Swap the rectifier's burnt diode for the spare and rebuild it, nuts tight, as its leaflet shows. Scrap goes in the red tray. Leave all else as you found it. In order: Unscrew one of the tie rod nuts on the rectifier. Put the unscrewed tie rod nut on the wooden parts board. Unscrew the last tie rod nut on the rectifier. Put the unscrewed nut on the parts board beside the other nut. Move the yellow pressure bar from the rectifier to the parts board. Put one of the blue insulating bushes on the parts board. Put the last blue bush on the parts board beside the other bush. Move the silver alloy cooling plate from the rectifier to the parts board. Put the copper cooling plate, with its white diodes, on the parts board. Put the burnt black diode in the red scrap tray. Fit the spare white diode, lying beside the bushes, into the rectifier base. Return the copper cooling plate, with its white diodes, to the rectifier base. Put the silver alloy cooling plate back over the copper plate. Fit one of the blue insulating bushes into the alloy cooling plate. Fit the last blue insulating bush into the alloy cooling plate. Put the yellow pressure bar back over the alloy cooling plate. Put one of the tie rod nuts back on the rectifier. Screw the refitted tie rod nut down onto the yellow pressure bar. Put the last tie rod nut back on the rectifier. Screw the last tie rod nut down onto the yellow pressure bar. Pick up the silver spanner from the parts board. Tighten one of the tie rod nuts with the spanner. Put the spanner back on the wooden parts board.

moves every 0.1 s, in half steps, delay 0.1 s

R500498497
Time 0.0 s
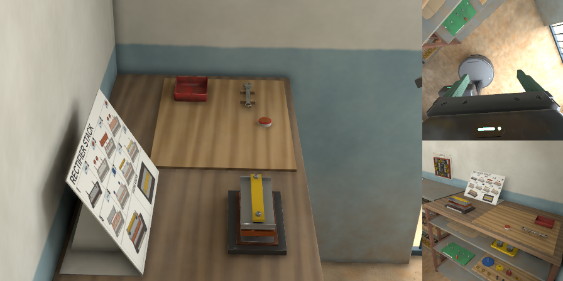C531 R650723617500600500554500584110e671633532

B501498501
B503494503
R500500500 B506489505
B509483508
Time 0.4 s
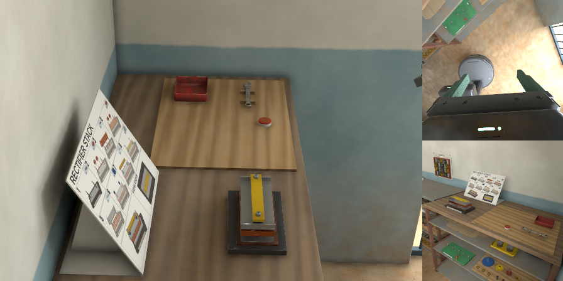C531 R649723619500600500553500585110e671633535

B513477511
B516472514
B519467516
B521463518
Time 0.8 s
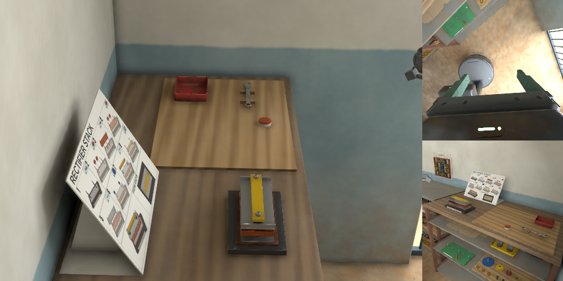C531 R645723631500600500550500587110e671633547

B523458521
B526454523
B529450524
B531447526
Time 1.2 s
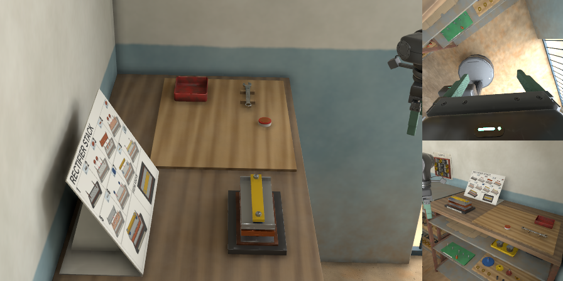C531 R637723650500600500544500590110e668633568

B532445528
B533442529
B534440530
B536439530
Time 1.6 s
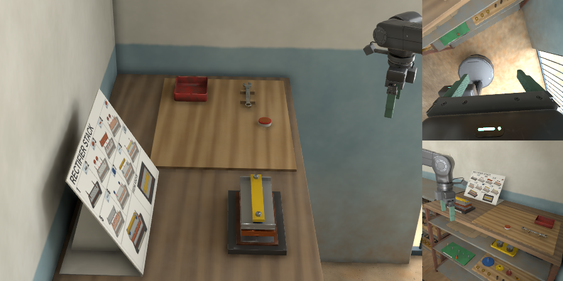C531 R625723673500600500535500593110e663633595

B537438531
B536437531
B536437531
B536438531
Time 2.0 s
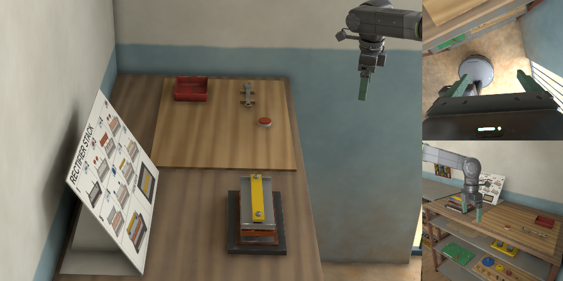C531 R610723698500600500526500596110e655633623

B536439530
B534441529
B533443528
B532445527
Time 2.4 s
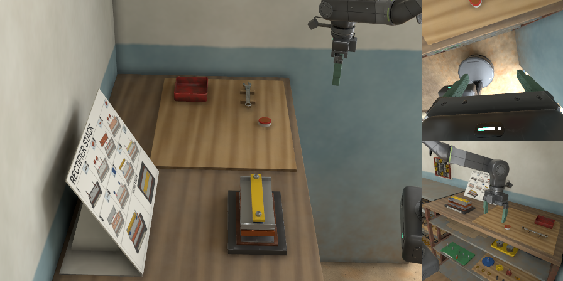C531 R593723720500600500518500598110e645633650

B530448526
B527452524
B525455522
B523459520
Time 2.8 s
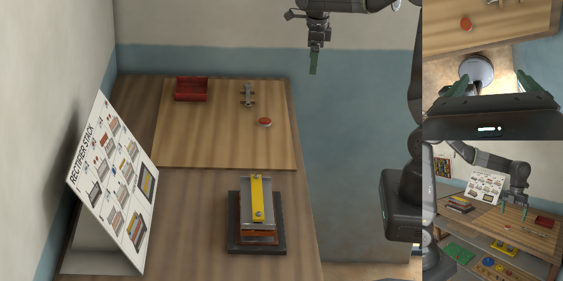C531 R578723736500600500510500599110e635633670

B521464518
B518469515
B514474513
B511479510
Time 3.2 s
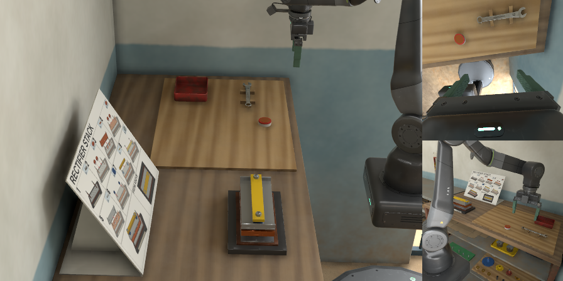C531 R567723747500600500505500600110e628633683

B508485508
B505491505
B502496502
hold
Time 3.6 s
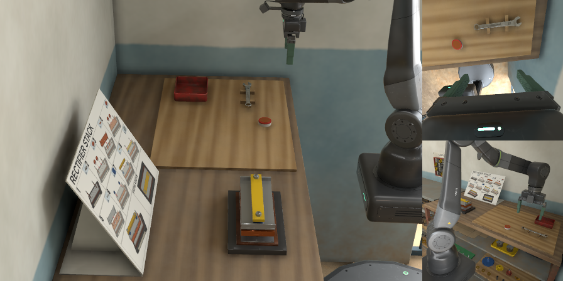C531 R564723750500600500504500600110e625633688

hold
hold
hold
R491490472500500500460
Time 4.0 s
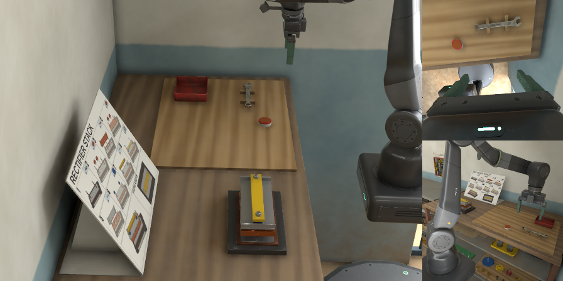C531 R564723750500600500504500600110e625633688

R481482444500500500460
R474474417500498500460
R467470404
R464468398500498500460
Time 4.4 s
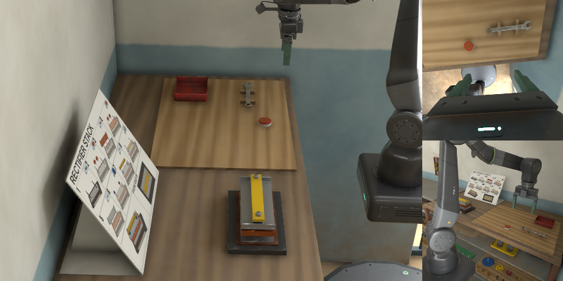C531 R558718734500600500503500600076e629632681

R467468398500498500460
R467468398499498502467
R464468398
R464468398
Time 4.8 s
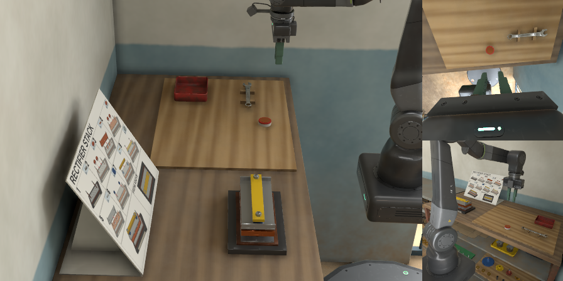C531 R550711712500600501502499600024e633631676

R466470403
R474476422
R480482445498498499500
R490490471
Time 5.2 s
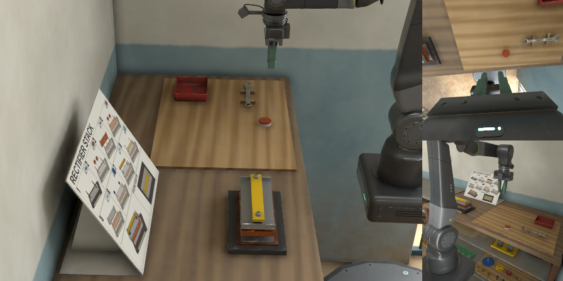C531 R544706695500600501501499600024e633631674

hold
R501500498499500502500
hold
hold
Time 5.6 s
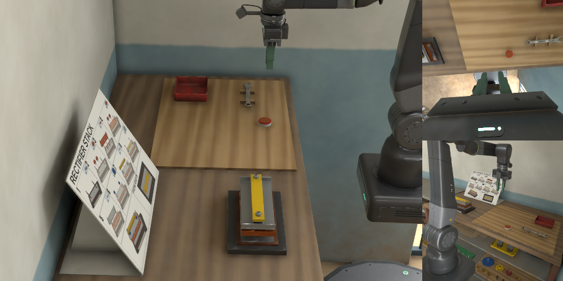C531 R544705693500600500501500600024e633631674

R497498475
R492498447
R489500422
R489500406
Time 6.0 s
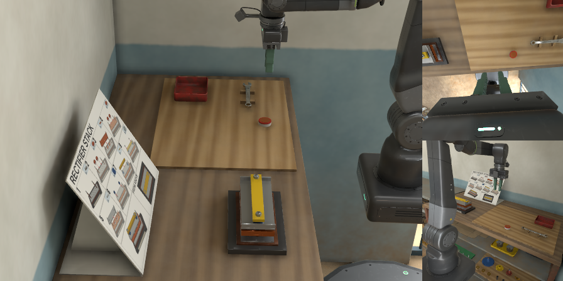C531 R542705683500600500501500600024e633631672

R488500397
R488500397
R487500399
R485498398
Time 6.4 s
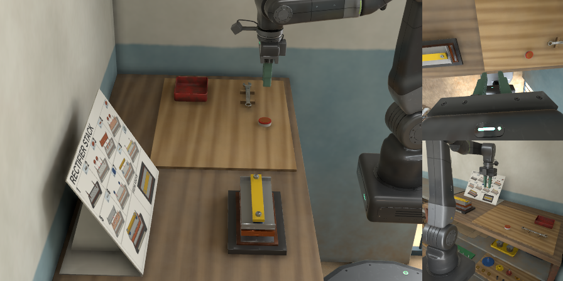C531 R539705661500600501501499600024e630632669

R485498398
R485500398
R487500399
R487500399
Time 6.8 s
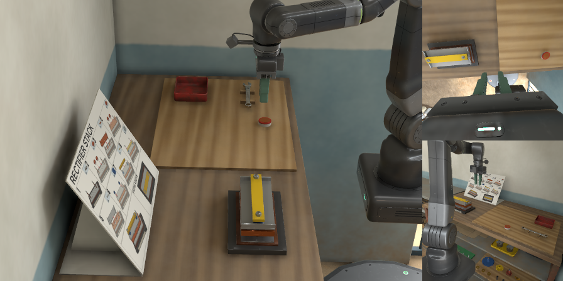C531 R536705638500600501501499600024e624633663

R488510400
R487522405
R489542422
R492562440
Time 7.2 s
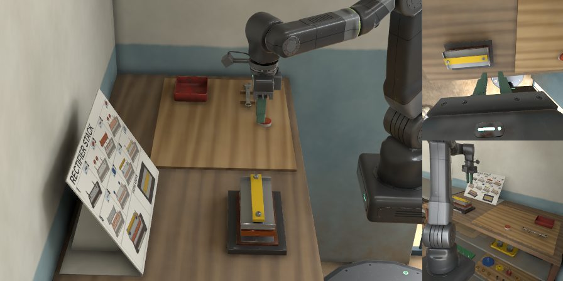C531 R533711618500600501501499600024e617636654

R496580461
R498588480
R501574496
R502552501
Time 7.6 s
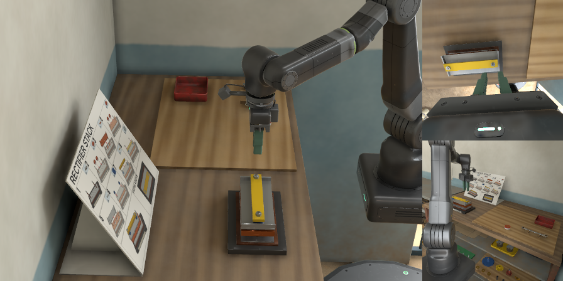C531 R532728612500600500501500600024e612639649

R503526503
hold
hold
hold
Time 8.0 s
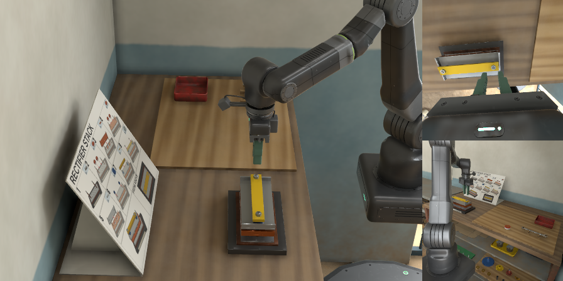C531 R533732612500600500501500600024e611639648

hold
hold
hold
R502496504
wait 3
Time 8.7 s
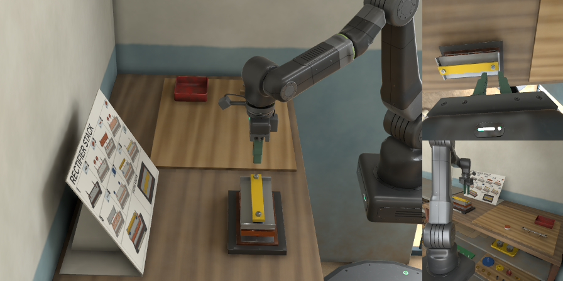C531 R533731612500600500501500600024e611639648

R503522503
R505544504
R503554503
R503550503
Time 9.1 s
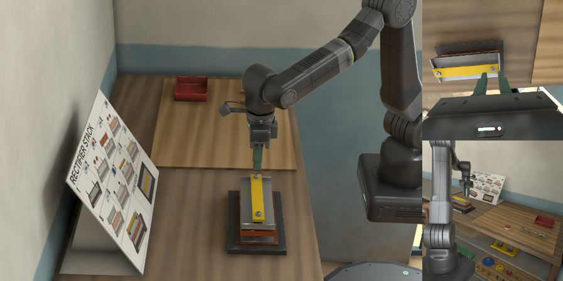C531 R533739612500600500501500600024e609641647

R503538503
R502522501
R502510501
hold
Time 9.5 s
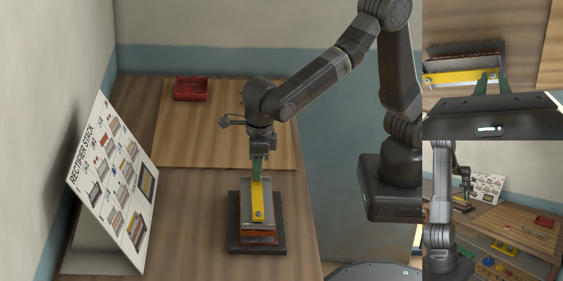C531 R533746612500600500501500600024e607642645

hold
R500498503500500500476
hold
hold
R503498503
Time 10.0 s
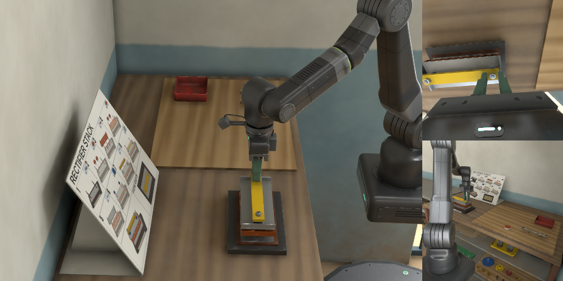C531 R533746612500600500501500600013e607642645

hold
hold
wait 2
R503498503500472500500
R503498503500442500500
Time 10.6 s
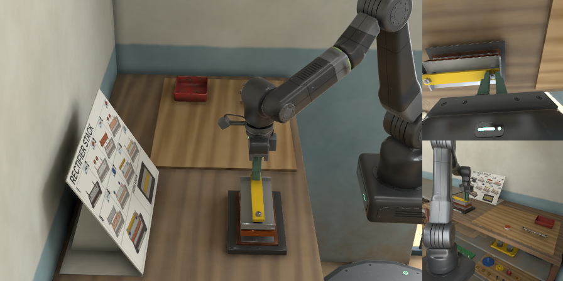C531 R533746612500600500498500600012e607642645

R503498503500432500500
R503498503500436500500
R503498503500460500500
R503498503500486500500
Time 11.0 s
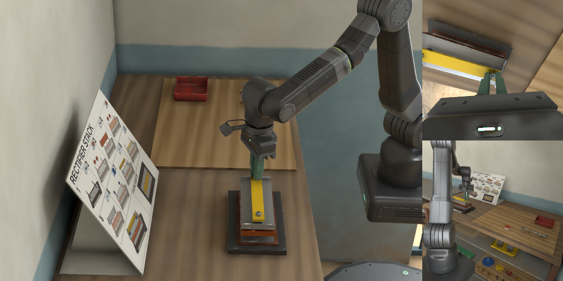C531 R533746612500600500454500589012e607642645

hold
hold
R503498503500458500500
R503498503500416500500
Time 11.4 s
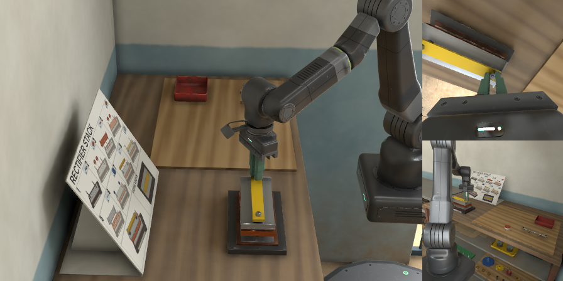C531 R533746612500600500448500585012e607642645

R503498503500402500500
R503498503500402500500
R503498503500400500500
R503498503500400500500
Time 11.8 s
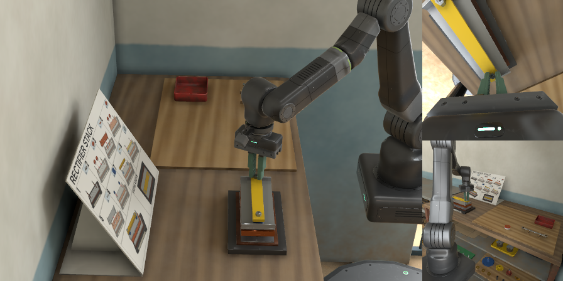C531 R533746612500600500404500528012e607642645

R503498503500402500500
R503498503500402500500
R503498503500400500500
R502498501500400500500
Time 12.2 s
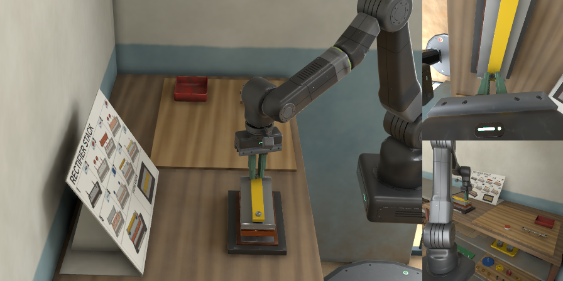C531 R533746612500600500411500455012e607642645

R502498501500402500500
R502498501500402500500
R502498501500400500500
R502498501500400500500
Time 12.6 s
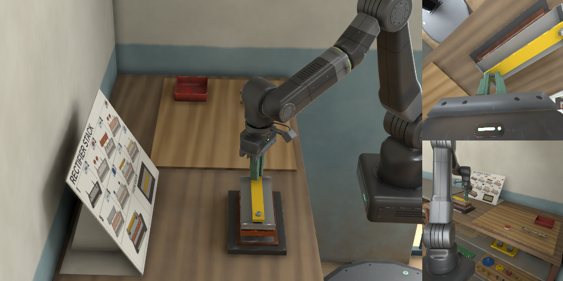C531 R533745612500600500466500406012e607642645

R502498501500402500500
R502498501500408500512
R502498501500442500500
R502498501500480500500
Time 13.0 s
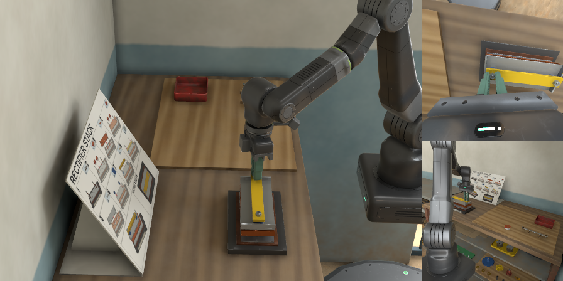C531 R533745612500600500534500406012e607642645

hold
hold
hold
R502498501500544500500
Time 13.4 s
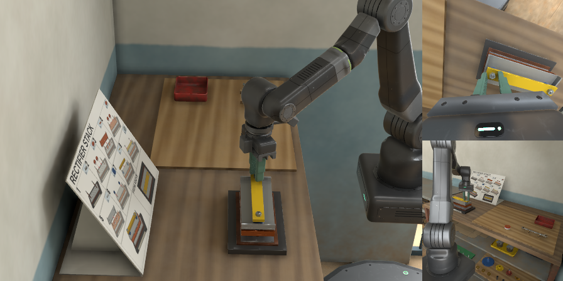C531 R533745612500600500537500407024e607642645

R502498501500590500500
R502500501499606502500
R502500504499606502500
R503498503500606500500
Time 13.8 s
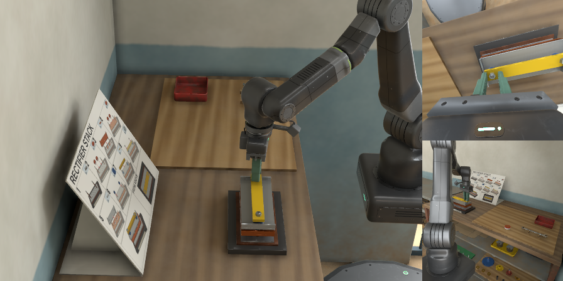C531 R533746612500600500465500406024e607642645

R502498501500606500500
R502498501500606500500
R503498503500606500500
R502498501500606500500
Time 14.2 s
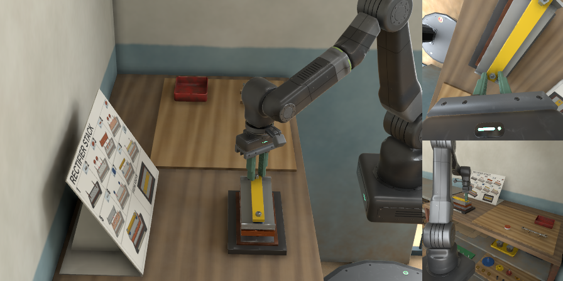C531 R533745612500600500408500460024e607642645

R502498501500606500500
R502498501500606500500
R503498503500606500500
R502500501500606500500
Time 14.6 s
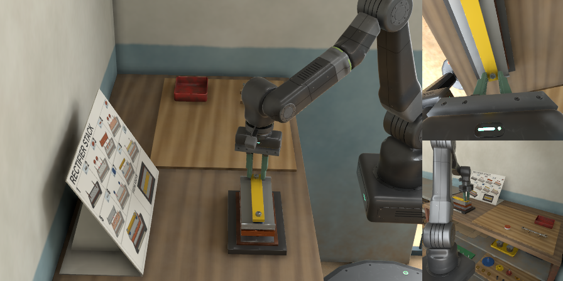C531 R533745612500600500408500539024e607642645

R500500503500606500500
R500498503500606500500
R503498503500606500500
R502498501500606500500
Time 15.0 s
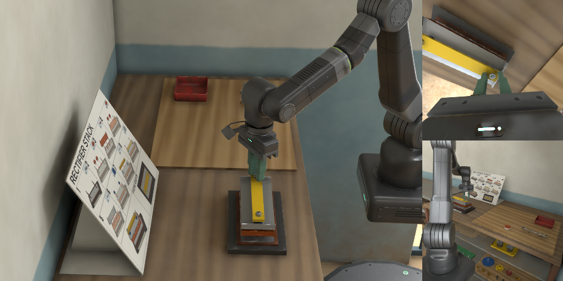C531 R533745612500600500464500593024e607642645

R502498501500606500500
R502498501499608502500
R502500501499608502500
R503498503500606500500
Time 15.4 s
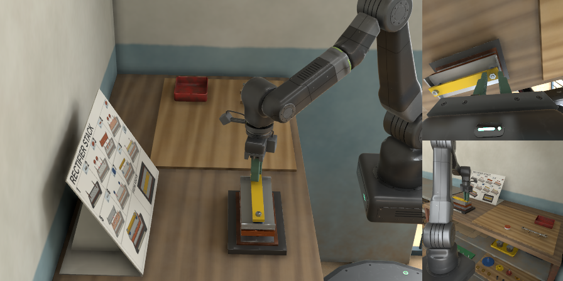C531 R533746612500600500543500590024e607642645

R503498503500606500500
R502498501500606500500
R502498501500606500500
R502498501500606500500
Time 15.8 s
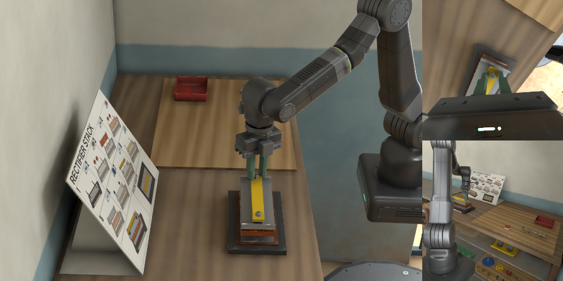C531 R533745612500600500595499531024e607642645

R502500501499598502500
R502500501499562502500
hold
hold
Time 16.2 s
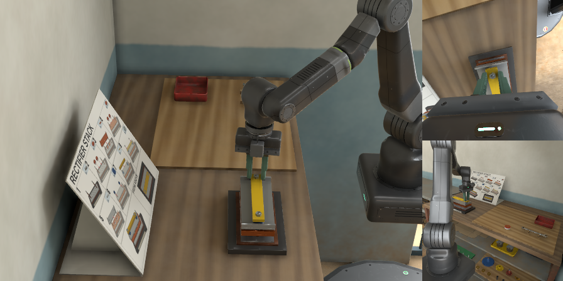C531 R533746612500600500599500484024e607642645

R503498503500500500476
hold
R500498503
hold
hold
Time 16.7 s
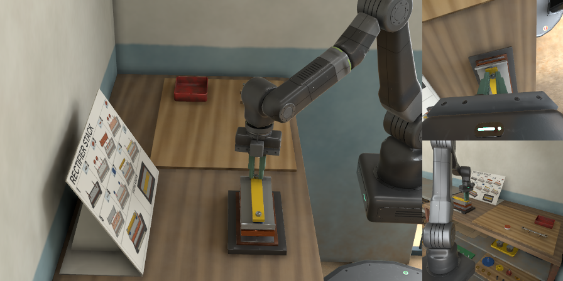C531 R533746612500600500599500484012e607642645

R502498501
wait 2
R502498501500454500500
R502498501500410500500
R502498501500396500500
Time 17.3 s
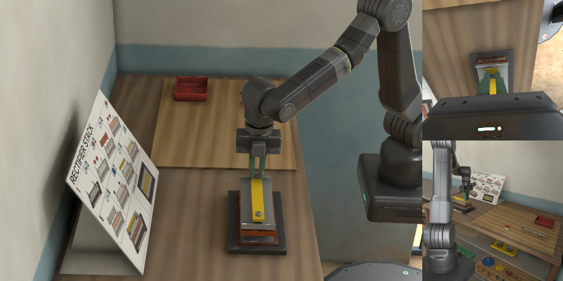C531 R533746612500600500598500518012e607642645

R502498501500394500500
R502498501500394500500
R502498501500394500500
R502498501500394500500
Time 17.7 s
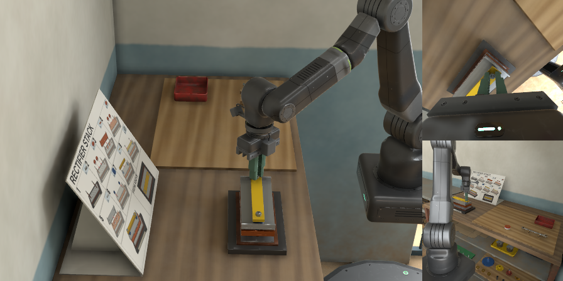C531 R533745612500600500556500583012e607642645

R502498501500394500500
R502498501500394500500
R502498501500394500500
R502498501500394500500
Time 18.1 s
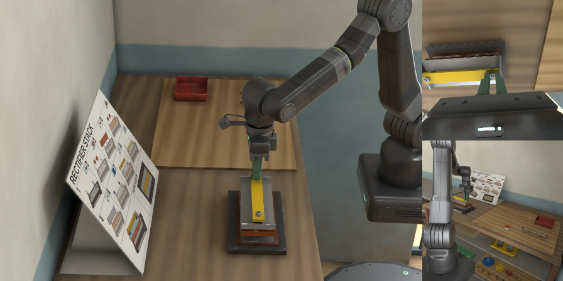C531 R533745612500600500479500598012e607642645

R502498501500392500500
R502498501500392500500
R502498501500394500500
R502498501500394500500
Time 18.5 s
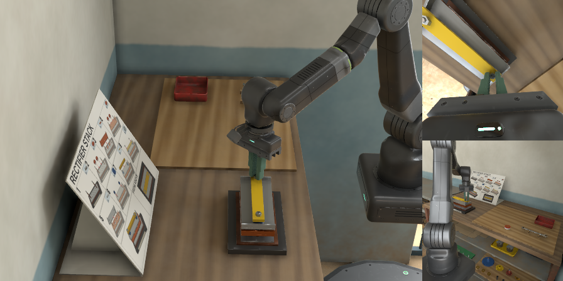C531 R533745612500600500414500552012e607642645

R502498501500394500500
R502498501500394500500
R502498501500394500500
R502498501500394500500
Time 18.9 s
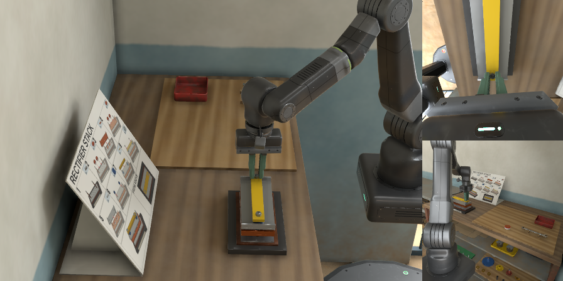C531 R533745612500600500403500474012e607642645

R502498501500394500500
R502498501500394500500
R502498501500394500500
R502498501500394500500
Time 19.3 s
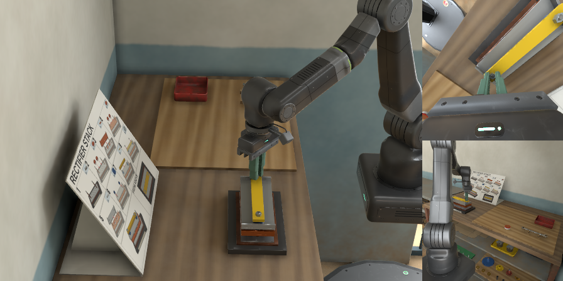C531 R533745612500600500452500412012e607642645

R502498501500394500500
R502498501500394500500
R502498501500400500512
R502498501500438500500
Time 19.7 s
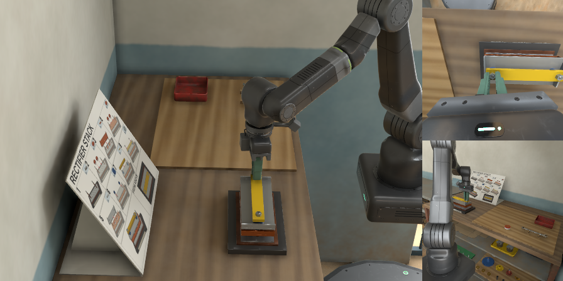C531 R533745612500600500528500404012e607642645

hold
R502498501498498499500
hold
R503500503500500500500
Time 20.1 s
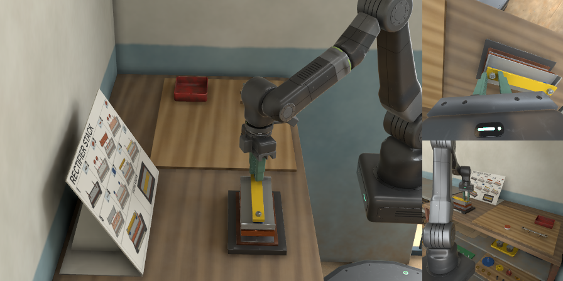C531 R533745612500600500537500407024e607642645

hold
R502498501
hold
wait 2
R503498503500544500500
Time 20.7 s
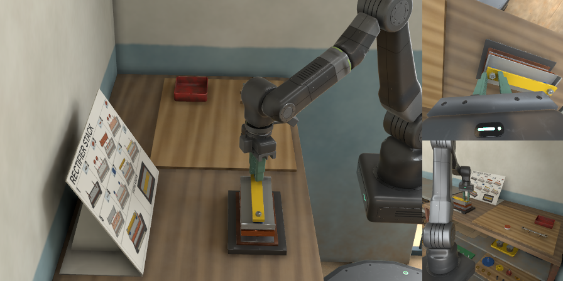C531 R533745612500600500537500407024e607642645

R502498501500590500500
R502498501500606500500
R502498501500606500500
R503498503500606500500
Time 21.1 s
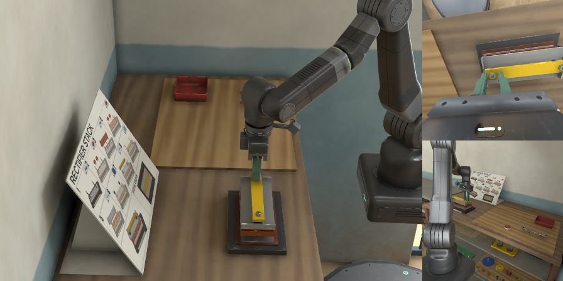C531 R533745612501600500475500403024e607642645

R502498504502606501500
R500500503502606501500
R502500501499606502500
R502498501499606502500
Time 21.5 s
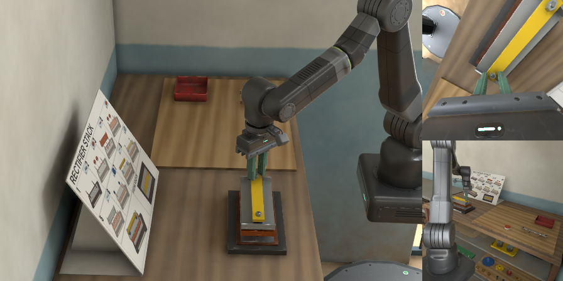C531 R533745612500600500413500451024e607642645

R503498503500606500500
R502498501500606500500
R502498501500606500500
R502498501500606500500
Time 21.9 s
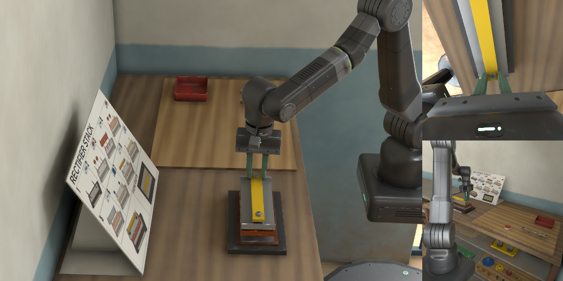C531 R533745612500600500404500529024e607642645

R502498501500606500500
R502498501500606500500
R502498501500606500500
R503500503500606500500
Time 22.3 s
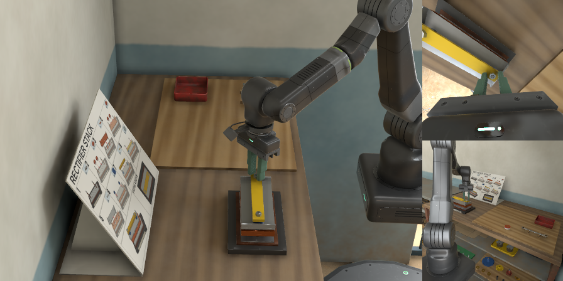C531 R533745612500600500455500589024e607642645

R503500503499606502500
R502498501499606502500
R502496501500606500500
R502498501500606500500
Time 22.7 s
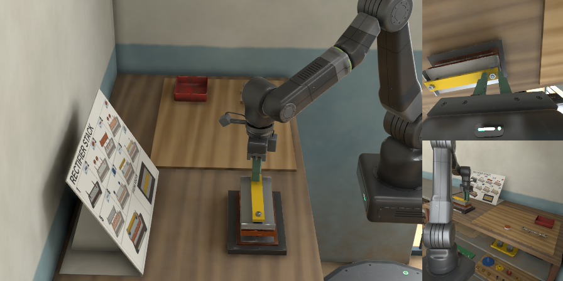C531 R533745612500600500533500594024e607642645

R502500501500606500500
R503500503500606500500
R500498503499606502500
R500498503499606502500
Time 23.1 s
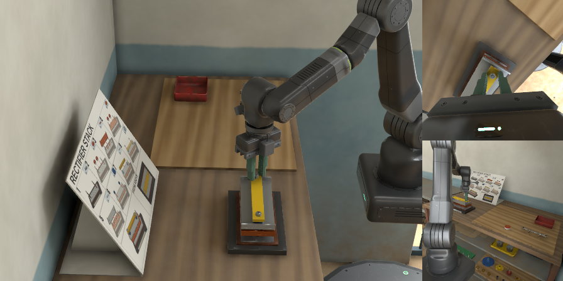C531 R533745612500600500591499541024e607642645

R503498503500598500500
R503498503500560500500
R502498501500520500500
hold
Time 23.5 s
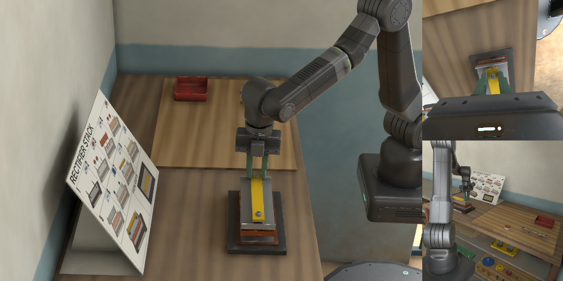C531 R533745612500600500599500486024e607642645

R502498501500500500476
hold
hold
hold
hold
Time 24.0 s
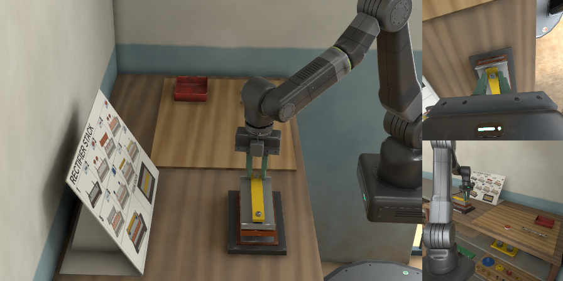C531 R533745612500600500599500486012e607642645

hold
hold
hold
R502498501500456500500
R502498501500410500500
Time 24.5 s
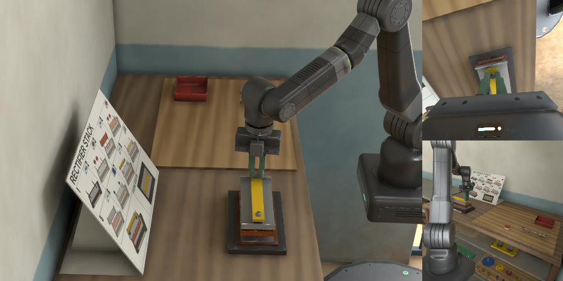C531 R533745612500600500600500499012e607642645

R502498501500394500500
R502498501500394500500
R502498501500394500500
R502498501498394499500
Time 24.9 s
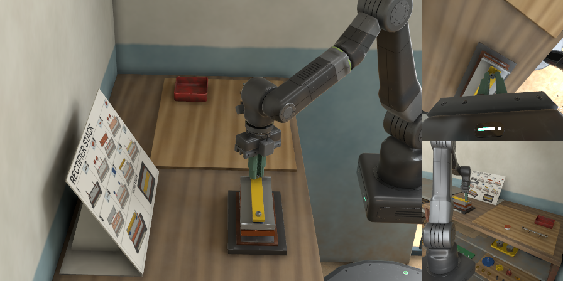C531 R533745612500600501570500571012e607642645

R502498501498394499500
R502498501500394500500
R502498501500394500500
R502498501500394500500
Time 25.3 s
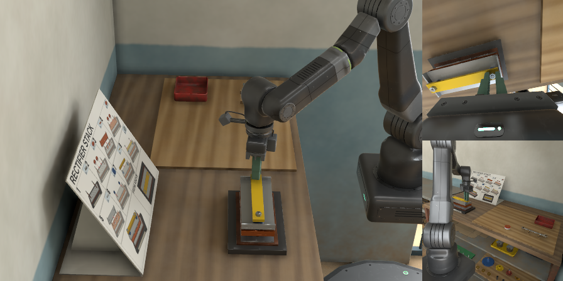C531 R533745612500600500497500600012e607642645

R502498501500394500500
R503498503500394500500
R503498503500394500500
R503498503500394500500
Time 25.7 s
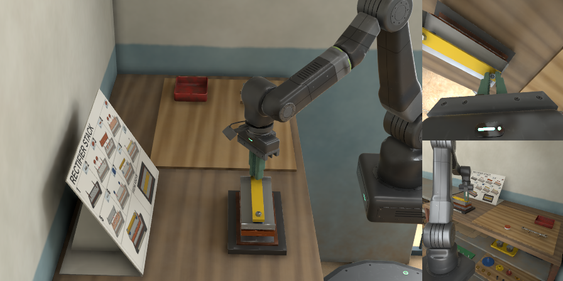C531 R533745612500600500426500567012e607642645

R503498503500394500500
R503498503500394500500
R502498501500394500500
R502498501500394500500
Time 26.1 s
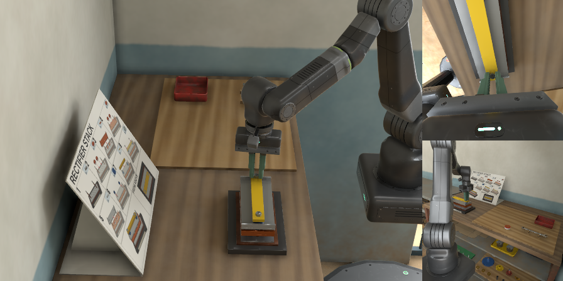C531 R533745612500600500400500493012e607642645

R502498501500394500500
R502498501500394500500
R502498501500394500500
R502498501500394500500
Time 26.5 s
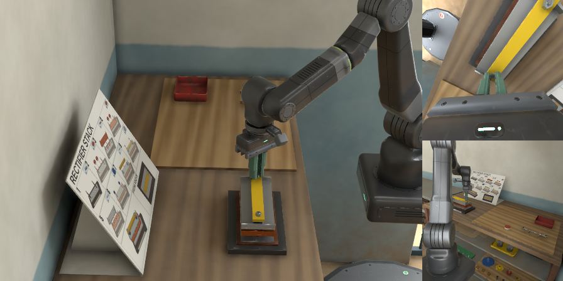C531 R533745612500600500436500423012e607642645

R502498501500394500500
R502498501500394500500
R502498501500394500500
R502498501500402500512
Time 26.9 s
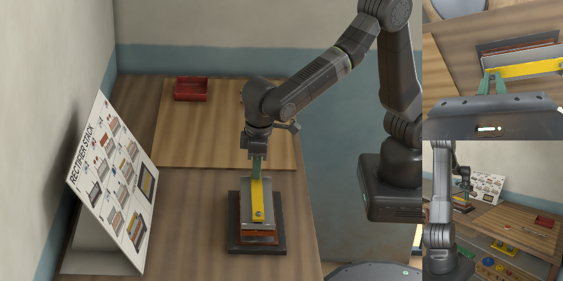C531 R533745612500600501511501401012e607642645

R502498501500440500500
R502500501500478500500
hold
hold
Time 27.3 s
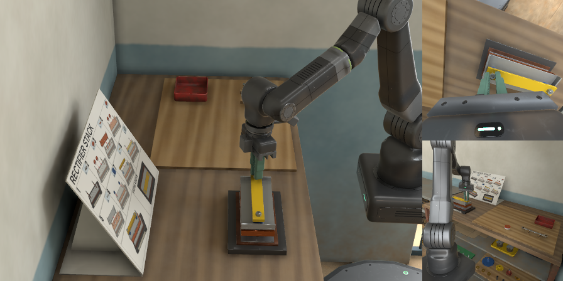C531 R533745612500600501538501407024e607642645

hold
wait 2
R502498504500546500500
R502498504499590502500
R502498501499604502500
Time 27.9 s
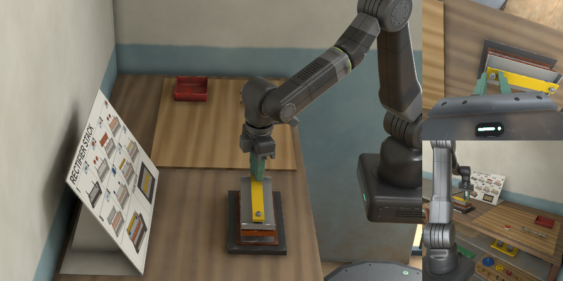C531 R533745612500600501515501401024e607642645

R502498501500606500500
R502498501500606500500
R502498501500606500500
R502498501500606500500
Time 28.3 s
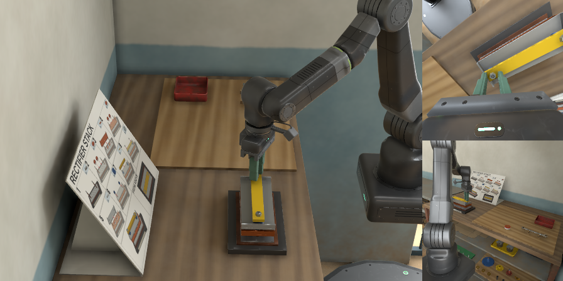C531 R533745612500600500439500421024e607642645

R502498501500606500500
R503498503500606500500
R503498503500606500500
R502498501500606500500
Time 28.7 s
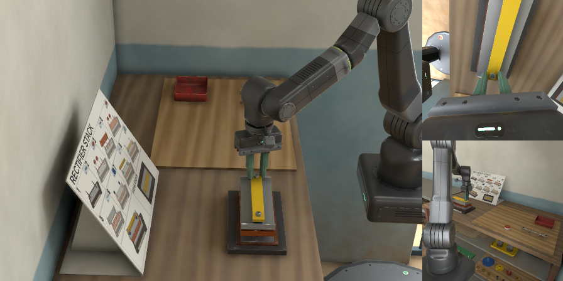C531 R533745612500600500401500489024e607642645

R502498501500606500500
R502500501500606500500
R502500501502606501500
R502498501502606501500
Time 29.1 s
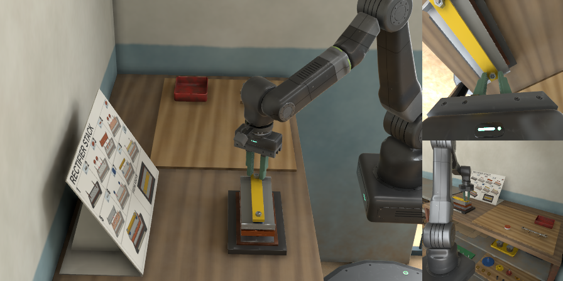C531 R533745612500600500423500564024e607642645

R503498503499606502500
R503498503499606502500
R502498501500606500500
R502498501500606500500
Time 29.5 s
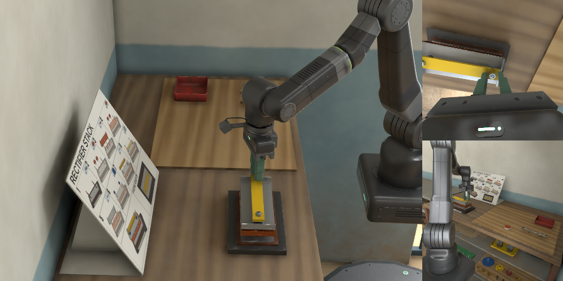C531 R533745612500600500493500600024e607642645

R500498503500606500500
R500498503499606502500
R502500501499606502500
R504498501500604500500
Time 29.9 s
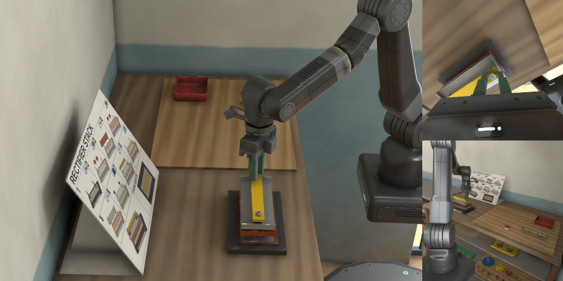C531 R533745612500600500567500574024e607642645

R503498503500604500500
R502498501500606500500
R502498501500600500500
R502498501499562502500
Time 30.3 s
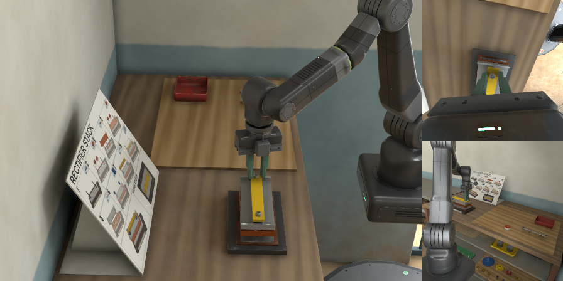C531 R533745612500600500600500504024e607642645

hold
R502498501500502500500
R502498501500500500476
hold
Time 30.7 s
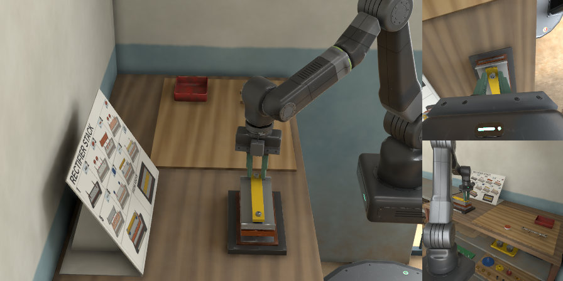C531 R533745612500600500599500486024e607642645

hold
hold
hold
hold
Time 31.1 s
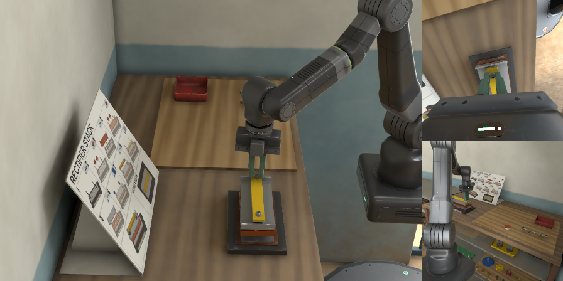C531 R533745612500600500599500486012e607642645

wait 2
R503500503500456500500
R503500503500410500500
R502500501500394500500
R502500501500394500500
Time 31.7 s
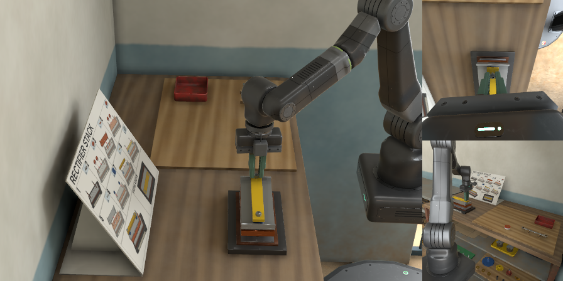C531 R533745612500600500596500529012e607642645

R502500501500394500500
R502500501500394500500
R502500501500394500500
R502500501500394500500
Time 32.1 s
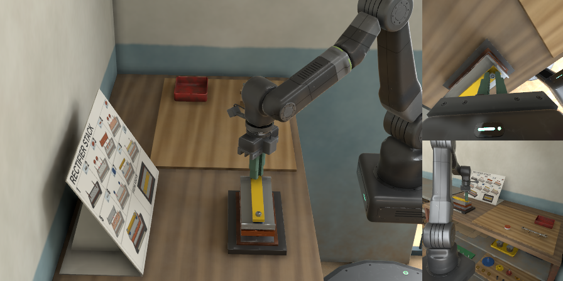C531 R533745612500600500545500589012e607642645

R502500501500394500500
R502500501500394500500
R502500501500394500500
R502500501500394500500
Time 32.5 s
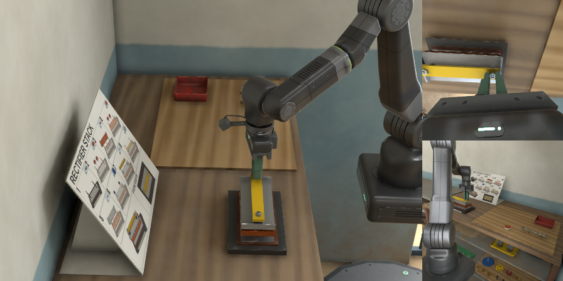C531 R533745612500600500467500594012e607642645

R502500501500396500500
R502500501500394500500
R502500501500394500500
R502500501500394500500
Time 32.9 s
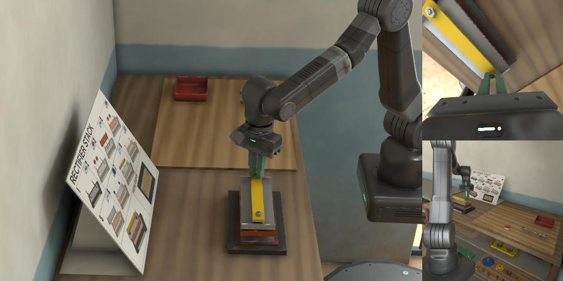C531 R533745612500600500409500542012e607642645

R502500501500394500500
R502500501500394500500
R502500501500394500500
R502500501500394500500
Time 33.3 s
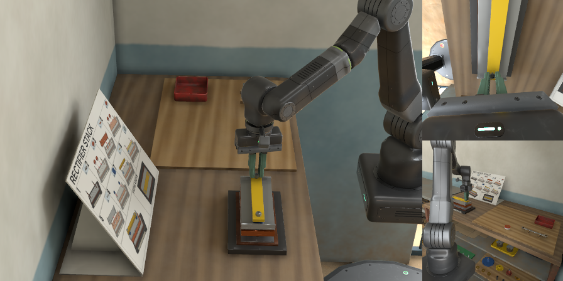C531 R533745612500600500407500464012e607642645

R502500501500394500500
R502500501500394500500
R502498501500394500500
R502498501500394500500
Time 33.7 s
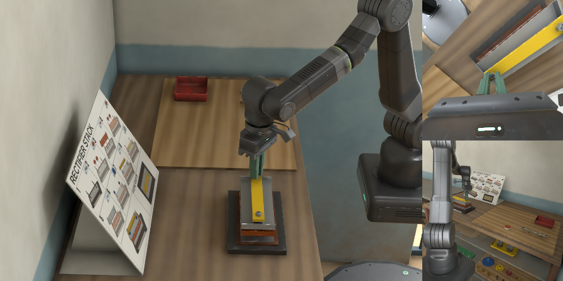C531 R533745612500600500462500408012e607642645

R502500501500394500500
R502500501500402500512
R502500501500440500500
R503500503500478500500
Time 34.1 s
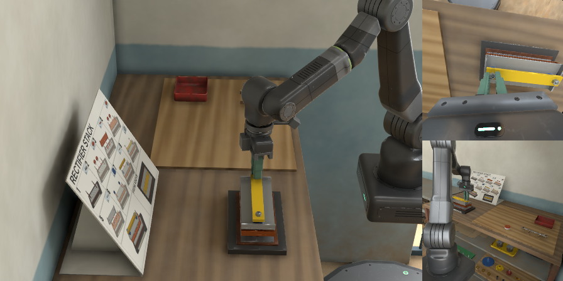C531 R533745612500600500534500406012e607642645

hold
R502498501
hold
hold
R502498501500546500500
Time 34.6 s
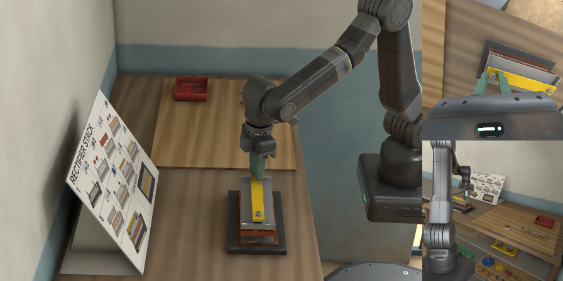C531 R533745612500600500538500407024e607642645

R502498501500590500500
R500498503500604500500
R502498504500606500500
R503500503500606500500
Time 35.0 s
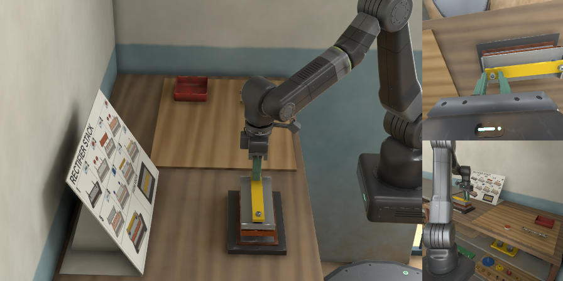C531 R533745612500600500476500403024e607642645

R502500501499606502500
R502498501500606500500
R502498501500606500500
R502498501502606501500
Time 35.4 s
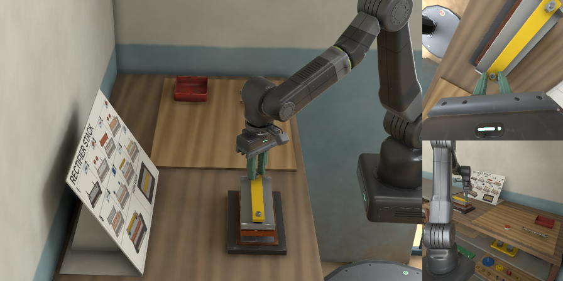C531 R533745612500600500413500451024e607642645

R503498503500606500500
R502498501500606500500
R502498501500606500500
R502498501500606500500
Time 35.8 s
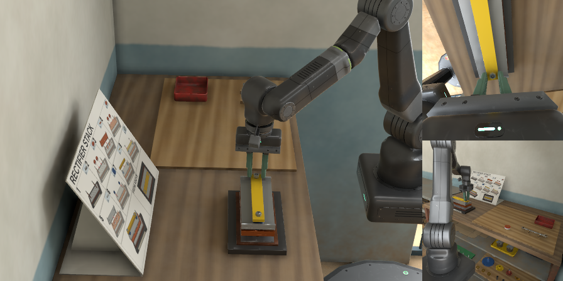C531 R533745612500600500404500529024e607642645

R503498503500606500500
R502500501500606500500
R502500501500606500500
R502498501500606500500
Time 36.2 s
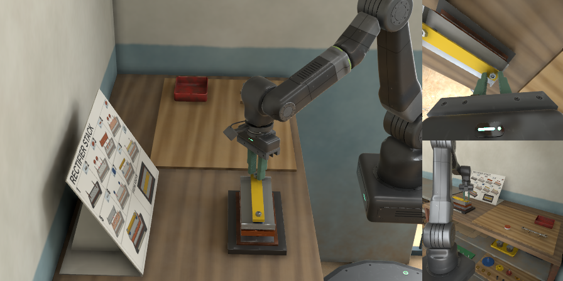C531 R533745612500600500454500589024e607642645

R503498503500606500500
R503498503499606502500
R502498501499606502500
R502498501500606500500
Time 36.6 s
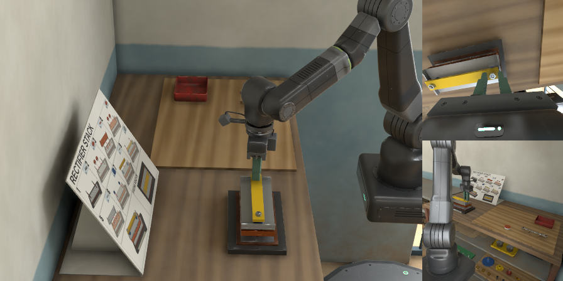C531 R533745612500600500533500595024e607642646

R502498501500606500500
R500498503500606500500
R500498503500606500500
R502500501500606500500
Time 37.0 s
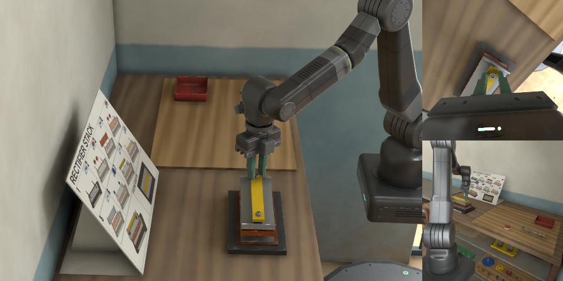C531 R533745612500600500591500542024e607642645

R502500501500600500500
R503498503500562500500
hold
hold
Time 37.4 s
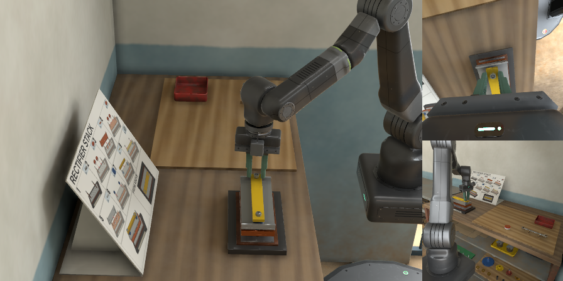C531 R533745612501600500599500486024e607642645

R502498501500500500476
hold
hold
hold
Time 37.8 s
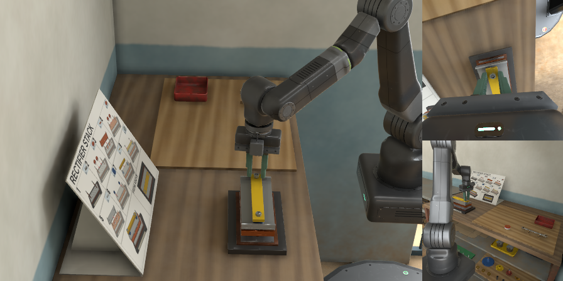C531 R533745612501600500599499485013e607642645

hold
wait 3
R502500501499456502500
R502500501499410502500
R502498501500394500500
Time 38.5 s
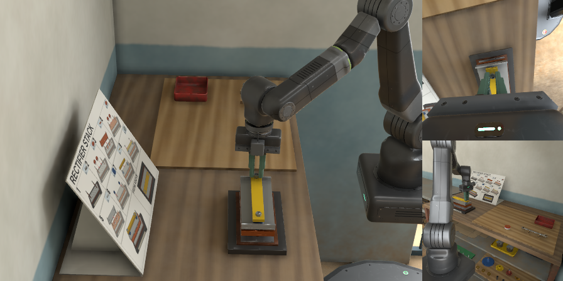C531 R533745612500600500600500509012e607642645

R502498501500394500500
R502500501500394500500
R502500501500394500500
R502500501500394500500
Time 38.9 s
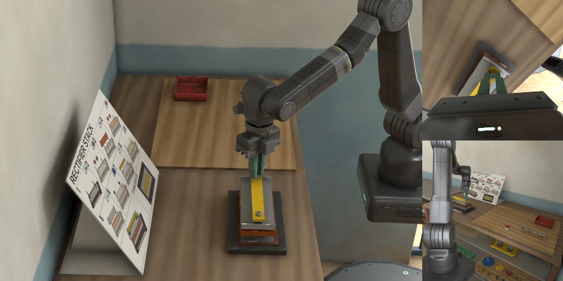C531 R533745612500600500563500578012e607642645

R502500501500394500500
R502500501500394500500
R502500501500394500500
R502500501500394500500
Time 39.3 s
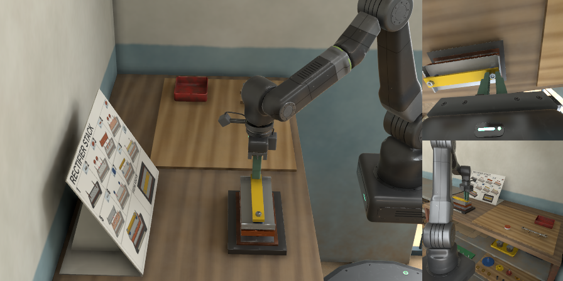C531 R533745612500600500487500599012e607642645

R502500501500394500500
R502498501500394500500
R502498501500394500500
R502500501500396500500
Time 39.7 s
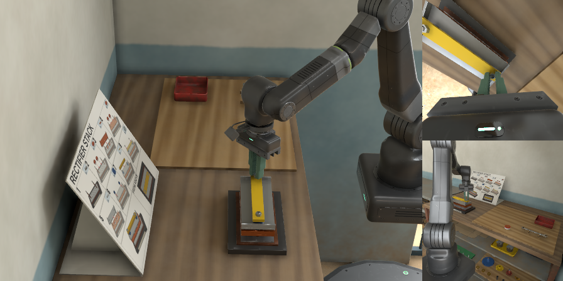C531 R533745612500600500420500560012e607642645

R502500501500394500500
R502500501500394500500
R502500501500394500500
R502500501500394500500
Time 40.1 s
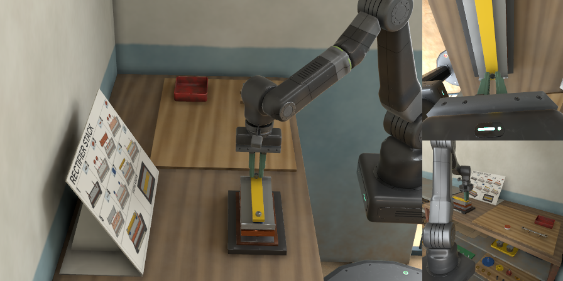C531 R533744612500600500401500484012e607642645

R502500501500394500500
R502500501500394500500
R502498501500394500500
R502498501500394500500
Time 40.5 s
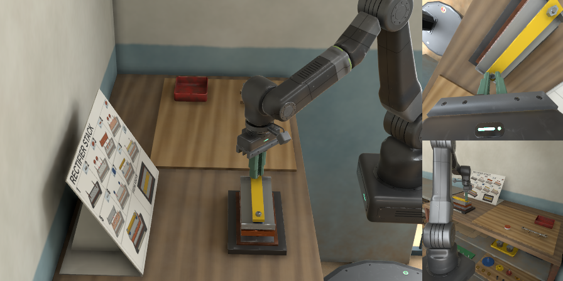C531 R533744612500600500443500418012e607642645

R502498501500394500500
R502500501500394500500
R502500501500402500512
R502500501500438500500
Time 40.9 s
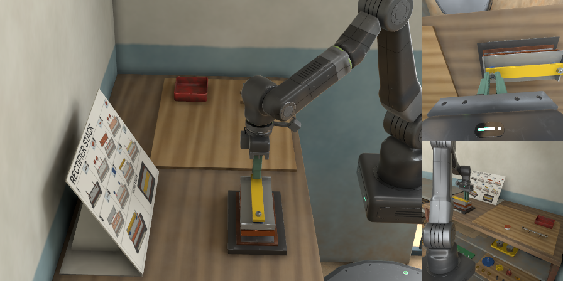C531 R533744612500600500520500402012e607642645

hold
hold
hold
hold
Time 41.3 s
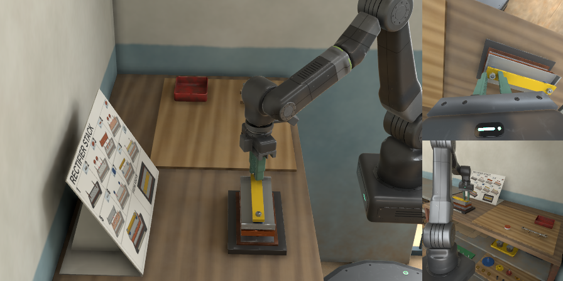C531 R533745612500600500537500407024e607642645

R500498503500500500500
hold
hold
R503498503
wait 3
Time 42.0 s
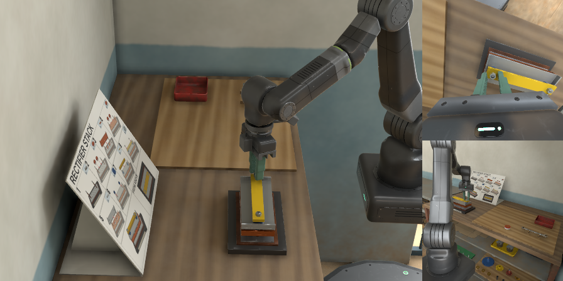C531 R533745612500600500537500407024e607642645

R502498501500542500500
R502498501500584500500
R502498501500600500500
R502498501500600500500
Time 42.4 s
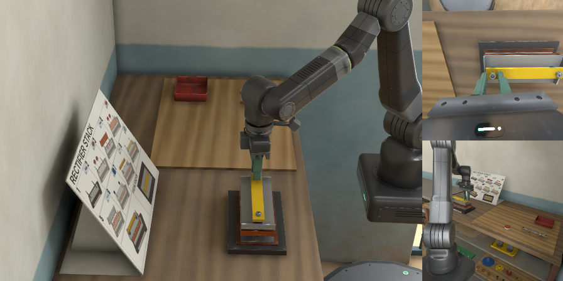C531 R533744612500600500487500401024e607642645

R502498501500600500500
R503500503500600500500
R503500503500600500500
R502498501502600501500
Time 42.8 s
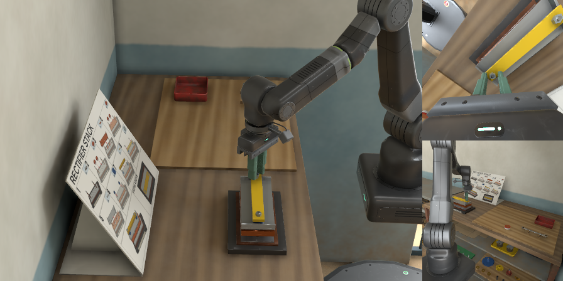C531 R533745612501600500423500437024e607642645

R502498501502600501500
R502498501500600500500
R502498501499600502500
R502498501499600502500
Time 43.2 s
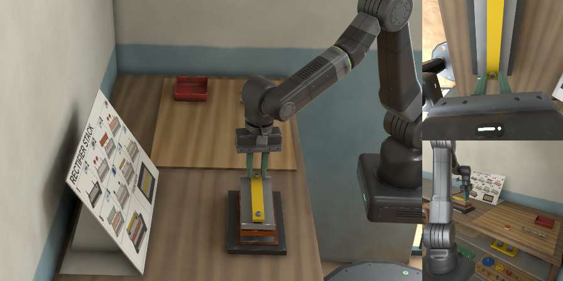C531 R533744612500600500400500508024e607642645

R503498503500600500500
R502498504500600500500
R502500501500600500500
R502498501500600500500
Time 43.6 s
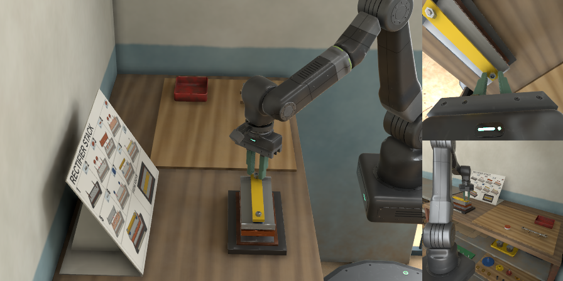C531 R533745612500600500433500574024e607642645

R502498501500600500500
R502498501500600500500
R502498501500600500500
R502498501499600502500
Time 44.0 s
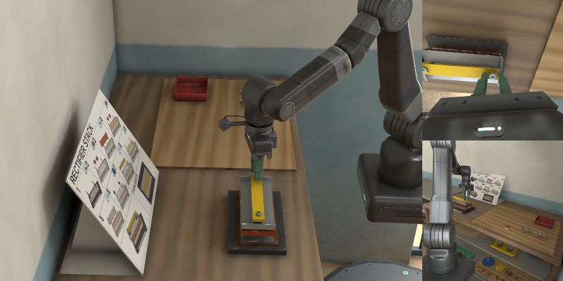C531 R533744612500600501503499600024e607642645

R503500503499600502500
R503500503500594500500
R502498501500558500500
R502498501500520500500
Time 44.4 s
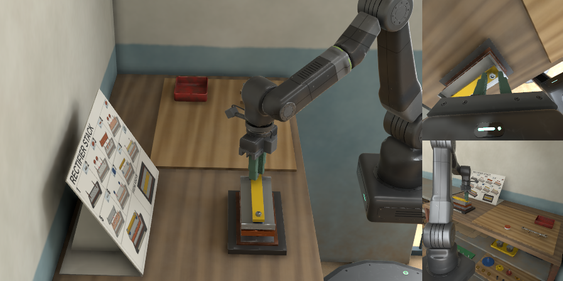C531 R533745612500600500561500579024e607642645

hold
R502498501500500500476
hold
hold
hold
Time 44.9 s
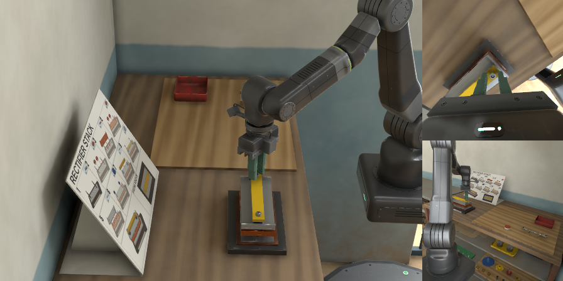C531 R533744612500600500562499578018e607642645

hold
hold
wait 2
R500498503499456502500
R500498503499414502500
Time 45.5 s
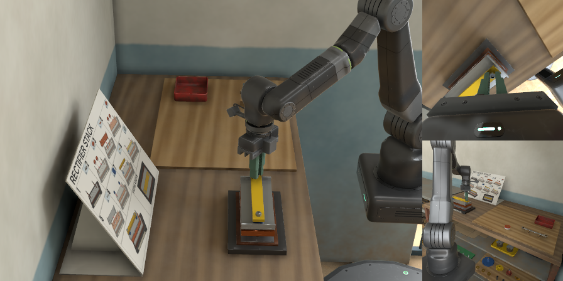C531 R533744612500600500551500586012e607642645

R502498501500400500500
R502498501500398500500
R502498501500398500500
R502498501500398500500
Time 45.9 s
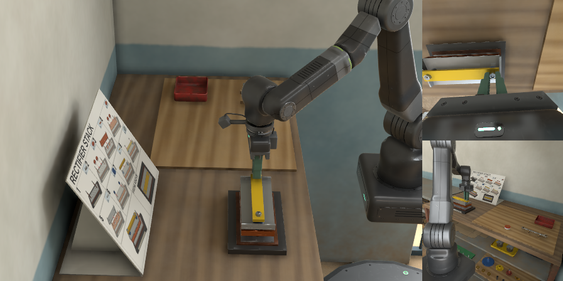C531 R533744612500600500477500597012e607642645

R502498501500398500500
R502496501500400500500
R502496501500400500500
R502498501500398500500
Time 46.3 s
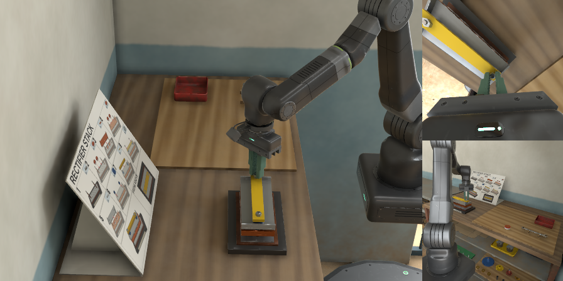C531 R533744612500600500416500554012e607641646

R502498501500398500500
R502498501500398500500
R502498501500398500500
R502498501500398500500
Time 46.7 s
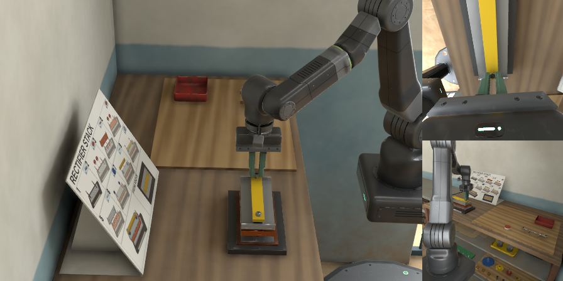C531 R533744612500600500402500480012e607642645

R502498501500398500500
R502498501500398500500
R502498501498398499500
R503498503498400499500
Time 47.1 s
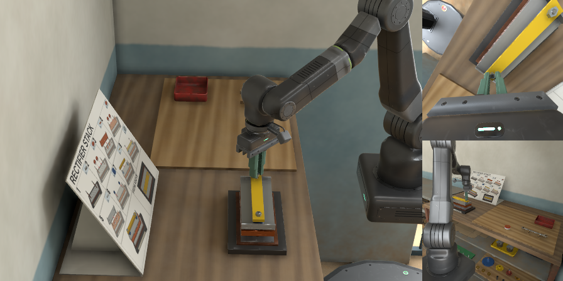C531 R533744612500600500444501417012e607642645

R503498503500400500500
R502496501499406502500
R502496501500440500500
R503498503500478500500
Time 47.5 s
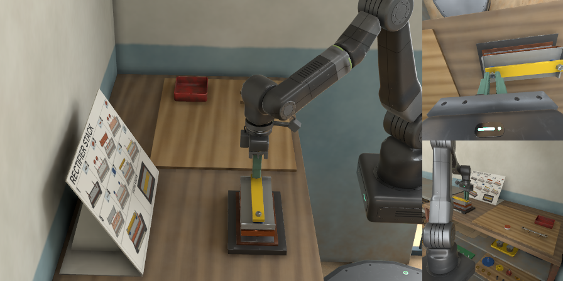C531 R533744612500600500504500400012e607641646

hold
hold
R503478505
R502460510500502500500
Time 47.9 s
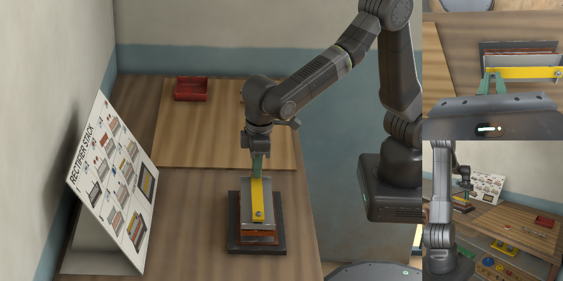C531 R533742612500600500506500400012e608641646

R505464517500512500500
R508482522500524500500
R510492526500532500500
R510496532500536500500
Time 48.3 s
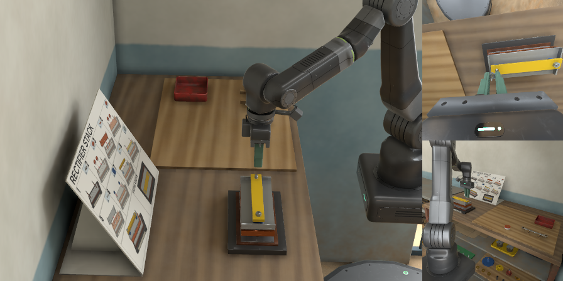C531 R534737616500600500490500400012e611639649

R510498532500538500500
R510498532500538500500
R510498532500536500500
R510498532500536500500
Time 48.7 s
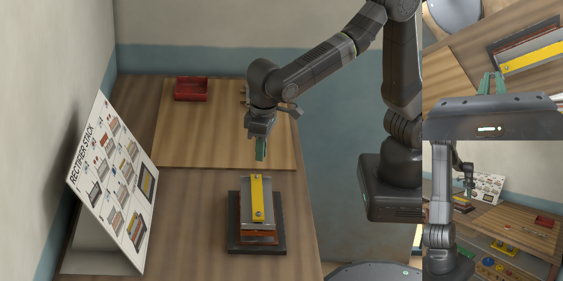C531 R536737623500600500462500407012e614637653

R512498533500538500500
R510498532500538500500
R510500532500538500500
R510500532502538501500
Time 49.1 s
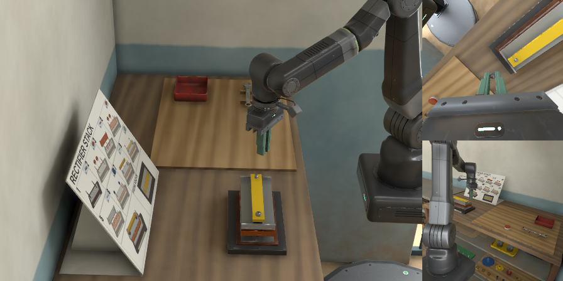C531 R538737630500600500437500422012e616636656

R510498532502536501500
R510498532500536500500
R510498532500538500500
R510500532500538500500
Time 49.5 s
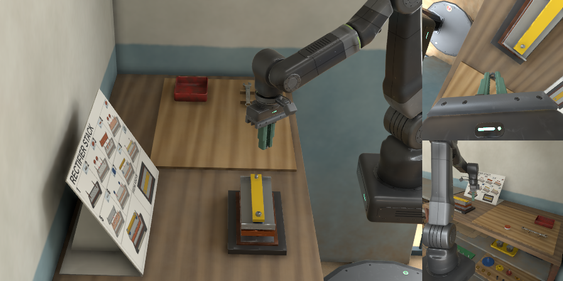C531 R540737637500600500418500443012e619635659

R510498532500538500500
R510498532500538500500
R510500532500536500500
R510502532500536500500
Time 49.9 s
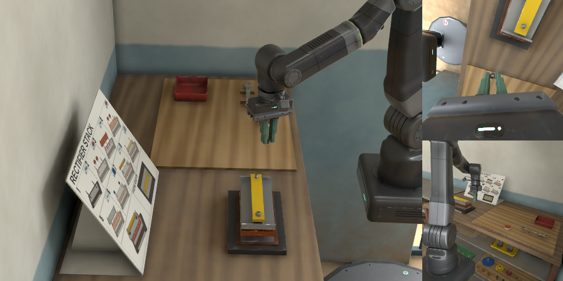C531 R542737644500600500405500469012e621634662

R510502532500538500500
R510504532500538500500
R510506529501536498500
R510508529501536498500
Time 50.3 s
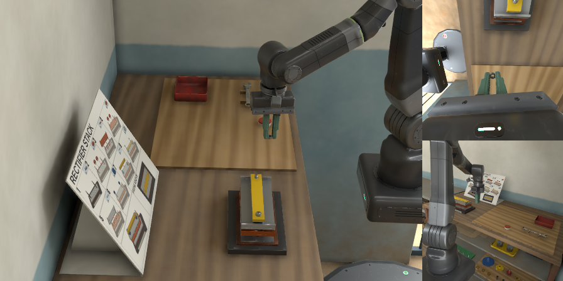C531 R544738650500600500400500497012e623633664

R510512529502538501500
R509516528502536501500
R510528532500530500500
R511542534500522500500
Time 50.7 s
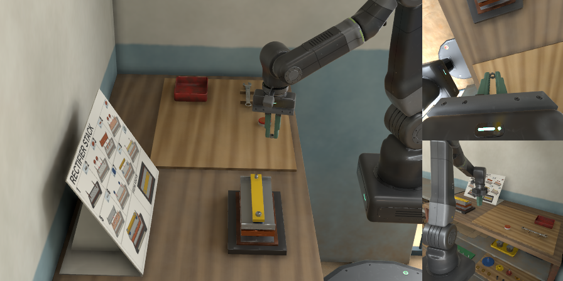C531 R546743657500600500403500523012e622633665

R510568529500512500500
R508590522
R504584511
R502562504
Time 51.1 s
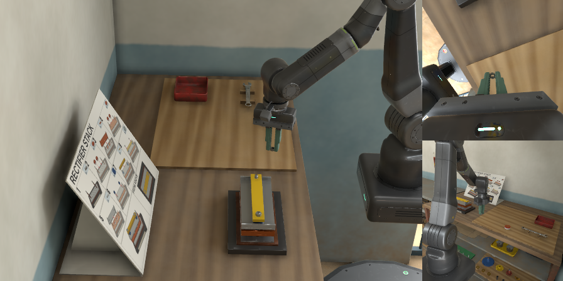C531 R547760661501600500404501528012e613636664

R502540501
R502524501499500502512
R502510501
hold
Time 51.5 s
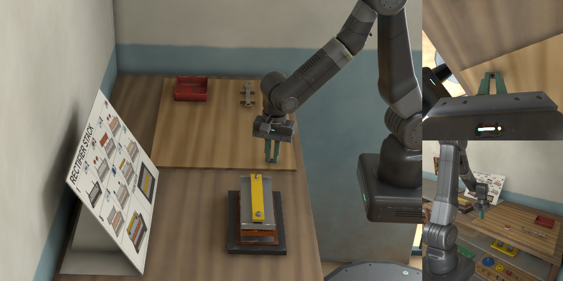C531 R547766661500600500404500528012e608638662

hold
hold
hold
hold
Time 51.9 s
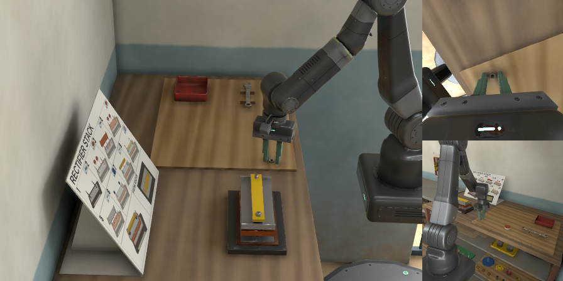C531 R547766661500600500404500528024e608638662

hold
hold
hold
R501500498
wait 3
R502472501
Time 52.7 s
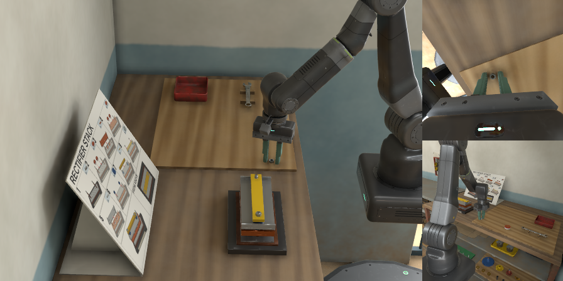C531 R547766661500600500404500528024e608638662

R502444501
R501420498
R501408493
R497408475500504500500
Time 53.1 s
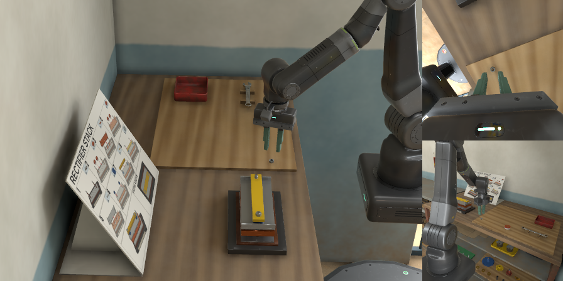C531 R547750661500600500404500528024e620634665

R494418459500508500500
R491440444501518498500
R489460431501528498500
R487480425500534500500
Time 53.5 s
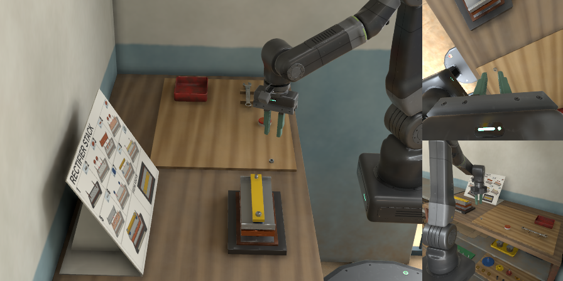C531 R545736649500600501409500541024e625633664

R486492422497536500500
R488496420497536500500
R489498422500534500500
R489500422500534500500
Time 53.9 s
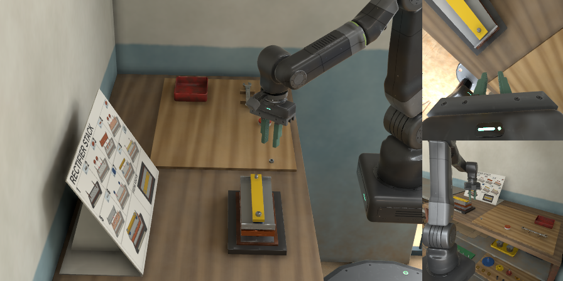C531 R542735631500600501423500564024e620635658

R488500420498536499500
R488500420497536500500
R488500420499534502500
R488498423500534500500
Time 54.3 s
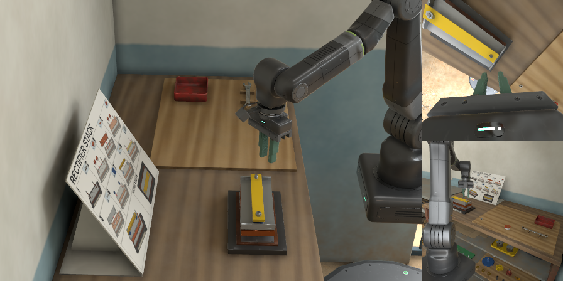C531 R539735613500600500443500582024e615638650

R488498423500536500500
R488500423499536502500
R489500422497534500500
R489498422498534499500
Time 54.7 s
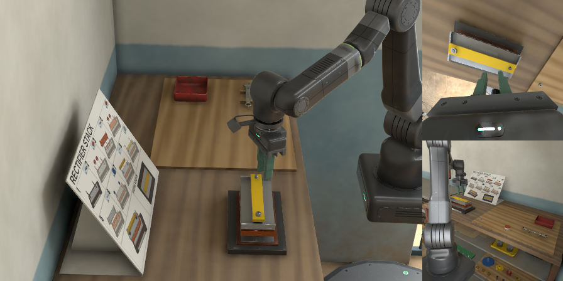C531 R536735596500600500467500594024e610642640

R488498423500534500500
R488498423499534502500
R490498427499534502500
R491498444499526502500
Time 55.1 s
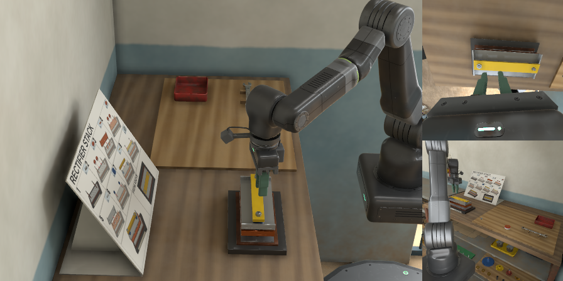C531 R533735579500600501493499600024e605648630

R494500459497518500500
R498498480498510499500
hold
hold
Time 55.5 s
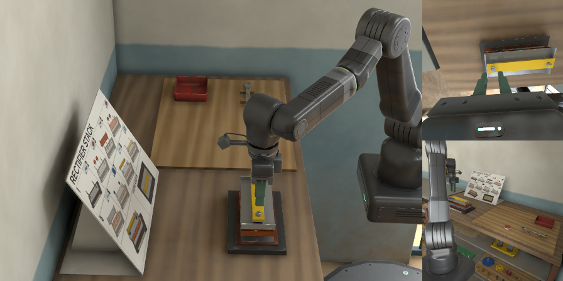C531 R532735573501600500501500600024e603651627

hold
hold
hold
R502498504
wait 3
R503516503
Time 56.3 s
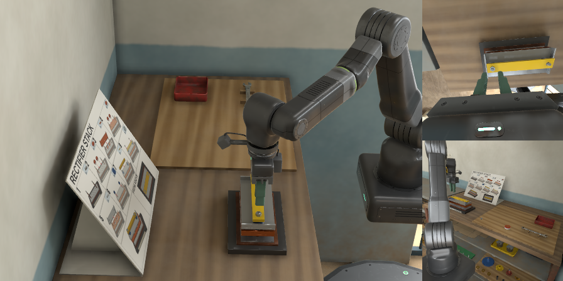C531 R532735573500600500501500600024e603651627

R503534503
R502540501
R502534501
R503524503
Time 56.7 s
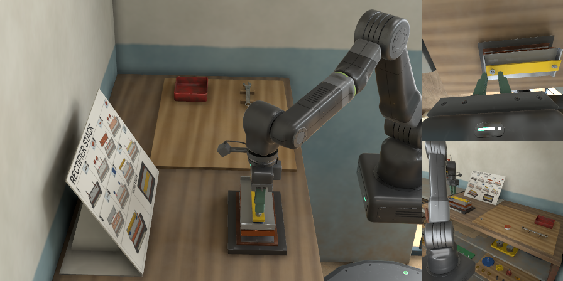C531 R532742573501600500501500600024e602652625

R502516501
R502508501
hold
hold
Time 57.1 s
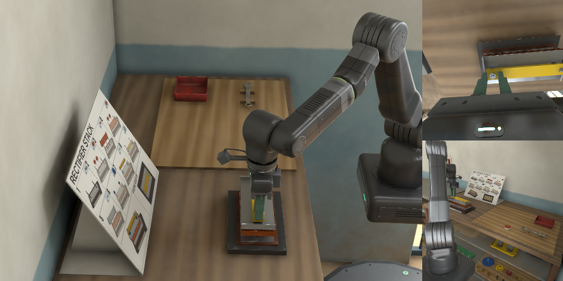C531 R532746573501600500501500600024e602653625

R503498503499500502476
hold
hold
hold
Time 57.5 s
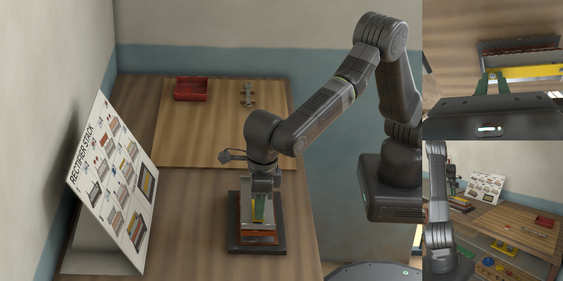C531 R533746573500600500501500600012e602653625

hold
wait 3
R500498503500472500500
R500498503500442500500
R500498503500432500500
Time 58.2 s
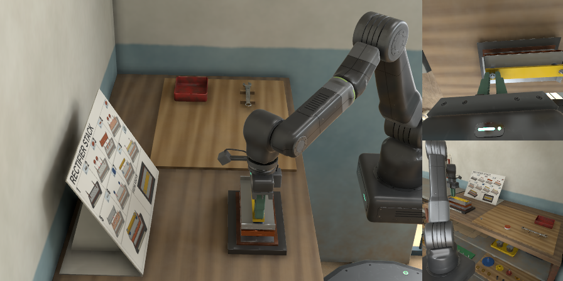C531 R533746573500600500486500599012e602653625

R502498501500436500500
R502498501500460500500
hold
hold
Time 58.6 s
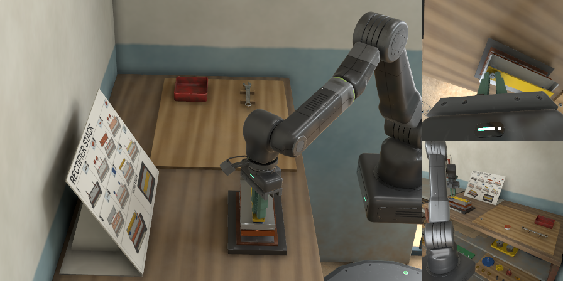C531 R533746573500600500451500587012e602653625

R502498501500456500500
R502498501500412500500
R502498501500396500500
R502498501500394500500
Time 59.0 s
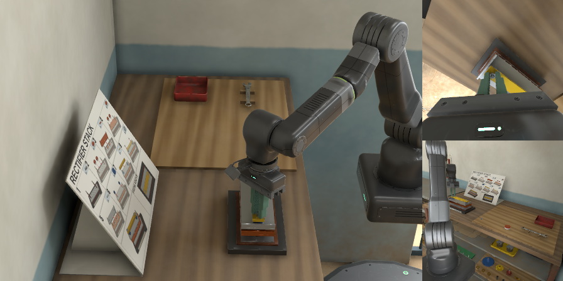C531 R532746573500600500419500559012e602653625

R502498501500394500500
R502498501500394500500
R503498500500394500500
R503498500499394502500
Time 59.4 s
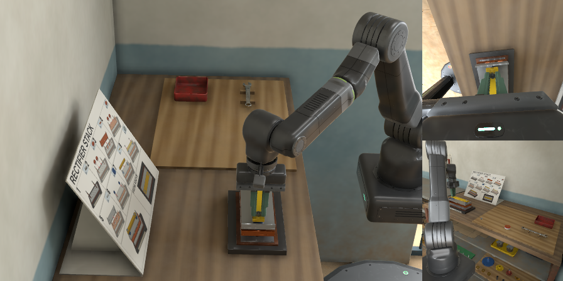C531 R532746573500600501401500483012e602653625

R503498500498394499500
R503498500498394499500
R504498501500394500500
R504498501500394500500
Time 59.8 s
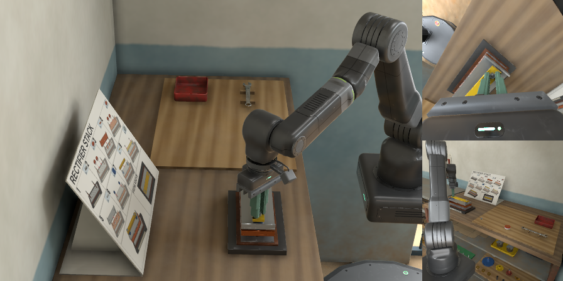C531 R532746573500600501444500417012e602653625

R504498501498394499500
R504498501498394499500
R504498501500394500500
R504498501500402500512
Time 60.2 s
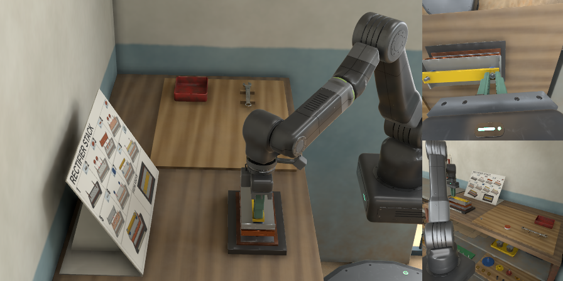C531 R532746573500600500521500402012e602653625

R503498503498440499500
R505498504498478499500
hold
hold
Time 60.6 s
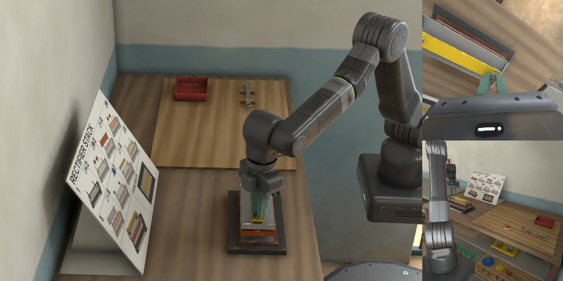C531 R533746573500600500556500417024e602653625

R502498501500502500500
hold
hold
R502498501500544500500
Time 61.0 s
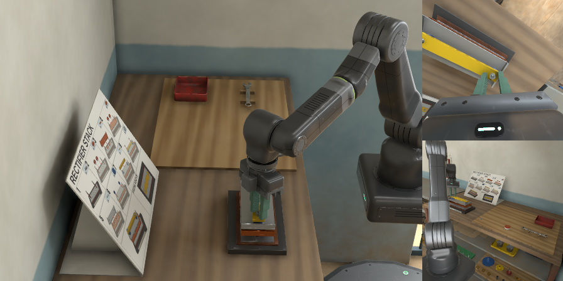C531 R533745573500600500555500417024e602653625

R502498501500590500500
R502498501500606500500
R500498503500606500500
R500498503500606500500
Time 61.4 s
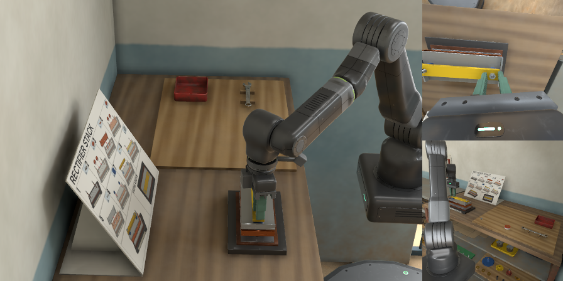C531 R532745573500600500495500400024e602653625

R503498503500606500500
R503498503500606500500
R502498501500606500500
R502498501500606500500
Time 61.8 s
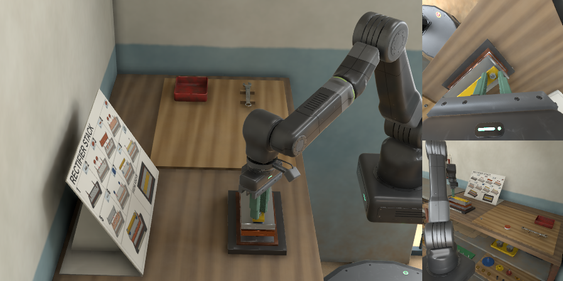C531 R532745573500600500424500434024e602653625

R502498501502606501500
R503498503502606501500
R503500503500606500500
R502498501500606500500
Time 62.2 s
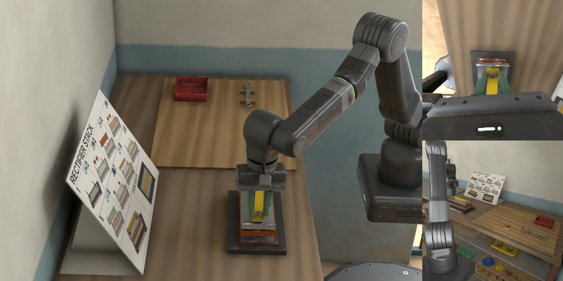C531 R532745573500600500400500509024e602653625

R502498501500606500500
R502498501499606502500
R500498503499606502500
R502498501500606500500
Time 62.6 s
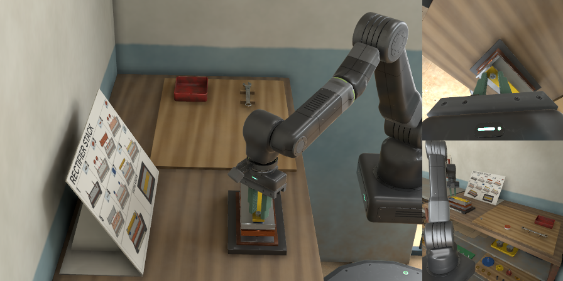C531 R532746573500600500438500578024e602653625

R503498503500606500500
R503498503500606500500
R502498501500606500500
R502498501499606502500
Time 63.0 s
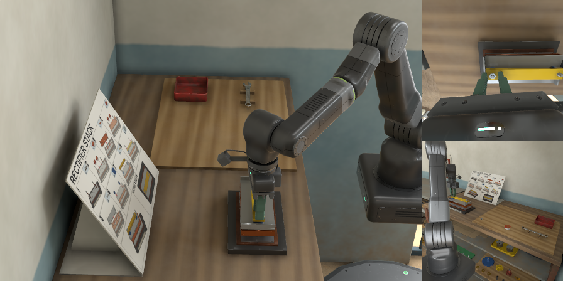C531 R532745573500600501513499599024e602653625

R502498501499606502500
R503498503500606500500
R500498503500606500500
R500498503499606502500
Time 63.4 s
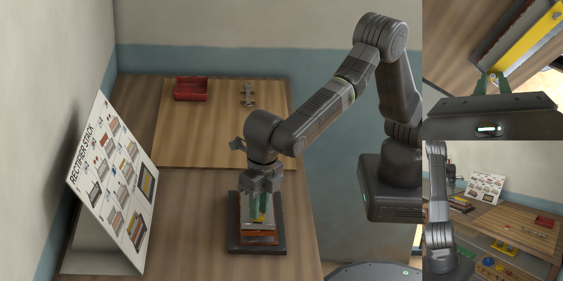C531 R532746573500600501581499559024e602653625

R502498501499598502500
R503498503500562500500
R502498501500522500500
R502498501
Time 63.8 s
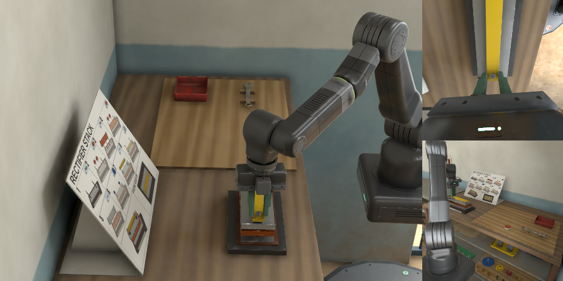C531 R532745573500600500600500505024e602653625

R502498501500500500476
hold
hold
hold
R503498503
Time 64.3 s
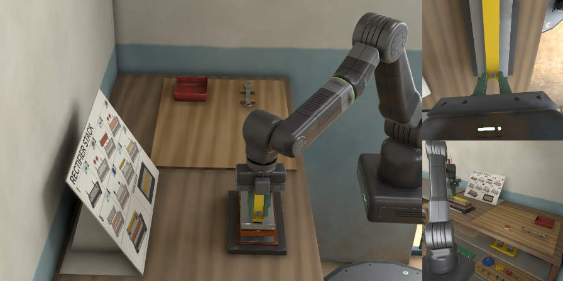C531 R532745573500600501600500505013e602653625

hold
hold
hold
R502498501500454500500
R502498501500410500500
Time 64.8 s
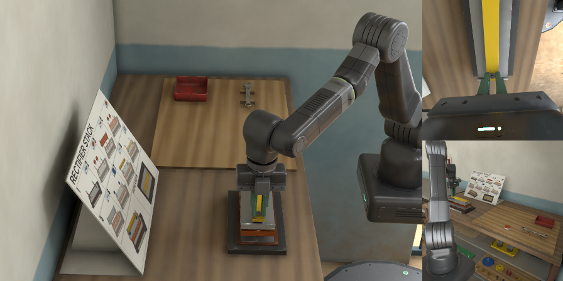C531 R532745573500600501598500519012e602653625

R502498501498396499500
R502498501498394499500
R500498503500394500500
R500498503500394500500
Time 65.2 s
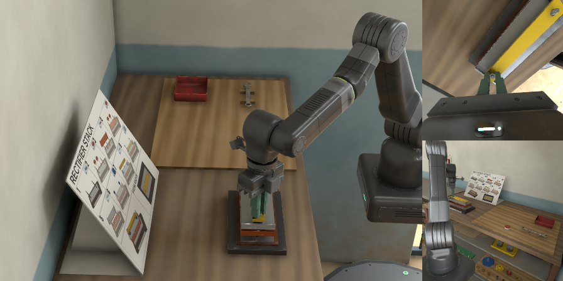C531 R532745573500600500555500584012e602653625

R500498503500394500500
R502498501500394500500
R502498501500394500500
R502498501500394500500
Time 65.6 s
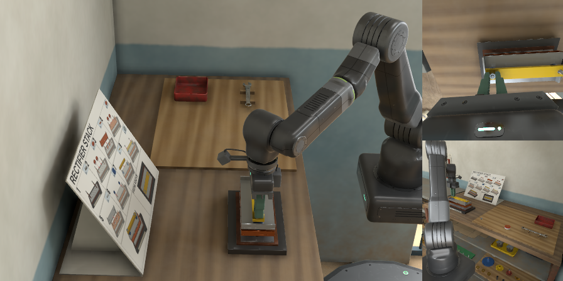C531 R532745573500600500478500598012e602653625

R502498501500394500500
R502498501500394500500
R502498501500392500500
R502498501500392500500
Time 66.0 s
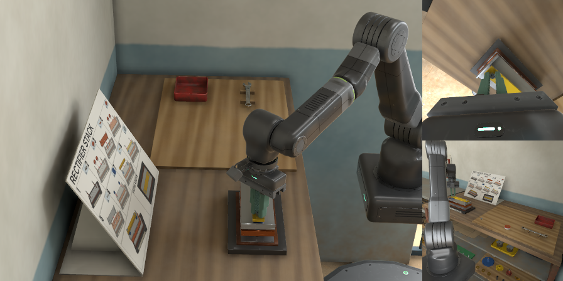C531 R532745573500600500414500551012e602653625

R502498501500394500500
R502498501498394499500
R502498501498394499500
R502498501500394500500
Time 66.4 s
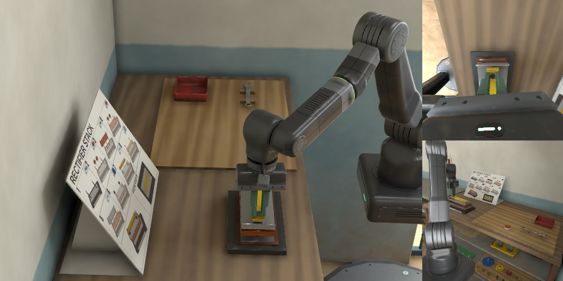C531 R532745573500600500404500473012e602653625

R502498501500394500500
R502498501500394500500
R502498501500394500500
R502498501500394500500
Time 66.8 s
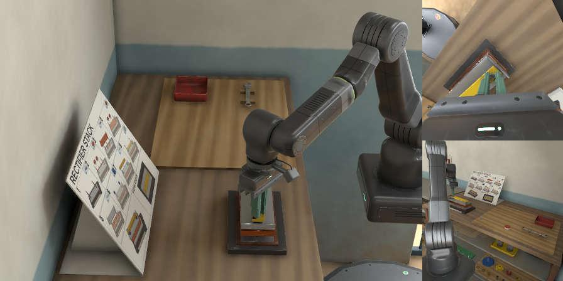C531 R532745573500600500453500412012e602653625

R502498501500394500500
R502498501500394500500
R502498501498394499500
R502498501498400499512
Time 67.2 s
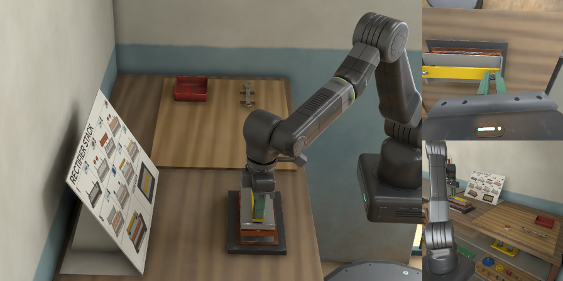C531 R532745573500600500531500405012e602653625

R502498501500438500500
hold
hold
hold
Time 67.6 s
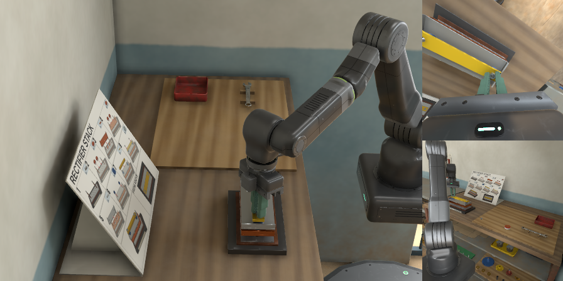C531 R532745573500600501555500417024e602653625

hold
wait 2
R503498503500544500500
R503498503499588502500
R502498504499604502500
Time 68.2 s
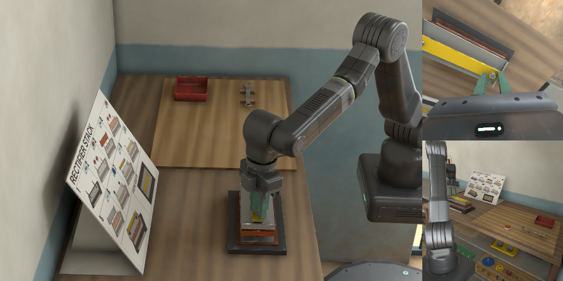C531 R532745573500600500535500406024e602653625

R500498503500606500500
R502498501500606500500
R502498501500606500500
R503498503500606500500
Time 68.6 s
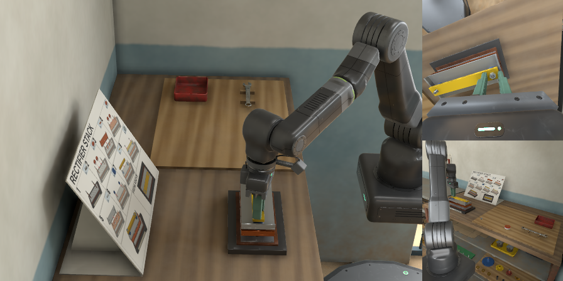C531 R532745573500600500457500410024e602653625

R502498501500606500500
R502498501500606500500
R502498501500606500500
R503500503500606500500
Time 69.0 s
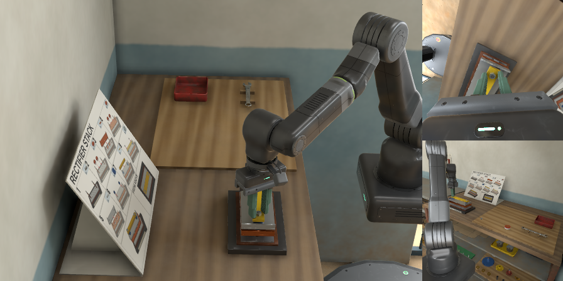C531 R532745573500600500405500469024e602653625

R503498503500606500500
R502498501500606500500
R502498501500606500500
R502498501500606500500
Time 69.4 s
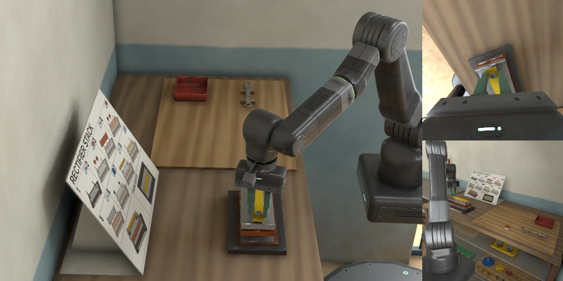C531 R532745573500600500412500547024e602653625

R503498503500606500500
R503498503500606500500
R500498503500606500500
R500498503500606500500
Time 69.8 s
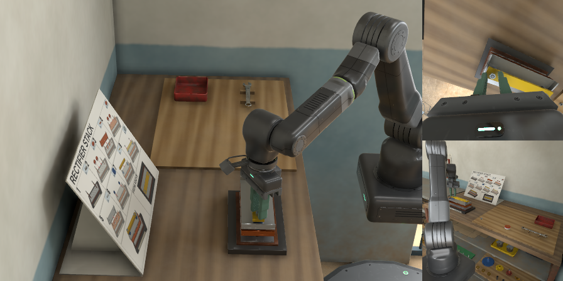C531 R532745573500600500473500596024e602653625

R502498501500606500500
R503498503502606501500
R503498503502606501500
R502498501499606502500
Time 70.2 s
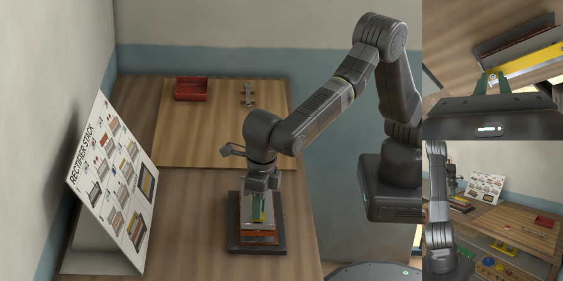C531 R532745573500600501550499586024e602653625

R502498501499606502500
R503498503500606500500
R502498501500598500500
R502498501499560502500
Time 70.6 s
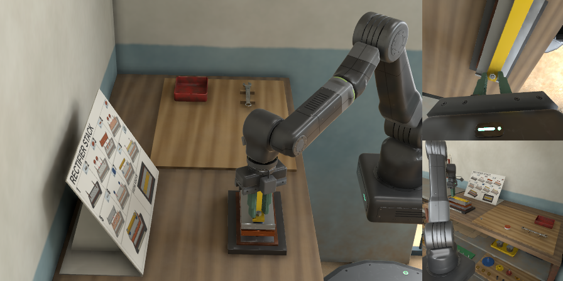C531 R532745573500600500597500524024e602653625

R502498501499522502500
R503498503500504500500
R502498501500500500476
hold
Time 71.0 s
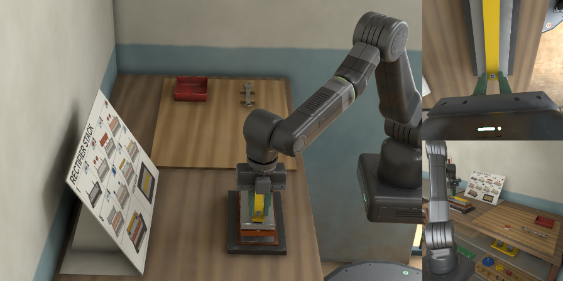C531 R532745573500600500600500506024e602653625

hold
hold
hold
hold
hold
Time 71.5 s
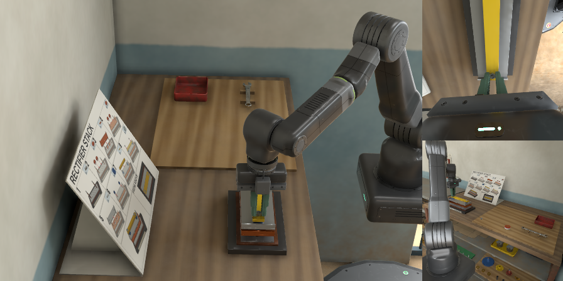C531 R532745573500600500600500506012e602653625

hold
R503498503500454500500
R503498503500410500500
R503498503500396500500
R503498503500394500500
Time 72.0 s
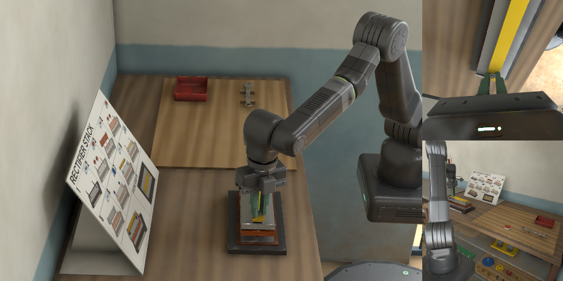C531 R532745573500600500583500556012e602652625

R502498501500394500500
R502498501500394500500
R502498501500394500500
R502498501500394500500
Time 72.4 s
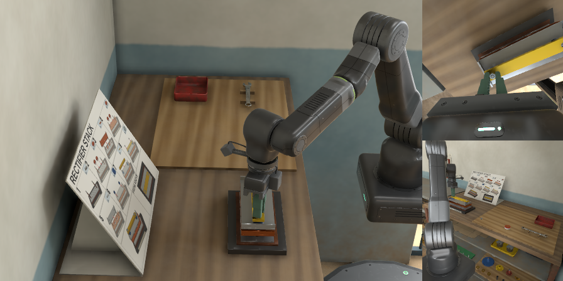C531 R532745573500600500517500599012e602653625

R502498501500394500500
R502498501500394500500
R502498501500394500500
R502498501500394500500
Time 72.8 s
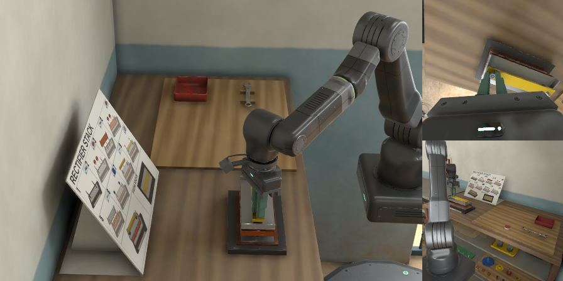C531 R532745573500600500441500580012e602653625

R502498501500394500500
R502498501500394500500
R502498501500394500500
R502498501500394500500
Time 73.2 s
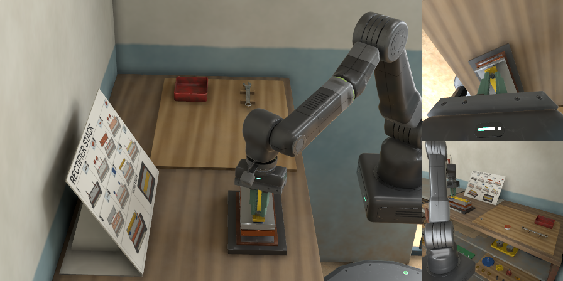C531 R532745573500600500401500513012e602653625

R502498501500394500500
R502498501499394502500
R502498501499394502500
R502498501499394502500
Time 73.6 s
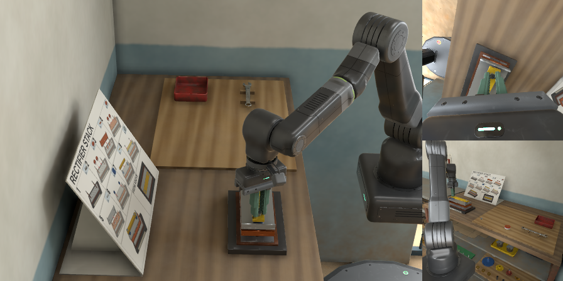C531 R532745573500600500422500437012e602653625

R502498501500394500500
R503498503500394500500
R503498503500394500500
R503498503500394500500
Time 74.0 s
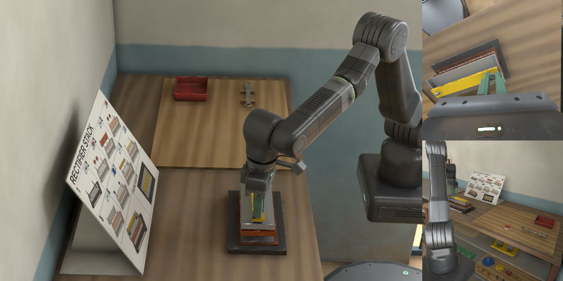C531 R532745573500600500491500400012e602653625

R503498503498394499500
R503498503498400499512
R503498503500438500500
hold
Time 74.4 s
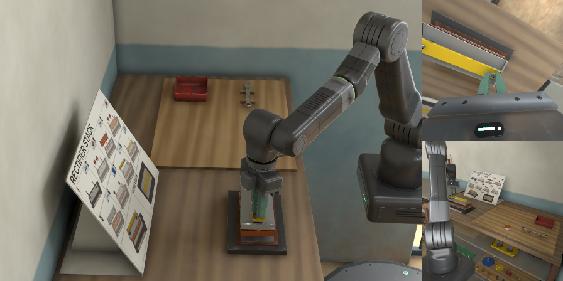C531 R532745573500600500555500416012e602652625

hold
R502498501500500500500
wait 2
R502498501500544500500
R500498503500590500500
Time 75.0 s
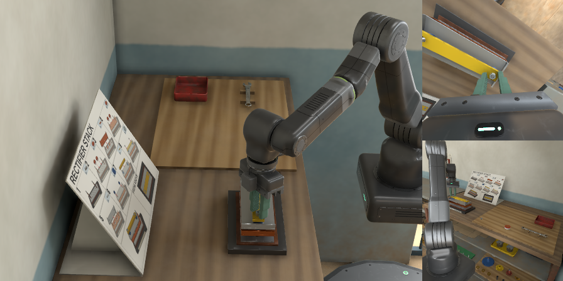C531 R532745573500600501552501415024e602653625

R500498503499606502500
R503498503499606502500
R503498503500606500500
R502498501500606500500
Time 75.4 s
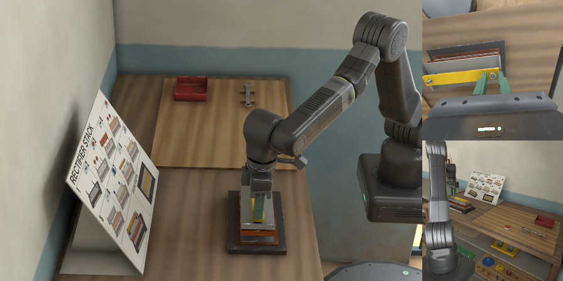C531 R532745573500600500476500403024e602653625

R502498501500606500500
R502498501500606500500
R502498501500606500500
R502498501500606500500
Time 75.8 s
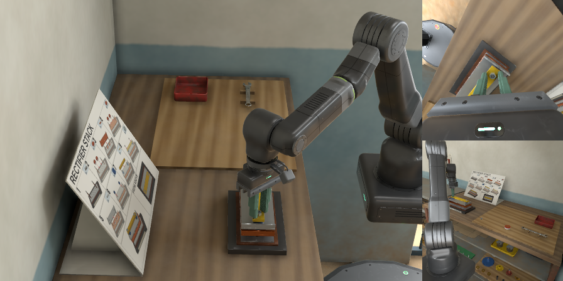C531 R532745573500600500413500450024e602653625

R503498503500606500500
R503498503500606500500
R502498501500606500500
R502498501500606500500
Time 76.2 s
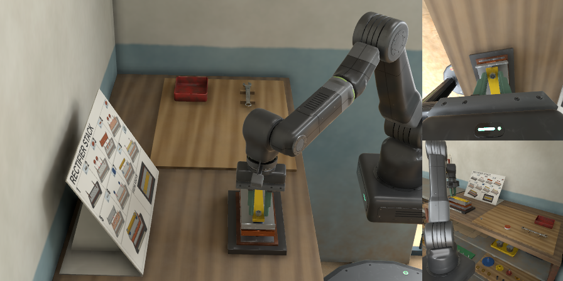C531 R532745573500600500404500528024e602653625

R502498501500606500500
R502498504499606502500
R502498504500606500500
R502498501500606500500
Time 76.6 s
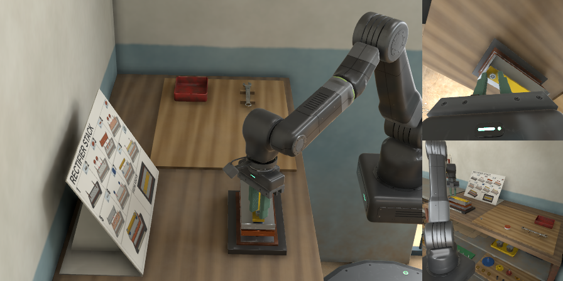C531 R532745573500600500454500589024e602652625

R502500501500606500500
R502498501500606500500
R502498501500606500500
R502498501500606500500
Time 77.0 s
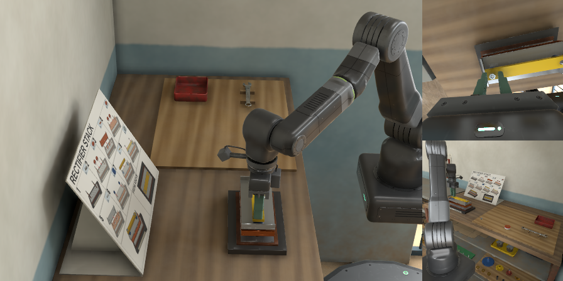C531 R532745573500600500532500595024e602653625

R503498503500606500500
R503498503500606500500
R502498501499606502500
R502498501499600502500
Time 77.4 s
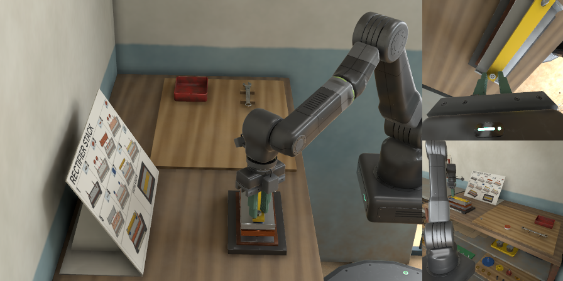C531 R532745573500600500590500543024e602653625

R502498501500562500500
R502498501500522500500
hold
R503498503500500500476
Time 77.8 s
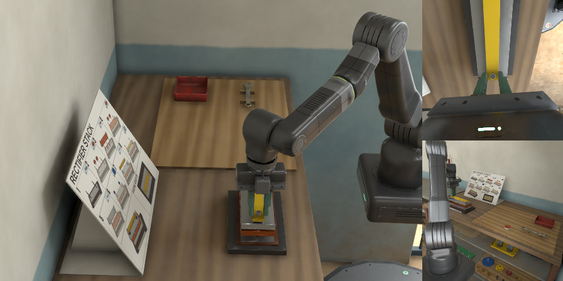C531 R532745573500600500600500505024e602653625

hold
hold
hold
hold
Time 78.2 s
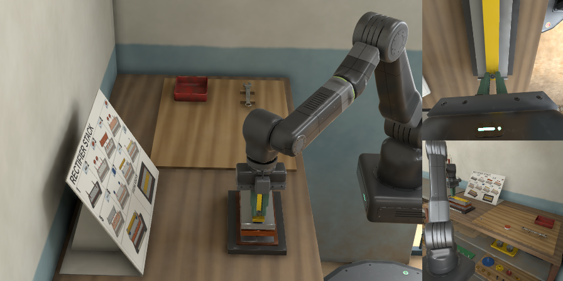C531 R532745573500600500600500506012e602653625

hold
R502498501500454500500
R502498501500410500500
R502498501500394500500
R502498501500394500500
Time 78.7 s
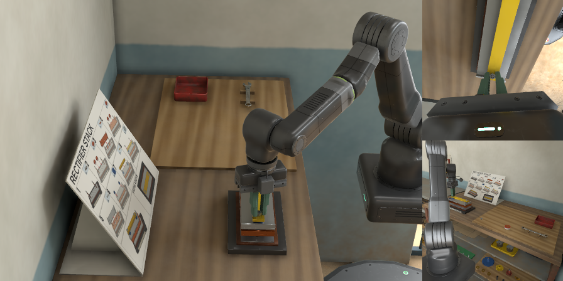C531 R532745573500600500588500547012e602653625

R502498501500394500500
R502498501499394502500
R502498501499394502500
R502498501500394500500
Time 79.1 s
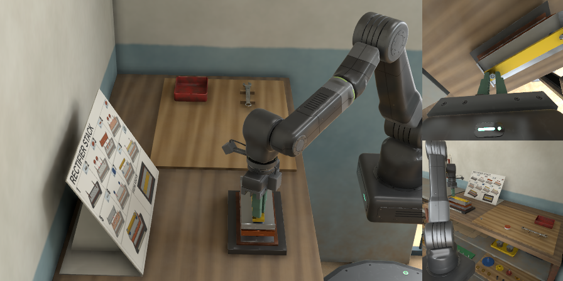C531 R532745573500600500527500596012e602653625

R502498501500394500500
R502498501500394500500
R502498501500394500500
R502498501500394500500
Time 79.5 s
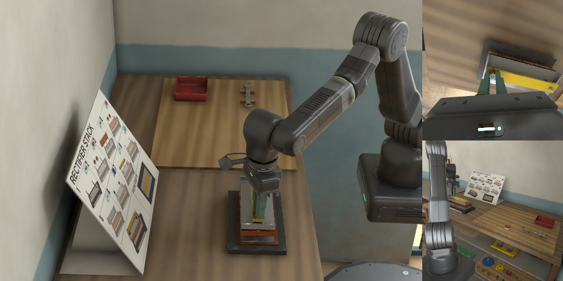C531 R532745573500600500449500586012e602653625

R502498501500394500500
R502498501500394500500
R502498501500394500500
R502498501500394500500
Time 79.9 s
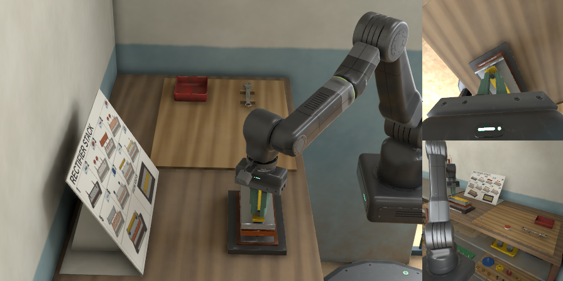C531 R532745573500600500403500523012e602653625

R502498501500394500500
R502498501500394500500
R502498501500394500500
R502498501500394500500
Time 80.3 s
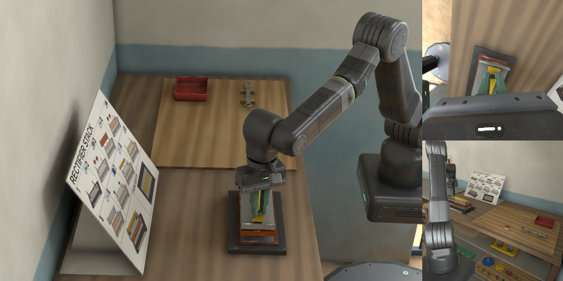C531 R532745573500600500416500446012e602653625

R502498501500394500500
R502498501500394500500
R502498501498394499500
R502498501498394499500
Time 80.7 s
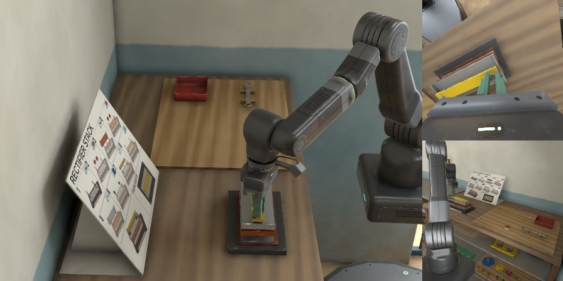C531 R532745573500600500481500402012e602653625

R502498501500394500500
R502498501500400500512
R502498501500438500500
hold
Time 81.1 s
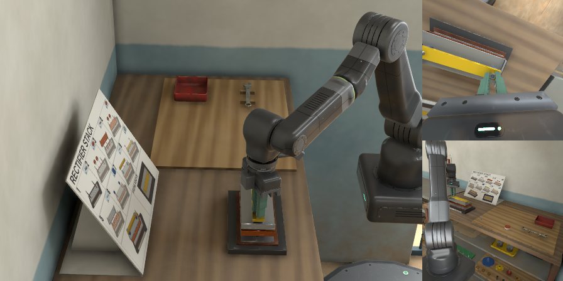C531 R532745573500600500553500415012e602653625

hold
hold
hold
R502498504500544500500
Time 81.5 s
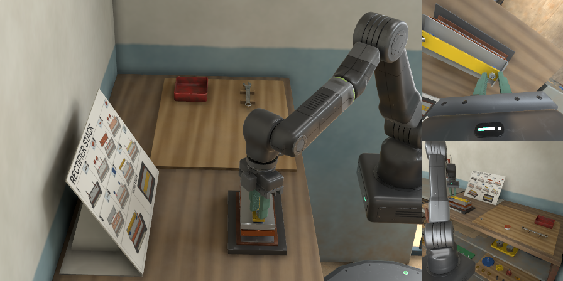C531 R532745573500600500555500417024e602653625

R502498504500588500500
R502498501499604502500
R502498501499606502500
R503498503500608500500
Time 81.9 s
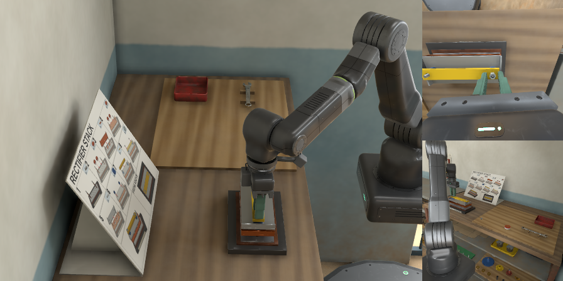C531 R532745573500600500486500401024e602652625

R503498503500606500500
R502498501500606500500
R502498501500606500500
R502498501500606500500
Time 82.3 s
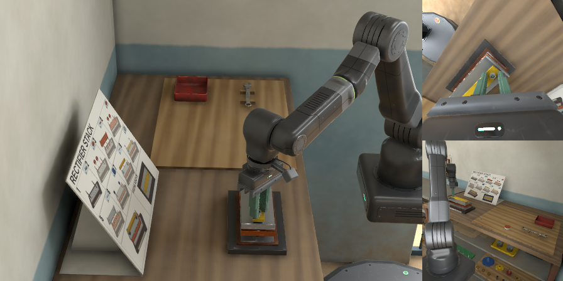C531 R532745573500600500419500442024e602653625

R502498501500606500500
R502498501500606500500
R503498503500606500500
R503498503500606500500
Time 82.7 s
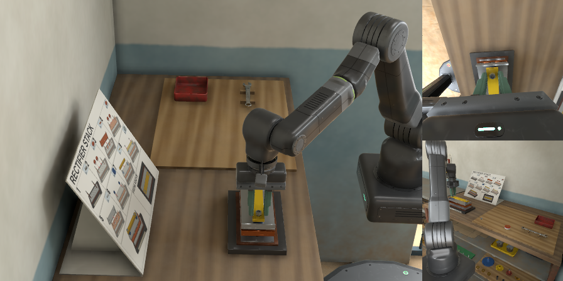C531 R532745573500600500402500518024e602653625

R502498501500606500500
R502498501500606500500
R503498503500606500500
R502498504500606500500
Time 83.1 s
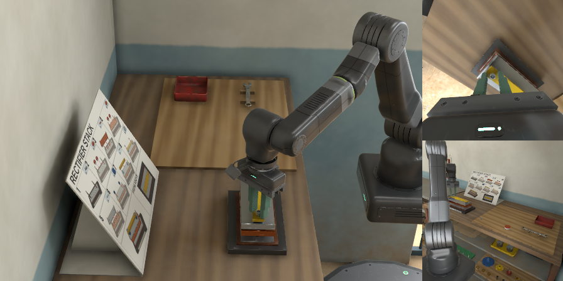C531 R532745573500600500445500584024e602653625

R500498503500606500500
R502498501500606500500
R502498501499606502500
R503498503499606502500
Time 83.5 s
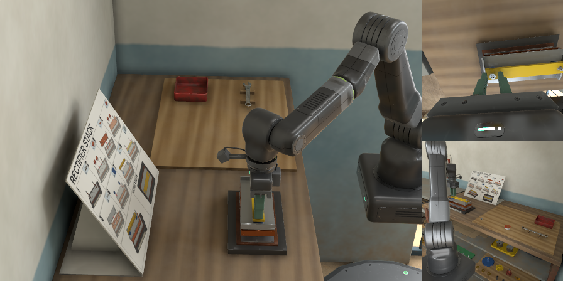C531 R532745573500600500523500597024e602653625

R503498503500606500500
R502498501500606500500
R502498501500606500500
R502498501500606500500
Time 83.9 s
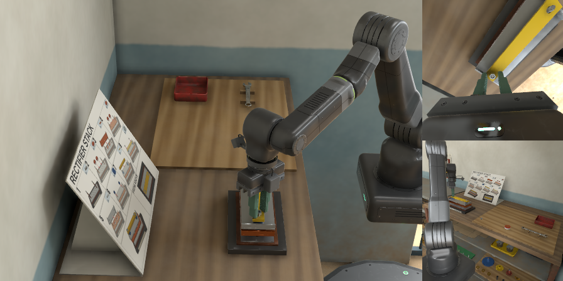C531 R532745573500600500586500551024e602652625

R502498501500600500500
R502498501500562500500
R503498503500522500500
hold
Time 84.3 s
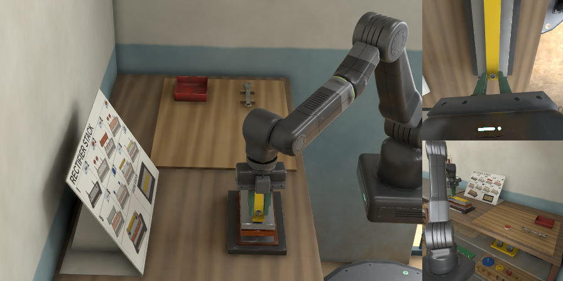C531 R532745573500600500600500505024e602653625

R502498501499500502476
hold
hold
hold
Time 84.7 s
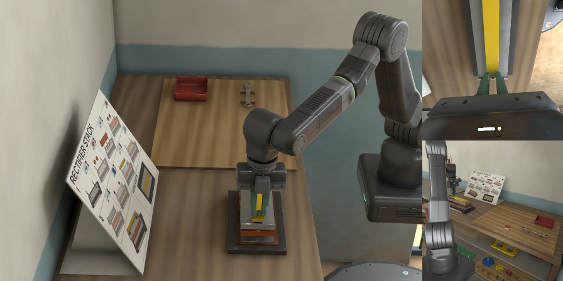C531 R532745573500600500600500505012e602652625

hold
hold
R502498501500454500500
R502498501500410500500
R502498501500396500500
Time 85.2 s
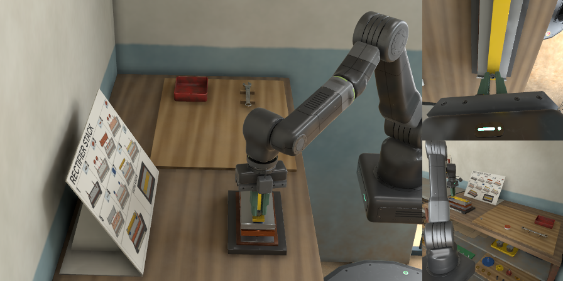C531 R532745573500600500593500538012e602652625

R502498501500394500500
R502498501500394500500
R500498503500394500500
R500498503500394500500
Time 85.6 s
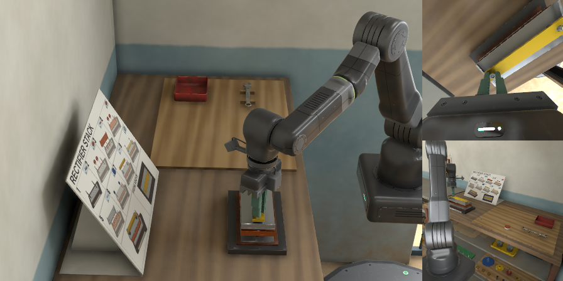C531 R532745573500600500537500593012e602653625

R502498501500394500500
R502498501500394500500
R502498501500394500500
R502498501500394500500
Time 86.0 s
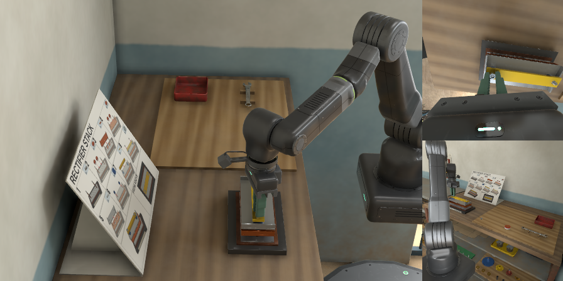C531 R532745573500600500459500591012e602653625

R502498501500394500500
R502498501500392500500
R502498501500392500500
R502498501500394500500
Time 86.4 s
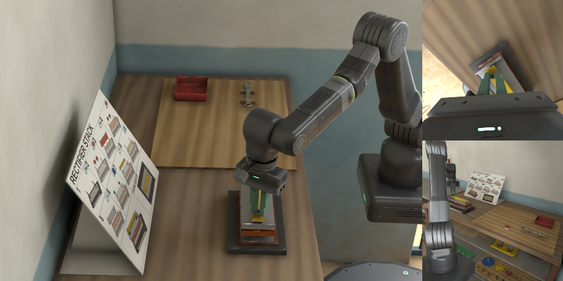C531 R532745573500600500405500532012e602653625

R502498501500394500500
R502498501500394500500
R502498501500394500500
R502498501500394500500
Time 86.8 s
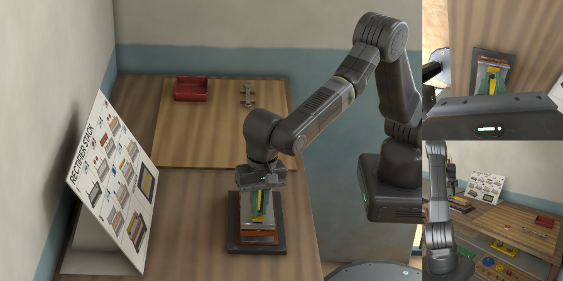C531 R532745573500600501411500454012e602653625

R502498501498394499500
R502498501498394499500
R502498501500394500500
R502498501500394500500
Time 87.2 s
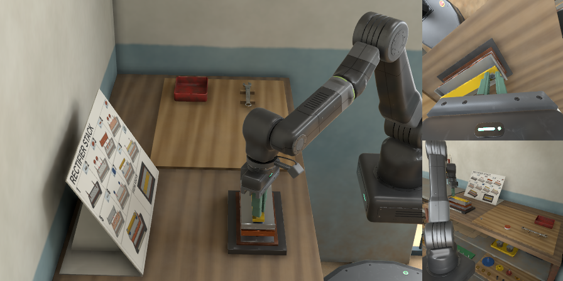C531 R532745573500600501471501404012e602653625

R502498501500394500500
R502498501500394500500
R502498501498402499512
R503498503498438499500
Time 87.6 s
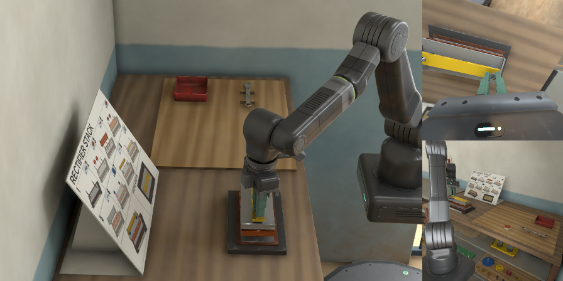C531 R532744573500600500547500412012e602653625

hold
hold
R502498501500500500500
hold
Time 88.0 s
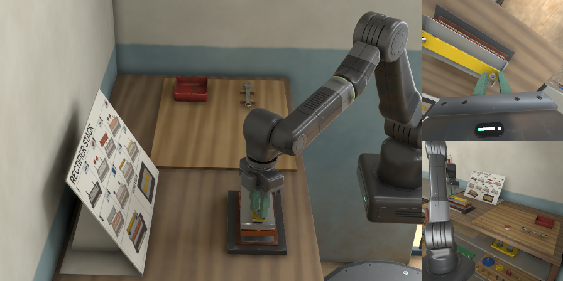C531 R532744573500600500556500417024e602653625

hold
hold
R503498503499540502500
R503498503499578502500
R503498503500590500500
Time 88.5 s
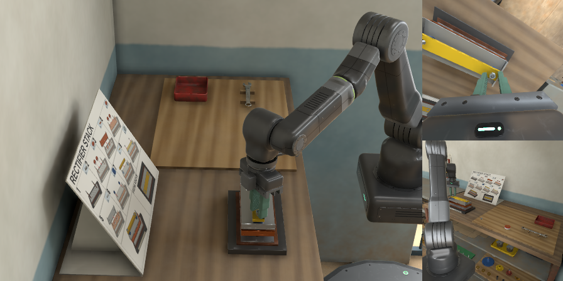C531 R532744573500600500538500407024e602652625

R500498503500592500500
R500498503500592500500
R502498501500592500500
R502498501500592500500
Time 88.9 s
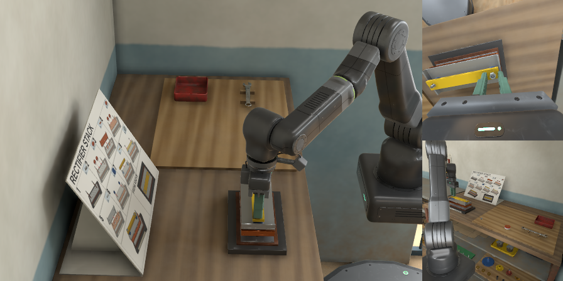C531 R532744573500600500470500405024e602652625

R502498501500592500500
R503498503500592500500
R503498503500590500500
R502498501500590500500
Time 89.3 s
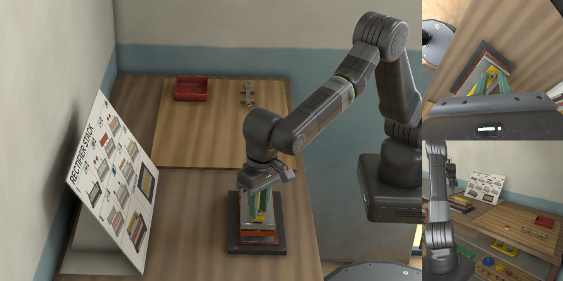C531 R532744573500600500415500447024e602652625

R502498501500586500500
R502498501500554500500
hold
hold
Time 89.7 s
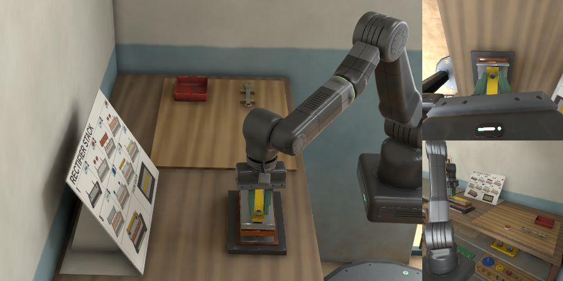C531 R532744573500600500400500493024e602653625

R503498503500500500476
hold
hold
hold
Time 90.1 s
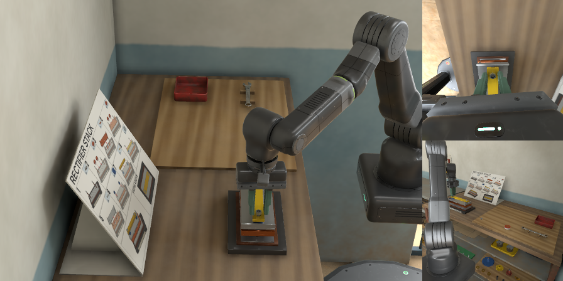C531 R532744573500600500400500494012e602652625

hold
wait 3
R502498501500460500500
R502498501500422500500
R502498501499410502500
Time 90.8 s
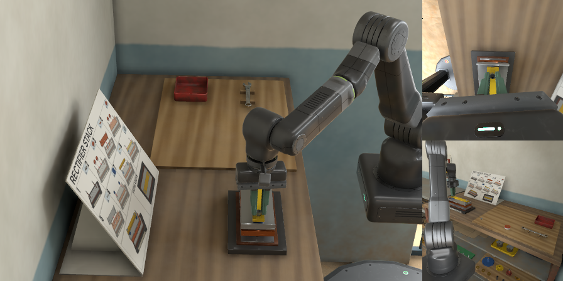C531 R532744573500600500404501473012e602653625

R502498501499410502500
R502498501500408500500
R502496501500408500500
R502496501500408500500
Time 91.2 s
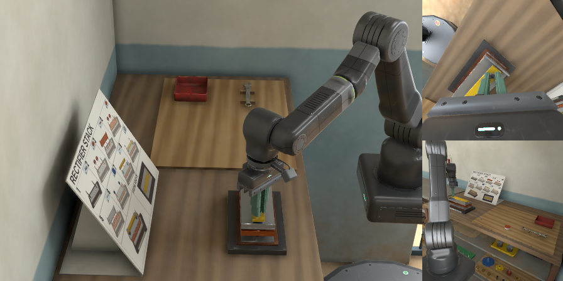C531 R532744573500600500443500418012e602653625

R502496504499408502500
R503498503499408502500
R502496501500410500500
R502496501500410500500
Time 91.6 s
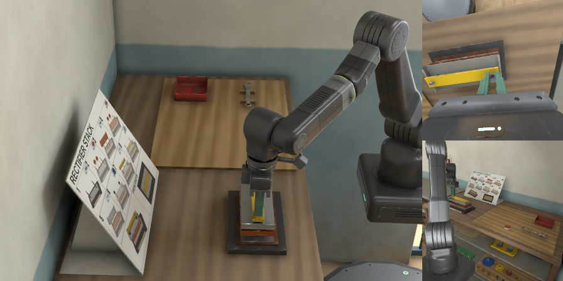C531 R532744573500600500509500400012e602652625

R500498503500414500500
R503498503500446500500
hold
R502498501500498500500
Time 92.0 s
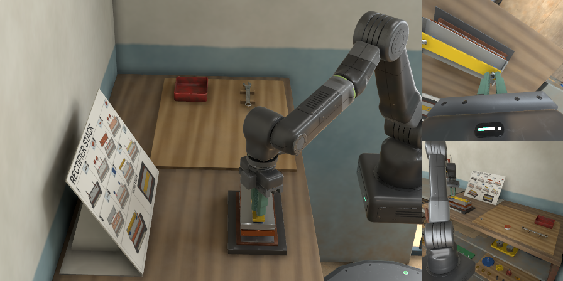C531 R532744573500600500555500417012e602652625

hold
R502494504
R503478505
R502462510500502500500
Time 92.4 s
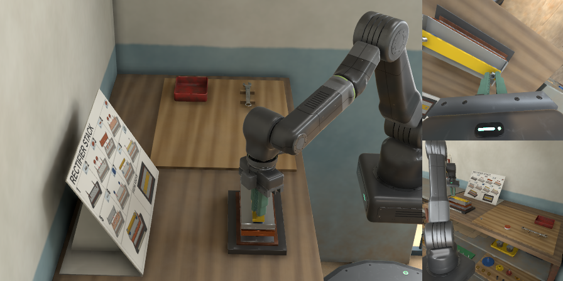C531 R532743573500600500555500417012e602652626

R504466521500510500500
R508478532500522500500
R507490542500530500500
R508496548500534500500
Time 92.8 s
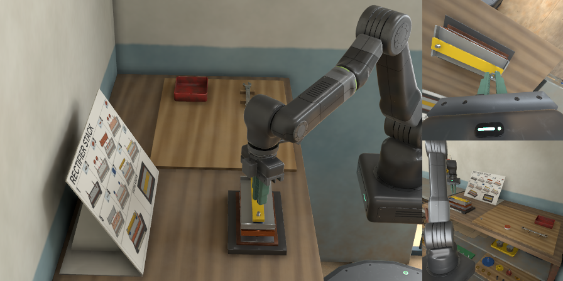C531 R533737578500600500546500411012e605648630

R511500550500536500500
R511498550500536500500
R510498552500536500500
R508498550500538500500
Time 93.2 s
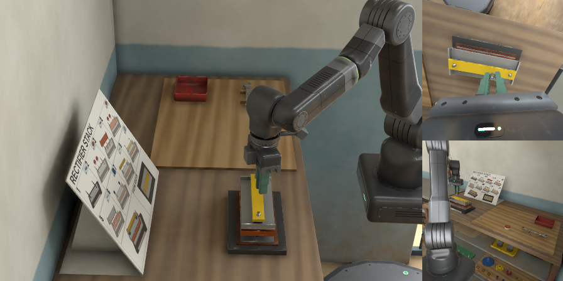C531 R535737589500600500520500402012e608644637

R508498550500538500500
R508498550500536500500
R510498552502536501500
R511498550502536501500
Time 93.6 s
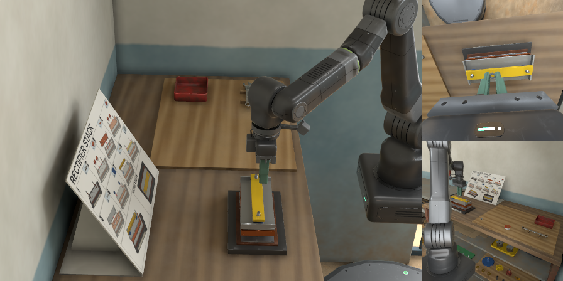C531 R536737600500600500491500400012e610641643

R509498549500536500500
R508498550500536500500
R510498552500536500500
R510498552500536500500
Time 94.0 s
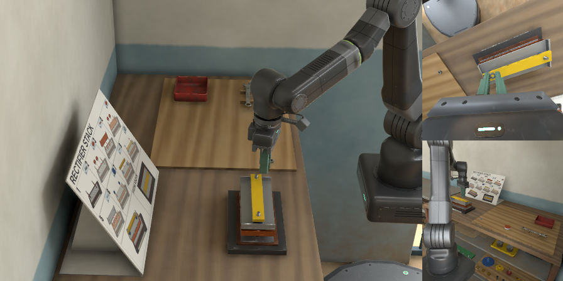C531 R538737610500600500464500407012e613638649

R508498550500536500500
R508498550500538500500
R509498549500538500500
R509498549500536500500
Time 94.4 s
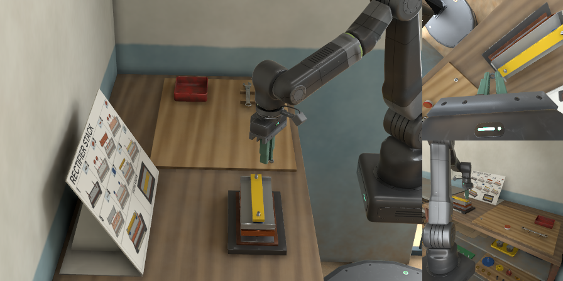C531 R539737621500600500439500421012e616636654

R511500547501536498500
R508498548503536500500
R508498548502536501500
R508500548500536500500
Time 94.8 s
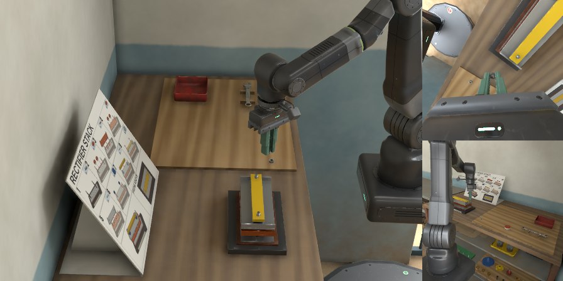C531 R541737631500600500420500440012e619635658

R509500546500536500500
R509498546500536500500
R509498546500536500500
R508498548500536500500
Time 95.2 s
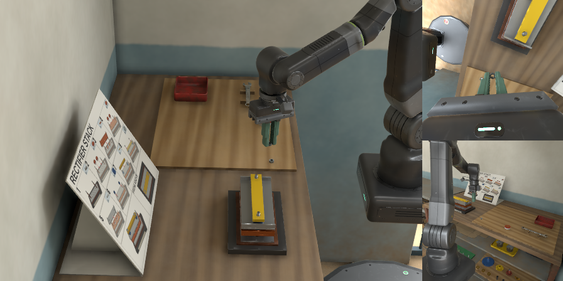C531 R543737642500600500406500465012e622634662

R508500548500536500500
R509500546502538501500
R509500546502538501500
R509500546500536500500
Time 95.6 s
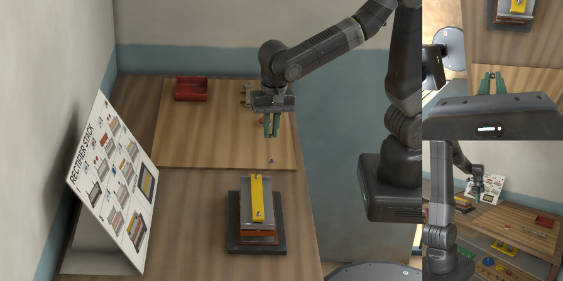C531 R544737652500600500400500493012e624633665

R507504545500536500500
R507508545501536498500
R507512545501536498500
R507520542500534500500
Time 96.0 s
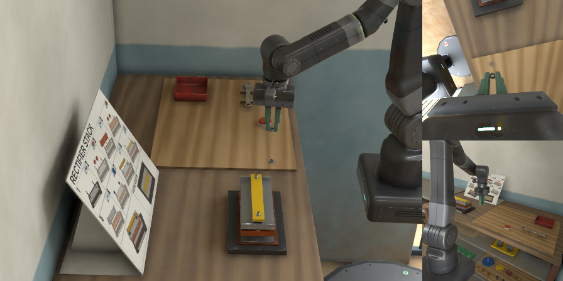C531 R546739662500600500402500520012e625633668

R507534542500528500500
R507550542500520500500
R506574533502512501500
R505588522502504501500
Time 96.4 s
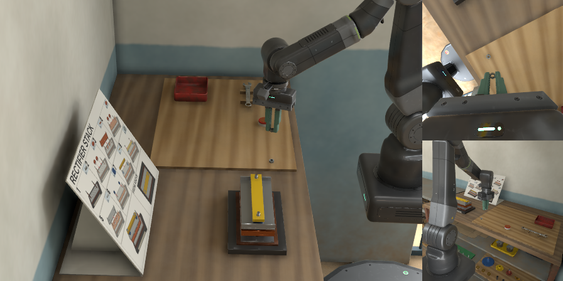C531 R547748671500600499408500539012e619634668

R504580511
R502560504
R502538501
R501522498500500500512
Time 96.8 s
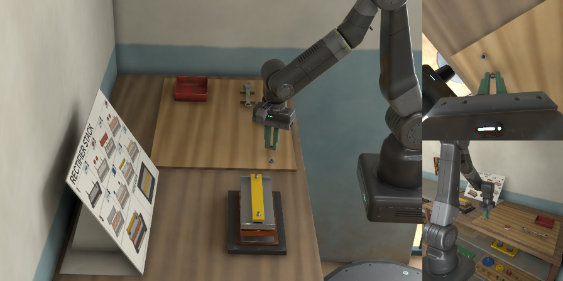C531 R547764673500600500408500539012e609637667

R501510498
hold
hold
hold
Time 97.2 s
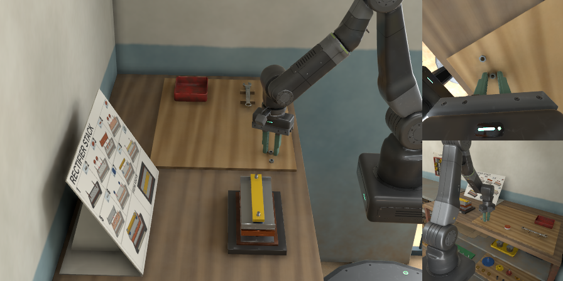C531 R547766673500600500408500539024e608638667

hold
R502498501
R502494501
R502472501
R501446498
R499420494
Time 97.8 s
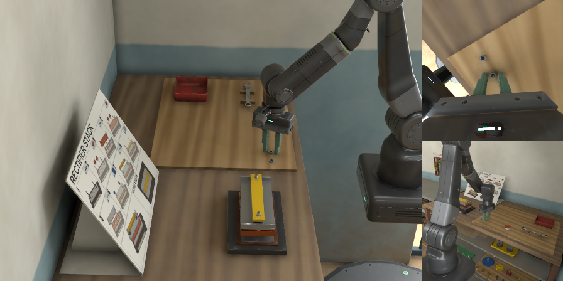C531 R547762673500600500408500539024e612636667

R499406486
R495412468500498500500
R493426448500496500520
R487448427500490500500
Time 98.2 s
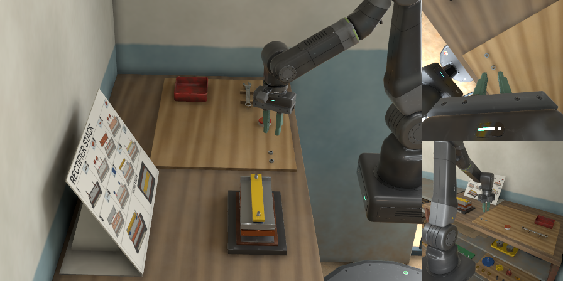C531 R546743668500600500408500538024e624633668

R485468411500486500500
R483486401498486499500
R482496398498484499500
R482500398500484500500
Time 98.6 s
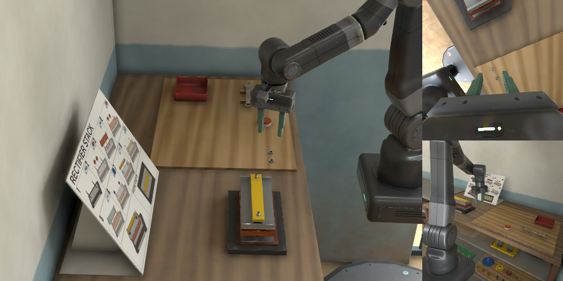C531 R543737648500600500404500529044e621634662

R482500398499486502500
R481500400497486500500
R481500400497484500500
R482500398500484500500
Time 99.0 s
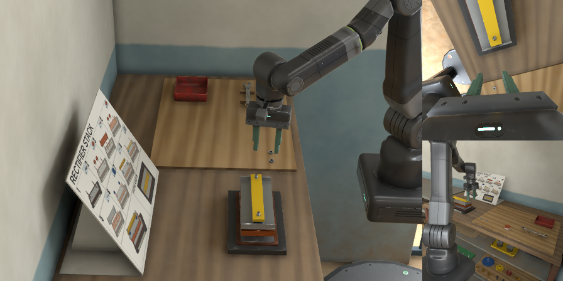C531 R539737625500600500402500518044e615637653

R482500398500486500500
R483500401497486500500
R483500406497486500500
R487498425500488500500
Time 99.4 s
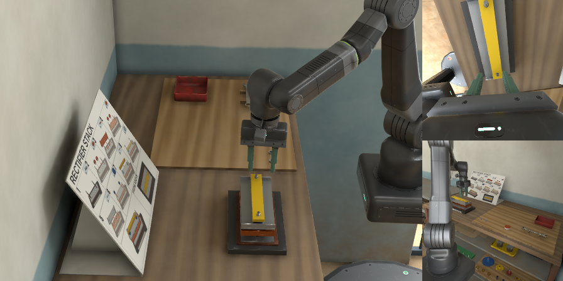C531 R535737603500600500400500507044e609642642

R492498447499492502500
R497498475497496500500
hold
hold
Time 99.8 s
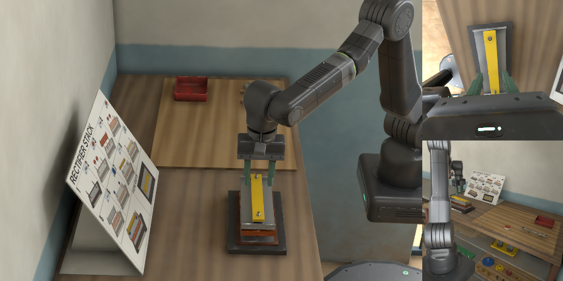C531 R533737593500600500400500501044e606645638

R502498501
R502502501
R502516501
R500532503
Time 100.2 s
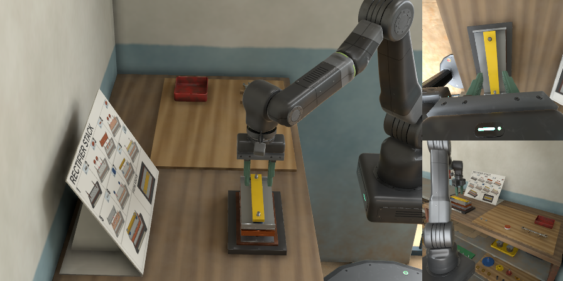C531 R533738593500600500400500501044e606645637

R500538503
R502536504
R503526503
R503516503
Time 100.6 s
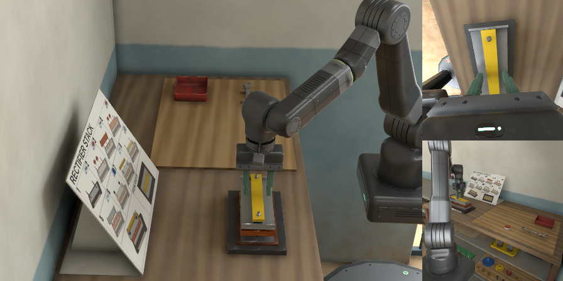C531 R533746593500600500400500501044e604646635

R502508501
hold
hold
R503498503500500500460
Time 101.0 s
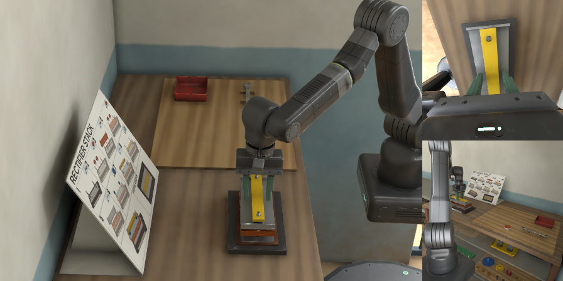C531 R533748593500600500400500501044e604647635

R503498503500500500460
R502498501500500500460
hold
R502498501500500500464
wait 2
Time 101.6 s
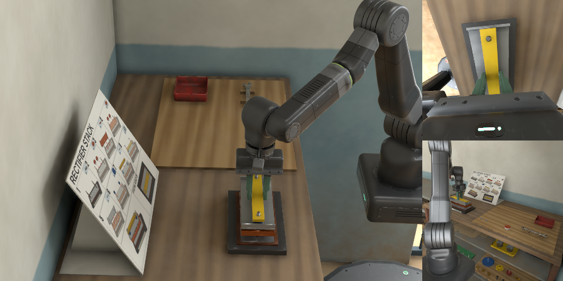C531 R533748593500600500400500501028e603647635

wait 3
R502478501
R502458504
R501448511
R502450523
R502468548
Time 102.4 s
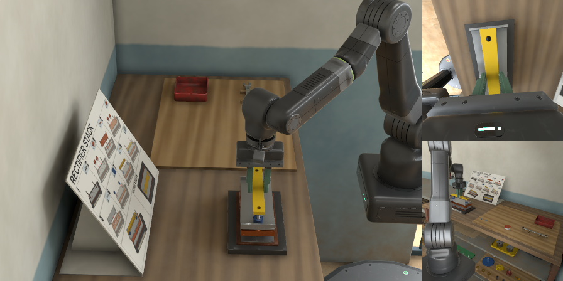C531 R533740594500600500400500501028e606644638

R500486572
R500494592
R499494605
R501496609
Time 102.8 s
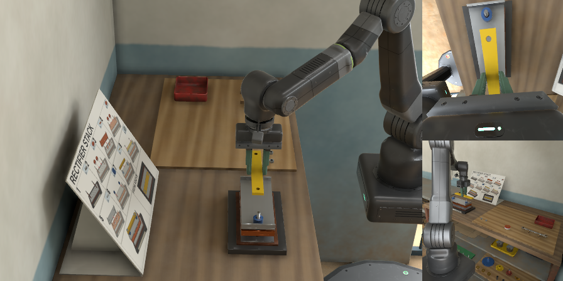C531 R532737611500600500400500501028e609640648

R501496609
R500496608
R501496609
R501496609
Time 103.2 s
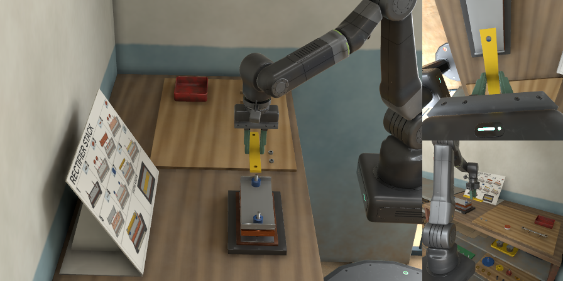C531 R532737634500600499400500501028e612637657

R500496608
R500498608
R500500608
R500504608
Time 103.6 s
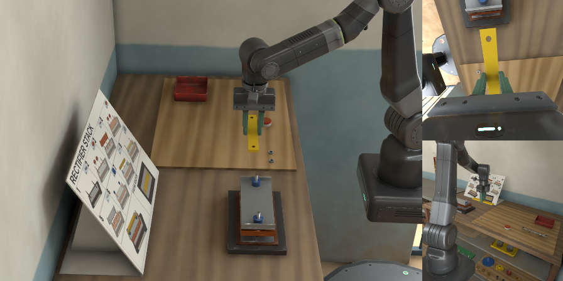C531 R531737658500600499400500501028e613636665

R501514604
R500536588
R499558571
R501580547
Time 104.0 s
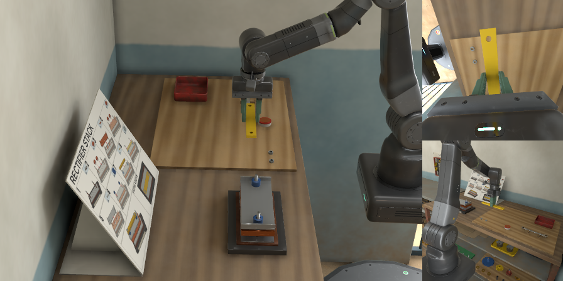C531 R531744679500600499400500501028e608637671

R500590526
R502580510
R502560501
R501536498
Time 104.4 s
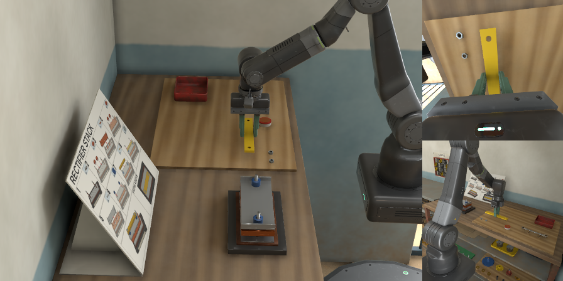C531 R531762684501600500400501501028e598642671

R501522498500500500516
R503510500
hold
hold
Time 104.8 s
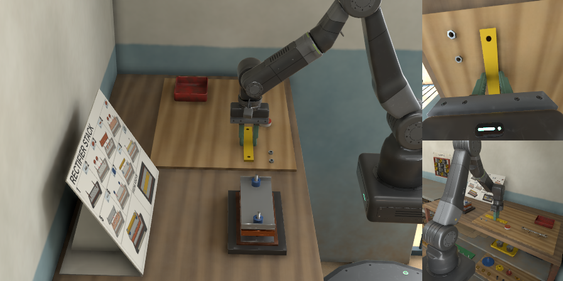C531 R531766684500600500400500501028e596643671

hold
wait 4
R501500498
R503500497
hold
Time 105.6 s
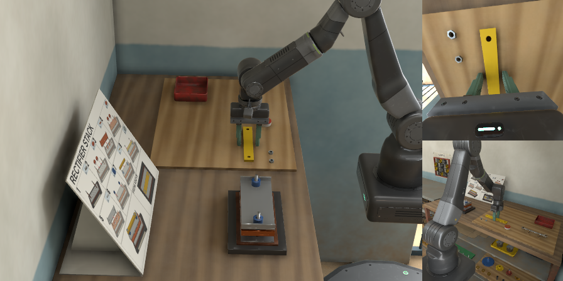C531 R531766684500600500400500501043e596643671

hold
hold
R501472498
R501444498
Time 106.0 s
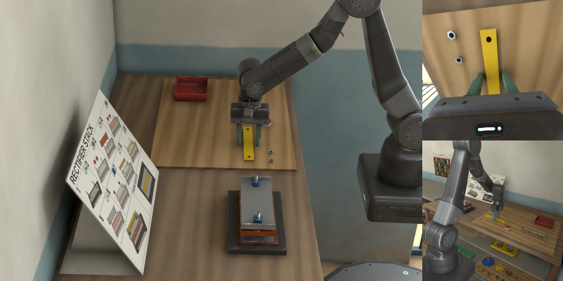C531 R531764684500600500400500501044e597642671

R503420490
R502412478500500500497
R503418458
R504434438500500500500
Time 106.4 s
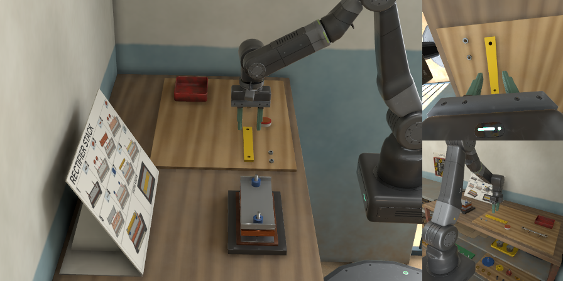C531 R531747679500600500400500501044e608637670

R503458417
R503476404
R502490399
R504496397
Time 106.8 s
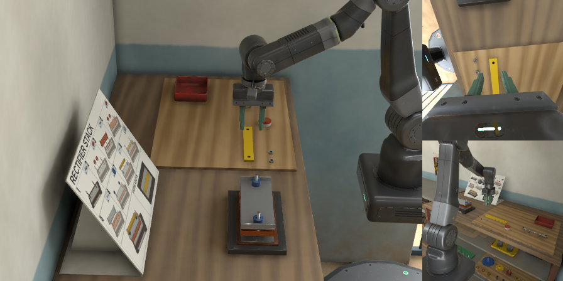C531 R531740659500600501400500501041e612636664

R504500397
R504500397
R504500397
R504500397
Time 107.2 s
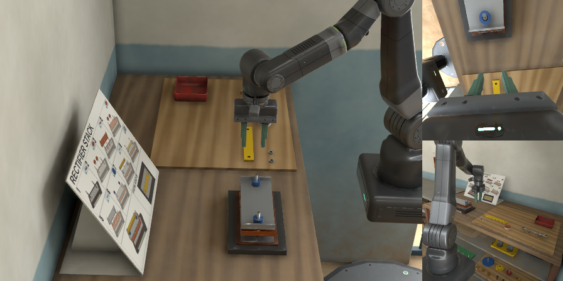C531 R532740636500600501400500501041e611638656

R505500399
R504498403
R505498424
R503500448
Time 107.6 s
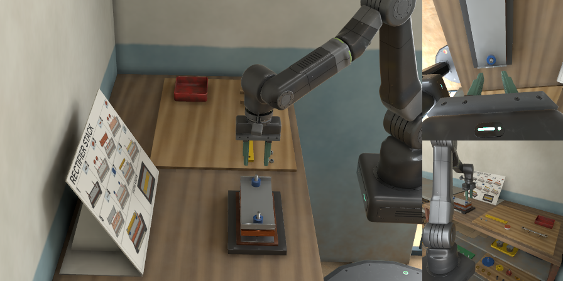C531 R533740615500600501400500501041e609640648

R502498476
R501498493
R502498501
hold
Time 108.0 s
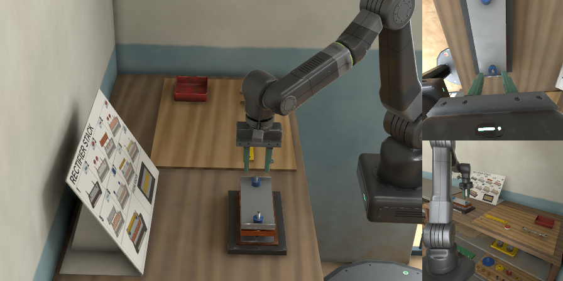C531 R533740612500600500400500501041e609641646

hold
hold
R502498504
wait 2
R500498503
hold
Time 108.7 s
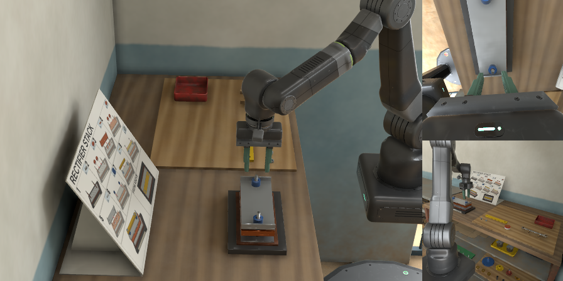C531 R533740612500600500400500501041e609641646

hold
R502518501
R503534503
R502540501
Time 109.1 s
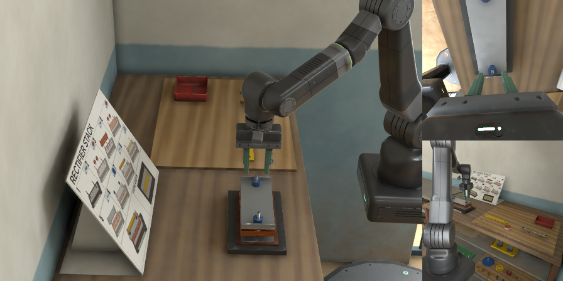C531 R533744612500600500400500501041e607642646

R502534501
R502526501
R503516503
R503508503
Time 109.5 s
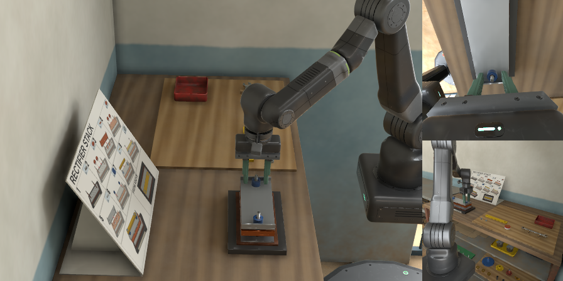C531 R533750612500600500400500501041e605643644

hold
hold
R502498501500500500460
hold
hold
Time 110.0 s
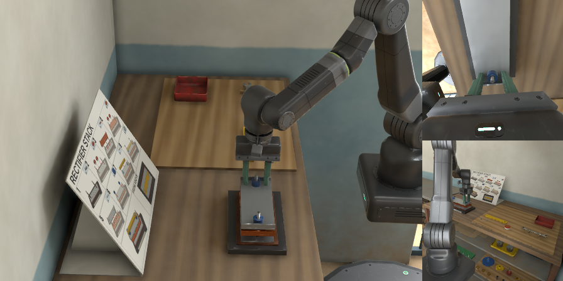C531 R533751612500600500400500501037e605643644

hold
hold
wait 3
R503478503
R503456503
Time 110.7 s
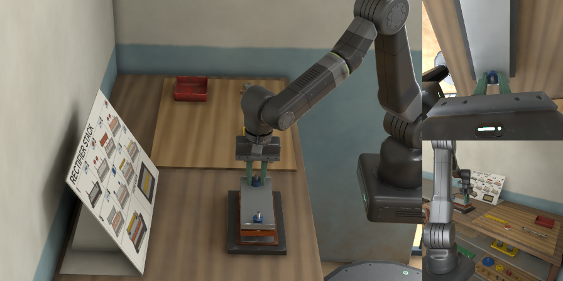C531 R533749612500600500400500501023e605643644

R502444504
R502446507
R506458521
R508472540
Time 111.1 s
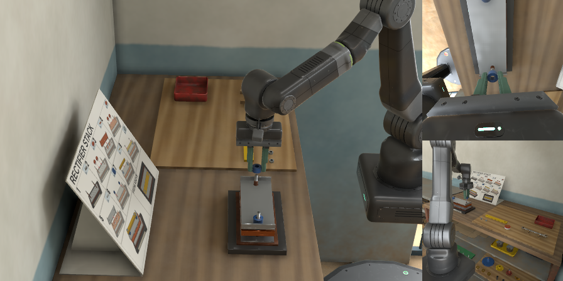C531 R533739614500600500400500501023e610640648

R516486569
R519494593
R522496606
R522498609
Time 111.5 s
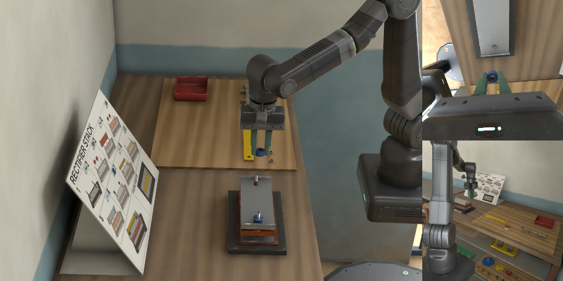C531 R537737632500600500400500501023e616636657

R524500607
R524500607
R522498609
R522500609
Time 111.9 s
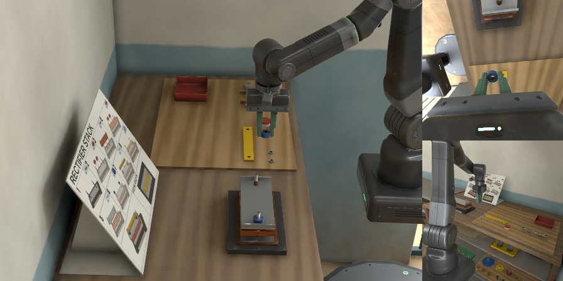C531 R541737656500600499400500501023e622633665

R524506607
R522514603
R518536589
R515558574
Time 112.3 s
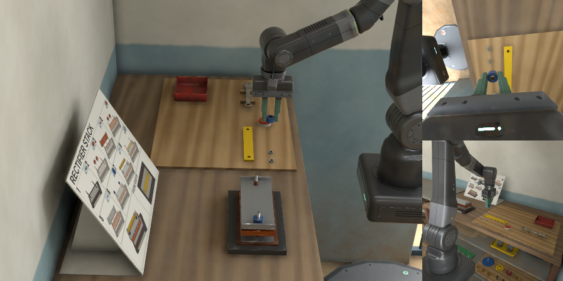C531 R546741678500600499400500501023e624633671

R509582549
R506594528
R503584513
R503562503
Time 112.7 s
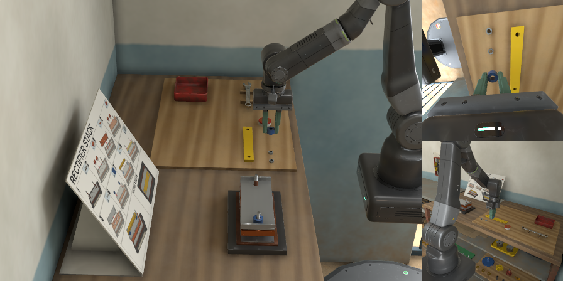C531 R547759685501600500400501501023e612636672

R501540498
R501524498499500502517
hold
hold
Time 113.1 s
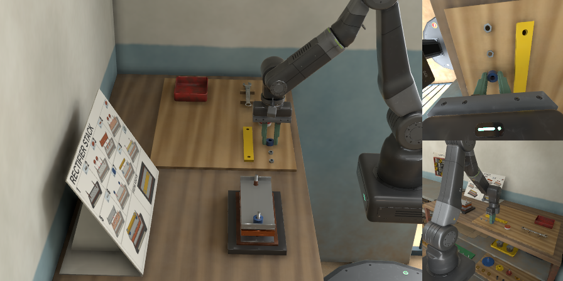C531 R547766685500600500400500501024e607638672

R502500501
hold
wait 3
R501498498
R500500497
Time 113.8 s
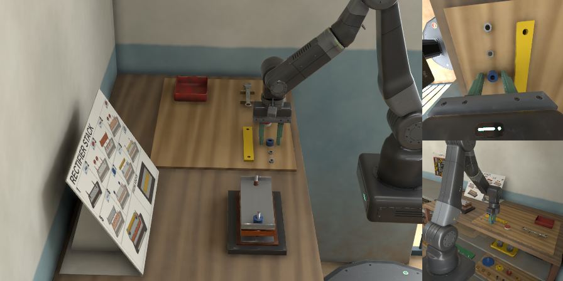C531 R547766685500600500400500501040e607638672

R500500497
hold
hold
R503472500
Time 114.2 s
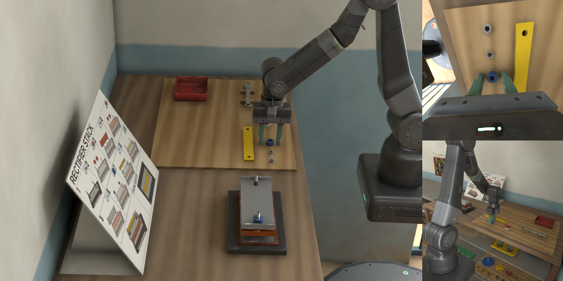C531 R547766685500600500400500501040e607638672

R503440497
R500416487
R499410473
R494420451
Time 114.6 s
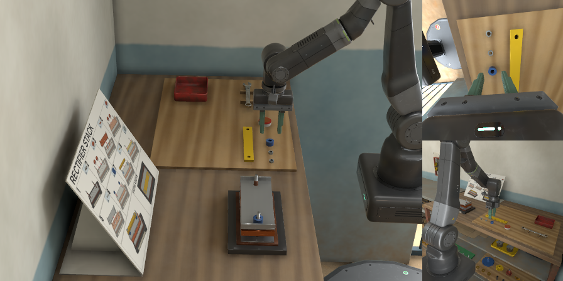C531 R547750682500600500400500501040e619634671

R491438428
R488464410
R487482399
R486494393
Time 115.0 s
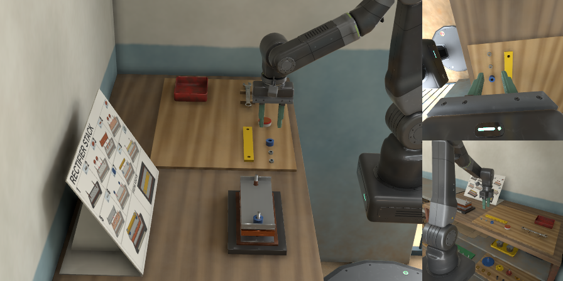C531 R544740663500600500400500501040e623633667

R488500392
R488502392
R486502393
R486500393
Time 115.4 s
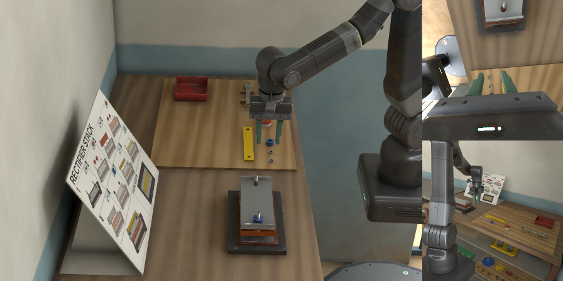C531 R541740640500600500400500501040e619635660

R486500393
R486500393
R486502393
R486502393
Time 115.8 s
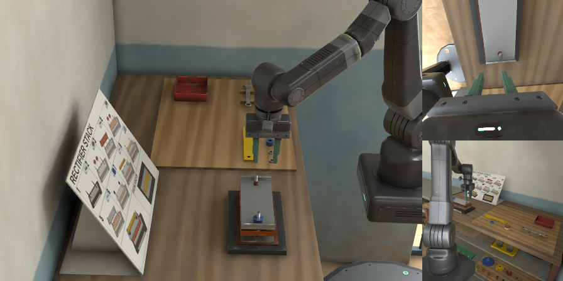C531 R538740616500600500400500501040e613638650

R486500393
R486500393
R488500395
R487498396
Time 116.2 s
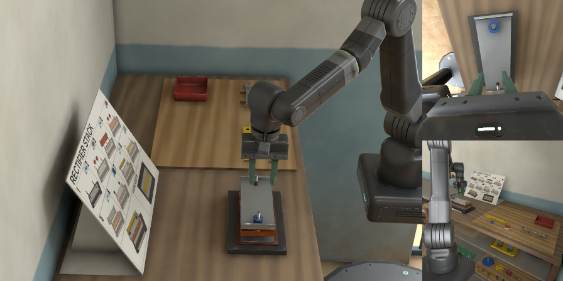C531 R535740592500600500400500501040e607644637

R487498402
R492500421
R494498444
R497496472
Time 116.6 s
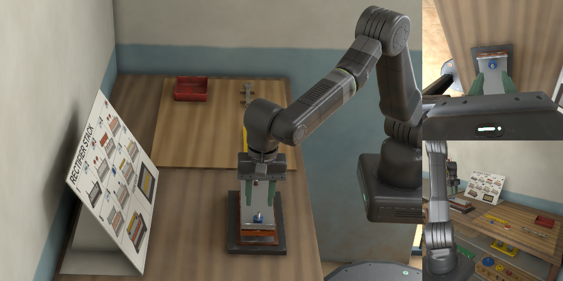C531 R532740574500600500400500501040e603651627

hold
R503498503
hold
hold
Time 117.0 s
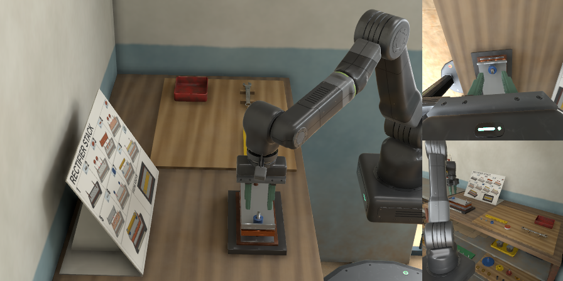C531 R532740573500600500400500501040e603652626

hold
R502498504
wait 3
R502516501
R502534501
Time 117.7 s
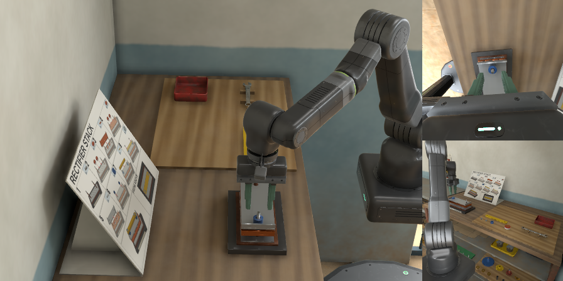C531 R532741573500600500400500501040e602652626

R502538501
R502534501
R503526503
R502518501
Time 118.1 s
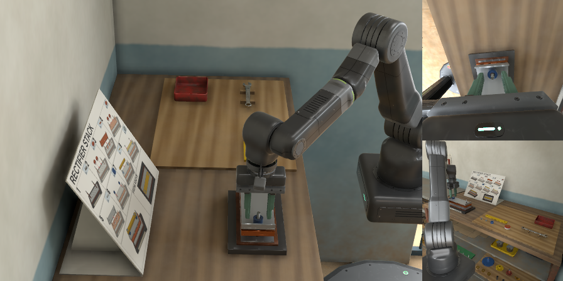C531 R532749573500600500400500501040e601654624

hold
hold
R503498503500500500460
hold
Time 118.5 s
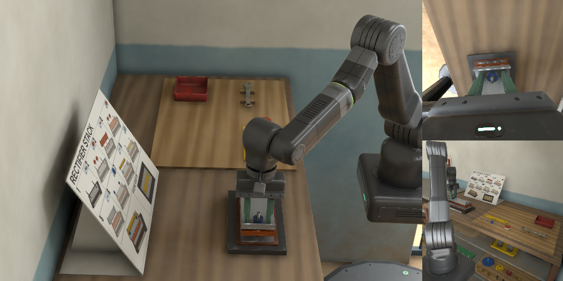C531 R532751573500600500400500501040e601654624

hold
hold
hold
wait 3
R502478501
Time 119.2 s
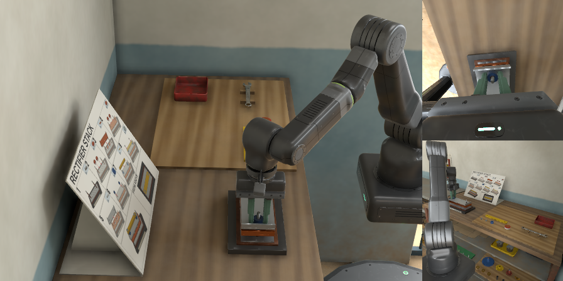C531 R532751573500600500400500501023e601654624

R502458501
R503446503
R502448507
R503458518
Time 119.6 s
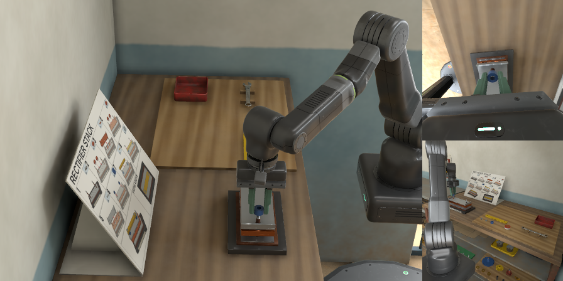C531 R532741574500600500400500501023e603651626

R505468535
R509482562
R512492587
R514498599
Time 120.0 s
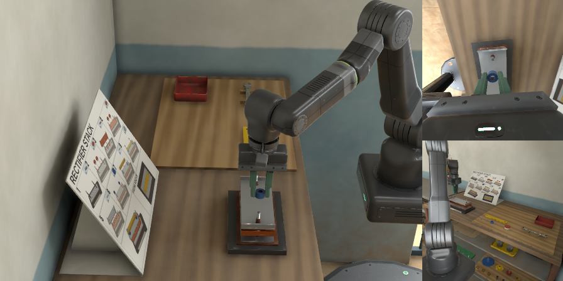C531 R534737586500600499400500501023e606646635

R515498605
R515498605
R515498605
R515498605
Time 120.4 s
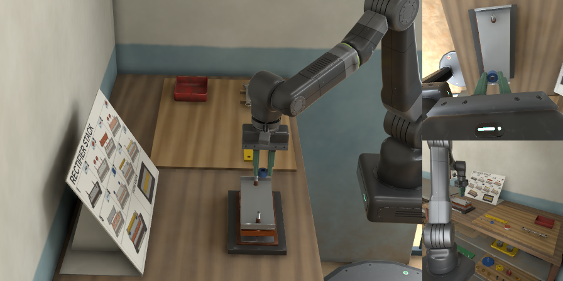C531 R537737609500600499400500501023e612639647

R514498607
R514498607
R514498607
R515498605
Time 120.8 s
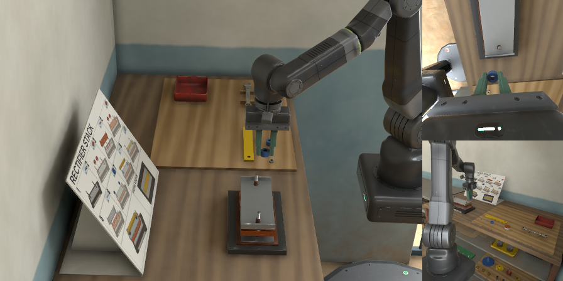C531 R539737632500600499400500501023e618635657

R515498605
R513498604
R513500604
R513500604
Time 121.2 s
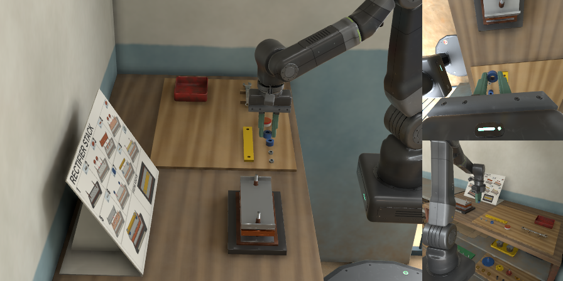C531 R542737655500600499400500501023e623633665

R512498605
R514498607
R513500604
R512508603
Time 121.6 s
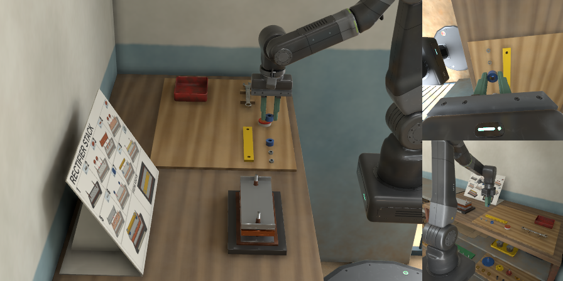C531 R545737678500600499400500501023e625632671

R513520598
R510542583
R507562565
R504582542
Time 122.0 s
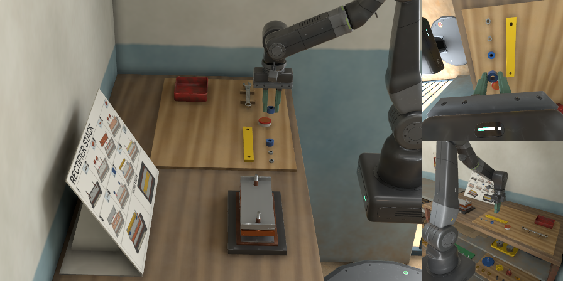C531 R547746696500600499400500501023e620634675

R502590523
R501578508
R502558501
R503536500
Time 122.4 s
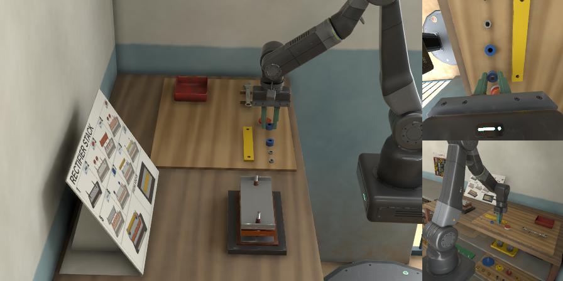C531 R547763699500600500400500501023e608637677

R503522500502500501517
R501510498
hold
hold
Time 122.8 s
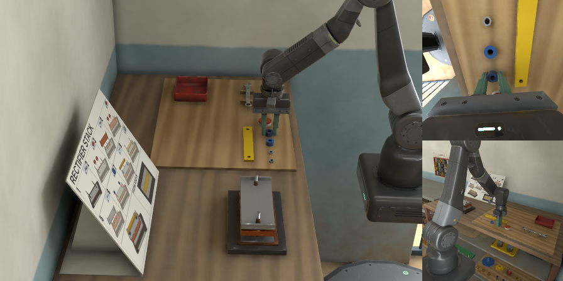C531 R547766699500600500400500501031e606638677

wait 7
R501500498
hold
hold
hold
R500472500
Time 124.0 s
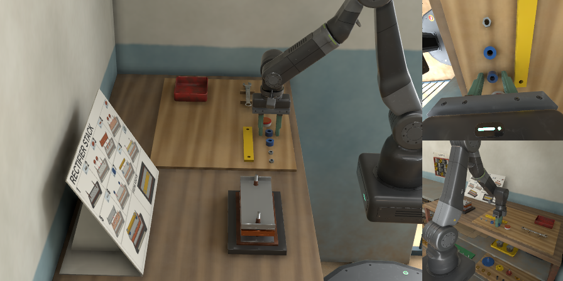C531 R547766699500600500400500501040e606638677

R501444498
R502420488
R499412476498500499540
R495420455498498499540
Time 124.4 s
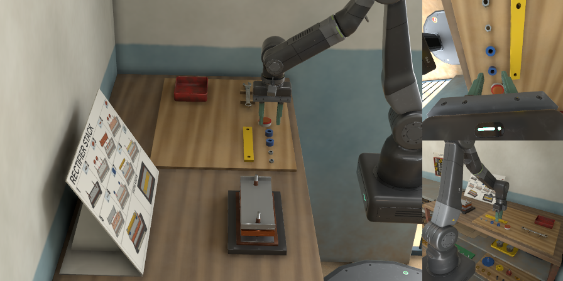C531 R547750696500600500400500501040e617634675

R492438434500498500540
R489460416500500500540
R487478405500500500540
R487492399500500500526
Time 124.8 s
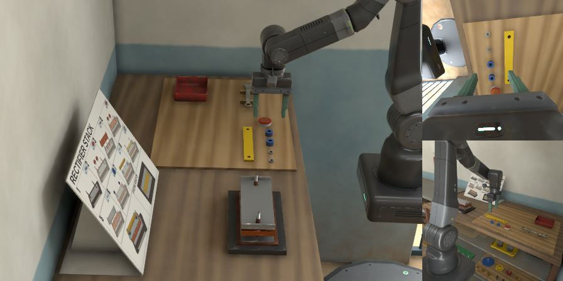C531 R545740679500600501400500501080e623633671

R487498396
R487502396
R485500398
R485500398
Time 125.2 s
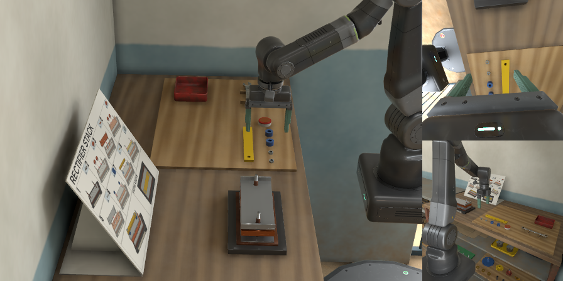C531 R541740656500600501400500501096e621634665

R485500398
R487502396
R487502396
R485500398
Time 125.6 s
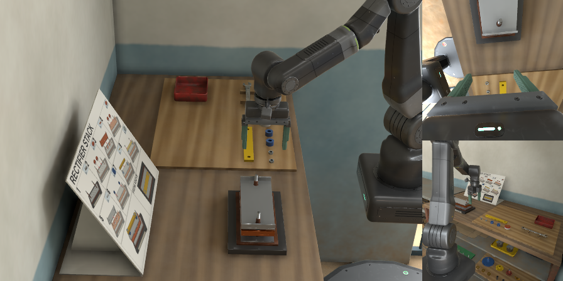C531 R538740633500600501400500501096e616636657

R487500399
R487500399
R487500399
R486500401
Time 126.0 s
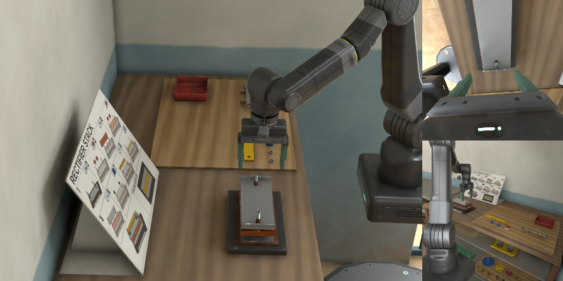C531 R535740611500600501400500501096e610640646

R487498405
R492498424
R493498448
R497498475
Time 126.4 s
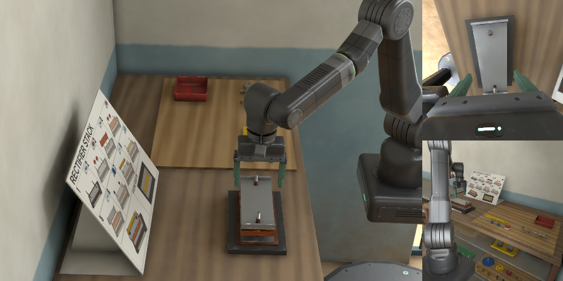C531 R533740593500600501400500501096e606645637

hold
hold
hold
hold
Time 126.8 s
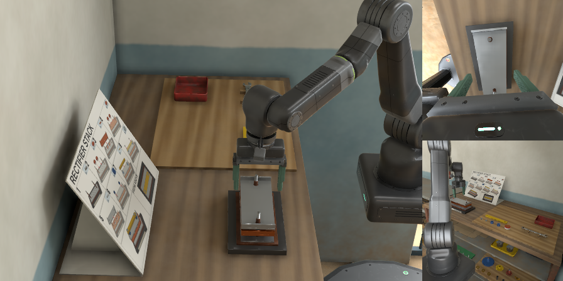C531 R533740592500600500400500501096e606645637

hold
hold
R502498504
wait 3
R502518501
R503538503
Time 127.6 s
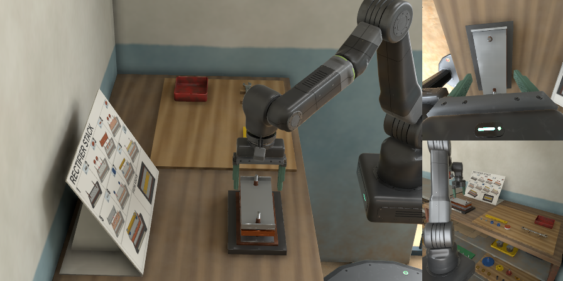C531 R533742593500600500400500501096e605645636

R503546503500502500500
R500540503
R500530503
R502520501
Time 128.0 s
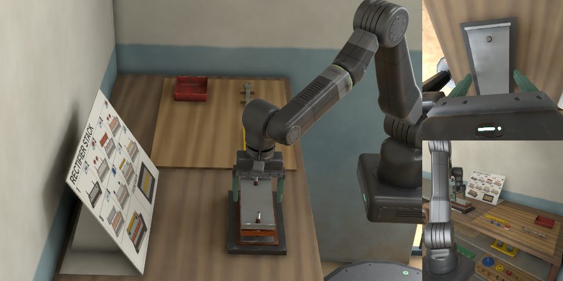C531 R532751593500600500400500502096e603648634

R503508503
hold
hold
R502498501500500500460
R502498501500500500460
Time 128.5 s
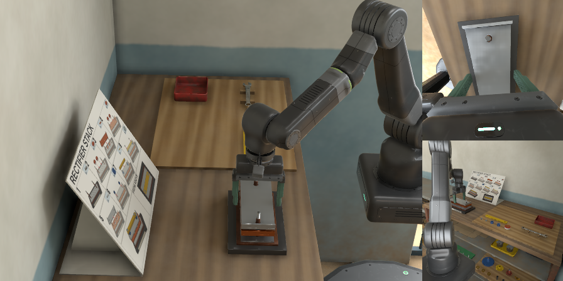C531 R533752593500600500400500502096e602648634

R502498501500500500460
hold
R502498501500500500460
R502498501500500500490
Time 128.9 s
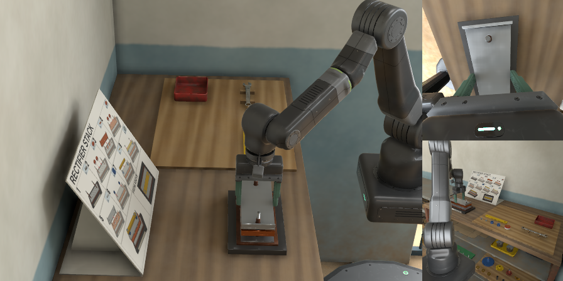C531 R533752593500600500400500502079e602648634

R502498501500500500490
R503498503500500500490
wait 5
R502478501
R502458501
R502444501
R502444504
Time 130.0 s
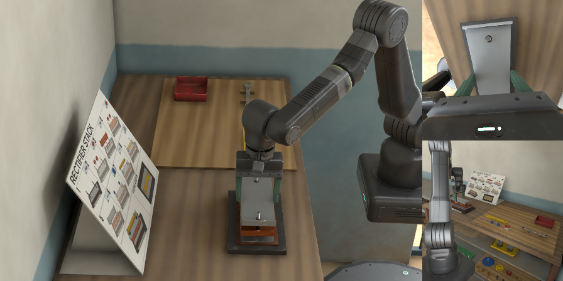C531 R533747593500600501400500502079e604646636

R497452516
R493462531
R486478558
R480490584
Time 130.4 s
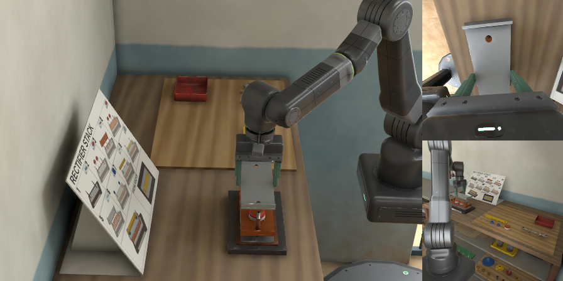C531 R531738597500600500400500502079e606644640

R475498601
R472498604
R472496604
R474498605
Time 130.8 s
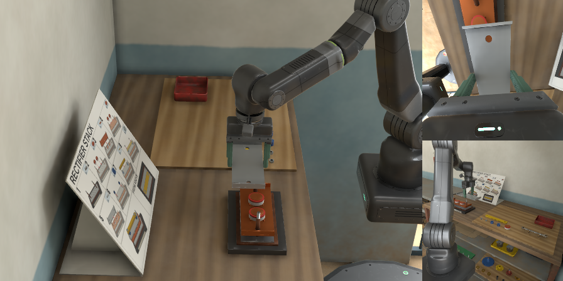C531 R525737619500600500400500502079e605642649

R474498605
R474496605
R475496606500500500500
R474498608
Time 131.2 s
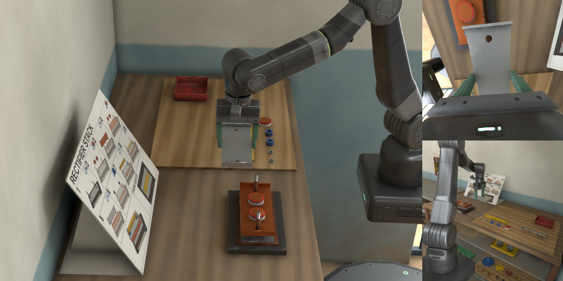C531 R519737642500600500400500501079e602641657

R473498607
R472498604
R473504602
R475516601
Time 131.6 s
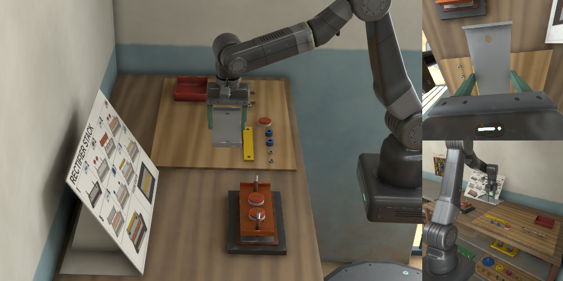C531 R512738665500600500400500501079e597643665

R478536588
R483556569
R489578545
R495590525
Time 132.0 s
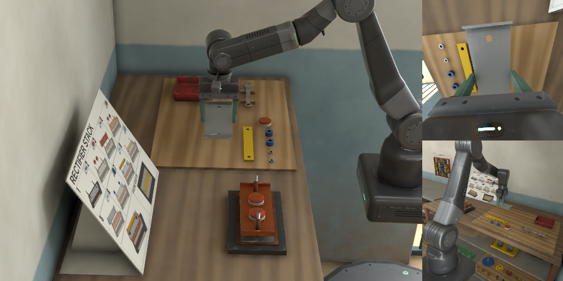C531 R508748682500600500400500501079e588647671

R500580510
R503560503
R503538500
R503524500499500502517
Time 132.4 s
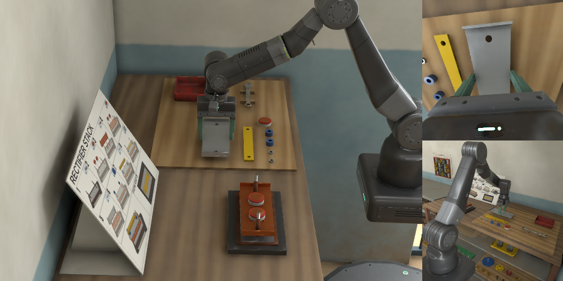C531 R507764685500600500400500501079e581652671

hold
R503500500
hold
hold
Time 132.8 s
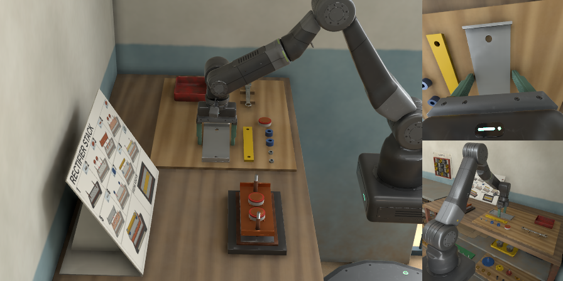C531 R507766685500600500400500501096e581652671

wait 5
R501498498
hold
hold
hold
R501474498
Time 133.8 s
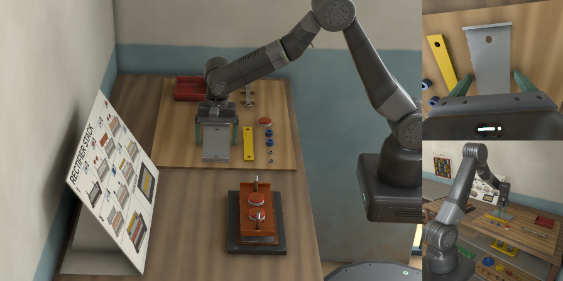C531 R507766684500600500400500501096e581652671

R503444497
R505420491
R509410479
R513418459
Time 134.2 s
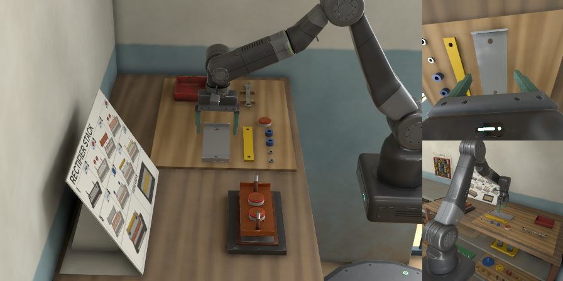C531 R508751682500600500400500501096e588647670

R516434439
R523458421
R527478406
R530490400
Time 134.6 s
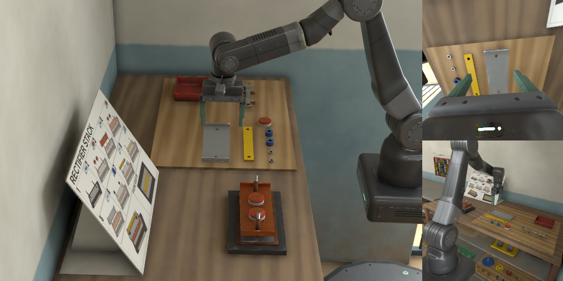C531 R512741665500600500400500501096e597643664

R530496400
R530498400
R530500400
R530500400
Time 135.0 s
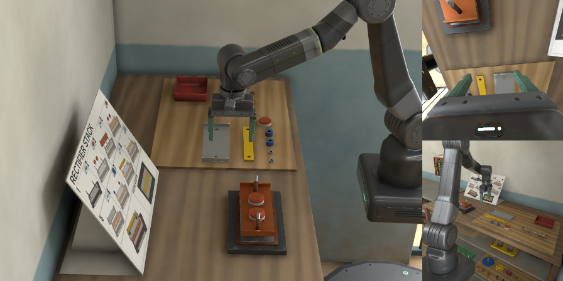C531 R518740643500600500400500501096e601642657

R530498403
R530498403
R530498400
R530498400
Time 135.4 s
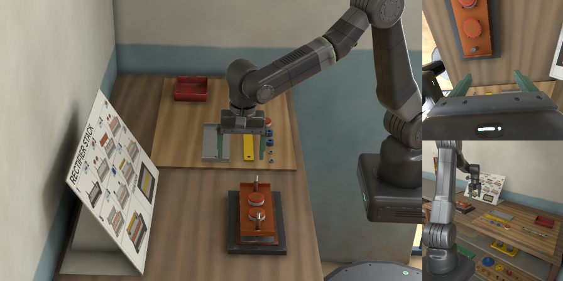C531 R525740621500600500400500501096e604642649

R528498402
R529498405
R528498409
R524500426
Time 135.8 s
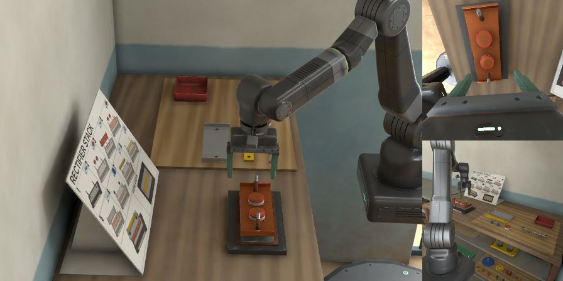C531 R531740600500600500400500501096e605644640

R516498449
R507498475
R505498494
hold
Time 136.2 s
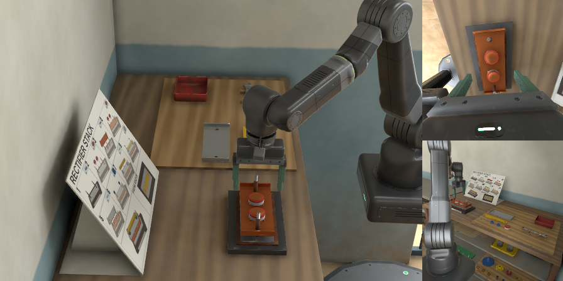C531 R533740592500600500400500501096e606645637

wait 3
R500500503
R499498504
hold
R503498503
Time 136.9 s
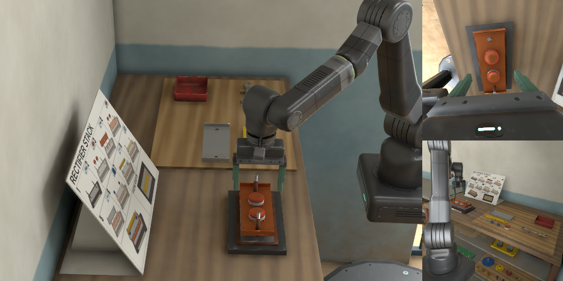C531 R532740593500600500400500501096e606645637

hold
hold
R500518503
R502538504
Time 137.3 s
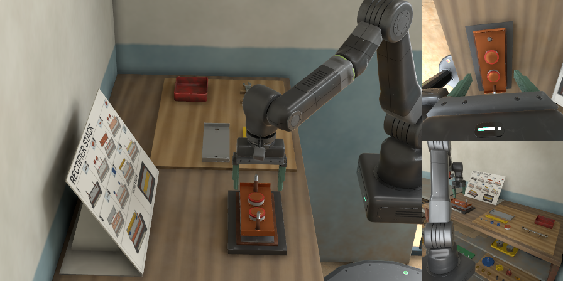C531 R533741593500600499400500501096e605645637

R503548503
R502548501500498500500
R502544501
R502538501500500500500
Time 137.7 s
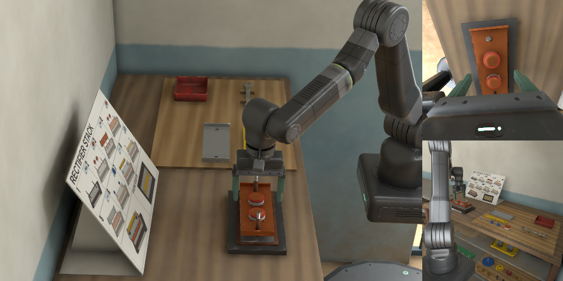C531 R533752593500600500400500501096e602648634

R503528503
R502518501
R502508501
hold
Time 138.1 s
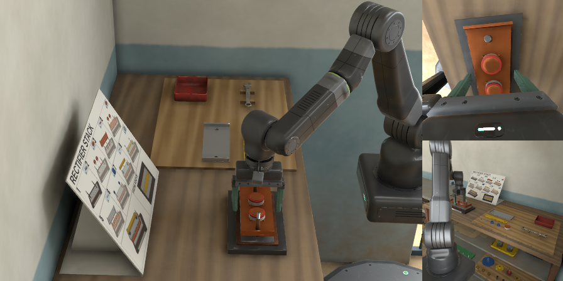C531 R533757593500600500400500501096e600650632

hold
R502496501500500500460
R502498501500500500460
R502498501500500500460
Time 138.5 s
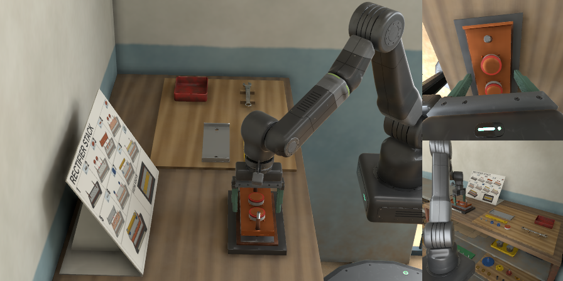C531 R533758593500600500400500501096e600650632

hold
R503498503499500502460
R503498503499500502490
R503498503500500500490
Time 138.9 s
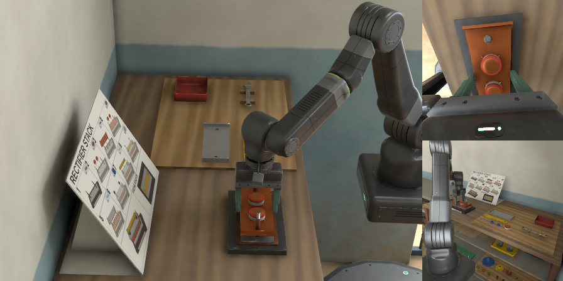C531 R533758593500600500400500501080e601649632

R502498501500500500490
hold
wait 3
R500478503
R500456503
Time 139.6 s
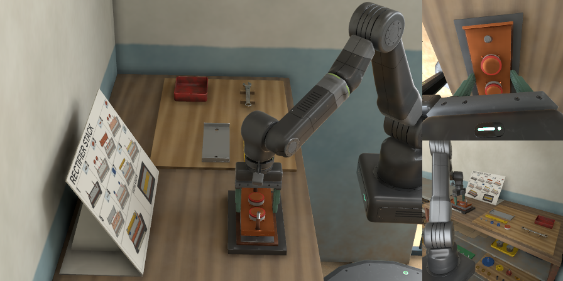C531 R533757593500600500400500501080e601649633

R503440503
R503440503
R502436501
R499438504
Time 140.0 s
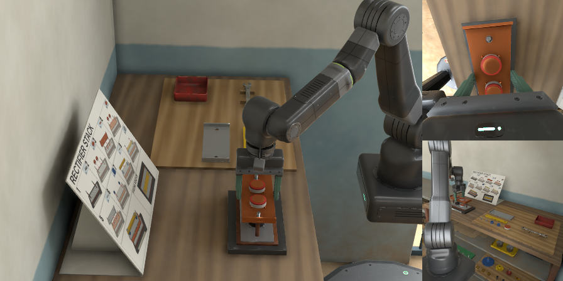C531 R533745593500600500400500501080e605646636

R493450518
R483464533
R467480556
R455490577
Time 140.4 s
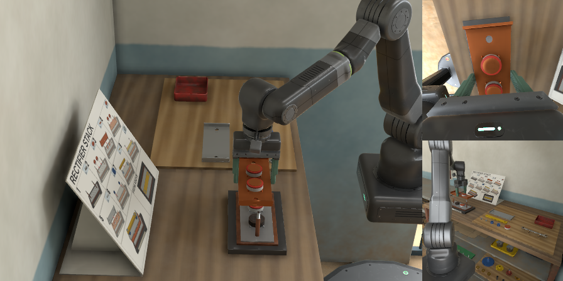C531 R528738600500600500400500501080e605644640

R447494591
R445492592
R447492594
R447494594
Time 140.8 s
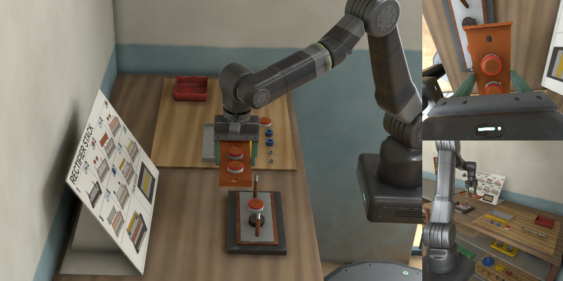C531 R516737619500600500400500500080e598645647

R447496594
R445494592
R445494592
R445494592
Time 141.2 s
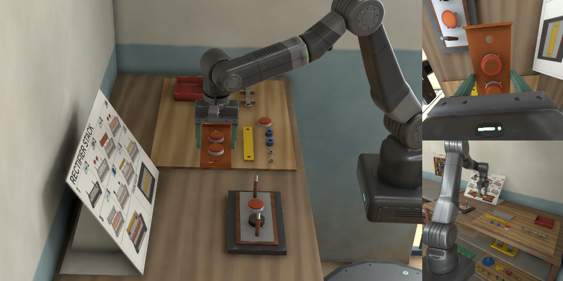C531 R504737639500600500400500501080e590648653

R446494595
R446494595
R445494592
R447496591
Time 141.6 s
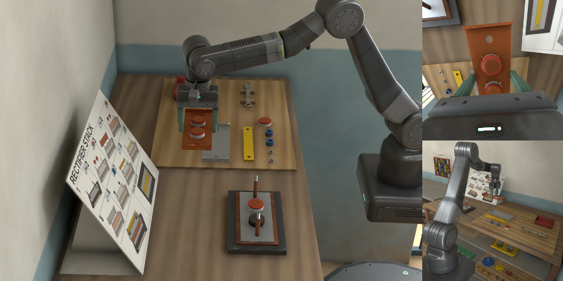C531 R491737660500600500400500501080e580654661

R447502591
R448512589
R455532577
R466554560
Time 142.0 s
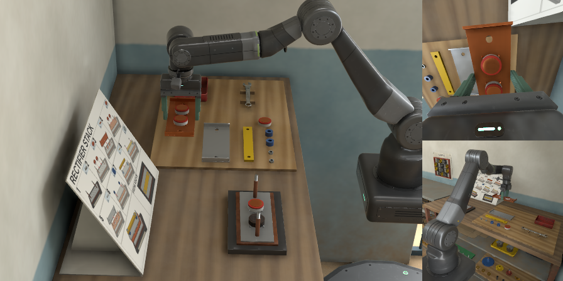C531 R479742679500600500400500501080e569662668

R478576539
R489588520
R498576506
R503556500
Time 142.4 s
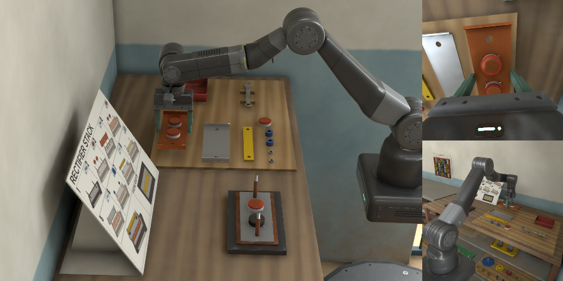C531 R476760685500600500400500501080e562670671

R504534498
R504522498500500500516
R503508500
hold
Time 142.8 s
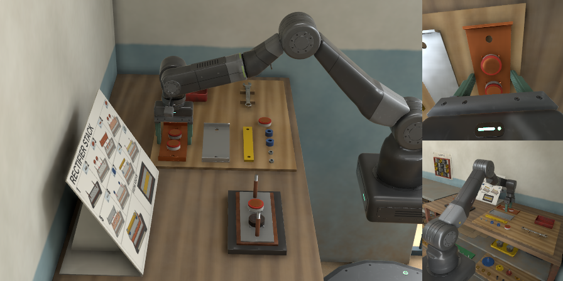C531 R476766685500600500400500501080e561672671

hold
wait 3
R501500498
hold
hold
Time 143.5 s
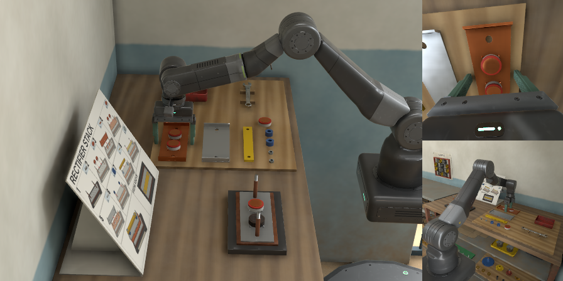C531 R476766685500600500400500501096e561672671

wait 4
R503500497
hold
hold
R503500500
R503496500
R503472500
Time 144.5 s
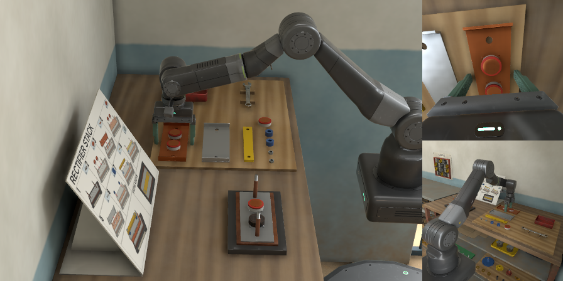C531 R476766684500600500400500501096e561672671

R503444500
R506420492
R514408480500500500460
R525416463
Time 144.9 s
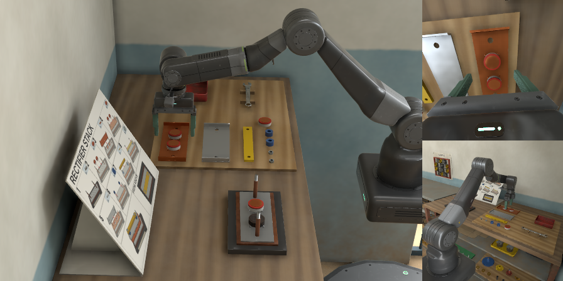C531 R477753683500600500400500501096e566666670

R536434447
R547458427
R553476416
R556490412
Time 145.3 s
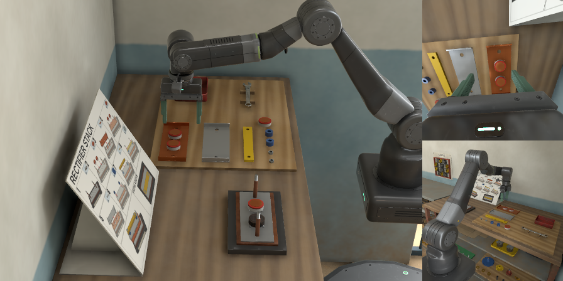C531 R485741670500600500400500501064e576657663

R556496412
R556498412
R556498412
R558498410
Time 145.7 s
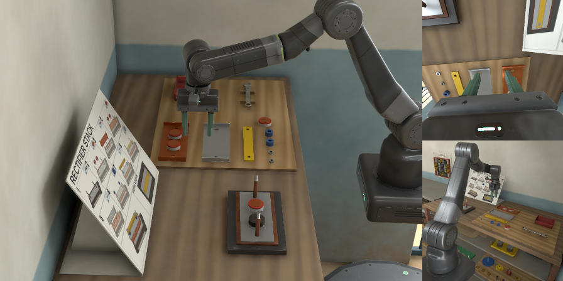C531 R497740650500600500400500501056e586651656

R558498410
R556498412
R556500412
R556498412
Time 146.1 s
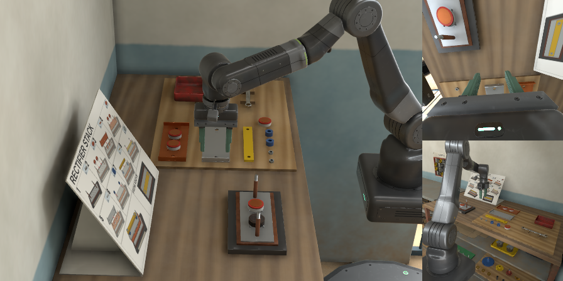C531 R509740630500600500400500501056e594647649

R558498413
R558498413
R555498413
R555498413
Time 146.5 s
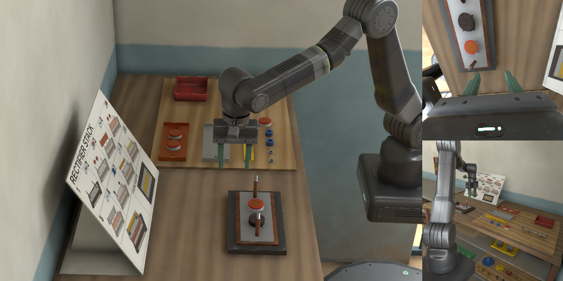C531 R521740611500600500400500501056e601645642

R554498418
R545498436
R531498456
R516500477
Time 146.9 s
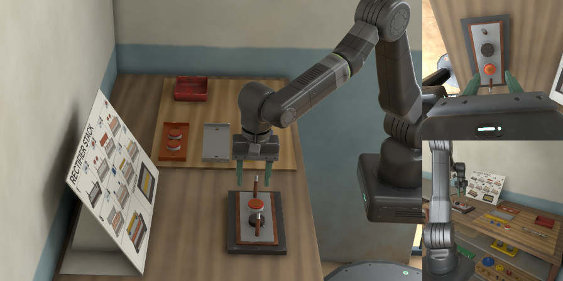C531 R531740594500600500400500501056e605645637

hold
hold
hold
hold
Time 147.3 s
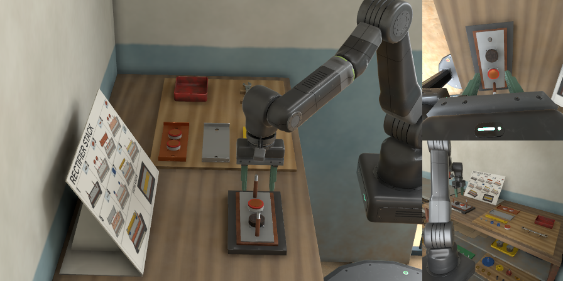C531 R533741592500600500400500501056e606645637

hold
R502498504
R502496504
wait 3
R502504481
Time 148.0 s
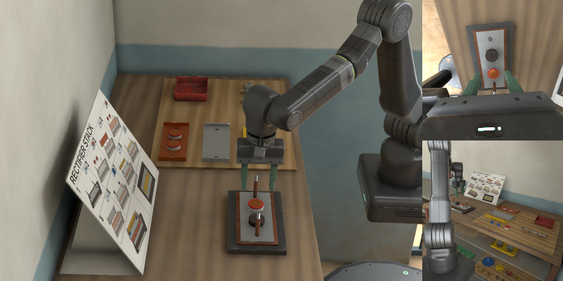C531 R533740593500600500400500501056e606645637

R502510463
R502522463
R501532477
R500546490
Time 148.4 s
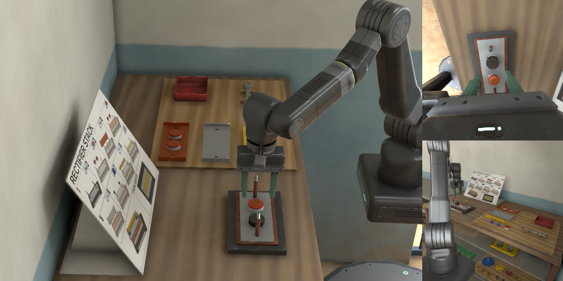C531 R533744586500600500400500501056e603648632

R501554498
R503556503
R503548503
R502536501
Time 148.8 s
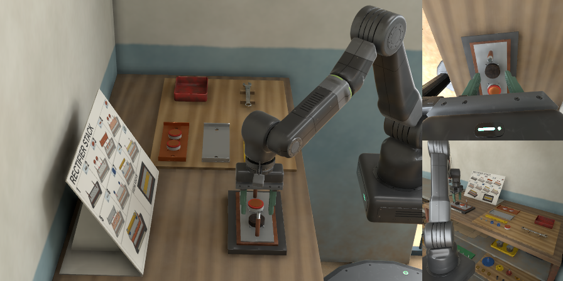C531 R533756585500600500400500501056e600652628

R502522501
R503510503
hold
R502498501
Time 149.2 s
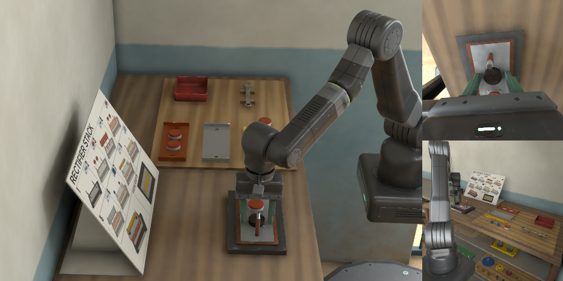C531 R533761585500600500400500501056e599653627

R502498501500500500460
R502498501500500500460
R502498501500500500460
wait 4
R502498501500500500460
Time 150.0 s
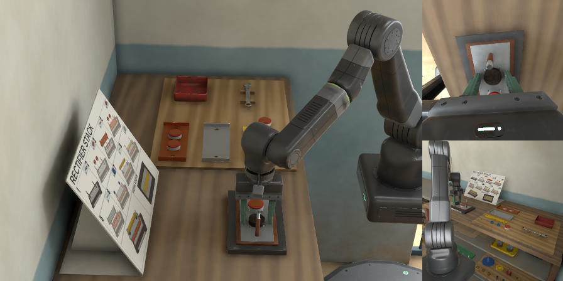C531 R532761585500600500400500501039e599653627

R502498501500500500490
R502498501500500500490
R502498504499500502490
hold
R502498501500500500500
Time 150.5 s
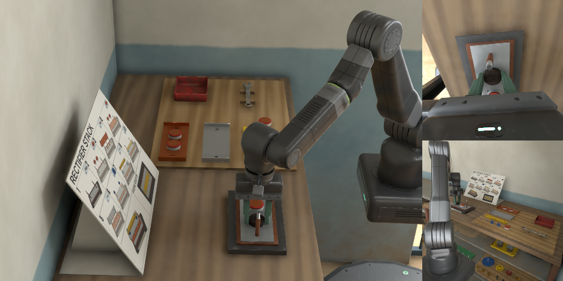C531 R532761585500600500400500501039e599653627

hold
hold
hold
hold
R503478503
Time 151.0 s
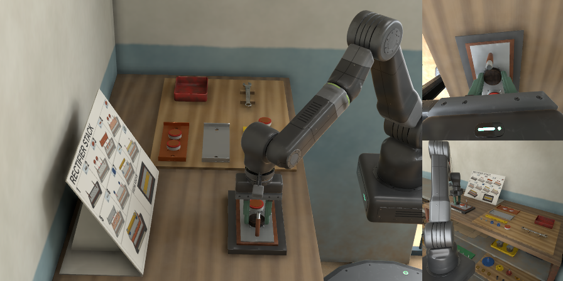C531 R532761585500600500400500501039e599653627

R503458503
R503446503
R502444501
R502446501
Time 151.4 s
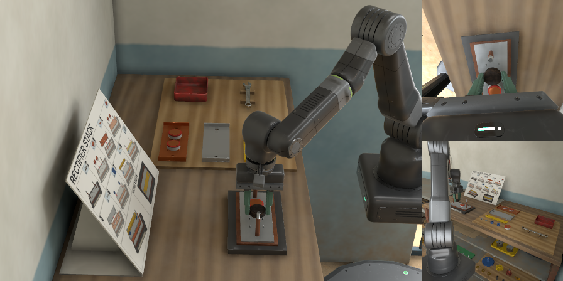C531 R533750585500600500400500501039e602650630

R500446503
R501446506
R500450510
R496462527
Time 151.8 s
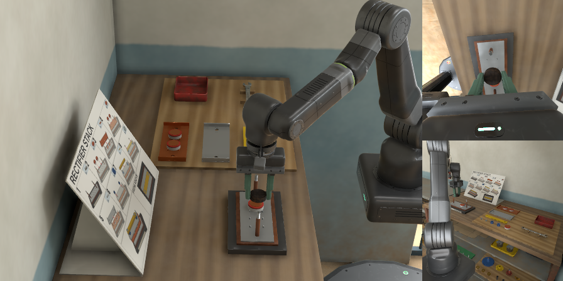C531 R532739586500600500400500501039e605647633

R490478551
R481490577
R477496595
R476498602
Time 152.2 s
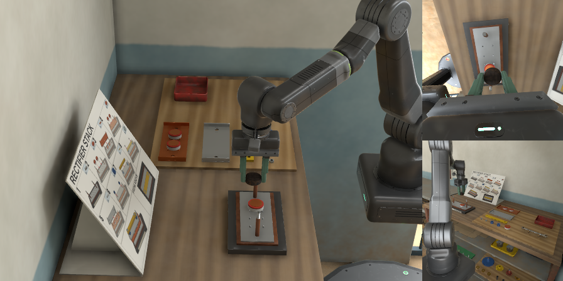C531 R528737601500600500400500501039e605644641

R475496603
R475498603
R477498605
R477498605
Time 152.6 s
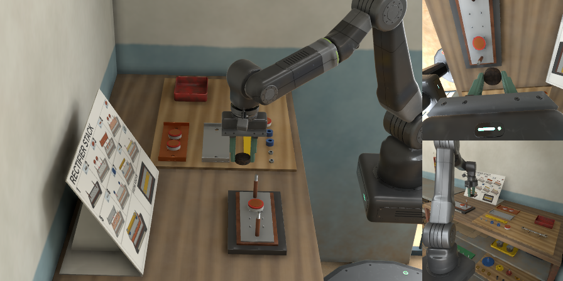C531 R522737623500600500400500501039e604642650

R475498603
R475498603
R475498603
R477498605
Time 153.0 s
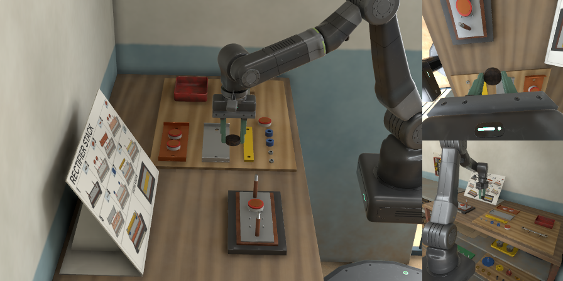C531 R516737646500600500400500501039e601641658

R475498603
R475498603
R475498603
R477498605
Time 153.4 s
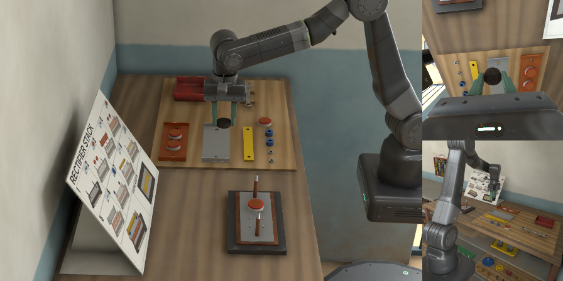C531 R510737669500600500400500501039e596643666

R477498605
R475498603
R475498601
R476498602
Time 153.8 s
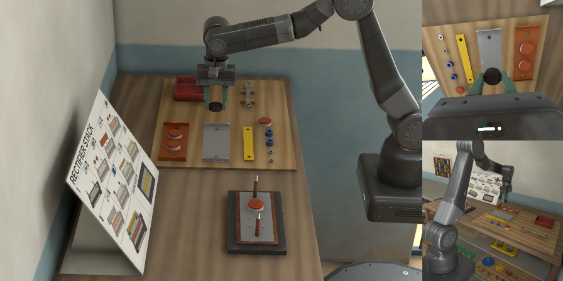C531 R505737692500600500400500501039e590646674

R475498603
R475498603
R476498602
R476498602
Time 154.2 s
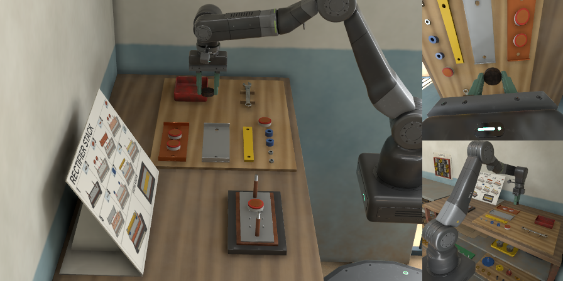C531 R499736714500600500400500501039e582652684

R475500601
R475500601
R476498602
R476498602
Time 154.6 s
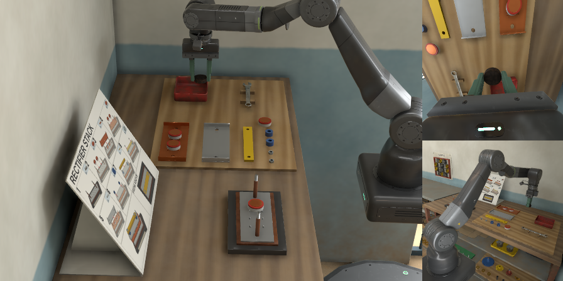C531 R493737737500600500400500501039e574661695

R475500601
R476506596
R478518590
R483538571
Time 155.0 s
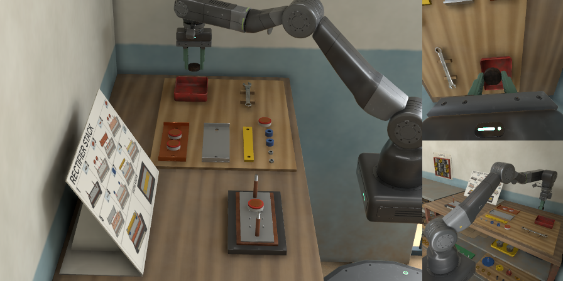C531 R487739759500600500400500501039e565676708

R489556548
R495558525
R498548509
R502526501
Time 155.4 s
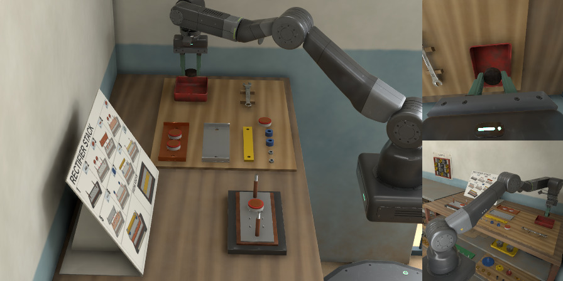C531 R485751766500600500400500501039e561685713

hold
hold
hold
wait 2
R502498494
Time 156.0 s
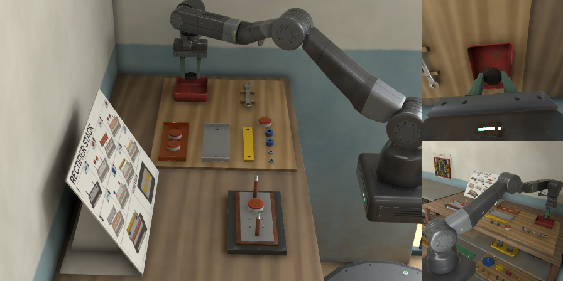C531 R485752766500600500400500501039e561685713

hold
R502496494
hold
hold
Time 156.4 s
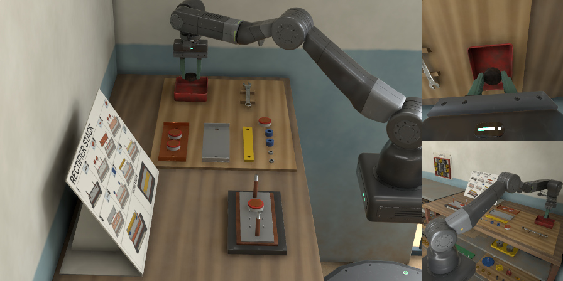C531 R485752766500600500400500501039e561684713

hold
R504518498
R506540499
R504548498
R503542497
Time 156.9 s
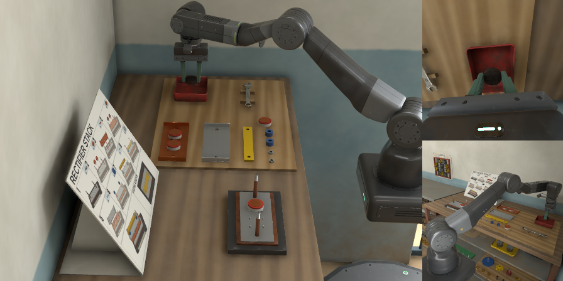C531 R486758766500600500400500501039e561685713

R503530497
R501518498500502500517
R501508498
R504502498500500500500
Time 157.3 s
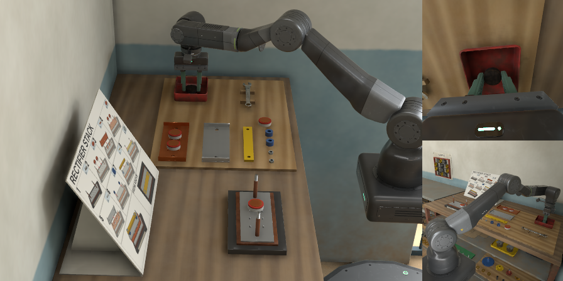C531 R485764766500600500400500501039e560687713

hold
hold
R501498498
hold
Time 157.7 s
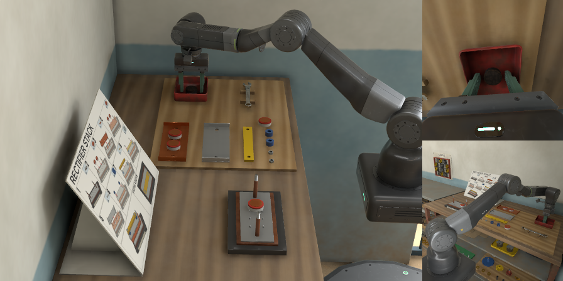C531 R486764766500600500400500501056e560686713

hold
R501472498
R503448497
R508442494
R515452484
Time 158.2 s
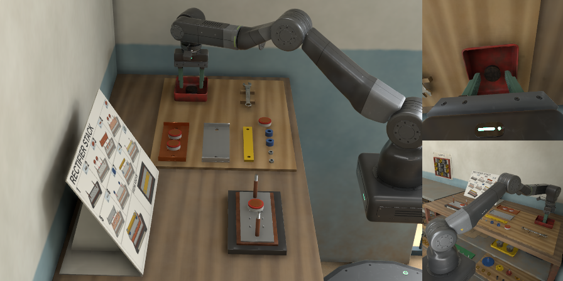C531 R486758765500600500400500501056e561684712

R532468470
R552486455
R568494442
R574496434
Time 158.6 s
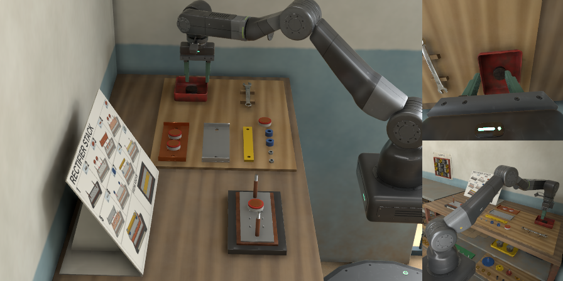C531 R494752758500600500400500501056e571669706

R578498432
R581498432
R580498431
R580498431
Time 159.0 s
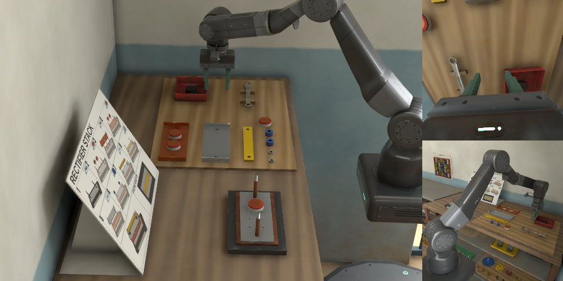C531 R511752744500600500400500501056e584653697

R580498431
R578498432
R578498432
R578498432
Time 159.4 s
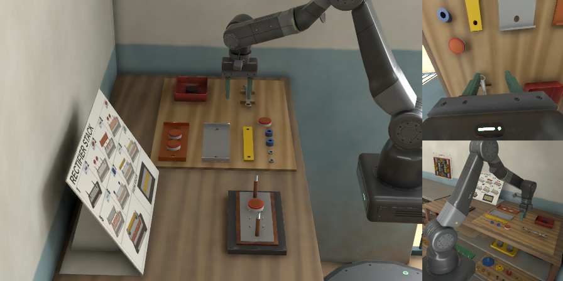C531 R528752729500600500400500501056e598643689

R573498438
R564500447
R543504463
R525508479
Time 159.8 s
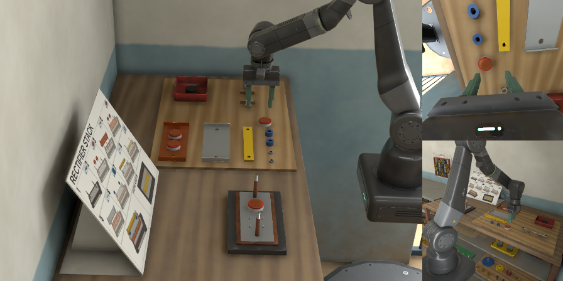C531 R543753716500600500400500501056e609637683

hold
R503502497
hold
hold
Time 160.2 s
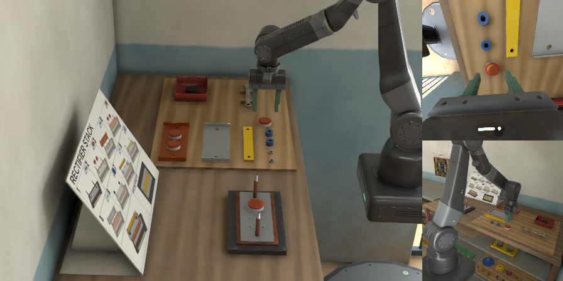C531 R545754715500600500400500501056e609637682

hold
hold
R502500501
hold
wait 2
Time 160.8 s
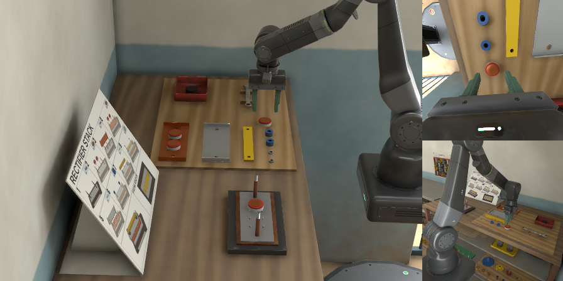C531 R545754715500600500400500501056e609637682

R503518500
R503536500
R503542500
R503538500
R503530500
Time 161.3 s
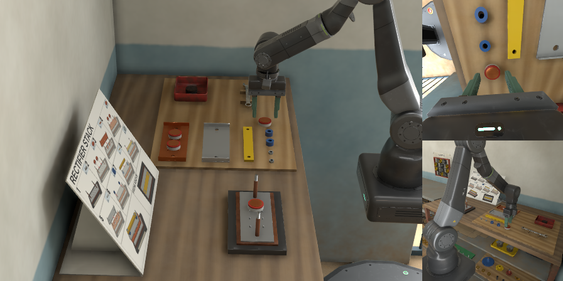C531 R545761715500600500400500501056e604640684

R500520500
R500508500
R503502500
R503498500500500500460
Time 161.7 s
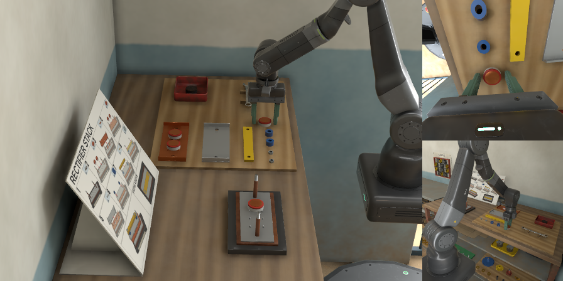C531 R545765715500600500400500501056e602640684

R501498498500500500460
R501498498502500501460
hold
R503500500500500500461
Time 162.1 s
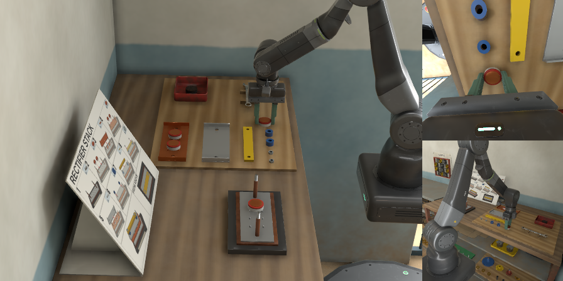C531 R545765715500600500400500501039e602640684

hold
hold
hold
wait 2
R501470498
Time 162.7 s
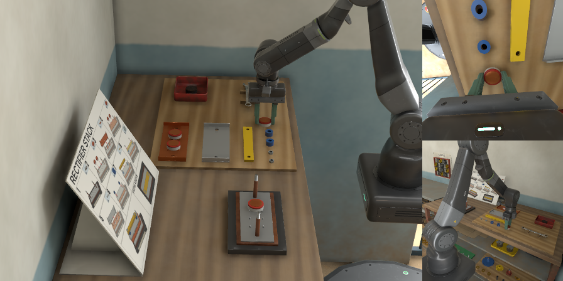C531 R545765715500600500400500501039e602640684

R503438497
R500414487
R497406472
R496416448
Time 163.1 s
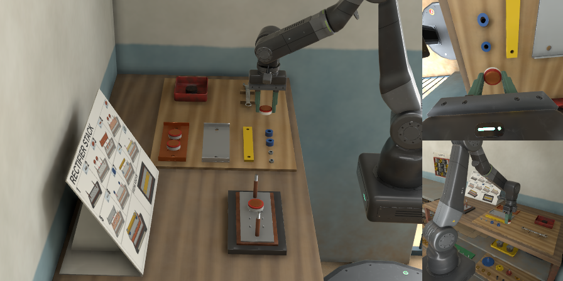C531 R545749712500600500400500501039e613636681

R495436424
R492462406
R491482394
R492494390
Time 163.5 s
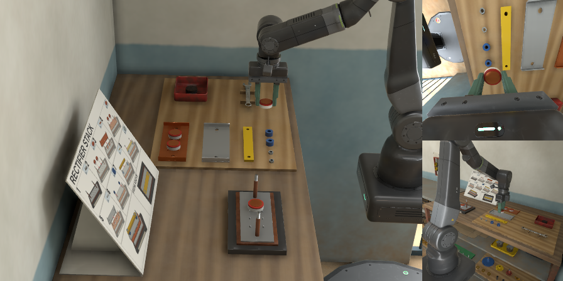C531 R543739693500600501400500501039e620633674

R490500389
R490500389
R488500387
R488500387
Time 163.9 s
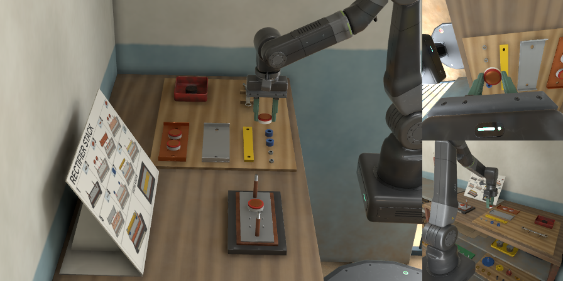C531 R541739669500600501400500501039e621634668

R490502389
R490502389
R489500390
R489500390
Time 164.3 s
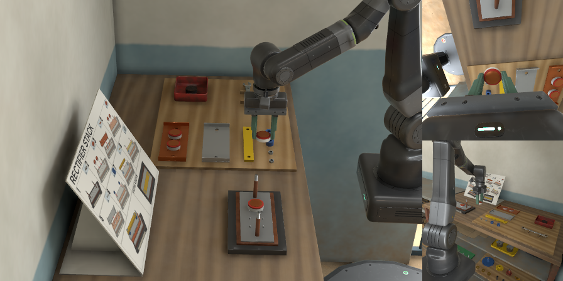C531 R538739644500600501400500501039e617635661

R490500389
R490500389
R490500389
R489500390
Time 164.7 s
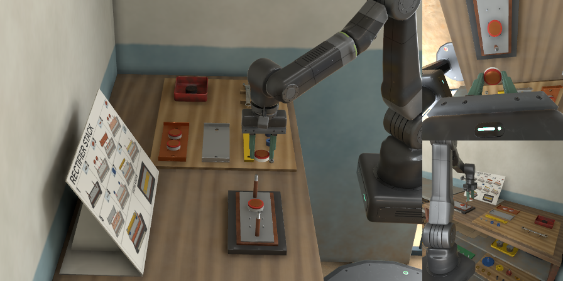C531 R536739620500600501400500501039e612638651

R489500390
R490500392
R491502394
R494506410
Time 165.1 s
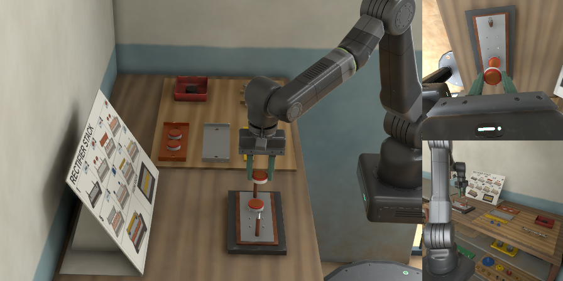C531 R534739596500600501400500501039e607644638

R494516431
R497540459
R498562483
R501564496
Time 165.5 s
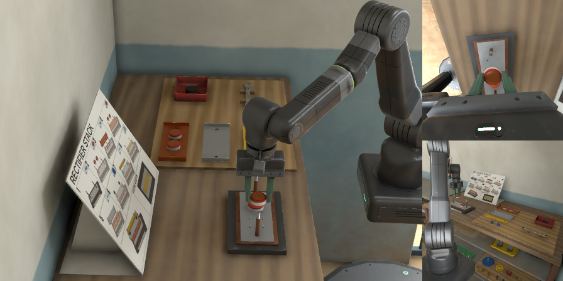C531 R532748585500600500400500501039e602649631

R503552500
R503528503
hold
hold
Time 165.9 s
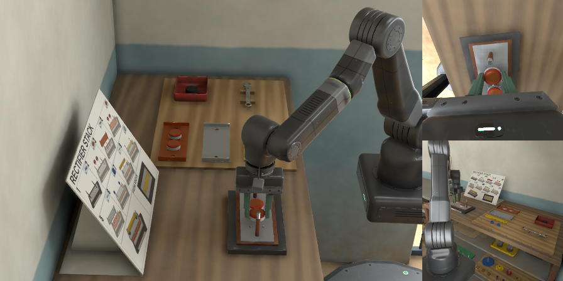C531 R533756585500600500400500501039e600651629

hold
R502498501
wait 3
R502498504
hold
hold
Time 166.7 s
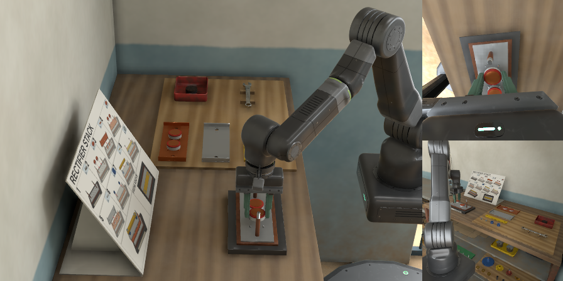C531 R533756585500600500400500501039e600651629

hold
R502498501
R502502501
R502506501
R503508503
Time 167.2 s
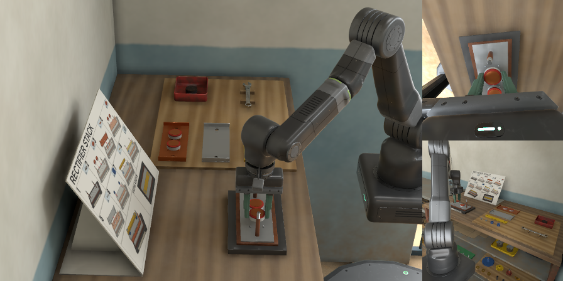C531 R532757585500600500400500501039e600652628

R503508503
R502506501
R502506501
R502508501
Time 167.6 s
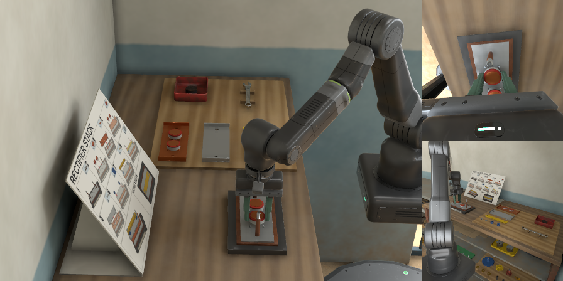C531 R533759585500600500400500501039e600652628

R502508501
R502506501
R503504503500500500517
R503502503
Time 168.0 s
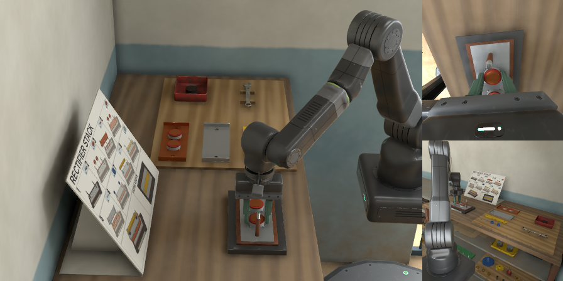C531 R532760585500600500400500501039e599653627

hold
hold
hold
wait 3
R502472501
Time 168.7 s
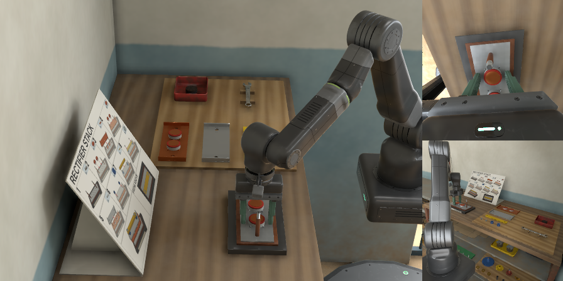C531 R533761585500600500400500501056e599653627

R502442501
R503420503
R501414506499500502540
R493432515
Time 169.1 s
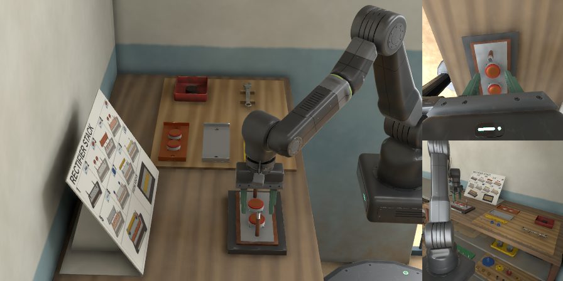C531 R533748585500600500400500501056e603648632

R486458530
R473482553
R459494575
R451498589
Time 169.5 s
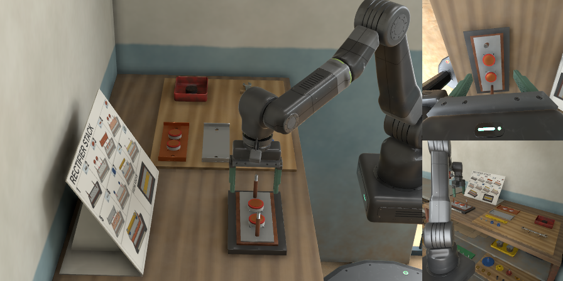C531 R528740593500600500400500501096e602647637

R450498593
R450498593
R450498593
R449498595
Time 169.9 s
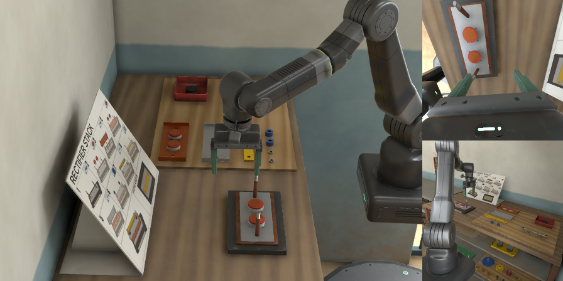C531 R516740613500600499400500501096e596647645

R450498596
R450498596
R450498593
R450500593
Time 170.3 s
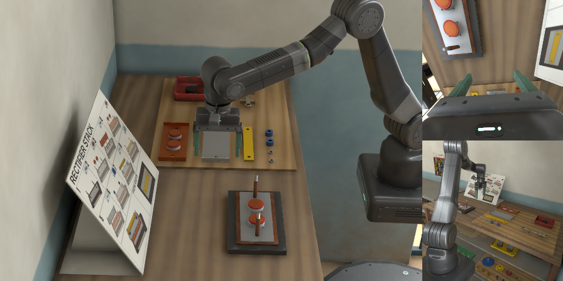C531 R505740634500600499400500501096e589649652

R450500593
R449498595
R450498593
R450498593
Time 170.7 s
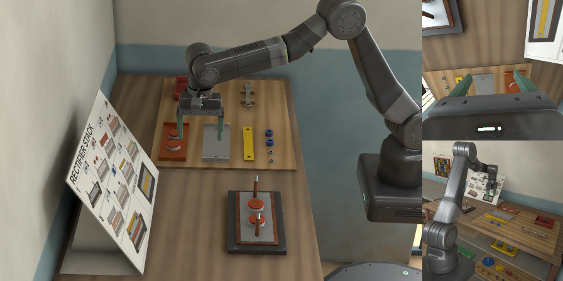C531 R493740655500600499400500501096e580654659

R450498593
R451500592
R452506587
R460522571
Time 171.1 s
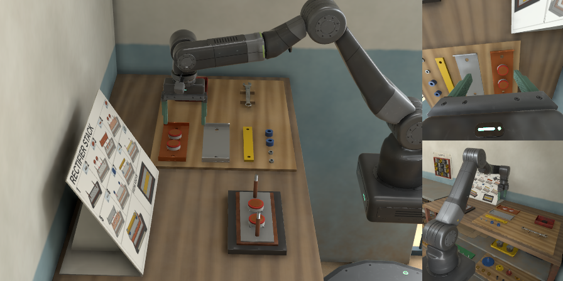C531 R481740675500600499400500501096e570662668

R474536551
R487544528
R494544513
R499526504
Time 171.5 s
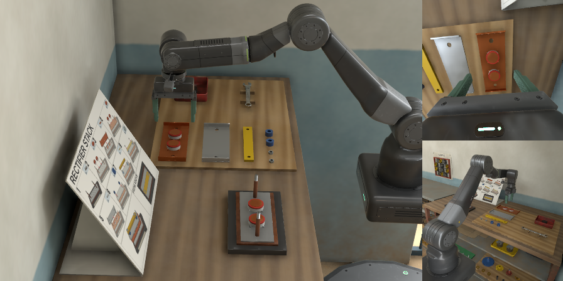C531 R476749684500600499400500501096e565667671

R503508500
hold
R501498498
R500502500
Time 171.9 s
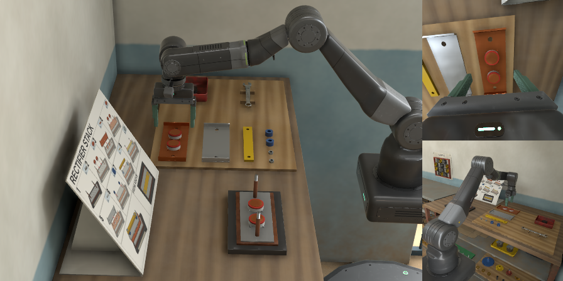C531 R476751685500600500400500501096e565668671

R502522501
R503544503
R502554501
R502554501
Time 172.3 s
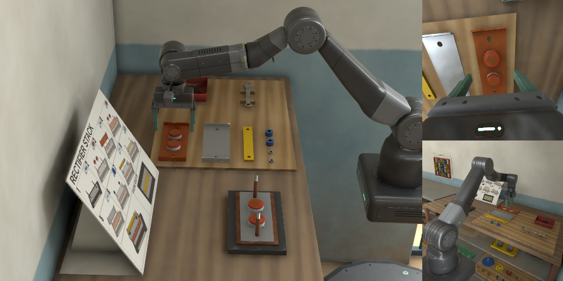C531 R476758685500600500400500501096e563670671

R503542500
R503524500
R503510500
hold
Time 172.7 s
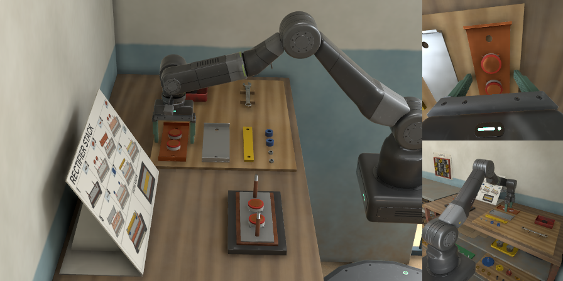C531 R476766685500600500400500501096e561672671

hold
R500498500500500500460
R501498498500500500460
R503498500500500500460
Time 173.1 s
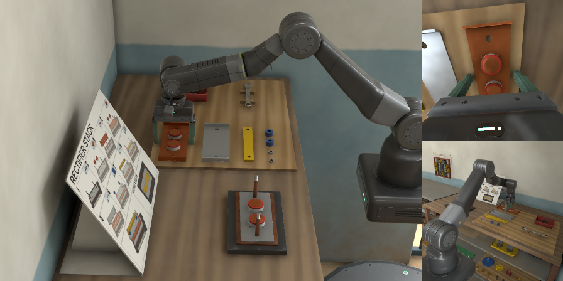C531 R476766685500600500400500501083e561672671

R503498500500500500460
R502498501500500500490
R502498501500500500490
R502498501500500500490
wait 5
R503470500
R504440498
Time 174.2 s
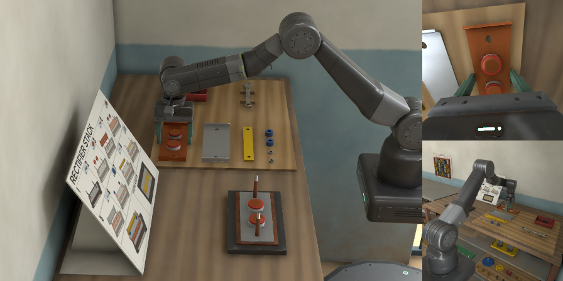C531 R476765685501600500400501501080e561672671

R508408491
R516394477
R527404457
R539428439
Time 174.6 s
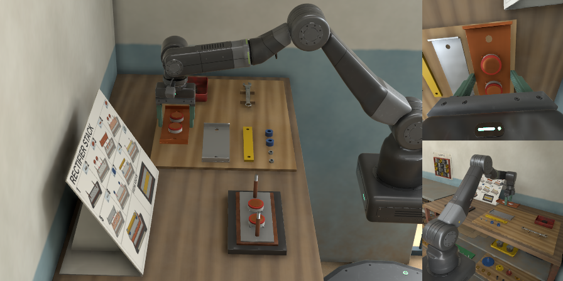C531 R479745680500600500400500501080e569663669

R549458421
R555476413
R559488409
R559492409
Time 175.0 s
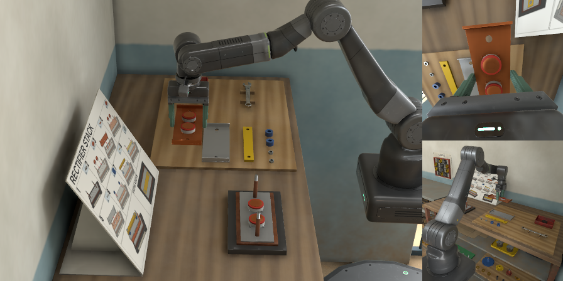C531 R490740661500600500400500501080e580654661

R560494407
R559494409
R559494409
R559494409
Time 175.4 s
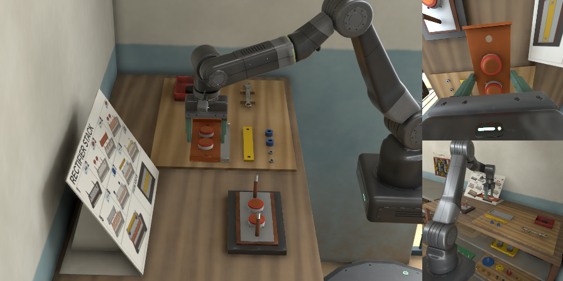C531 R503740641500600500400500501080e589649654

R559494409
R559494409
R559494409
R559494409
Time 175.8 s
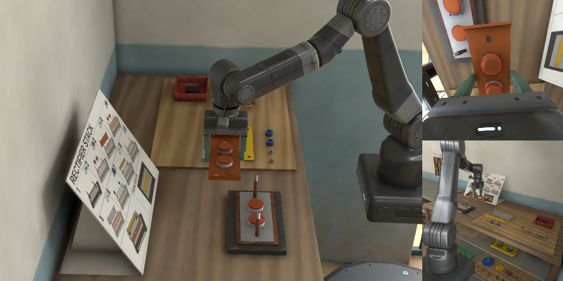C531 R516740620500600500400500501080e597646647

R559492409
R558492410
R554494418
R548496428
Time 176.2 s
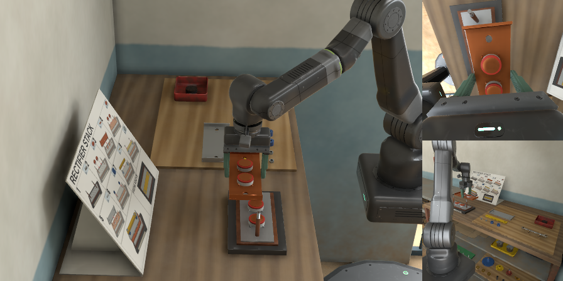C531 R528740600500600500400500501080e604645640

R533502450
R519506474
R508504491
hold
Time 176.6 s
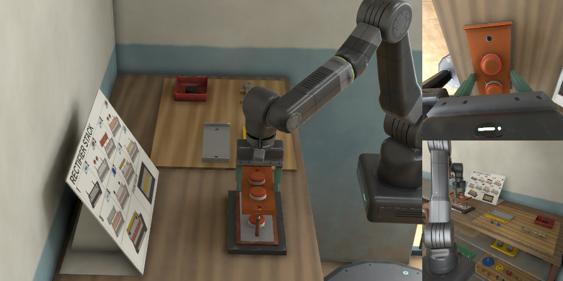C531 R533742593500600500400500501080e605645637

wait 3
R503494503
R503498503502500501500
R503502503
R502504501503500500500
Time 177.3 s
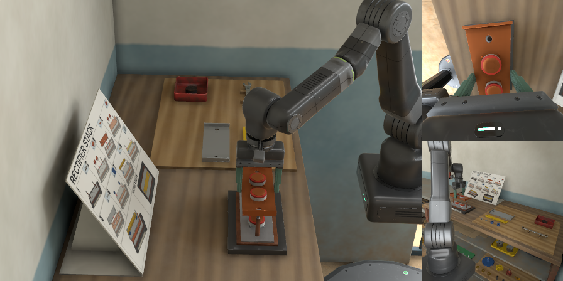C531 R533743593500600501400500501080e605646636

R502504501
R502504501
R503504503
R503504503
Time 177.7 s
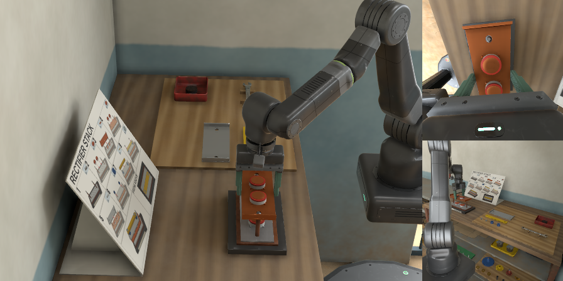C531 R533745593500600502400500501080e604646635

R503504503
R503504503
R502504501
R502504501
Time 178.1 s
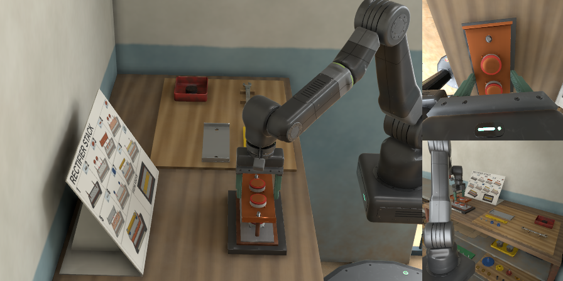C531 R533747593500600502400500501080e604647635

R502504501
R503504503
R503504503
R502504501
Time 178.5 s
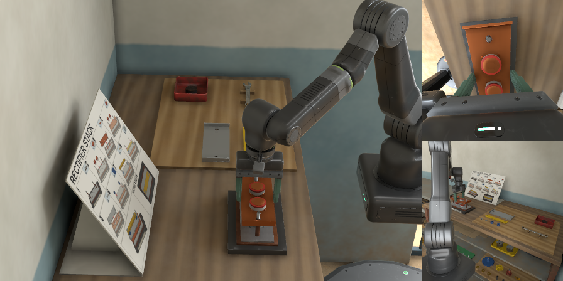C531 R533750593500600502400500501080e603647634

R502504501
R502504501
R503504503
R503504503
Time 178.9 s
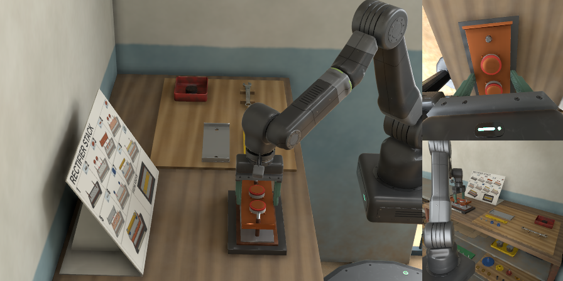C531 R533752593500600502400500501080e602648633

R503504503
R502504501
R502504501
R502504501
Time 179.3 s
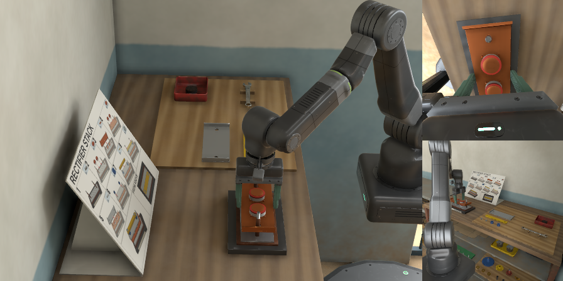C531 R533755593500600502400500501080e602649633

R502504504
R502504504
R502508501499500502516
hold
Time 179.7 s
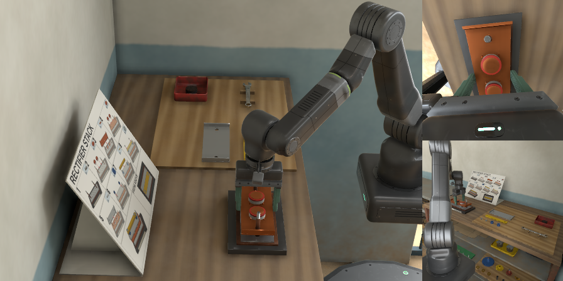C531 R533757593500600501400500501080e601649632

R503498503500500500500
hold
hold
hold
R502472501
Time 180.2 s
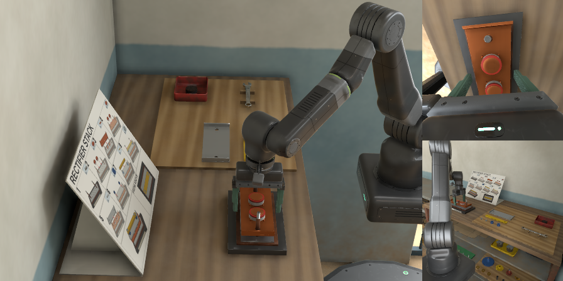C531 R533757593500600501400500501096e601649632

R502442501
R502426504
R501430508
R494450526
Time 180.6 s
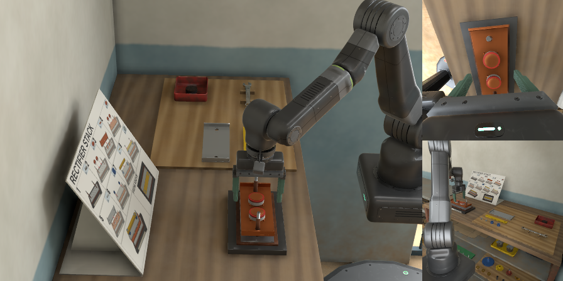C531 R533745593499600501400499501096e605646636

R489472548
R481488574
R475496593
R475498603
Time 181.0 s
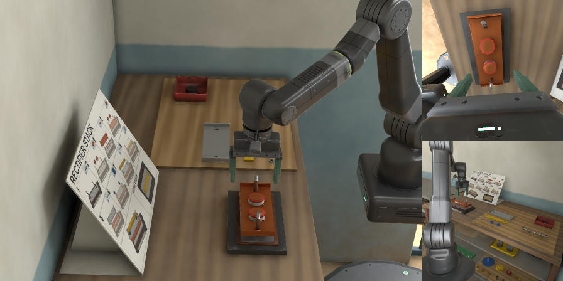C531 R529740605500600501400500501096e605643643

R474498605
R474498605500500500500
R474500605
R474498605
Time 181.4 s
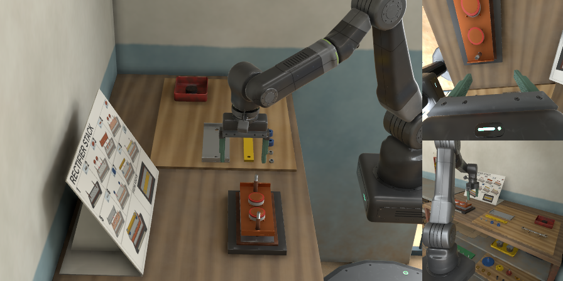C531 R523740628500600501400500501096e603642652

R472498604
R473498602500500500500
R472498604
R474498605
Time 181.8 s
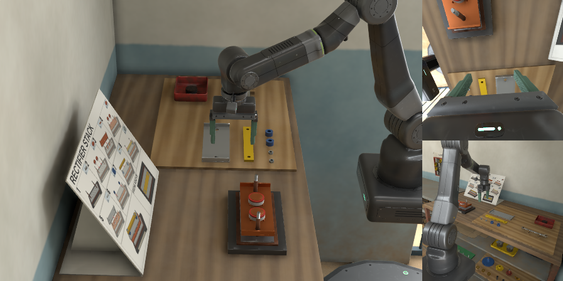C531 R516740651500600500400500501096e599642660

R475500603
R475500601
R474504598
R481520580
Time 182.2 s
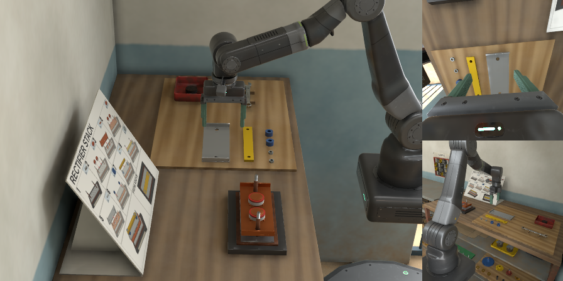C531 R510740673500600500400500501096e594644668

R487536557
R493546531
R499544514
R501526506499500502500
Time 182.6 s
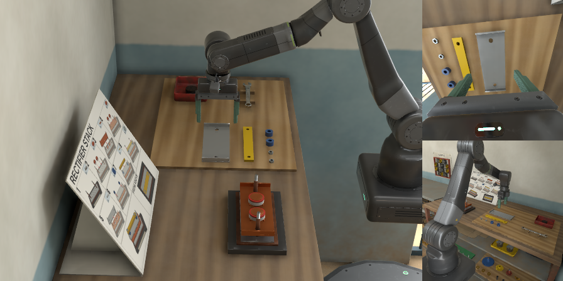C531 R507749684500600500400500501096e588647671

hold
hold
R501498498
hold
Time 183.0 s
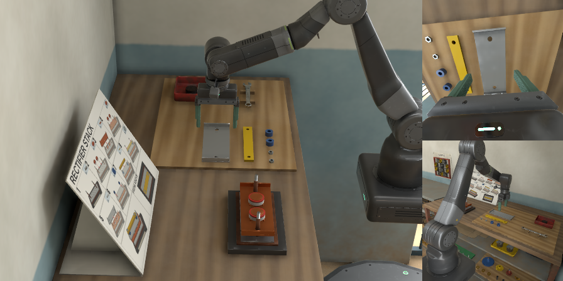C531 R507751684500600500400500501096e587648671

hold
hold
R501498498
hold
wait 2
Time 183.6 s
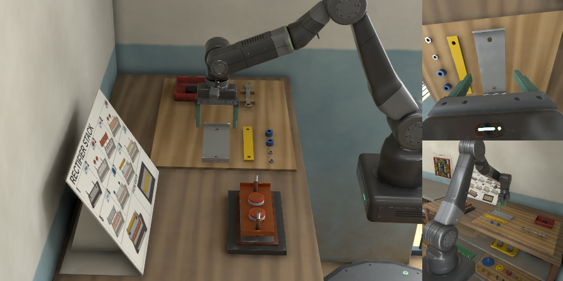C531 R507751684500600500400500501096e587648671

R503522500
R504548501
R502558501
R502554501
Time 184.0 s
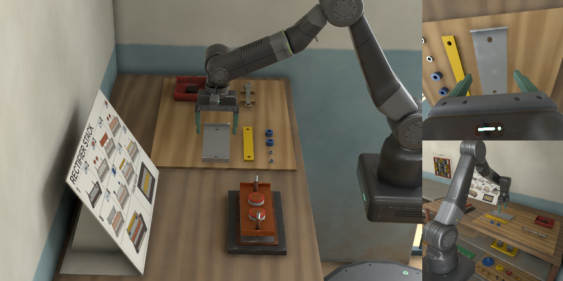C531 R507759684500600500400500501096e584650671

R503540500
R503526500
R502510501
hold
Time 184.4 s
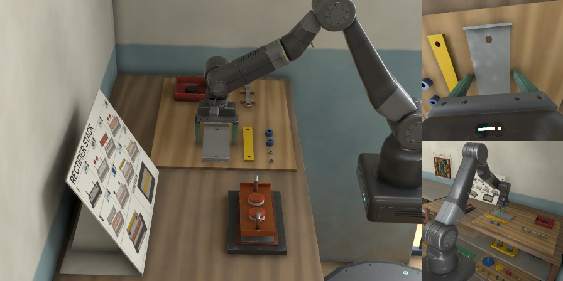C531 R507766684500600500400500501096e581652671

hold
R503498500500500500460
R501498498500500500460
R501500498500500500460
R503500500500500500460
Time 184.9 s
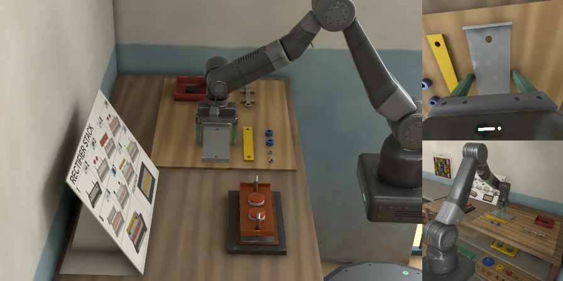C531 R507766684500600500400500501080e581652671

R502500501500500500490
R502500501500500500490
R502500501500500500490
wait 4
R503472500
R503442497
R504414488
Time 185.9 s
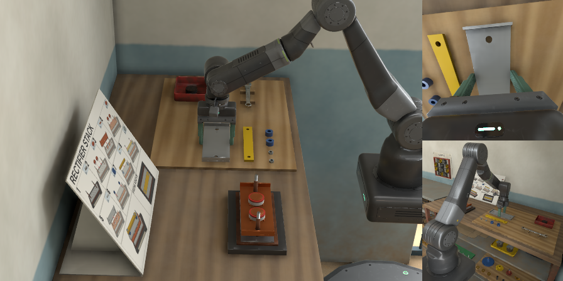C531 R507762684500600500400500501079e584650671

R509404476
R514412455
R520434431
R525460412
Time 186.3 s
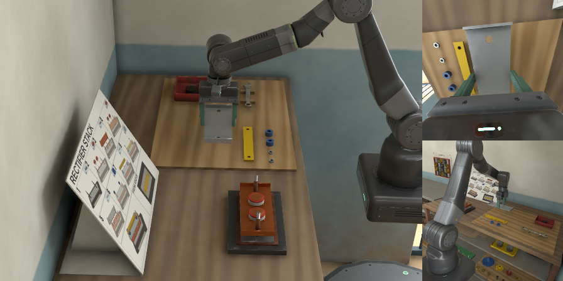C531 R509744677500600500400500501079e594644667

R528480402
R529492397500500500500
R531496396
R531498396
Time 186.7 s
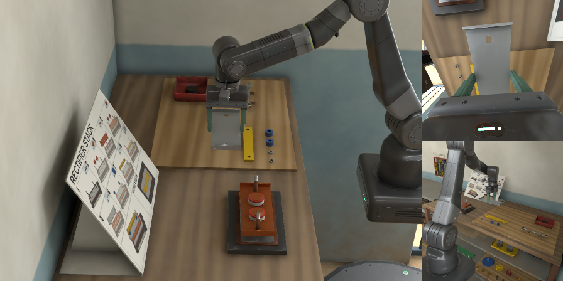C531 R515740655500600500400500501079e600642660

R531498396
R529498397
R531498399
R531498399
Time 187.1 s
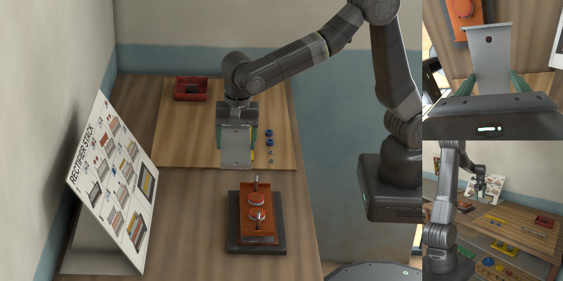C531 R521740632500600501400500501079e603642652

R531498396
R531498396
R531498399
R527496406
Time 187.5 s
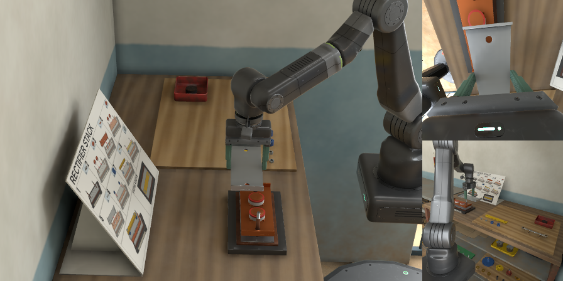C531 R528740609500600501400500501079e605643643

R526498418
R518504443
R511508470
R506506489
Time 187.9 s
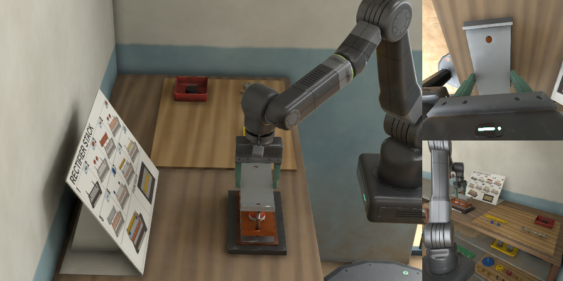C531 R532741593500600500400500501079e605645637

hold
hold
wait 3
R502496504
hold
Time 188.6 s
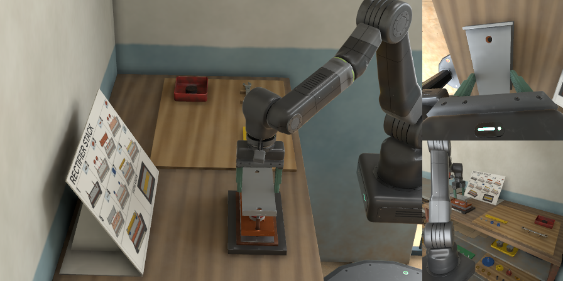C531 R533742592500600500400500501079e605645636

R502496504
hold
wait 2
R502502501
R502506501
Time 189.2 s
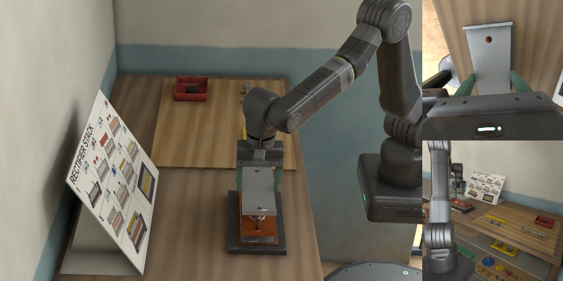C531 R533742593500600500400500501079e605645636

R502508501
R502508501
R502508501
R502506501
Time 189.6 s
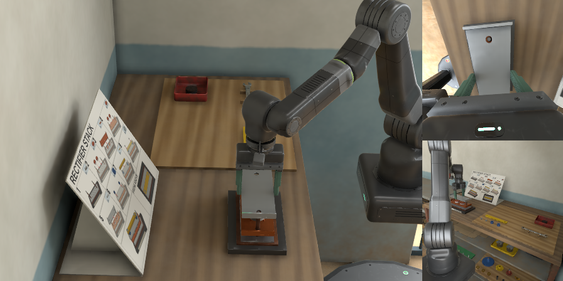C531 R533745593500600500400500501079e604646636

R503506503
R503508503
R503508503
R502508501
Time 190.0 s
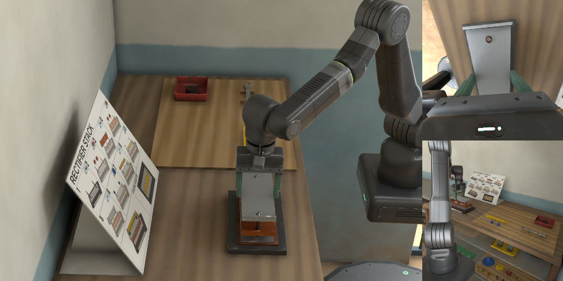C531 R533747593500600500400500501079e604647635

R502508501
R502508501
R503508503
R503508503
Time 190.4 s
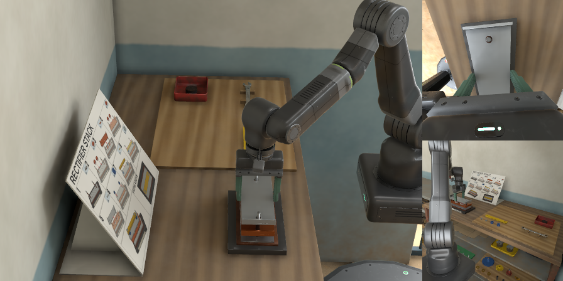C531 R533749593500600500400500501079e603647635

R502506501
R502506501
R502508501
R502508501500500500517
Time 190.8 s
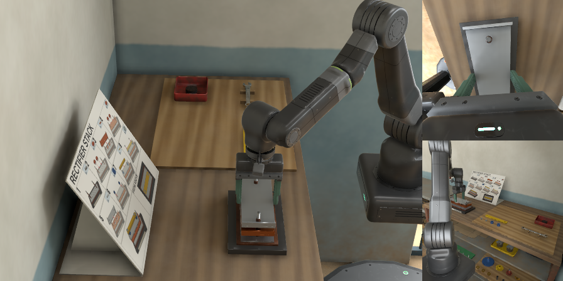C531 R533752592500600500400500501079e602648634

R503504503
hold
hold
hold
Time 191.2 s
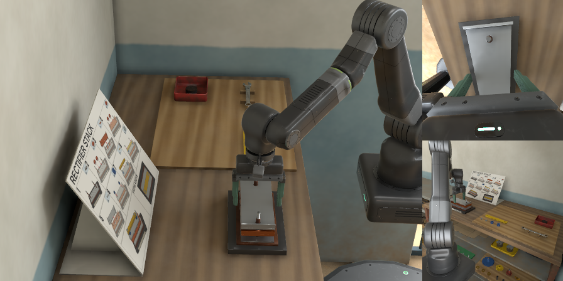C531 R533752593500600500400500501096e602648634

hold
R500472503
R502448504
R502442510
R505452519500500500460
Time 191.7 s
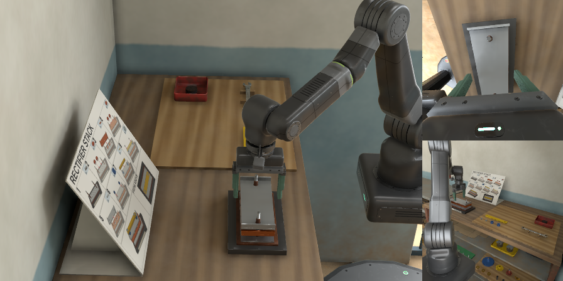C531 R533744593500600500400500501096e605646636

R507470545500500500460
R512488571500500500460
R514496591
R514498599500500500460
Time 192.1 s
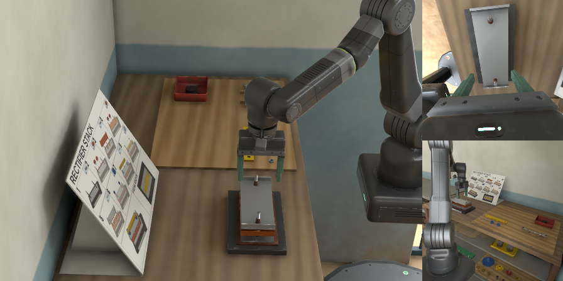C531 R535740607500600500400500501062e609641645

R516498604500500500478
R518498605
R517498606
R515498605
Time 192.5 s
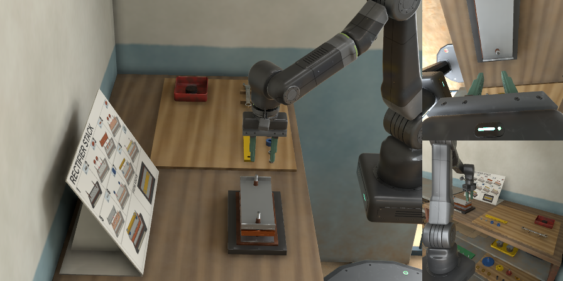C531 R538740630500600499400500501040e615637656

R516498604
R518498605
R517500606
R515500605
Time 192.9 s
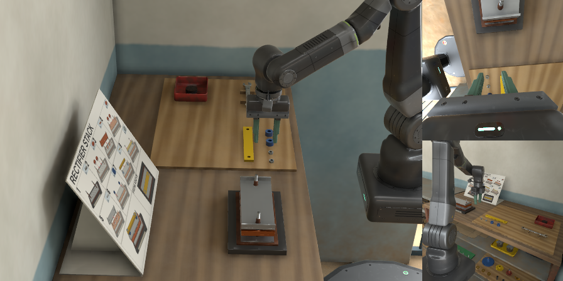C531 R541740653500600499400500501040e620634664

R515498602
R516498604
R515498605
R515500605
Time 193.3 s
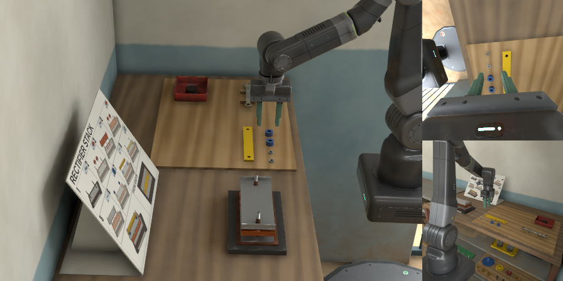C531 R544740676500600499400500501040e623633670

R514506599
R514516591
R510536573
R507554552
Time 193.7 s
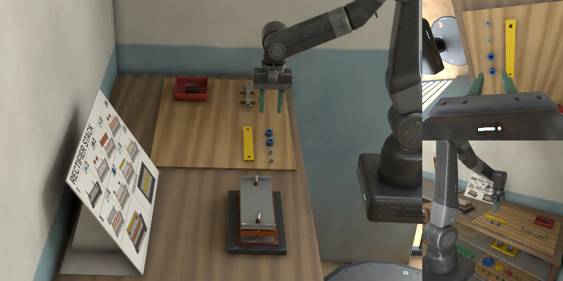C531 R547744695500600499400500501040e621633675

R503556528
R501548511
R502526504
R502508501
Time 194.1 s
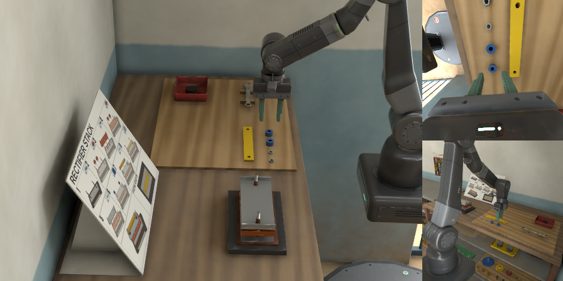C531 R547754699500600500400500501040e614635676

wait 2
R501498498
hold
R501500498
R501500496
hold
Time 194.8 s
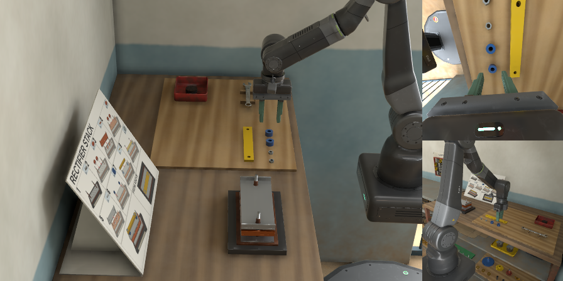C531 R547754699500600500400500501040e614635676

hold
hold
R502518501
R502536501
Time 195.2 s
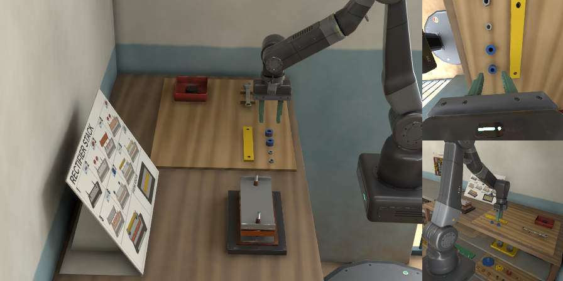C531 R547756699500600500400500501040e613636676

R502542501
R502538501
R503530500
R501518498
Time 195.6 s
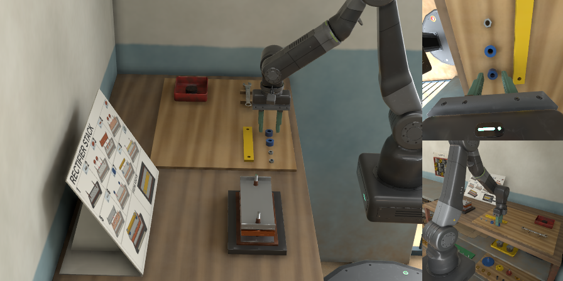C531 R547764699500600500400500501040e607638677

R501508498
hold
hold
R500498500500500500460
hold
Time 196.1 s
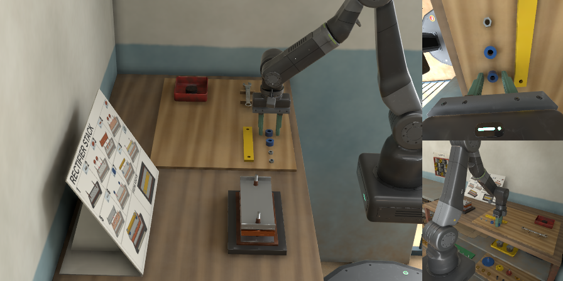C531 R547765699500600500400500501040e606638677

R503500500
R503500500
hold
hold
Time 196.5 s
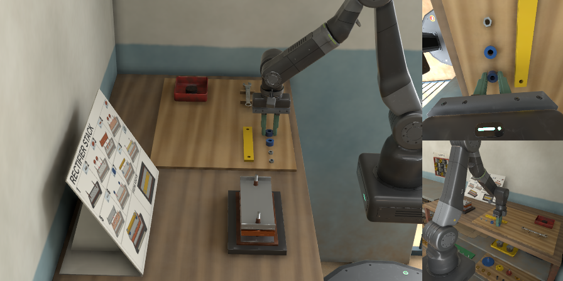C531 R547765699500600500400500501023e606638677

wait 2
R501472498
R501442498
R500418490
R501410477
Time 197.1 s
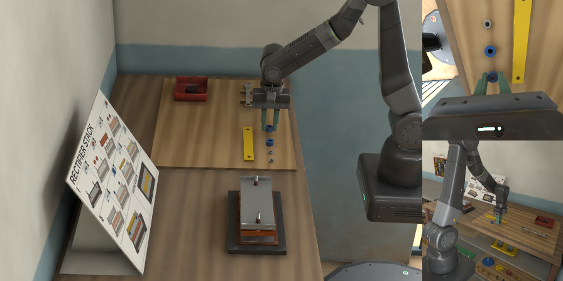C531 R547757698500600500400500501023e614635676

R498418455
R495436434500500500500
R490460414
R487478402
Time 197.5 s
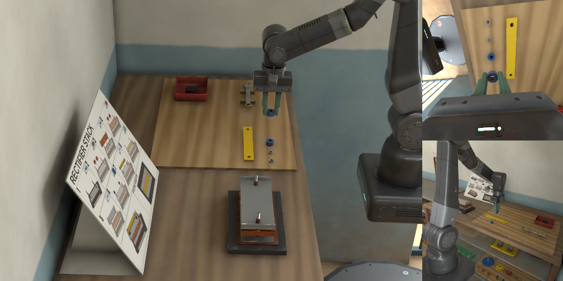C531 R546741687500600500400500501023e624633672

R488492397
R489498396
R488502395
R488502395
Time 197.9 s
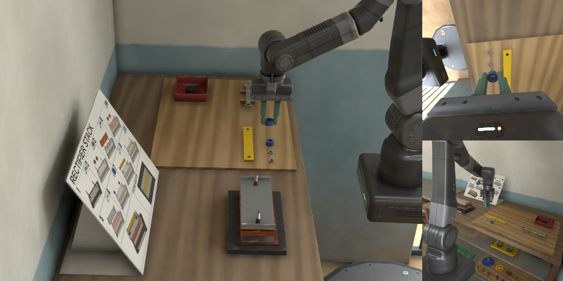C531 R543739664500600501400500501023e622633667

R488500395
R488500395
R488502395
R487502396
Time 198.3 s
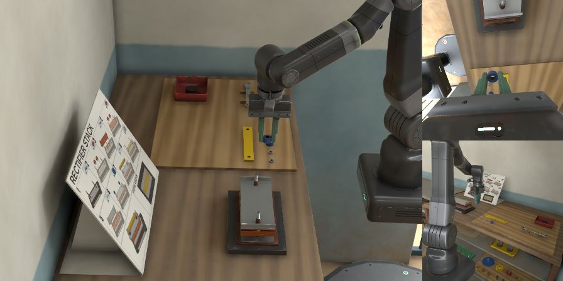C531 R541739641500600501400500501023e618635659

R487500396
R488500397
R489500396
R489500396
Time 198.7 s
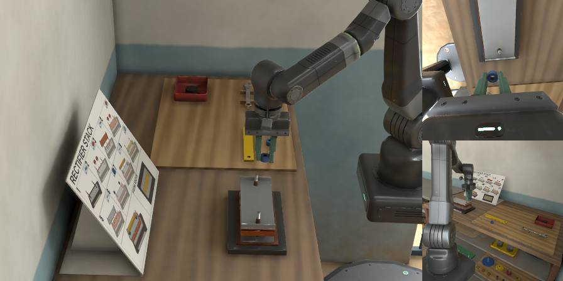C531 R538739618500600501400500501023e613639649

R488500397
R488500397
R488498397
R490498399
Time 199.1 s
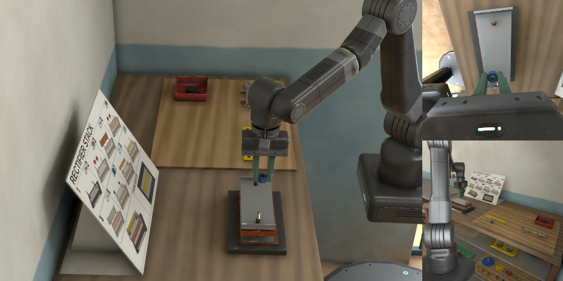C531 R535740595500600501400500501023e607644637

R490500407
R492500418
R494504444
R498510470
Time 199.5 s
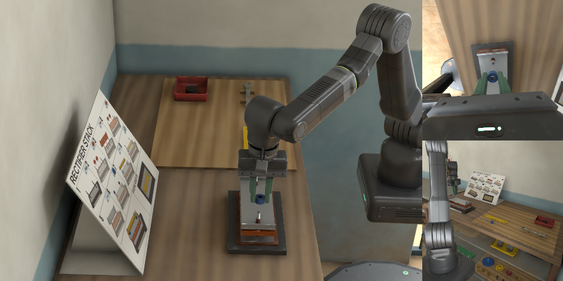C531 R533740575500600500400500501023e603651626

R500508490
hold
hold
hold
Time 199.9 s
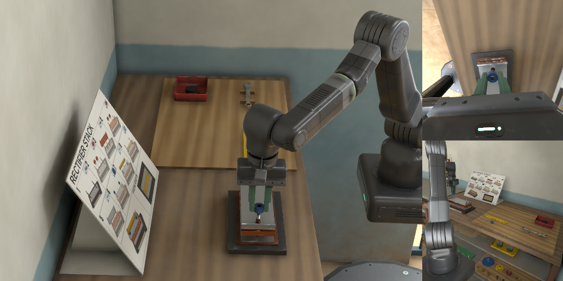C531 R532742573500600500400500501023e602652625

hold
hold
R501496506
R502496507
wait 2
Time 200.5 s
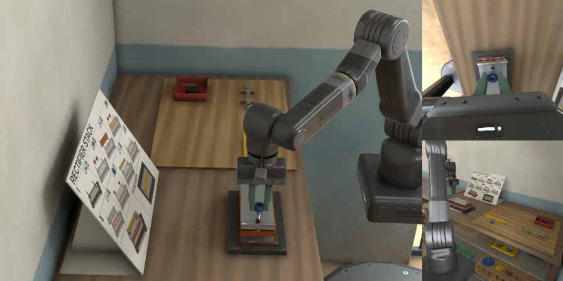C531 R532741573500600500400500501023e603652626

hold
R502502501
R502506501
R502508501
R502508501
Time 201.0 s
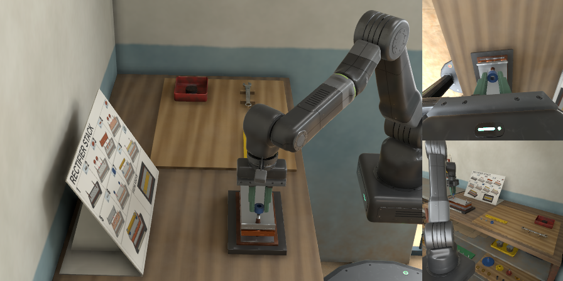C531 R532743573500600500400500501023e602652625

R502510501
R502510501
R502508501
R503508503
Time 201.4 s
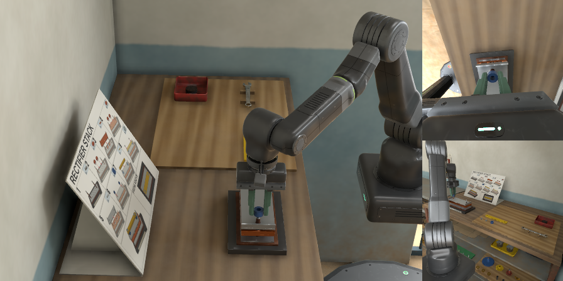C531 R532745573500600500400500501023e602653625

R503510503
R502510501
R502508501
R502508501
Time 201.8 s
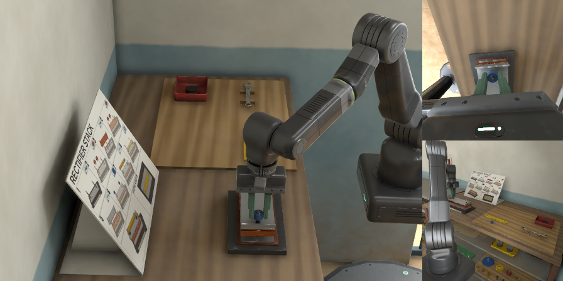C531 R532748573500600500400500501023e601653624

R503508503
R503510503
R502508501
R502508501
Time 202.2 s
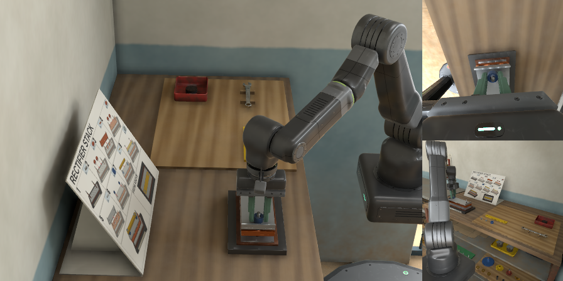C531 R532750573500600500400500501023e601654624

R502506501500500500517
hold
hold
hold
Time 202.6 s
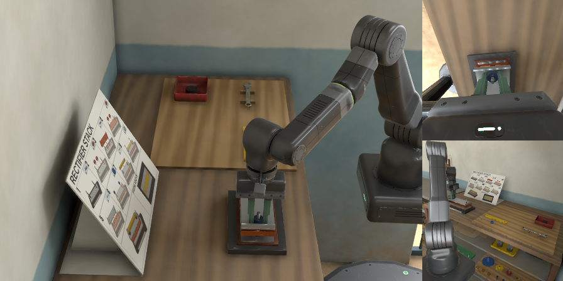C531 R532751573500600500400500501024e600654623

hold
hold
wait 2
R502472504
R502448504
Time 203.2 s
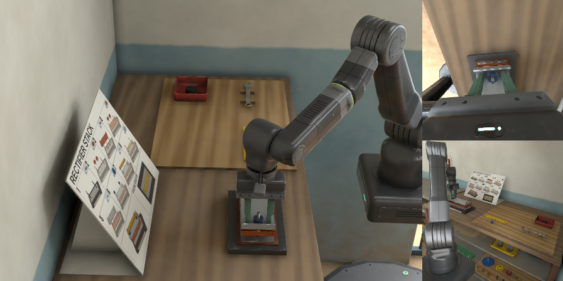C531 R532751573500600500400500501040e601654624

R504446514
R506460528
R509476556
R513490583
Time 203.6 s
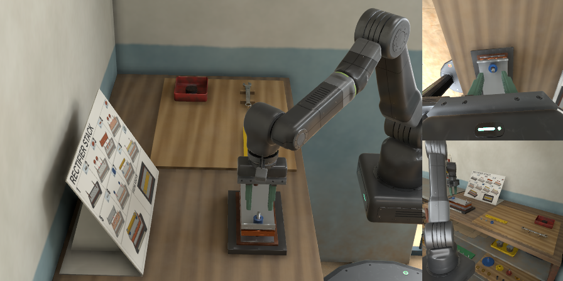C531 R533741577500600500400500501040e604649630

R514496599
R515498605
R515498608
R517498609
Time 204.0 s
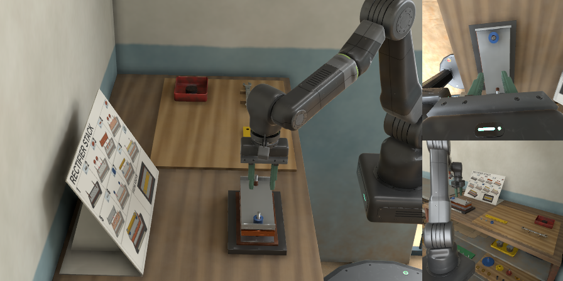C531 R536740599500600500400500501040e609642643

R515498608
R515498608
R515498608
R517498606
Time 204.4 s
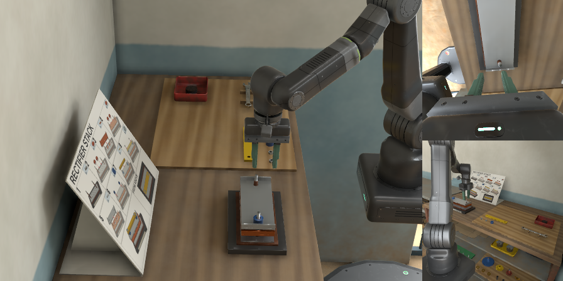C531 R539740622500600500400500501040e615637654

R517500606
R515500608
R515498608
R515498608
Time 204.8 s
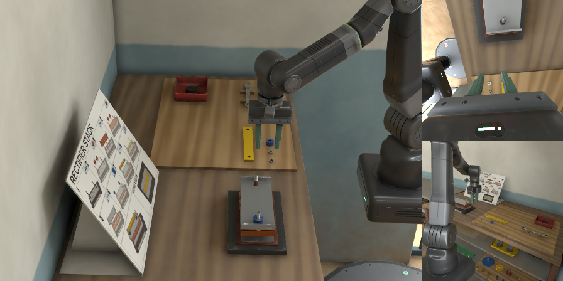C531 R542740646500600499400500501040e621634663

R515498608
R514500607
R513506604
R514514597
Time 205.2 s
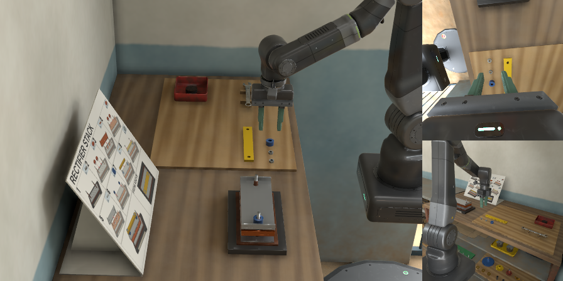C531 R545740669500600499400500501040e624633669

R511534578
R507552555
R503558531
R501548514
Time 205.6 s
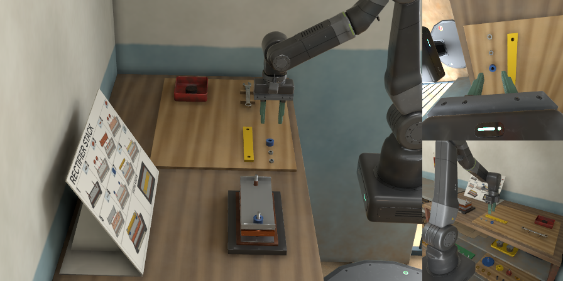C531 R547749684500600499400500501040e618634672

R502528504
hold
hold
hold
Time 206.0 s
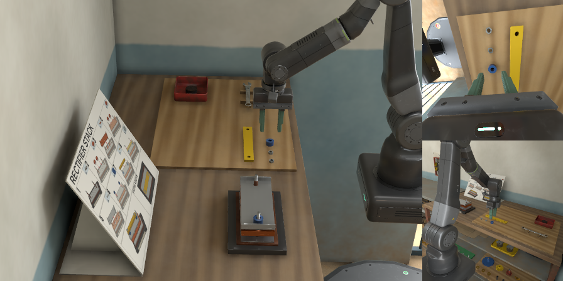C531 R547754685500600500400500501040e616635672

hold
R501500498
R500500497
hold
R501500498
hold
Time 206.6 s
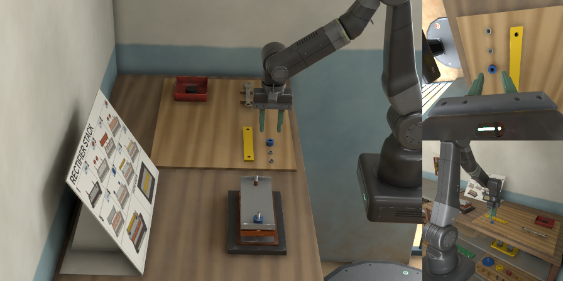C531 R547754685500600500400500501040e616635672

hold
R502518501
R503536503
R502542501
R503538500
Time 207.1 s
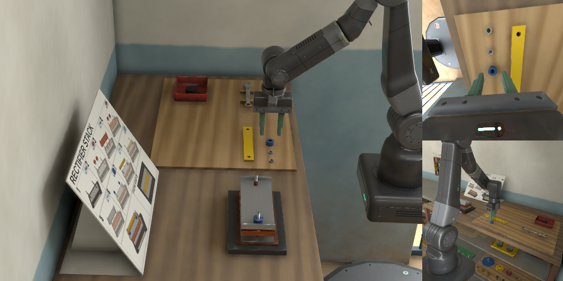C531 R547760685500600500400500501040e611636672

R503530500
R502520501
R500508500
hold
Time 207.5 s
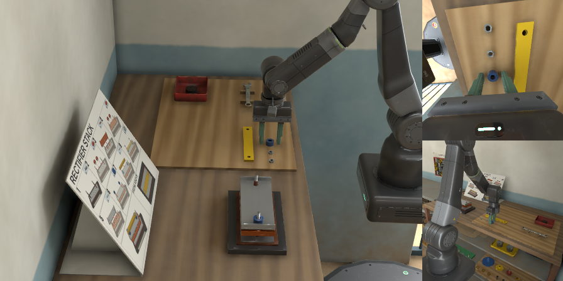C531 R547765685500600500400500501040e607638672

hold
R503500500500500500460
hold
hold
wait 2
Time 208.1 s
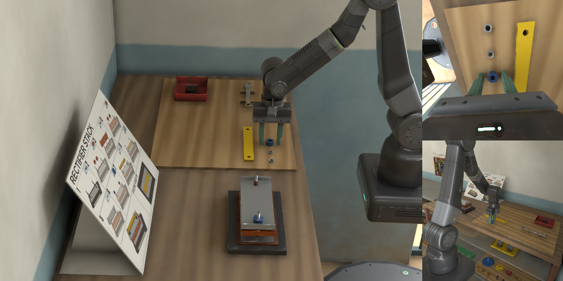C531 R547766685500600500400500501034e607638672

hold
hold
hold
R500474500
R500446500
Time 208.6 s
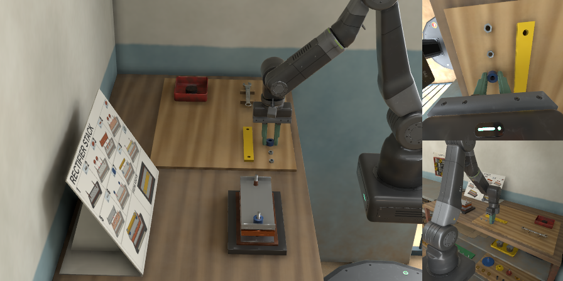C531 R547765685500600500400500501023e609637672

R501422493
R500412482
R493418461
R490434443
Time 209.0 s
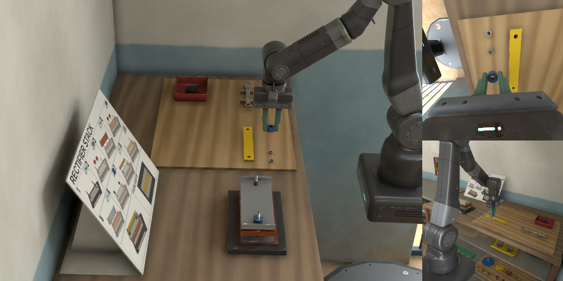C531 R547748682500600500400500501023e621633671

R487456425
R482474411
R480490404
R481498402
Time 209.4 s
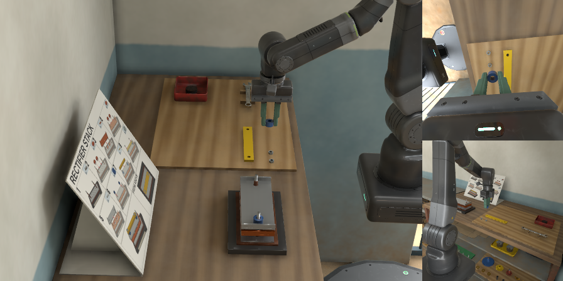C531 R543740665500600501400500501023e622633667

R481500402
R480500401
R480500401
R481500402
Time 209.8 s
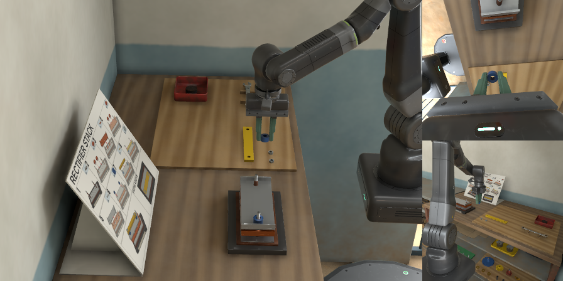C531 R539740643500600501400500501023e617635659

R481500402
R483500404
R484500412
R485500426
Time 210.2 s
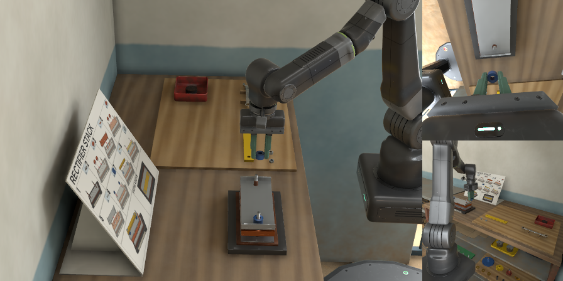C531 R535740621500600501400500501023e611639650

R491506451
R497512475
R499508492
hold
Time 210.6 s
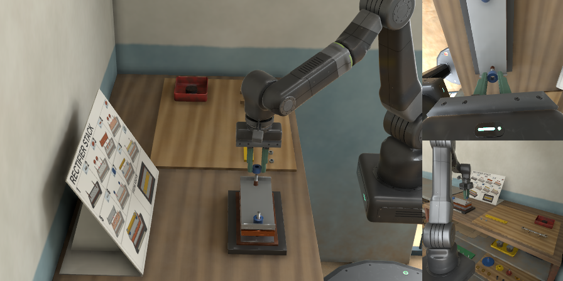C531 R533742612500600500400500501023e608641646

hold
R503498503
hold
hold
hold
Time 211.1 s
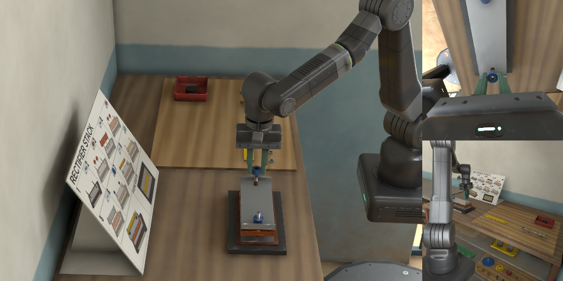C531 R533742612500600500400500501023e608641646

R502498504
hold
R503498503
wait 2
R503500503
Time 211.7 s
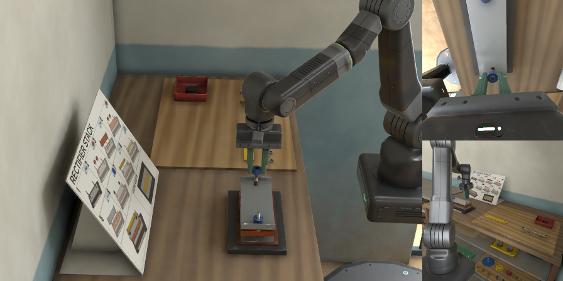C531 R533742612500600500400500501023e608641646

R502504504
R502508504
R502510504
R503510503
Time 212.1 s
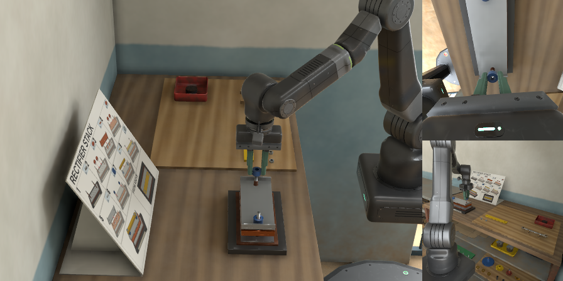C531 R533743612500600500400500501023e608641646

R502510501
R502510501
R502508501
R502508501
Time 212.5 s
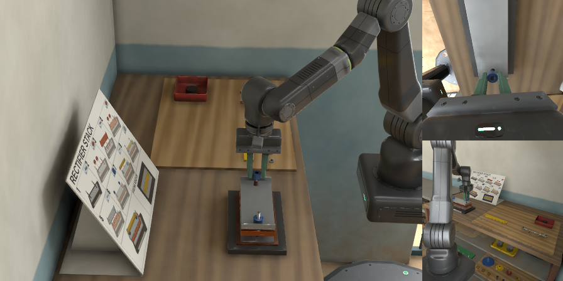C531 R533746612500600500400500501023e607642645

R502510501
R503510503
R503510503
R502508501
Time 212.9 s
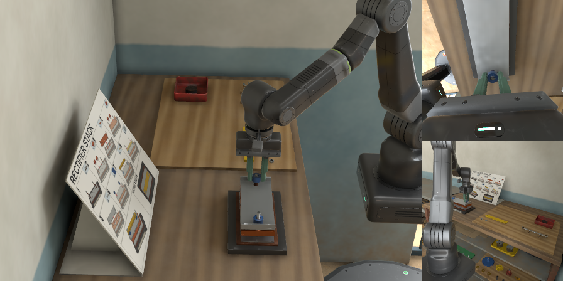C531 R533748612500600500400500501023e606642645

R502510501
R503510503
R503508503
R503506503500500500517
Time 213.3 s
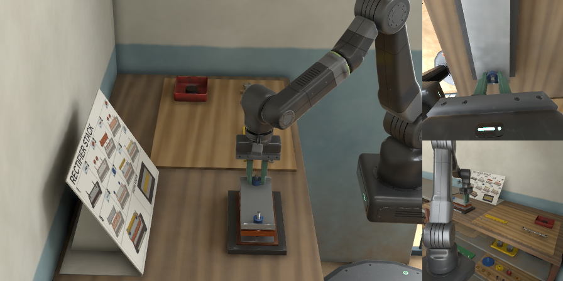C531 R533750612500600500400500501023e605643644

hold
hold
hold
hold
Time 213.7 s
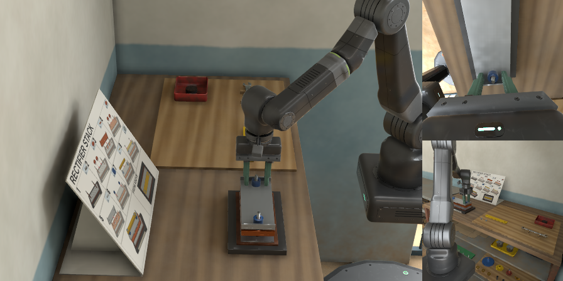C531 R533751612500600500400500501040e605643644

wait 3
R500474503
R500452503
R501448511
R502458523500500500504
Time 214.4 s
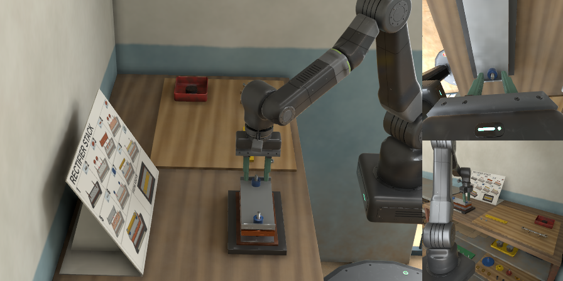C531 R533745613500600500400500501040e608641646

R501474547
R502488571
R499496590
R499498600
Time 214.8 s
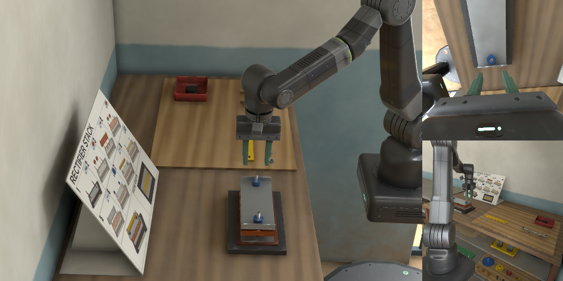C531 R533740624500600500400500501044e611638653

R499500602
R499498602
R501498604
R499498602
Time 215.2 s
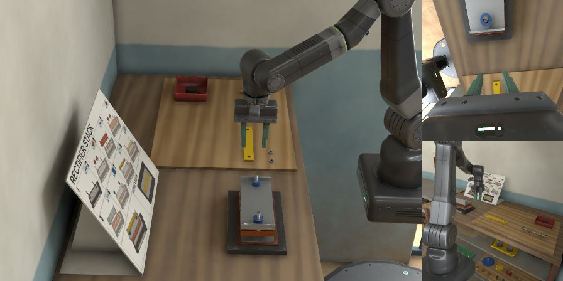C531 R532740647500600500400500501044e612637661

R499500602
R500500601
R500502598
R500506592
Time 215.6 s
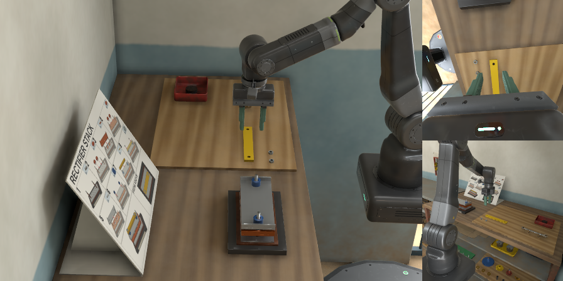C531 R532740669500600499400500501044e612636668

R499522574
R501538552
R500546528
R500542513
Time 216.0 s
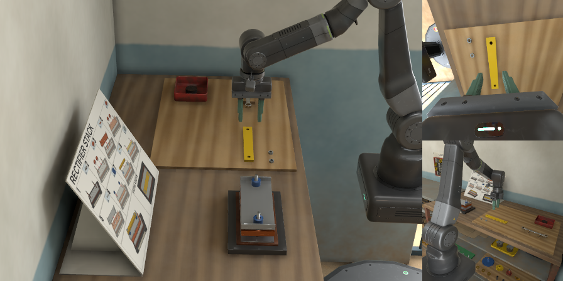C531 R531746683500600500400500501044e607638671

R502524504
R503506500
hold
hold
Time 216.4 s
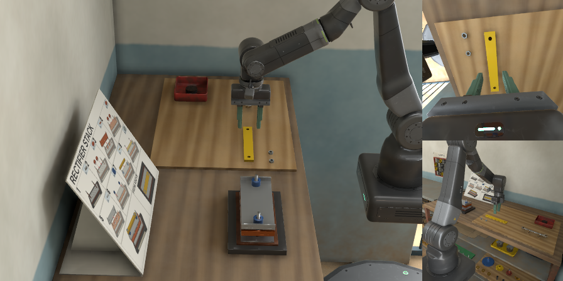C531 R531751684500600500400500501044e605638671

hold
hold
hold
R501500498
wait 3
R502522501
R502546501
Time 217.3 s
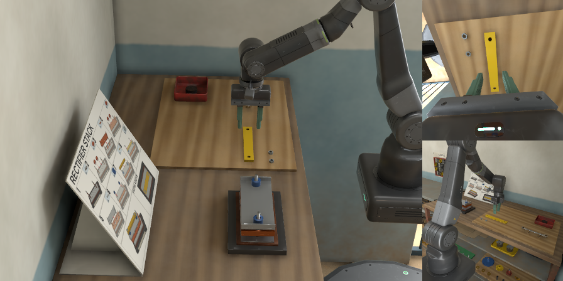C531 R531751684500600500400500501044e604639671

R502558501
R503554500
R503540500
R503526500
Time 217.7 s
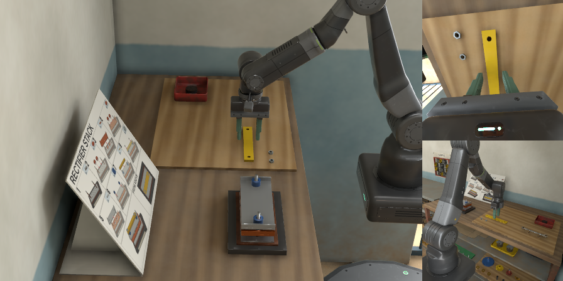C531 R531763684500600500400500501044e597642671

hold
hold
hold
R500500500500500500460
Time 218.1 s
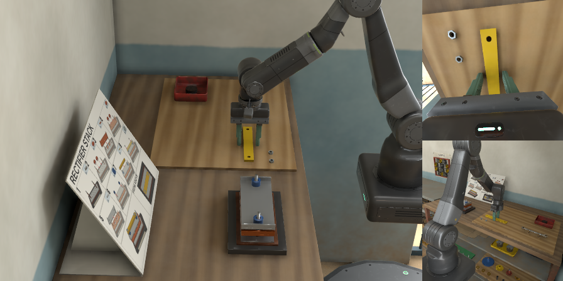C531 R531766684500600500400500501044e596643671

R500500500500500500460
R503498500500500500460
hold
hold
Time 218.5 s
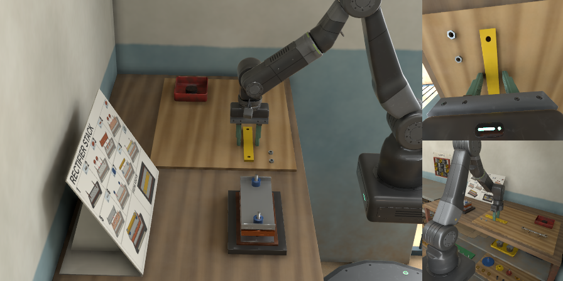C531 R531766684500600500400500501035e596643671

R502500501500500500472
hold
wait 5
R501472498
R501444498
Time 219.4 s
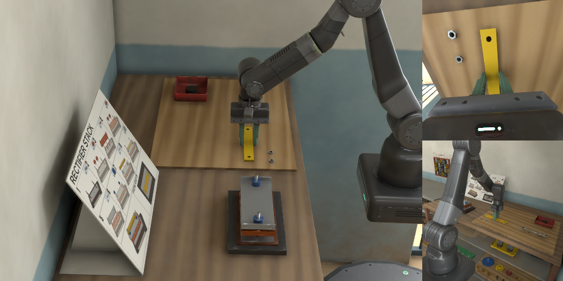C531 R531766684501600500400501501028e597642671

R503418490
R503406477
R503412456
R503432436
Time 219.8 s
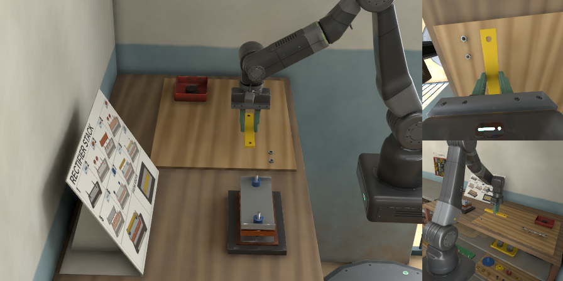C531 R531748681500600500400500501028e609637670

R501458416
R501478403
R502490396
R503496394
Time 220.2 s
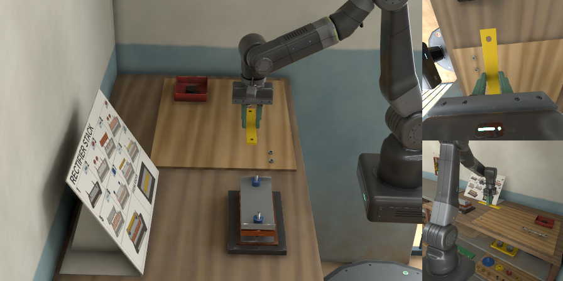C531 R531740661500600501400500501028e612636664

R505498396499500502500
R504498397
R502498396
R502498396
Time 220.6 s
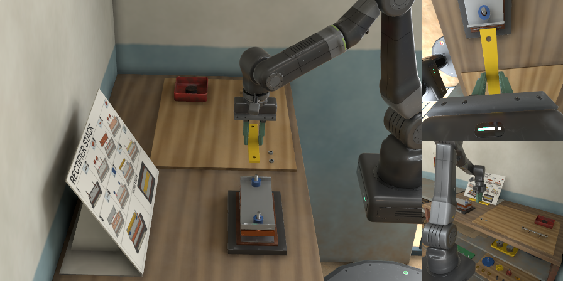C531 R532740638500600501400500501028e611638656

R503498394
R503498394
R504498397
R502498399
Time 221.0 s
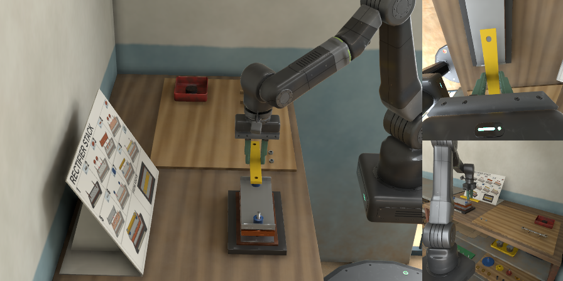C531 R532740615500600501400500501028e608641646

R502498406
R503498417
R504502444
R503508471
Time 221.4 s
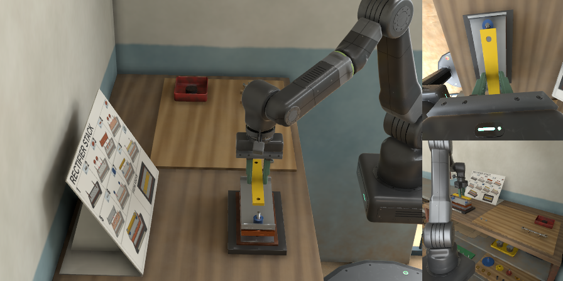C531 R533740595500600501400500501028e606645637

R500504490
hold
hold
hold
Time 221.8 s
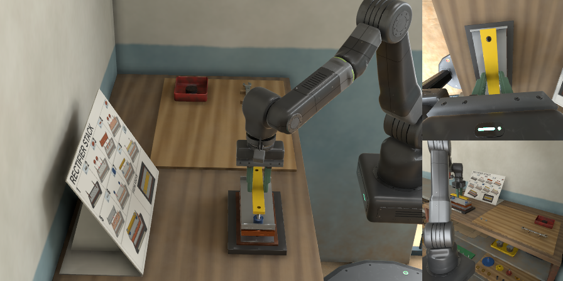C531 R533742593500600500400500501028e605645636

hold
hold
R502496504
hold
R502496504
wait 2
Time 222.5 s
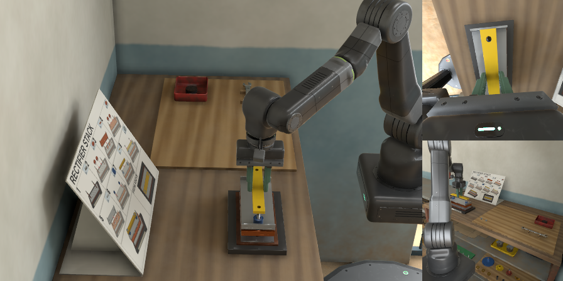C531 R533742593500600500400500501028e605645637

hold
R502502501
R503506500
R503508500
R502506501
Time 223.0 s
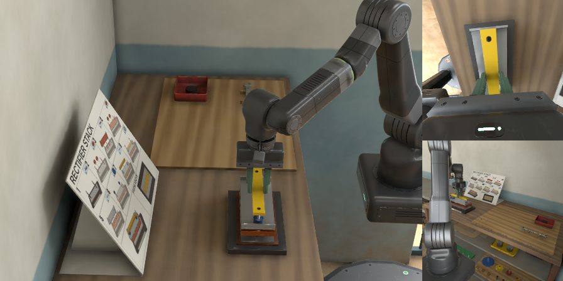C531 R533744593500600500400500501028e605646636

R502506501
R503506503
R503506503
R503508503
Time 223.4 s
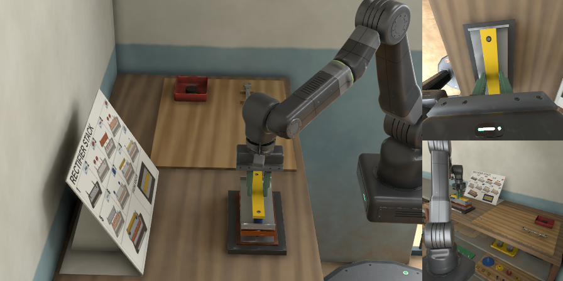C531 R533746593500600500400500501028e604646636

R502508501
R502508501500500500516
R502504501
hold
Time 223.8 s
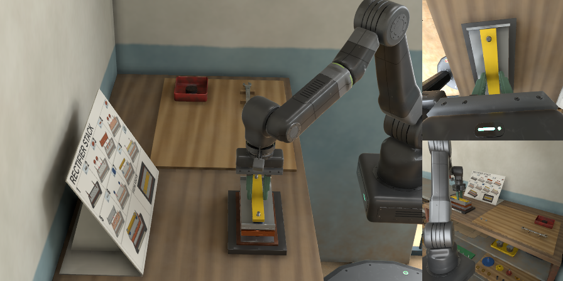C531 R533748593500600500400500501029e604647635

hold
hold
hold
R503476505
R502456510500500500480
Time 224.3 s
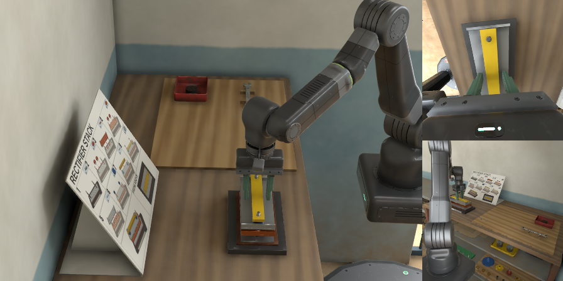C531 R533746593500600500400500501044e604646635

R507460526500502500500
R510476544500506500500
R515488574500510500500
R518494595500514500500
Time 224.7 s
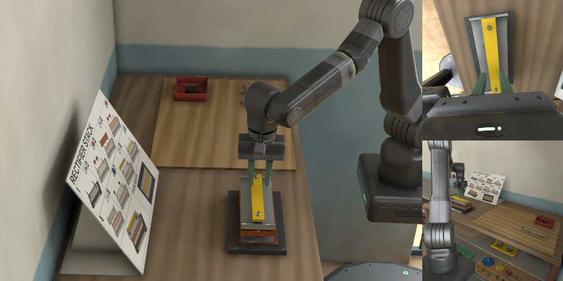C531 R534740602500600500400500505024e608642642

R521496605500516500500
R522498606500516500500
R521498607500514500500
R521498607500514500500
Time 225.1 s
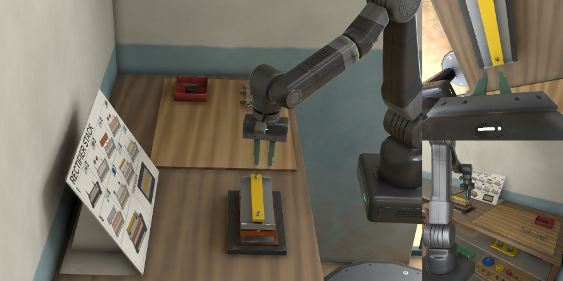C531 R539740625500600500401500517024e615637654

R521498607502516501500
R522498606502516501500
R522498606500516500500
R521500607501516498500
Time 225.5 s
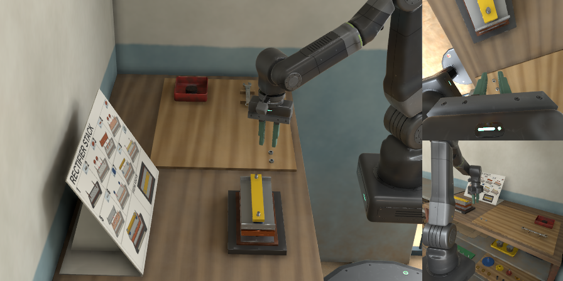C531 R543740649500600499404500529024e621634663

R519506603503516500500
R518516595503514500500
R513536575500510500500
R510554554
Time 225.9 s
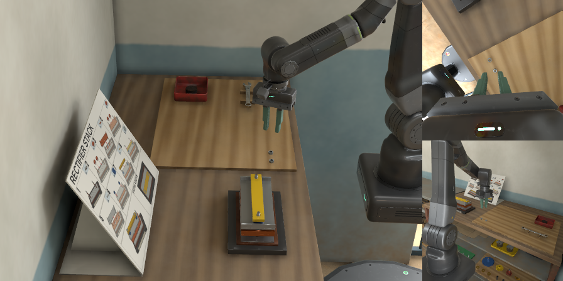C531 R547744669500600499408500539024e623633669

R506558531503502500500
R503548513
R503528503
hold
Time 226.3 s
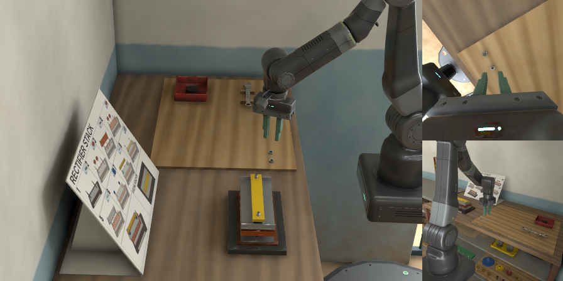C531 R547754673500600500408500539024e617635668

hold
hold
R500500500
hold
R500510500
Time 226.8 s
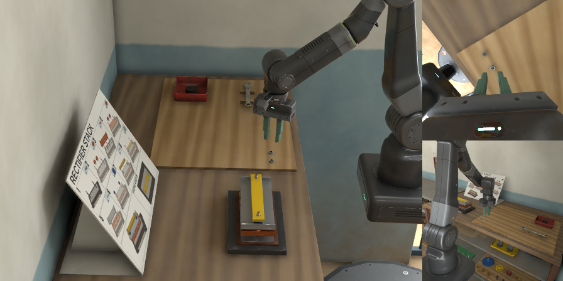C531 R547755673500600500408500539024e617635668

R500528500
R500540500
R500540500
R503534500
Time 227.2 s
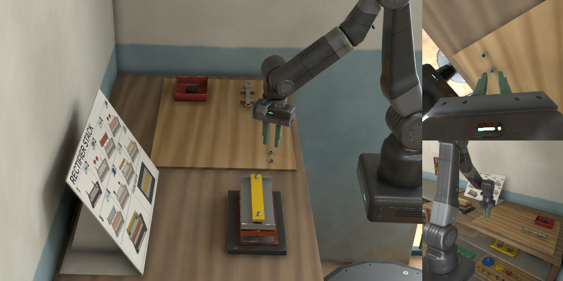C531 R547761673500600500408500539024e611636667

R503524500
R502514501
hold
hold
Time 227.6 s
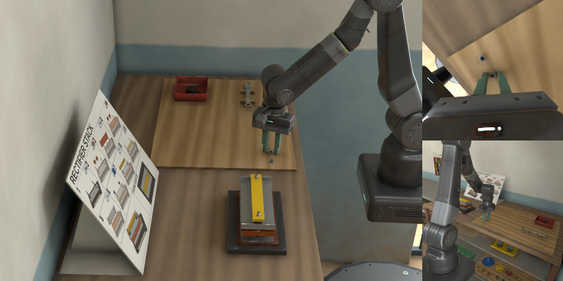C531 R547766673500600500408500539024e608638667

R501498498500500500476
hold
hold
hold
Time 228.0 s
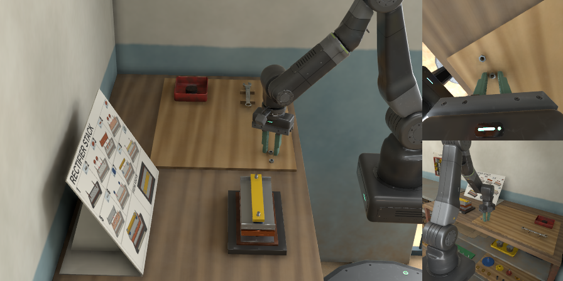C531 R547766673500600500408500539012e608638667

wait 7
R501500498
hold
hold
hold
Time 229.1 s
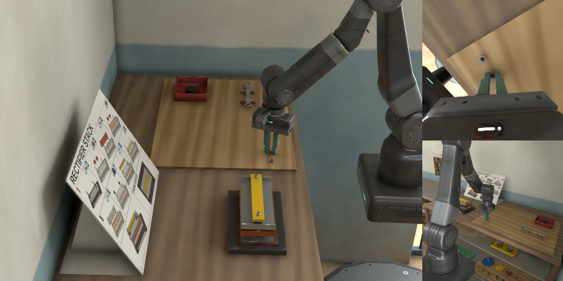C531 R547766673500600500408500539012e608638667

R502472501
R501442498
R500416490
R498408477500498500500
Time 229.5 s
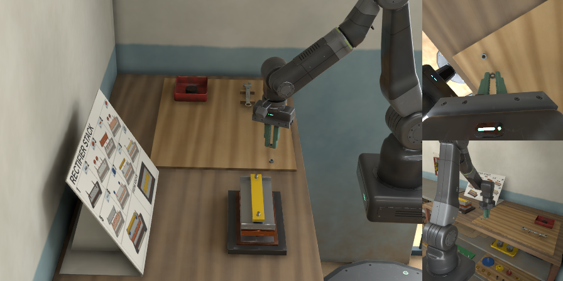C531 R547755672500600500408500539012e616635668

R497424466500488500500
R494448459500478500500
R494468457498470499500
R494478457498466499500
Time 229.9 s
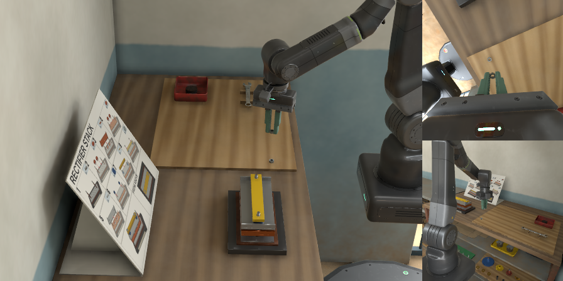C531 R546742663500600500403500525012e623633667

R494486457500464500500
R494492457500462500500
R495496455500462500500
R494498454499464502500
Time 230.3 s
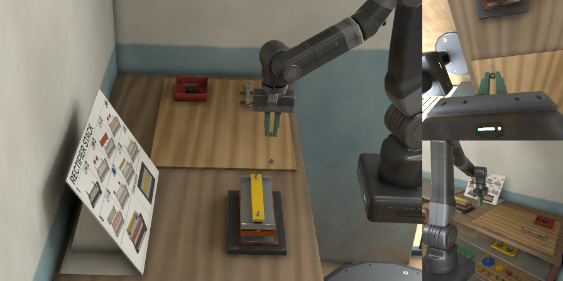C531 R544740653500600501400500497012e623633665

R494498454499464502500
R495498455498462499500
R494500457498464499500
R494500457500464500500
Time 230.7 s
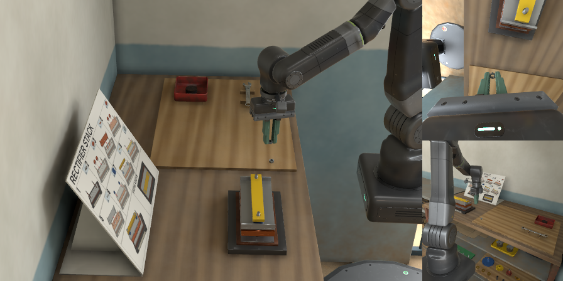C531 R543740643500600500405500470012e620634661

R494498454500462500500
R494498454500464500500
R495500455499464502500
R495500455499462502500
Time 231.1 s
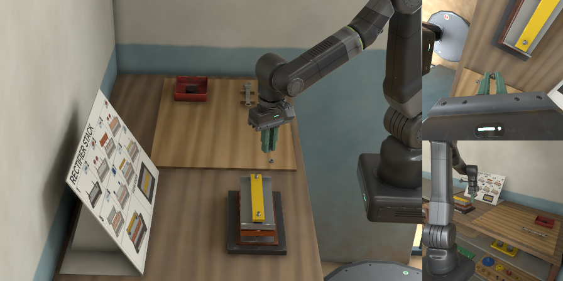C531 R541740633500600500417500444012e618635657

R494500457500462500500
R493498455500464500500
R494498454498464499500
R495498452498464499500
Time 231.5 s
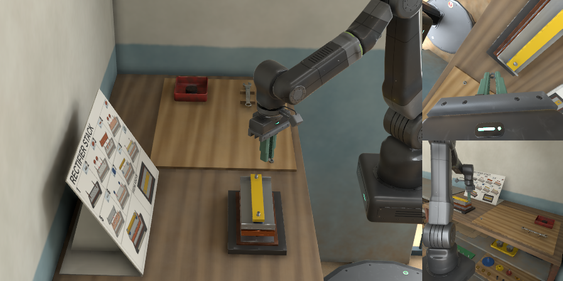C531 R540740623500600500436500423012e615637653

R495500452500464500500
R495498452499464502500
R495500452499462502500
R492498452500462500500
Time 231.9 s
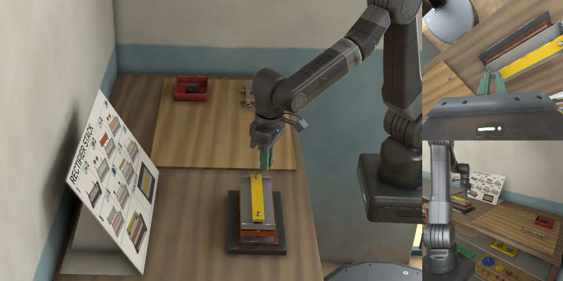C531 R538740612500600500460500408012e613639648

R494498451500464500500
R494500451498464499500
R495500452498464499500
R494498454499464502500
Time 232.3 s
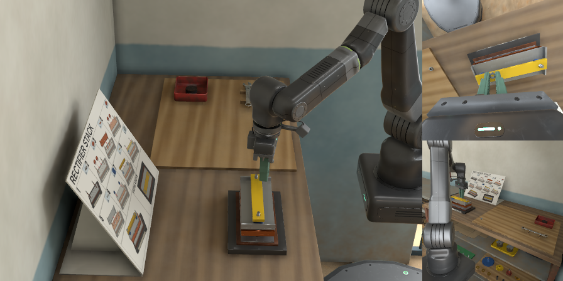C531 R537740601500600500487501401012e609642642

R494498454499462502500
R495498452500462500500
R495498452500464500500
R495498452499464502500
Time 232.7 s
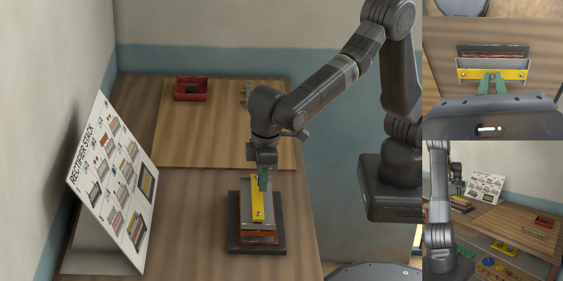C531 R535740590500600501516501401012e607645636

R492498452497464500500
R492498452498464499500
R494500454500464500500
R497500456500466500500
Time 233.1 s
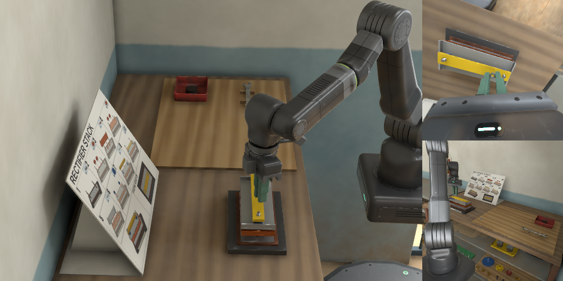C531 R533740579500600500543500409012e604649629

R498500467500474500500
R498500477499482502500
hold
R501498498
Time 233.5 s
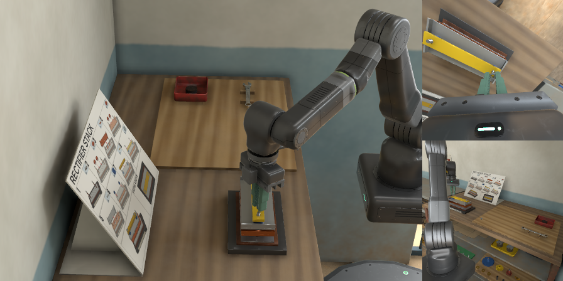C531 R533741573500600500555500417012e603651626

hold
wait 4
R502498504
hold
hold
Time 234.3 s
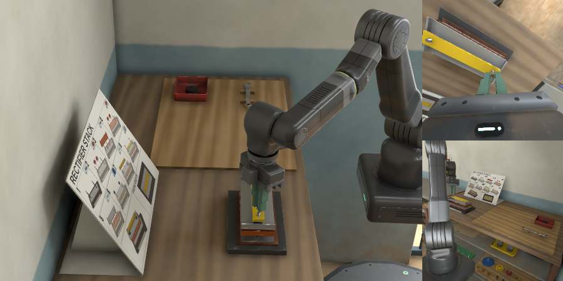C531 R532741574500600500555500416012e603651626

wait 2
R500502500
R500506500
R502508501
R502508501
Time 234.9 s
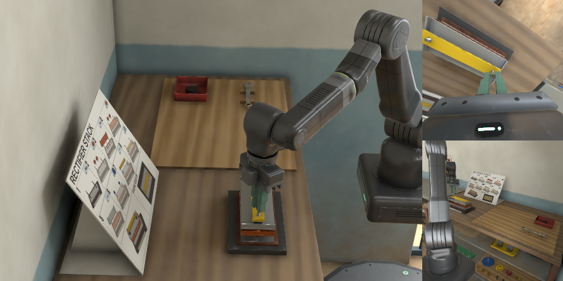C531 R532742573500600500555500416012e602652626

R502506501
R503506503
R503508503
hold
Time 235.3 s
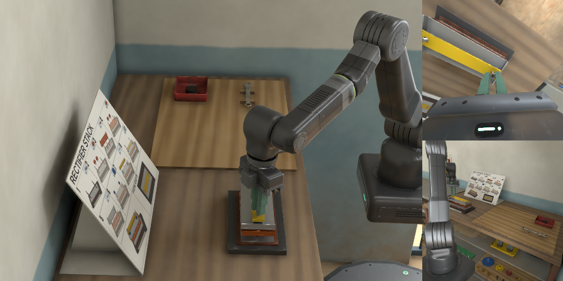C531 R532744573500600500555500416012e602652625

R502502501
hold
hold
R503498503500546500500
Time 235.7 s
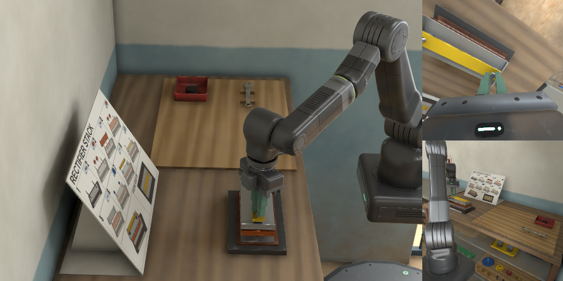C531 R532744573500600500555500416012e602652625

R503498503500592500500
R503498503500606500500
R502498501500608500500
R502498501500608500500
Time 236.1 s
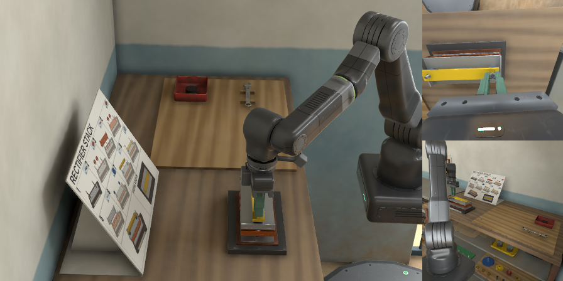C531 R532744573500600500483500401012e602652625

R502498501500608500500
R502498501500610500500
R502498501500610500500
R502498501500608500500
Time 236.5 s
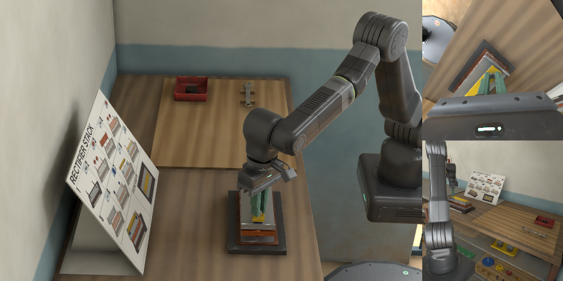C531 R532744573500600500416500446012e602653625

R502498501500608500500
R502498501499608502500
R502498501499610502500
R502498501500610500500
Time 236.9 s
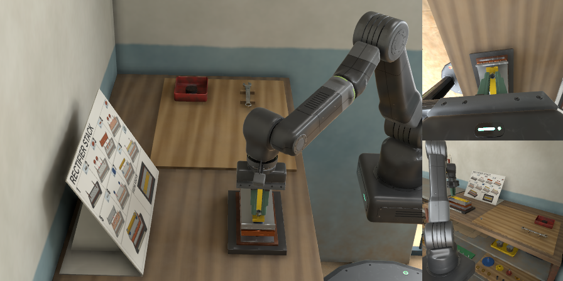C531 R532744573500600500403500525012e602652625

R502498501500608500500
R502498501499608502500
R502498501499610502500
R502498501500610500500
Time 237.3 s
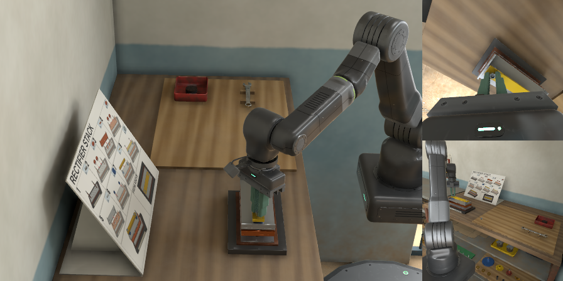C531 R532745573500600500453500588012e602652625

R502498501500608500500
R502498501499608502500
R502498501499608502500
R502498501500610500500
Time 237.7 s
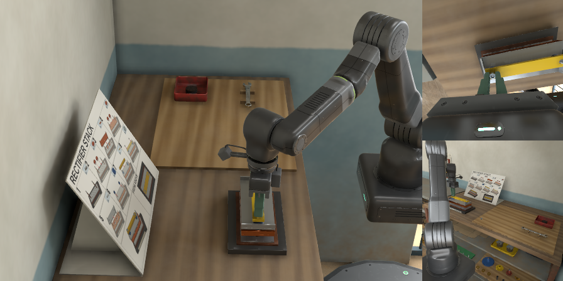C531 R532745573500600500533500595012e602652625

R502498501500610500500
R500498503500608500500
R500498503500608500500
R500498503500610500500
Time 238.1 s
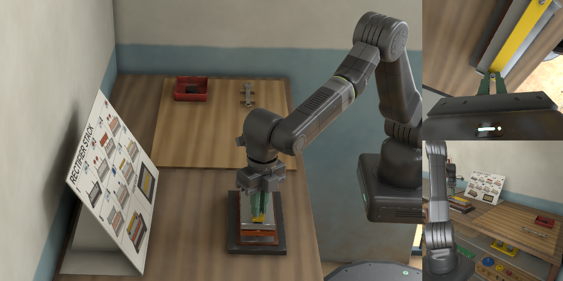C531 R532745573500600500592500540012e602653625

R502498501500610500500
R502498501500608500500
R502498501500602500512
R502498501500564500500
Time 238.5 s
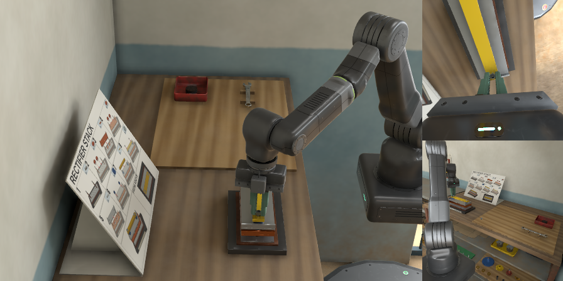C531 R532745573500600500592500461012e602653625

hold
hold
R503498503502500501500
hold
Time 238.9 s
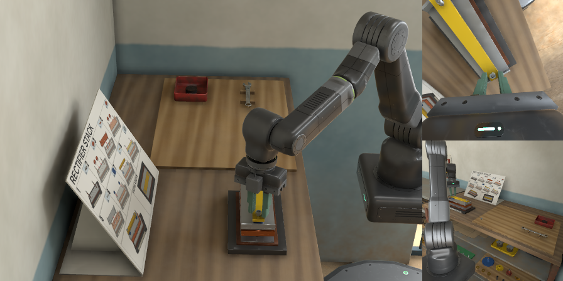C531 R532745573500600500588500452024e602653625

hold
hold
R500498503500454500500
R500498503500410500500
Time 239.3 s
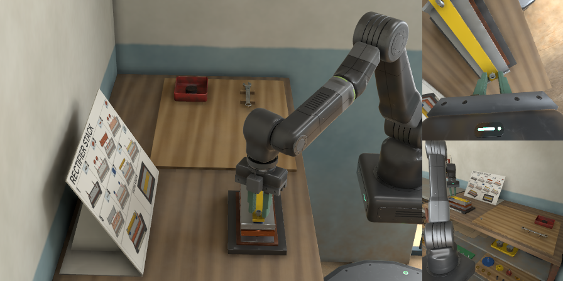C531 R532745573500600501594500465024e602653625

R502500501498396499500
R503498503498394499500
R503498503500394500500
R502498501500394500500
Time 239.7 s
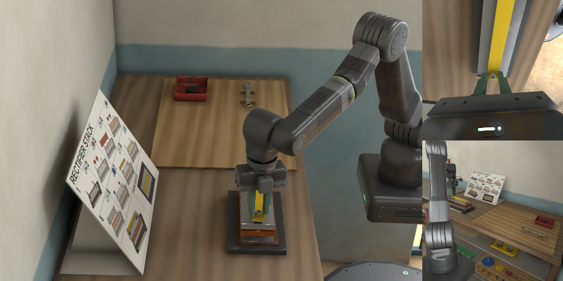C531 R532745573500600500591500542024e602652625

R502498501500394500500
R502498501500394500500
R503498503500394500500
R503498503500394500500
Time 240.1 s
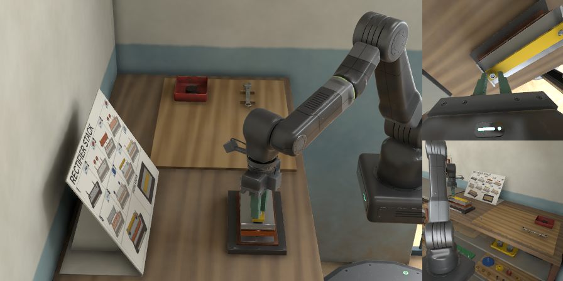C531 R532745573500600500532500595024e602653625

R502498501500394500500
R502498501500394500500
R502498501500394500500
R503498503500394500500
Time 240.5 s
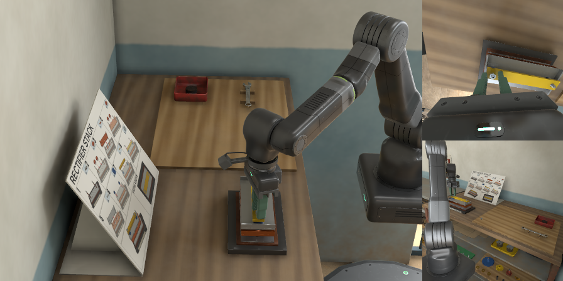C531 R532745573500600500454500589024e602652625

R502498501500394500500
R502498501500394500500
R500498503500394500500
R502498504500394500500
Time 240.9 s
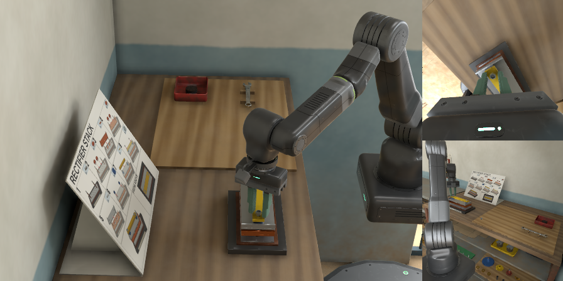C531 R532745573500600500404500528024e602653625

R503498503500394500500
R502498501500394500500
R502498501500394500500
R502500501500394500500
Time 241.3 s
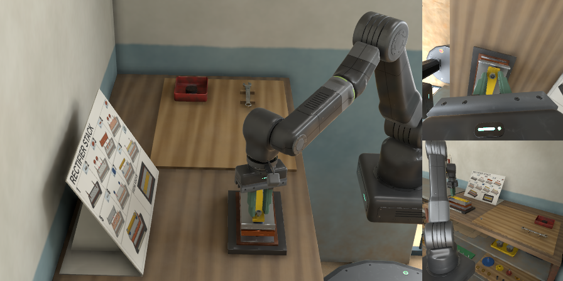C531 R532745573500600500413500450024e602653625

R503498503500394500500
R503498503500394500500
R502498501499394502500
R502498501499402502500
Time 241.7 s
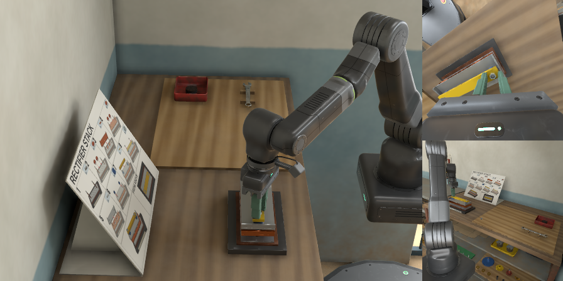C531 R532745573500600500476500403024e602652625

R503498503500440500500
R502498501500478500500
hold
R500498503500500500476
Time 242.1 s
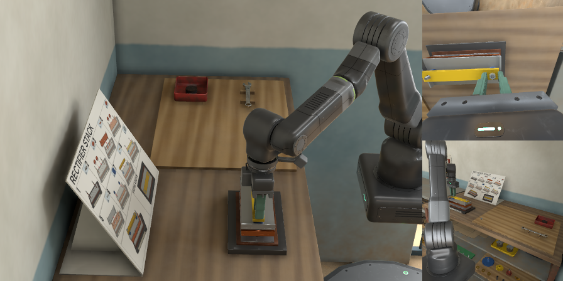C531 R532745573500600500504500400024e602652625

hold
R503498503
hold
hold
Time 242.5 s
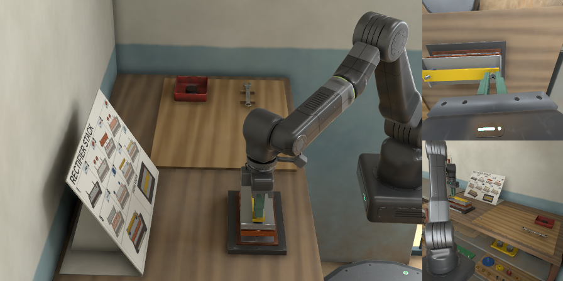C531 R532745573500600500503500400012e602652625

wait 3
R503498503500546500500
R503498503500590500500
R503498503500606500500
R503498503500606500500
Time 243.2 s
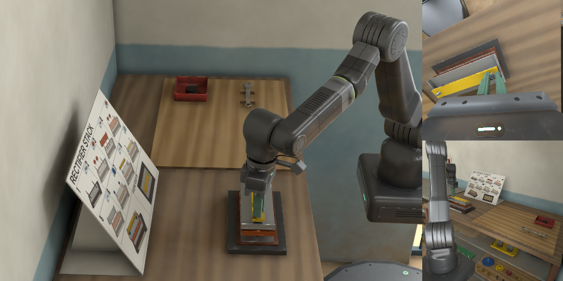C531 R532745573500600500452500412012e602652625

R503498503500606500500
R503498503500606500500
R502498501500606500500
R502498501500606500500
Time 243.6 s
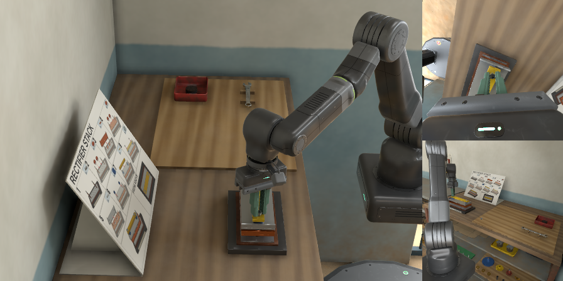C531 R532745573500600500403500474012e602653625

R502498501499606502500
R502498501499606502500
R502498501500606500500
R502498501500606500500
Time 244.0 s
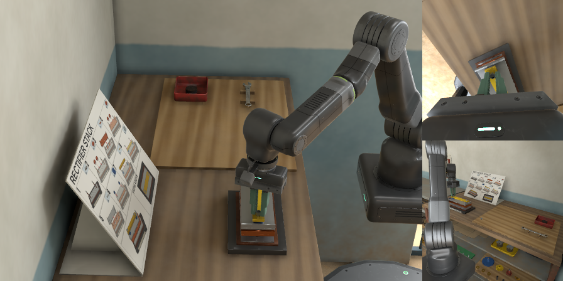C531 R532745573500600500414500552012e602653625

R502498501499606502500
R502498501499606502500
R502498501500606500500
R502498501500606500500
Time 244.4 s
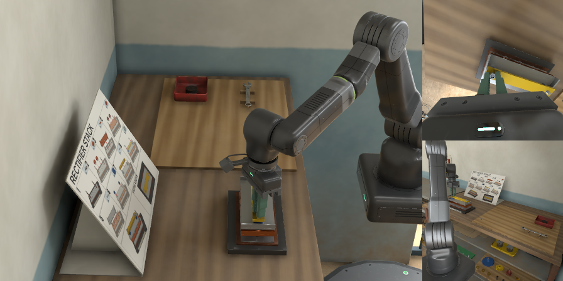C531 R532745573500600500478500598012e602653625

R502498501499606502500
R502498501499606502500
R502498501500606500500
R502498501500606500500
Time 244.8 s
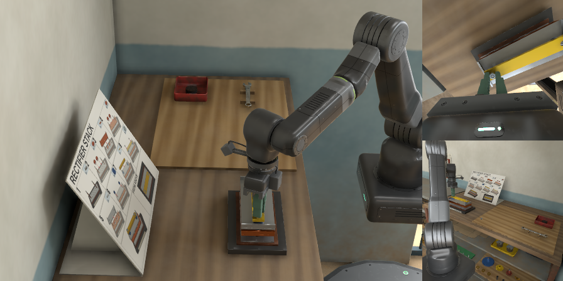C531 R532745573500600500555500583012e602653625

R502498501499606502500
R500498503499606502500
R500498503500608500500
R502498504500608500500
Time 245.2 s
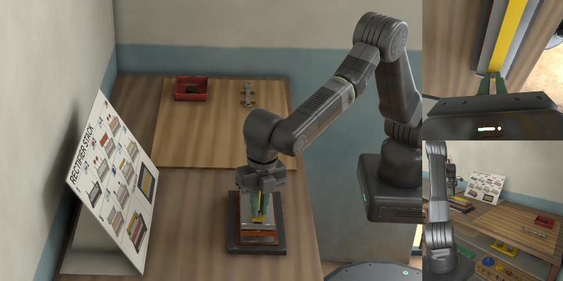C531 R532745573500600500599500517012e602653625

R503498503499606502500
R503498503500598500512
R503498503500560500500
R503498503500522500500
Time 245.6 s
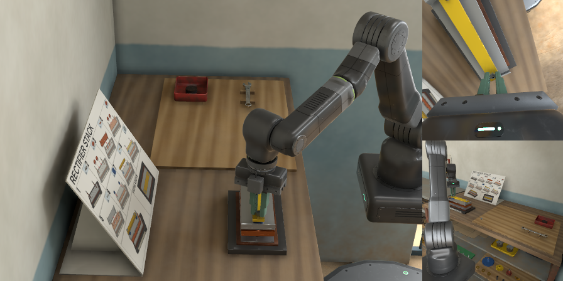C531 R532745573500600500588500453012e602653625

hold
hold
hold
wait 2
R502498501500454500500
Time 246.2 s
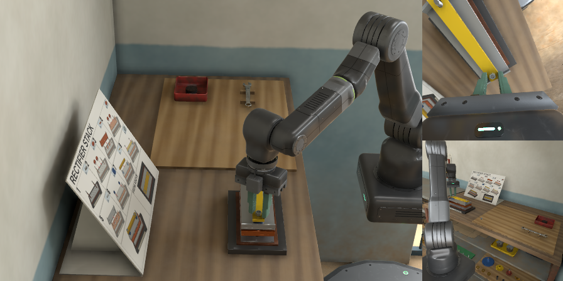C531 R532745573500600500587500451024e602653625

R502498501500410500500
R502498501500396500500
R503498503500394500500
R503498503500394500500
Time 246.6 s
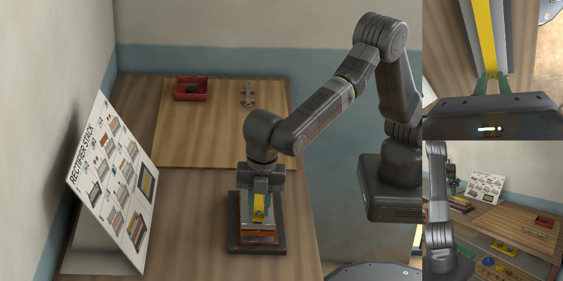C531 R532745573500600500599500513024e602653625

R500498503500394500500
R500498503500394500500
R502498501500394500500
R502498501500394500500
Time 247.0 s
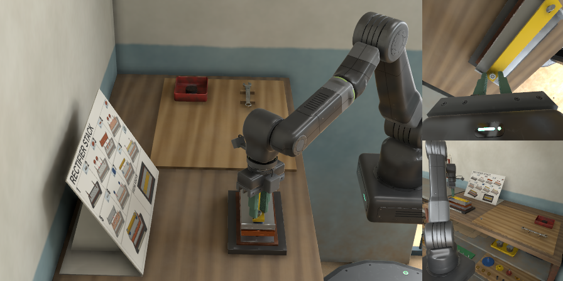C531 R532745573500600500560500580024e602653625

R502498501500394500500
R503498503500394500500
R503498503500394500500
R502498501500394500500
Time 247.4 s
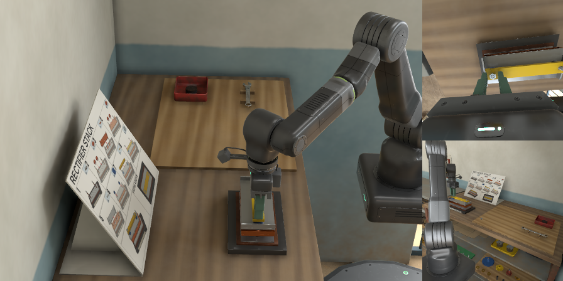C531 R532745573500600500483500599024e602652625

R502498501500394500500
R502498501500394500500
R503498503500394500500
R502498504500394500500
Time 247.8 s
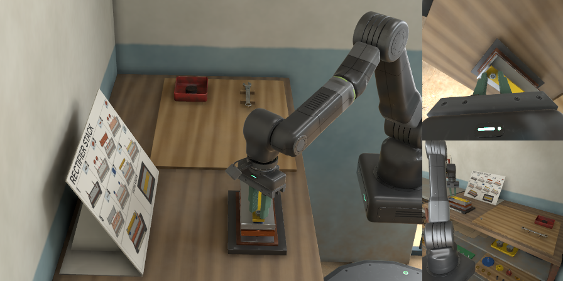C531 R532745573500600500417500556024e602652625

R500498503500394500500
R502498501500394500500
R502498501500394500500
R502498501500394500500
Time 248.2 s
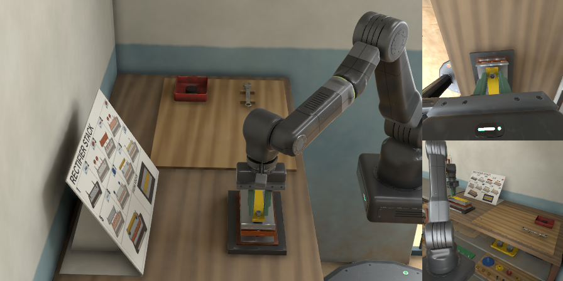C531 R532745573500600500402500479024e602653625

R502498501500394500500
R503498503500394500500
R503498503500394500500
R502498501500394500500
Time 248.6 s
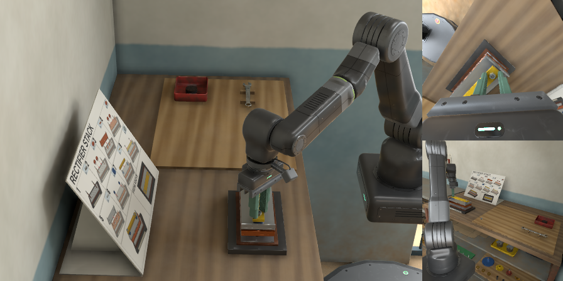C531 R532745573500600500447500415024e602653625

R502498501499402502500
R502498501499440502500
R503498503500478500500
hold
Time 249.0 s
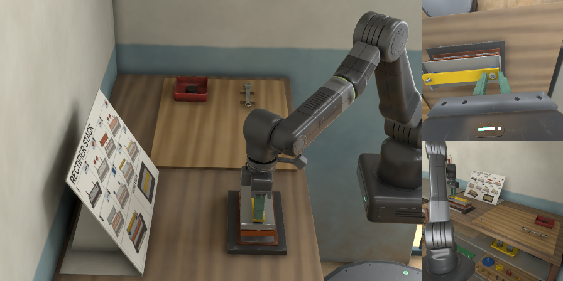C531 R532745573500600500502500400024e602653625

R502498501500502500476
hold
hold
hold
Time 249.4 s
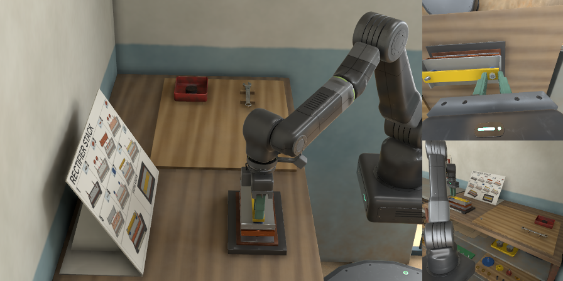C531 R532745573500600500502500400020e602653625

hold
hold
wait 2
R502498501500544500500
R502498501500588500500
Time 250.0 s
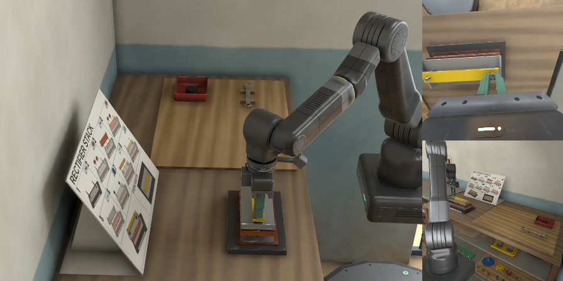C531 R532745573500600500497500400012e602653625

R502500501500604500500
R502500501500606500500
R502498501500606500500
R502498501500606500500
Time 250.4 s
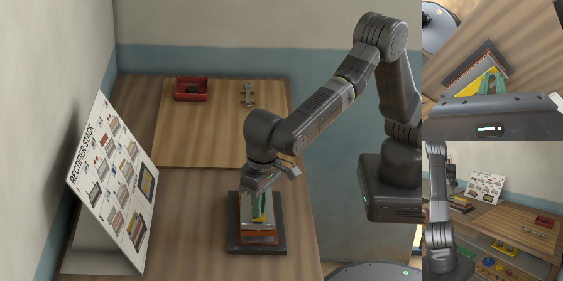C531 R532745573500600500427500431012e602653625

R502498501500606500500
R502498501500606500500
R502498501500606500500
R502498501500606500500
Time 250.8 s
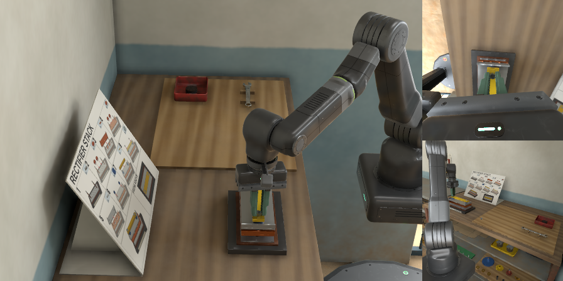C531 R532745573500600500400500505012e602653625

R503498503500606500500
R503500503500606500500
R503500503500606500500
R503500503500604500500
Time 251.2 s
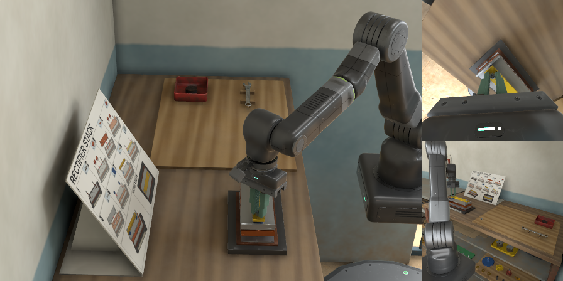C531 R532745573500600500434500575012e602653625

R503498503500604500500
R502498501500606500500
R502498501500606500500
R502498501500606500500
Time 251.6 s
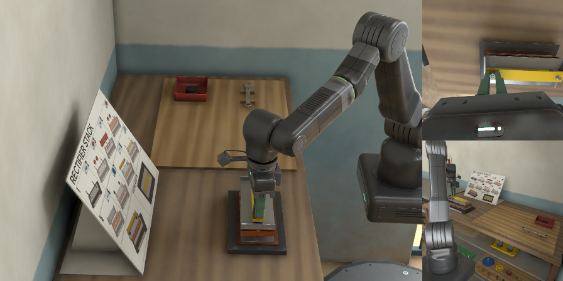C531 R532745573500600500508500600012e602653625

R502498501500606500500
R502498501500606500500
R502498501500606500500
R502500501500606500500
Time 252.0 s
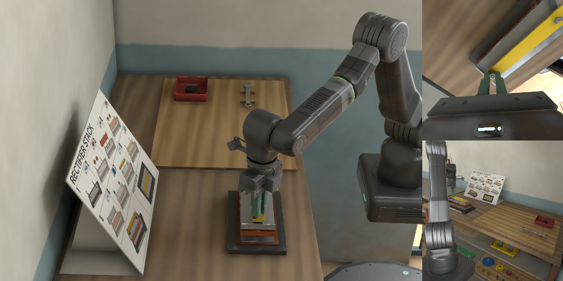C531 R532745573500600500578500563012e602653625

R502500501500606500500
R502500501500606500500
R502498501499606502500
R502498501499598502512
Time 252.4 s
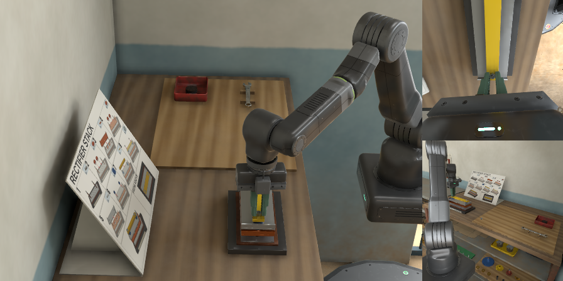C531 R532745573500600500599500488012e602653625

R502498501500560500500
R502498501500522500500
hold
hold
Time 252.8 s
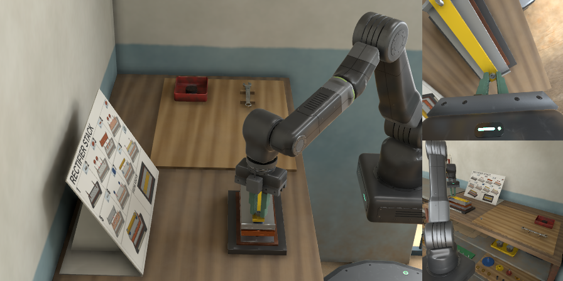C531 R532745573500600500588500452024e602653625

hold
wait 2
R503498503500454500500
R503498503500410500500
R502498501500396500500
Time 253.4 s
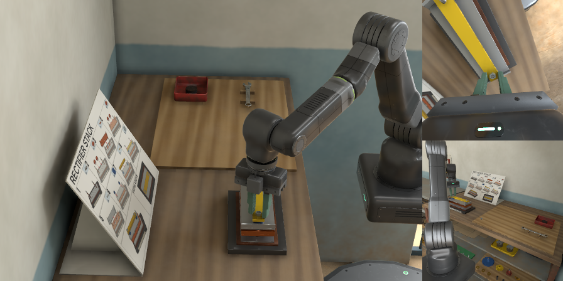C531 R532745573500600500597500474024e602653625

R502498501500394500500
R502500501500394500500
R503498503500394500500
R502498504500394500500
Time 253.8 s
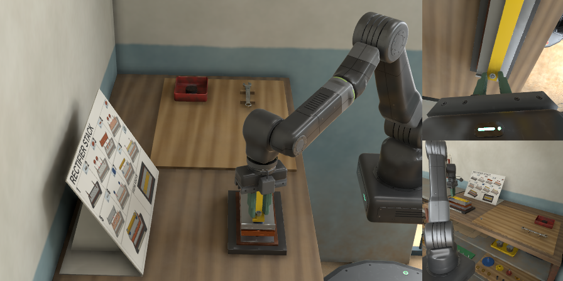C531 R532745573500600500586500551024e602653625

R500498503500394500500
R502498501500394500500
R502498501500394500500
R503498503500394500500
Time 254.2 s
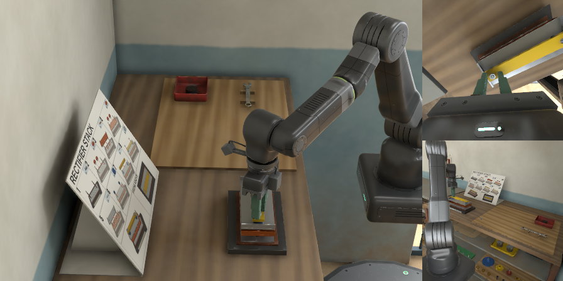C531 R532745573500600500522500597024e602653625

R502498501500394500500
R502498501500394500500
R502498501500394500500
R503498503500394500500
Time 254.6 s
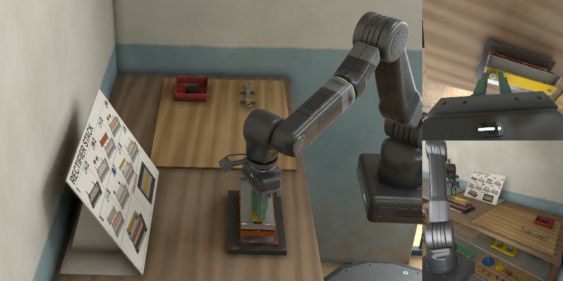C531 R532745573500600500445500584024e602653625

R503498503500394500500
R502498501500394500500
R502498501500394500500
R502498501500394500500
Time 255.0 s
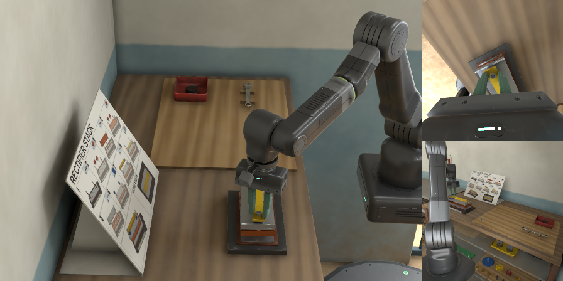C531 R532745573500600500402500518024e602653625

R502498504500394500500
R502498504500394500500
R502498501500394500500
R502498501500394500500
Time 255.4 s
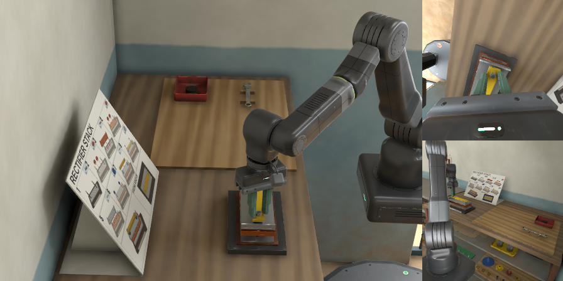C531 R532745573500600500419500442024e602653625

R502498501500394500500
R503498503500394500500
R503498503499400502500
R502498501499438502500
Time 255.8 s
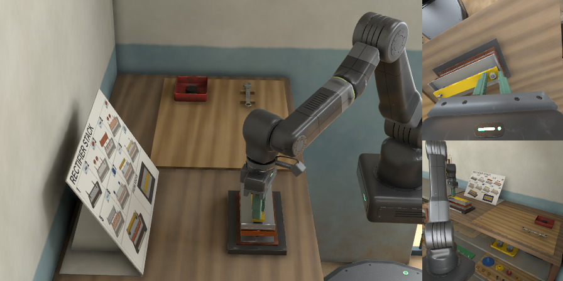C531 R532745573500600500485500401024e602652625

hold
R502498501500498500500
R502498501500500500476
hold
hold
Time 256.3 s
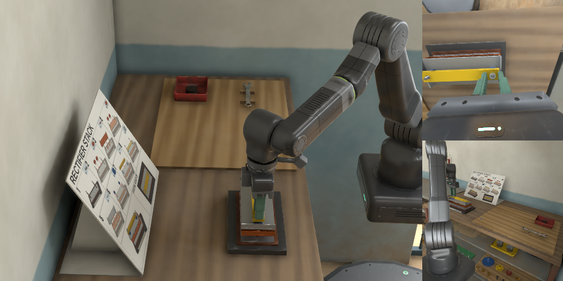C531 R532745573500600500503500400024e602653625

hold
hold
hold
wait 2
R503498503500544500500
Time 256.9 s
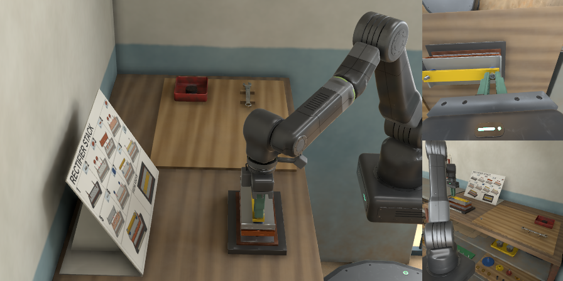C531 R532745573500600500503500400012e602653625

R503498503500590500500
R503498503500606500500
R503498503500606500500
R503498503500606500500
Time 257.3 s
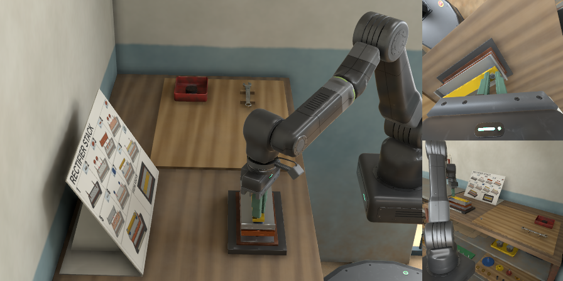C531 R532745573500600500435500424012e602653625

R503498503500606500500
R503498503500606500500
R503498503500606500500
R503498503500606500500
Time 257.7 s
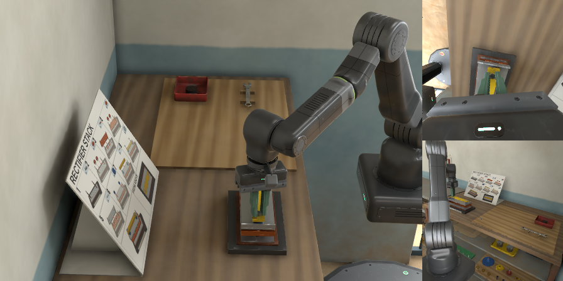C531 R532745573500600500400500494012e602653625

R503498503500606500500
R503498503500606500500
R502498501500606500500
R502498501499606502500
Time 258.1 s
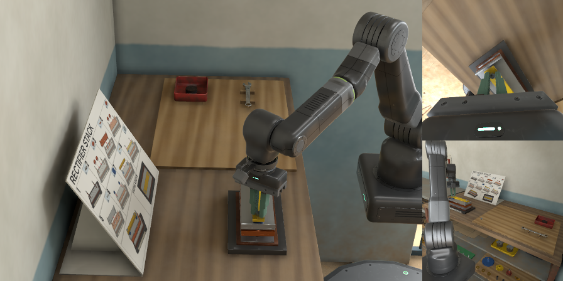C531 R532745573500600500426500568012e602653625

R502498501499606502500
R503498503500606500500
R503498503500606500500
R503498503500606500500
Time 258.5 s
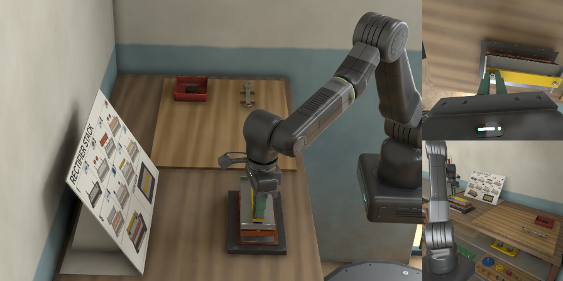C531 R532745573500600500498500600012e602653625

R503498503500606500500
R503498503499606502500
R503498503499606502500
R503498503500606500500
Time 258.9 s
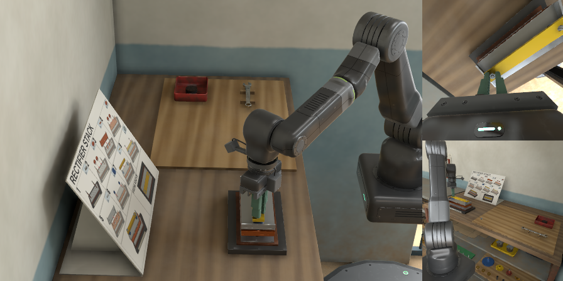C531 R532745573500600500571500571012e602653625

R503498503500606500500
R503498503500606500500
R503498503500606500500
R503498503500606500500
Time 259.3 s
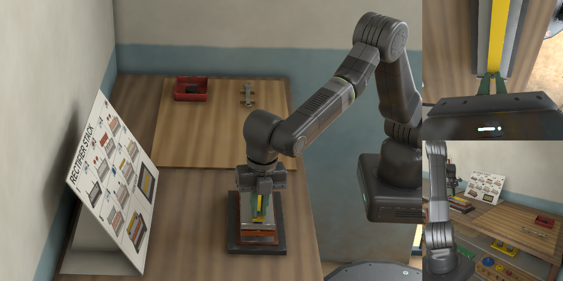C531 R532745573500600500600500498012e602653625

R503498503500600500512
R503498503499562502500
hold
R503498503500502500500
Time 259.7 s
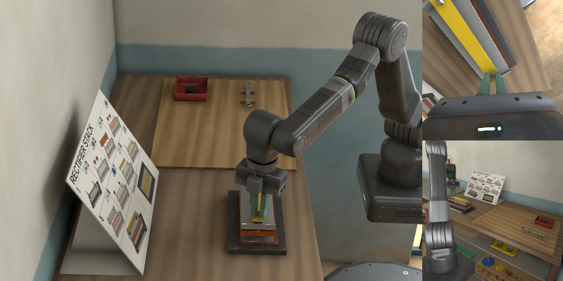C531 R532745573500600500588500452020e602652625

hold
hold
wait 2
R502498501500458500500
R502498501500416500500
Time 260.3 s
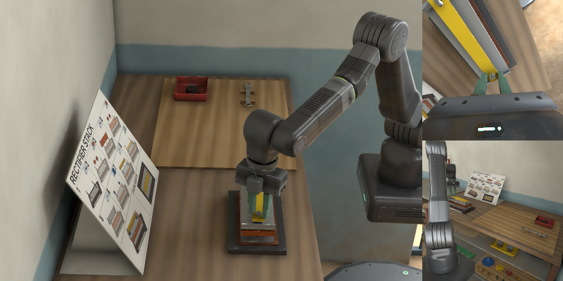C531 R533745573500600500590500456024e602653625

R502498501500402500500
R502498501500400500500
R500498503500400500500
R502498504500400500500
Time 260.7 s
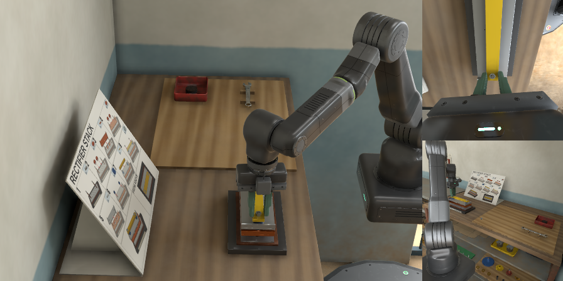C531 R532745573500600500596500528024e602653625

R503498503500400500500
R502498501500400500500
R502498501500400500500
R502500501500400500500
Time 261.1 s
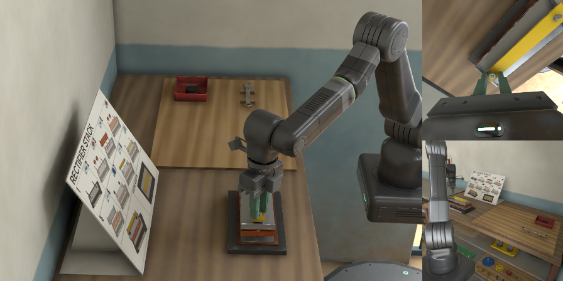C531 R532745573500600500550500587024e602653625

R502498501500400500500
R502498501500400500500
R503498503500400500500
R503498503500400500500
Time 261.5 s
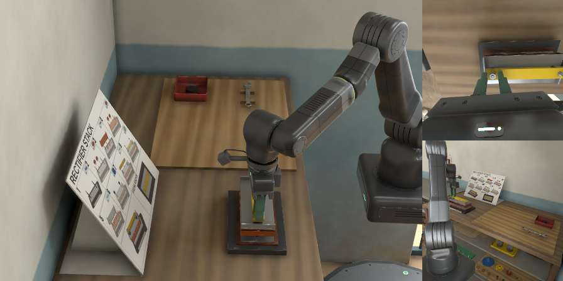C531 R532746573500600500476500597024e602653625

R502498501500400500500
R500498503500400500500
R500498503500400500500
R503498503500400500500
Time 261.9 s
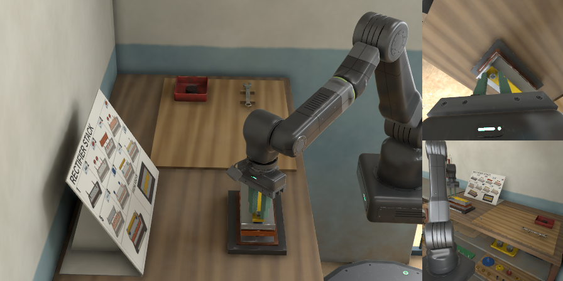C531 R532746573500600500416500554024e602653625

R503498503500400500500
R502498501500400500500
R502498501500400500500
R502498501500406500500
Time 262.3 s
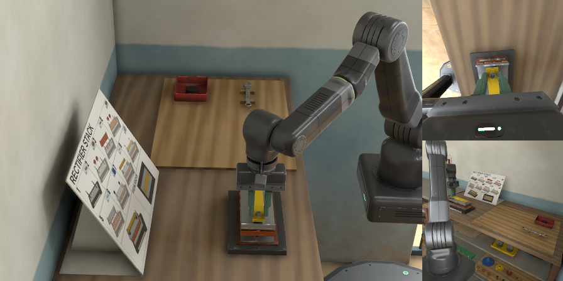C531 R532745573500600500402500481024e602653625

R502498501499442502500
R502498501499480502500
R503498503
R503498503500500500476
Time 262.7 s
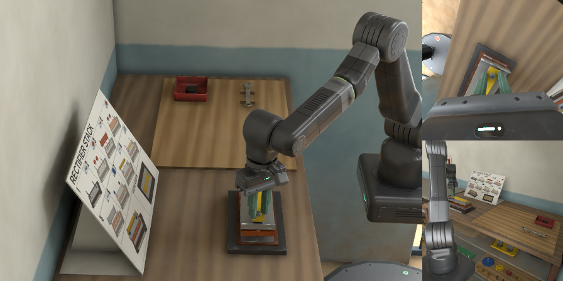C531 R532745573500600500415500448024e602653625

hold
hold
hold
hold
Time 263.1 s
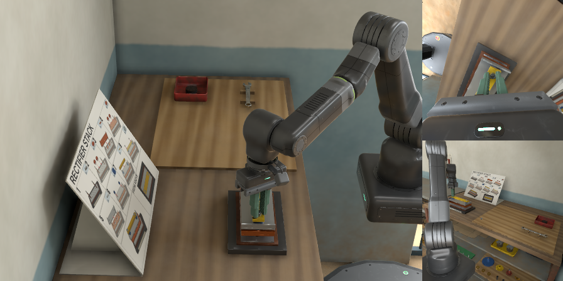C531 R532745573500600500415500448012e602653625

hold
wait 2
R502498501500546500500
R502498501500594500500
R502498501500608500500
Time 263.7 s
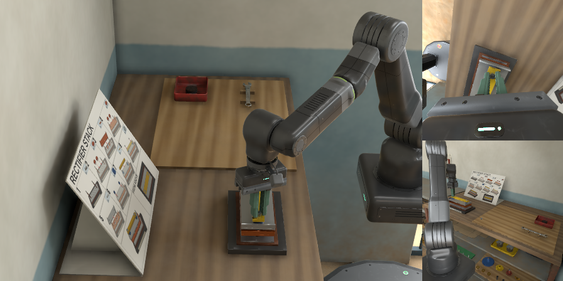C531 R532745573500600500402500480012e602653625

R502498501500608500500
R503498503500610500500
R503498503500610500500
R503498503500610500500
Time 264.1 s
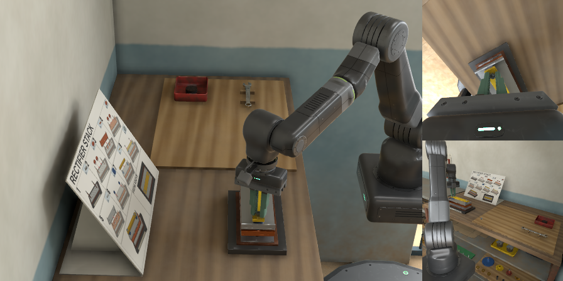C531 R532746573500600500419500559012e602653625

R503498503500610500500
R503498503500610500500
R503498503500610500500
R503498503500610500500
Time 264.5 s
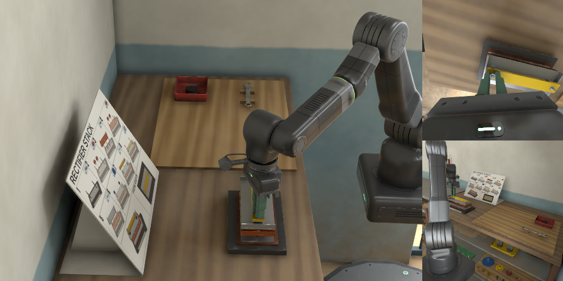C531 R532746573500600500489500599012e602653625

R502498501500610500500
R502498501500610500500
R502498501500608500500
R502498501500608500500
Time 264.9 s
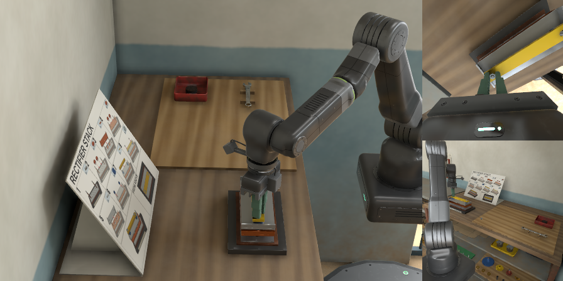C531 R532746573500600500566500575012e602653625

R502498501499610502500
R502498501499610502500
R502498501499610502500
R502498501500610500500
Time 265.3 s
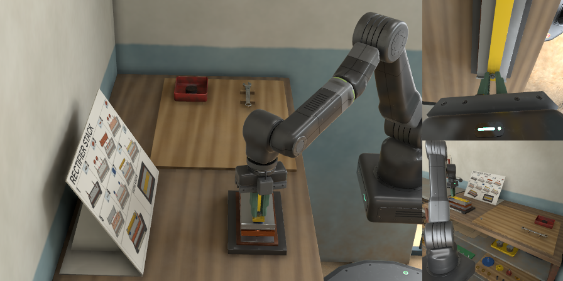C531 R532746573500600500600500501012e602653625

R502498501500602500512
R502498501500564500500
hold
hold
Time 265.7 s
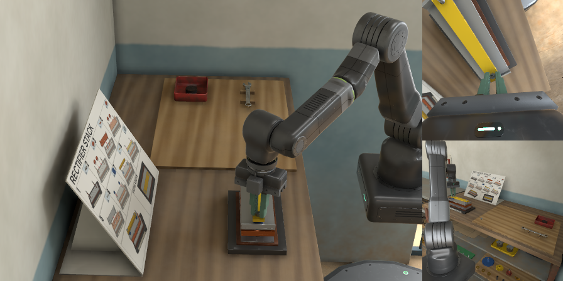C531 R532746573500600500589500454016e602653625

R503498503499500502500
hold
R503498503500500500500
hold
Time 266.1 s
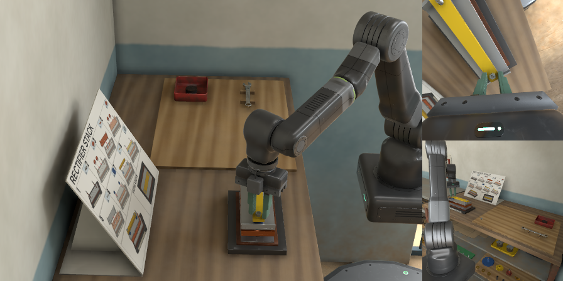C531 R533746573500600500589500454024e602653625

hold
R502480507
R503464513500496500500
R505468519500486500500
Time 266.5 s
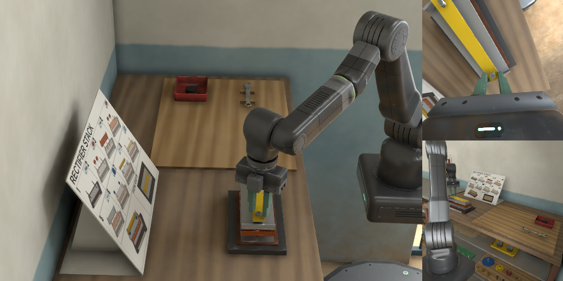C531 R533742574500600500589500455024e603651626

R507484526500474500500
R506494531500466500500
R505496535500464500500
R507498536500464500500
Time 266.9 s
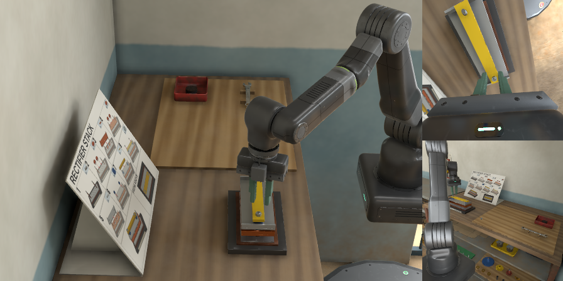C531 R533740580500600500597500477024e604648630

R508498535500462500500
R508498535500462500500
R508498538500462500500
R508498535500462500500
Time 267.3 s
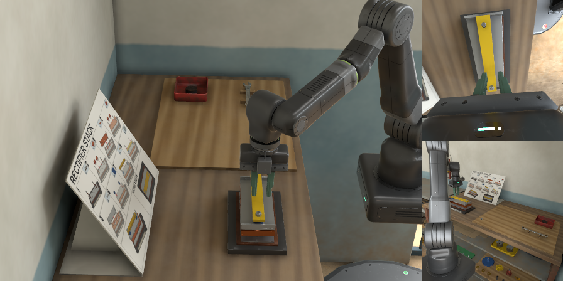C531 R535740588500600500600500506024e606646635

R508498535500464500500
R508498535500464500500
R507498536500462500500
R507498536500462500500
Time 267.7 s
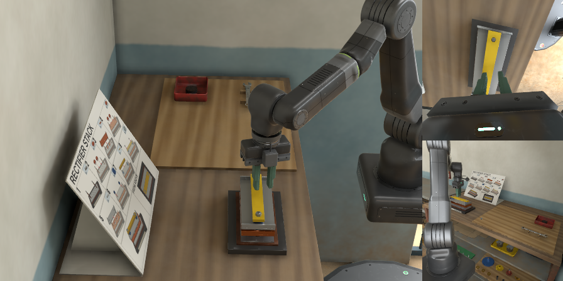C531 R536740595500600500594500534024e608643639

R508498535500464500500
R508498535500464500500
R508498538500462500500
R507498536500462500500
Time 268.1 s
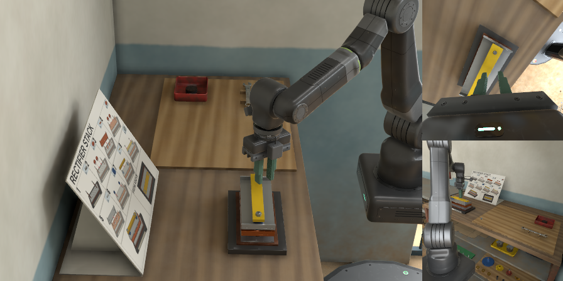C531 R537740603500600500581500559024e610641643

R508498535500464500500
R508498535500464500500
R507498536500462500500
R507498536502462501500
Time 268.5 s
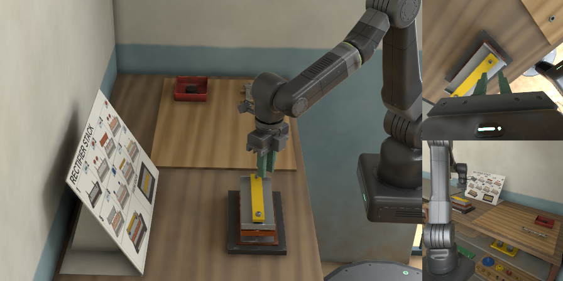C531 R538740610500600500561500579024e612639647

R509500536502464501500
R508498535500464500500
R508498535500462500500
R506498533500462500500
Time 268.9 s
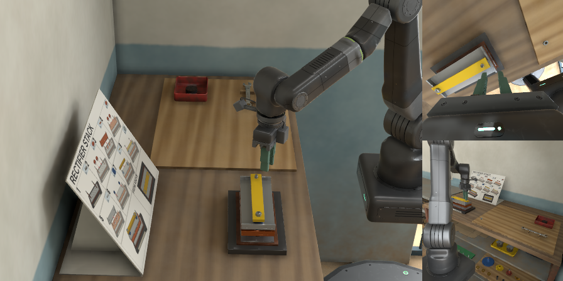C531 R540740618500600500536500593024e615638651

R506500533500462500500
R506498533500464500500
R508498535500464500500
R508500535500462500500
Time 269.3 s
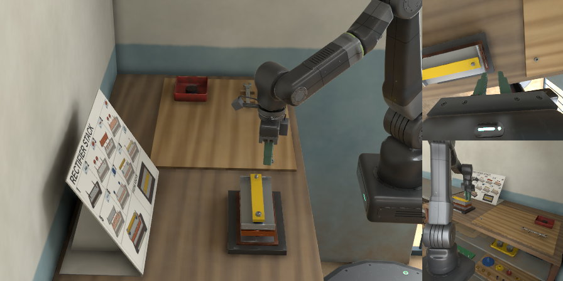C531 R541740625500600500508500600024e617636654

R506500533500462500500
R506498533500464500500
R506498533502464501500
R506498533502462501500
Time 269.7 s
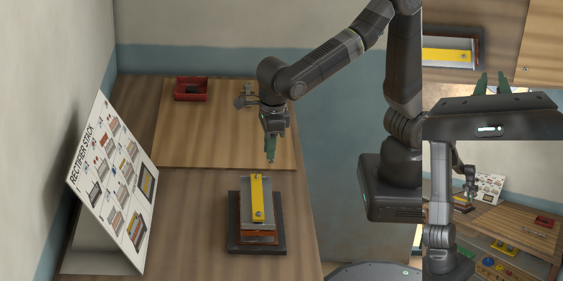C531 R542740632500600500479500598024e619635657

R506498533500462500500
R506498533500464500500
R508500535501464498500
R509500533501462498500
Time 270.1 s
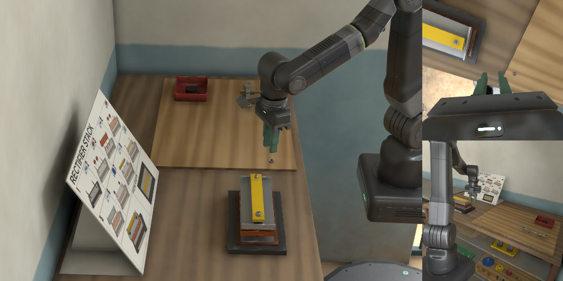C531 R543740639500600500453500588024e620634660

R506500533500462500500
R506498533500462500500
R506498533502464501500
R508500532502464501500
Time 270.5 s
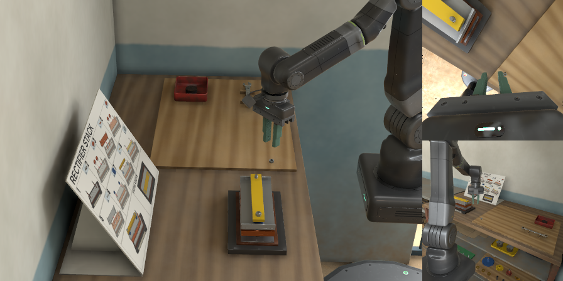C531 R544740646500600500429500571024e622634663

R508502532500462500500
R506504533500462500500
R506504531500466500500
R503502518500480500500
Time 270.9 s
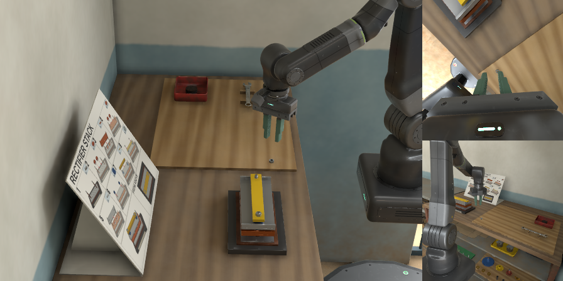C531 R546741653500600500413500549024e623633665

hold
R502500501
R502500501500500500500
hold
R502500501500496500500
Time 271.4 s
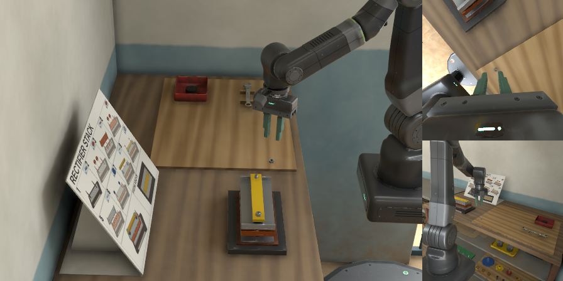C531 R546741654500600500411500546024e623633665

R503506513500484500500
R505514525500472500500
R506530531500474500500
R506546531500484500500
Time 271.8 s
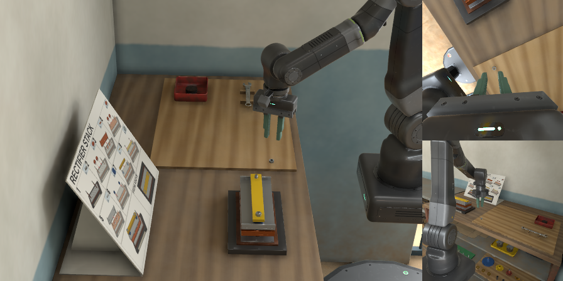C531 R546745658500600500405500531024e622633666

R505552522
R504548511502498501500
R503528505
R502508501
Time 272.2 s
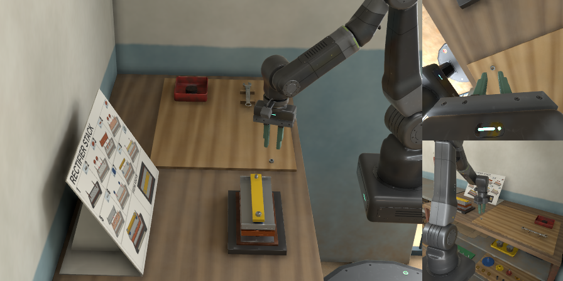C531 R547754661500600500404500528024e617635665

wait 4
R500500500
hold
hold
R503500500
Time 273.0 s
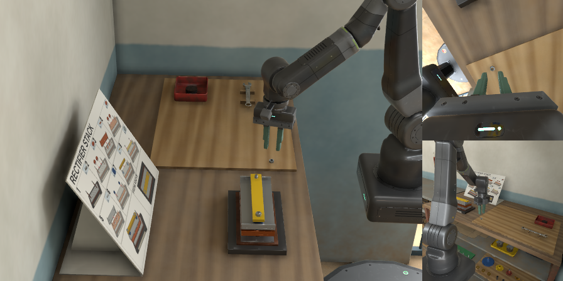C531 R547755661500600500404500528024e616635665

hold
R502502501
R502518501
R502536501
R500542500
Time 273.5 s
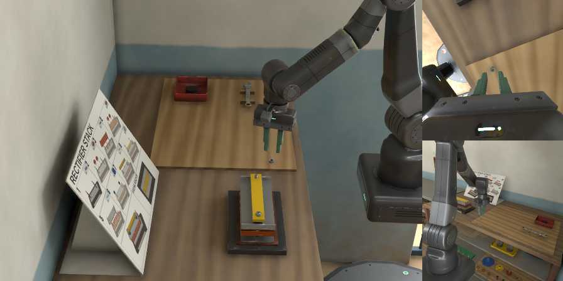C531 R547759661500600500404500528024e614636664

R500538500
R502528501
R502518501
R502508501
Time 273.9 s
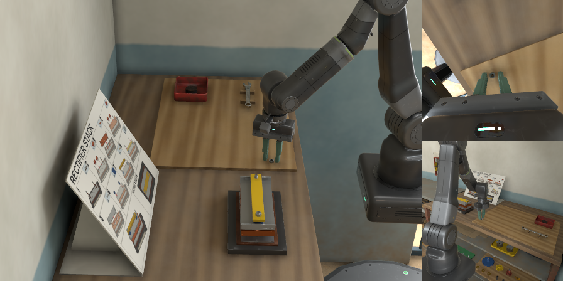C531 R547765661500600500404500528024e609638662

hold
hold
R502500501500498500476
hold
hold
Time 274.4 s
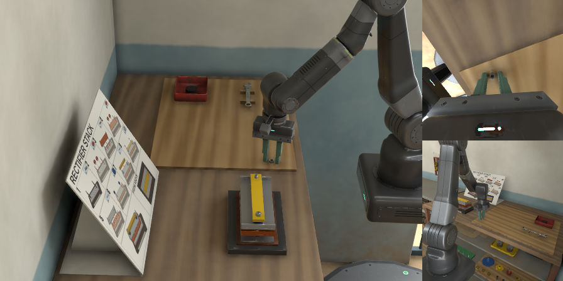C531 R547766661500600500404500527020e608638662

hold
hold
hold
R501472498
R501442498
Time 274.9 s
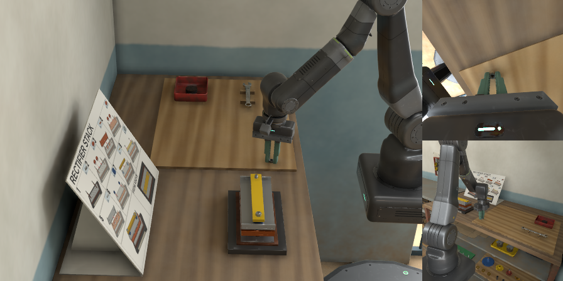C531 R547765661500600500404500527012e610637663

R499418492
R495410481
R494426472500490500500
R493452471498480499500
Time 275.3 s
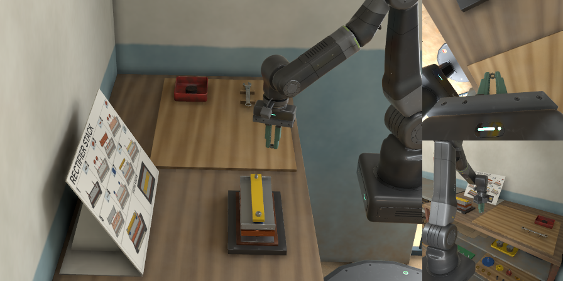C531 R546748658499600500404499527012e621634665

R493474474498472499500
R495484478500466500500
R495488481500464500500
R494488479500464500500
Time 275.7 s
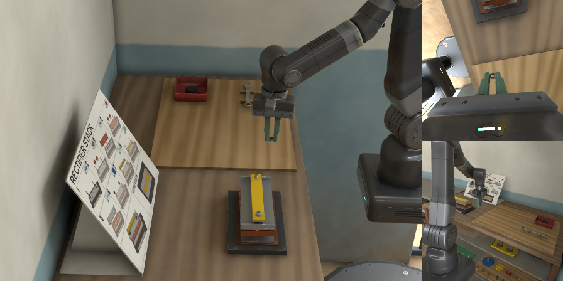C531 R545742653500600500400500504012e622634664

R495492478500464500500
R495494478500462500500
R495494478499462502500
R493494477499464502500
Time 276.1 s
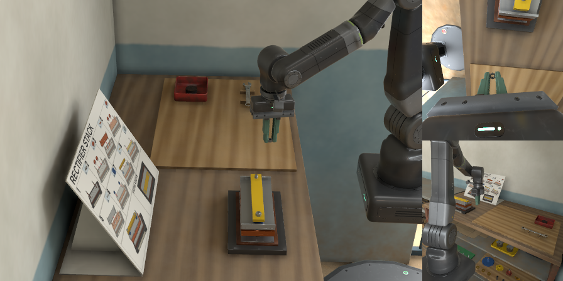C531 R543741648500600500403500476012e621634663

R495496478500464500500
R495498478500464500500
R493498477500464500500
R493498477500464500500
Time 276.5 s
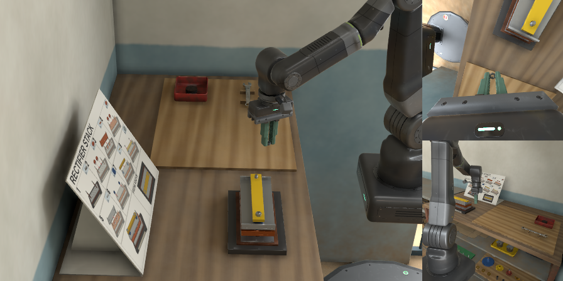C531 R542740643500600500413500450012e619635661

R495500478500464500500
R495500478498464499500
R495498475498464499500
R493498474499464502500
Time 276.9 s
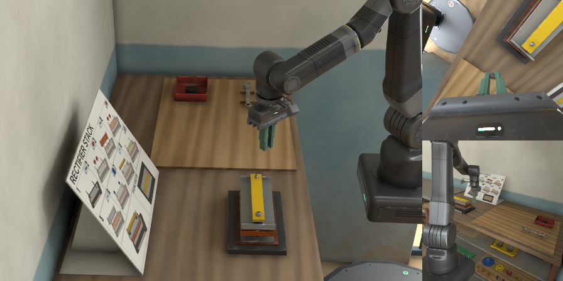C531 R540740637500600500430500428012e617635658

R493500474499464502500
R493500474500464500500
R493498474500464500500
R495498475500464500500
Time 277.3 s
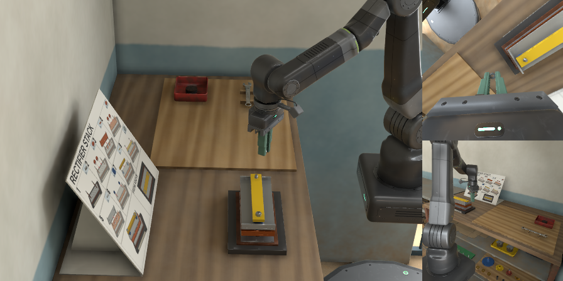C531 R538740631500600500453500412012e615636656

R495498475500464500500
R493500474500464500500
R493500474499464502500
R493498474499464502500
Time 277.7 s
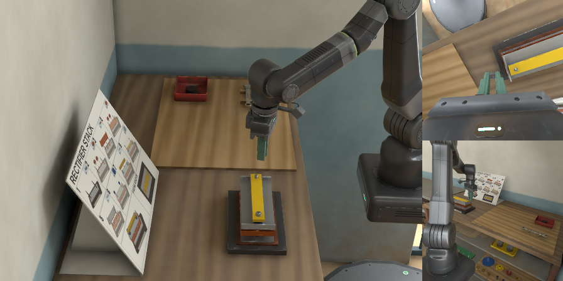C531 R536740625500600500479500402012e613638653

R494498472500464500500
R494498472500464500500
R493498474500464500500
R493498474500464500500
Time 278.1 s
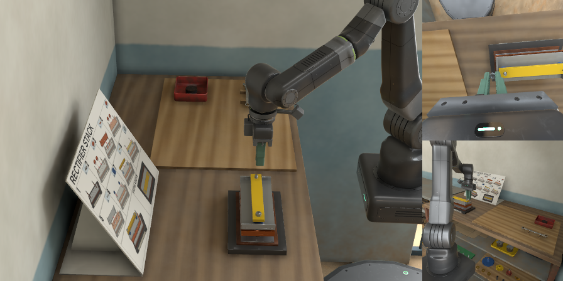C531 R535740619500600500507500400012e611639650

R495500475500464500500
R495500478497466500500
R495500483497476500500
R499502489500486500500
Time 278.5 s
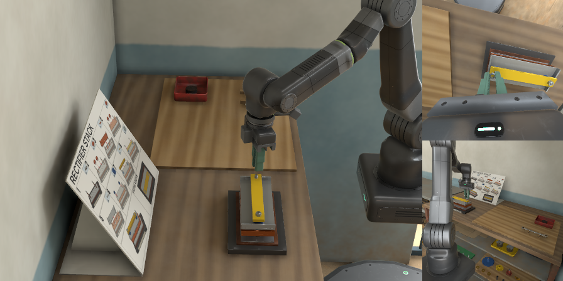C531 R533740613500600500532500405012e609640647

R499502494500492500500
hold
hold
hold
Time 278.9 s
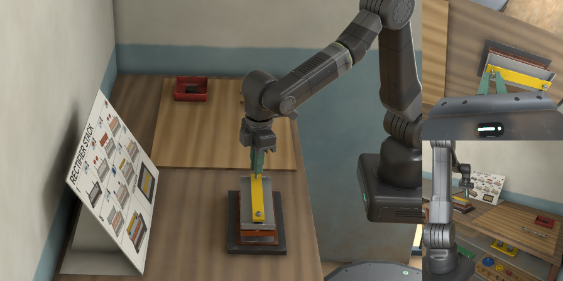C531 R533741612500600500537500407012e608641646

hold
hold
R503498503
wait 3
R502500501
R502504501
R502508501
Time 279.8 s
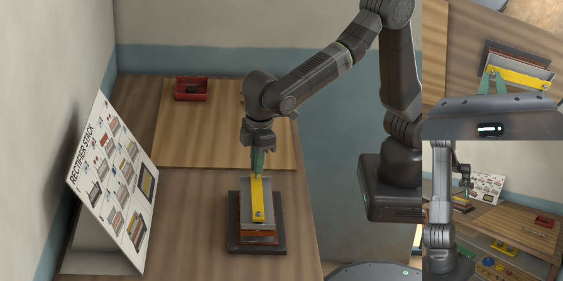C531 R533741612500600500537500407012e608641646

R503508503
R503506503
R500506503
R500508503
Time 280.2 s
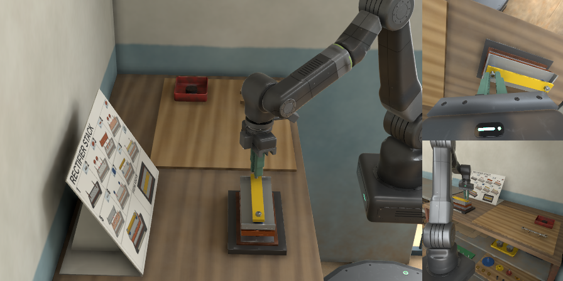C531 R533743612500600500537500407012e608641646

R503508503
R503506503
R502502501
hold
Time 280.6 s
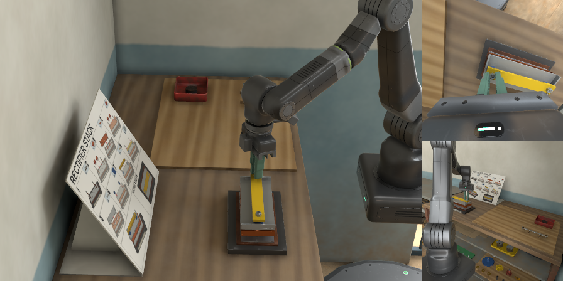C531 R533745612500600500537500407012e607642646

hold
R502498501500546500500
R502498501500592500500
R502498501500608500500
R502498501500608500500
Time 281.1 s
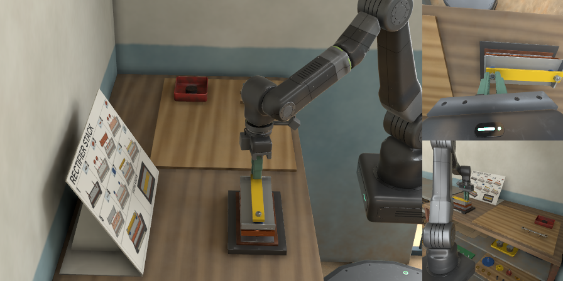C531 R533745612500600500493500400012e607642646

R502498501500608500500
R502498501500610500500
R502498501500610500500
R502498501500608500500
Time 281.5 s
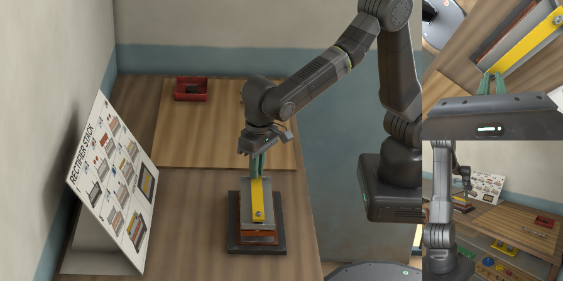C531 R533745612500600500422500438012e607642645

R502498501500608500500
R502498501500610500500
R502498501500610500500
R502498501500610500500
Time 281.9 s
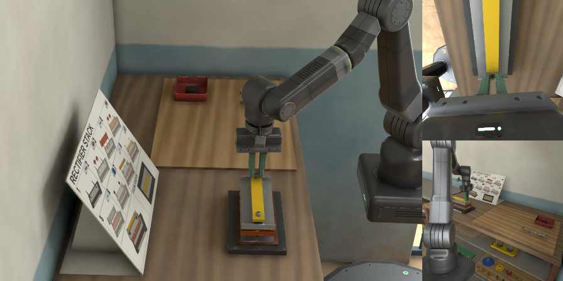C531 R533745612500600500401500515012e607642645

R502498501500608500500
R502498501500608500500
R502498501500610500500
R502498501499610502500
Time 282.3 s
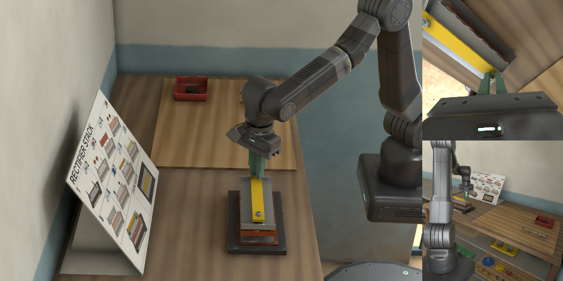C531 R533745612500600500444500583012e607642645

R502498501499608502500
R502498501500608500500
R502498501500610500500
R502498501499610502500
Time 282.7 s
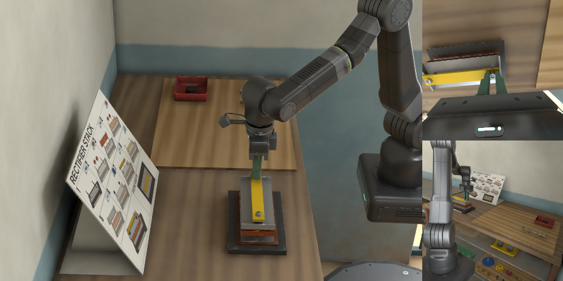C531 R533745612500600500523500597012e607642645

R502498501499608502500
R502498501500608500500
R502498501500610500500
R502498501499610502500
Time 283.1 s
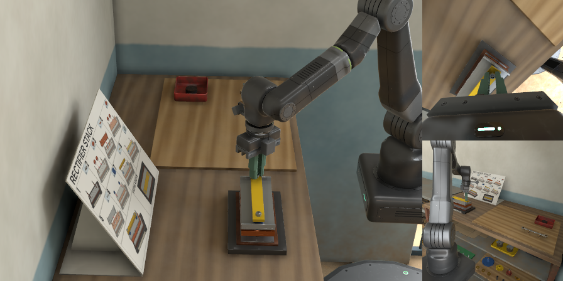C531 R533745612500600500588500548012e607642645

R502498501499608502500
R502498501500608500500
R502498501500610500500
R502498501500602500512
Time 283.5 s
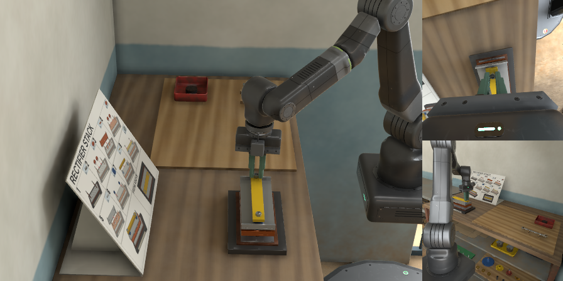C531 R533745612500600500595500468012e607642645

R502498501500564500500
hold
hold
hold
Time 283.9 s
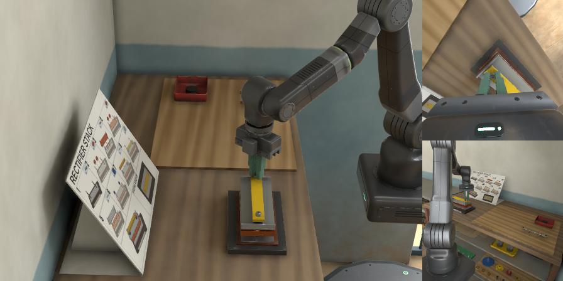C531 R533745612500600500576500435024e607642645

hold
hold
hold
R503498503500456500500
R503498503500412500500
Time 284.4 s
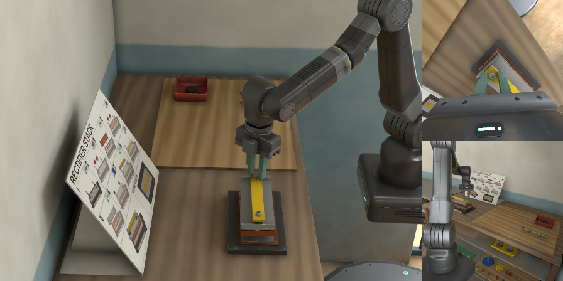C531 R533745612500600500584500445024e607642645

R500498503500396500500
R500498503500394500500
R502498501500394500500
R502498501500394500500
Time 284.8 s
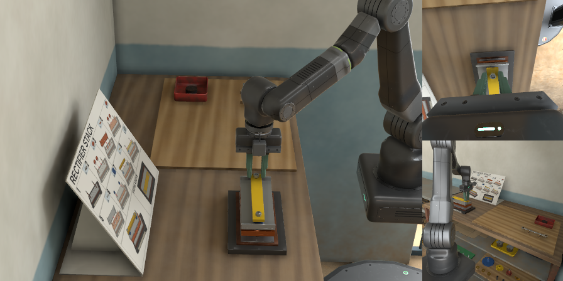C531 R533745612500600500598500522024e607642645

R502498501500394500500
R503500503500394500500
R503500503500394500500
R502498501500394500500
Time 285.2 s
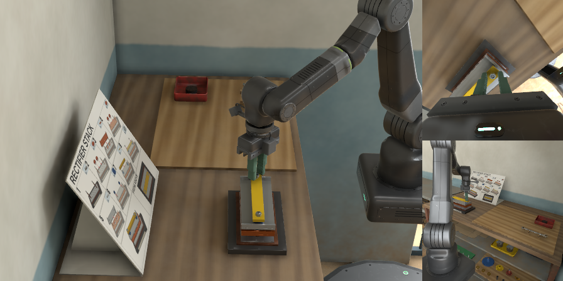C531 R533745612500600500552500585024e607642645

R502498501500394500500
R502498501500394500500
R503498503500394500500
R503498503500394500500
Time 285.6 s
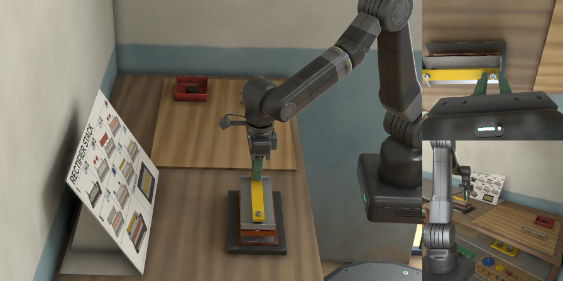C531 R533745612499600500474500597024e607642645

R500498503500394500500
R500498503500394500500
R502498501500394500500
R502498501500394500500
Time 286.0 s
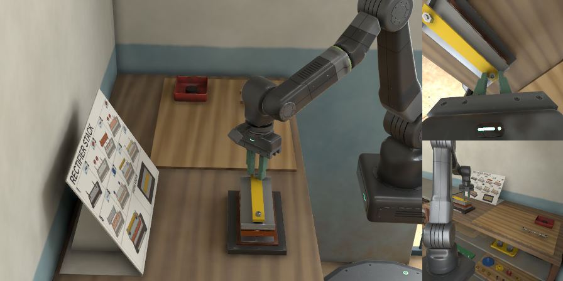C531 R533745612500600500412500548024e607642646

R502498501500394500500
R503498503500394500500
R503498503502394501500
R502500501502394501500
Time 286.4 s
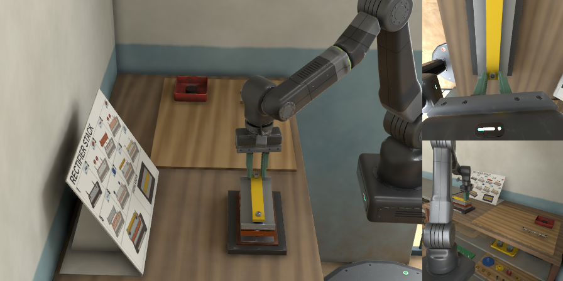C531 R533745612500600500405500470024e607642646

R502500501500394500500
R502498501500394500500
R502498501500394500500
R502498501500402500500
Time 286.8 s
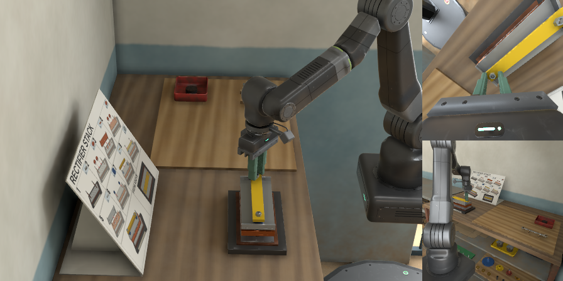C531 R533745612500600500455500410024e607642645

R502498501500440500500
R503498503500478500500
hold
R502498501499500502476
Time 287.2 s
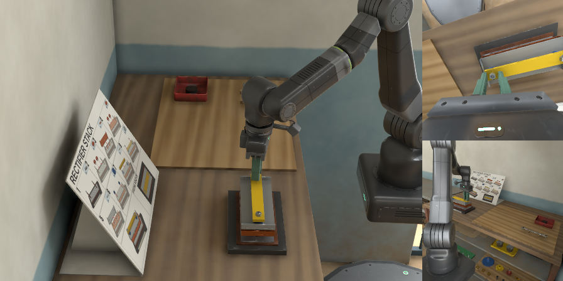C531 R533745612500600501482501402024e607642645

hold
R500498503500502500500
hold
hold
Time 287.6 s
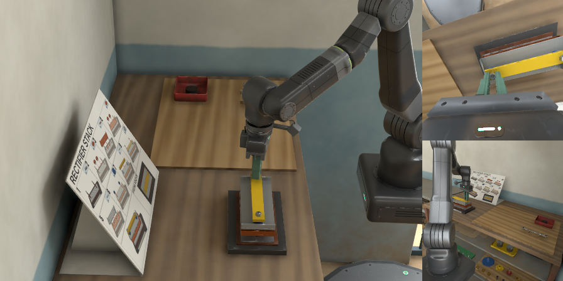C531 R533745612500600500481500402012e607642645

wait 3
R502500501500544500500
R502500501500588500500
R502500501500604500500
R502500501500606500500
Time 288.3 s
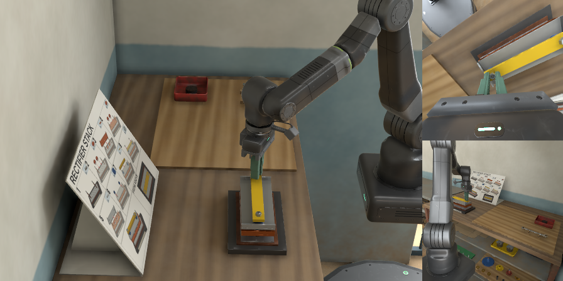C531 R533745612500600500442500418012e607642645

R502500501500606500500
R502500501500606500500
R502500501500606500500
R502500501500606500500
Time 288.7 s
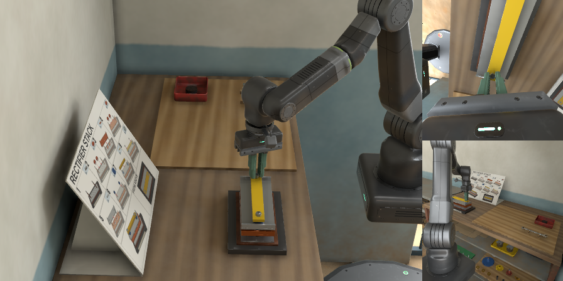C531 R533745612500600500401500485012e607642645

R503500503500606500500
R503500503499606502500
R503500503500606500500
R503500503500606500500
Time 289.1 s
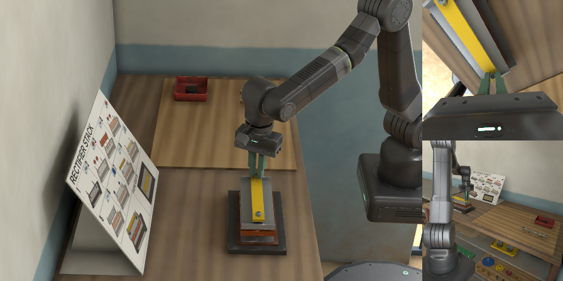C531 R533745612500600500421500561012e607642645

R503500503500606500500
R503500503500606500500
R503500503500606500500
R503500503500604500500
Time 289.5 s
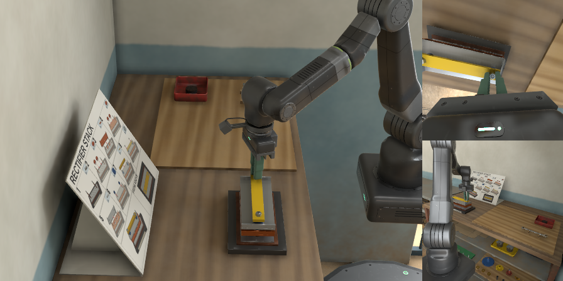C531 R533745612500600500489500599012e607642645

R503500503500604500500
R502500501500606500500
R502500501500606500500
R502500501499606502500
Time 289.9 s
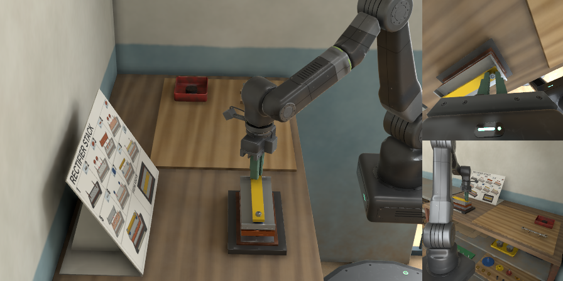C531 R533745612500600500564500577012e607642645

R502500501499606502500
R502500501499606502500
R502500501500606500500
R502500501500606500500
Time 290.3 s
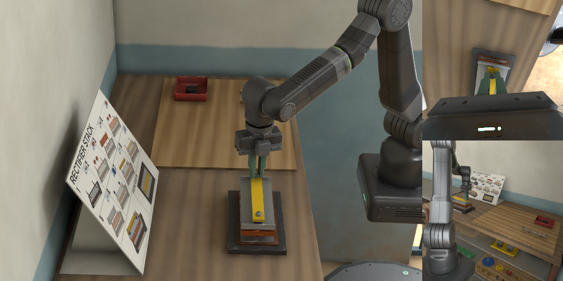C531 R533745612500600500600500507012e607642645

R502500501499606502500
R502498501499598502512
R502498501500562500500
hold
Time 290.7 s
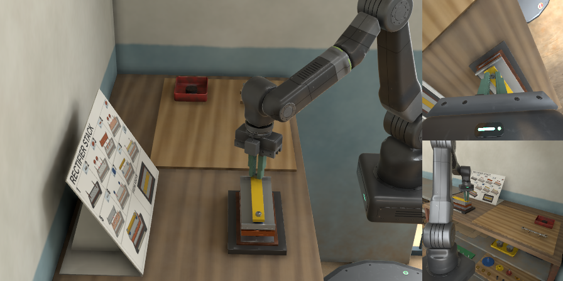C531 R533745612500600500579500438012e607642645

hold
hold
hold
hold
hold
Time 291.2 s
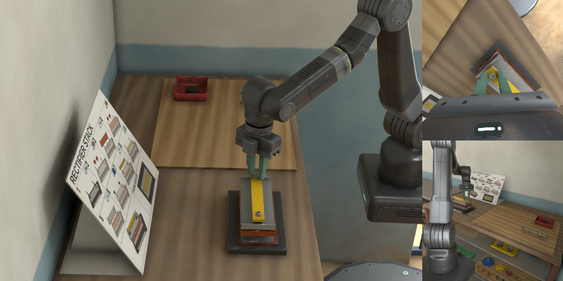C531 R533745612500600500576500435024e607642645

R502500501500456500500
R502500501500410500500
R503498503499396502500
R503498503499394502500
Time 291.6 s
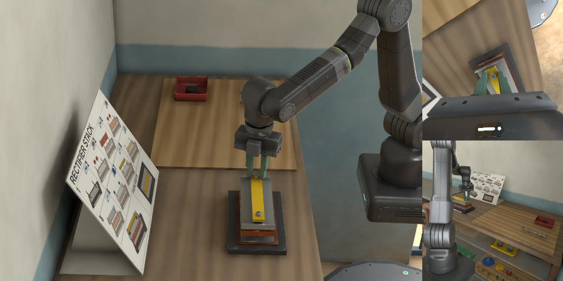C531 R533745612500600500598500483024e607642645

R502498501500394500500
R502498501501394498500
R502498501500394500500
R502498501500394500500
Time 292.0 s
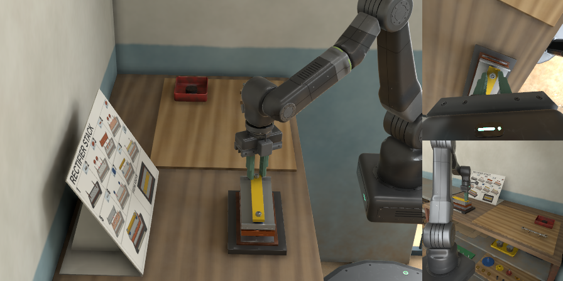C531 R533745612500600500581500559024e607642645

R502498504500394500500
R500500503500394500500
R502498501500394500500
R502498501500394500500
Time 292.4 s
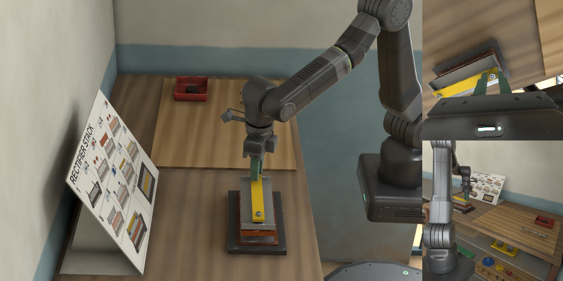C531 R533745612500600500513500599024e607642645

R503498503500394500500
R503498503500394500500
R502498501500394500500
R502498501500394500500
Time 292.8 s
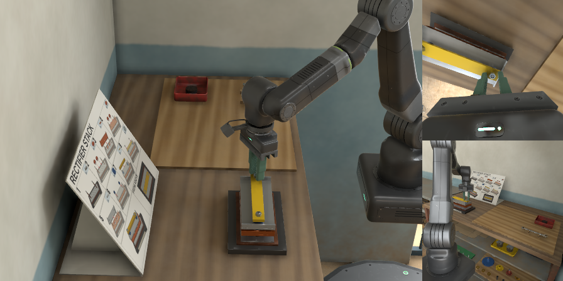C531 R533745612500600500438500578024e607642645

R502500501500394500500
R502500501500394500500
R502498501500394500500
R503498503500394500500
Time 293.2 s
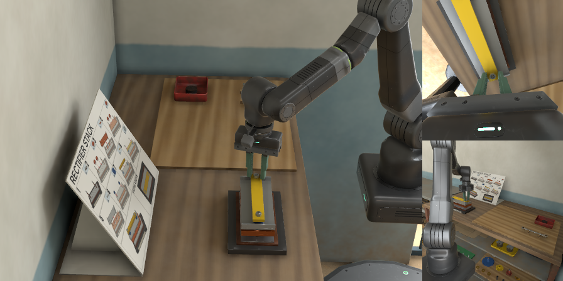C531 R533745612500600500400500509024e607642645

R503498503500394500500
R502498501500396500500
R502498501499394502500
R502500501499394502500
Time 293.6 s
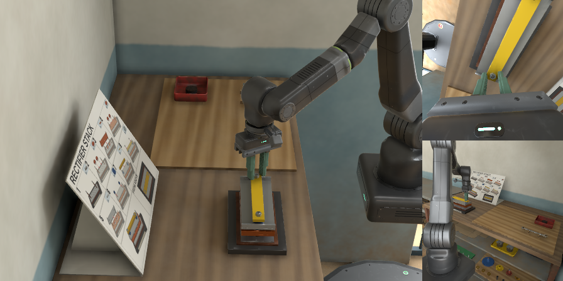C531 R533745612500600500424500435024e607642645

R500498503500394500500
R502498501500402500500
R502498501500440500500
R503498503500478500500
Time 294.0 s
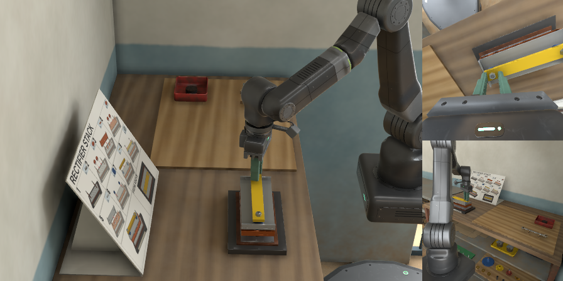C531 R533745612500600500480500402024e607642645

hold
R502498501499500502476
hold
hold
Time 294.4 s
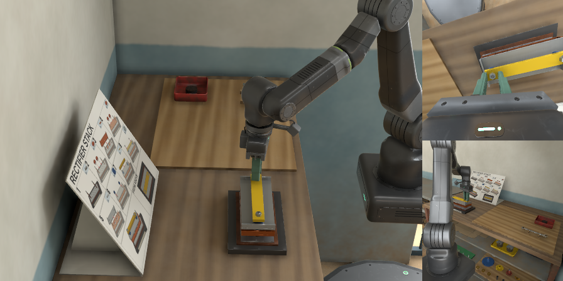C531 R533745612500600500482500402024e607642645

hold
hold
hold
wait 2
R502500501500546500500
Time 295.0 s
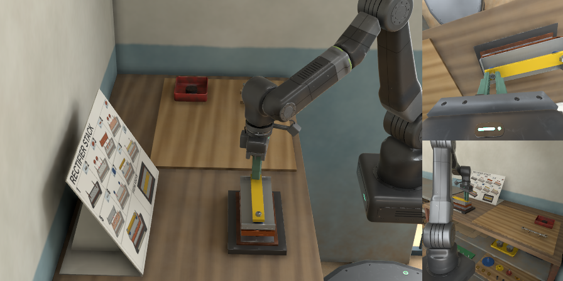C531 R533745612500600500482500402012e607642645

R502500501500590500500
R502500501500604500500
R502500501500606500500
R502500501500606500500
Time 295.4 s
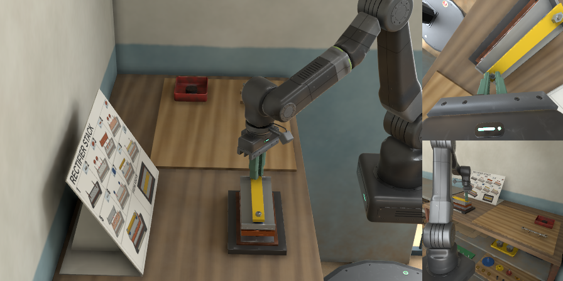C531 R533745612500600500421500439012e607642645

R502500501500606500500
R503500503500606500500
R503500503500606500500
R503500503500606500500
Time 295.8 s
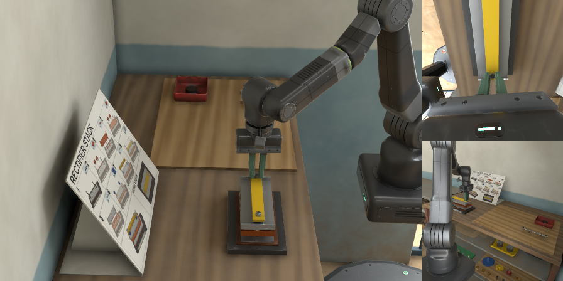C531 R533745612500600500401500515012e607642645

R503500503500606500500
R503500503500606500500
R503500503499606502500
R503500503499606502500
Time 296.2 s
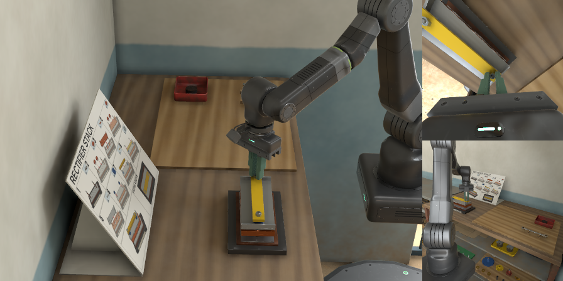C531 R533745612500600500442500582012e607642645

R503500503500606500500
R503500503498606499500
R503500503498606499500
R503500503500606500500
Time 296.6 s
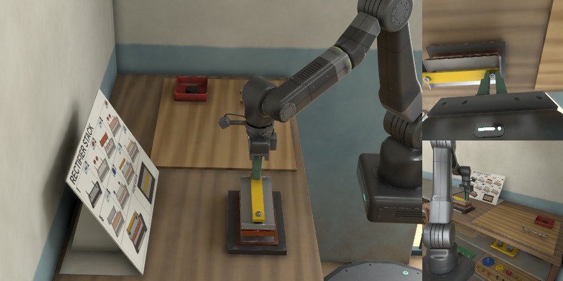C531 R533745612500600500519500598012e607642645

R503500503500606500500
R502500501500606500500
R502500501500606500500
R502500501500606500500
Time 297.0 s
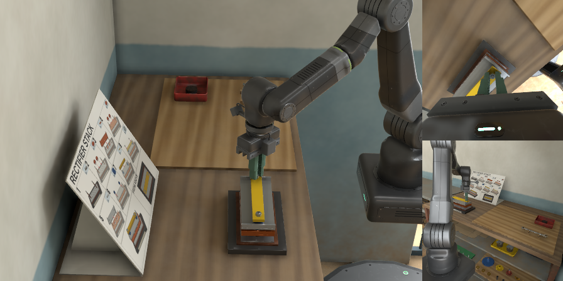C531 R533745612500600500584500554012e607642645

R502500501500606500500
R502500501499606502500
R502500501499606502500
R502500501500606500500
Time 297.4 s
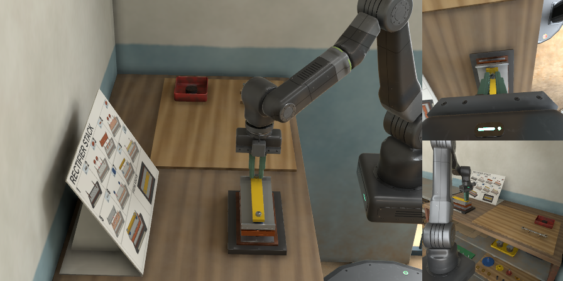C531 R533745612500600500597500477012e607642645

R502500501500600500512
R502498501500562500500
R502498501499522502500
hold
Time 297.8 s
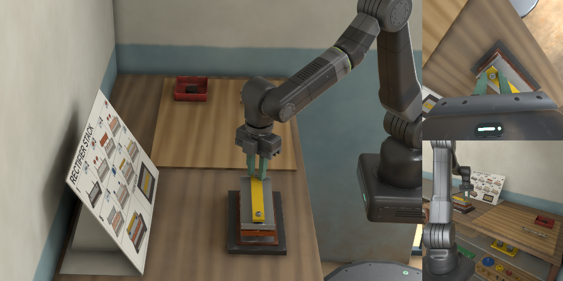C531 R533745612500600500576500434024e607642645

hold
hold
R502498501500454500500
R502500501500410500500
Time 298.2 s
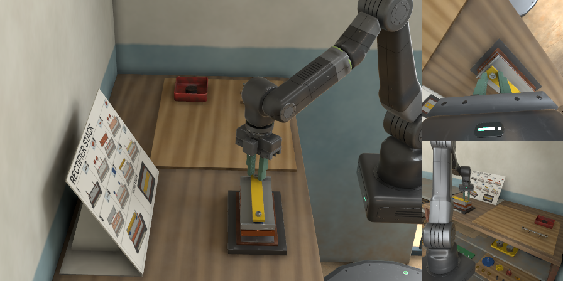C531 R533745612500600500584500445024e607642645

R503500503500394500500
R503498503500392500500
R502498501500392500500
R502498501500394500500
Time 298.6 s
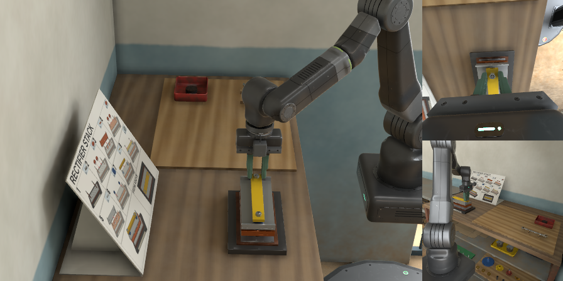C531 R533745612500600500597500523024e607642645

R502498501500394500500
R502498501500394500500
R502498501500394500500
R503498503500392500500
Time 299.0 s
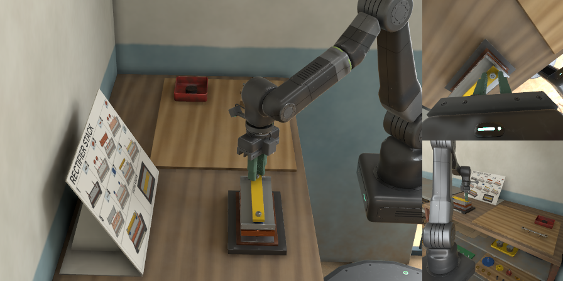C531 R533745612500600500551500586024e607642645

R502498504500392500500
R500500503500394500500
R502500501500394500500
R502498501500392500500
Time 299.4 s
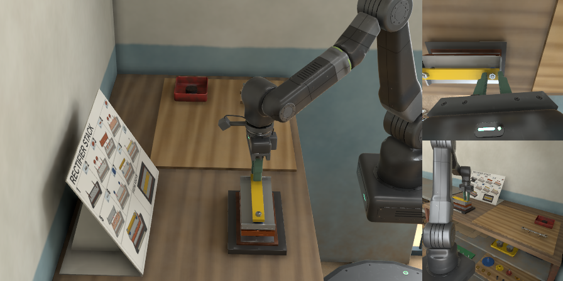C531 R533745612500600500472500596024e607642645

R502498501500392500500
R502498501500394500500
R503498503500394500500
R503498503500394500500
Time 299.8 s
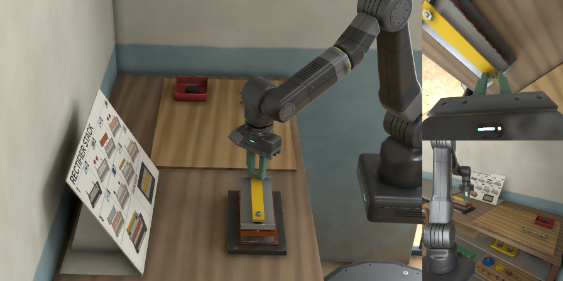C531 R533745612500600500411500546024e607642645

R502498501500392500500
R502498501499392502500
R502500501499394502500
R502498501500394500500
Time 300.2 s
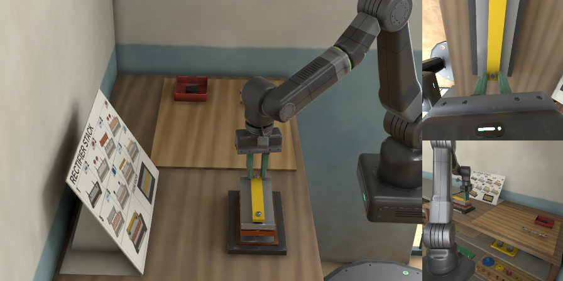C531 R533745612500600500406500467024e607642645

R502498501500394500500
R502498501500394500500
R502498504500392500500
R503500503500400500500
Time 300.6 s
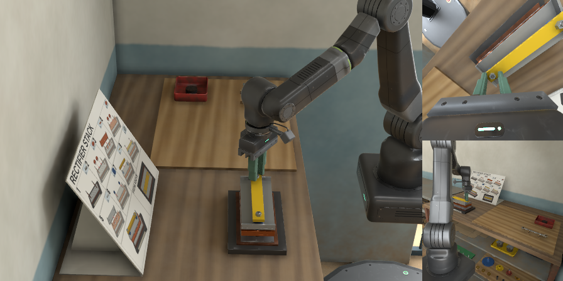C531 R533745612500600500459500409024e607642645

R502500501499438502500
R502498501499478502500
hold
R502498501500500500476
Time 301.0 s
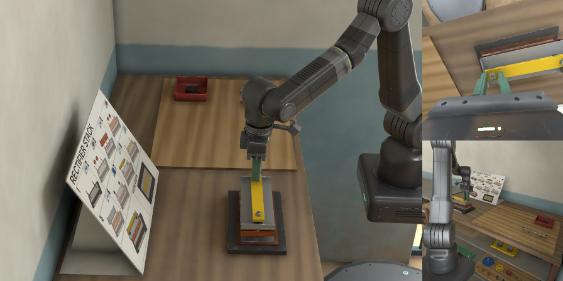C531 R533745612500600500486500401024e607642645

hold
hold
hold
hold
hold
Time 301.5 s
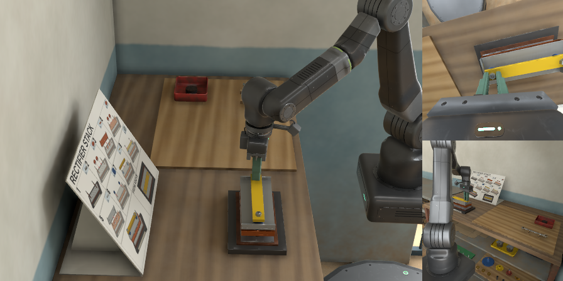C531 R533745612500600500486500401012e607642645

hold
hold
R502498501500546500500
R502498501500592500500
R502498501500606500500
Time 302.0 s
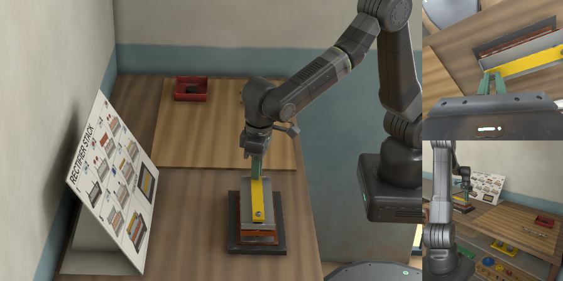C531 R533745612500600500454500411012e607642645

R502498501500606500500
R502498501500606500500
R503498503500606500500
R503498503500608500500
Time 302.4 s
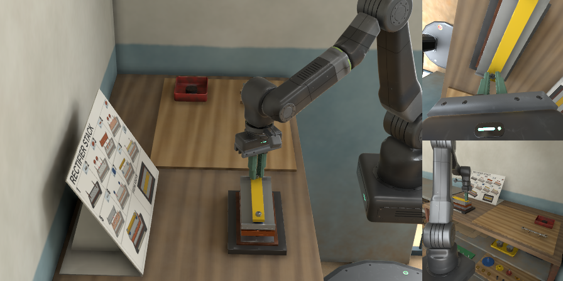C531 R533745612500600500404500472012e607642645

R503498503500608500500
R503498503500606500500
R503498503500606500500
R503498503500608500500
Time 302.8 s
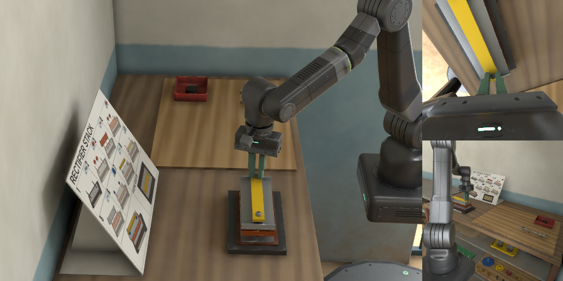C531 R533745612500600500414500551012e607642645

R503498503500608500500
R503498503500606500500
R503498503500606500500
R503498503500606500500
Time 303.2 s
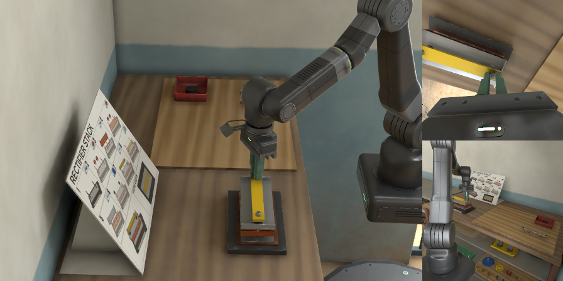C531 R533745612500600500477500597012e607642645

R503498503500608500500
R503498503500608500500
R503498503500606500500
R503498503500606500500
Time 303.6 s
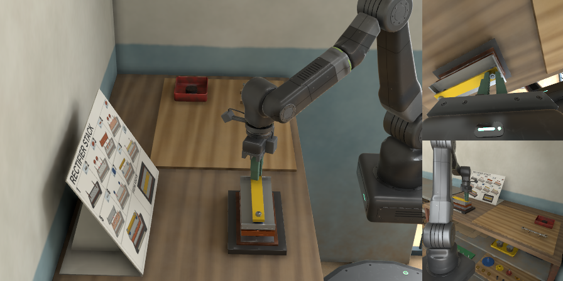C531 R533745612500600500555500583012e607642645

R503498503499608502500
R503498503499608502500
R502498501500606500500
R502498501500606500500
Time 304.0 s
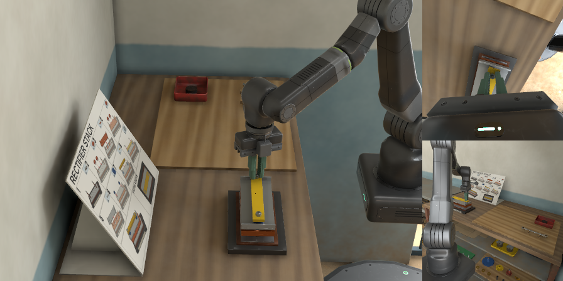C531 R533746612500600500599500517012e607642645

R502498501499606502500
R502498501499606502500
R502498501500600500512
R502498501500562500500
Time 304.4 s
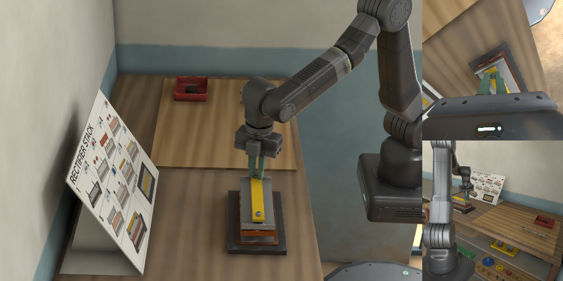C531 R533746612500600500582500442012e607642645

R502498501499522502500
hold
hold
hold
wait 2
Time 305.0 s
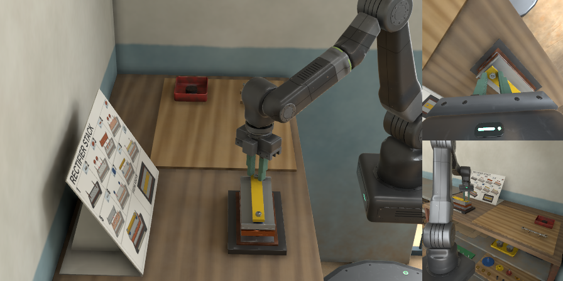C531 R533746612500600500576500435024e607642645

R503498503500456500500
R503498503500410500500
R502500501500394500500
R502500501500394500500
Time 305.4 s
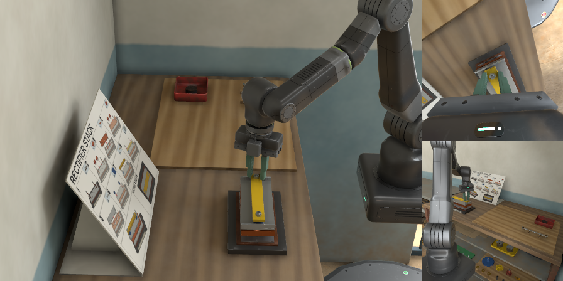C531 R533746612500600500598500482024e607642645

R502498501500394500500
R502498501500394500500
R502498501500394500500
R502498501500394500500
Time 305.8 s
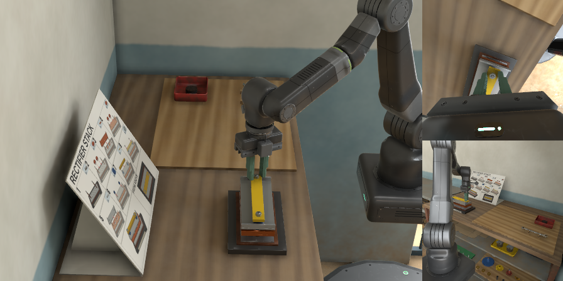C531 R533746612500600500581500559024e607642645

R503498503500394500500
R503498503500394500500
R502498501500394500500
R500498503500394500500
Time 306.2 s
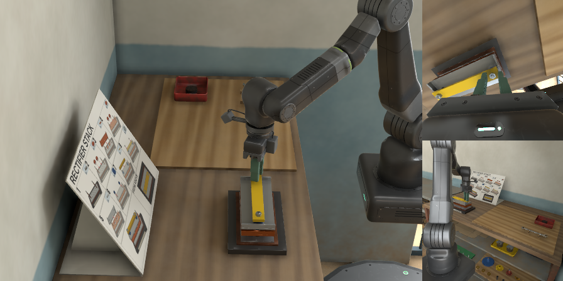C531 R533745612500600500514500599024e607642645

R500500503500394500500
R502500501500394500500
R502498501500394500500
R503498503500394500500
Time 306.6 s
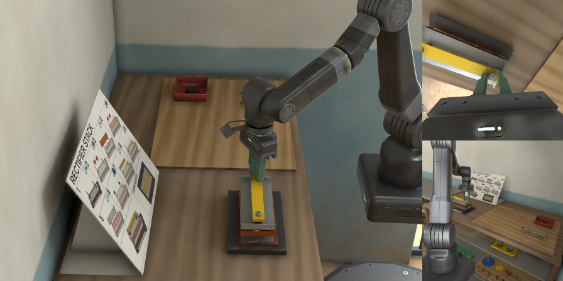C531 R533746612500600500438500578024e607642645

R503498503500394500500
R502498501500394500500
R502498501500394500500
R502498501500394500500
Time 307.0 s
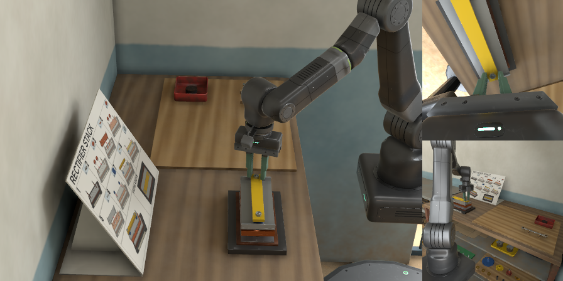C531 R533746612500600500400500510024e607642645

R502498501500394500500
R502498501499394502500
R502500501499394502500
R503498503500394500500
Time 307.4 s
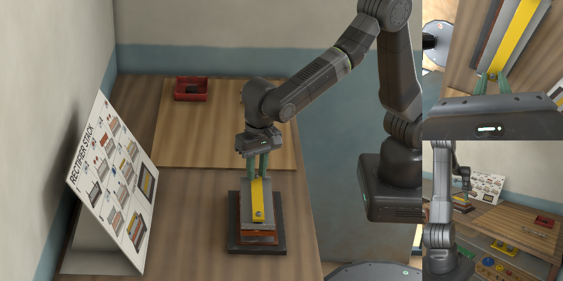C531 R533746612500600500424500435024e607642645

R502498501500394500500
R500498503500402500500
R500498503500440500500
R502498501500478500500
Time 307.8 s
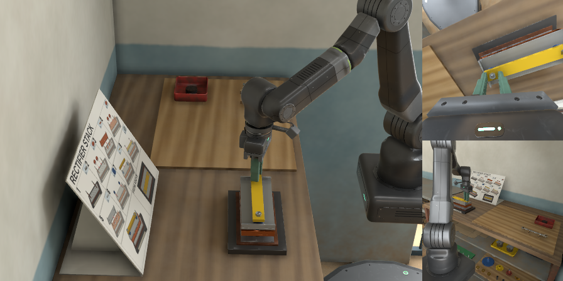C531 R533745612500600500480500402024e607642645

hold
R503500503499502502476
hold
R502498501500500500500
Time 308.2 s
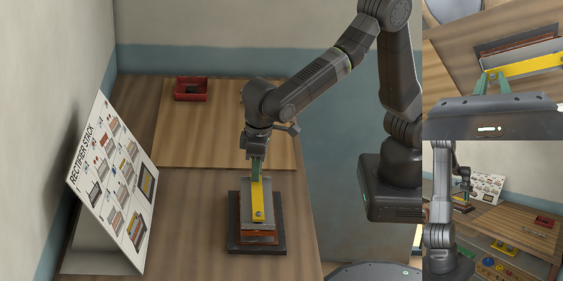C531 R533746612500600500481500402024e607642645

hold
R502498501
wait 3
R502498501500546500500
R502498501500590500500
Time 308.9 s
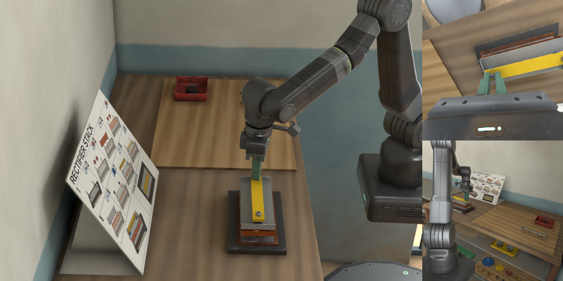C531 R533746612500600500477500403012e607642645

R502498501500604500500
R502498501500606500500
R502498501499606502500
R502498501500606500500
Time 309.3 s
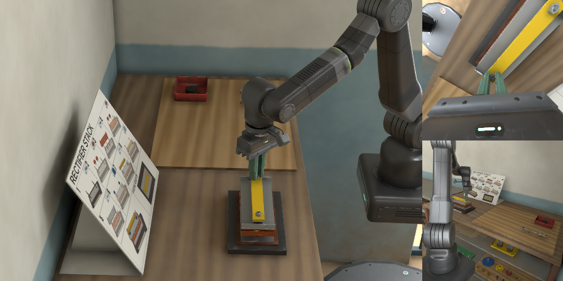C531 R533746612500600500415500448012e607642645

R502498501500606500500
R502498501500606500500
R503498503500606500500
R503498503500606500500
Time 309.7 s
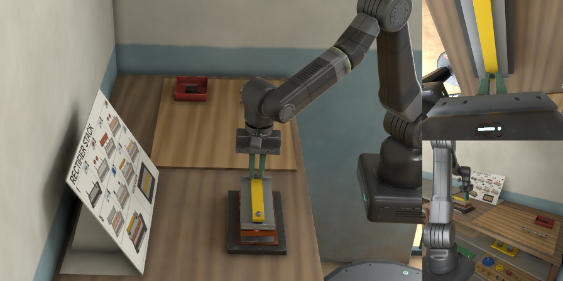C531 R533746612500600500403500525012e607642645

R503498503500606500500
R503498503500606500500
R503498503500606500500
R503498503500606500500
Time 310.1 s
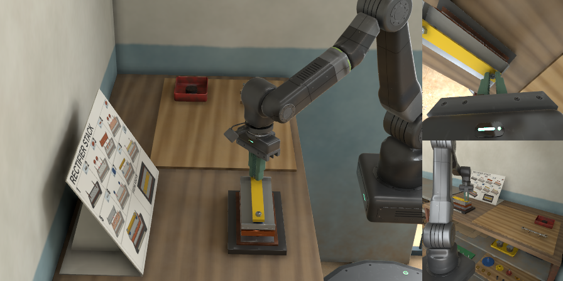C531 R533746612500600500451500587012e607642645

R503498503500606500500
R503498503500606500500
R503498503500608500500
R502498501500608500500
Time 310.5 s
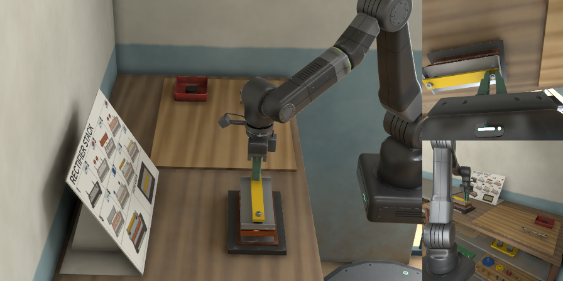C531 R533746612500600500528500596012e607642645

R502498501500606500500
R502498501500606500500
R502498501500608500500
R502498501500608500500
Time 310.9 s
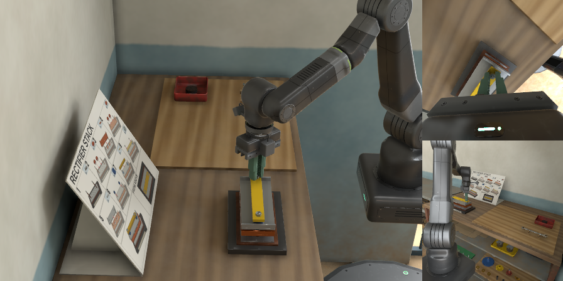C531 R533746612500600500589500546012e607642645

R502498501500606500500
R502498501500606500500
R502498501500608500500
R502498501500600500512
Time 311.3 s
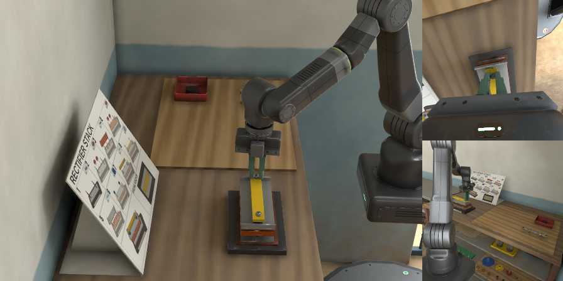C531 R533746612500600500595500468012e607642645

R502498501500562500500
R502498501499524502500
hold
hold
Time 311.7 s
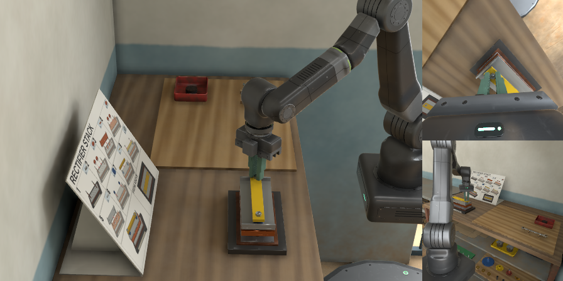C531 R533746612500600500576500435024e607642645

hold
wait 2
R502480507
R503464513500496500505
R503468525500486500500
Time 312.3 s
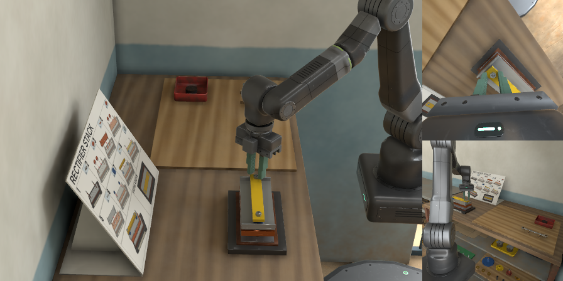C531 R533742613500600500577500436024e608641647

R501484537500474500500
R502494545500466500500
R501496550500464500500
R502498551500462500500
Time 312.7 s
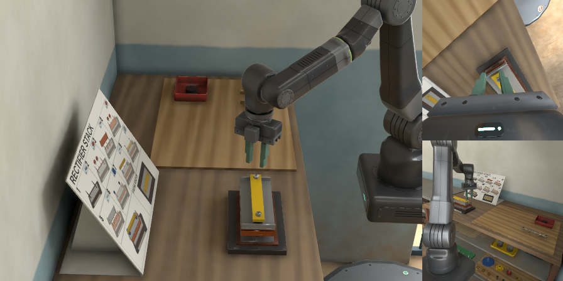C531 R533740622500600500589500455029e610639651

R502500551500462500500
R502498551502462501500
R502498551502462501500
R502498551500464500500
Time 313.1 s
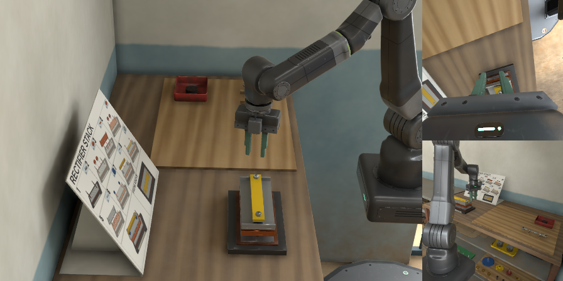C531 R533740633499600500599501483029e612638656

R502500551500464500500
R502498551500462500500
R502498551501462498500
R502500551501462498500
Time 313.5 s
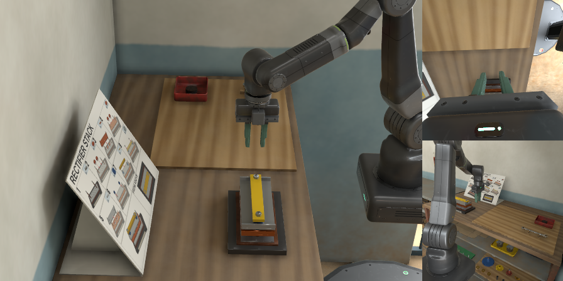C531 R533740644500600500599500511029e613637660

R501500550500462500500
R501498550502462501500
R502498551502462501500
R502498551500462500500
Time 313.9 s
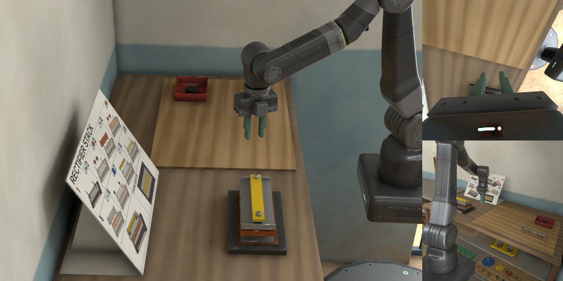C531 R533740655500600500592500540029e613636663

R502498551500464500500
R501498550500464500500
R501500550500462500500
R501500550500462500500
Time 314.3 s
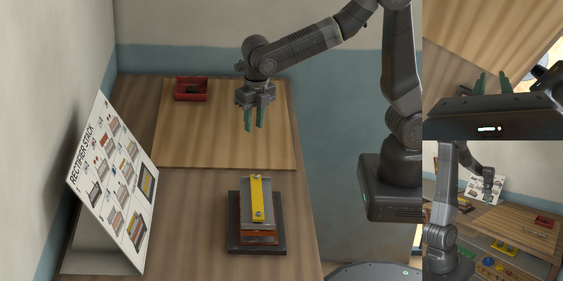C531 R533740666500600499577500564029e613636667

R502498551502462501500
R502498551502462501500
R502500548500462500500
R502500548501464498500
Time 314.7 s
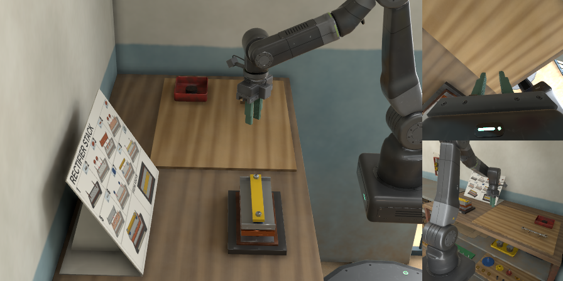C531 R533740677500600499555501583029e613636670

R501498550503464500500
R501498550500462500500
R502498551500462500500
R504500549500462500500
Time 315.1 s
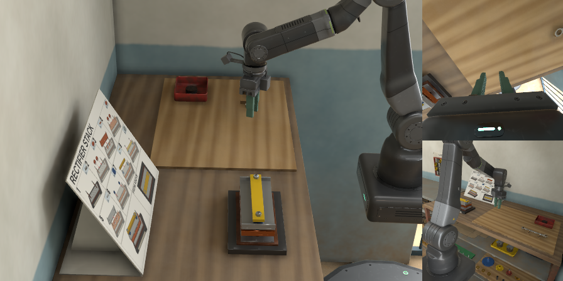C531 R533740688500600500530500596029e612636673

R502500548500462500500
R502498548502462501500
R502498548502462501500
R502498548500464500500
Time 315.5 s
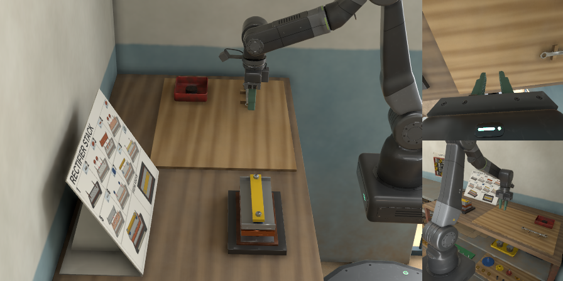C531 R533740699500600500501500600029e611636676

R501500550500464500500
R501500550502462501500
R502500548502462501500
R502498548500462500500
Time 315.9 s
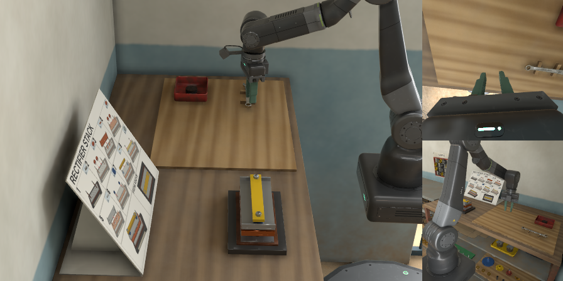C531 R533740710500600500472500596029e609637680

R502498548501462498500
R502498548503462500500
R502498548502464501500
R502498548500464500500
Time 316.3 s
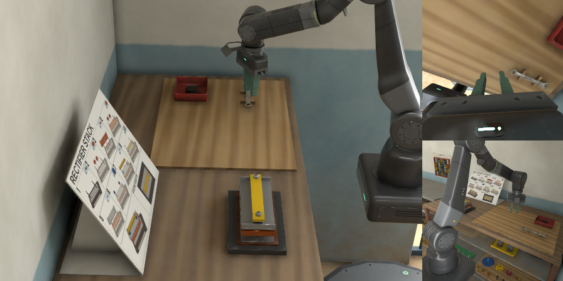C531 R533740721500600500446500584029e607638684

R502500548500462500500
R502500548500462500500
R503498547500462500500
R502498548502462501500
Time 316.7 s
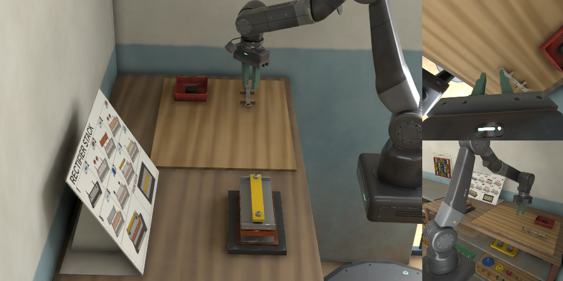C531 R533740731500600499424501565029e604640689

R502498545502466501500
R501498527500480500500
R502498507500492500500
hold
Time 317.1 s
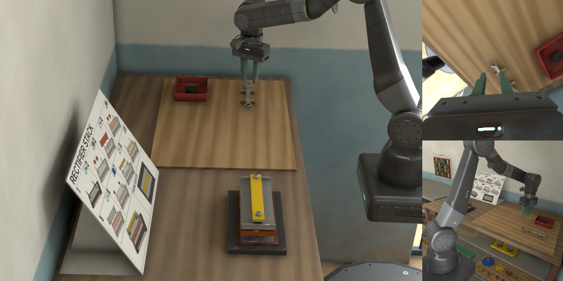C531 R533740738500600499414500552029e602641692

hold
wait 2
R503498497
R502500494
hold
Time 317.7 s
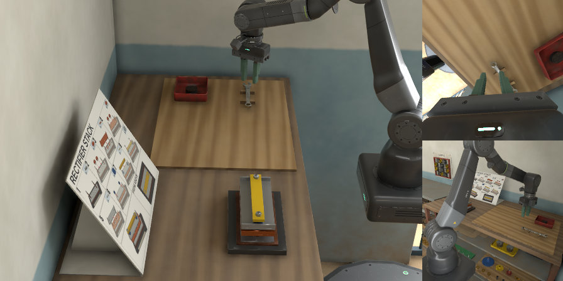C531 R533740737500600500414500552029e603641691

R501498498
hold
hold
R503498518500484500500
R504498539500468500500
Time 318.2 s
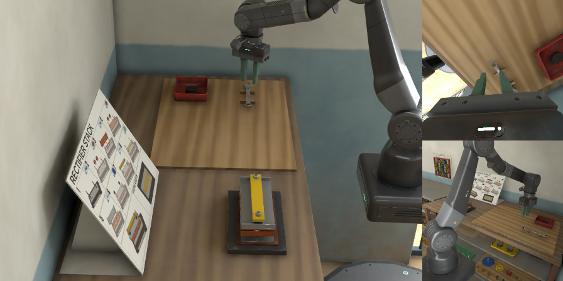C531 R533740738500600500413500550029e602641692

R502500551500464500500
R501500550502462501500
R501500547502462501500
R503504544500464500500
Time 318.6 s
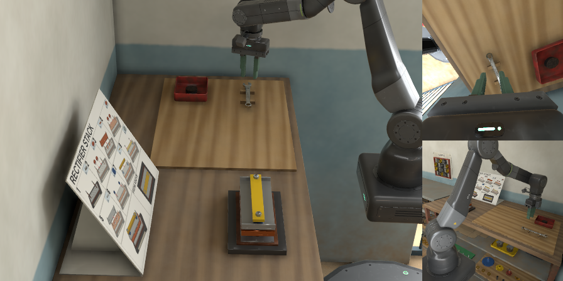C531 R533740749500600500403500524029e600644697

R503514541500468500500
R502524535502476501500
R503536525502488501500
R503540513500496500500
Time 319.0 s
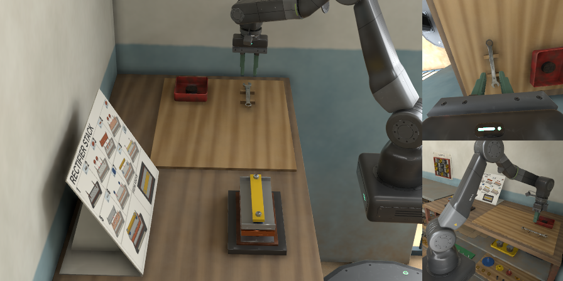C531 R533745757500600500400500503029e596647702

R502526504
hold
R503498497
hold
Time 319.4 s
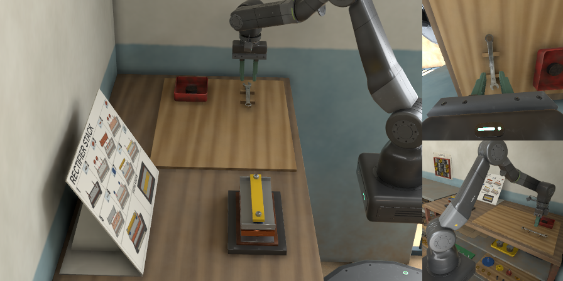C531 R533749759500600499400500502029e595648704

R501502498
R503522500
R504544498
R504554498
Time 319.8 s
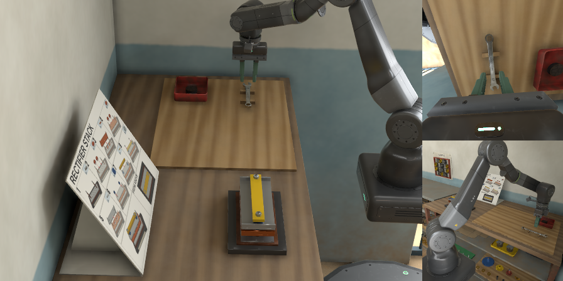C531 R533753759500600500400500502029e593650705

R504552498
R503540500
R503524497
R503510497
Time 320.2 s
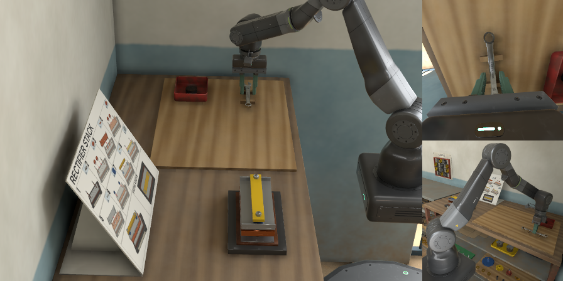C531 R533763759500600499400500502029e590653707

hold
hold
R501498498500500500471
hold
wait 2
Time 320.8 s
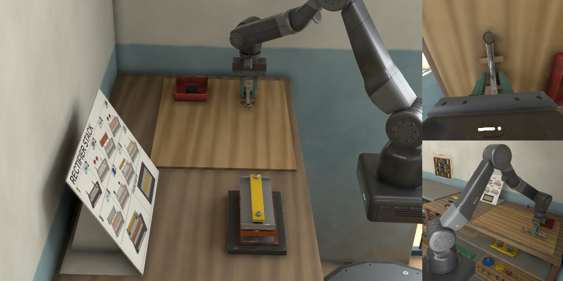C531 R533764759500600499400500502029e589653707

hold
hold
hold
hold
R501470498
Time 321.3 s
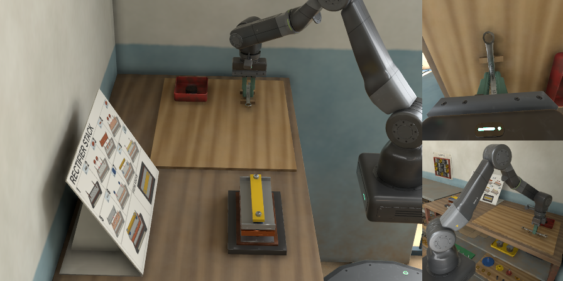C531 R533764759500600499400500502013e589653707

R501440496
R500416484
R498410467
R495420447500506500500
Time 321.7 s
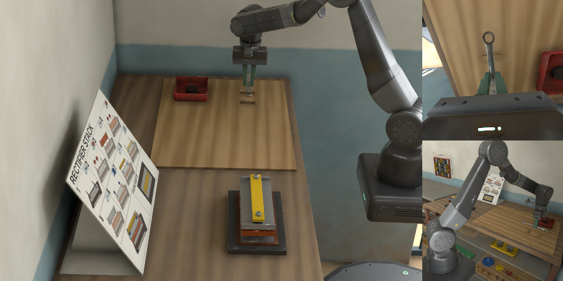C531 R533748755500600500400500502013e596647702

R492440424500514500500
R490464407500520500500
R488482397500522500500
R488494392500522500500
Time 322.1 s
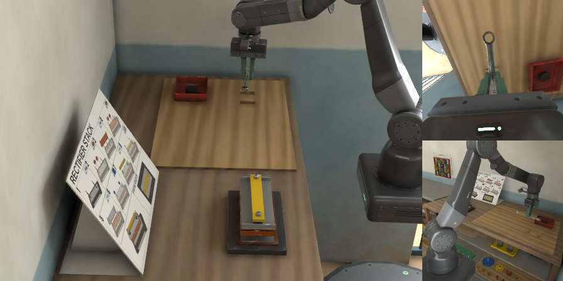C531 R530740737500600500401500516013e601642691

R489498390500522500500
R488498392500524500500
R486498393498524499500
R488498395497522500500
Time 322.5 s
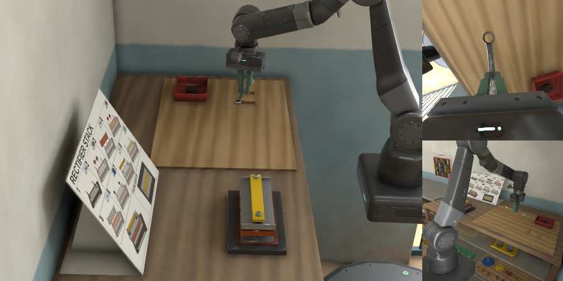C531 R527740713500600501406500533013e604639681

R489498393499522502500
R489498393499522502500
R488498392500522500500
R489498393500524500500
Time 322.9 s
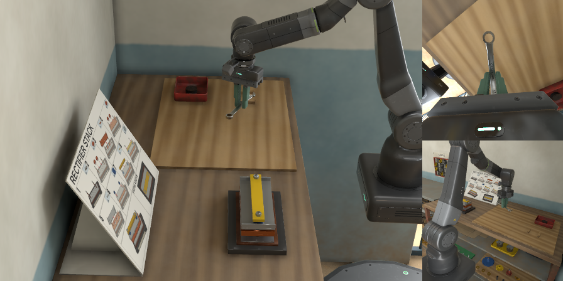C531 R524740689500600501413500549013e605638673

R489498393499524502500
R488498395497522500500
R486498393498522499500
R486500393500522500500
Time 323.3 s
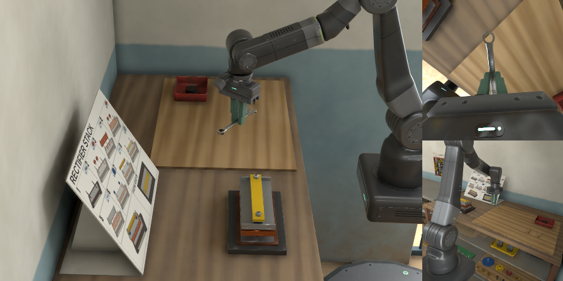C531 R521740666500600501423500564013e604639665

R488500395499522502500
R488498395499524502500
R488498395497524500500
R488498395497522500500
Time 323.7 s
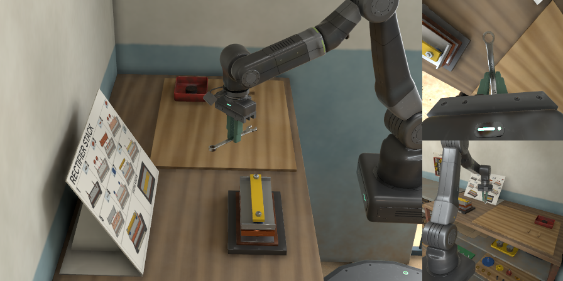C531 R518740642500600500435500576013e601642656

R488498395500522500500
R488498395500522500500
R487498396499522502500
R488498400499522502500
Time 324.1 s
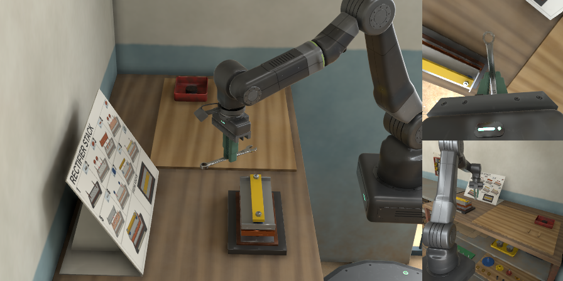C531 R515740619500600501449499586013e597646645

R490500407497520500500
R493508430497516500500
R495520455500510500500
R498528477
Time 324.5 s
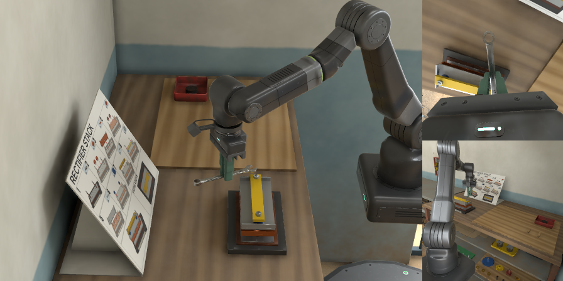C531 R513742602500600501460499592013e593652637

R501530493
R503516503
hold
hold
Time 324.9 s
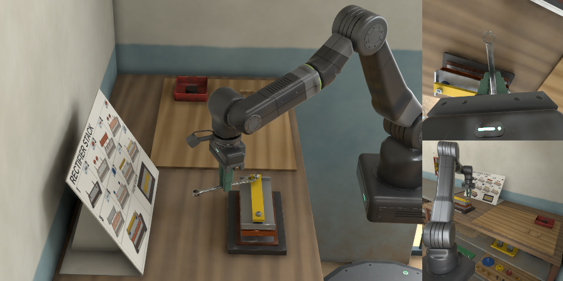C531 R513747601500600501460500592013e592653636

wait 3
R502498504
R501498506
hold
hold
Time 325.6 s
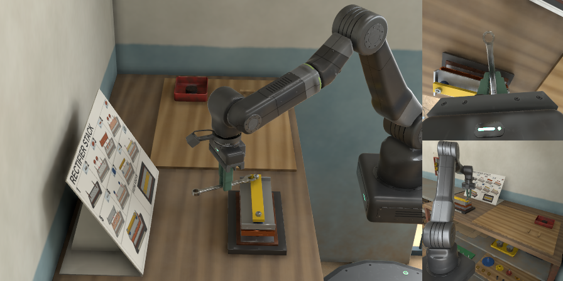C531 R513747602500600501460499592013e592653636

R503498503
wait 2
R503498503500502500500
R505498504
R506498505
R506498505
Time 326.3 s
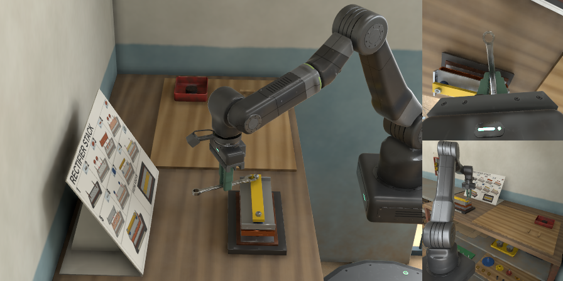C531 R513747602500600501461499592013e592652636

hold
R506496499499498502500
R507496495499492502500
R509498492500486500500
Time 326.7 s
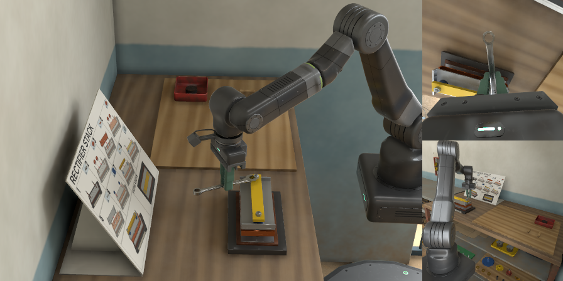C531 R514747602499600500460500591013e593652636

R509498492498484499500
R509498492498484499500
R511498493500484500500
R512498494500484500500
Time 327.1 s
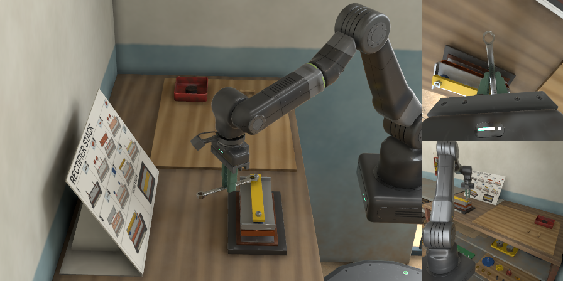C531 R515747600500600500449500586013e594652636

R511496499500490500500
R508496506
R508496509
R510498510
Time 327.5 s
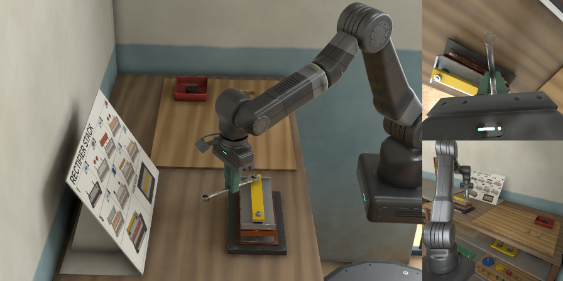C531 R517747600500600500443500582013e595651636

R510498510
hold
hold
hold
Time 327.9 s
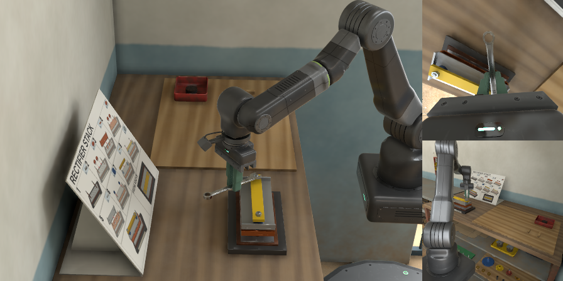C531 R518747601500600500443500582013e595650637

R500498503500504500500
R498498509500512500500
R496498512500518500500
R496498512500520500500
R497498510500518500500
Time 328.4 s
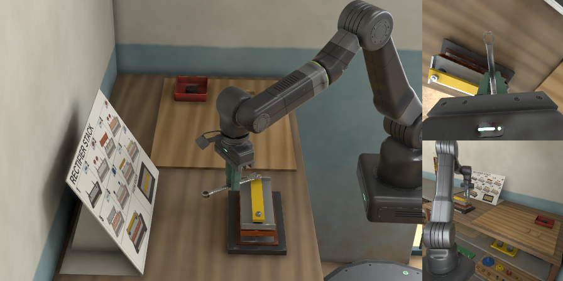C531 R517747603500600500451500587013e595650637

R498498512499518502500
R497498513499520502500
R497498516500522500500
R496500517501522498500
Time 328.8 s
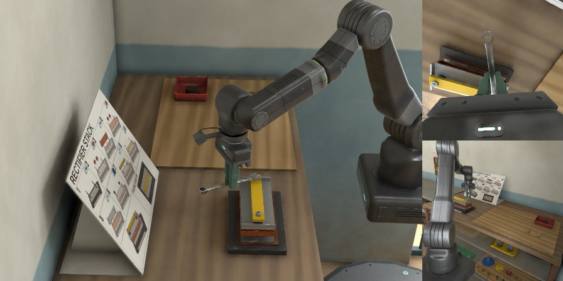C531 R517746604500600499461500592013e595650638

R502498501500496500500
hold
hold
hold
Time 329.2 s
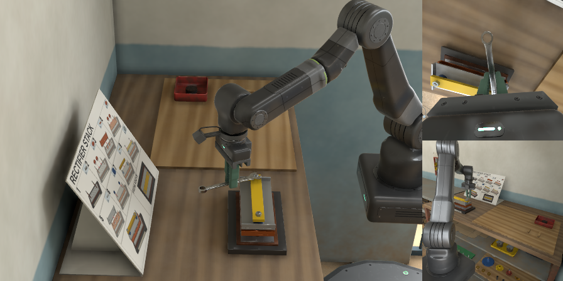C531 R517746604500600499460501592013e595650638

hold
R501500506502504501500
R501500506502506501500
R498500509500510500500
R498500509500512500500
R498500512500514500500
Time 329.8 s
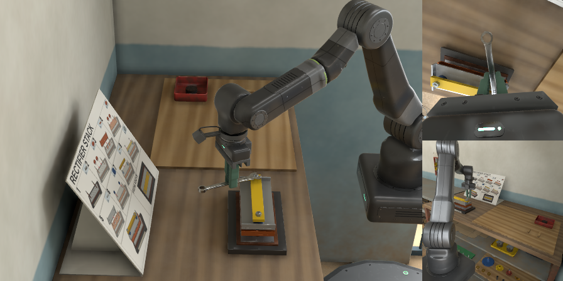C531 R517746604500600499462501593013e595650638

R498500512502514501500
R497500513502514501500
hold
hold
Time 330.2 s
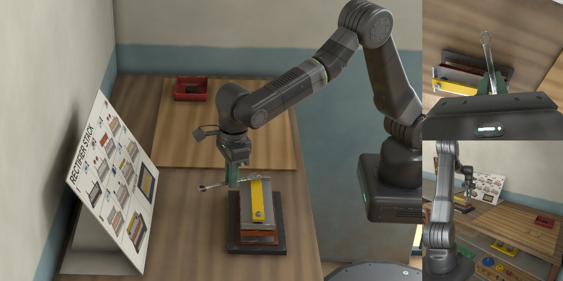C531 R517746604499600498466502594014e595650639

hold
R498502509503500500500
R501504506504492501500
R502504501504486501500
R503504500504486501500
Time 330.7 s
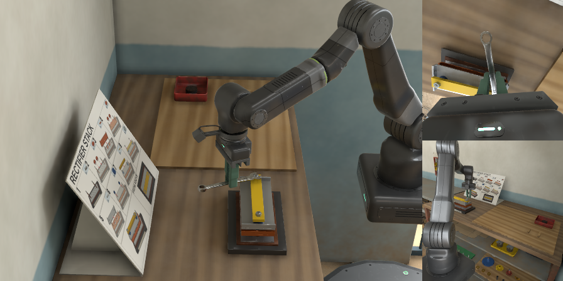C531 R517746604499600499461501592013e595650638

R498504496503488500500
R493502489502490501500
R486498486
R484496485
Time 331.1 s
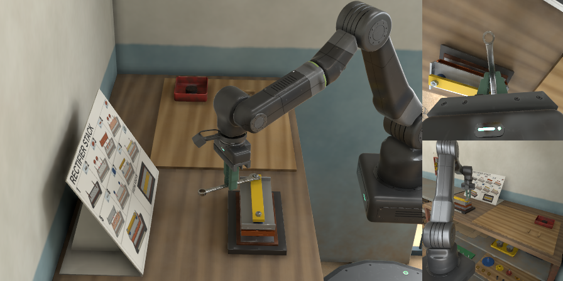C531 R515747602500600501454499589013e593652636

R488484490
R495474493500498500500
R506470492500494500500
R513472490500488500500
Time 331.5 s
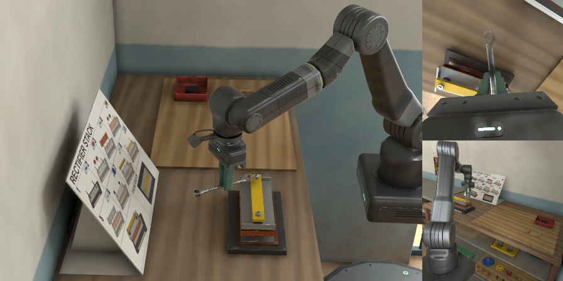C531 R513743600499600501453499588013e593652635

R519478487500478500500
R521488484500468500500
R524496483500464500500
R524498483500464500500
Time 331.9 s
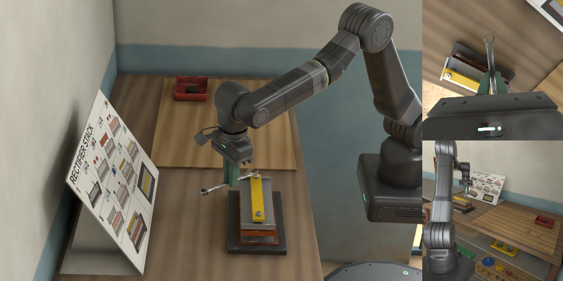C531 R517740596499600501437499578013e596651635

R524498483498464499500
R524498483498464499500
R524498483500464500500
R527496483500462500500
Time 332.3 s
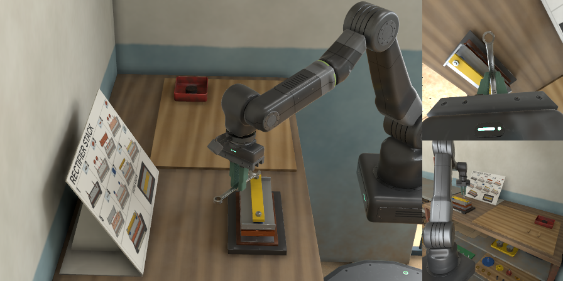C531 R522740592500600500418500558013e599650634

R527496483500462500500
R524498483500464500500
R524498483500464500500
R524498483500464500500
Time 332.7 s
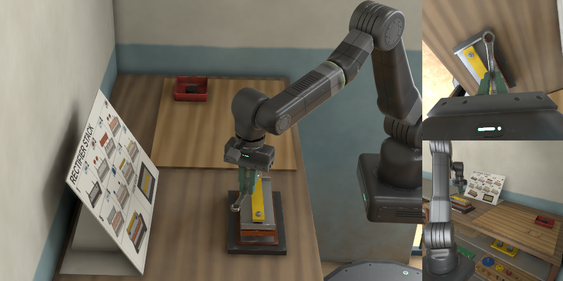C531 R527740588500600501405499532013e602649633

R525498482500464500500
R524498483500464500500
R524498483500464500500
R525498482500462500500
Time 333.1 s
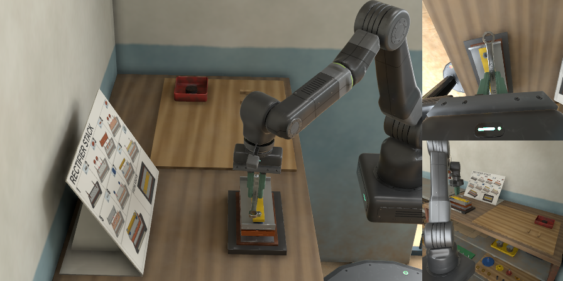C531 R532740584499600501400499505013e604648631

R525498482500462500500
R524498483500464500500
R524498483500464500500
R524496483498464499500
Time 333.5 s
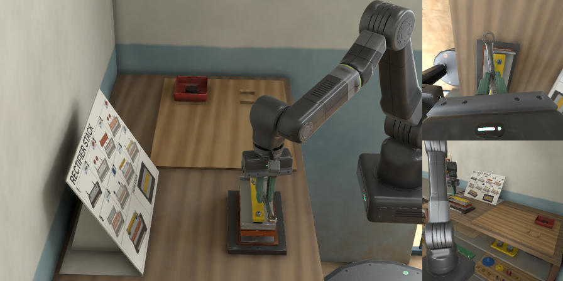C531 R537740579499600501403500476013e607647630

R524496483498464499500
R524498483500464500500
R524500483500464500500
R527500483500462500500
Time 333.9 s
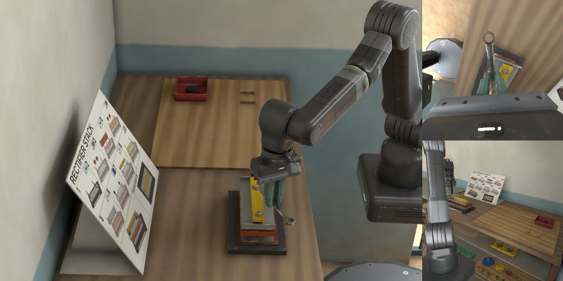C531 R542740575500600501413500450013e609647629

R525498482500462500500
R524498483500464500500
R524498483500464500500
R524498483500464500500
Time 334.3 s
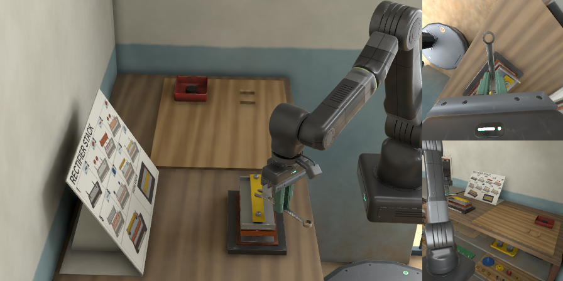C531 R547741571500600501431500428013e612647628

R524500483500464500500
R522502482500466500500
R519510487500474500500
R516518490500482500500
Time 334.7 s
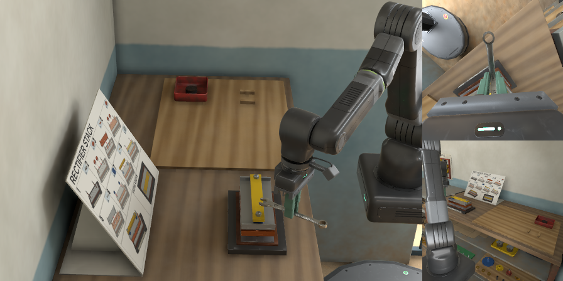C531 R552741567499600501452500412013e614647626

R509526495
R504528498498498499500
R502516501
hold
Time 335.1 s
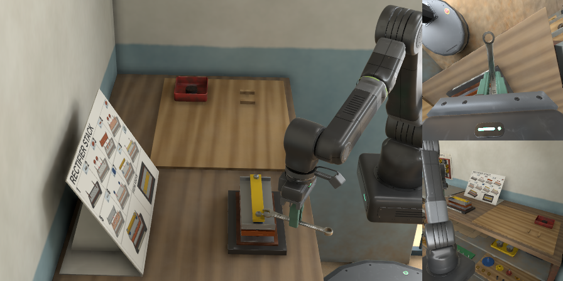C531 R553747565500600501457500410013e613648624

R502498504
hold
hold
R500498503500498500500
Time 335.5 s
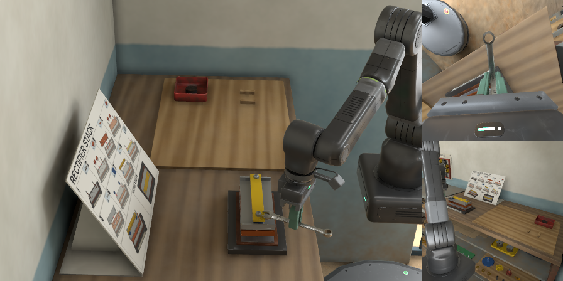C531 R553747566500600500457500410013e613648624

R499498502
R497498500
R496498502
hold
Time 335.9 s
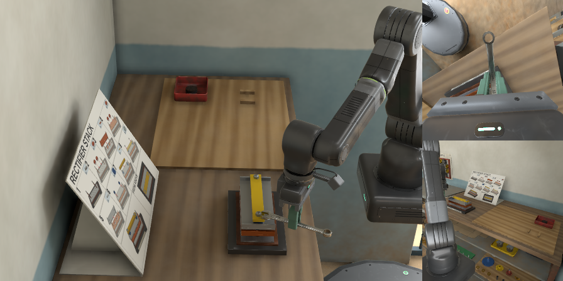C531 R553747566500600500458500409013e612648624

R501498506499498502500
R502498510499492502500
R504498514500486500500
R504498514500484500500
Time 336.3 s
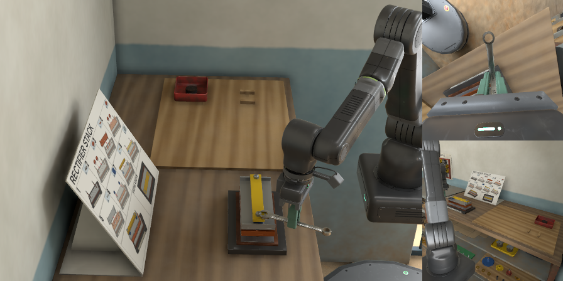C531 R553747567500600500464500407013e613648625

R503498515500484500500
R503498513500486500500
R501498514503486500500
R498498512503488500500
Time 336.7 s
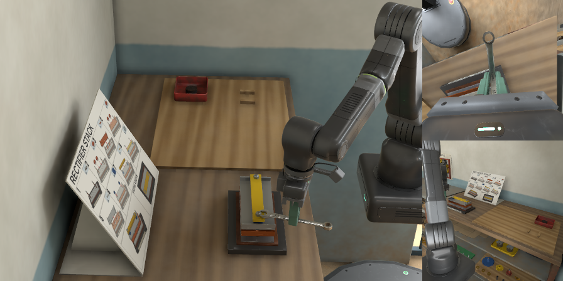C531 R553747570500600500476500403013e613647627

R495498506500494500500
R492498501
R489498501
R490498502
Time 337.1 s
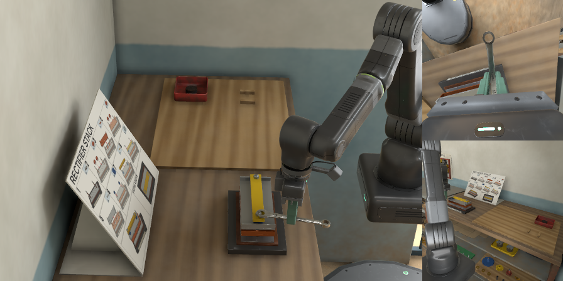C531 R551747570500600500478500402013e612647626

hold
R499498502
hold
hold
hold
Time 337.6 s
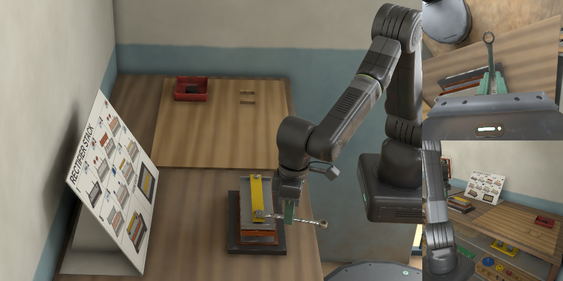C531 R550747570500600500478500402013e612647626

hold
hold
R502498501
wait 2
R501498498500504500500
R501498496500510500500
R499498492500516500500
R499498489500518500500
R498498490499518502500
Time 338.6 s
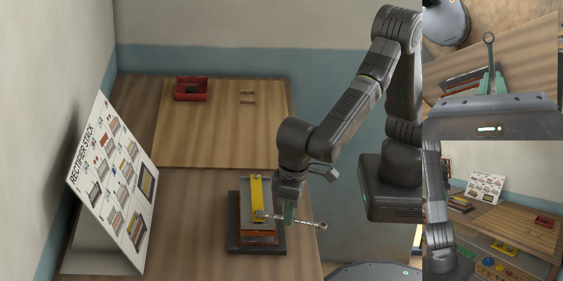C531 R550747568500600500470500405013e611648625

R498498490499518502500
R498498490500518500500
R496498489500520500500
R496500489499520502500
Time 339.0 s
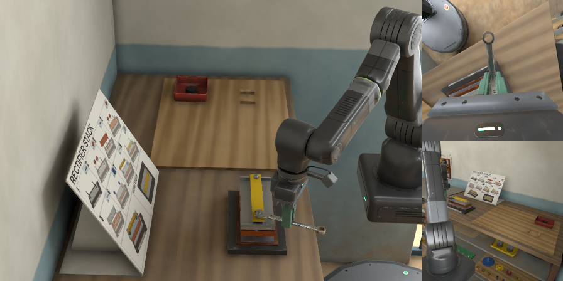C531 R549747566500600500457500410013e610649623

R496500489499518502500
R496500489500518500500
R496500489500520500500
R495500491500520500500
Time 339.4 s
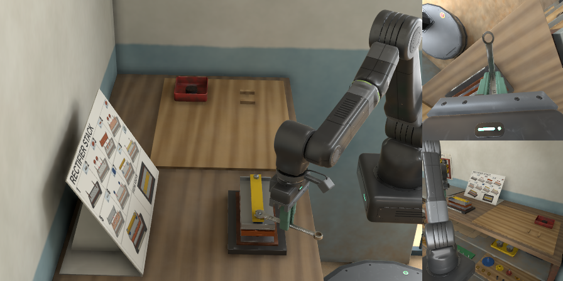C531 R548747564500600501445500416013e610651622

R495498491498518499500
R495498491498518499500
R492500491499520502500
R492500491499520502500
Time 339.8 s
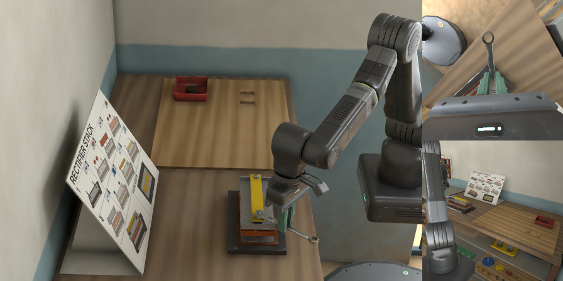C531 R547747562500600500434500425013e608652620

R494500492500518500500
R494500492500518500500
R492498491497520500500
R491498492497520500500
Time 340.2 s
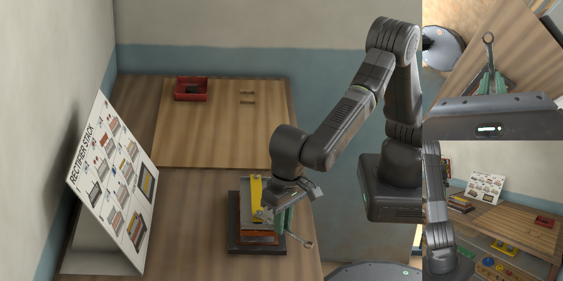C531 R545747560500600501425500434013e607654619

R491500492499520502500
R491500492499520502500
R491498492497520500500
R489498494497520500500
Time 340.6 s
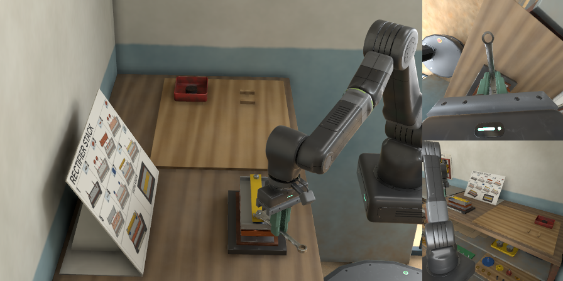C531 R543747559500600501416500445013e606655618

R489500494499520502500
R489500494499520502500
R488498496497520500500
R488498496497520500500
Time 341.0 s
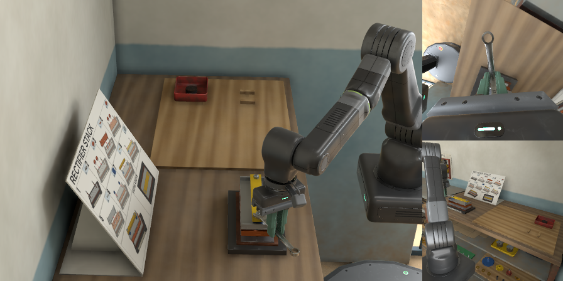C531 R541747557500600501409500457013e604657616

R490498497499520502500
R490498497499520502500
R490498497499520502500
R488498498499520502500
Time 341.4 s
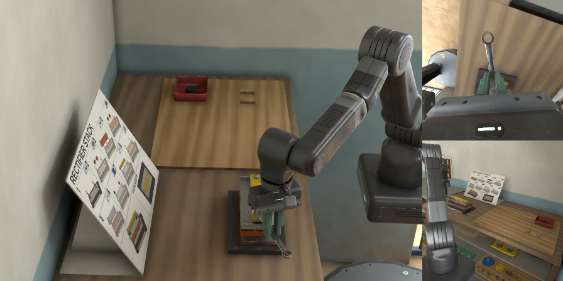C531 R539747556500600500405500470013e603658615

R488498498499520502500
R486498499499522502500
R486498499499522502500
R487500500500520500500
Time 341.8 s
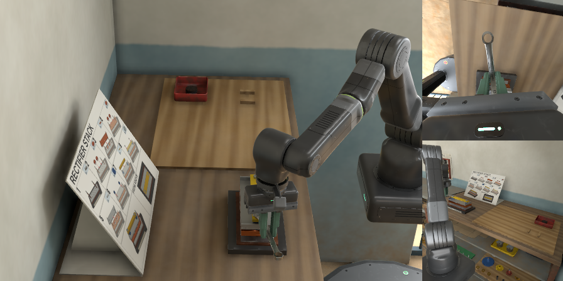C531 R536747555500600500401500484013e601659615

R487500500500520500500
R487498500499520502500
R487498500499520502500
R486498501499522502500
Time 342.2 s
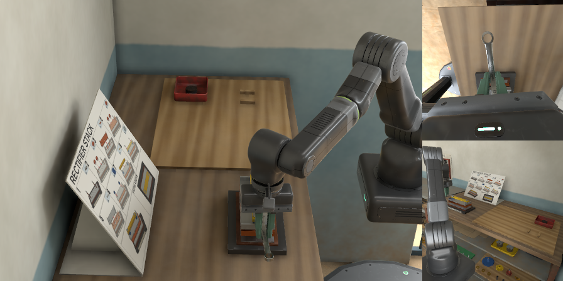C531 R534747555500600501400500497013e600661614

R486498501499522502500
R487498503499520502500
R487498503499520502500
R486498504499522502500
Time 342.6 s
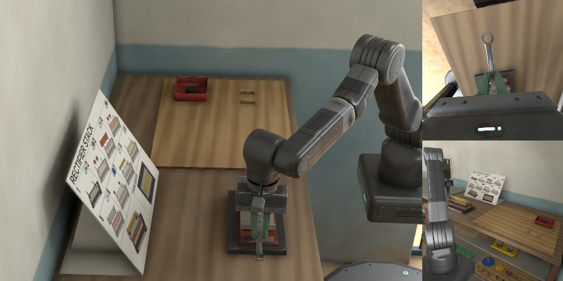C531 R531747555500600500401500511013e598662613

R486498504499522502500
R488498506499522502500
R487498507499522502500
R487498507499522502500
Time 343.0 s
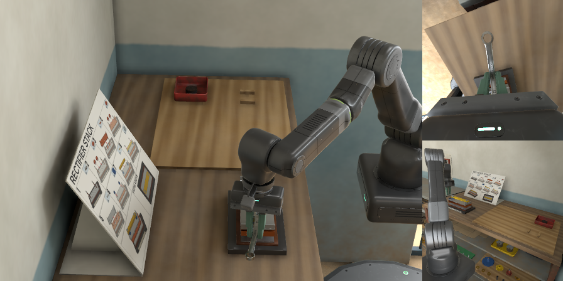C531 R529747555500600500403500524013e597663613

R487498507499522502500
R488498508499520502500
R488498508499520502500
R488498508500522500500
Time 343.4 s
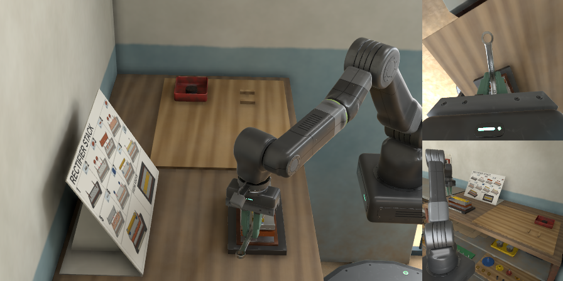C531 R527747556500600500407500537013e596664613

R488500508502522501500
R487498510500522503500
R488498511500522503500
R488498511499522502500
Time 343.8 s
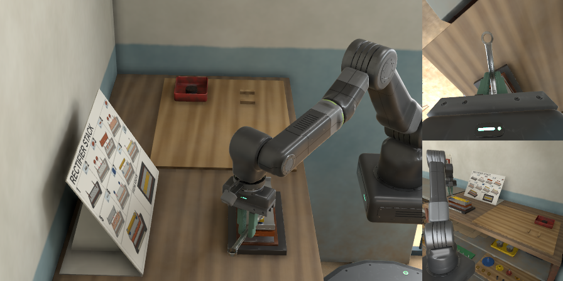C531 R524747557500600500413500550013e594665613

R488498511500522500500
R490498512500522500500
R490498512502522501500
R490498512500522503500
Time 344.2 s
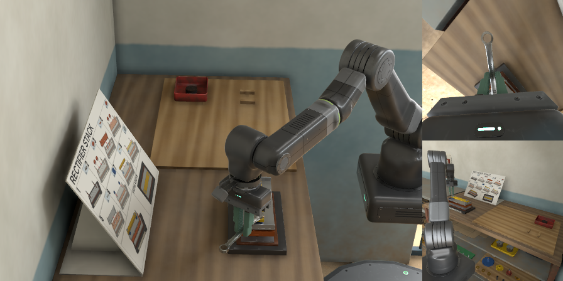C531 R522747558500600500421500561013e593665614

R491498514500522503500
R490498515500522500500
R490498515500524500500
R490498515502522501500
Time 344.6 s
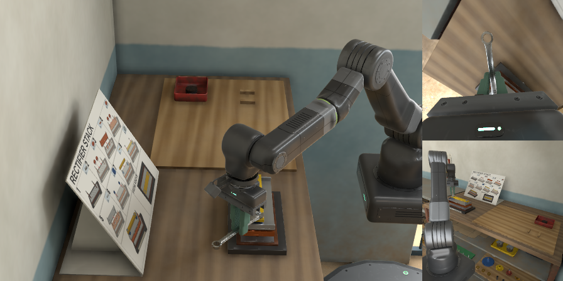C531 R520747560500600500430500572013e592666615

R492498516502522501500
R492498516502522501500
R492498516502522501500
R493498518502522501500
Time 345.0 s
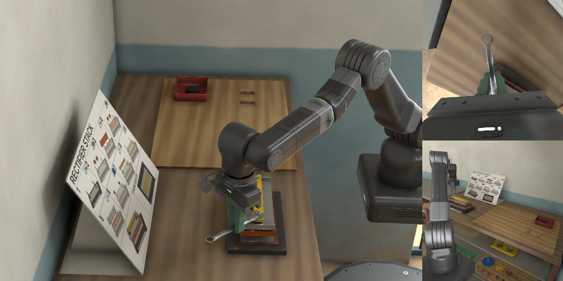C531 R519747561500600500440500580013e591666615

R495498516502522501500
R495498516502522501500
R495498519502524501500
R495498519500524500500
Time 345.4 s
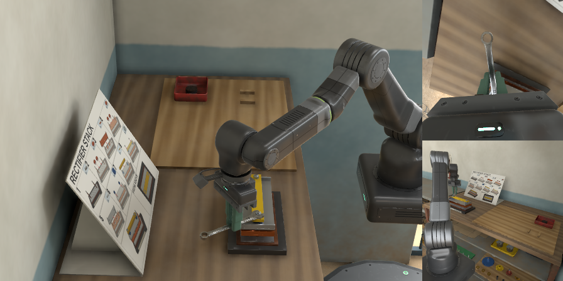C531 R517747563500600500452500588013e590665616

R496498517500522500500
R498498519502522501500
R498498519502522501500
R496498520502524501500
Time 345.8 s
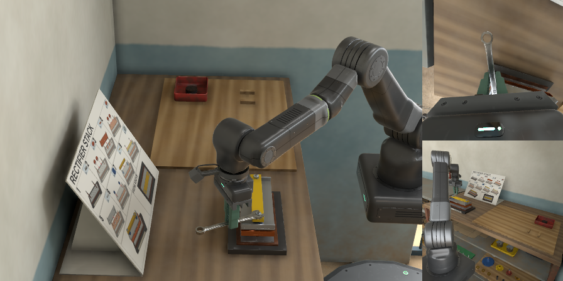C531 R516747566500600500465500594013e590665617

R498498522500524500500
R499498520500522500500
R499498520502522501500
R502498520502522501500
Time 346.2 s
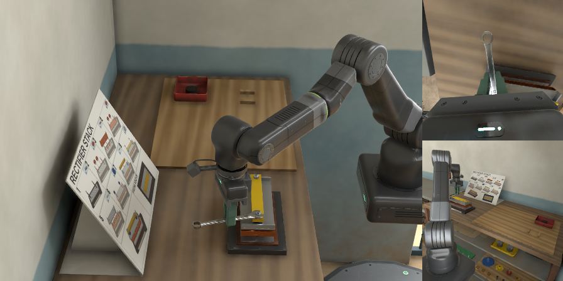C531 R515747568500600499478501598013e590664619

R502498520503522500500
R502498520501522498500
R502498523501524498500
R503498518503520500500
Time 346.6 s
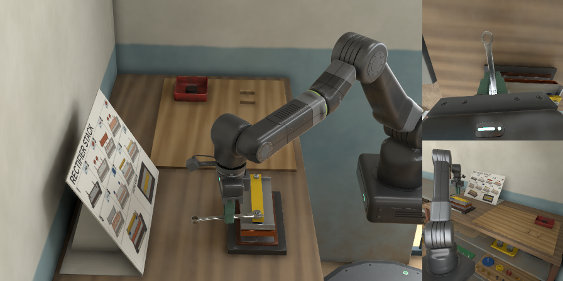C531 R514747570500600499491501600013e590663620

R504498514503512500500
hold
hold
hold
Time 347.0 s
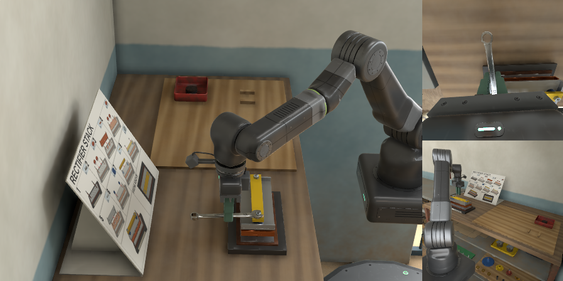C531 R514747571499600500497500600013e590663620

R504498511501508498500
R504498514501510498500
R504498514501512498500
R504498514501512498500
R504498514503512500500
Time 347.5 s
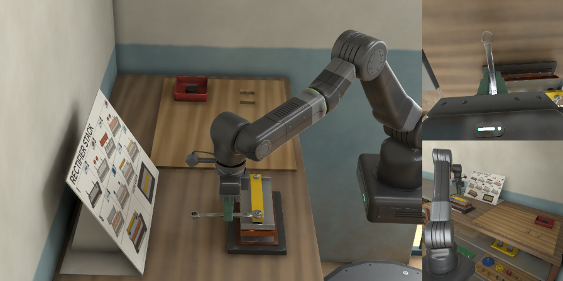C531 R514747572499600499501501600013e590662621

R504498514503512500500
R504498514501512498500
R504498514501512498500
R506498515503512500500
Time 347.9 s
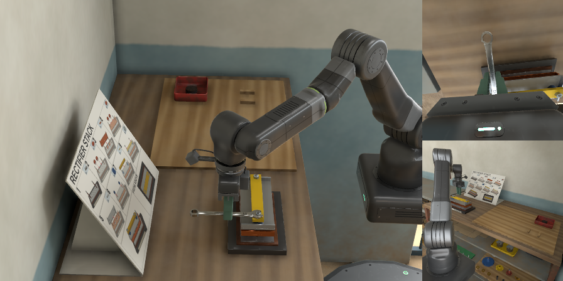C531 R514747573500600499506501600013e590662622

R507498513503512500500
R506498515501512498500
R507498513501512498500
R507498513503512500500
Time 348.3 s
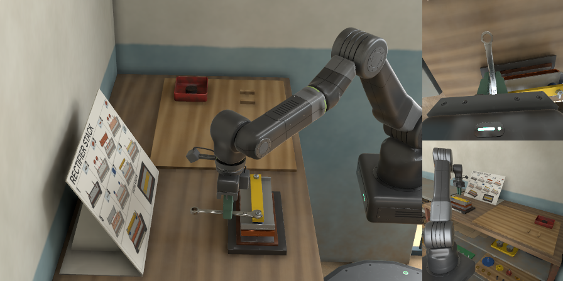C531 R514747574499600499512501599013e590661622

R507498513503512500500
R507498513501512498500
R507498513501512498500
R507496516503514500500
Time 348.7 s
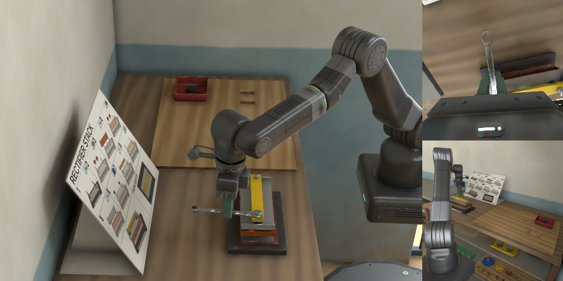C531 R514747575499600499517501599013e591661623

R503496503500498500500
hold
hold
hold
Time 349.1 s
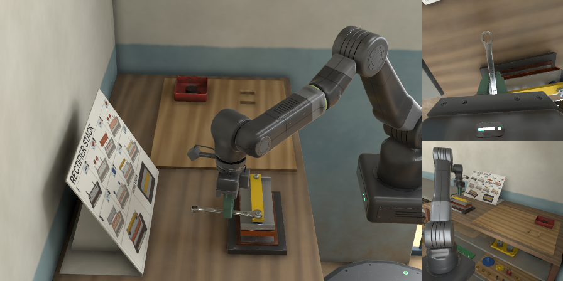C531 R514747575499600498515502599013e591661623

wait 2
R502498501501494498500
R501498498504488498500
R495500496504488498500
R490500497501490498500
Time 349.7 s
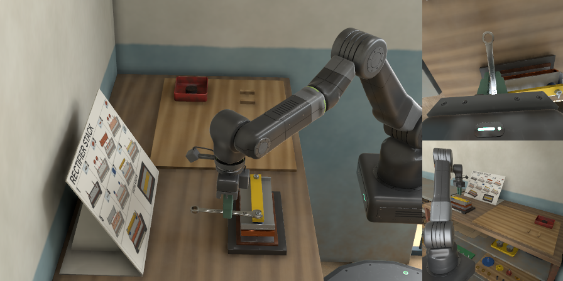C531 R514747574500600501509499600013e589663621

R481498498
R480496499
R483488499
R490476502
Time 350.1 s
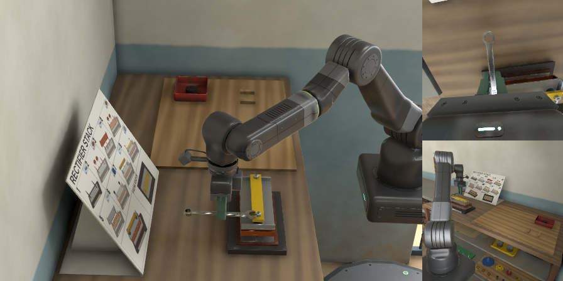C531 R509746573501600500507500600013e586666620

R499468514500498500500
R503466531500494500500
R509476559500486500500
R513488583500478500500
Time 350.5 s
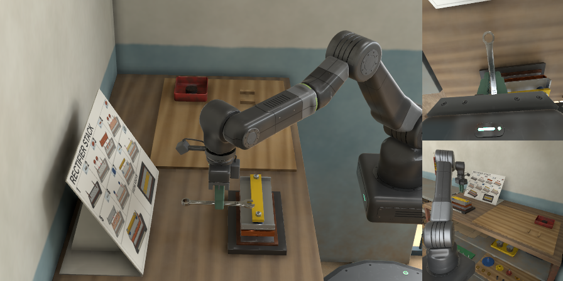C531 R510741580501600501501499600013e588661625

R516494601500476500500
R517496609500474500500
R517498612500472500500
R517498612500472500500
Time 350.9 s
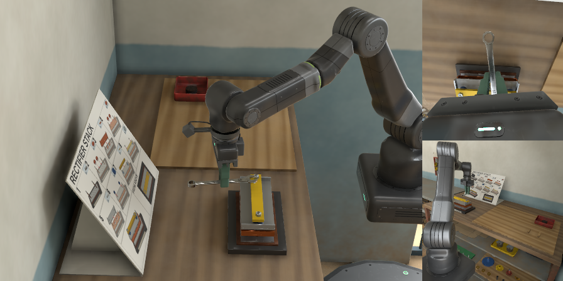C531 R513740603500600500481500598013e593651638

R517496609500472500500
R517496609502472501500
R516498611503474500500
R516498611501474498500
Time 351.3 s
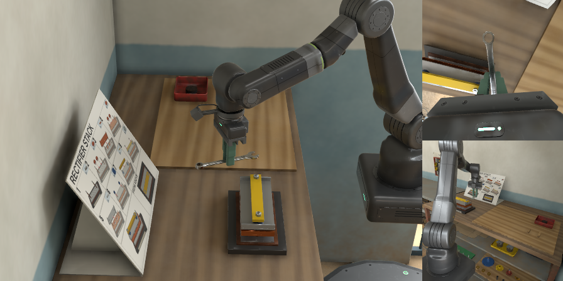C531 R516740627500600500461500592013e598645649

R516496611500472500500
R518496610500472500500
R518496610502472501500
R516498611503474500500
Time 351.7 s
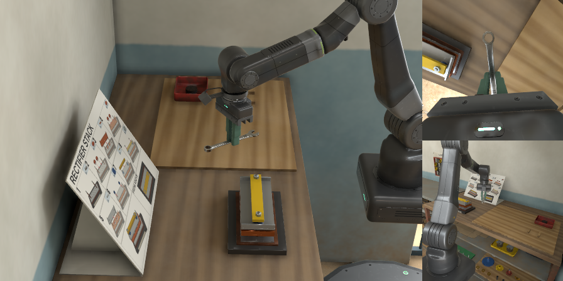C531 R519740651500600500442500581013e602641660

R516498611501474498500
R517498609500472500500
R517498609500472500500
R517496609502472501500
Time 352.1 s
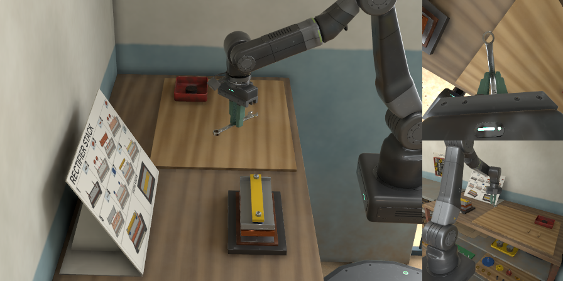C531 R522740675500600500426501568013e604639668

R515498608503472500500
R515498608503472500500
R516498611500474500500
R517498609500474500500
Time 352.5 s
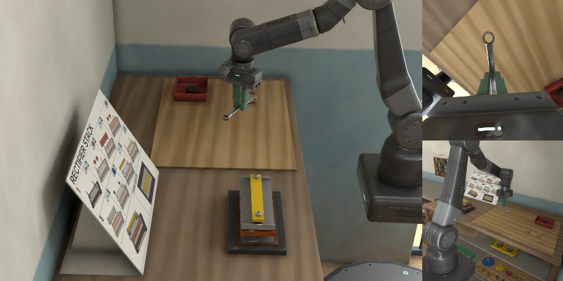C531 R525740699500600500414500551013e604639677

R517496609500472500500
R515498608503472500500
R515500608503472500500
R515496608500472500500
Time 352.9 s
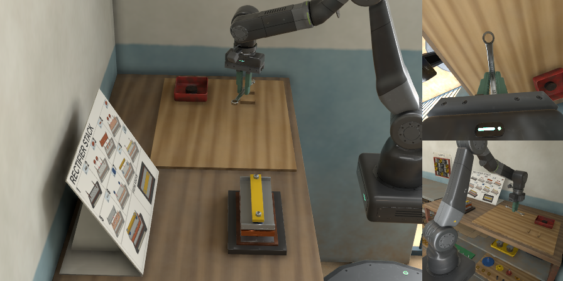C531 R528740723500600500405500531013e602640685

R518496608500472500500
R517502606502474501500
R515514602502474501500
R515530592503474500500
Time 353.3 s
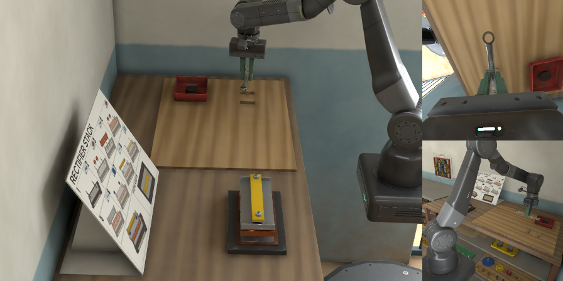C531 R531741747500600500401500511013e599644696

R512554571503484500500
R508570550500494500500
R506568528500498500500
R504554508
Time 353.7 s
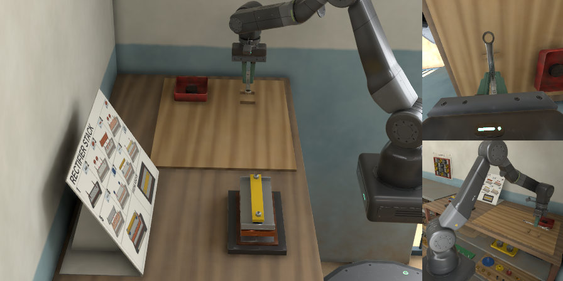C531 R533755759501600500400501503013e592650705

R504528498
hold
hold
hold
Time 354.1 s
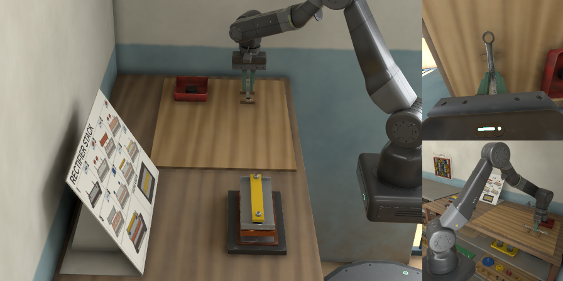C531 R533759759500600500400500503013e591651706

hold
hold
R500498497
R498498496
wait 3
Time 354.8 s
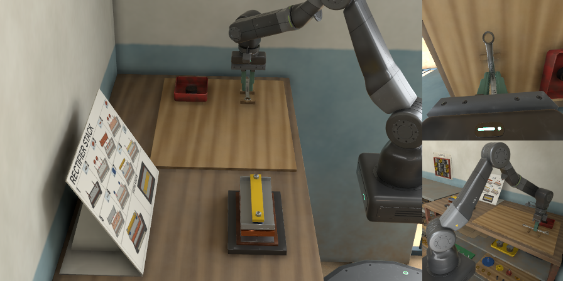C531 R533759759500600500400500503013e591651706

R505510497
R507524495
R505524497
R503518497499500502516
hold
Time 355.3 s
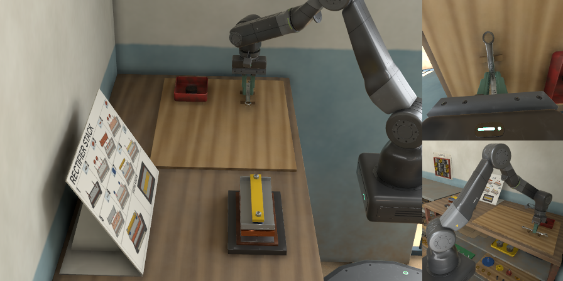C531 R533763759500600500400500503013e589653707

hold
R501498498
hold
hold
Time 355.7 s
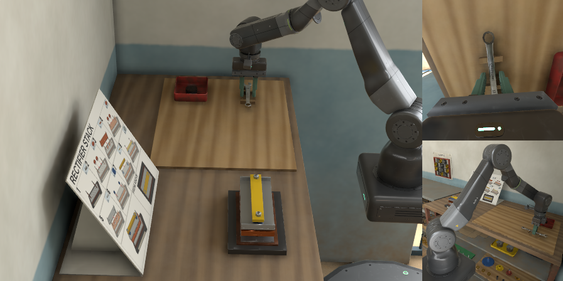C531 R533764759500600500400500503029e589653707

hold
hold
R503470497
R504440498
R508412499
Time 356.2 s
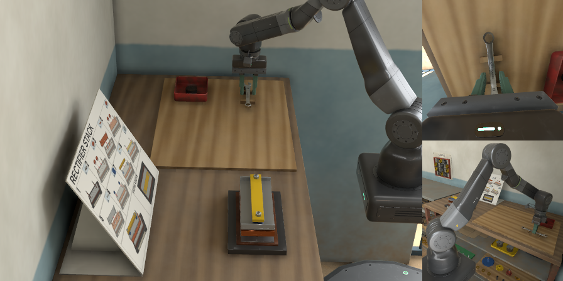C531 R533758759500600500400500503029e592651705

R517400498500500500540
R537400496502500501540
R554414497500502500540
R552434496500502500540
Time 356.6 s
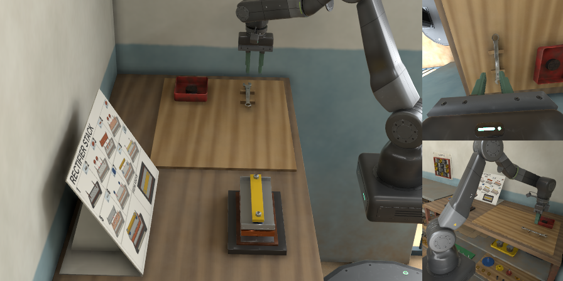C531 R541738758499600500400499504029e603643700

R541456497501500498540
R523478498500498497540
R507492498498500499540
R501500498500500500522
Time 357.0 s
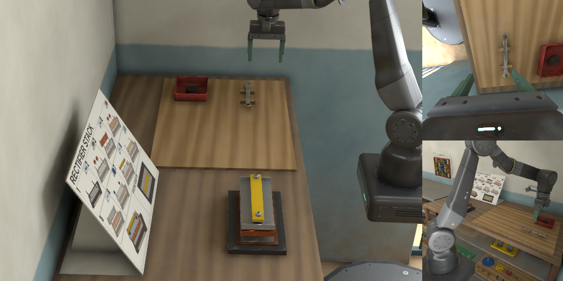C531 R546732758500600500400500504108e608640698

hold
hold
hold
hold
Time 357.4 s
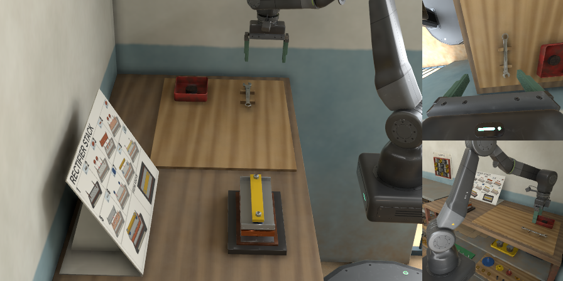C531 R546732758500600500400500503110e608640698

hold
hold
hold
hold
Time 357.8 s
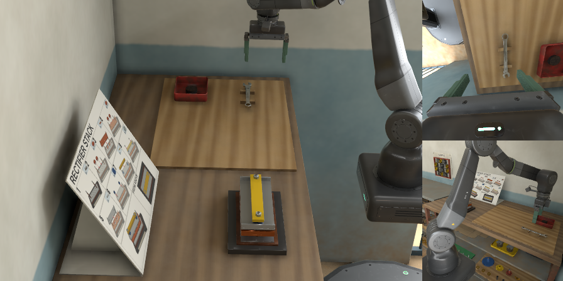C531 R546732758500600500400500503110e608640698

done
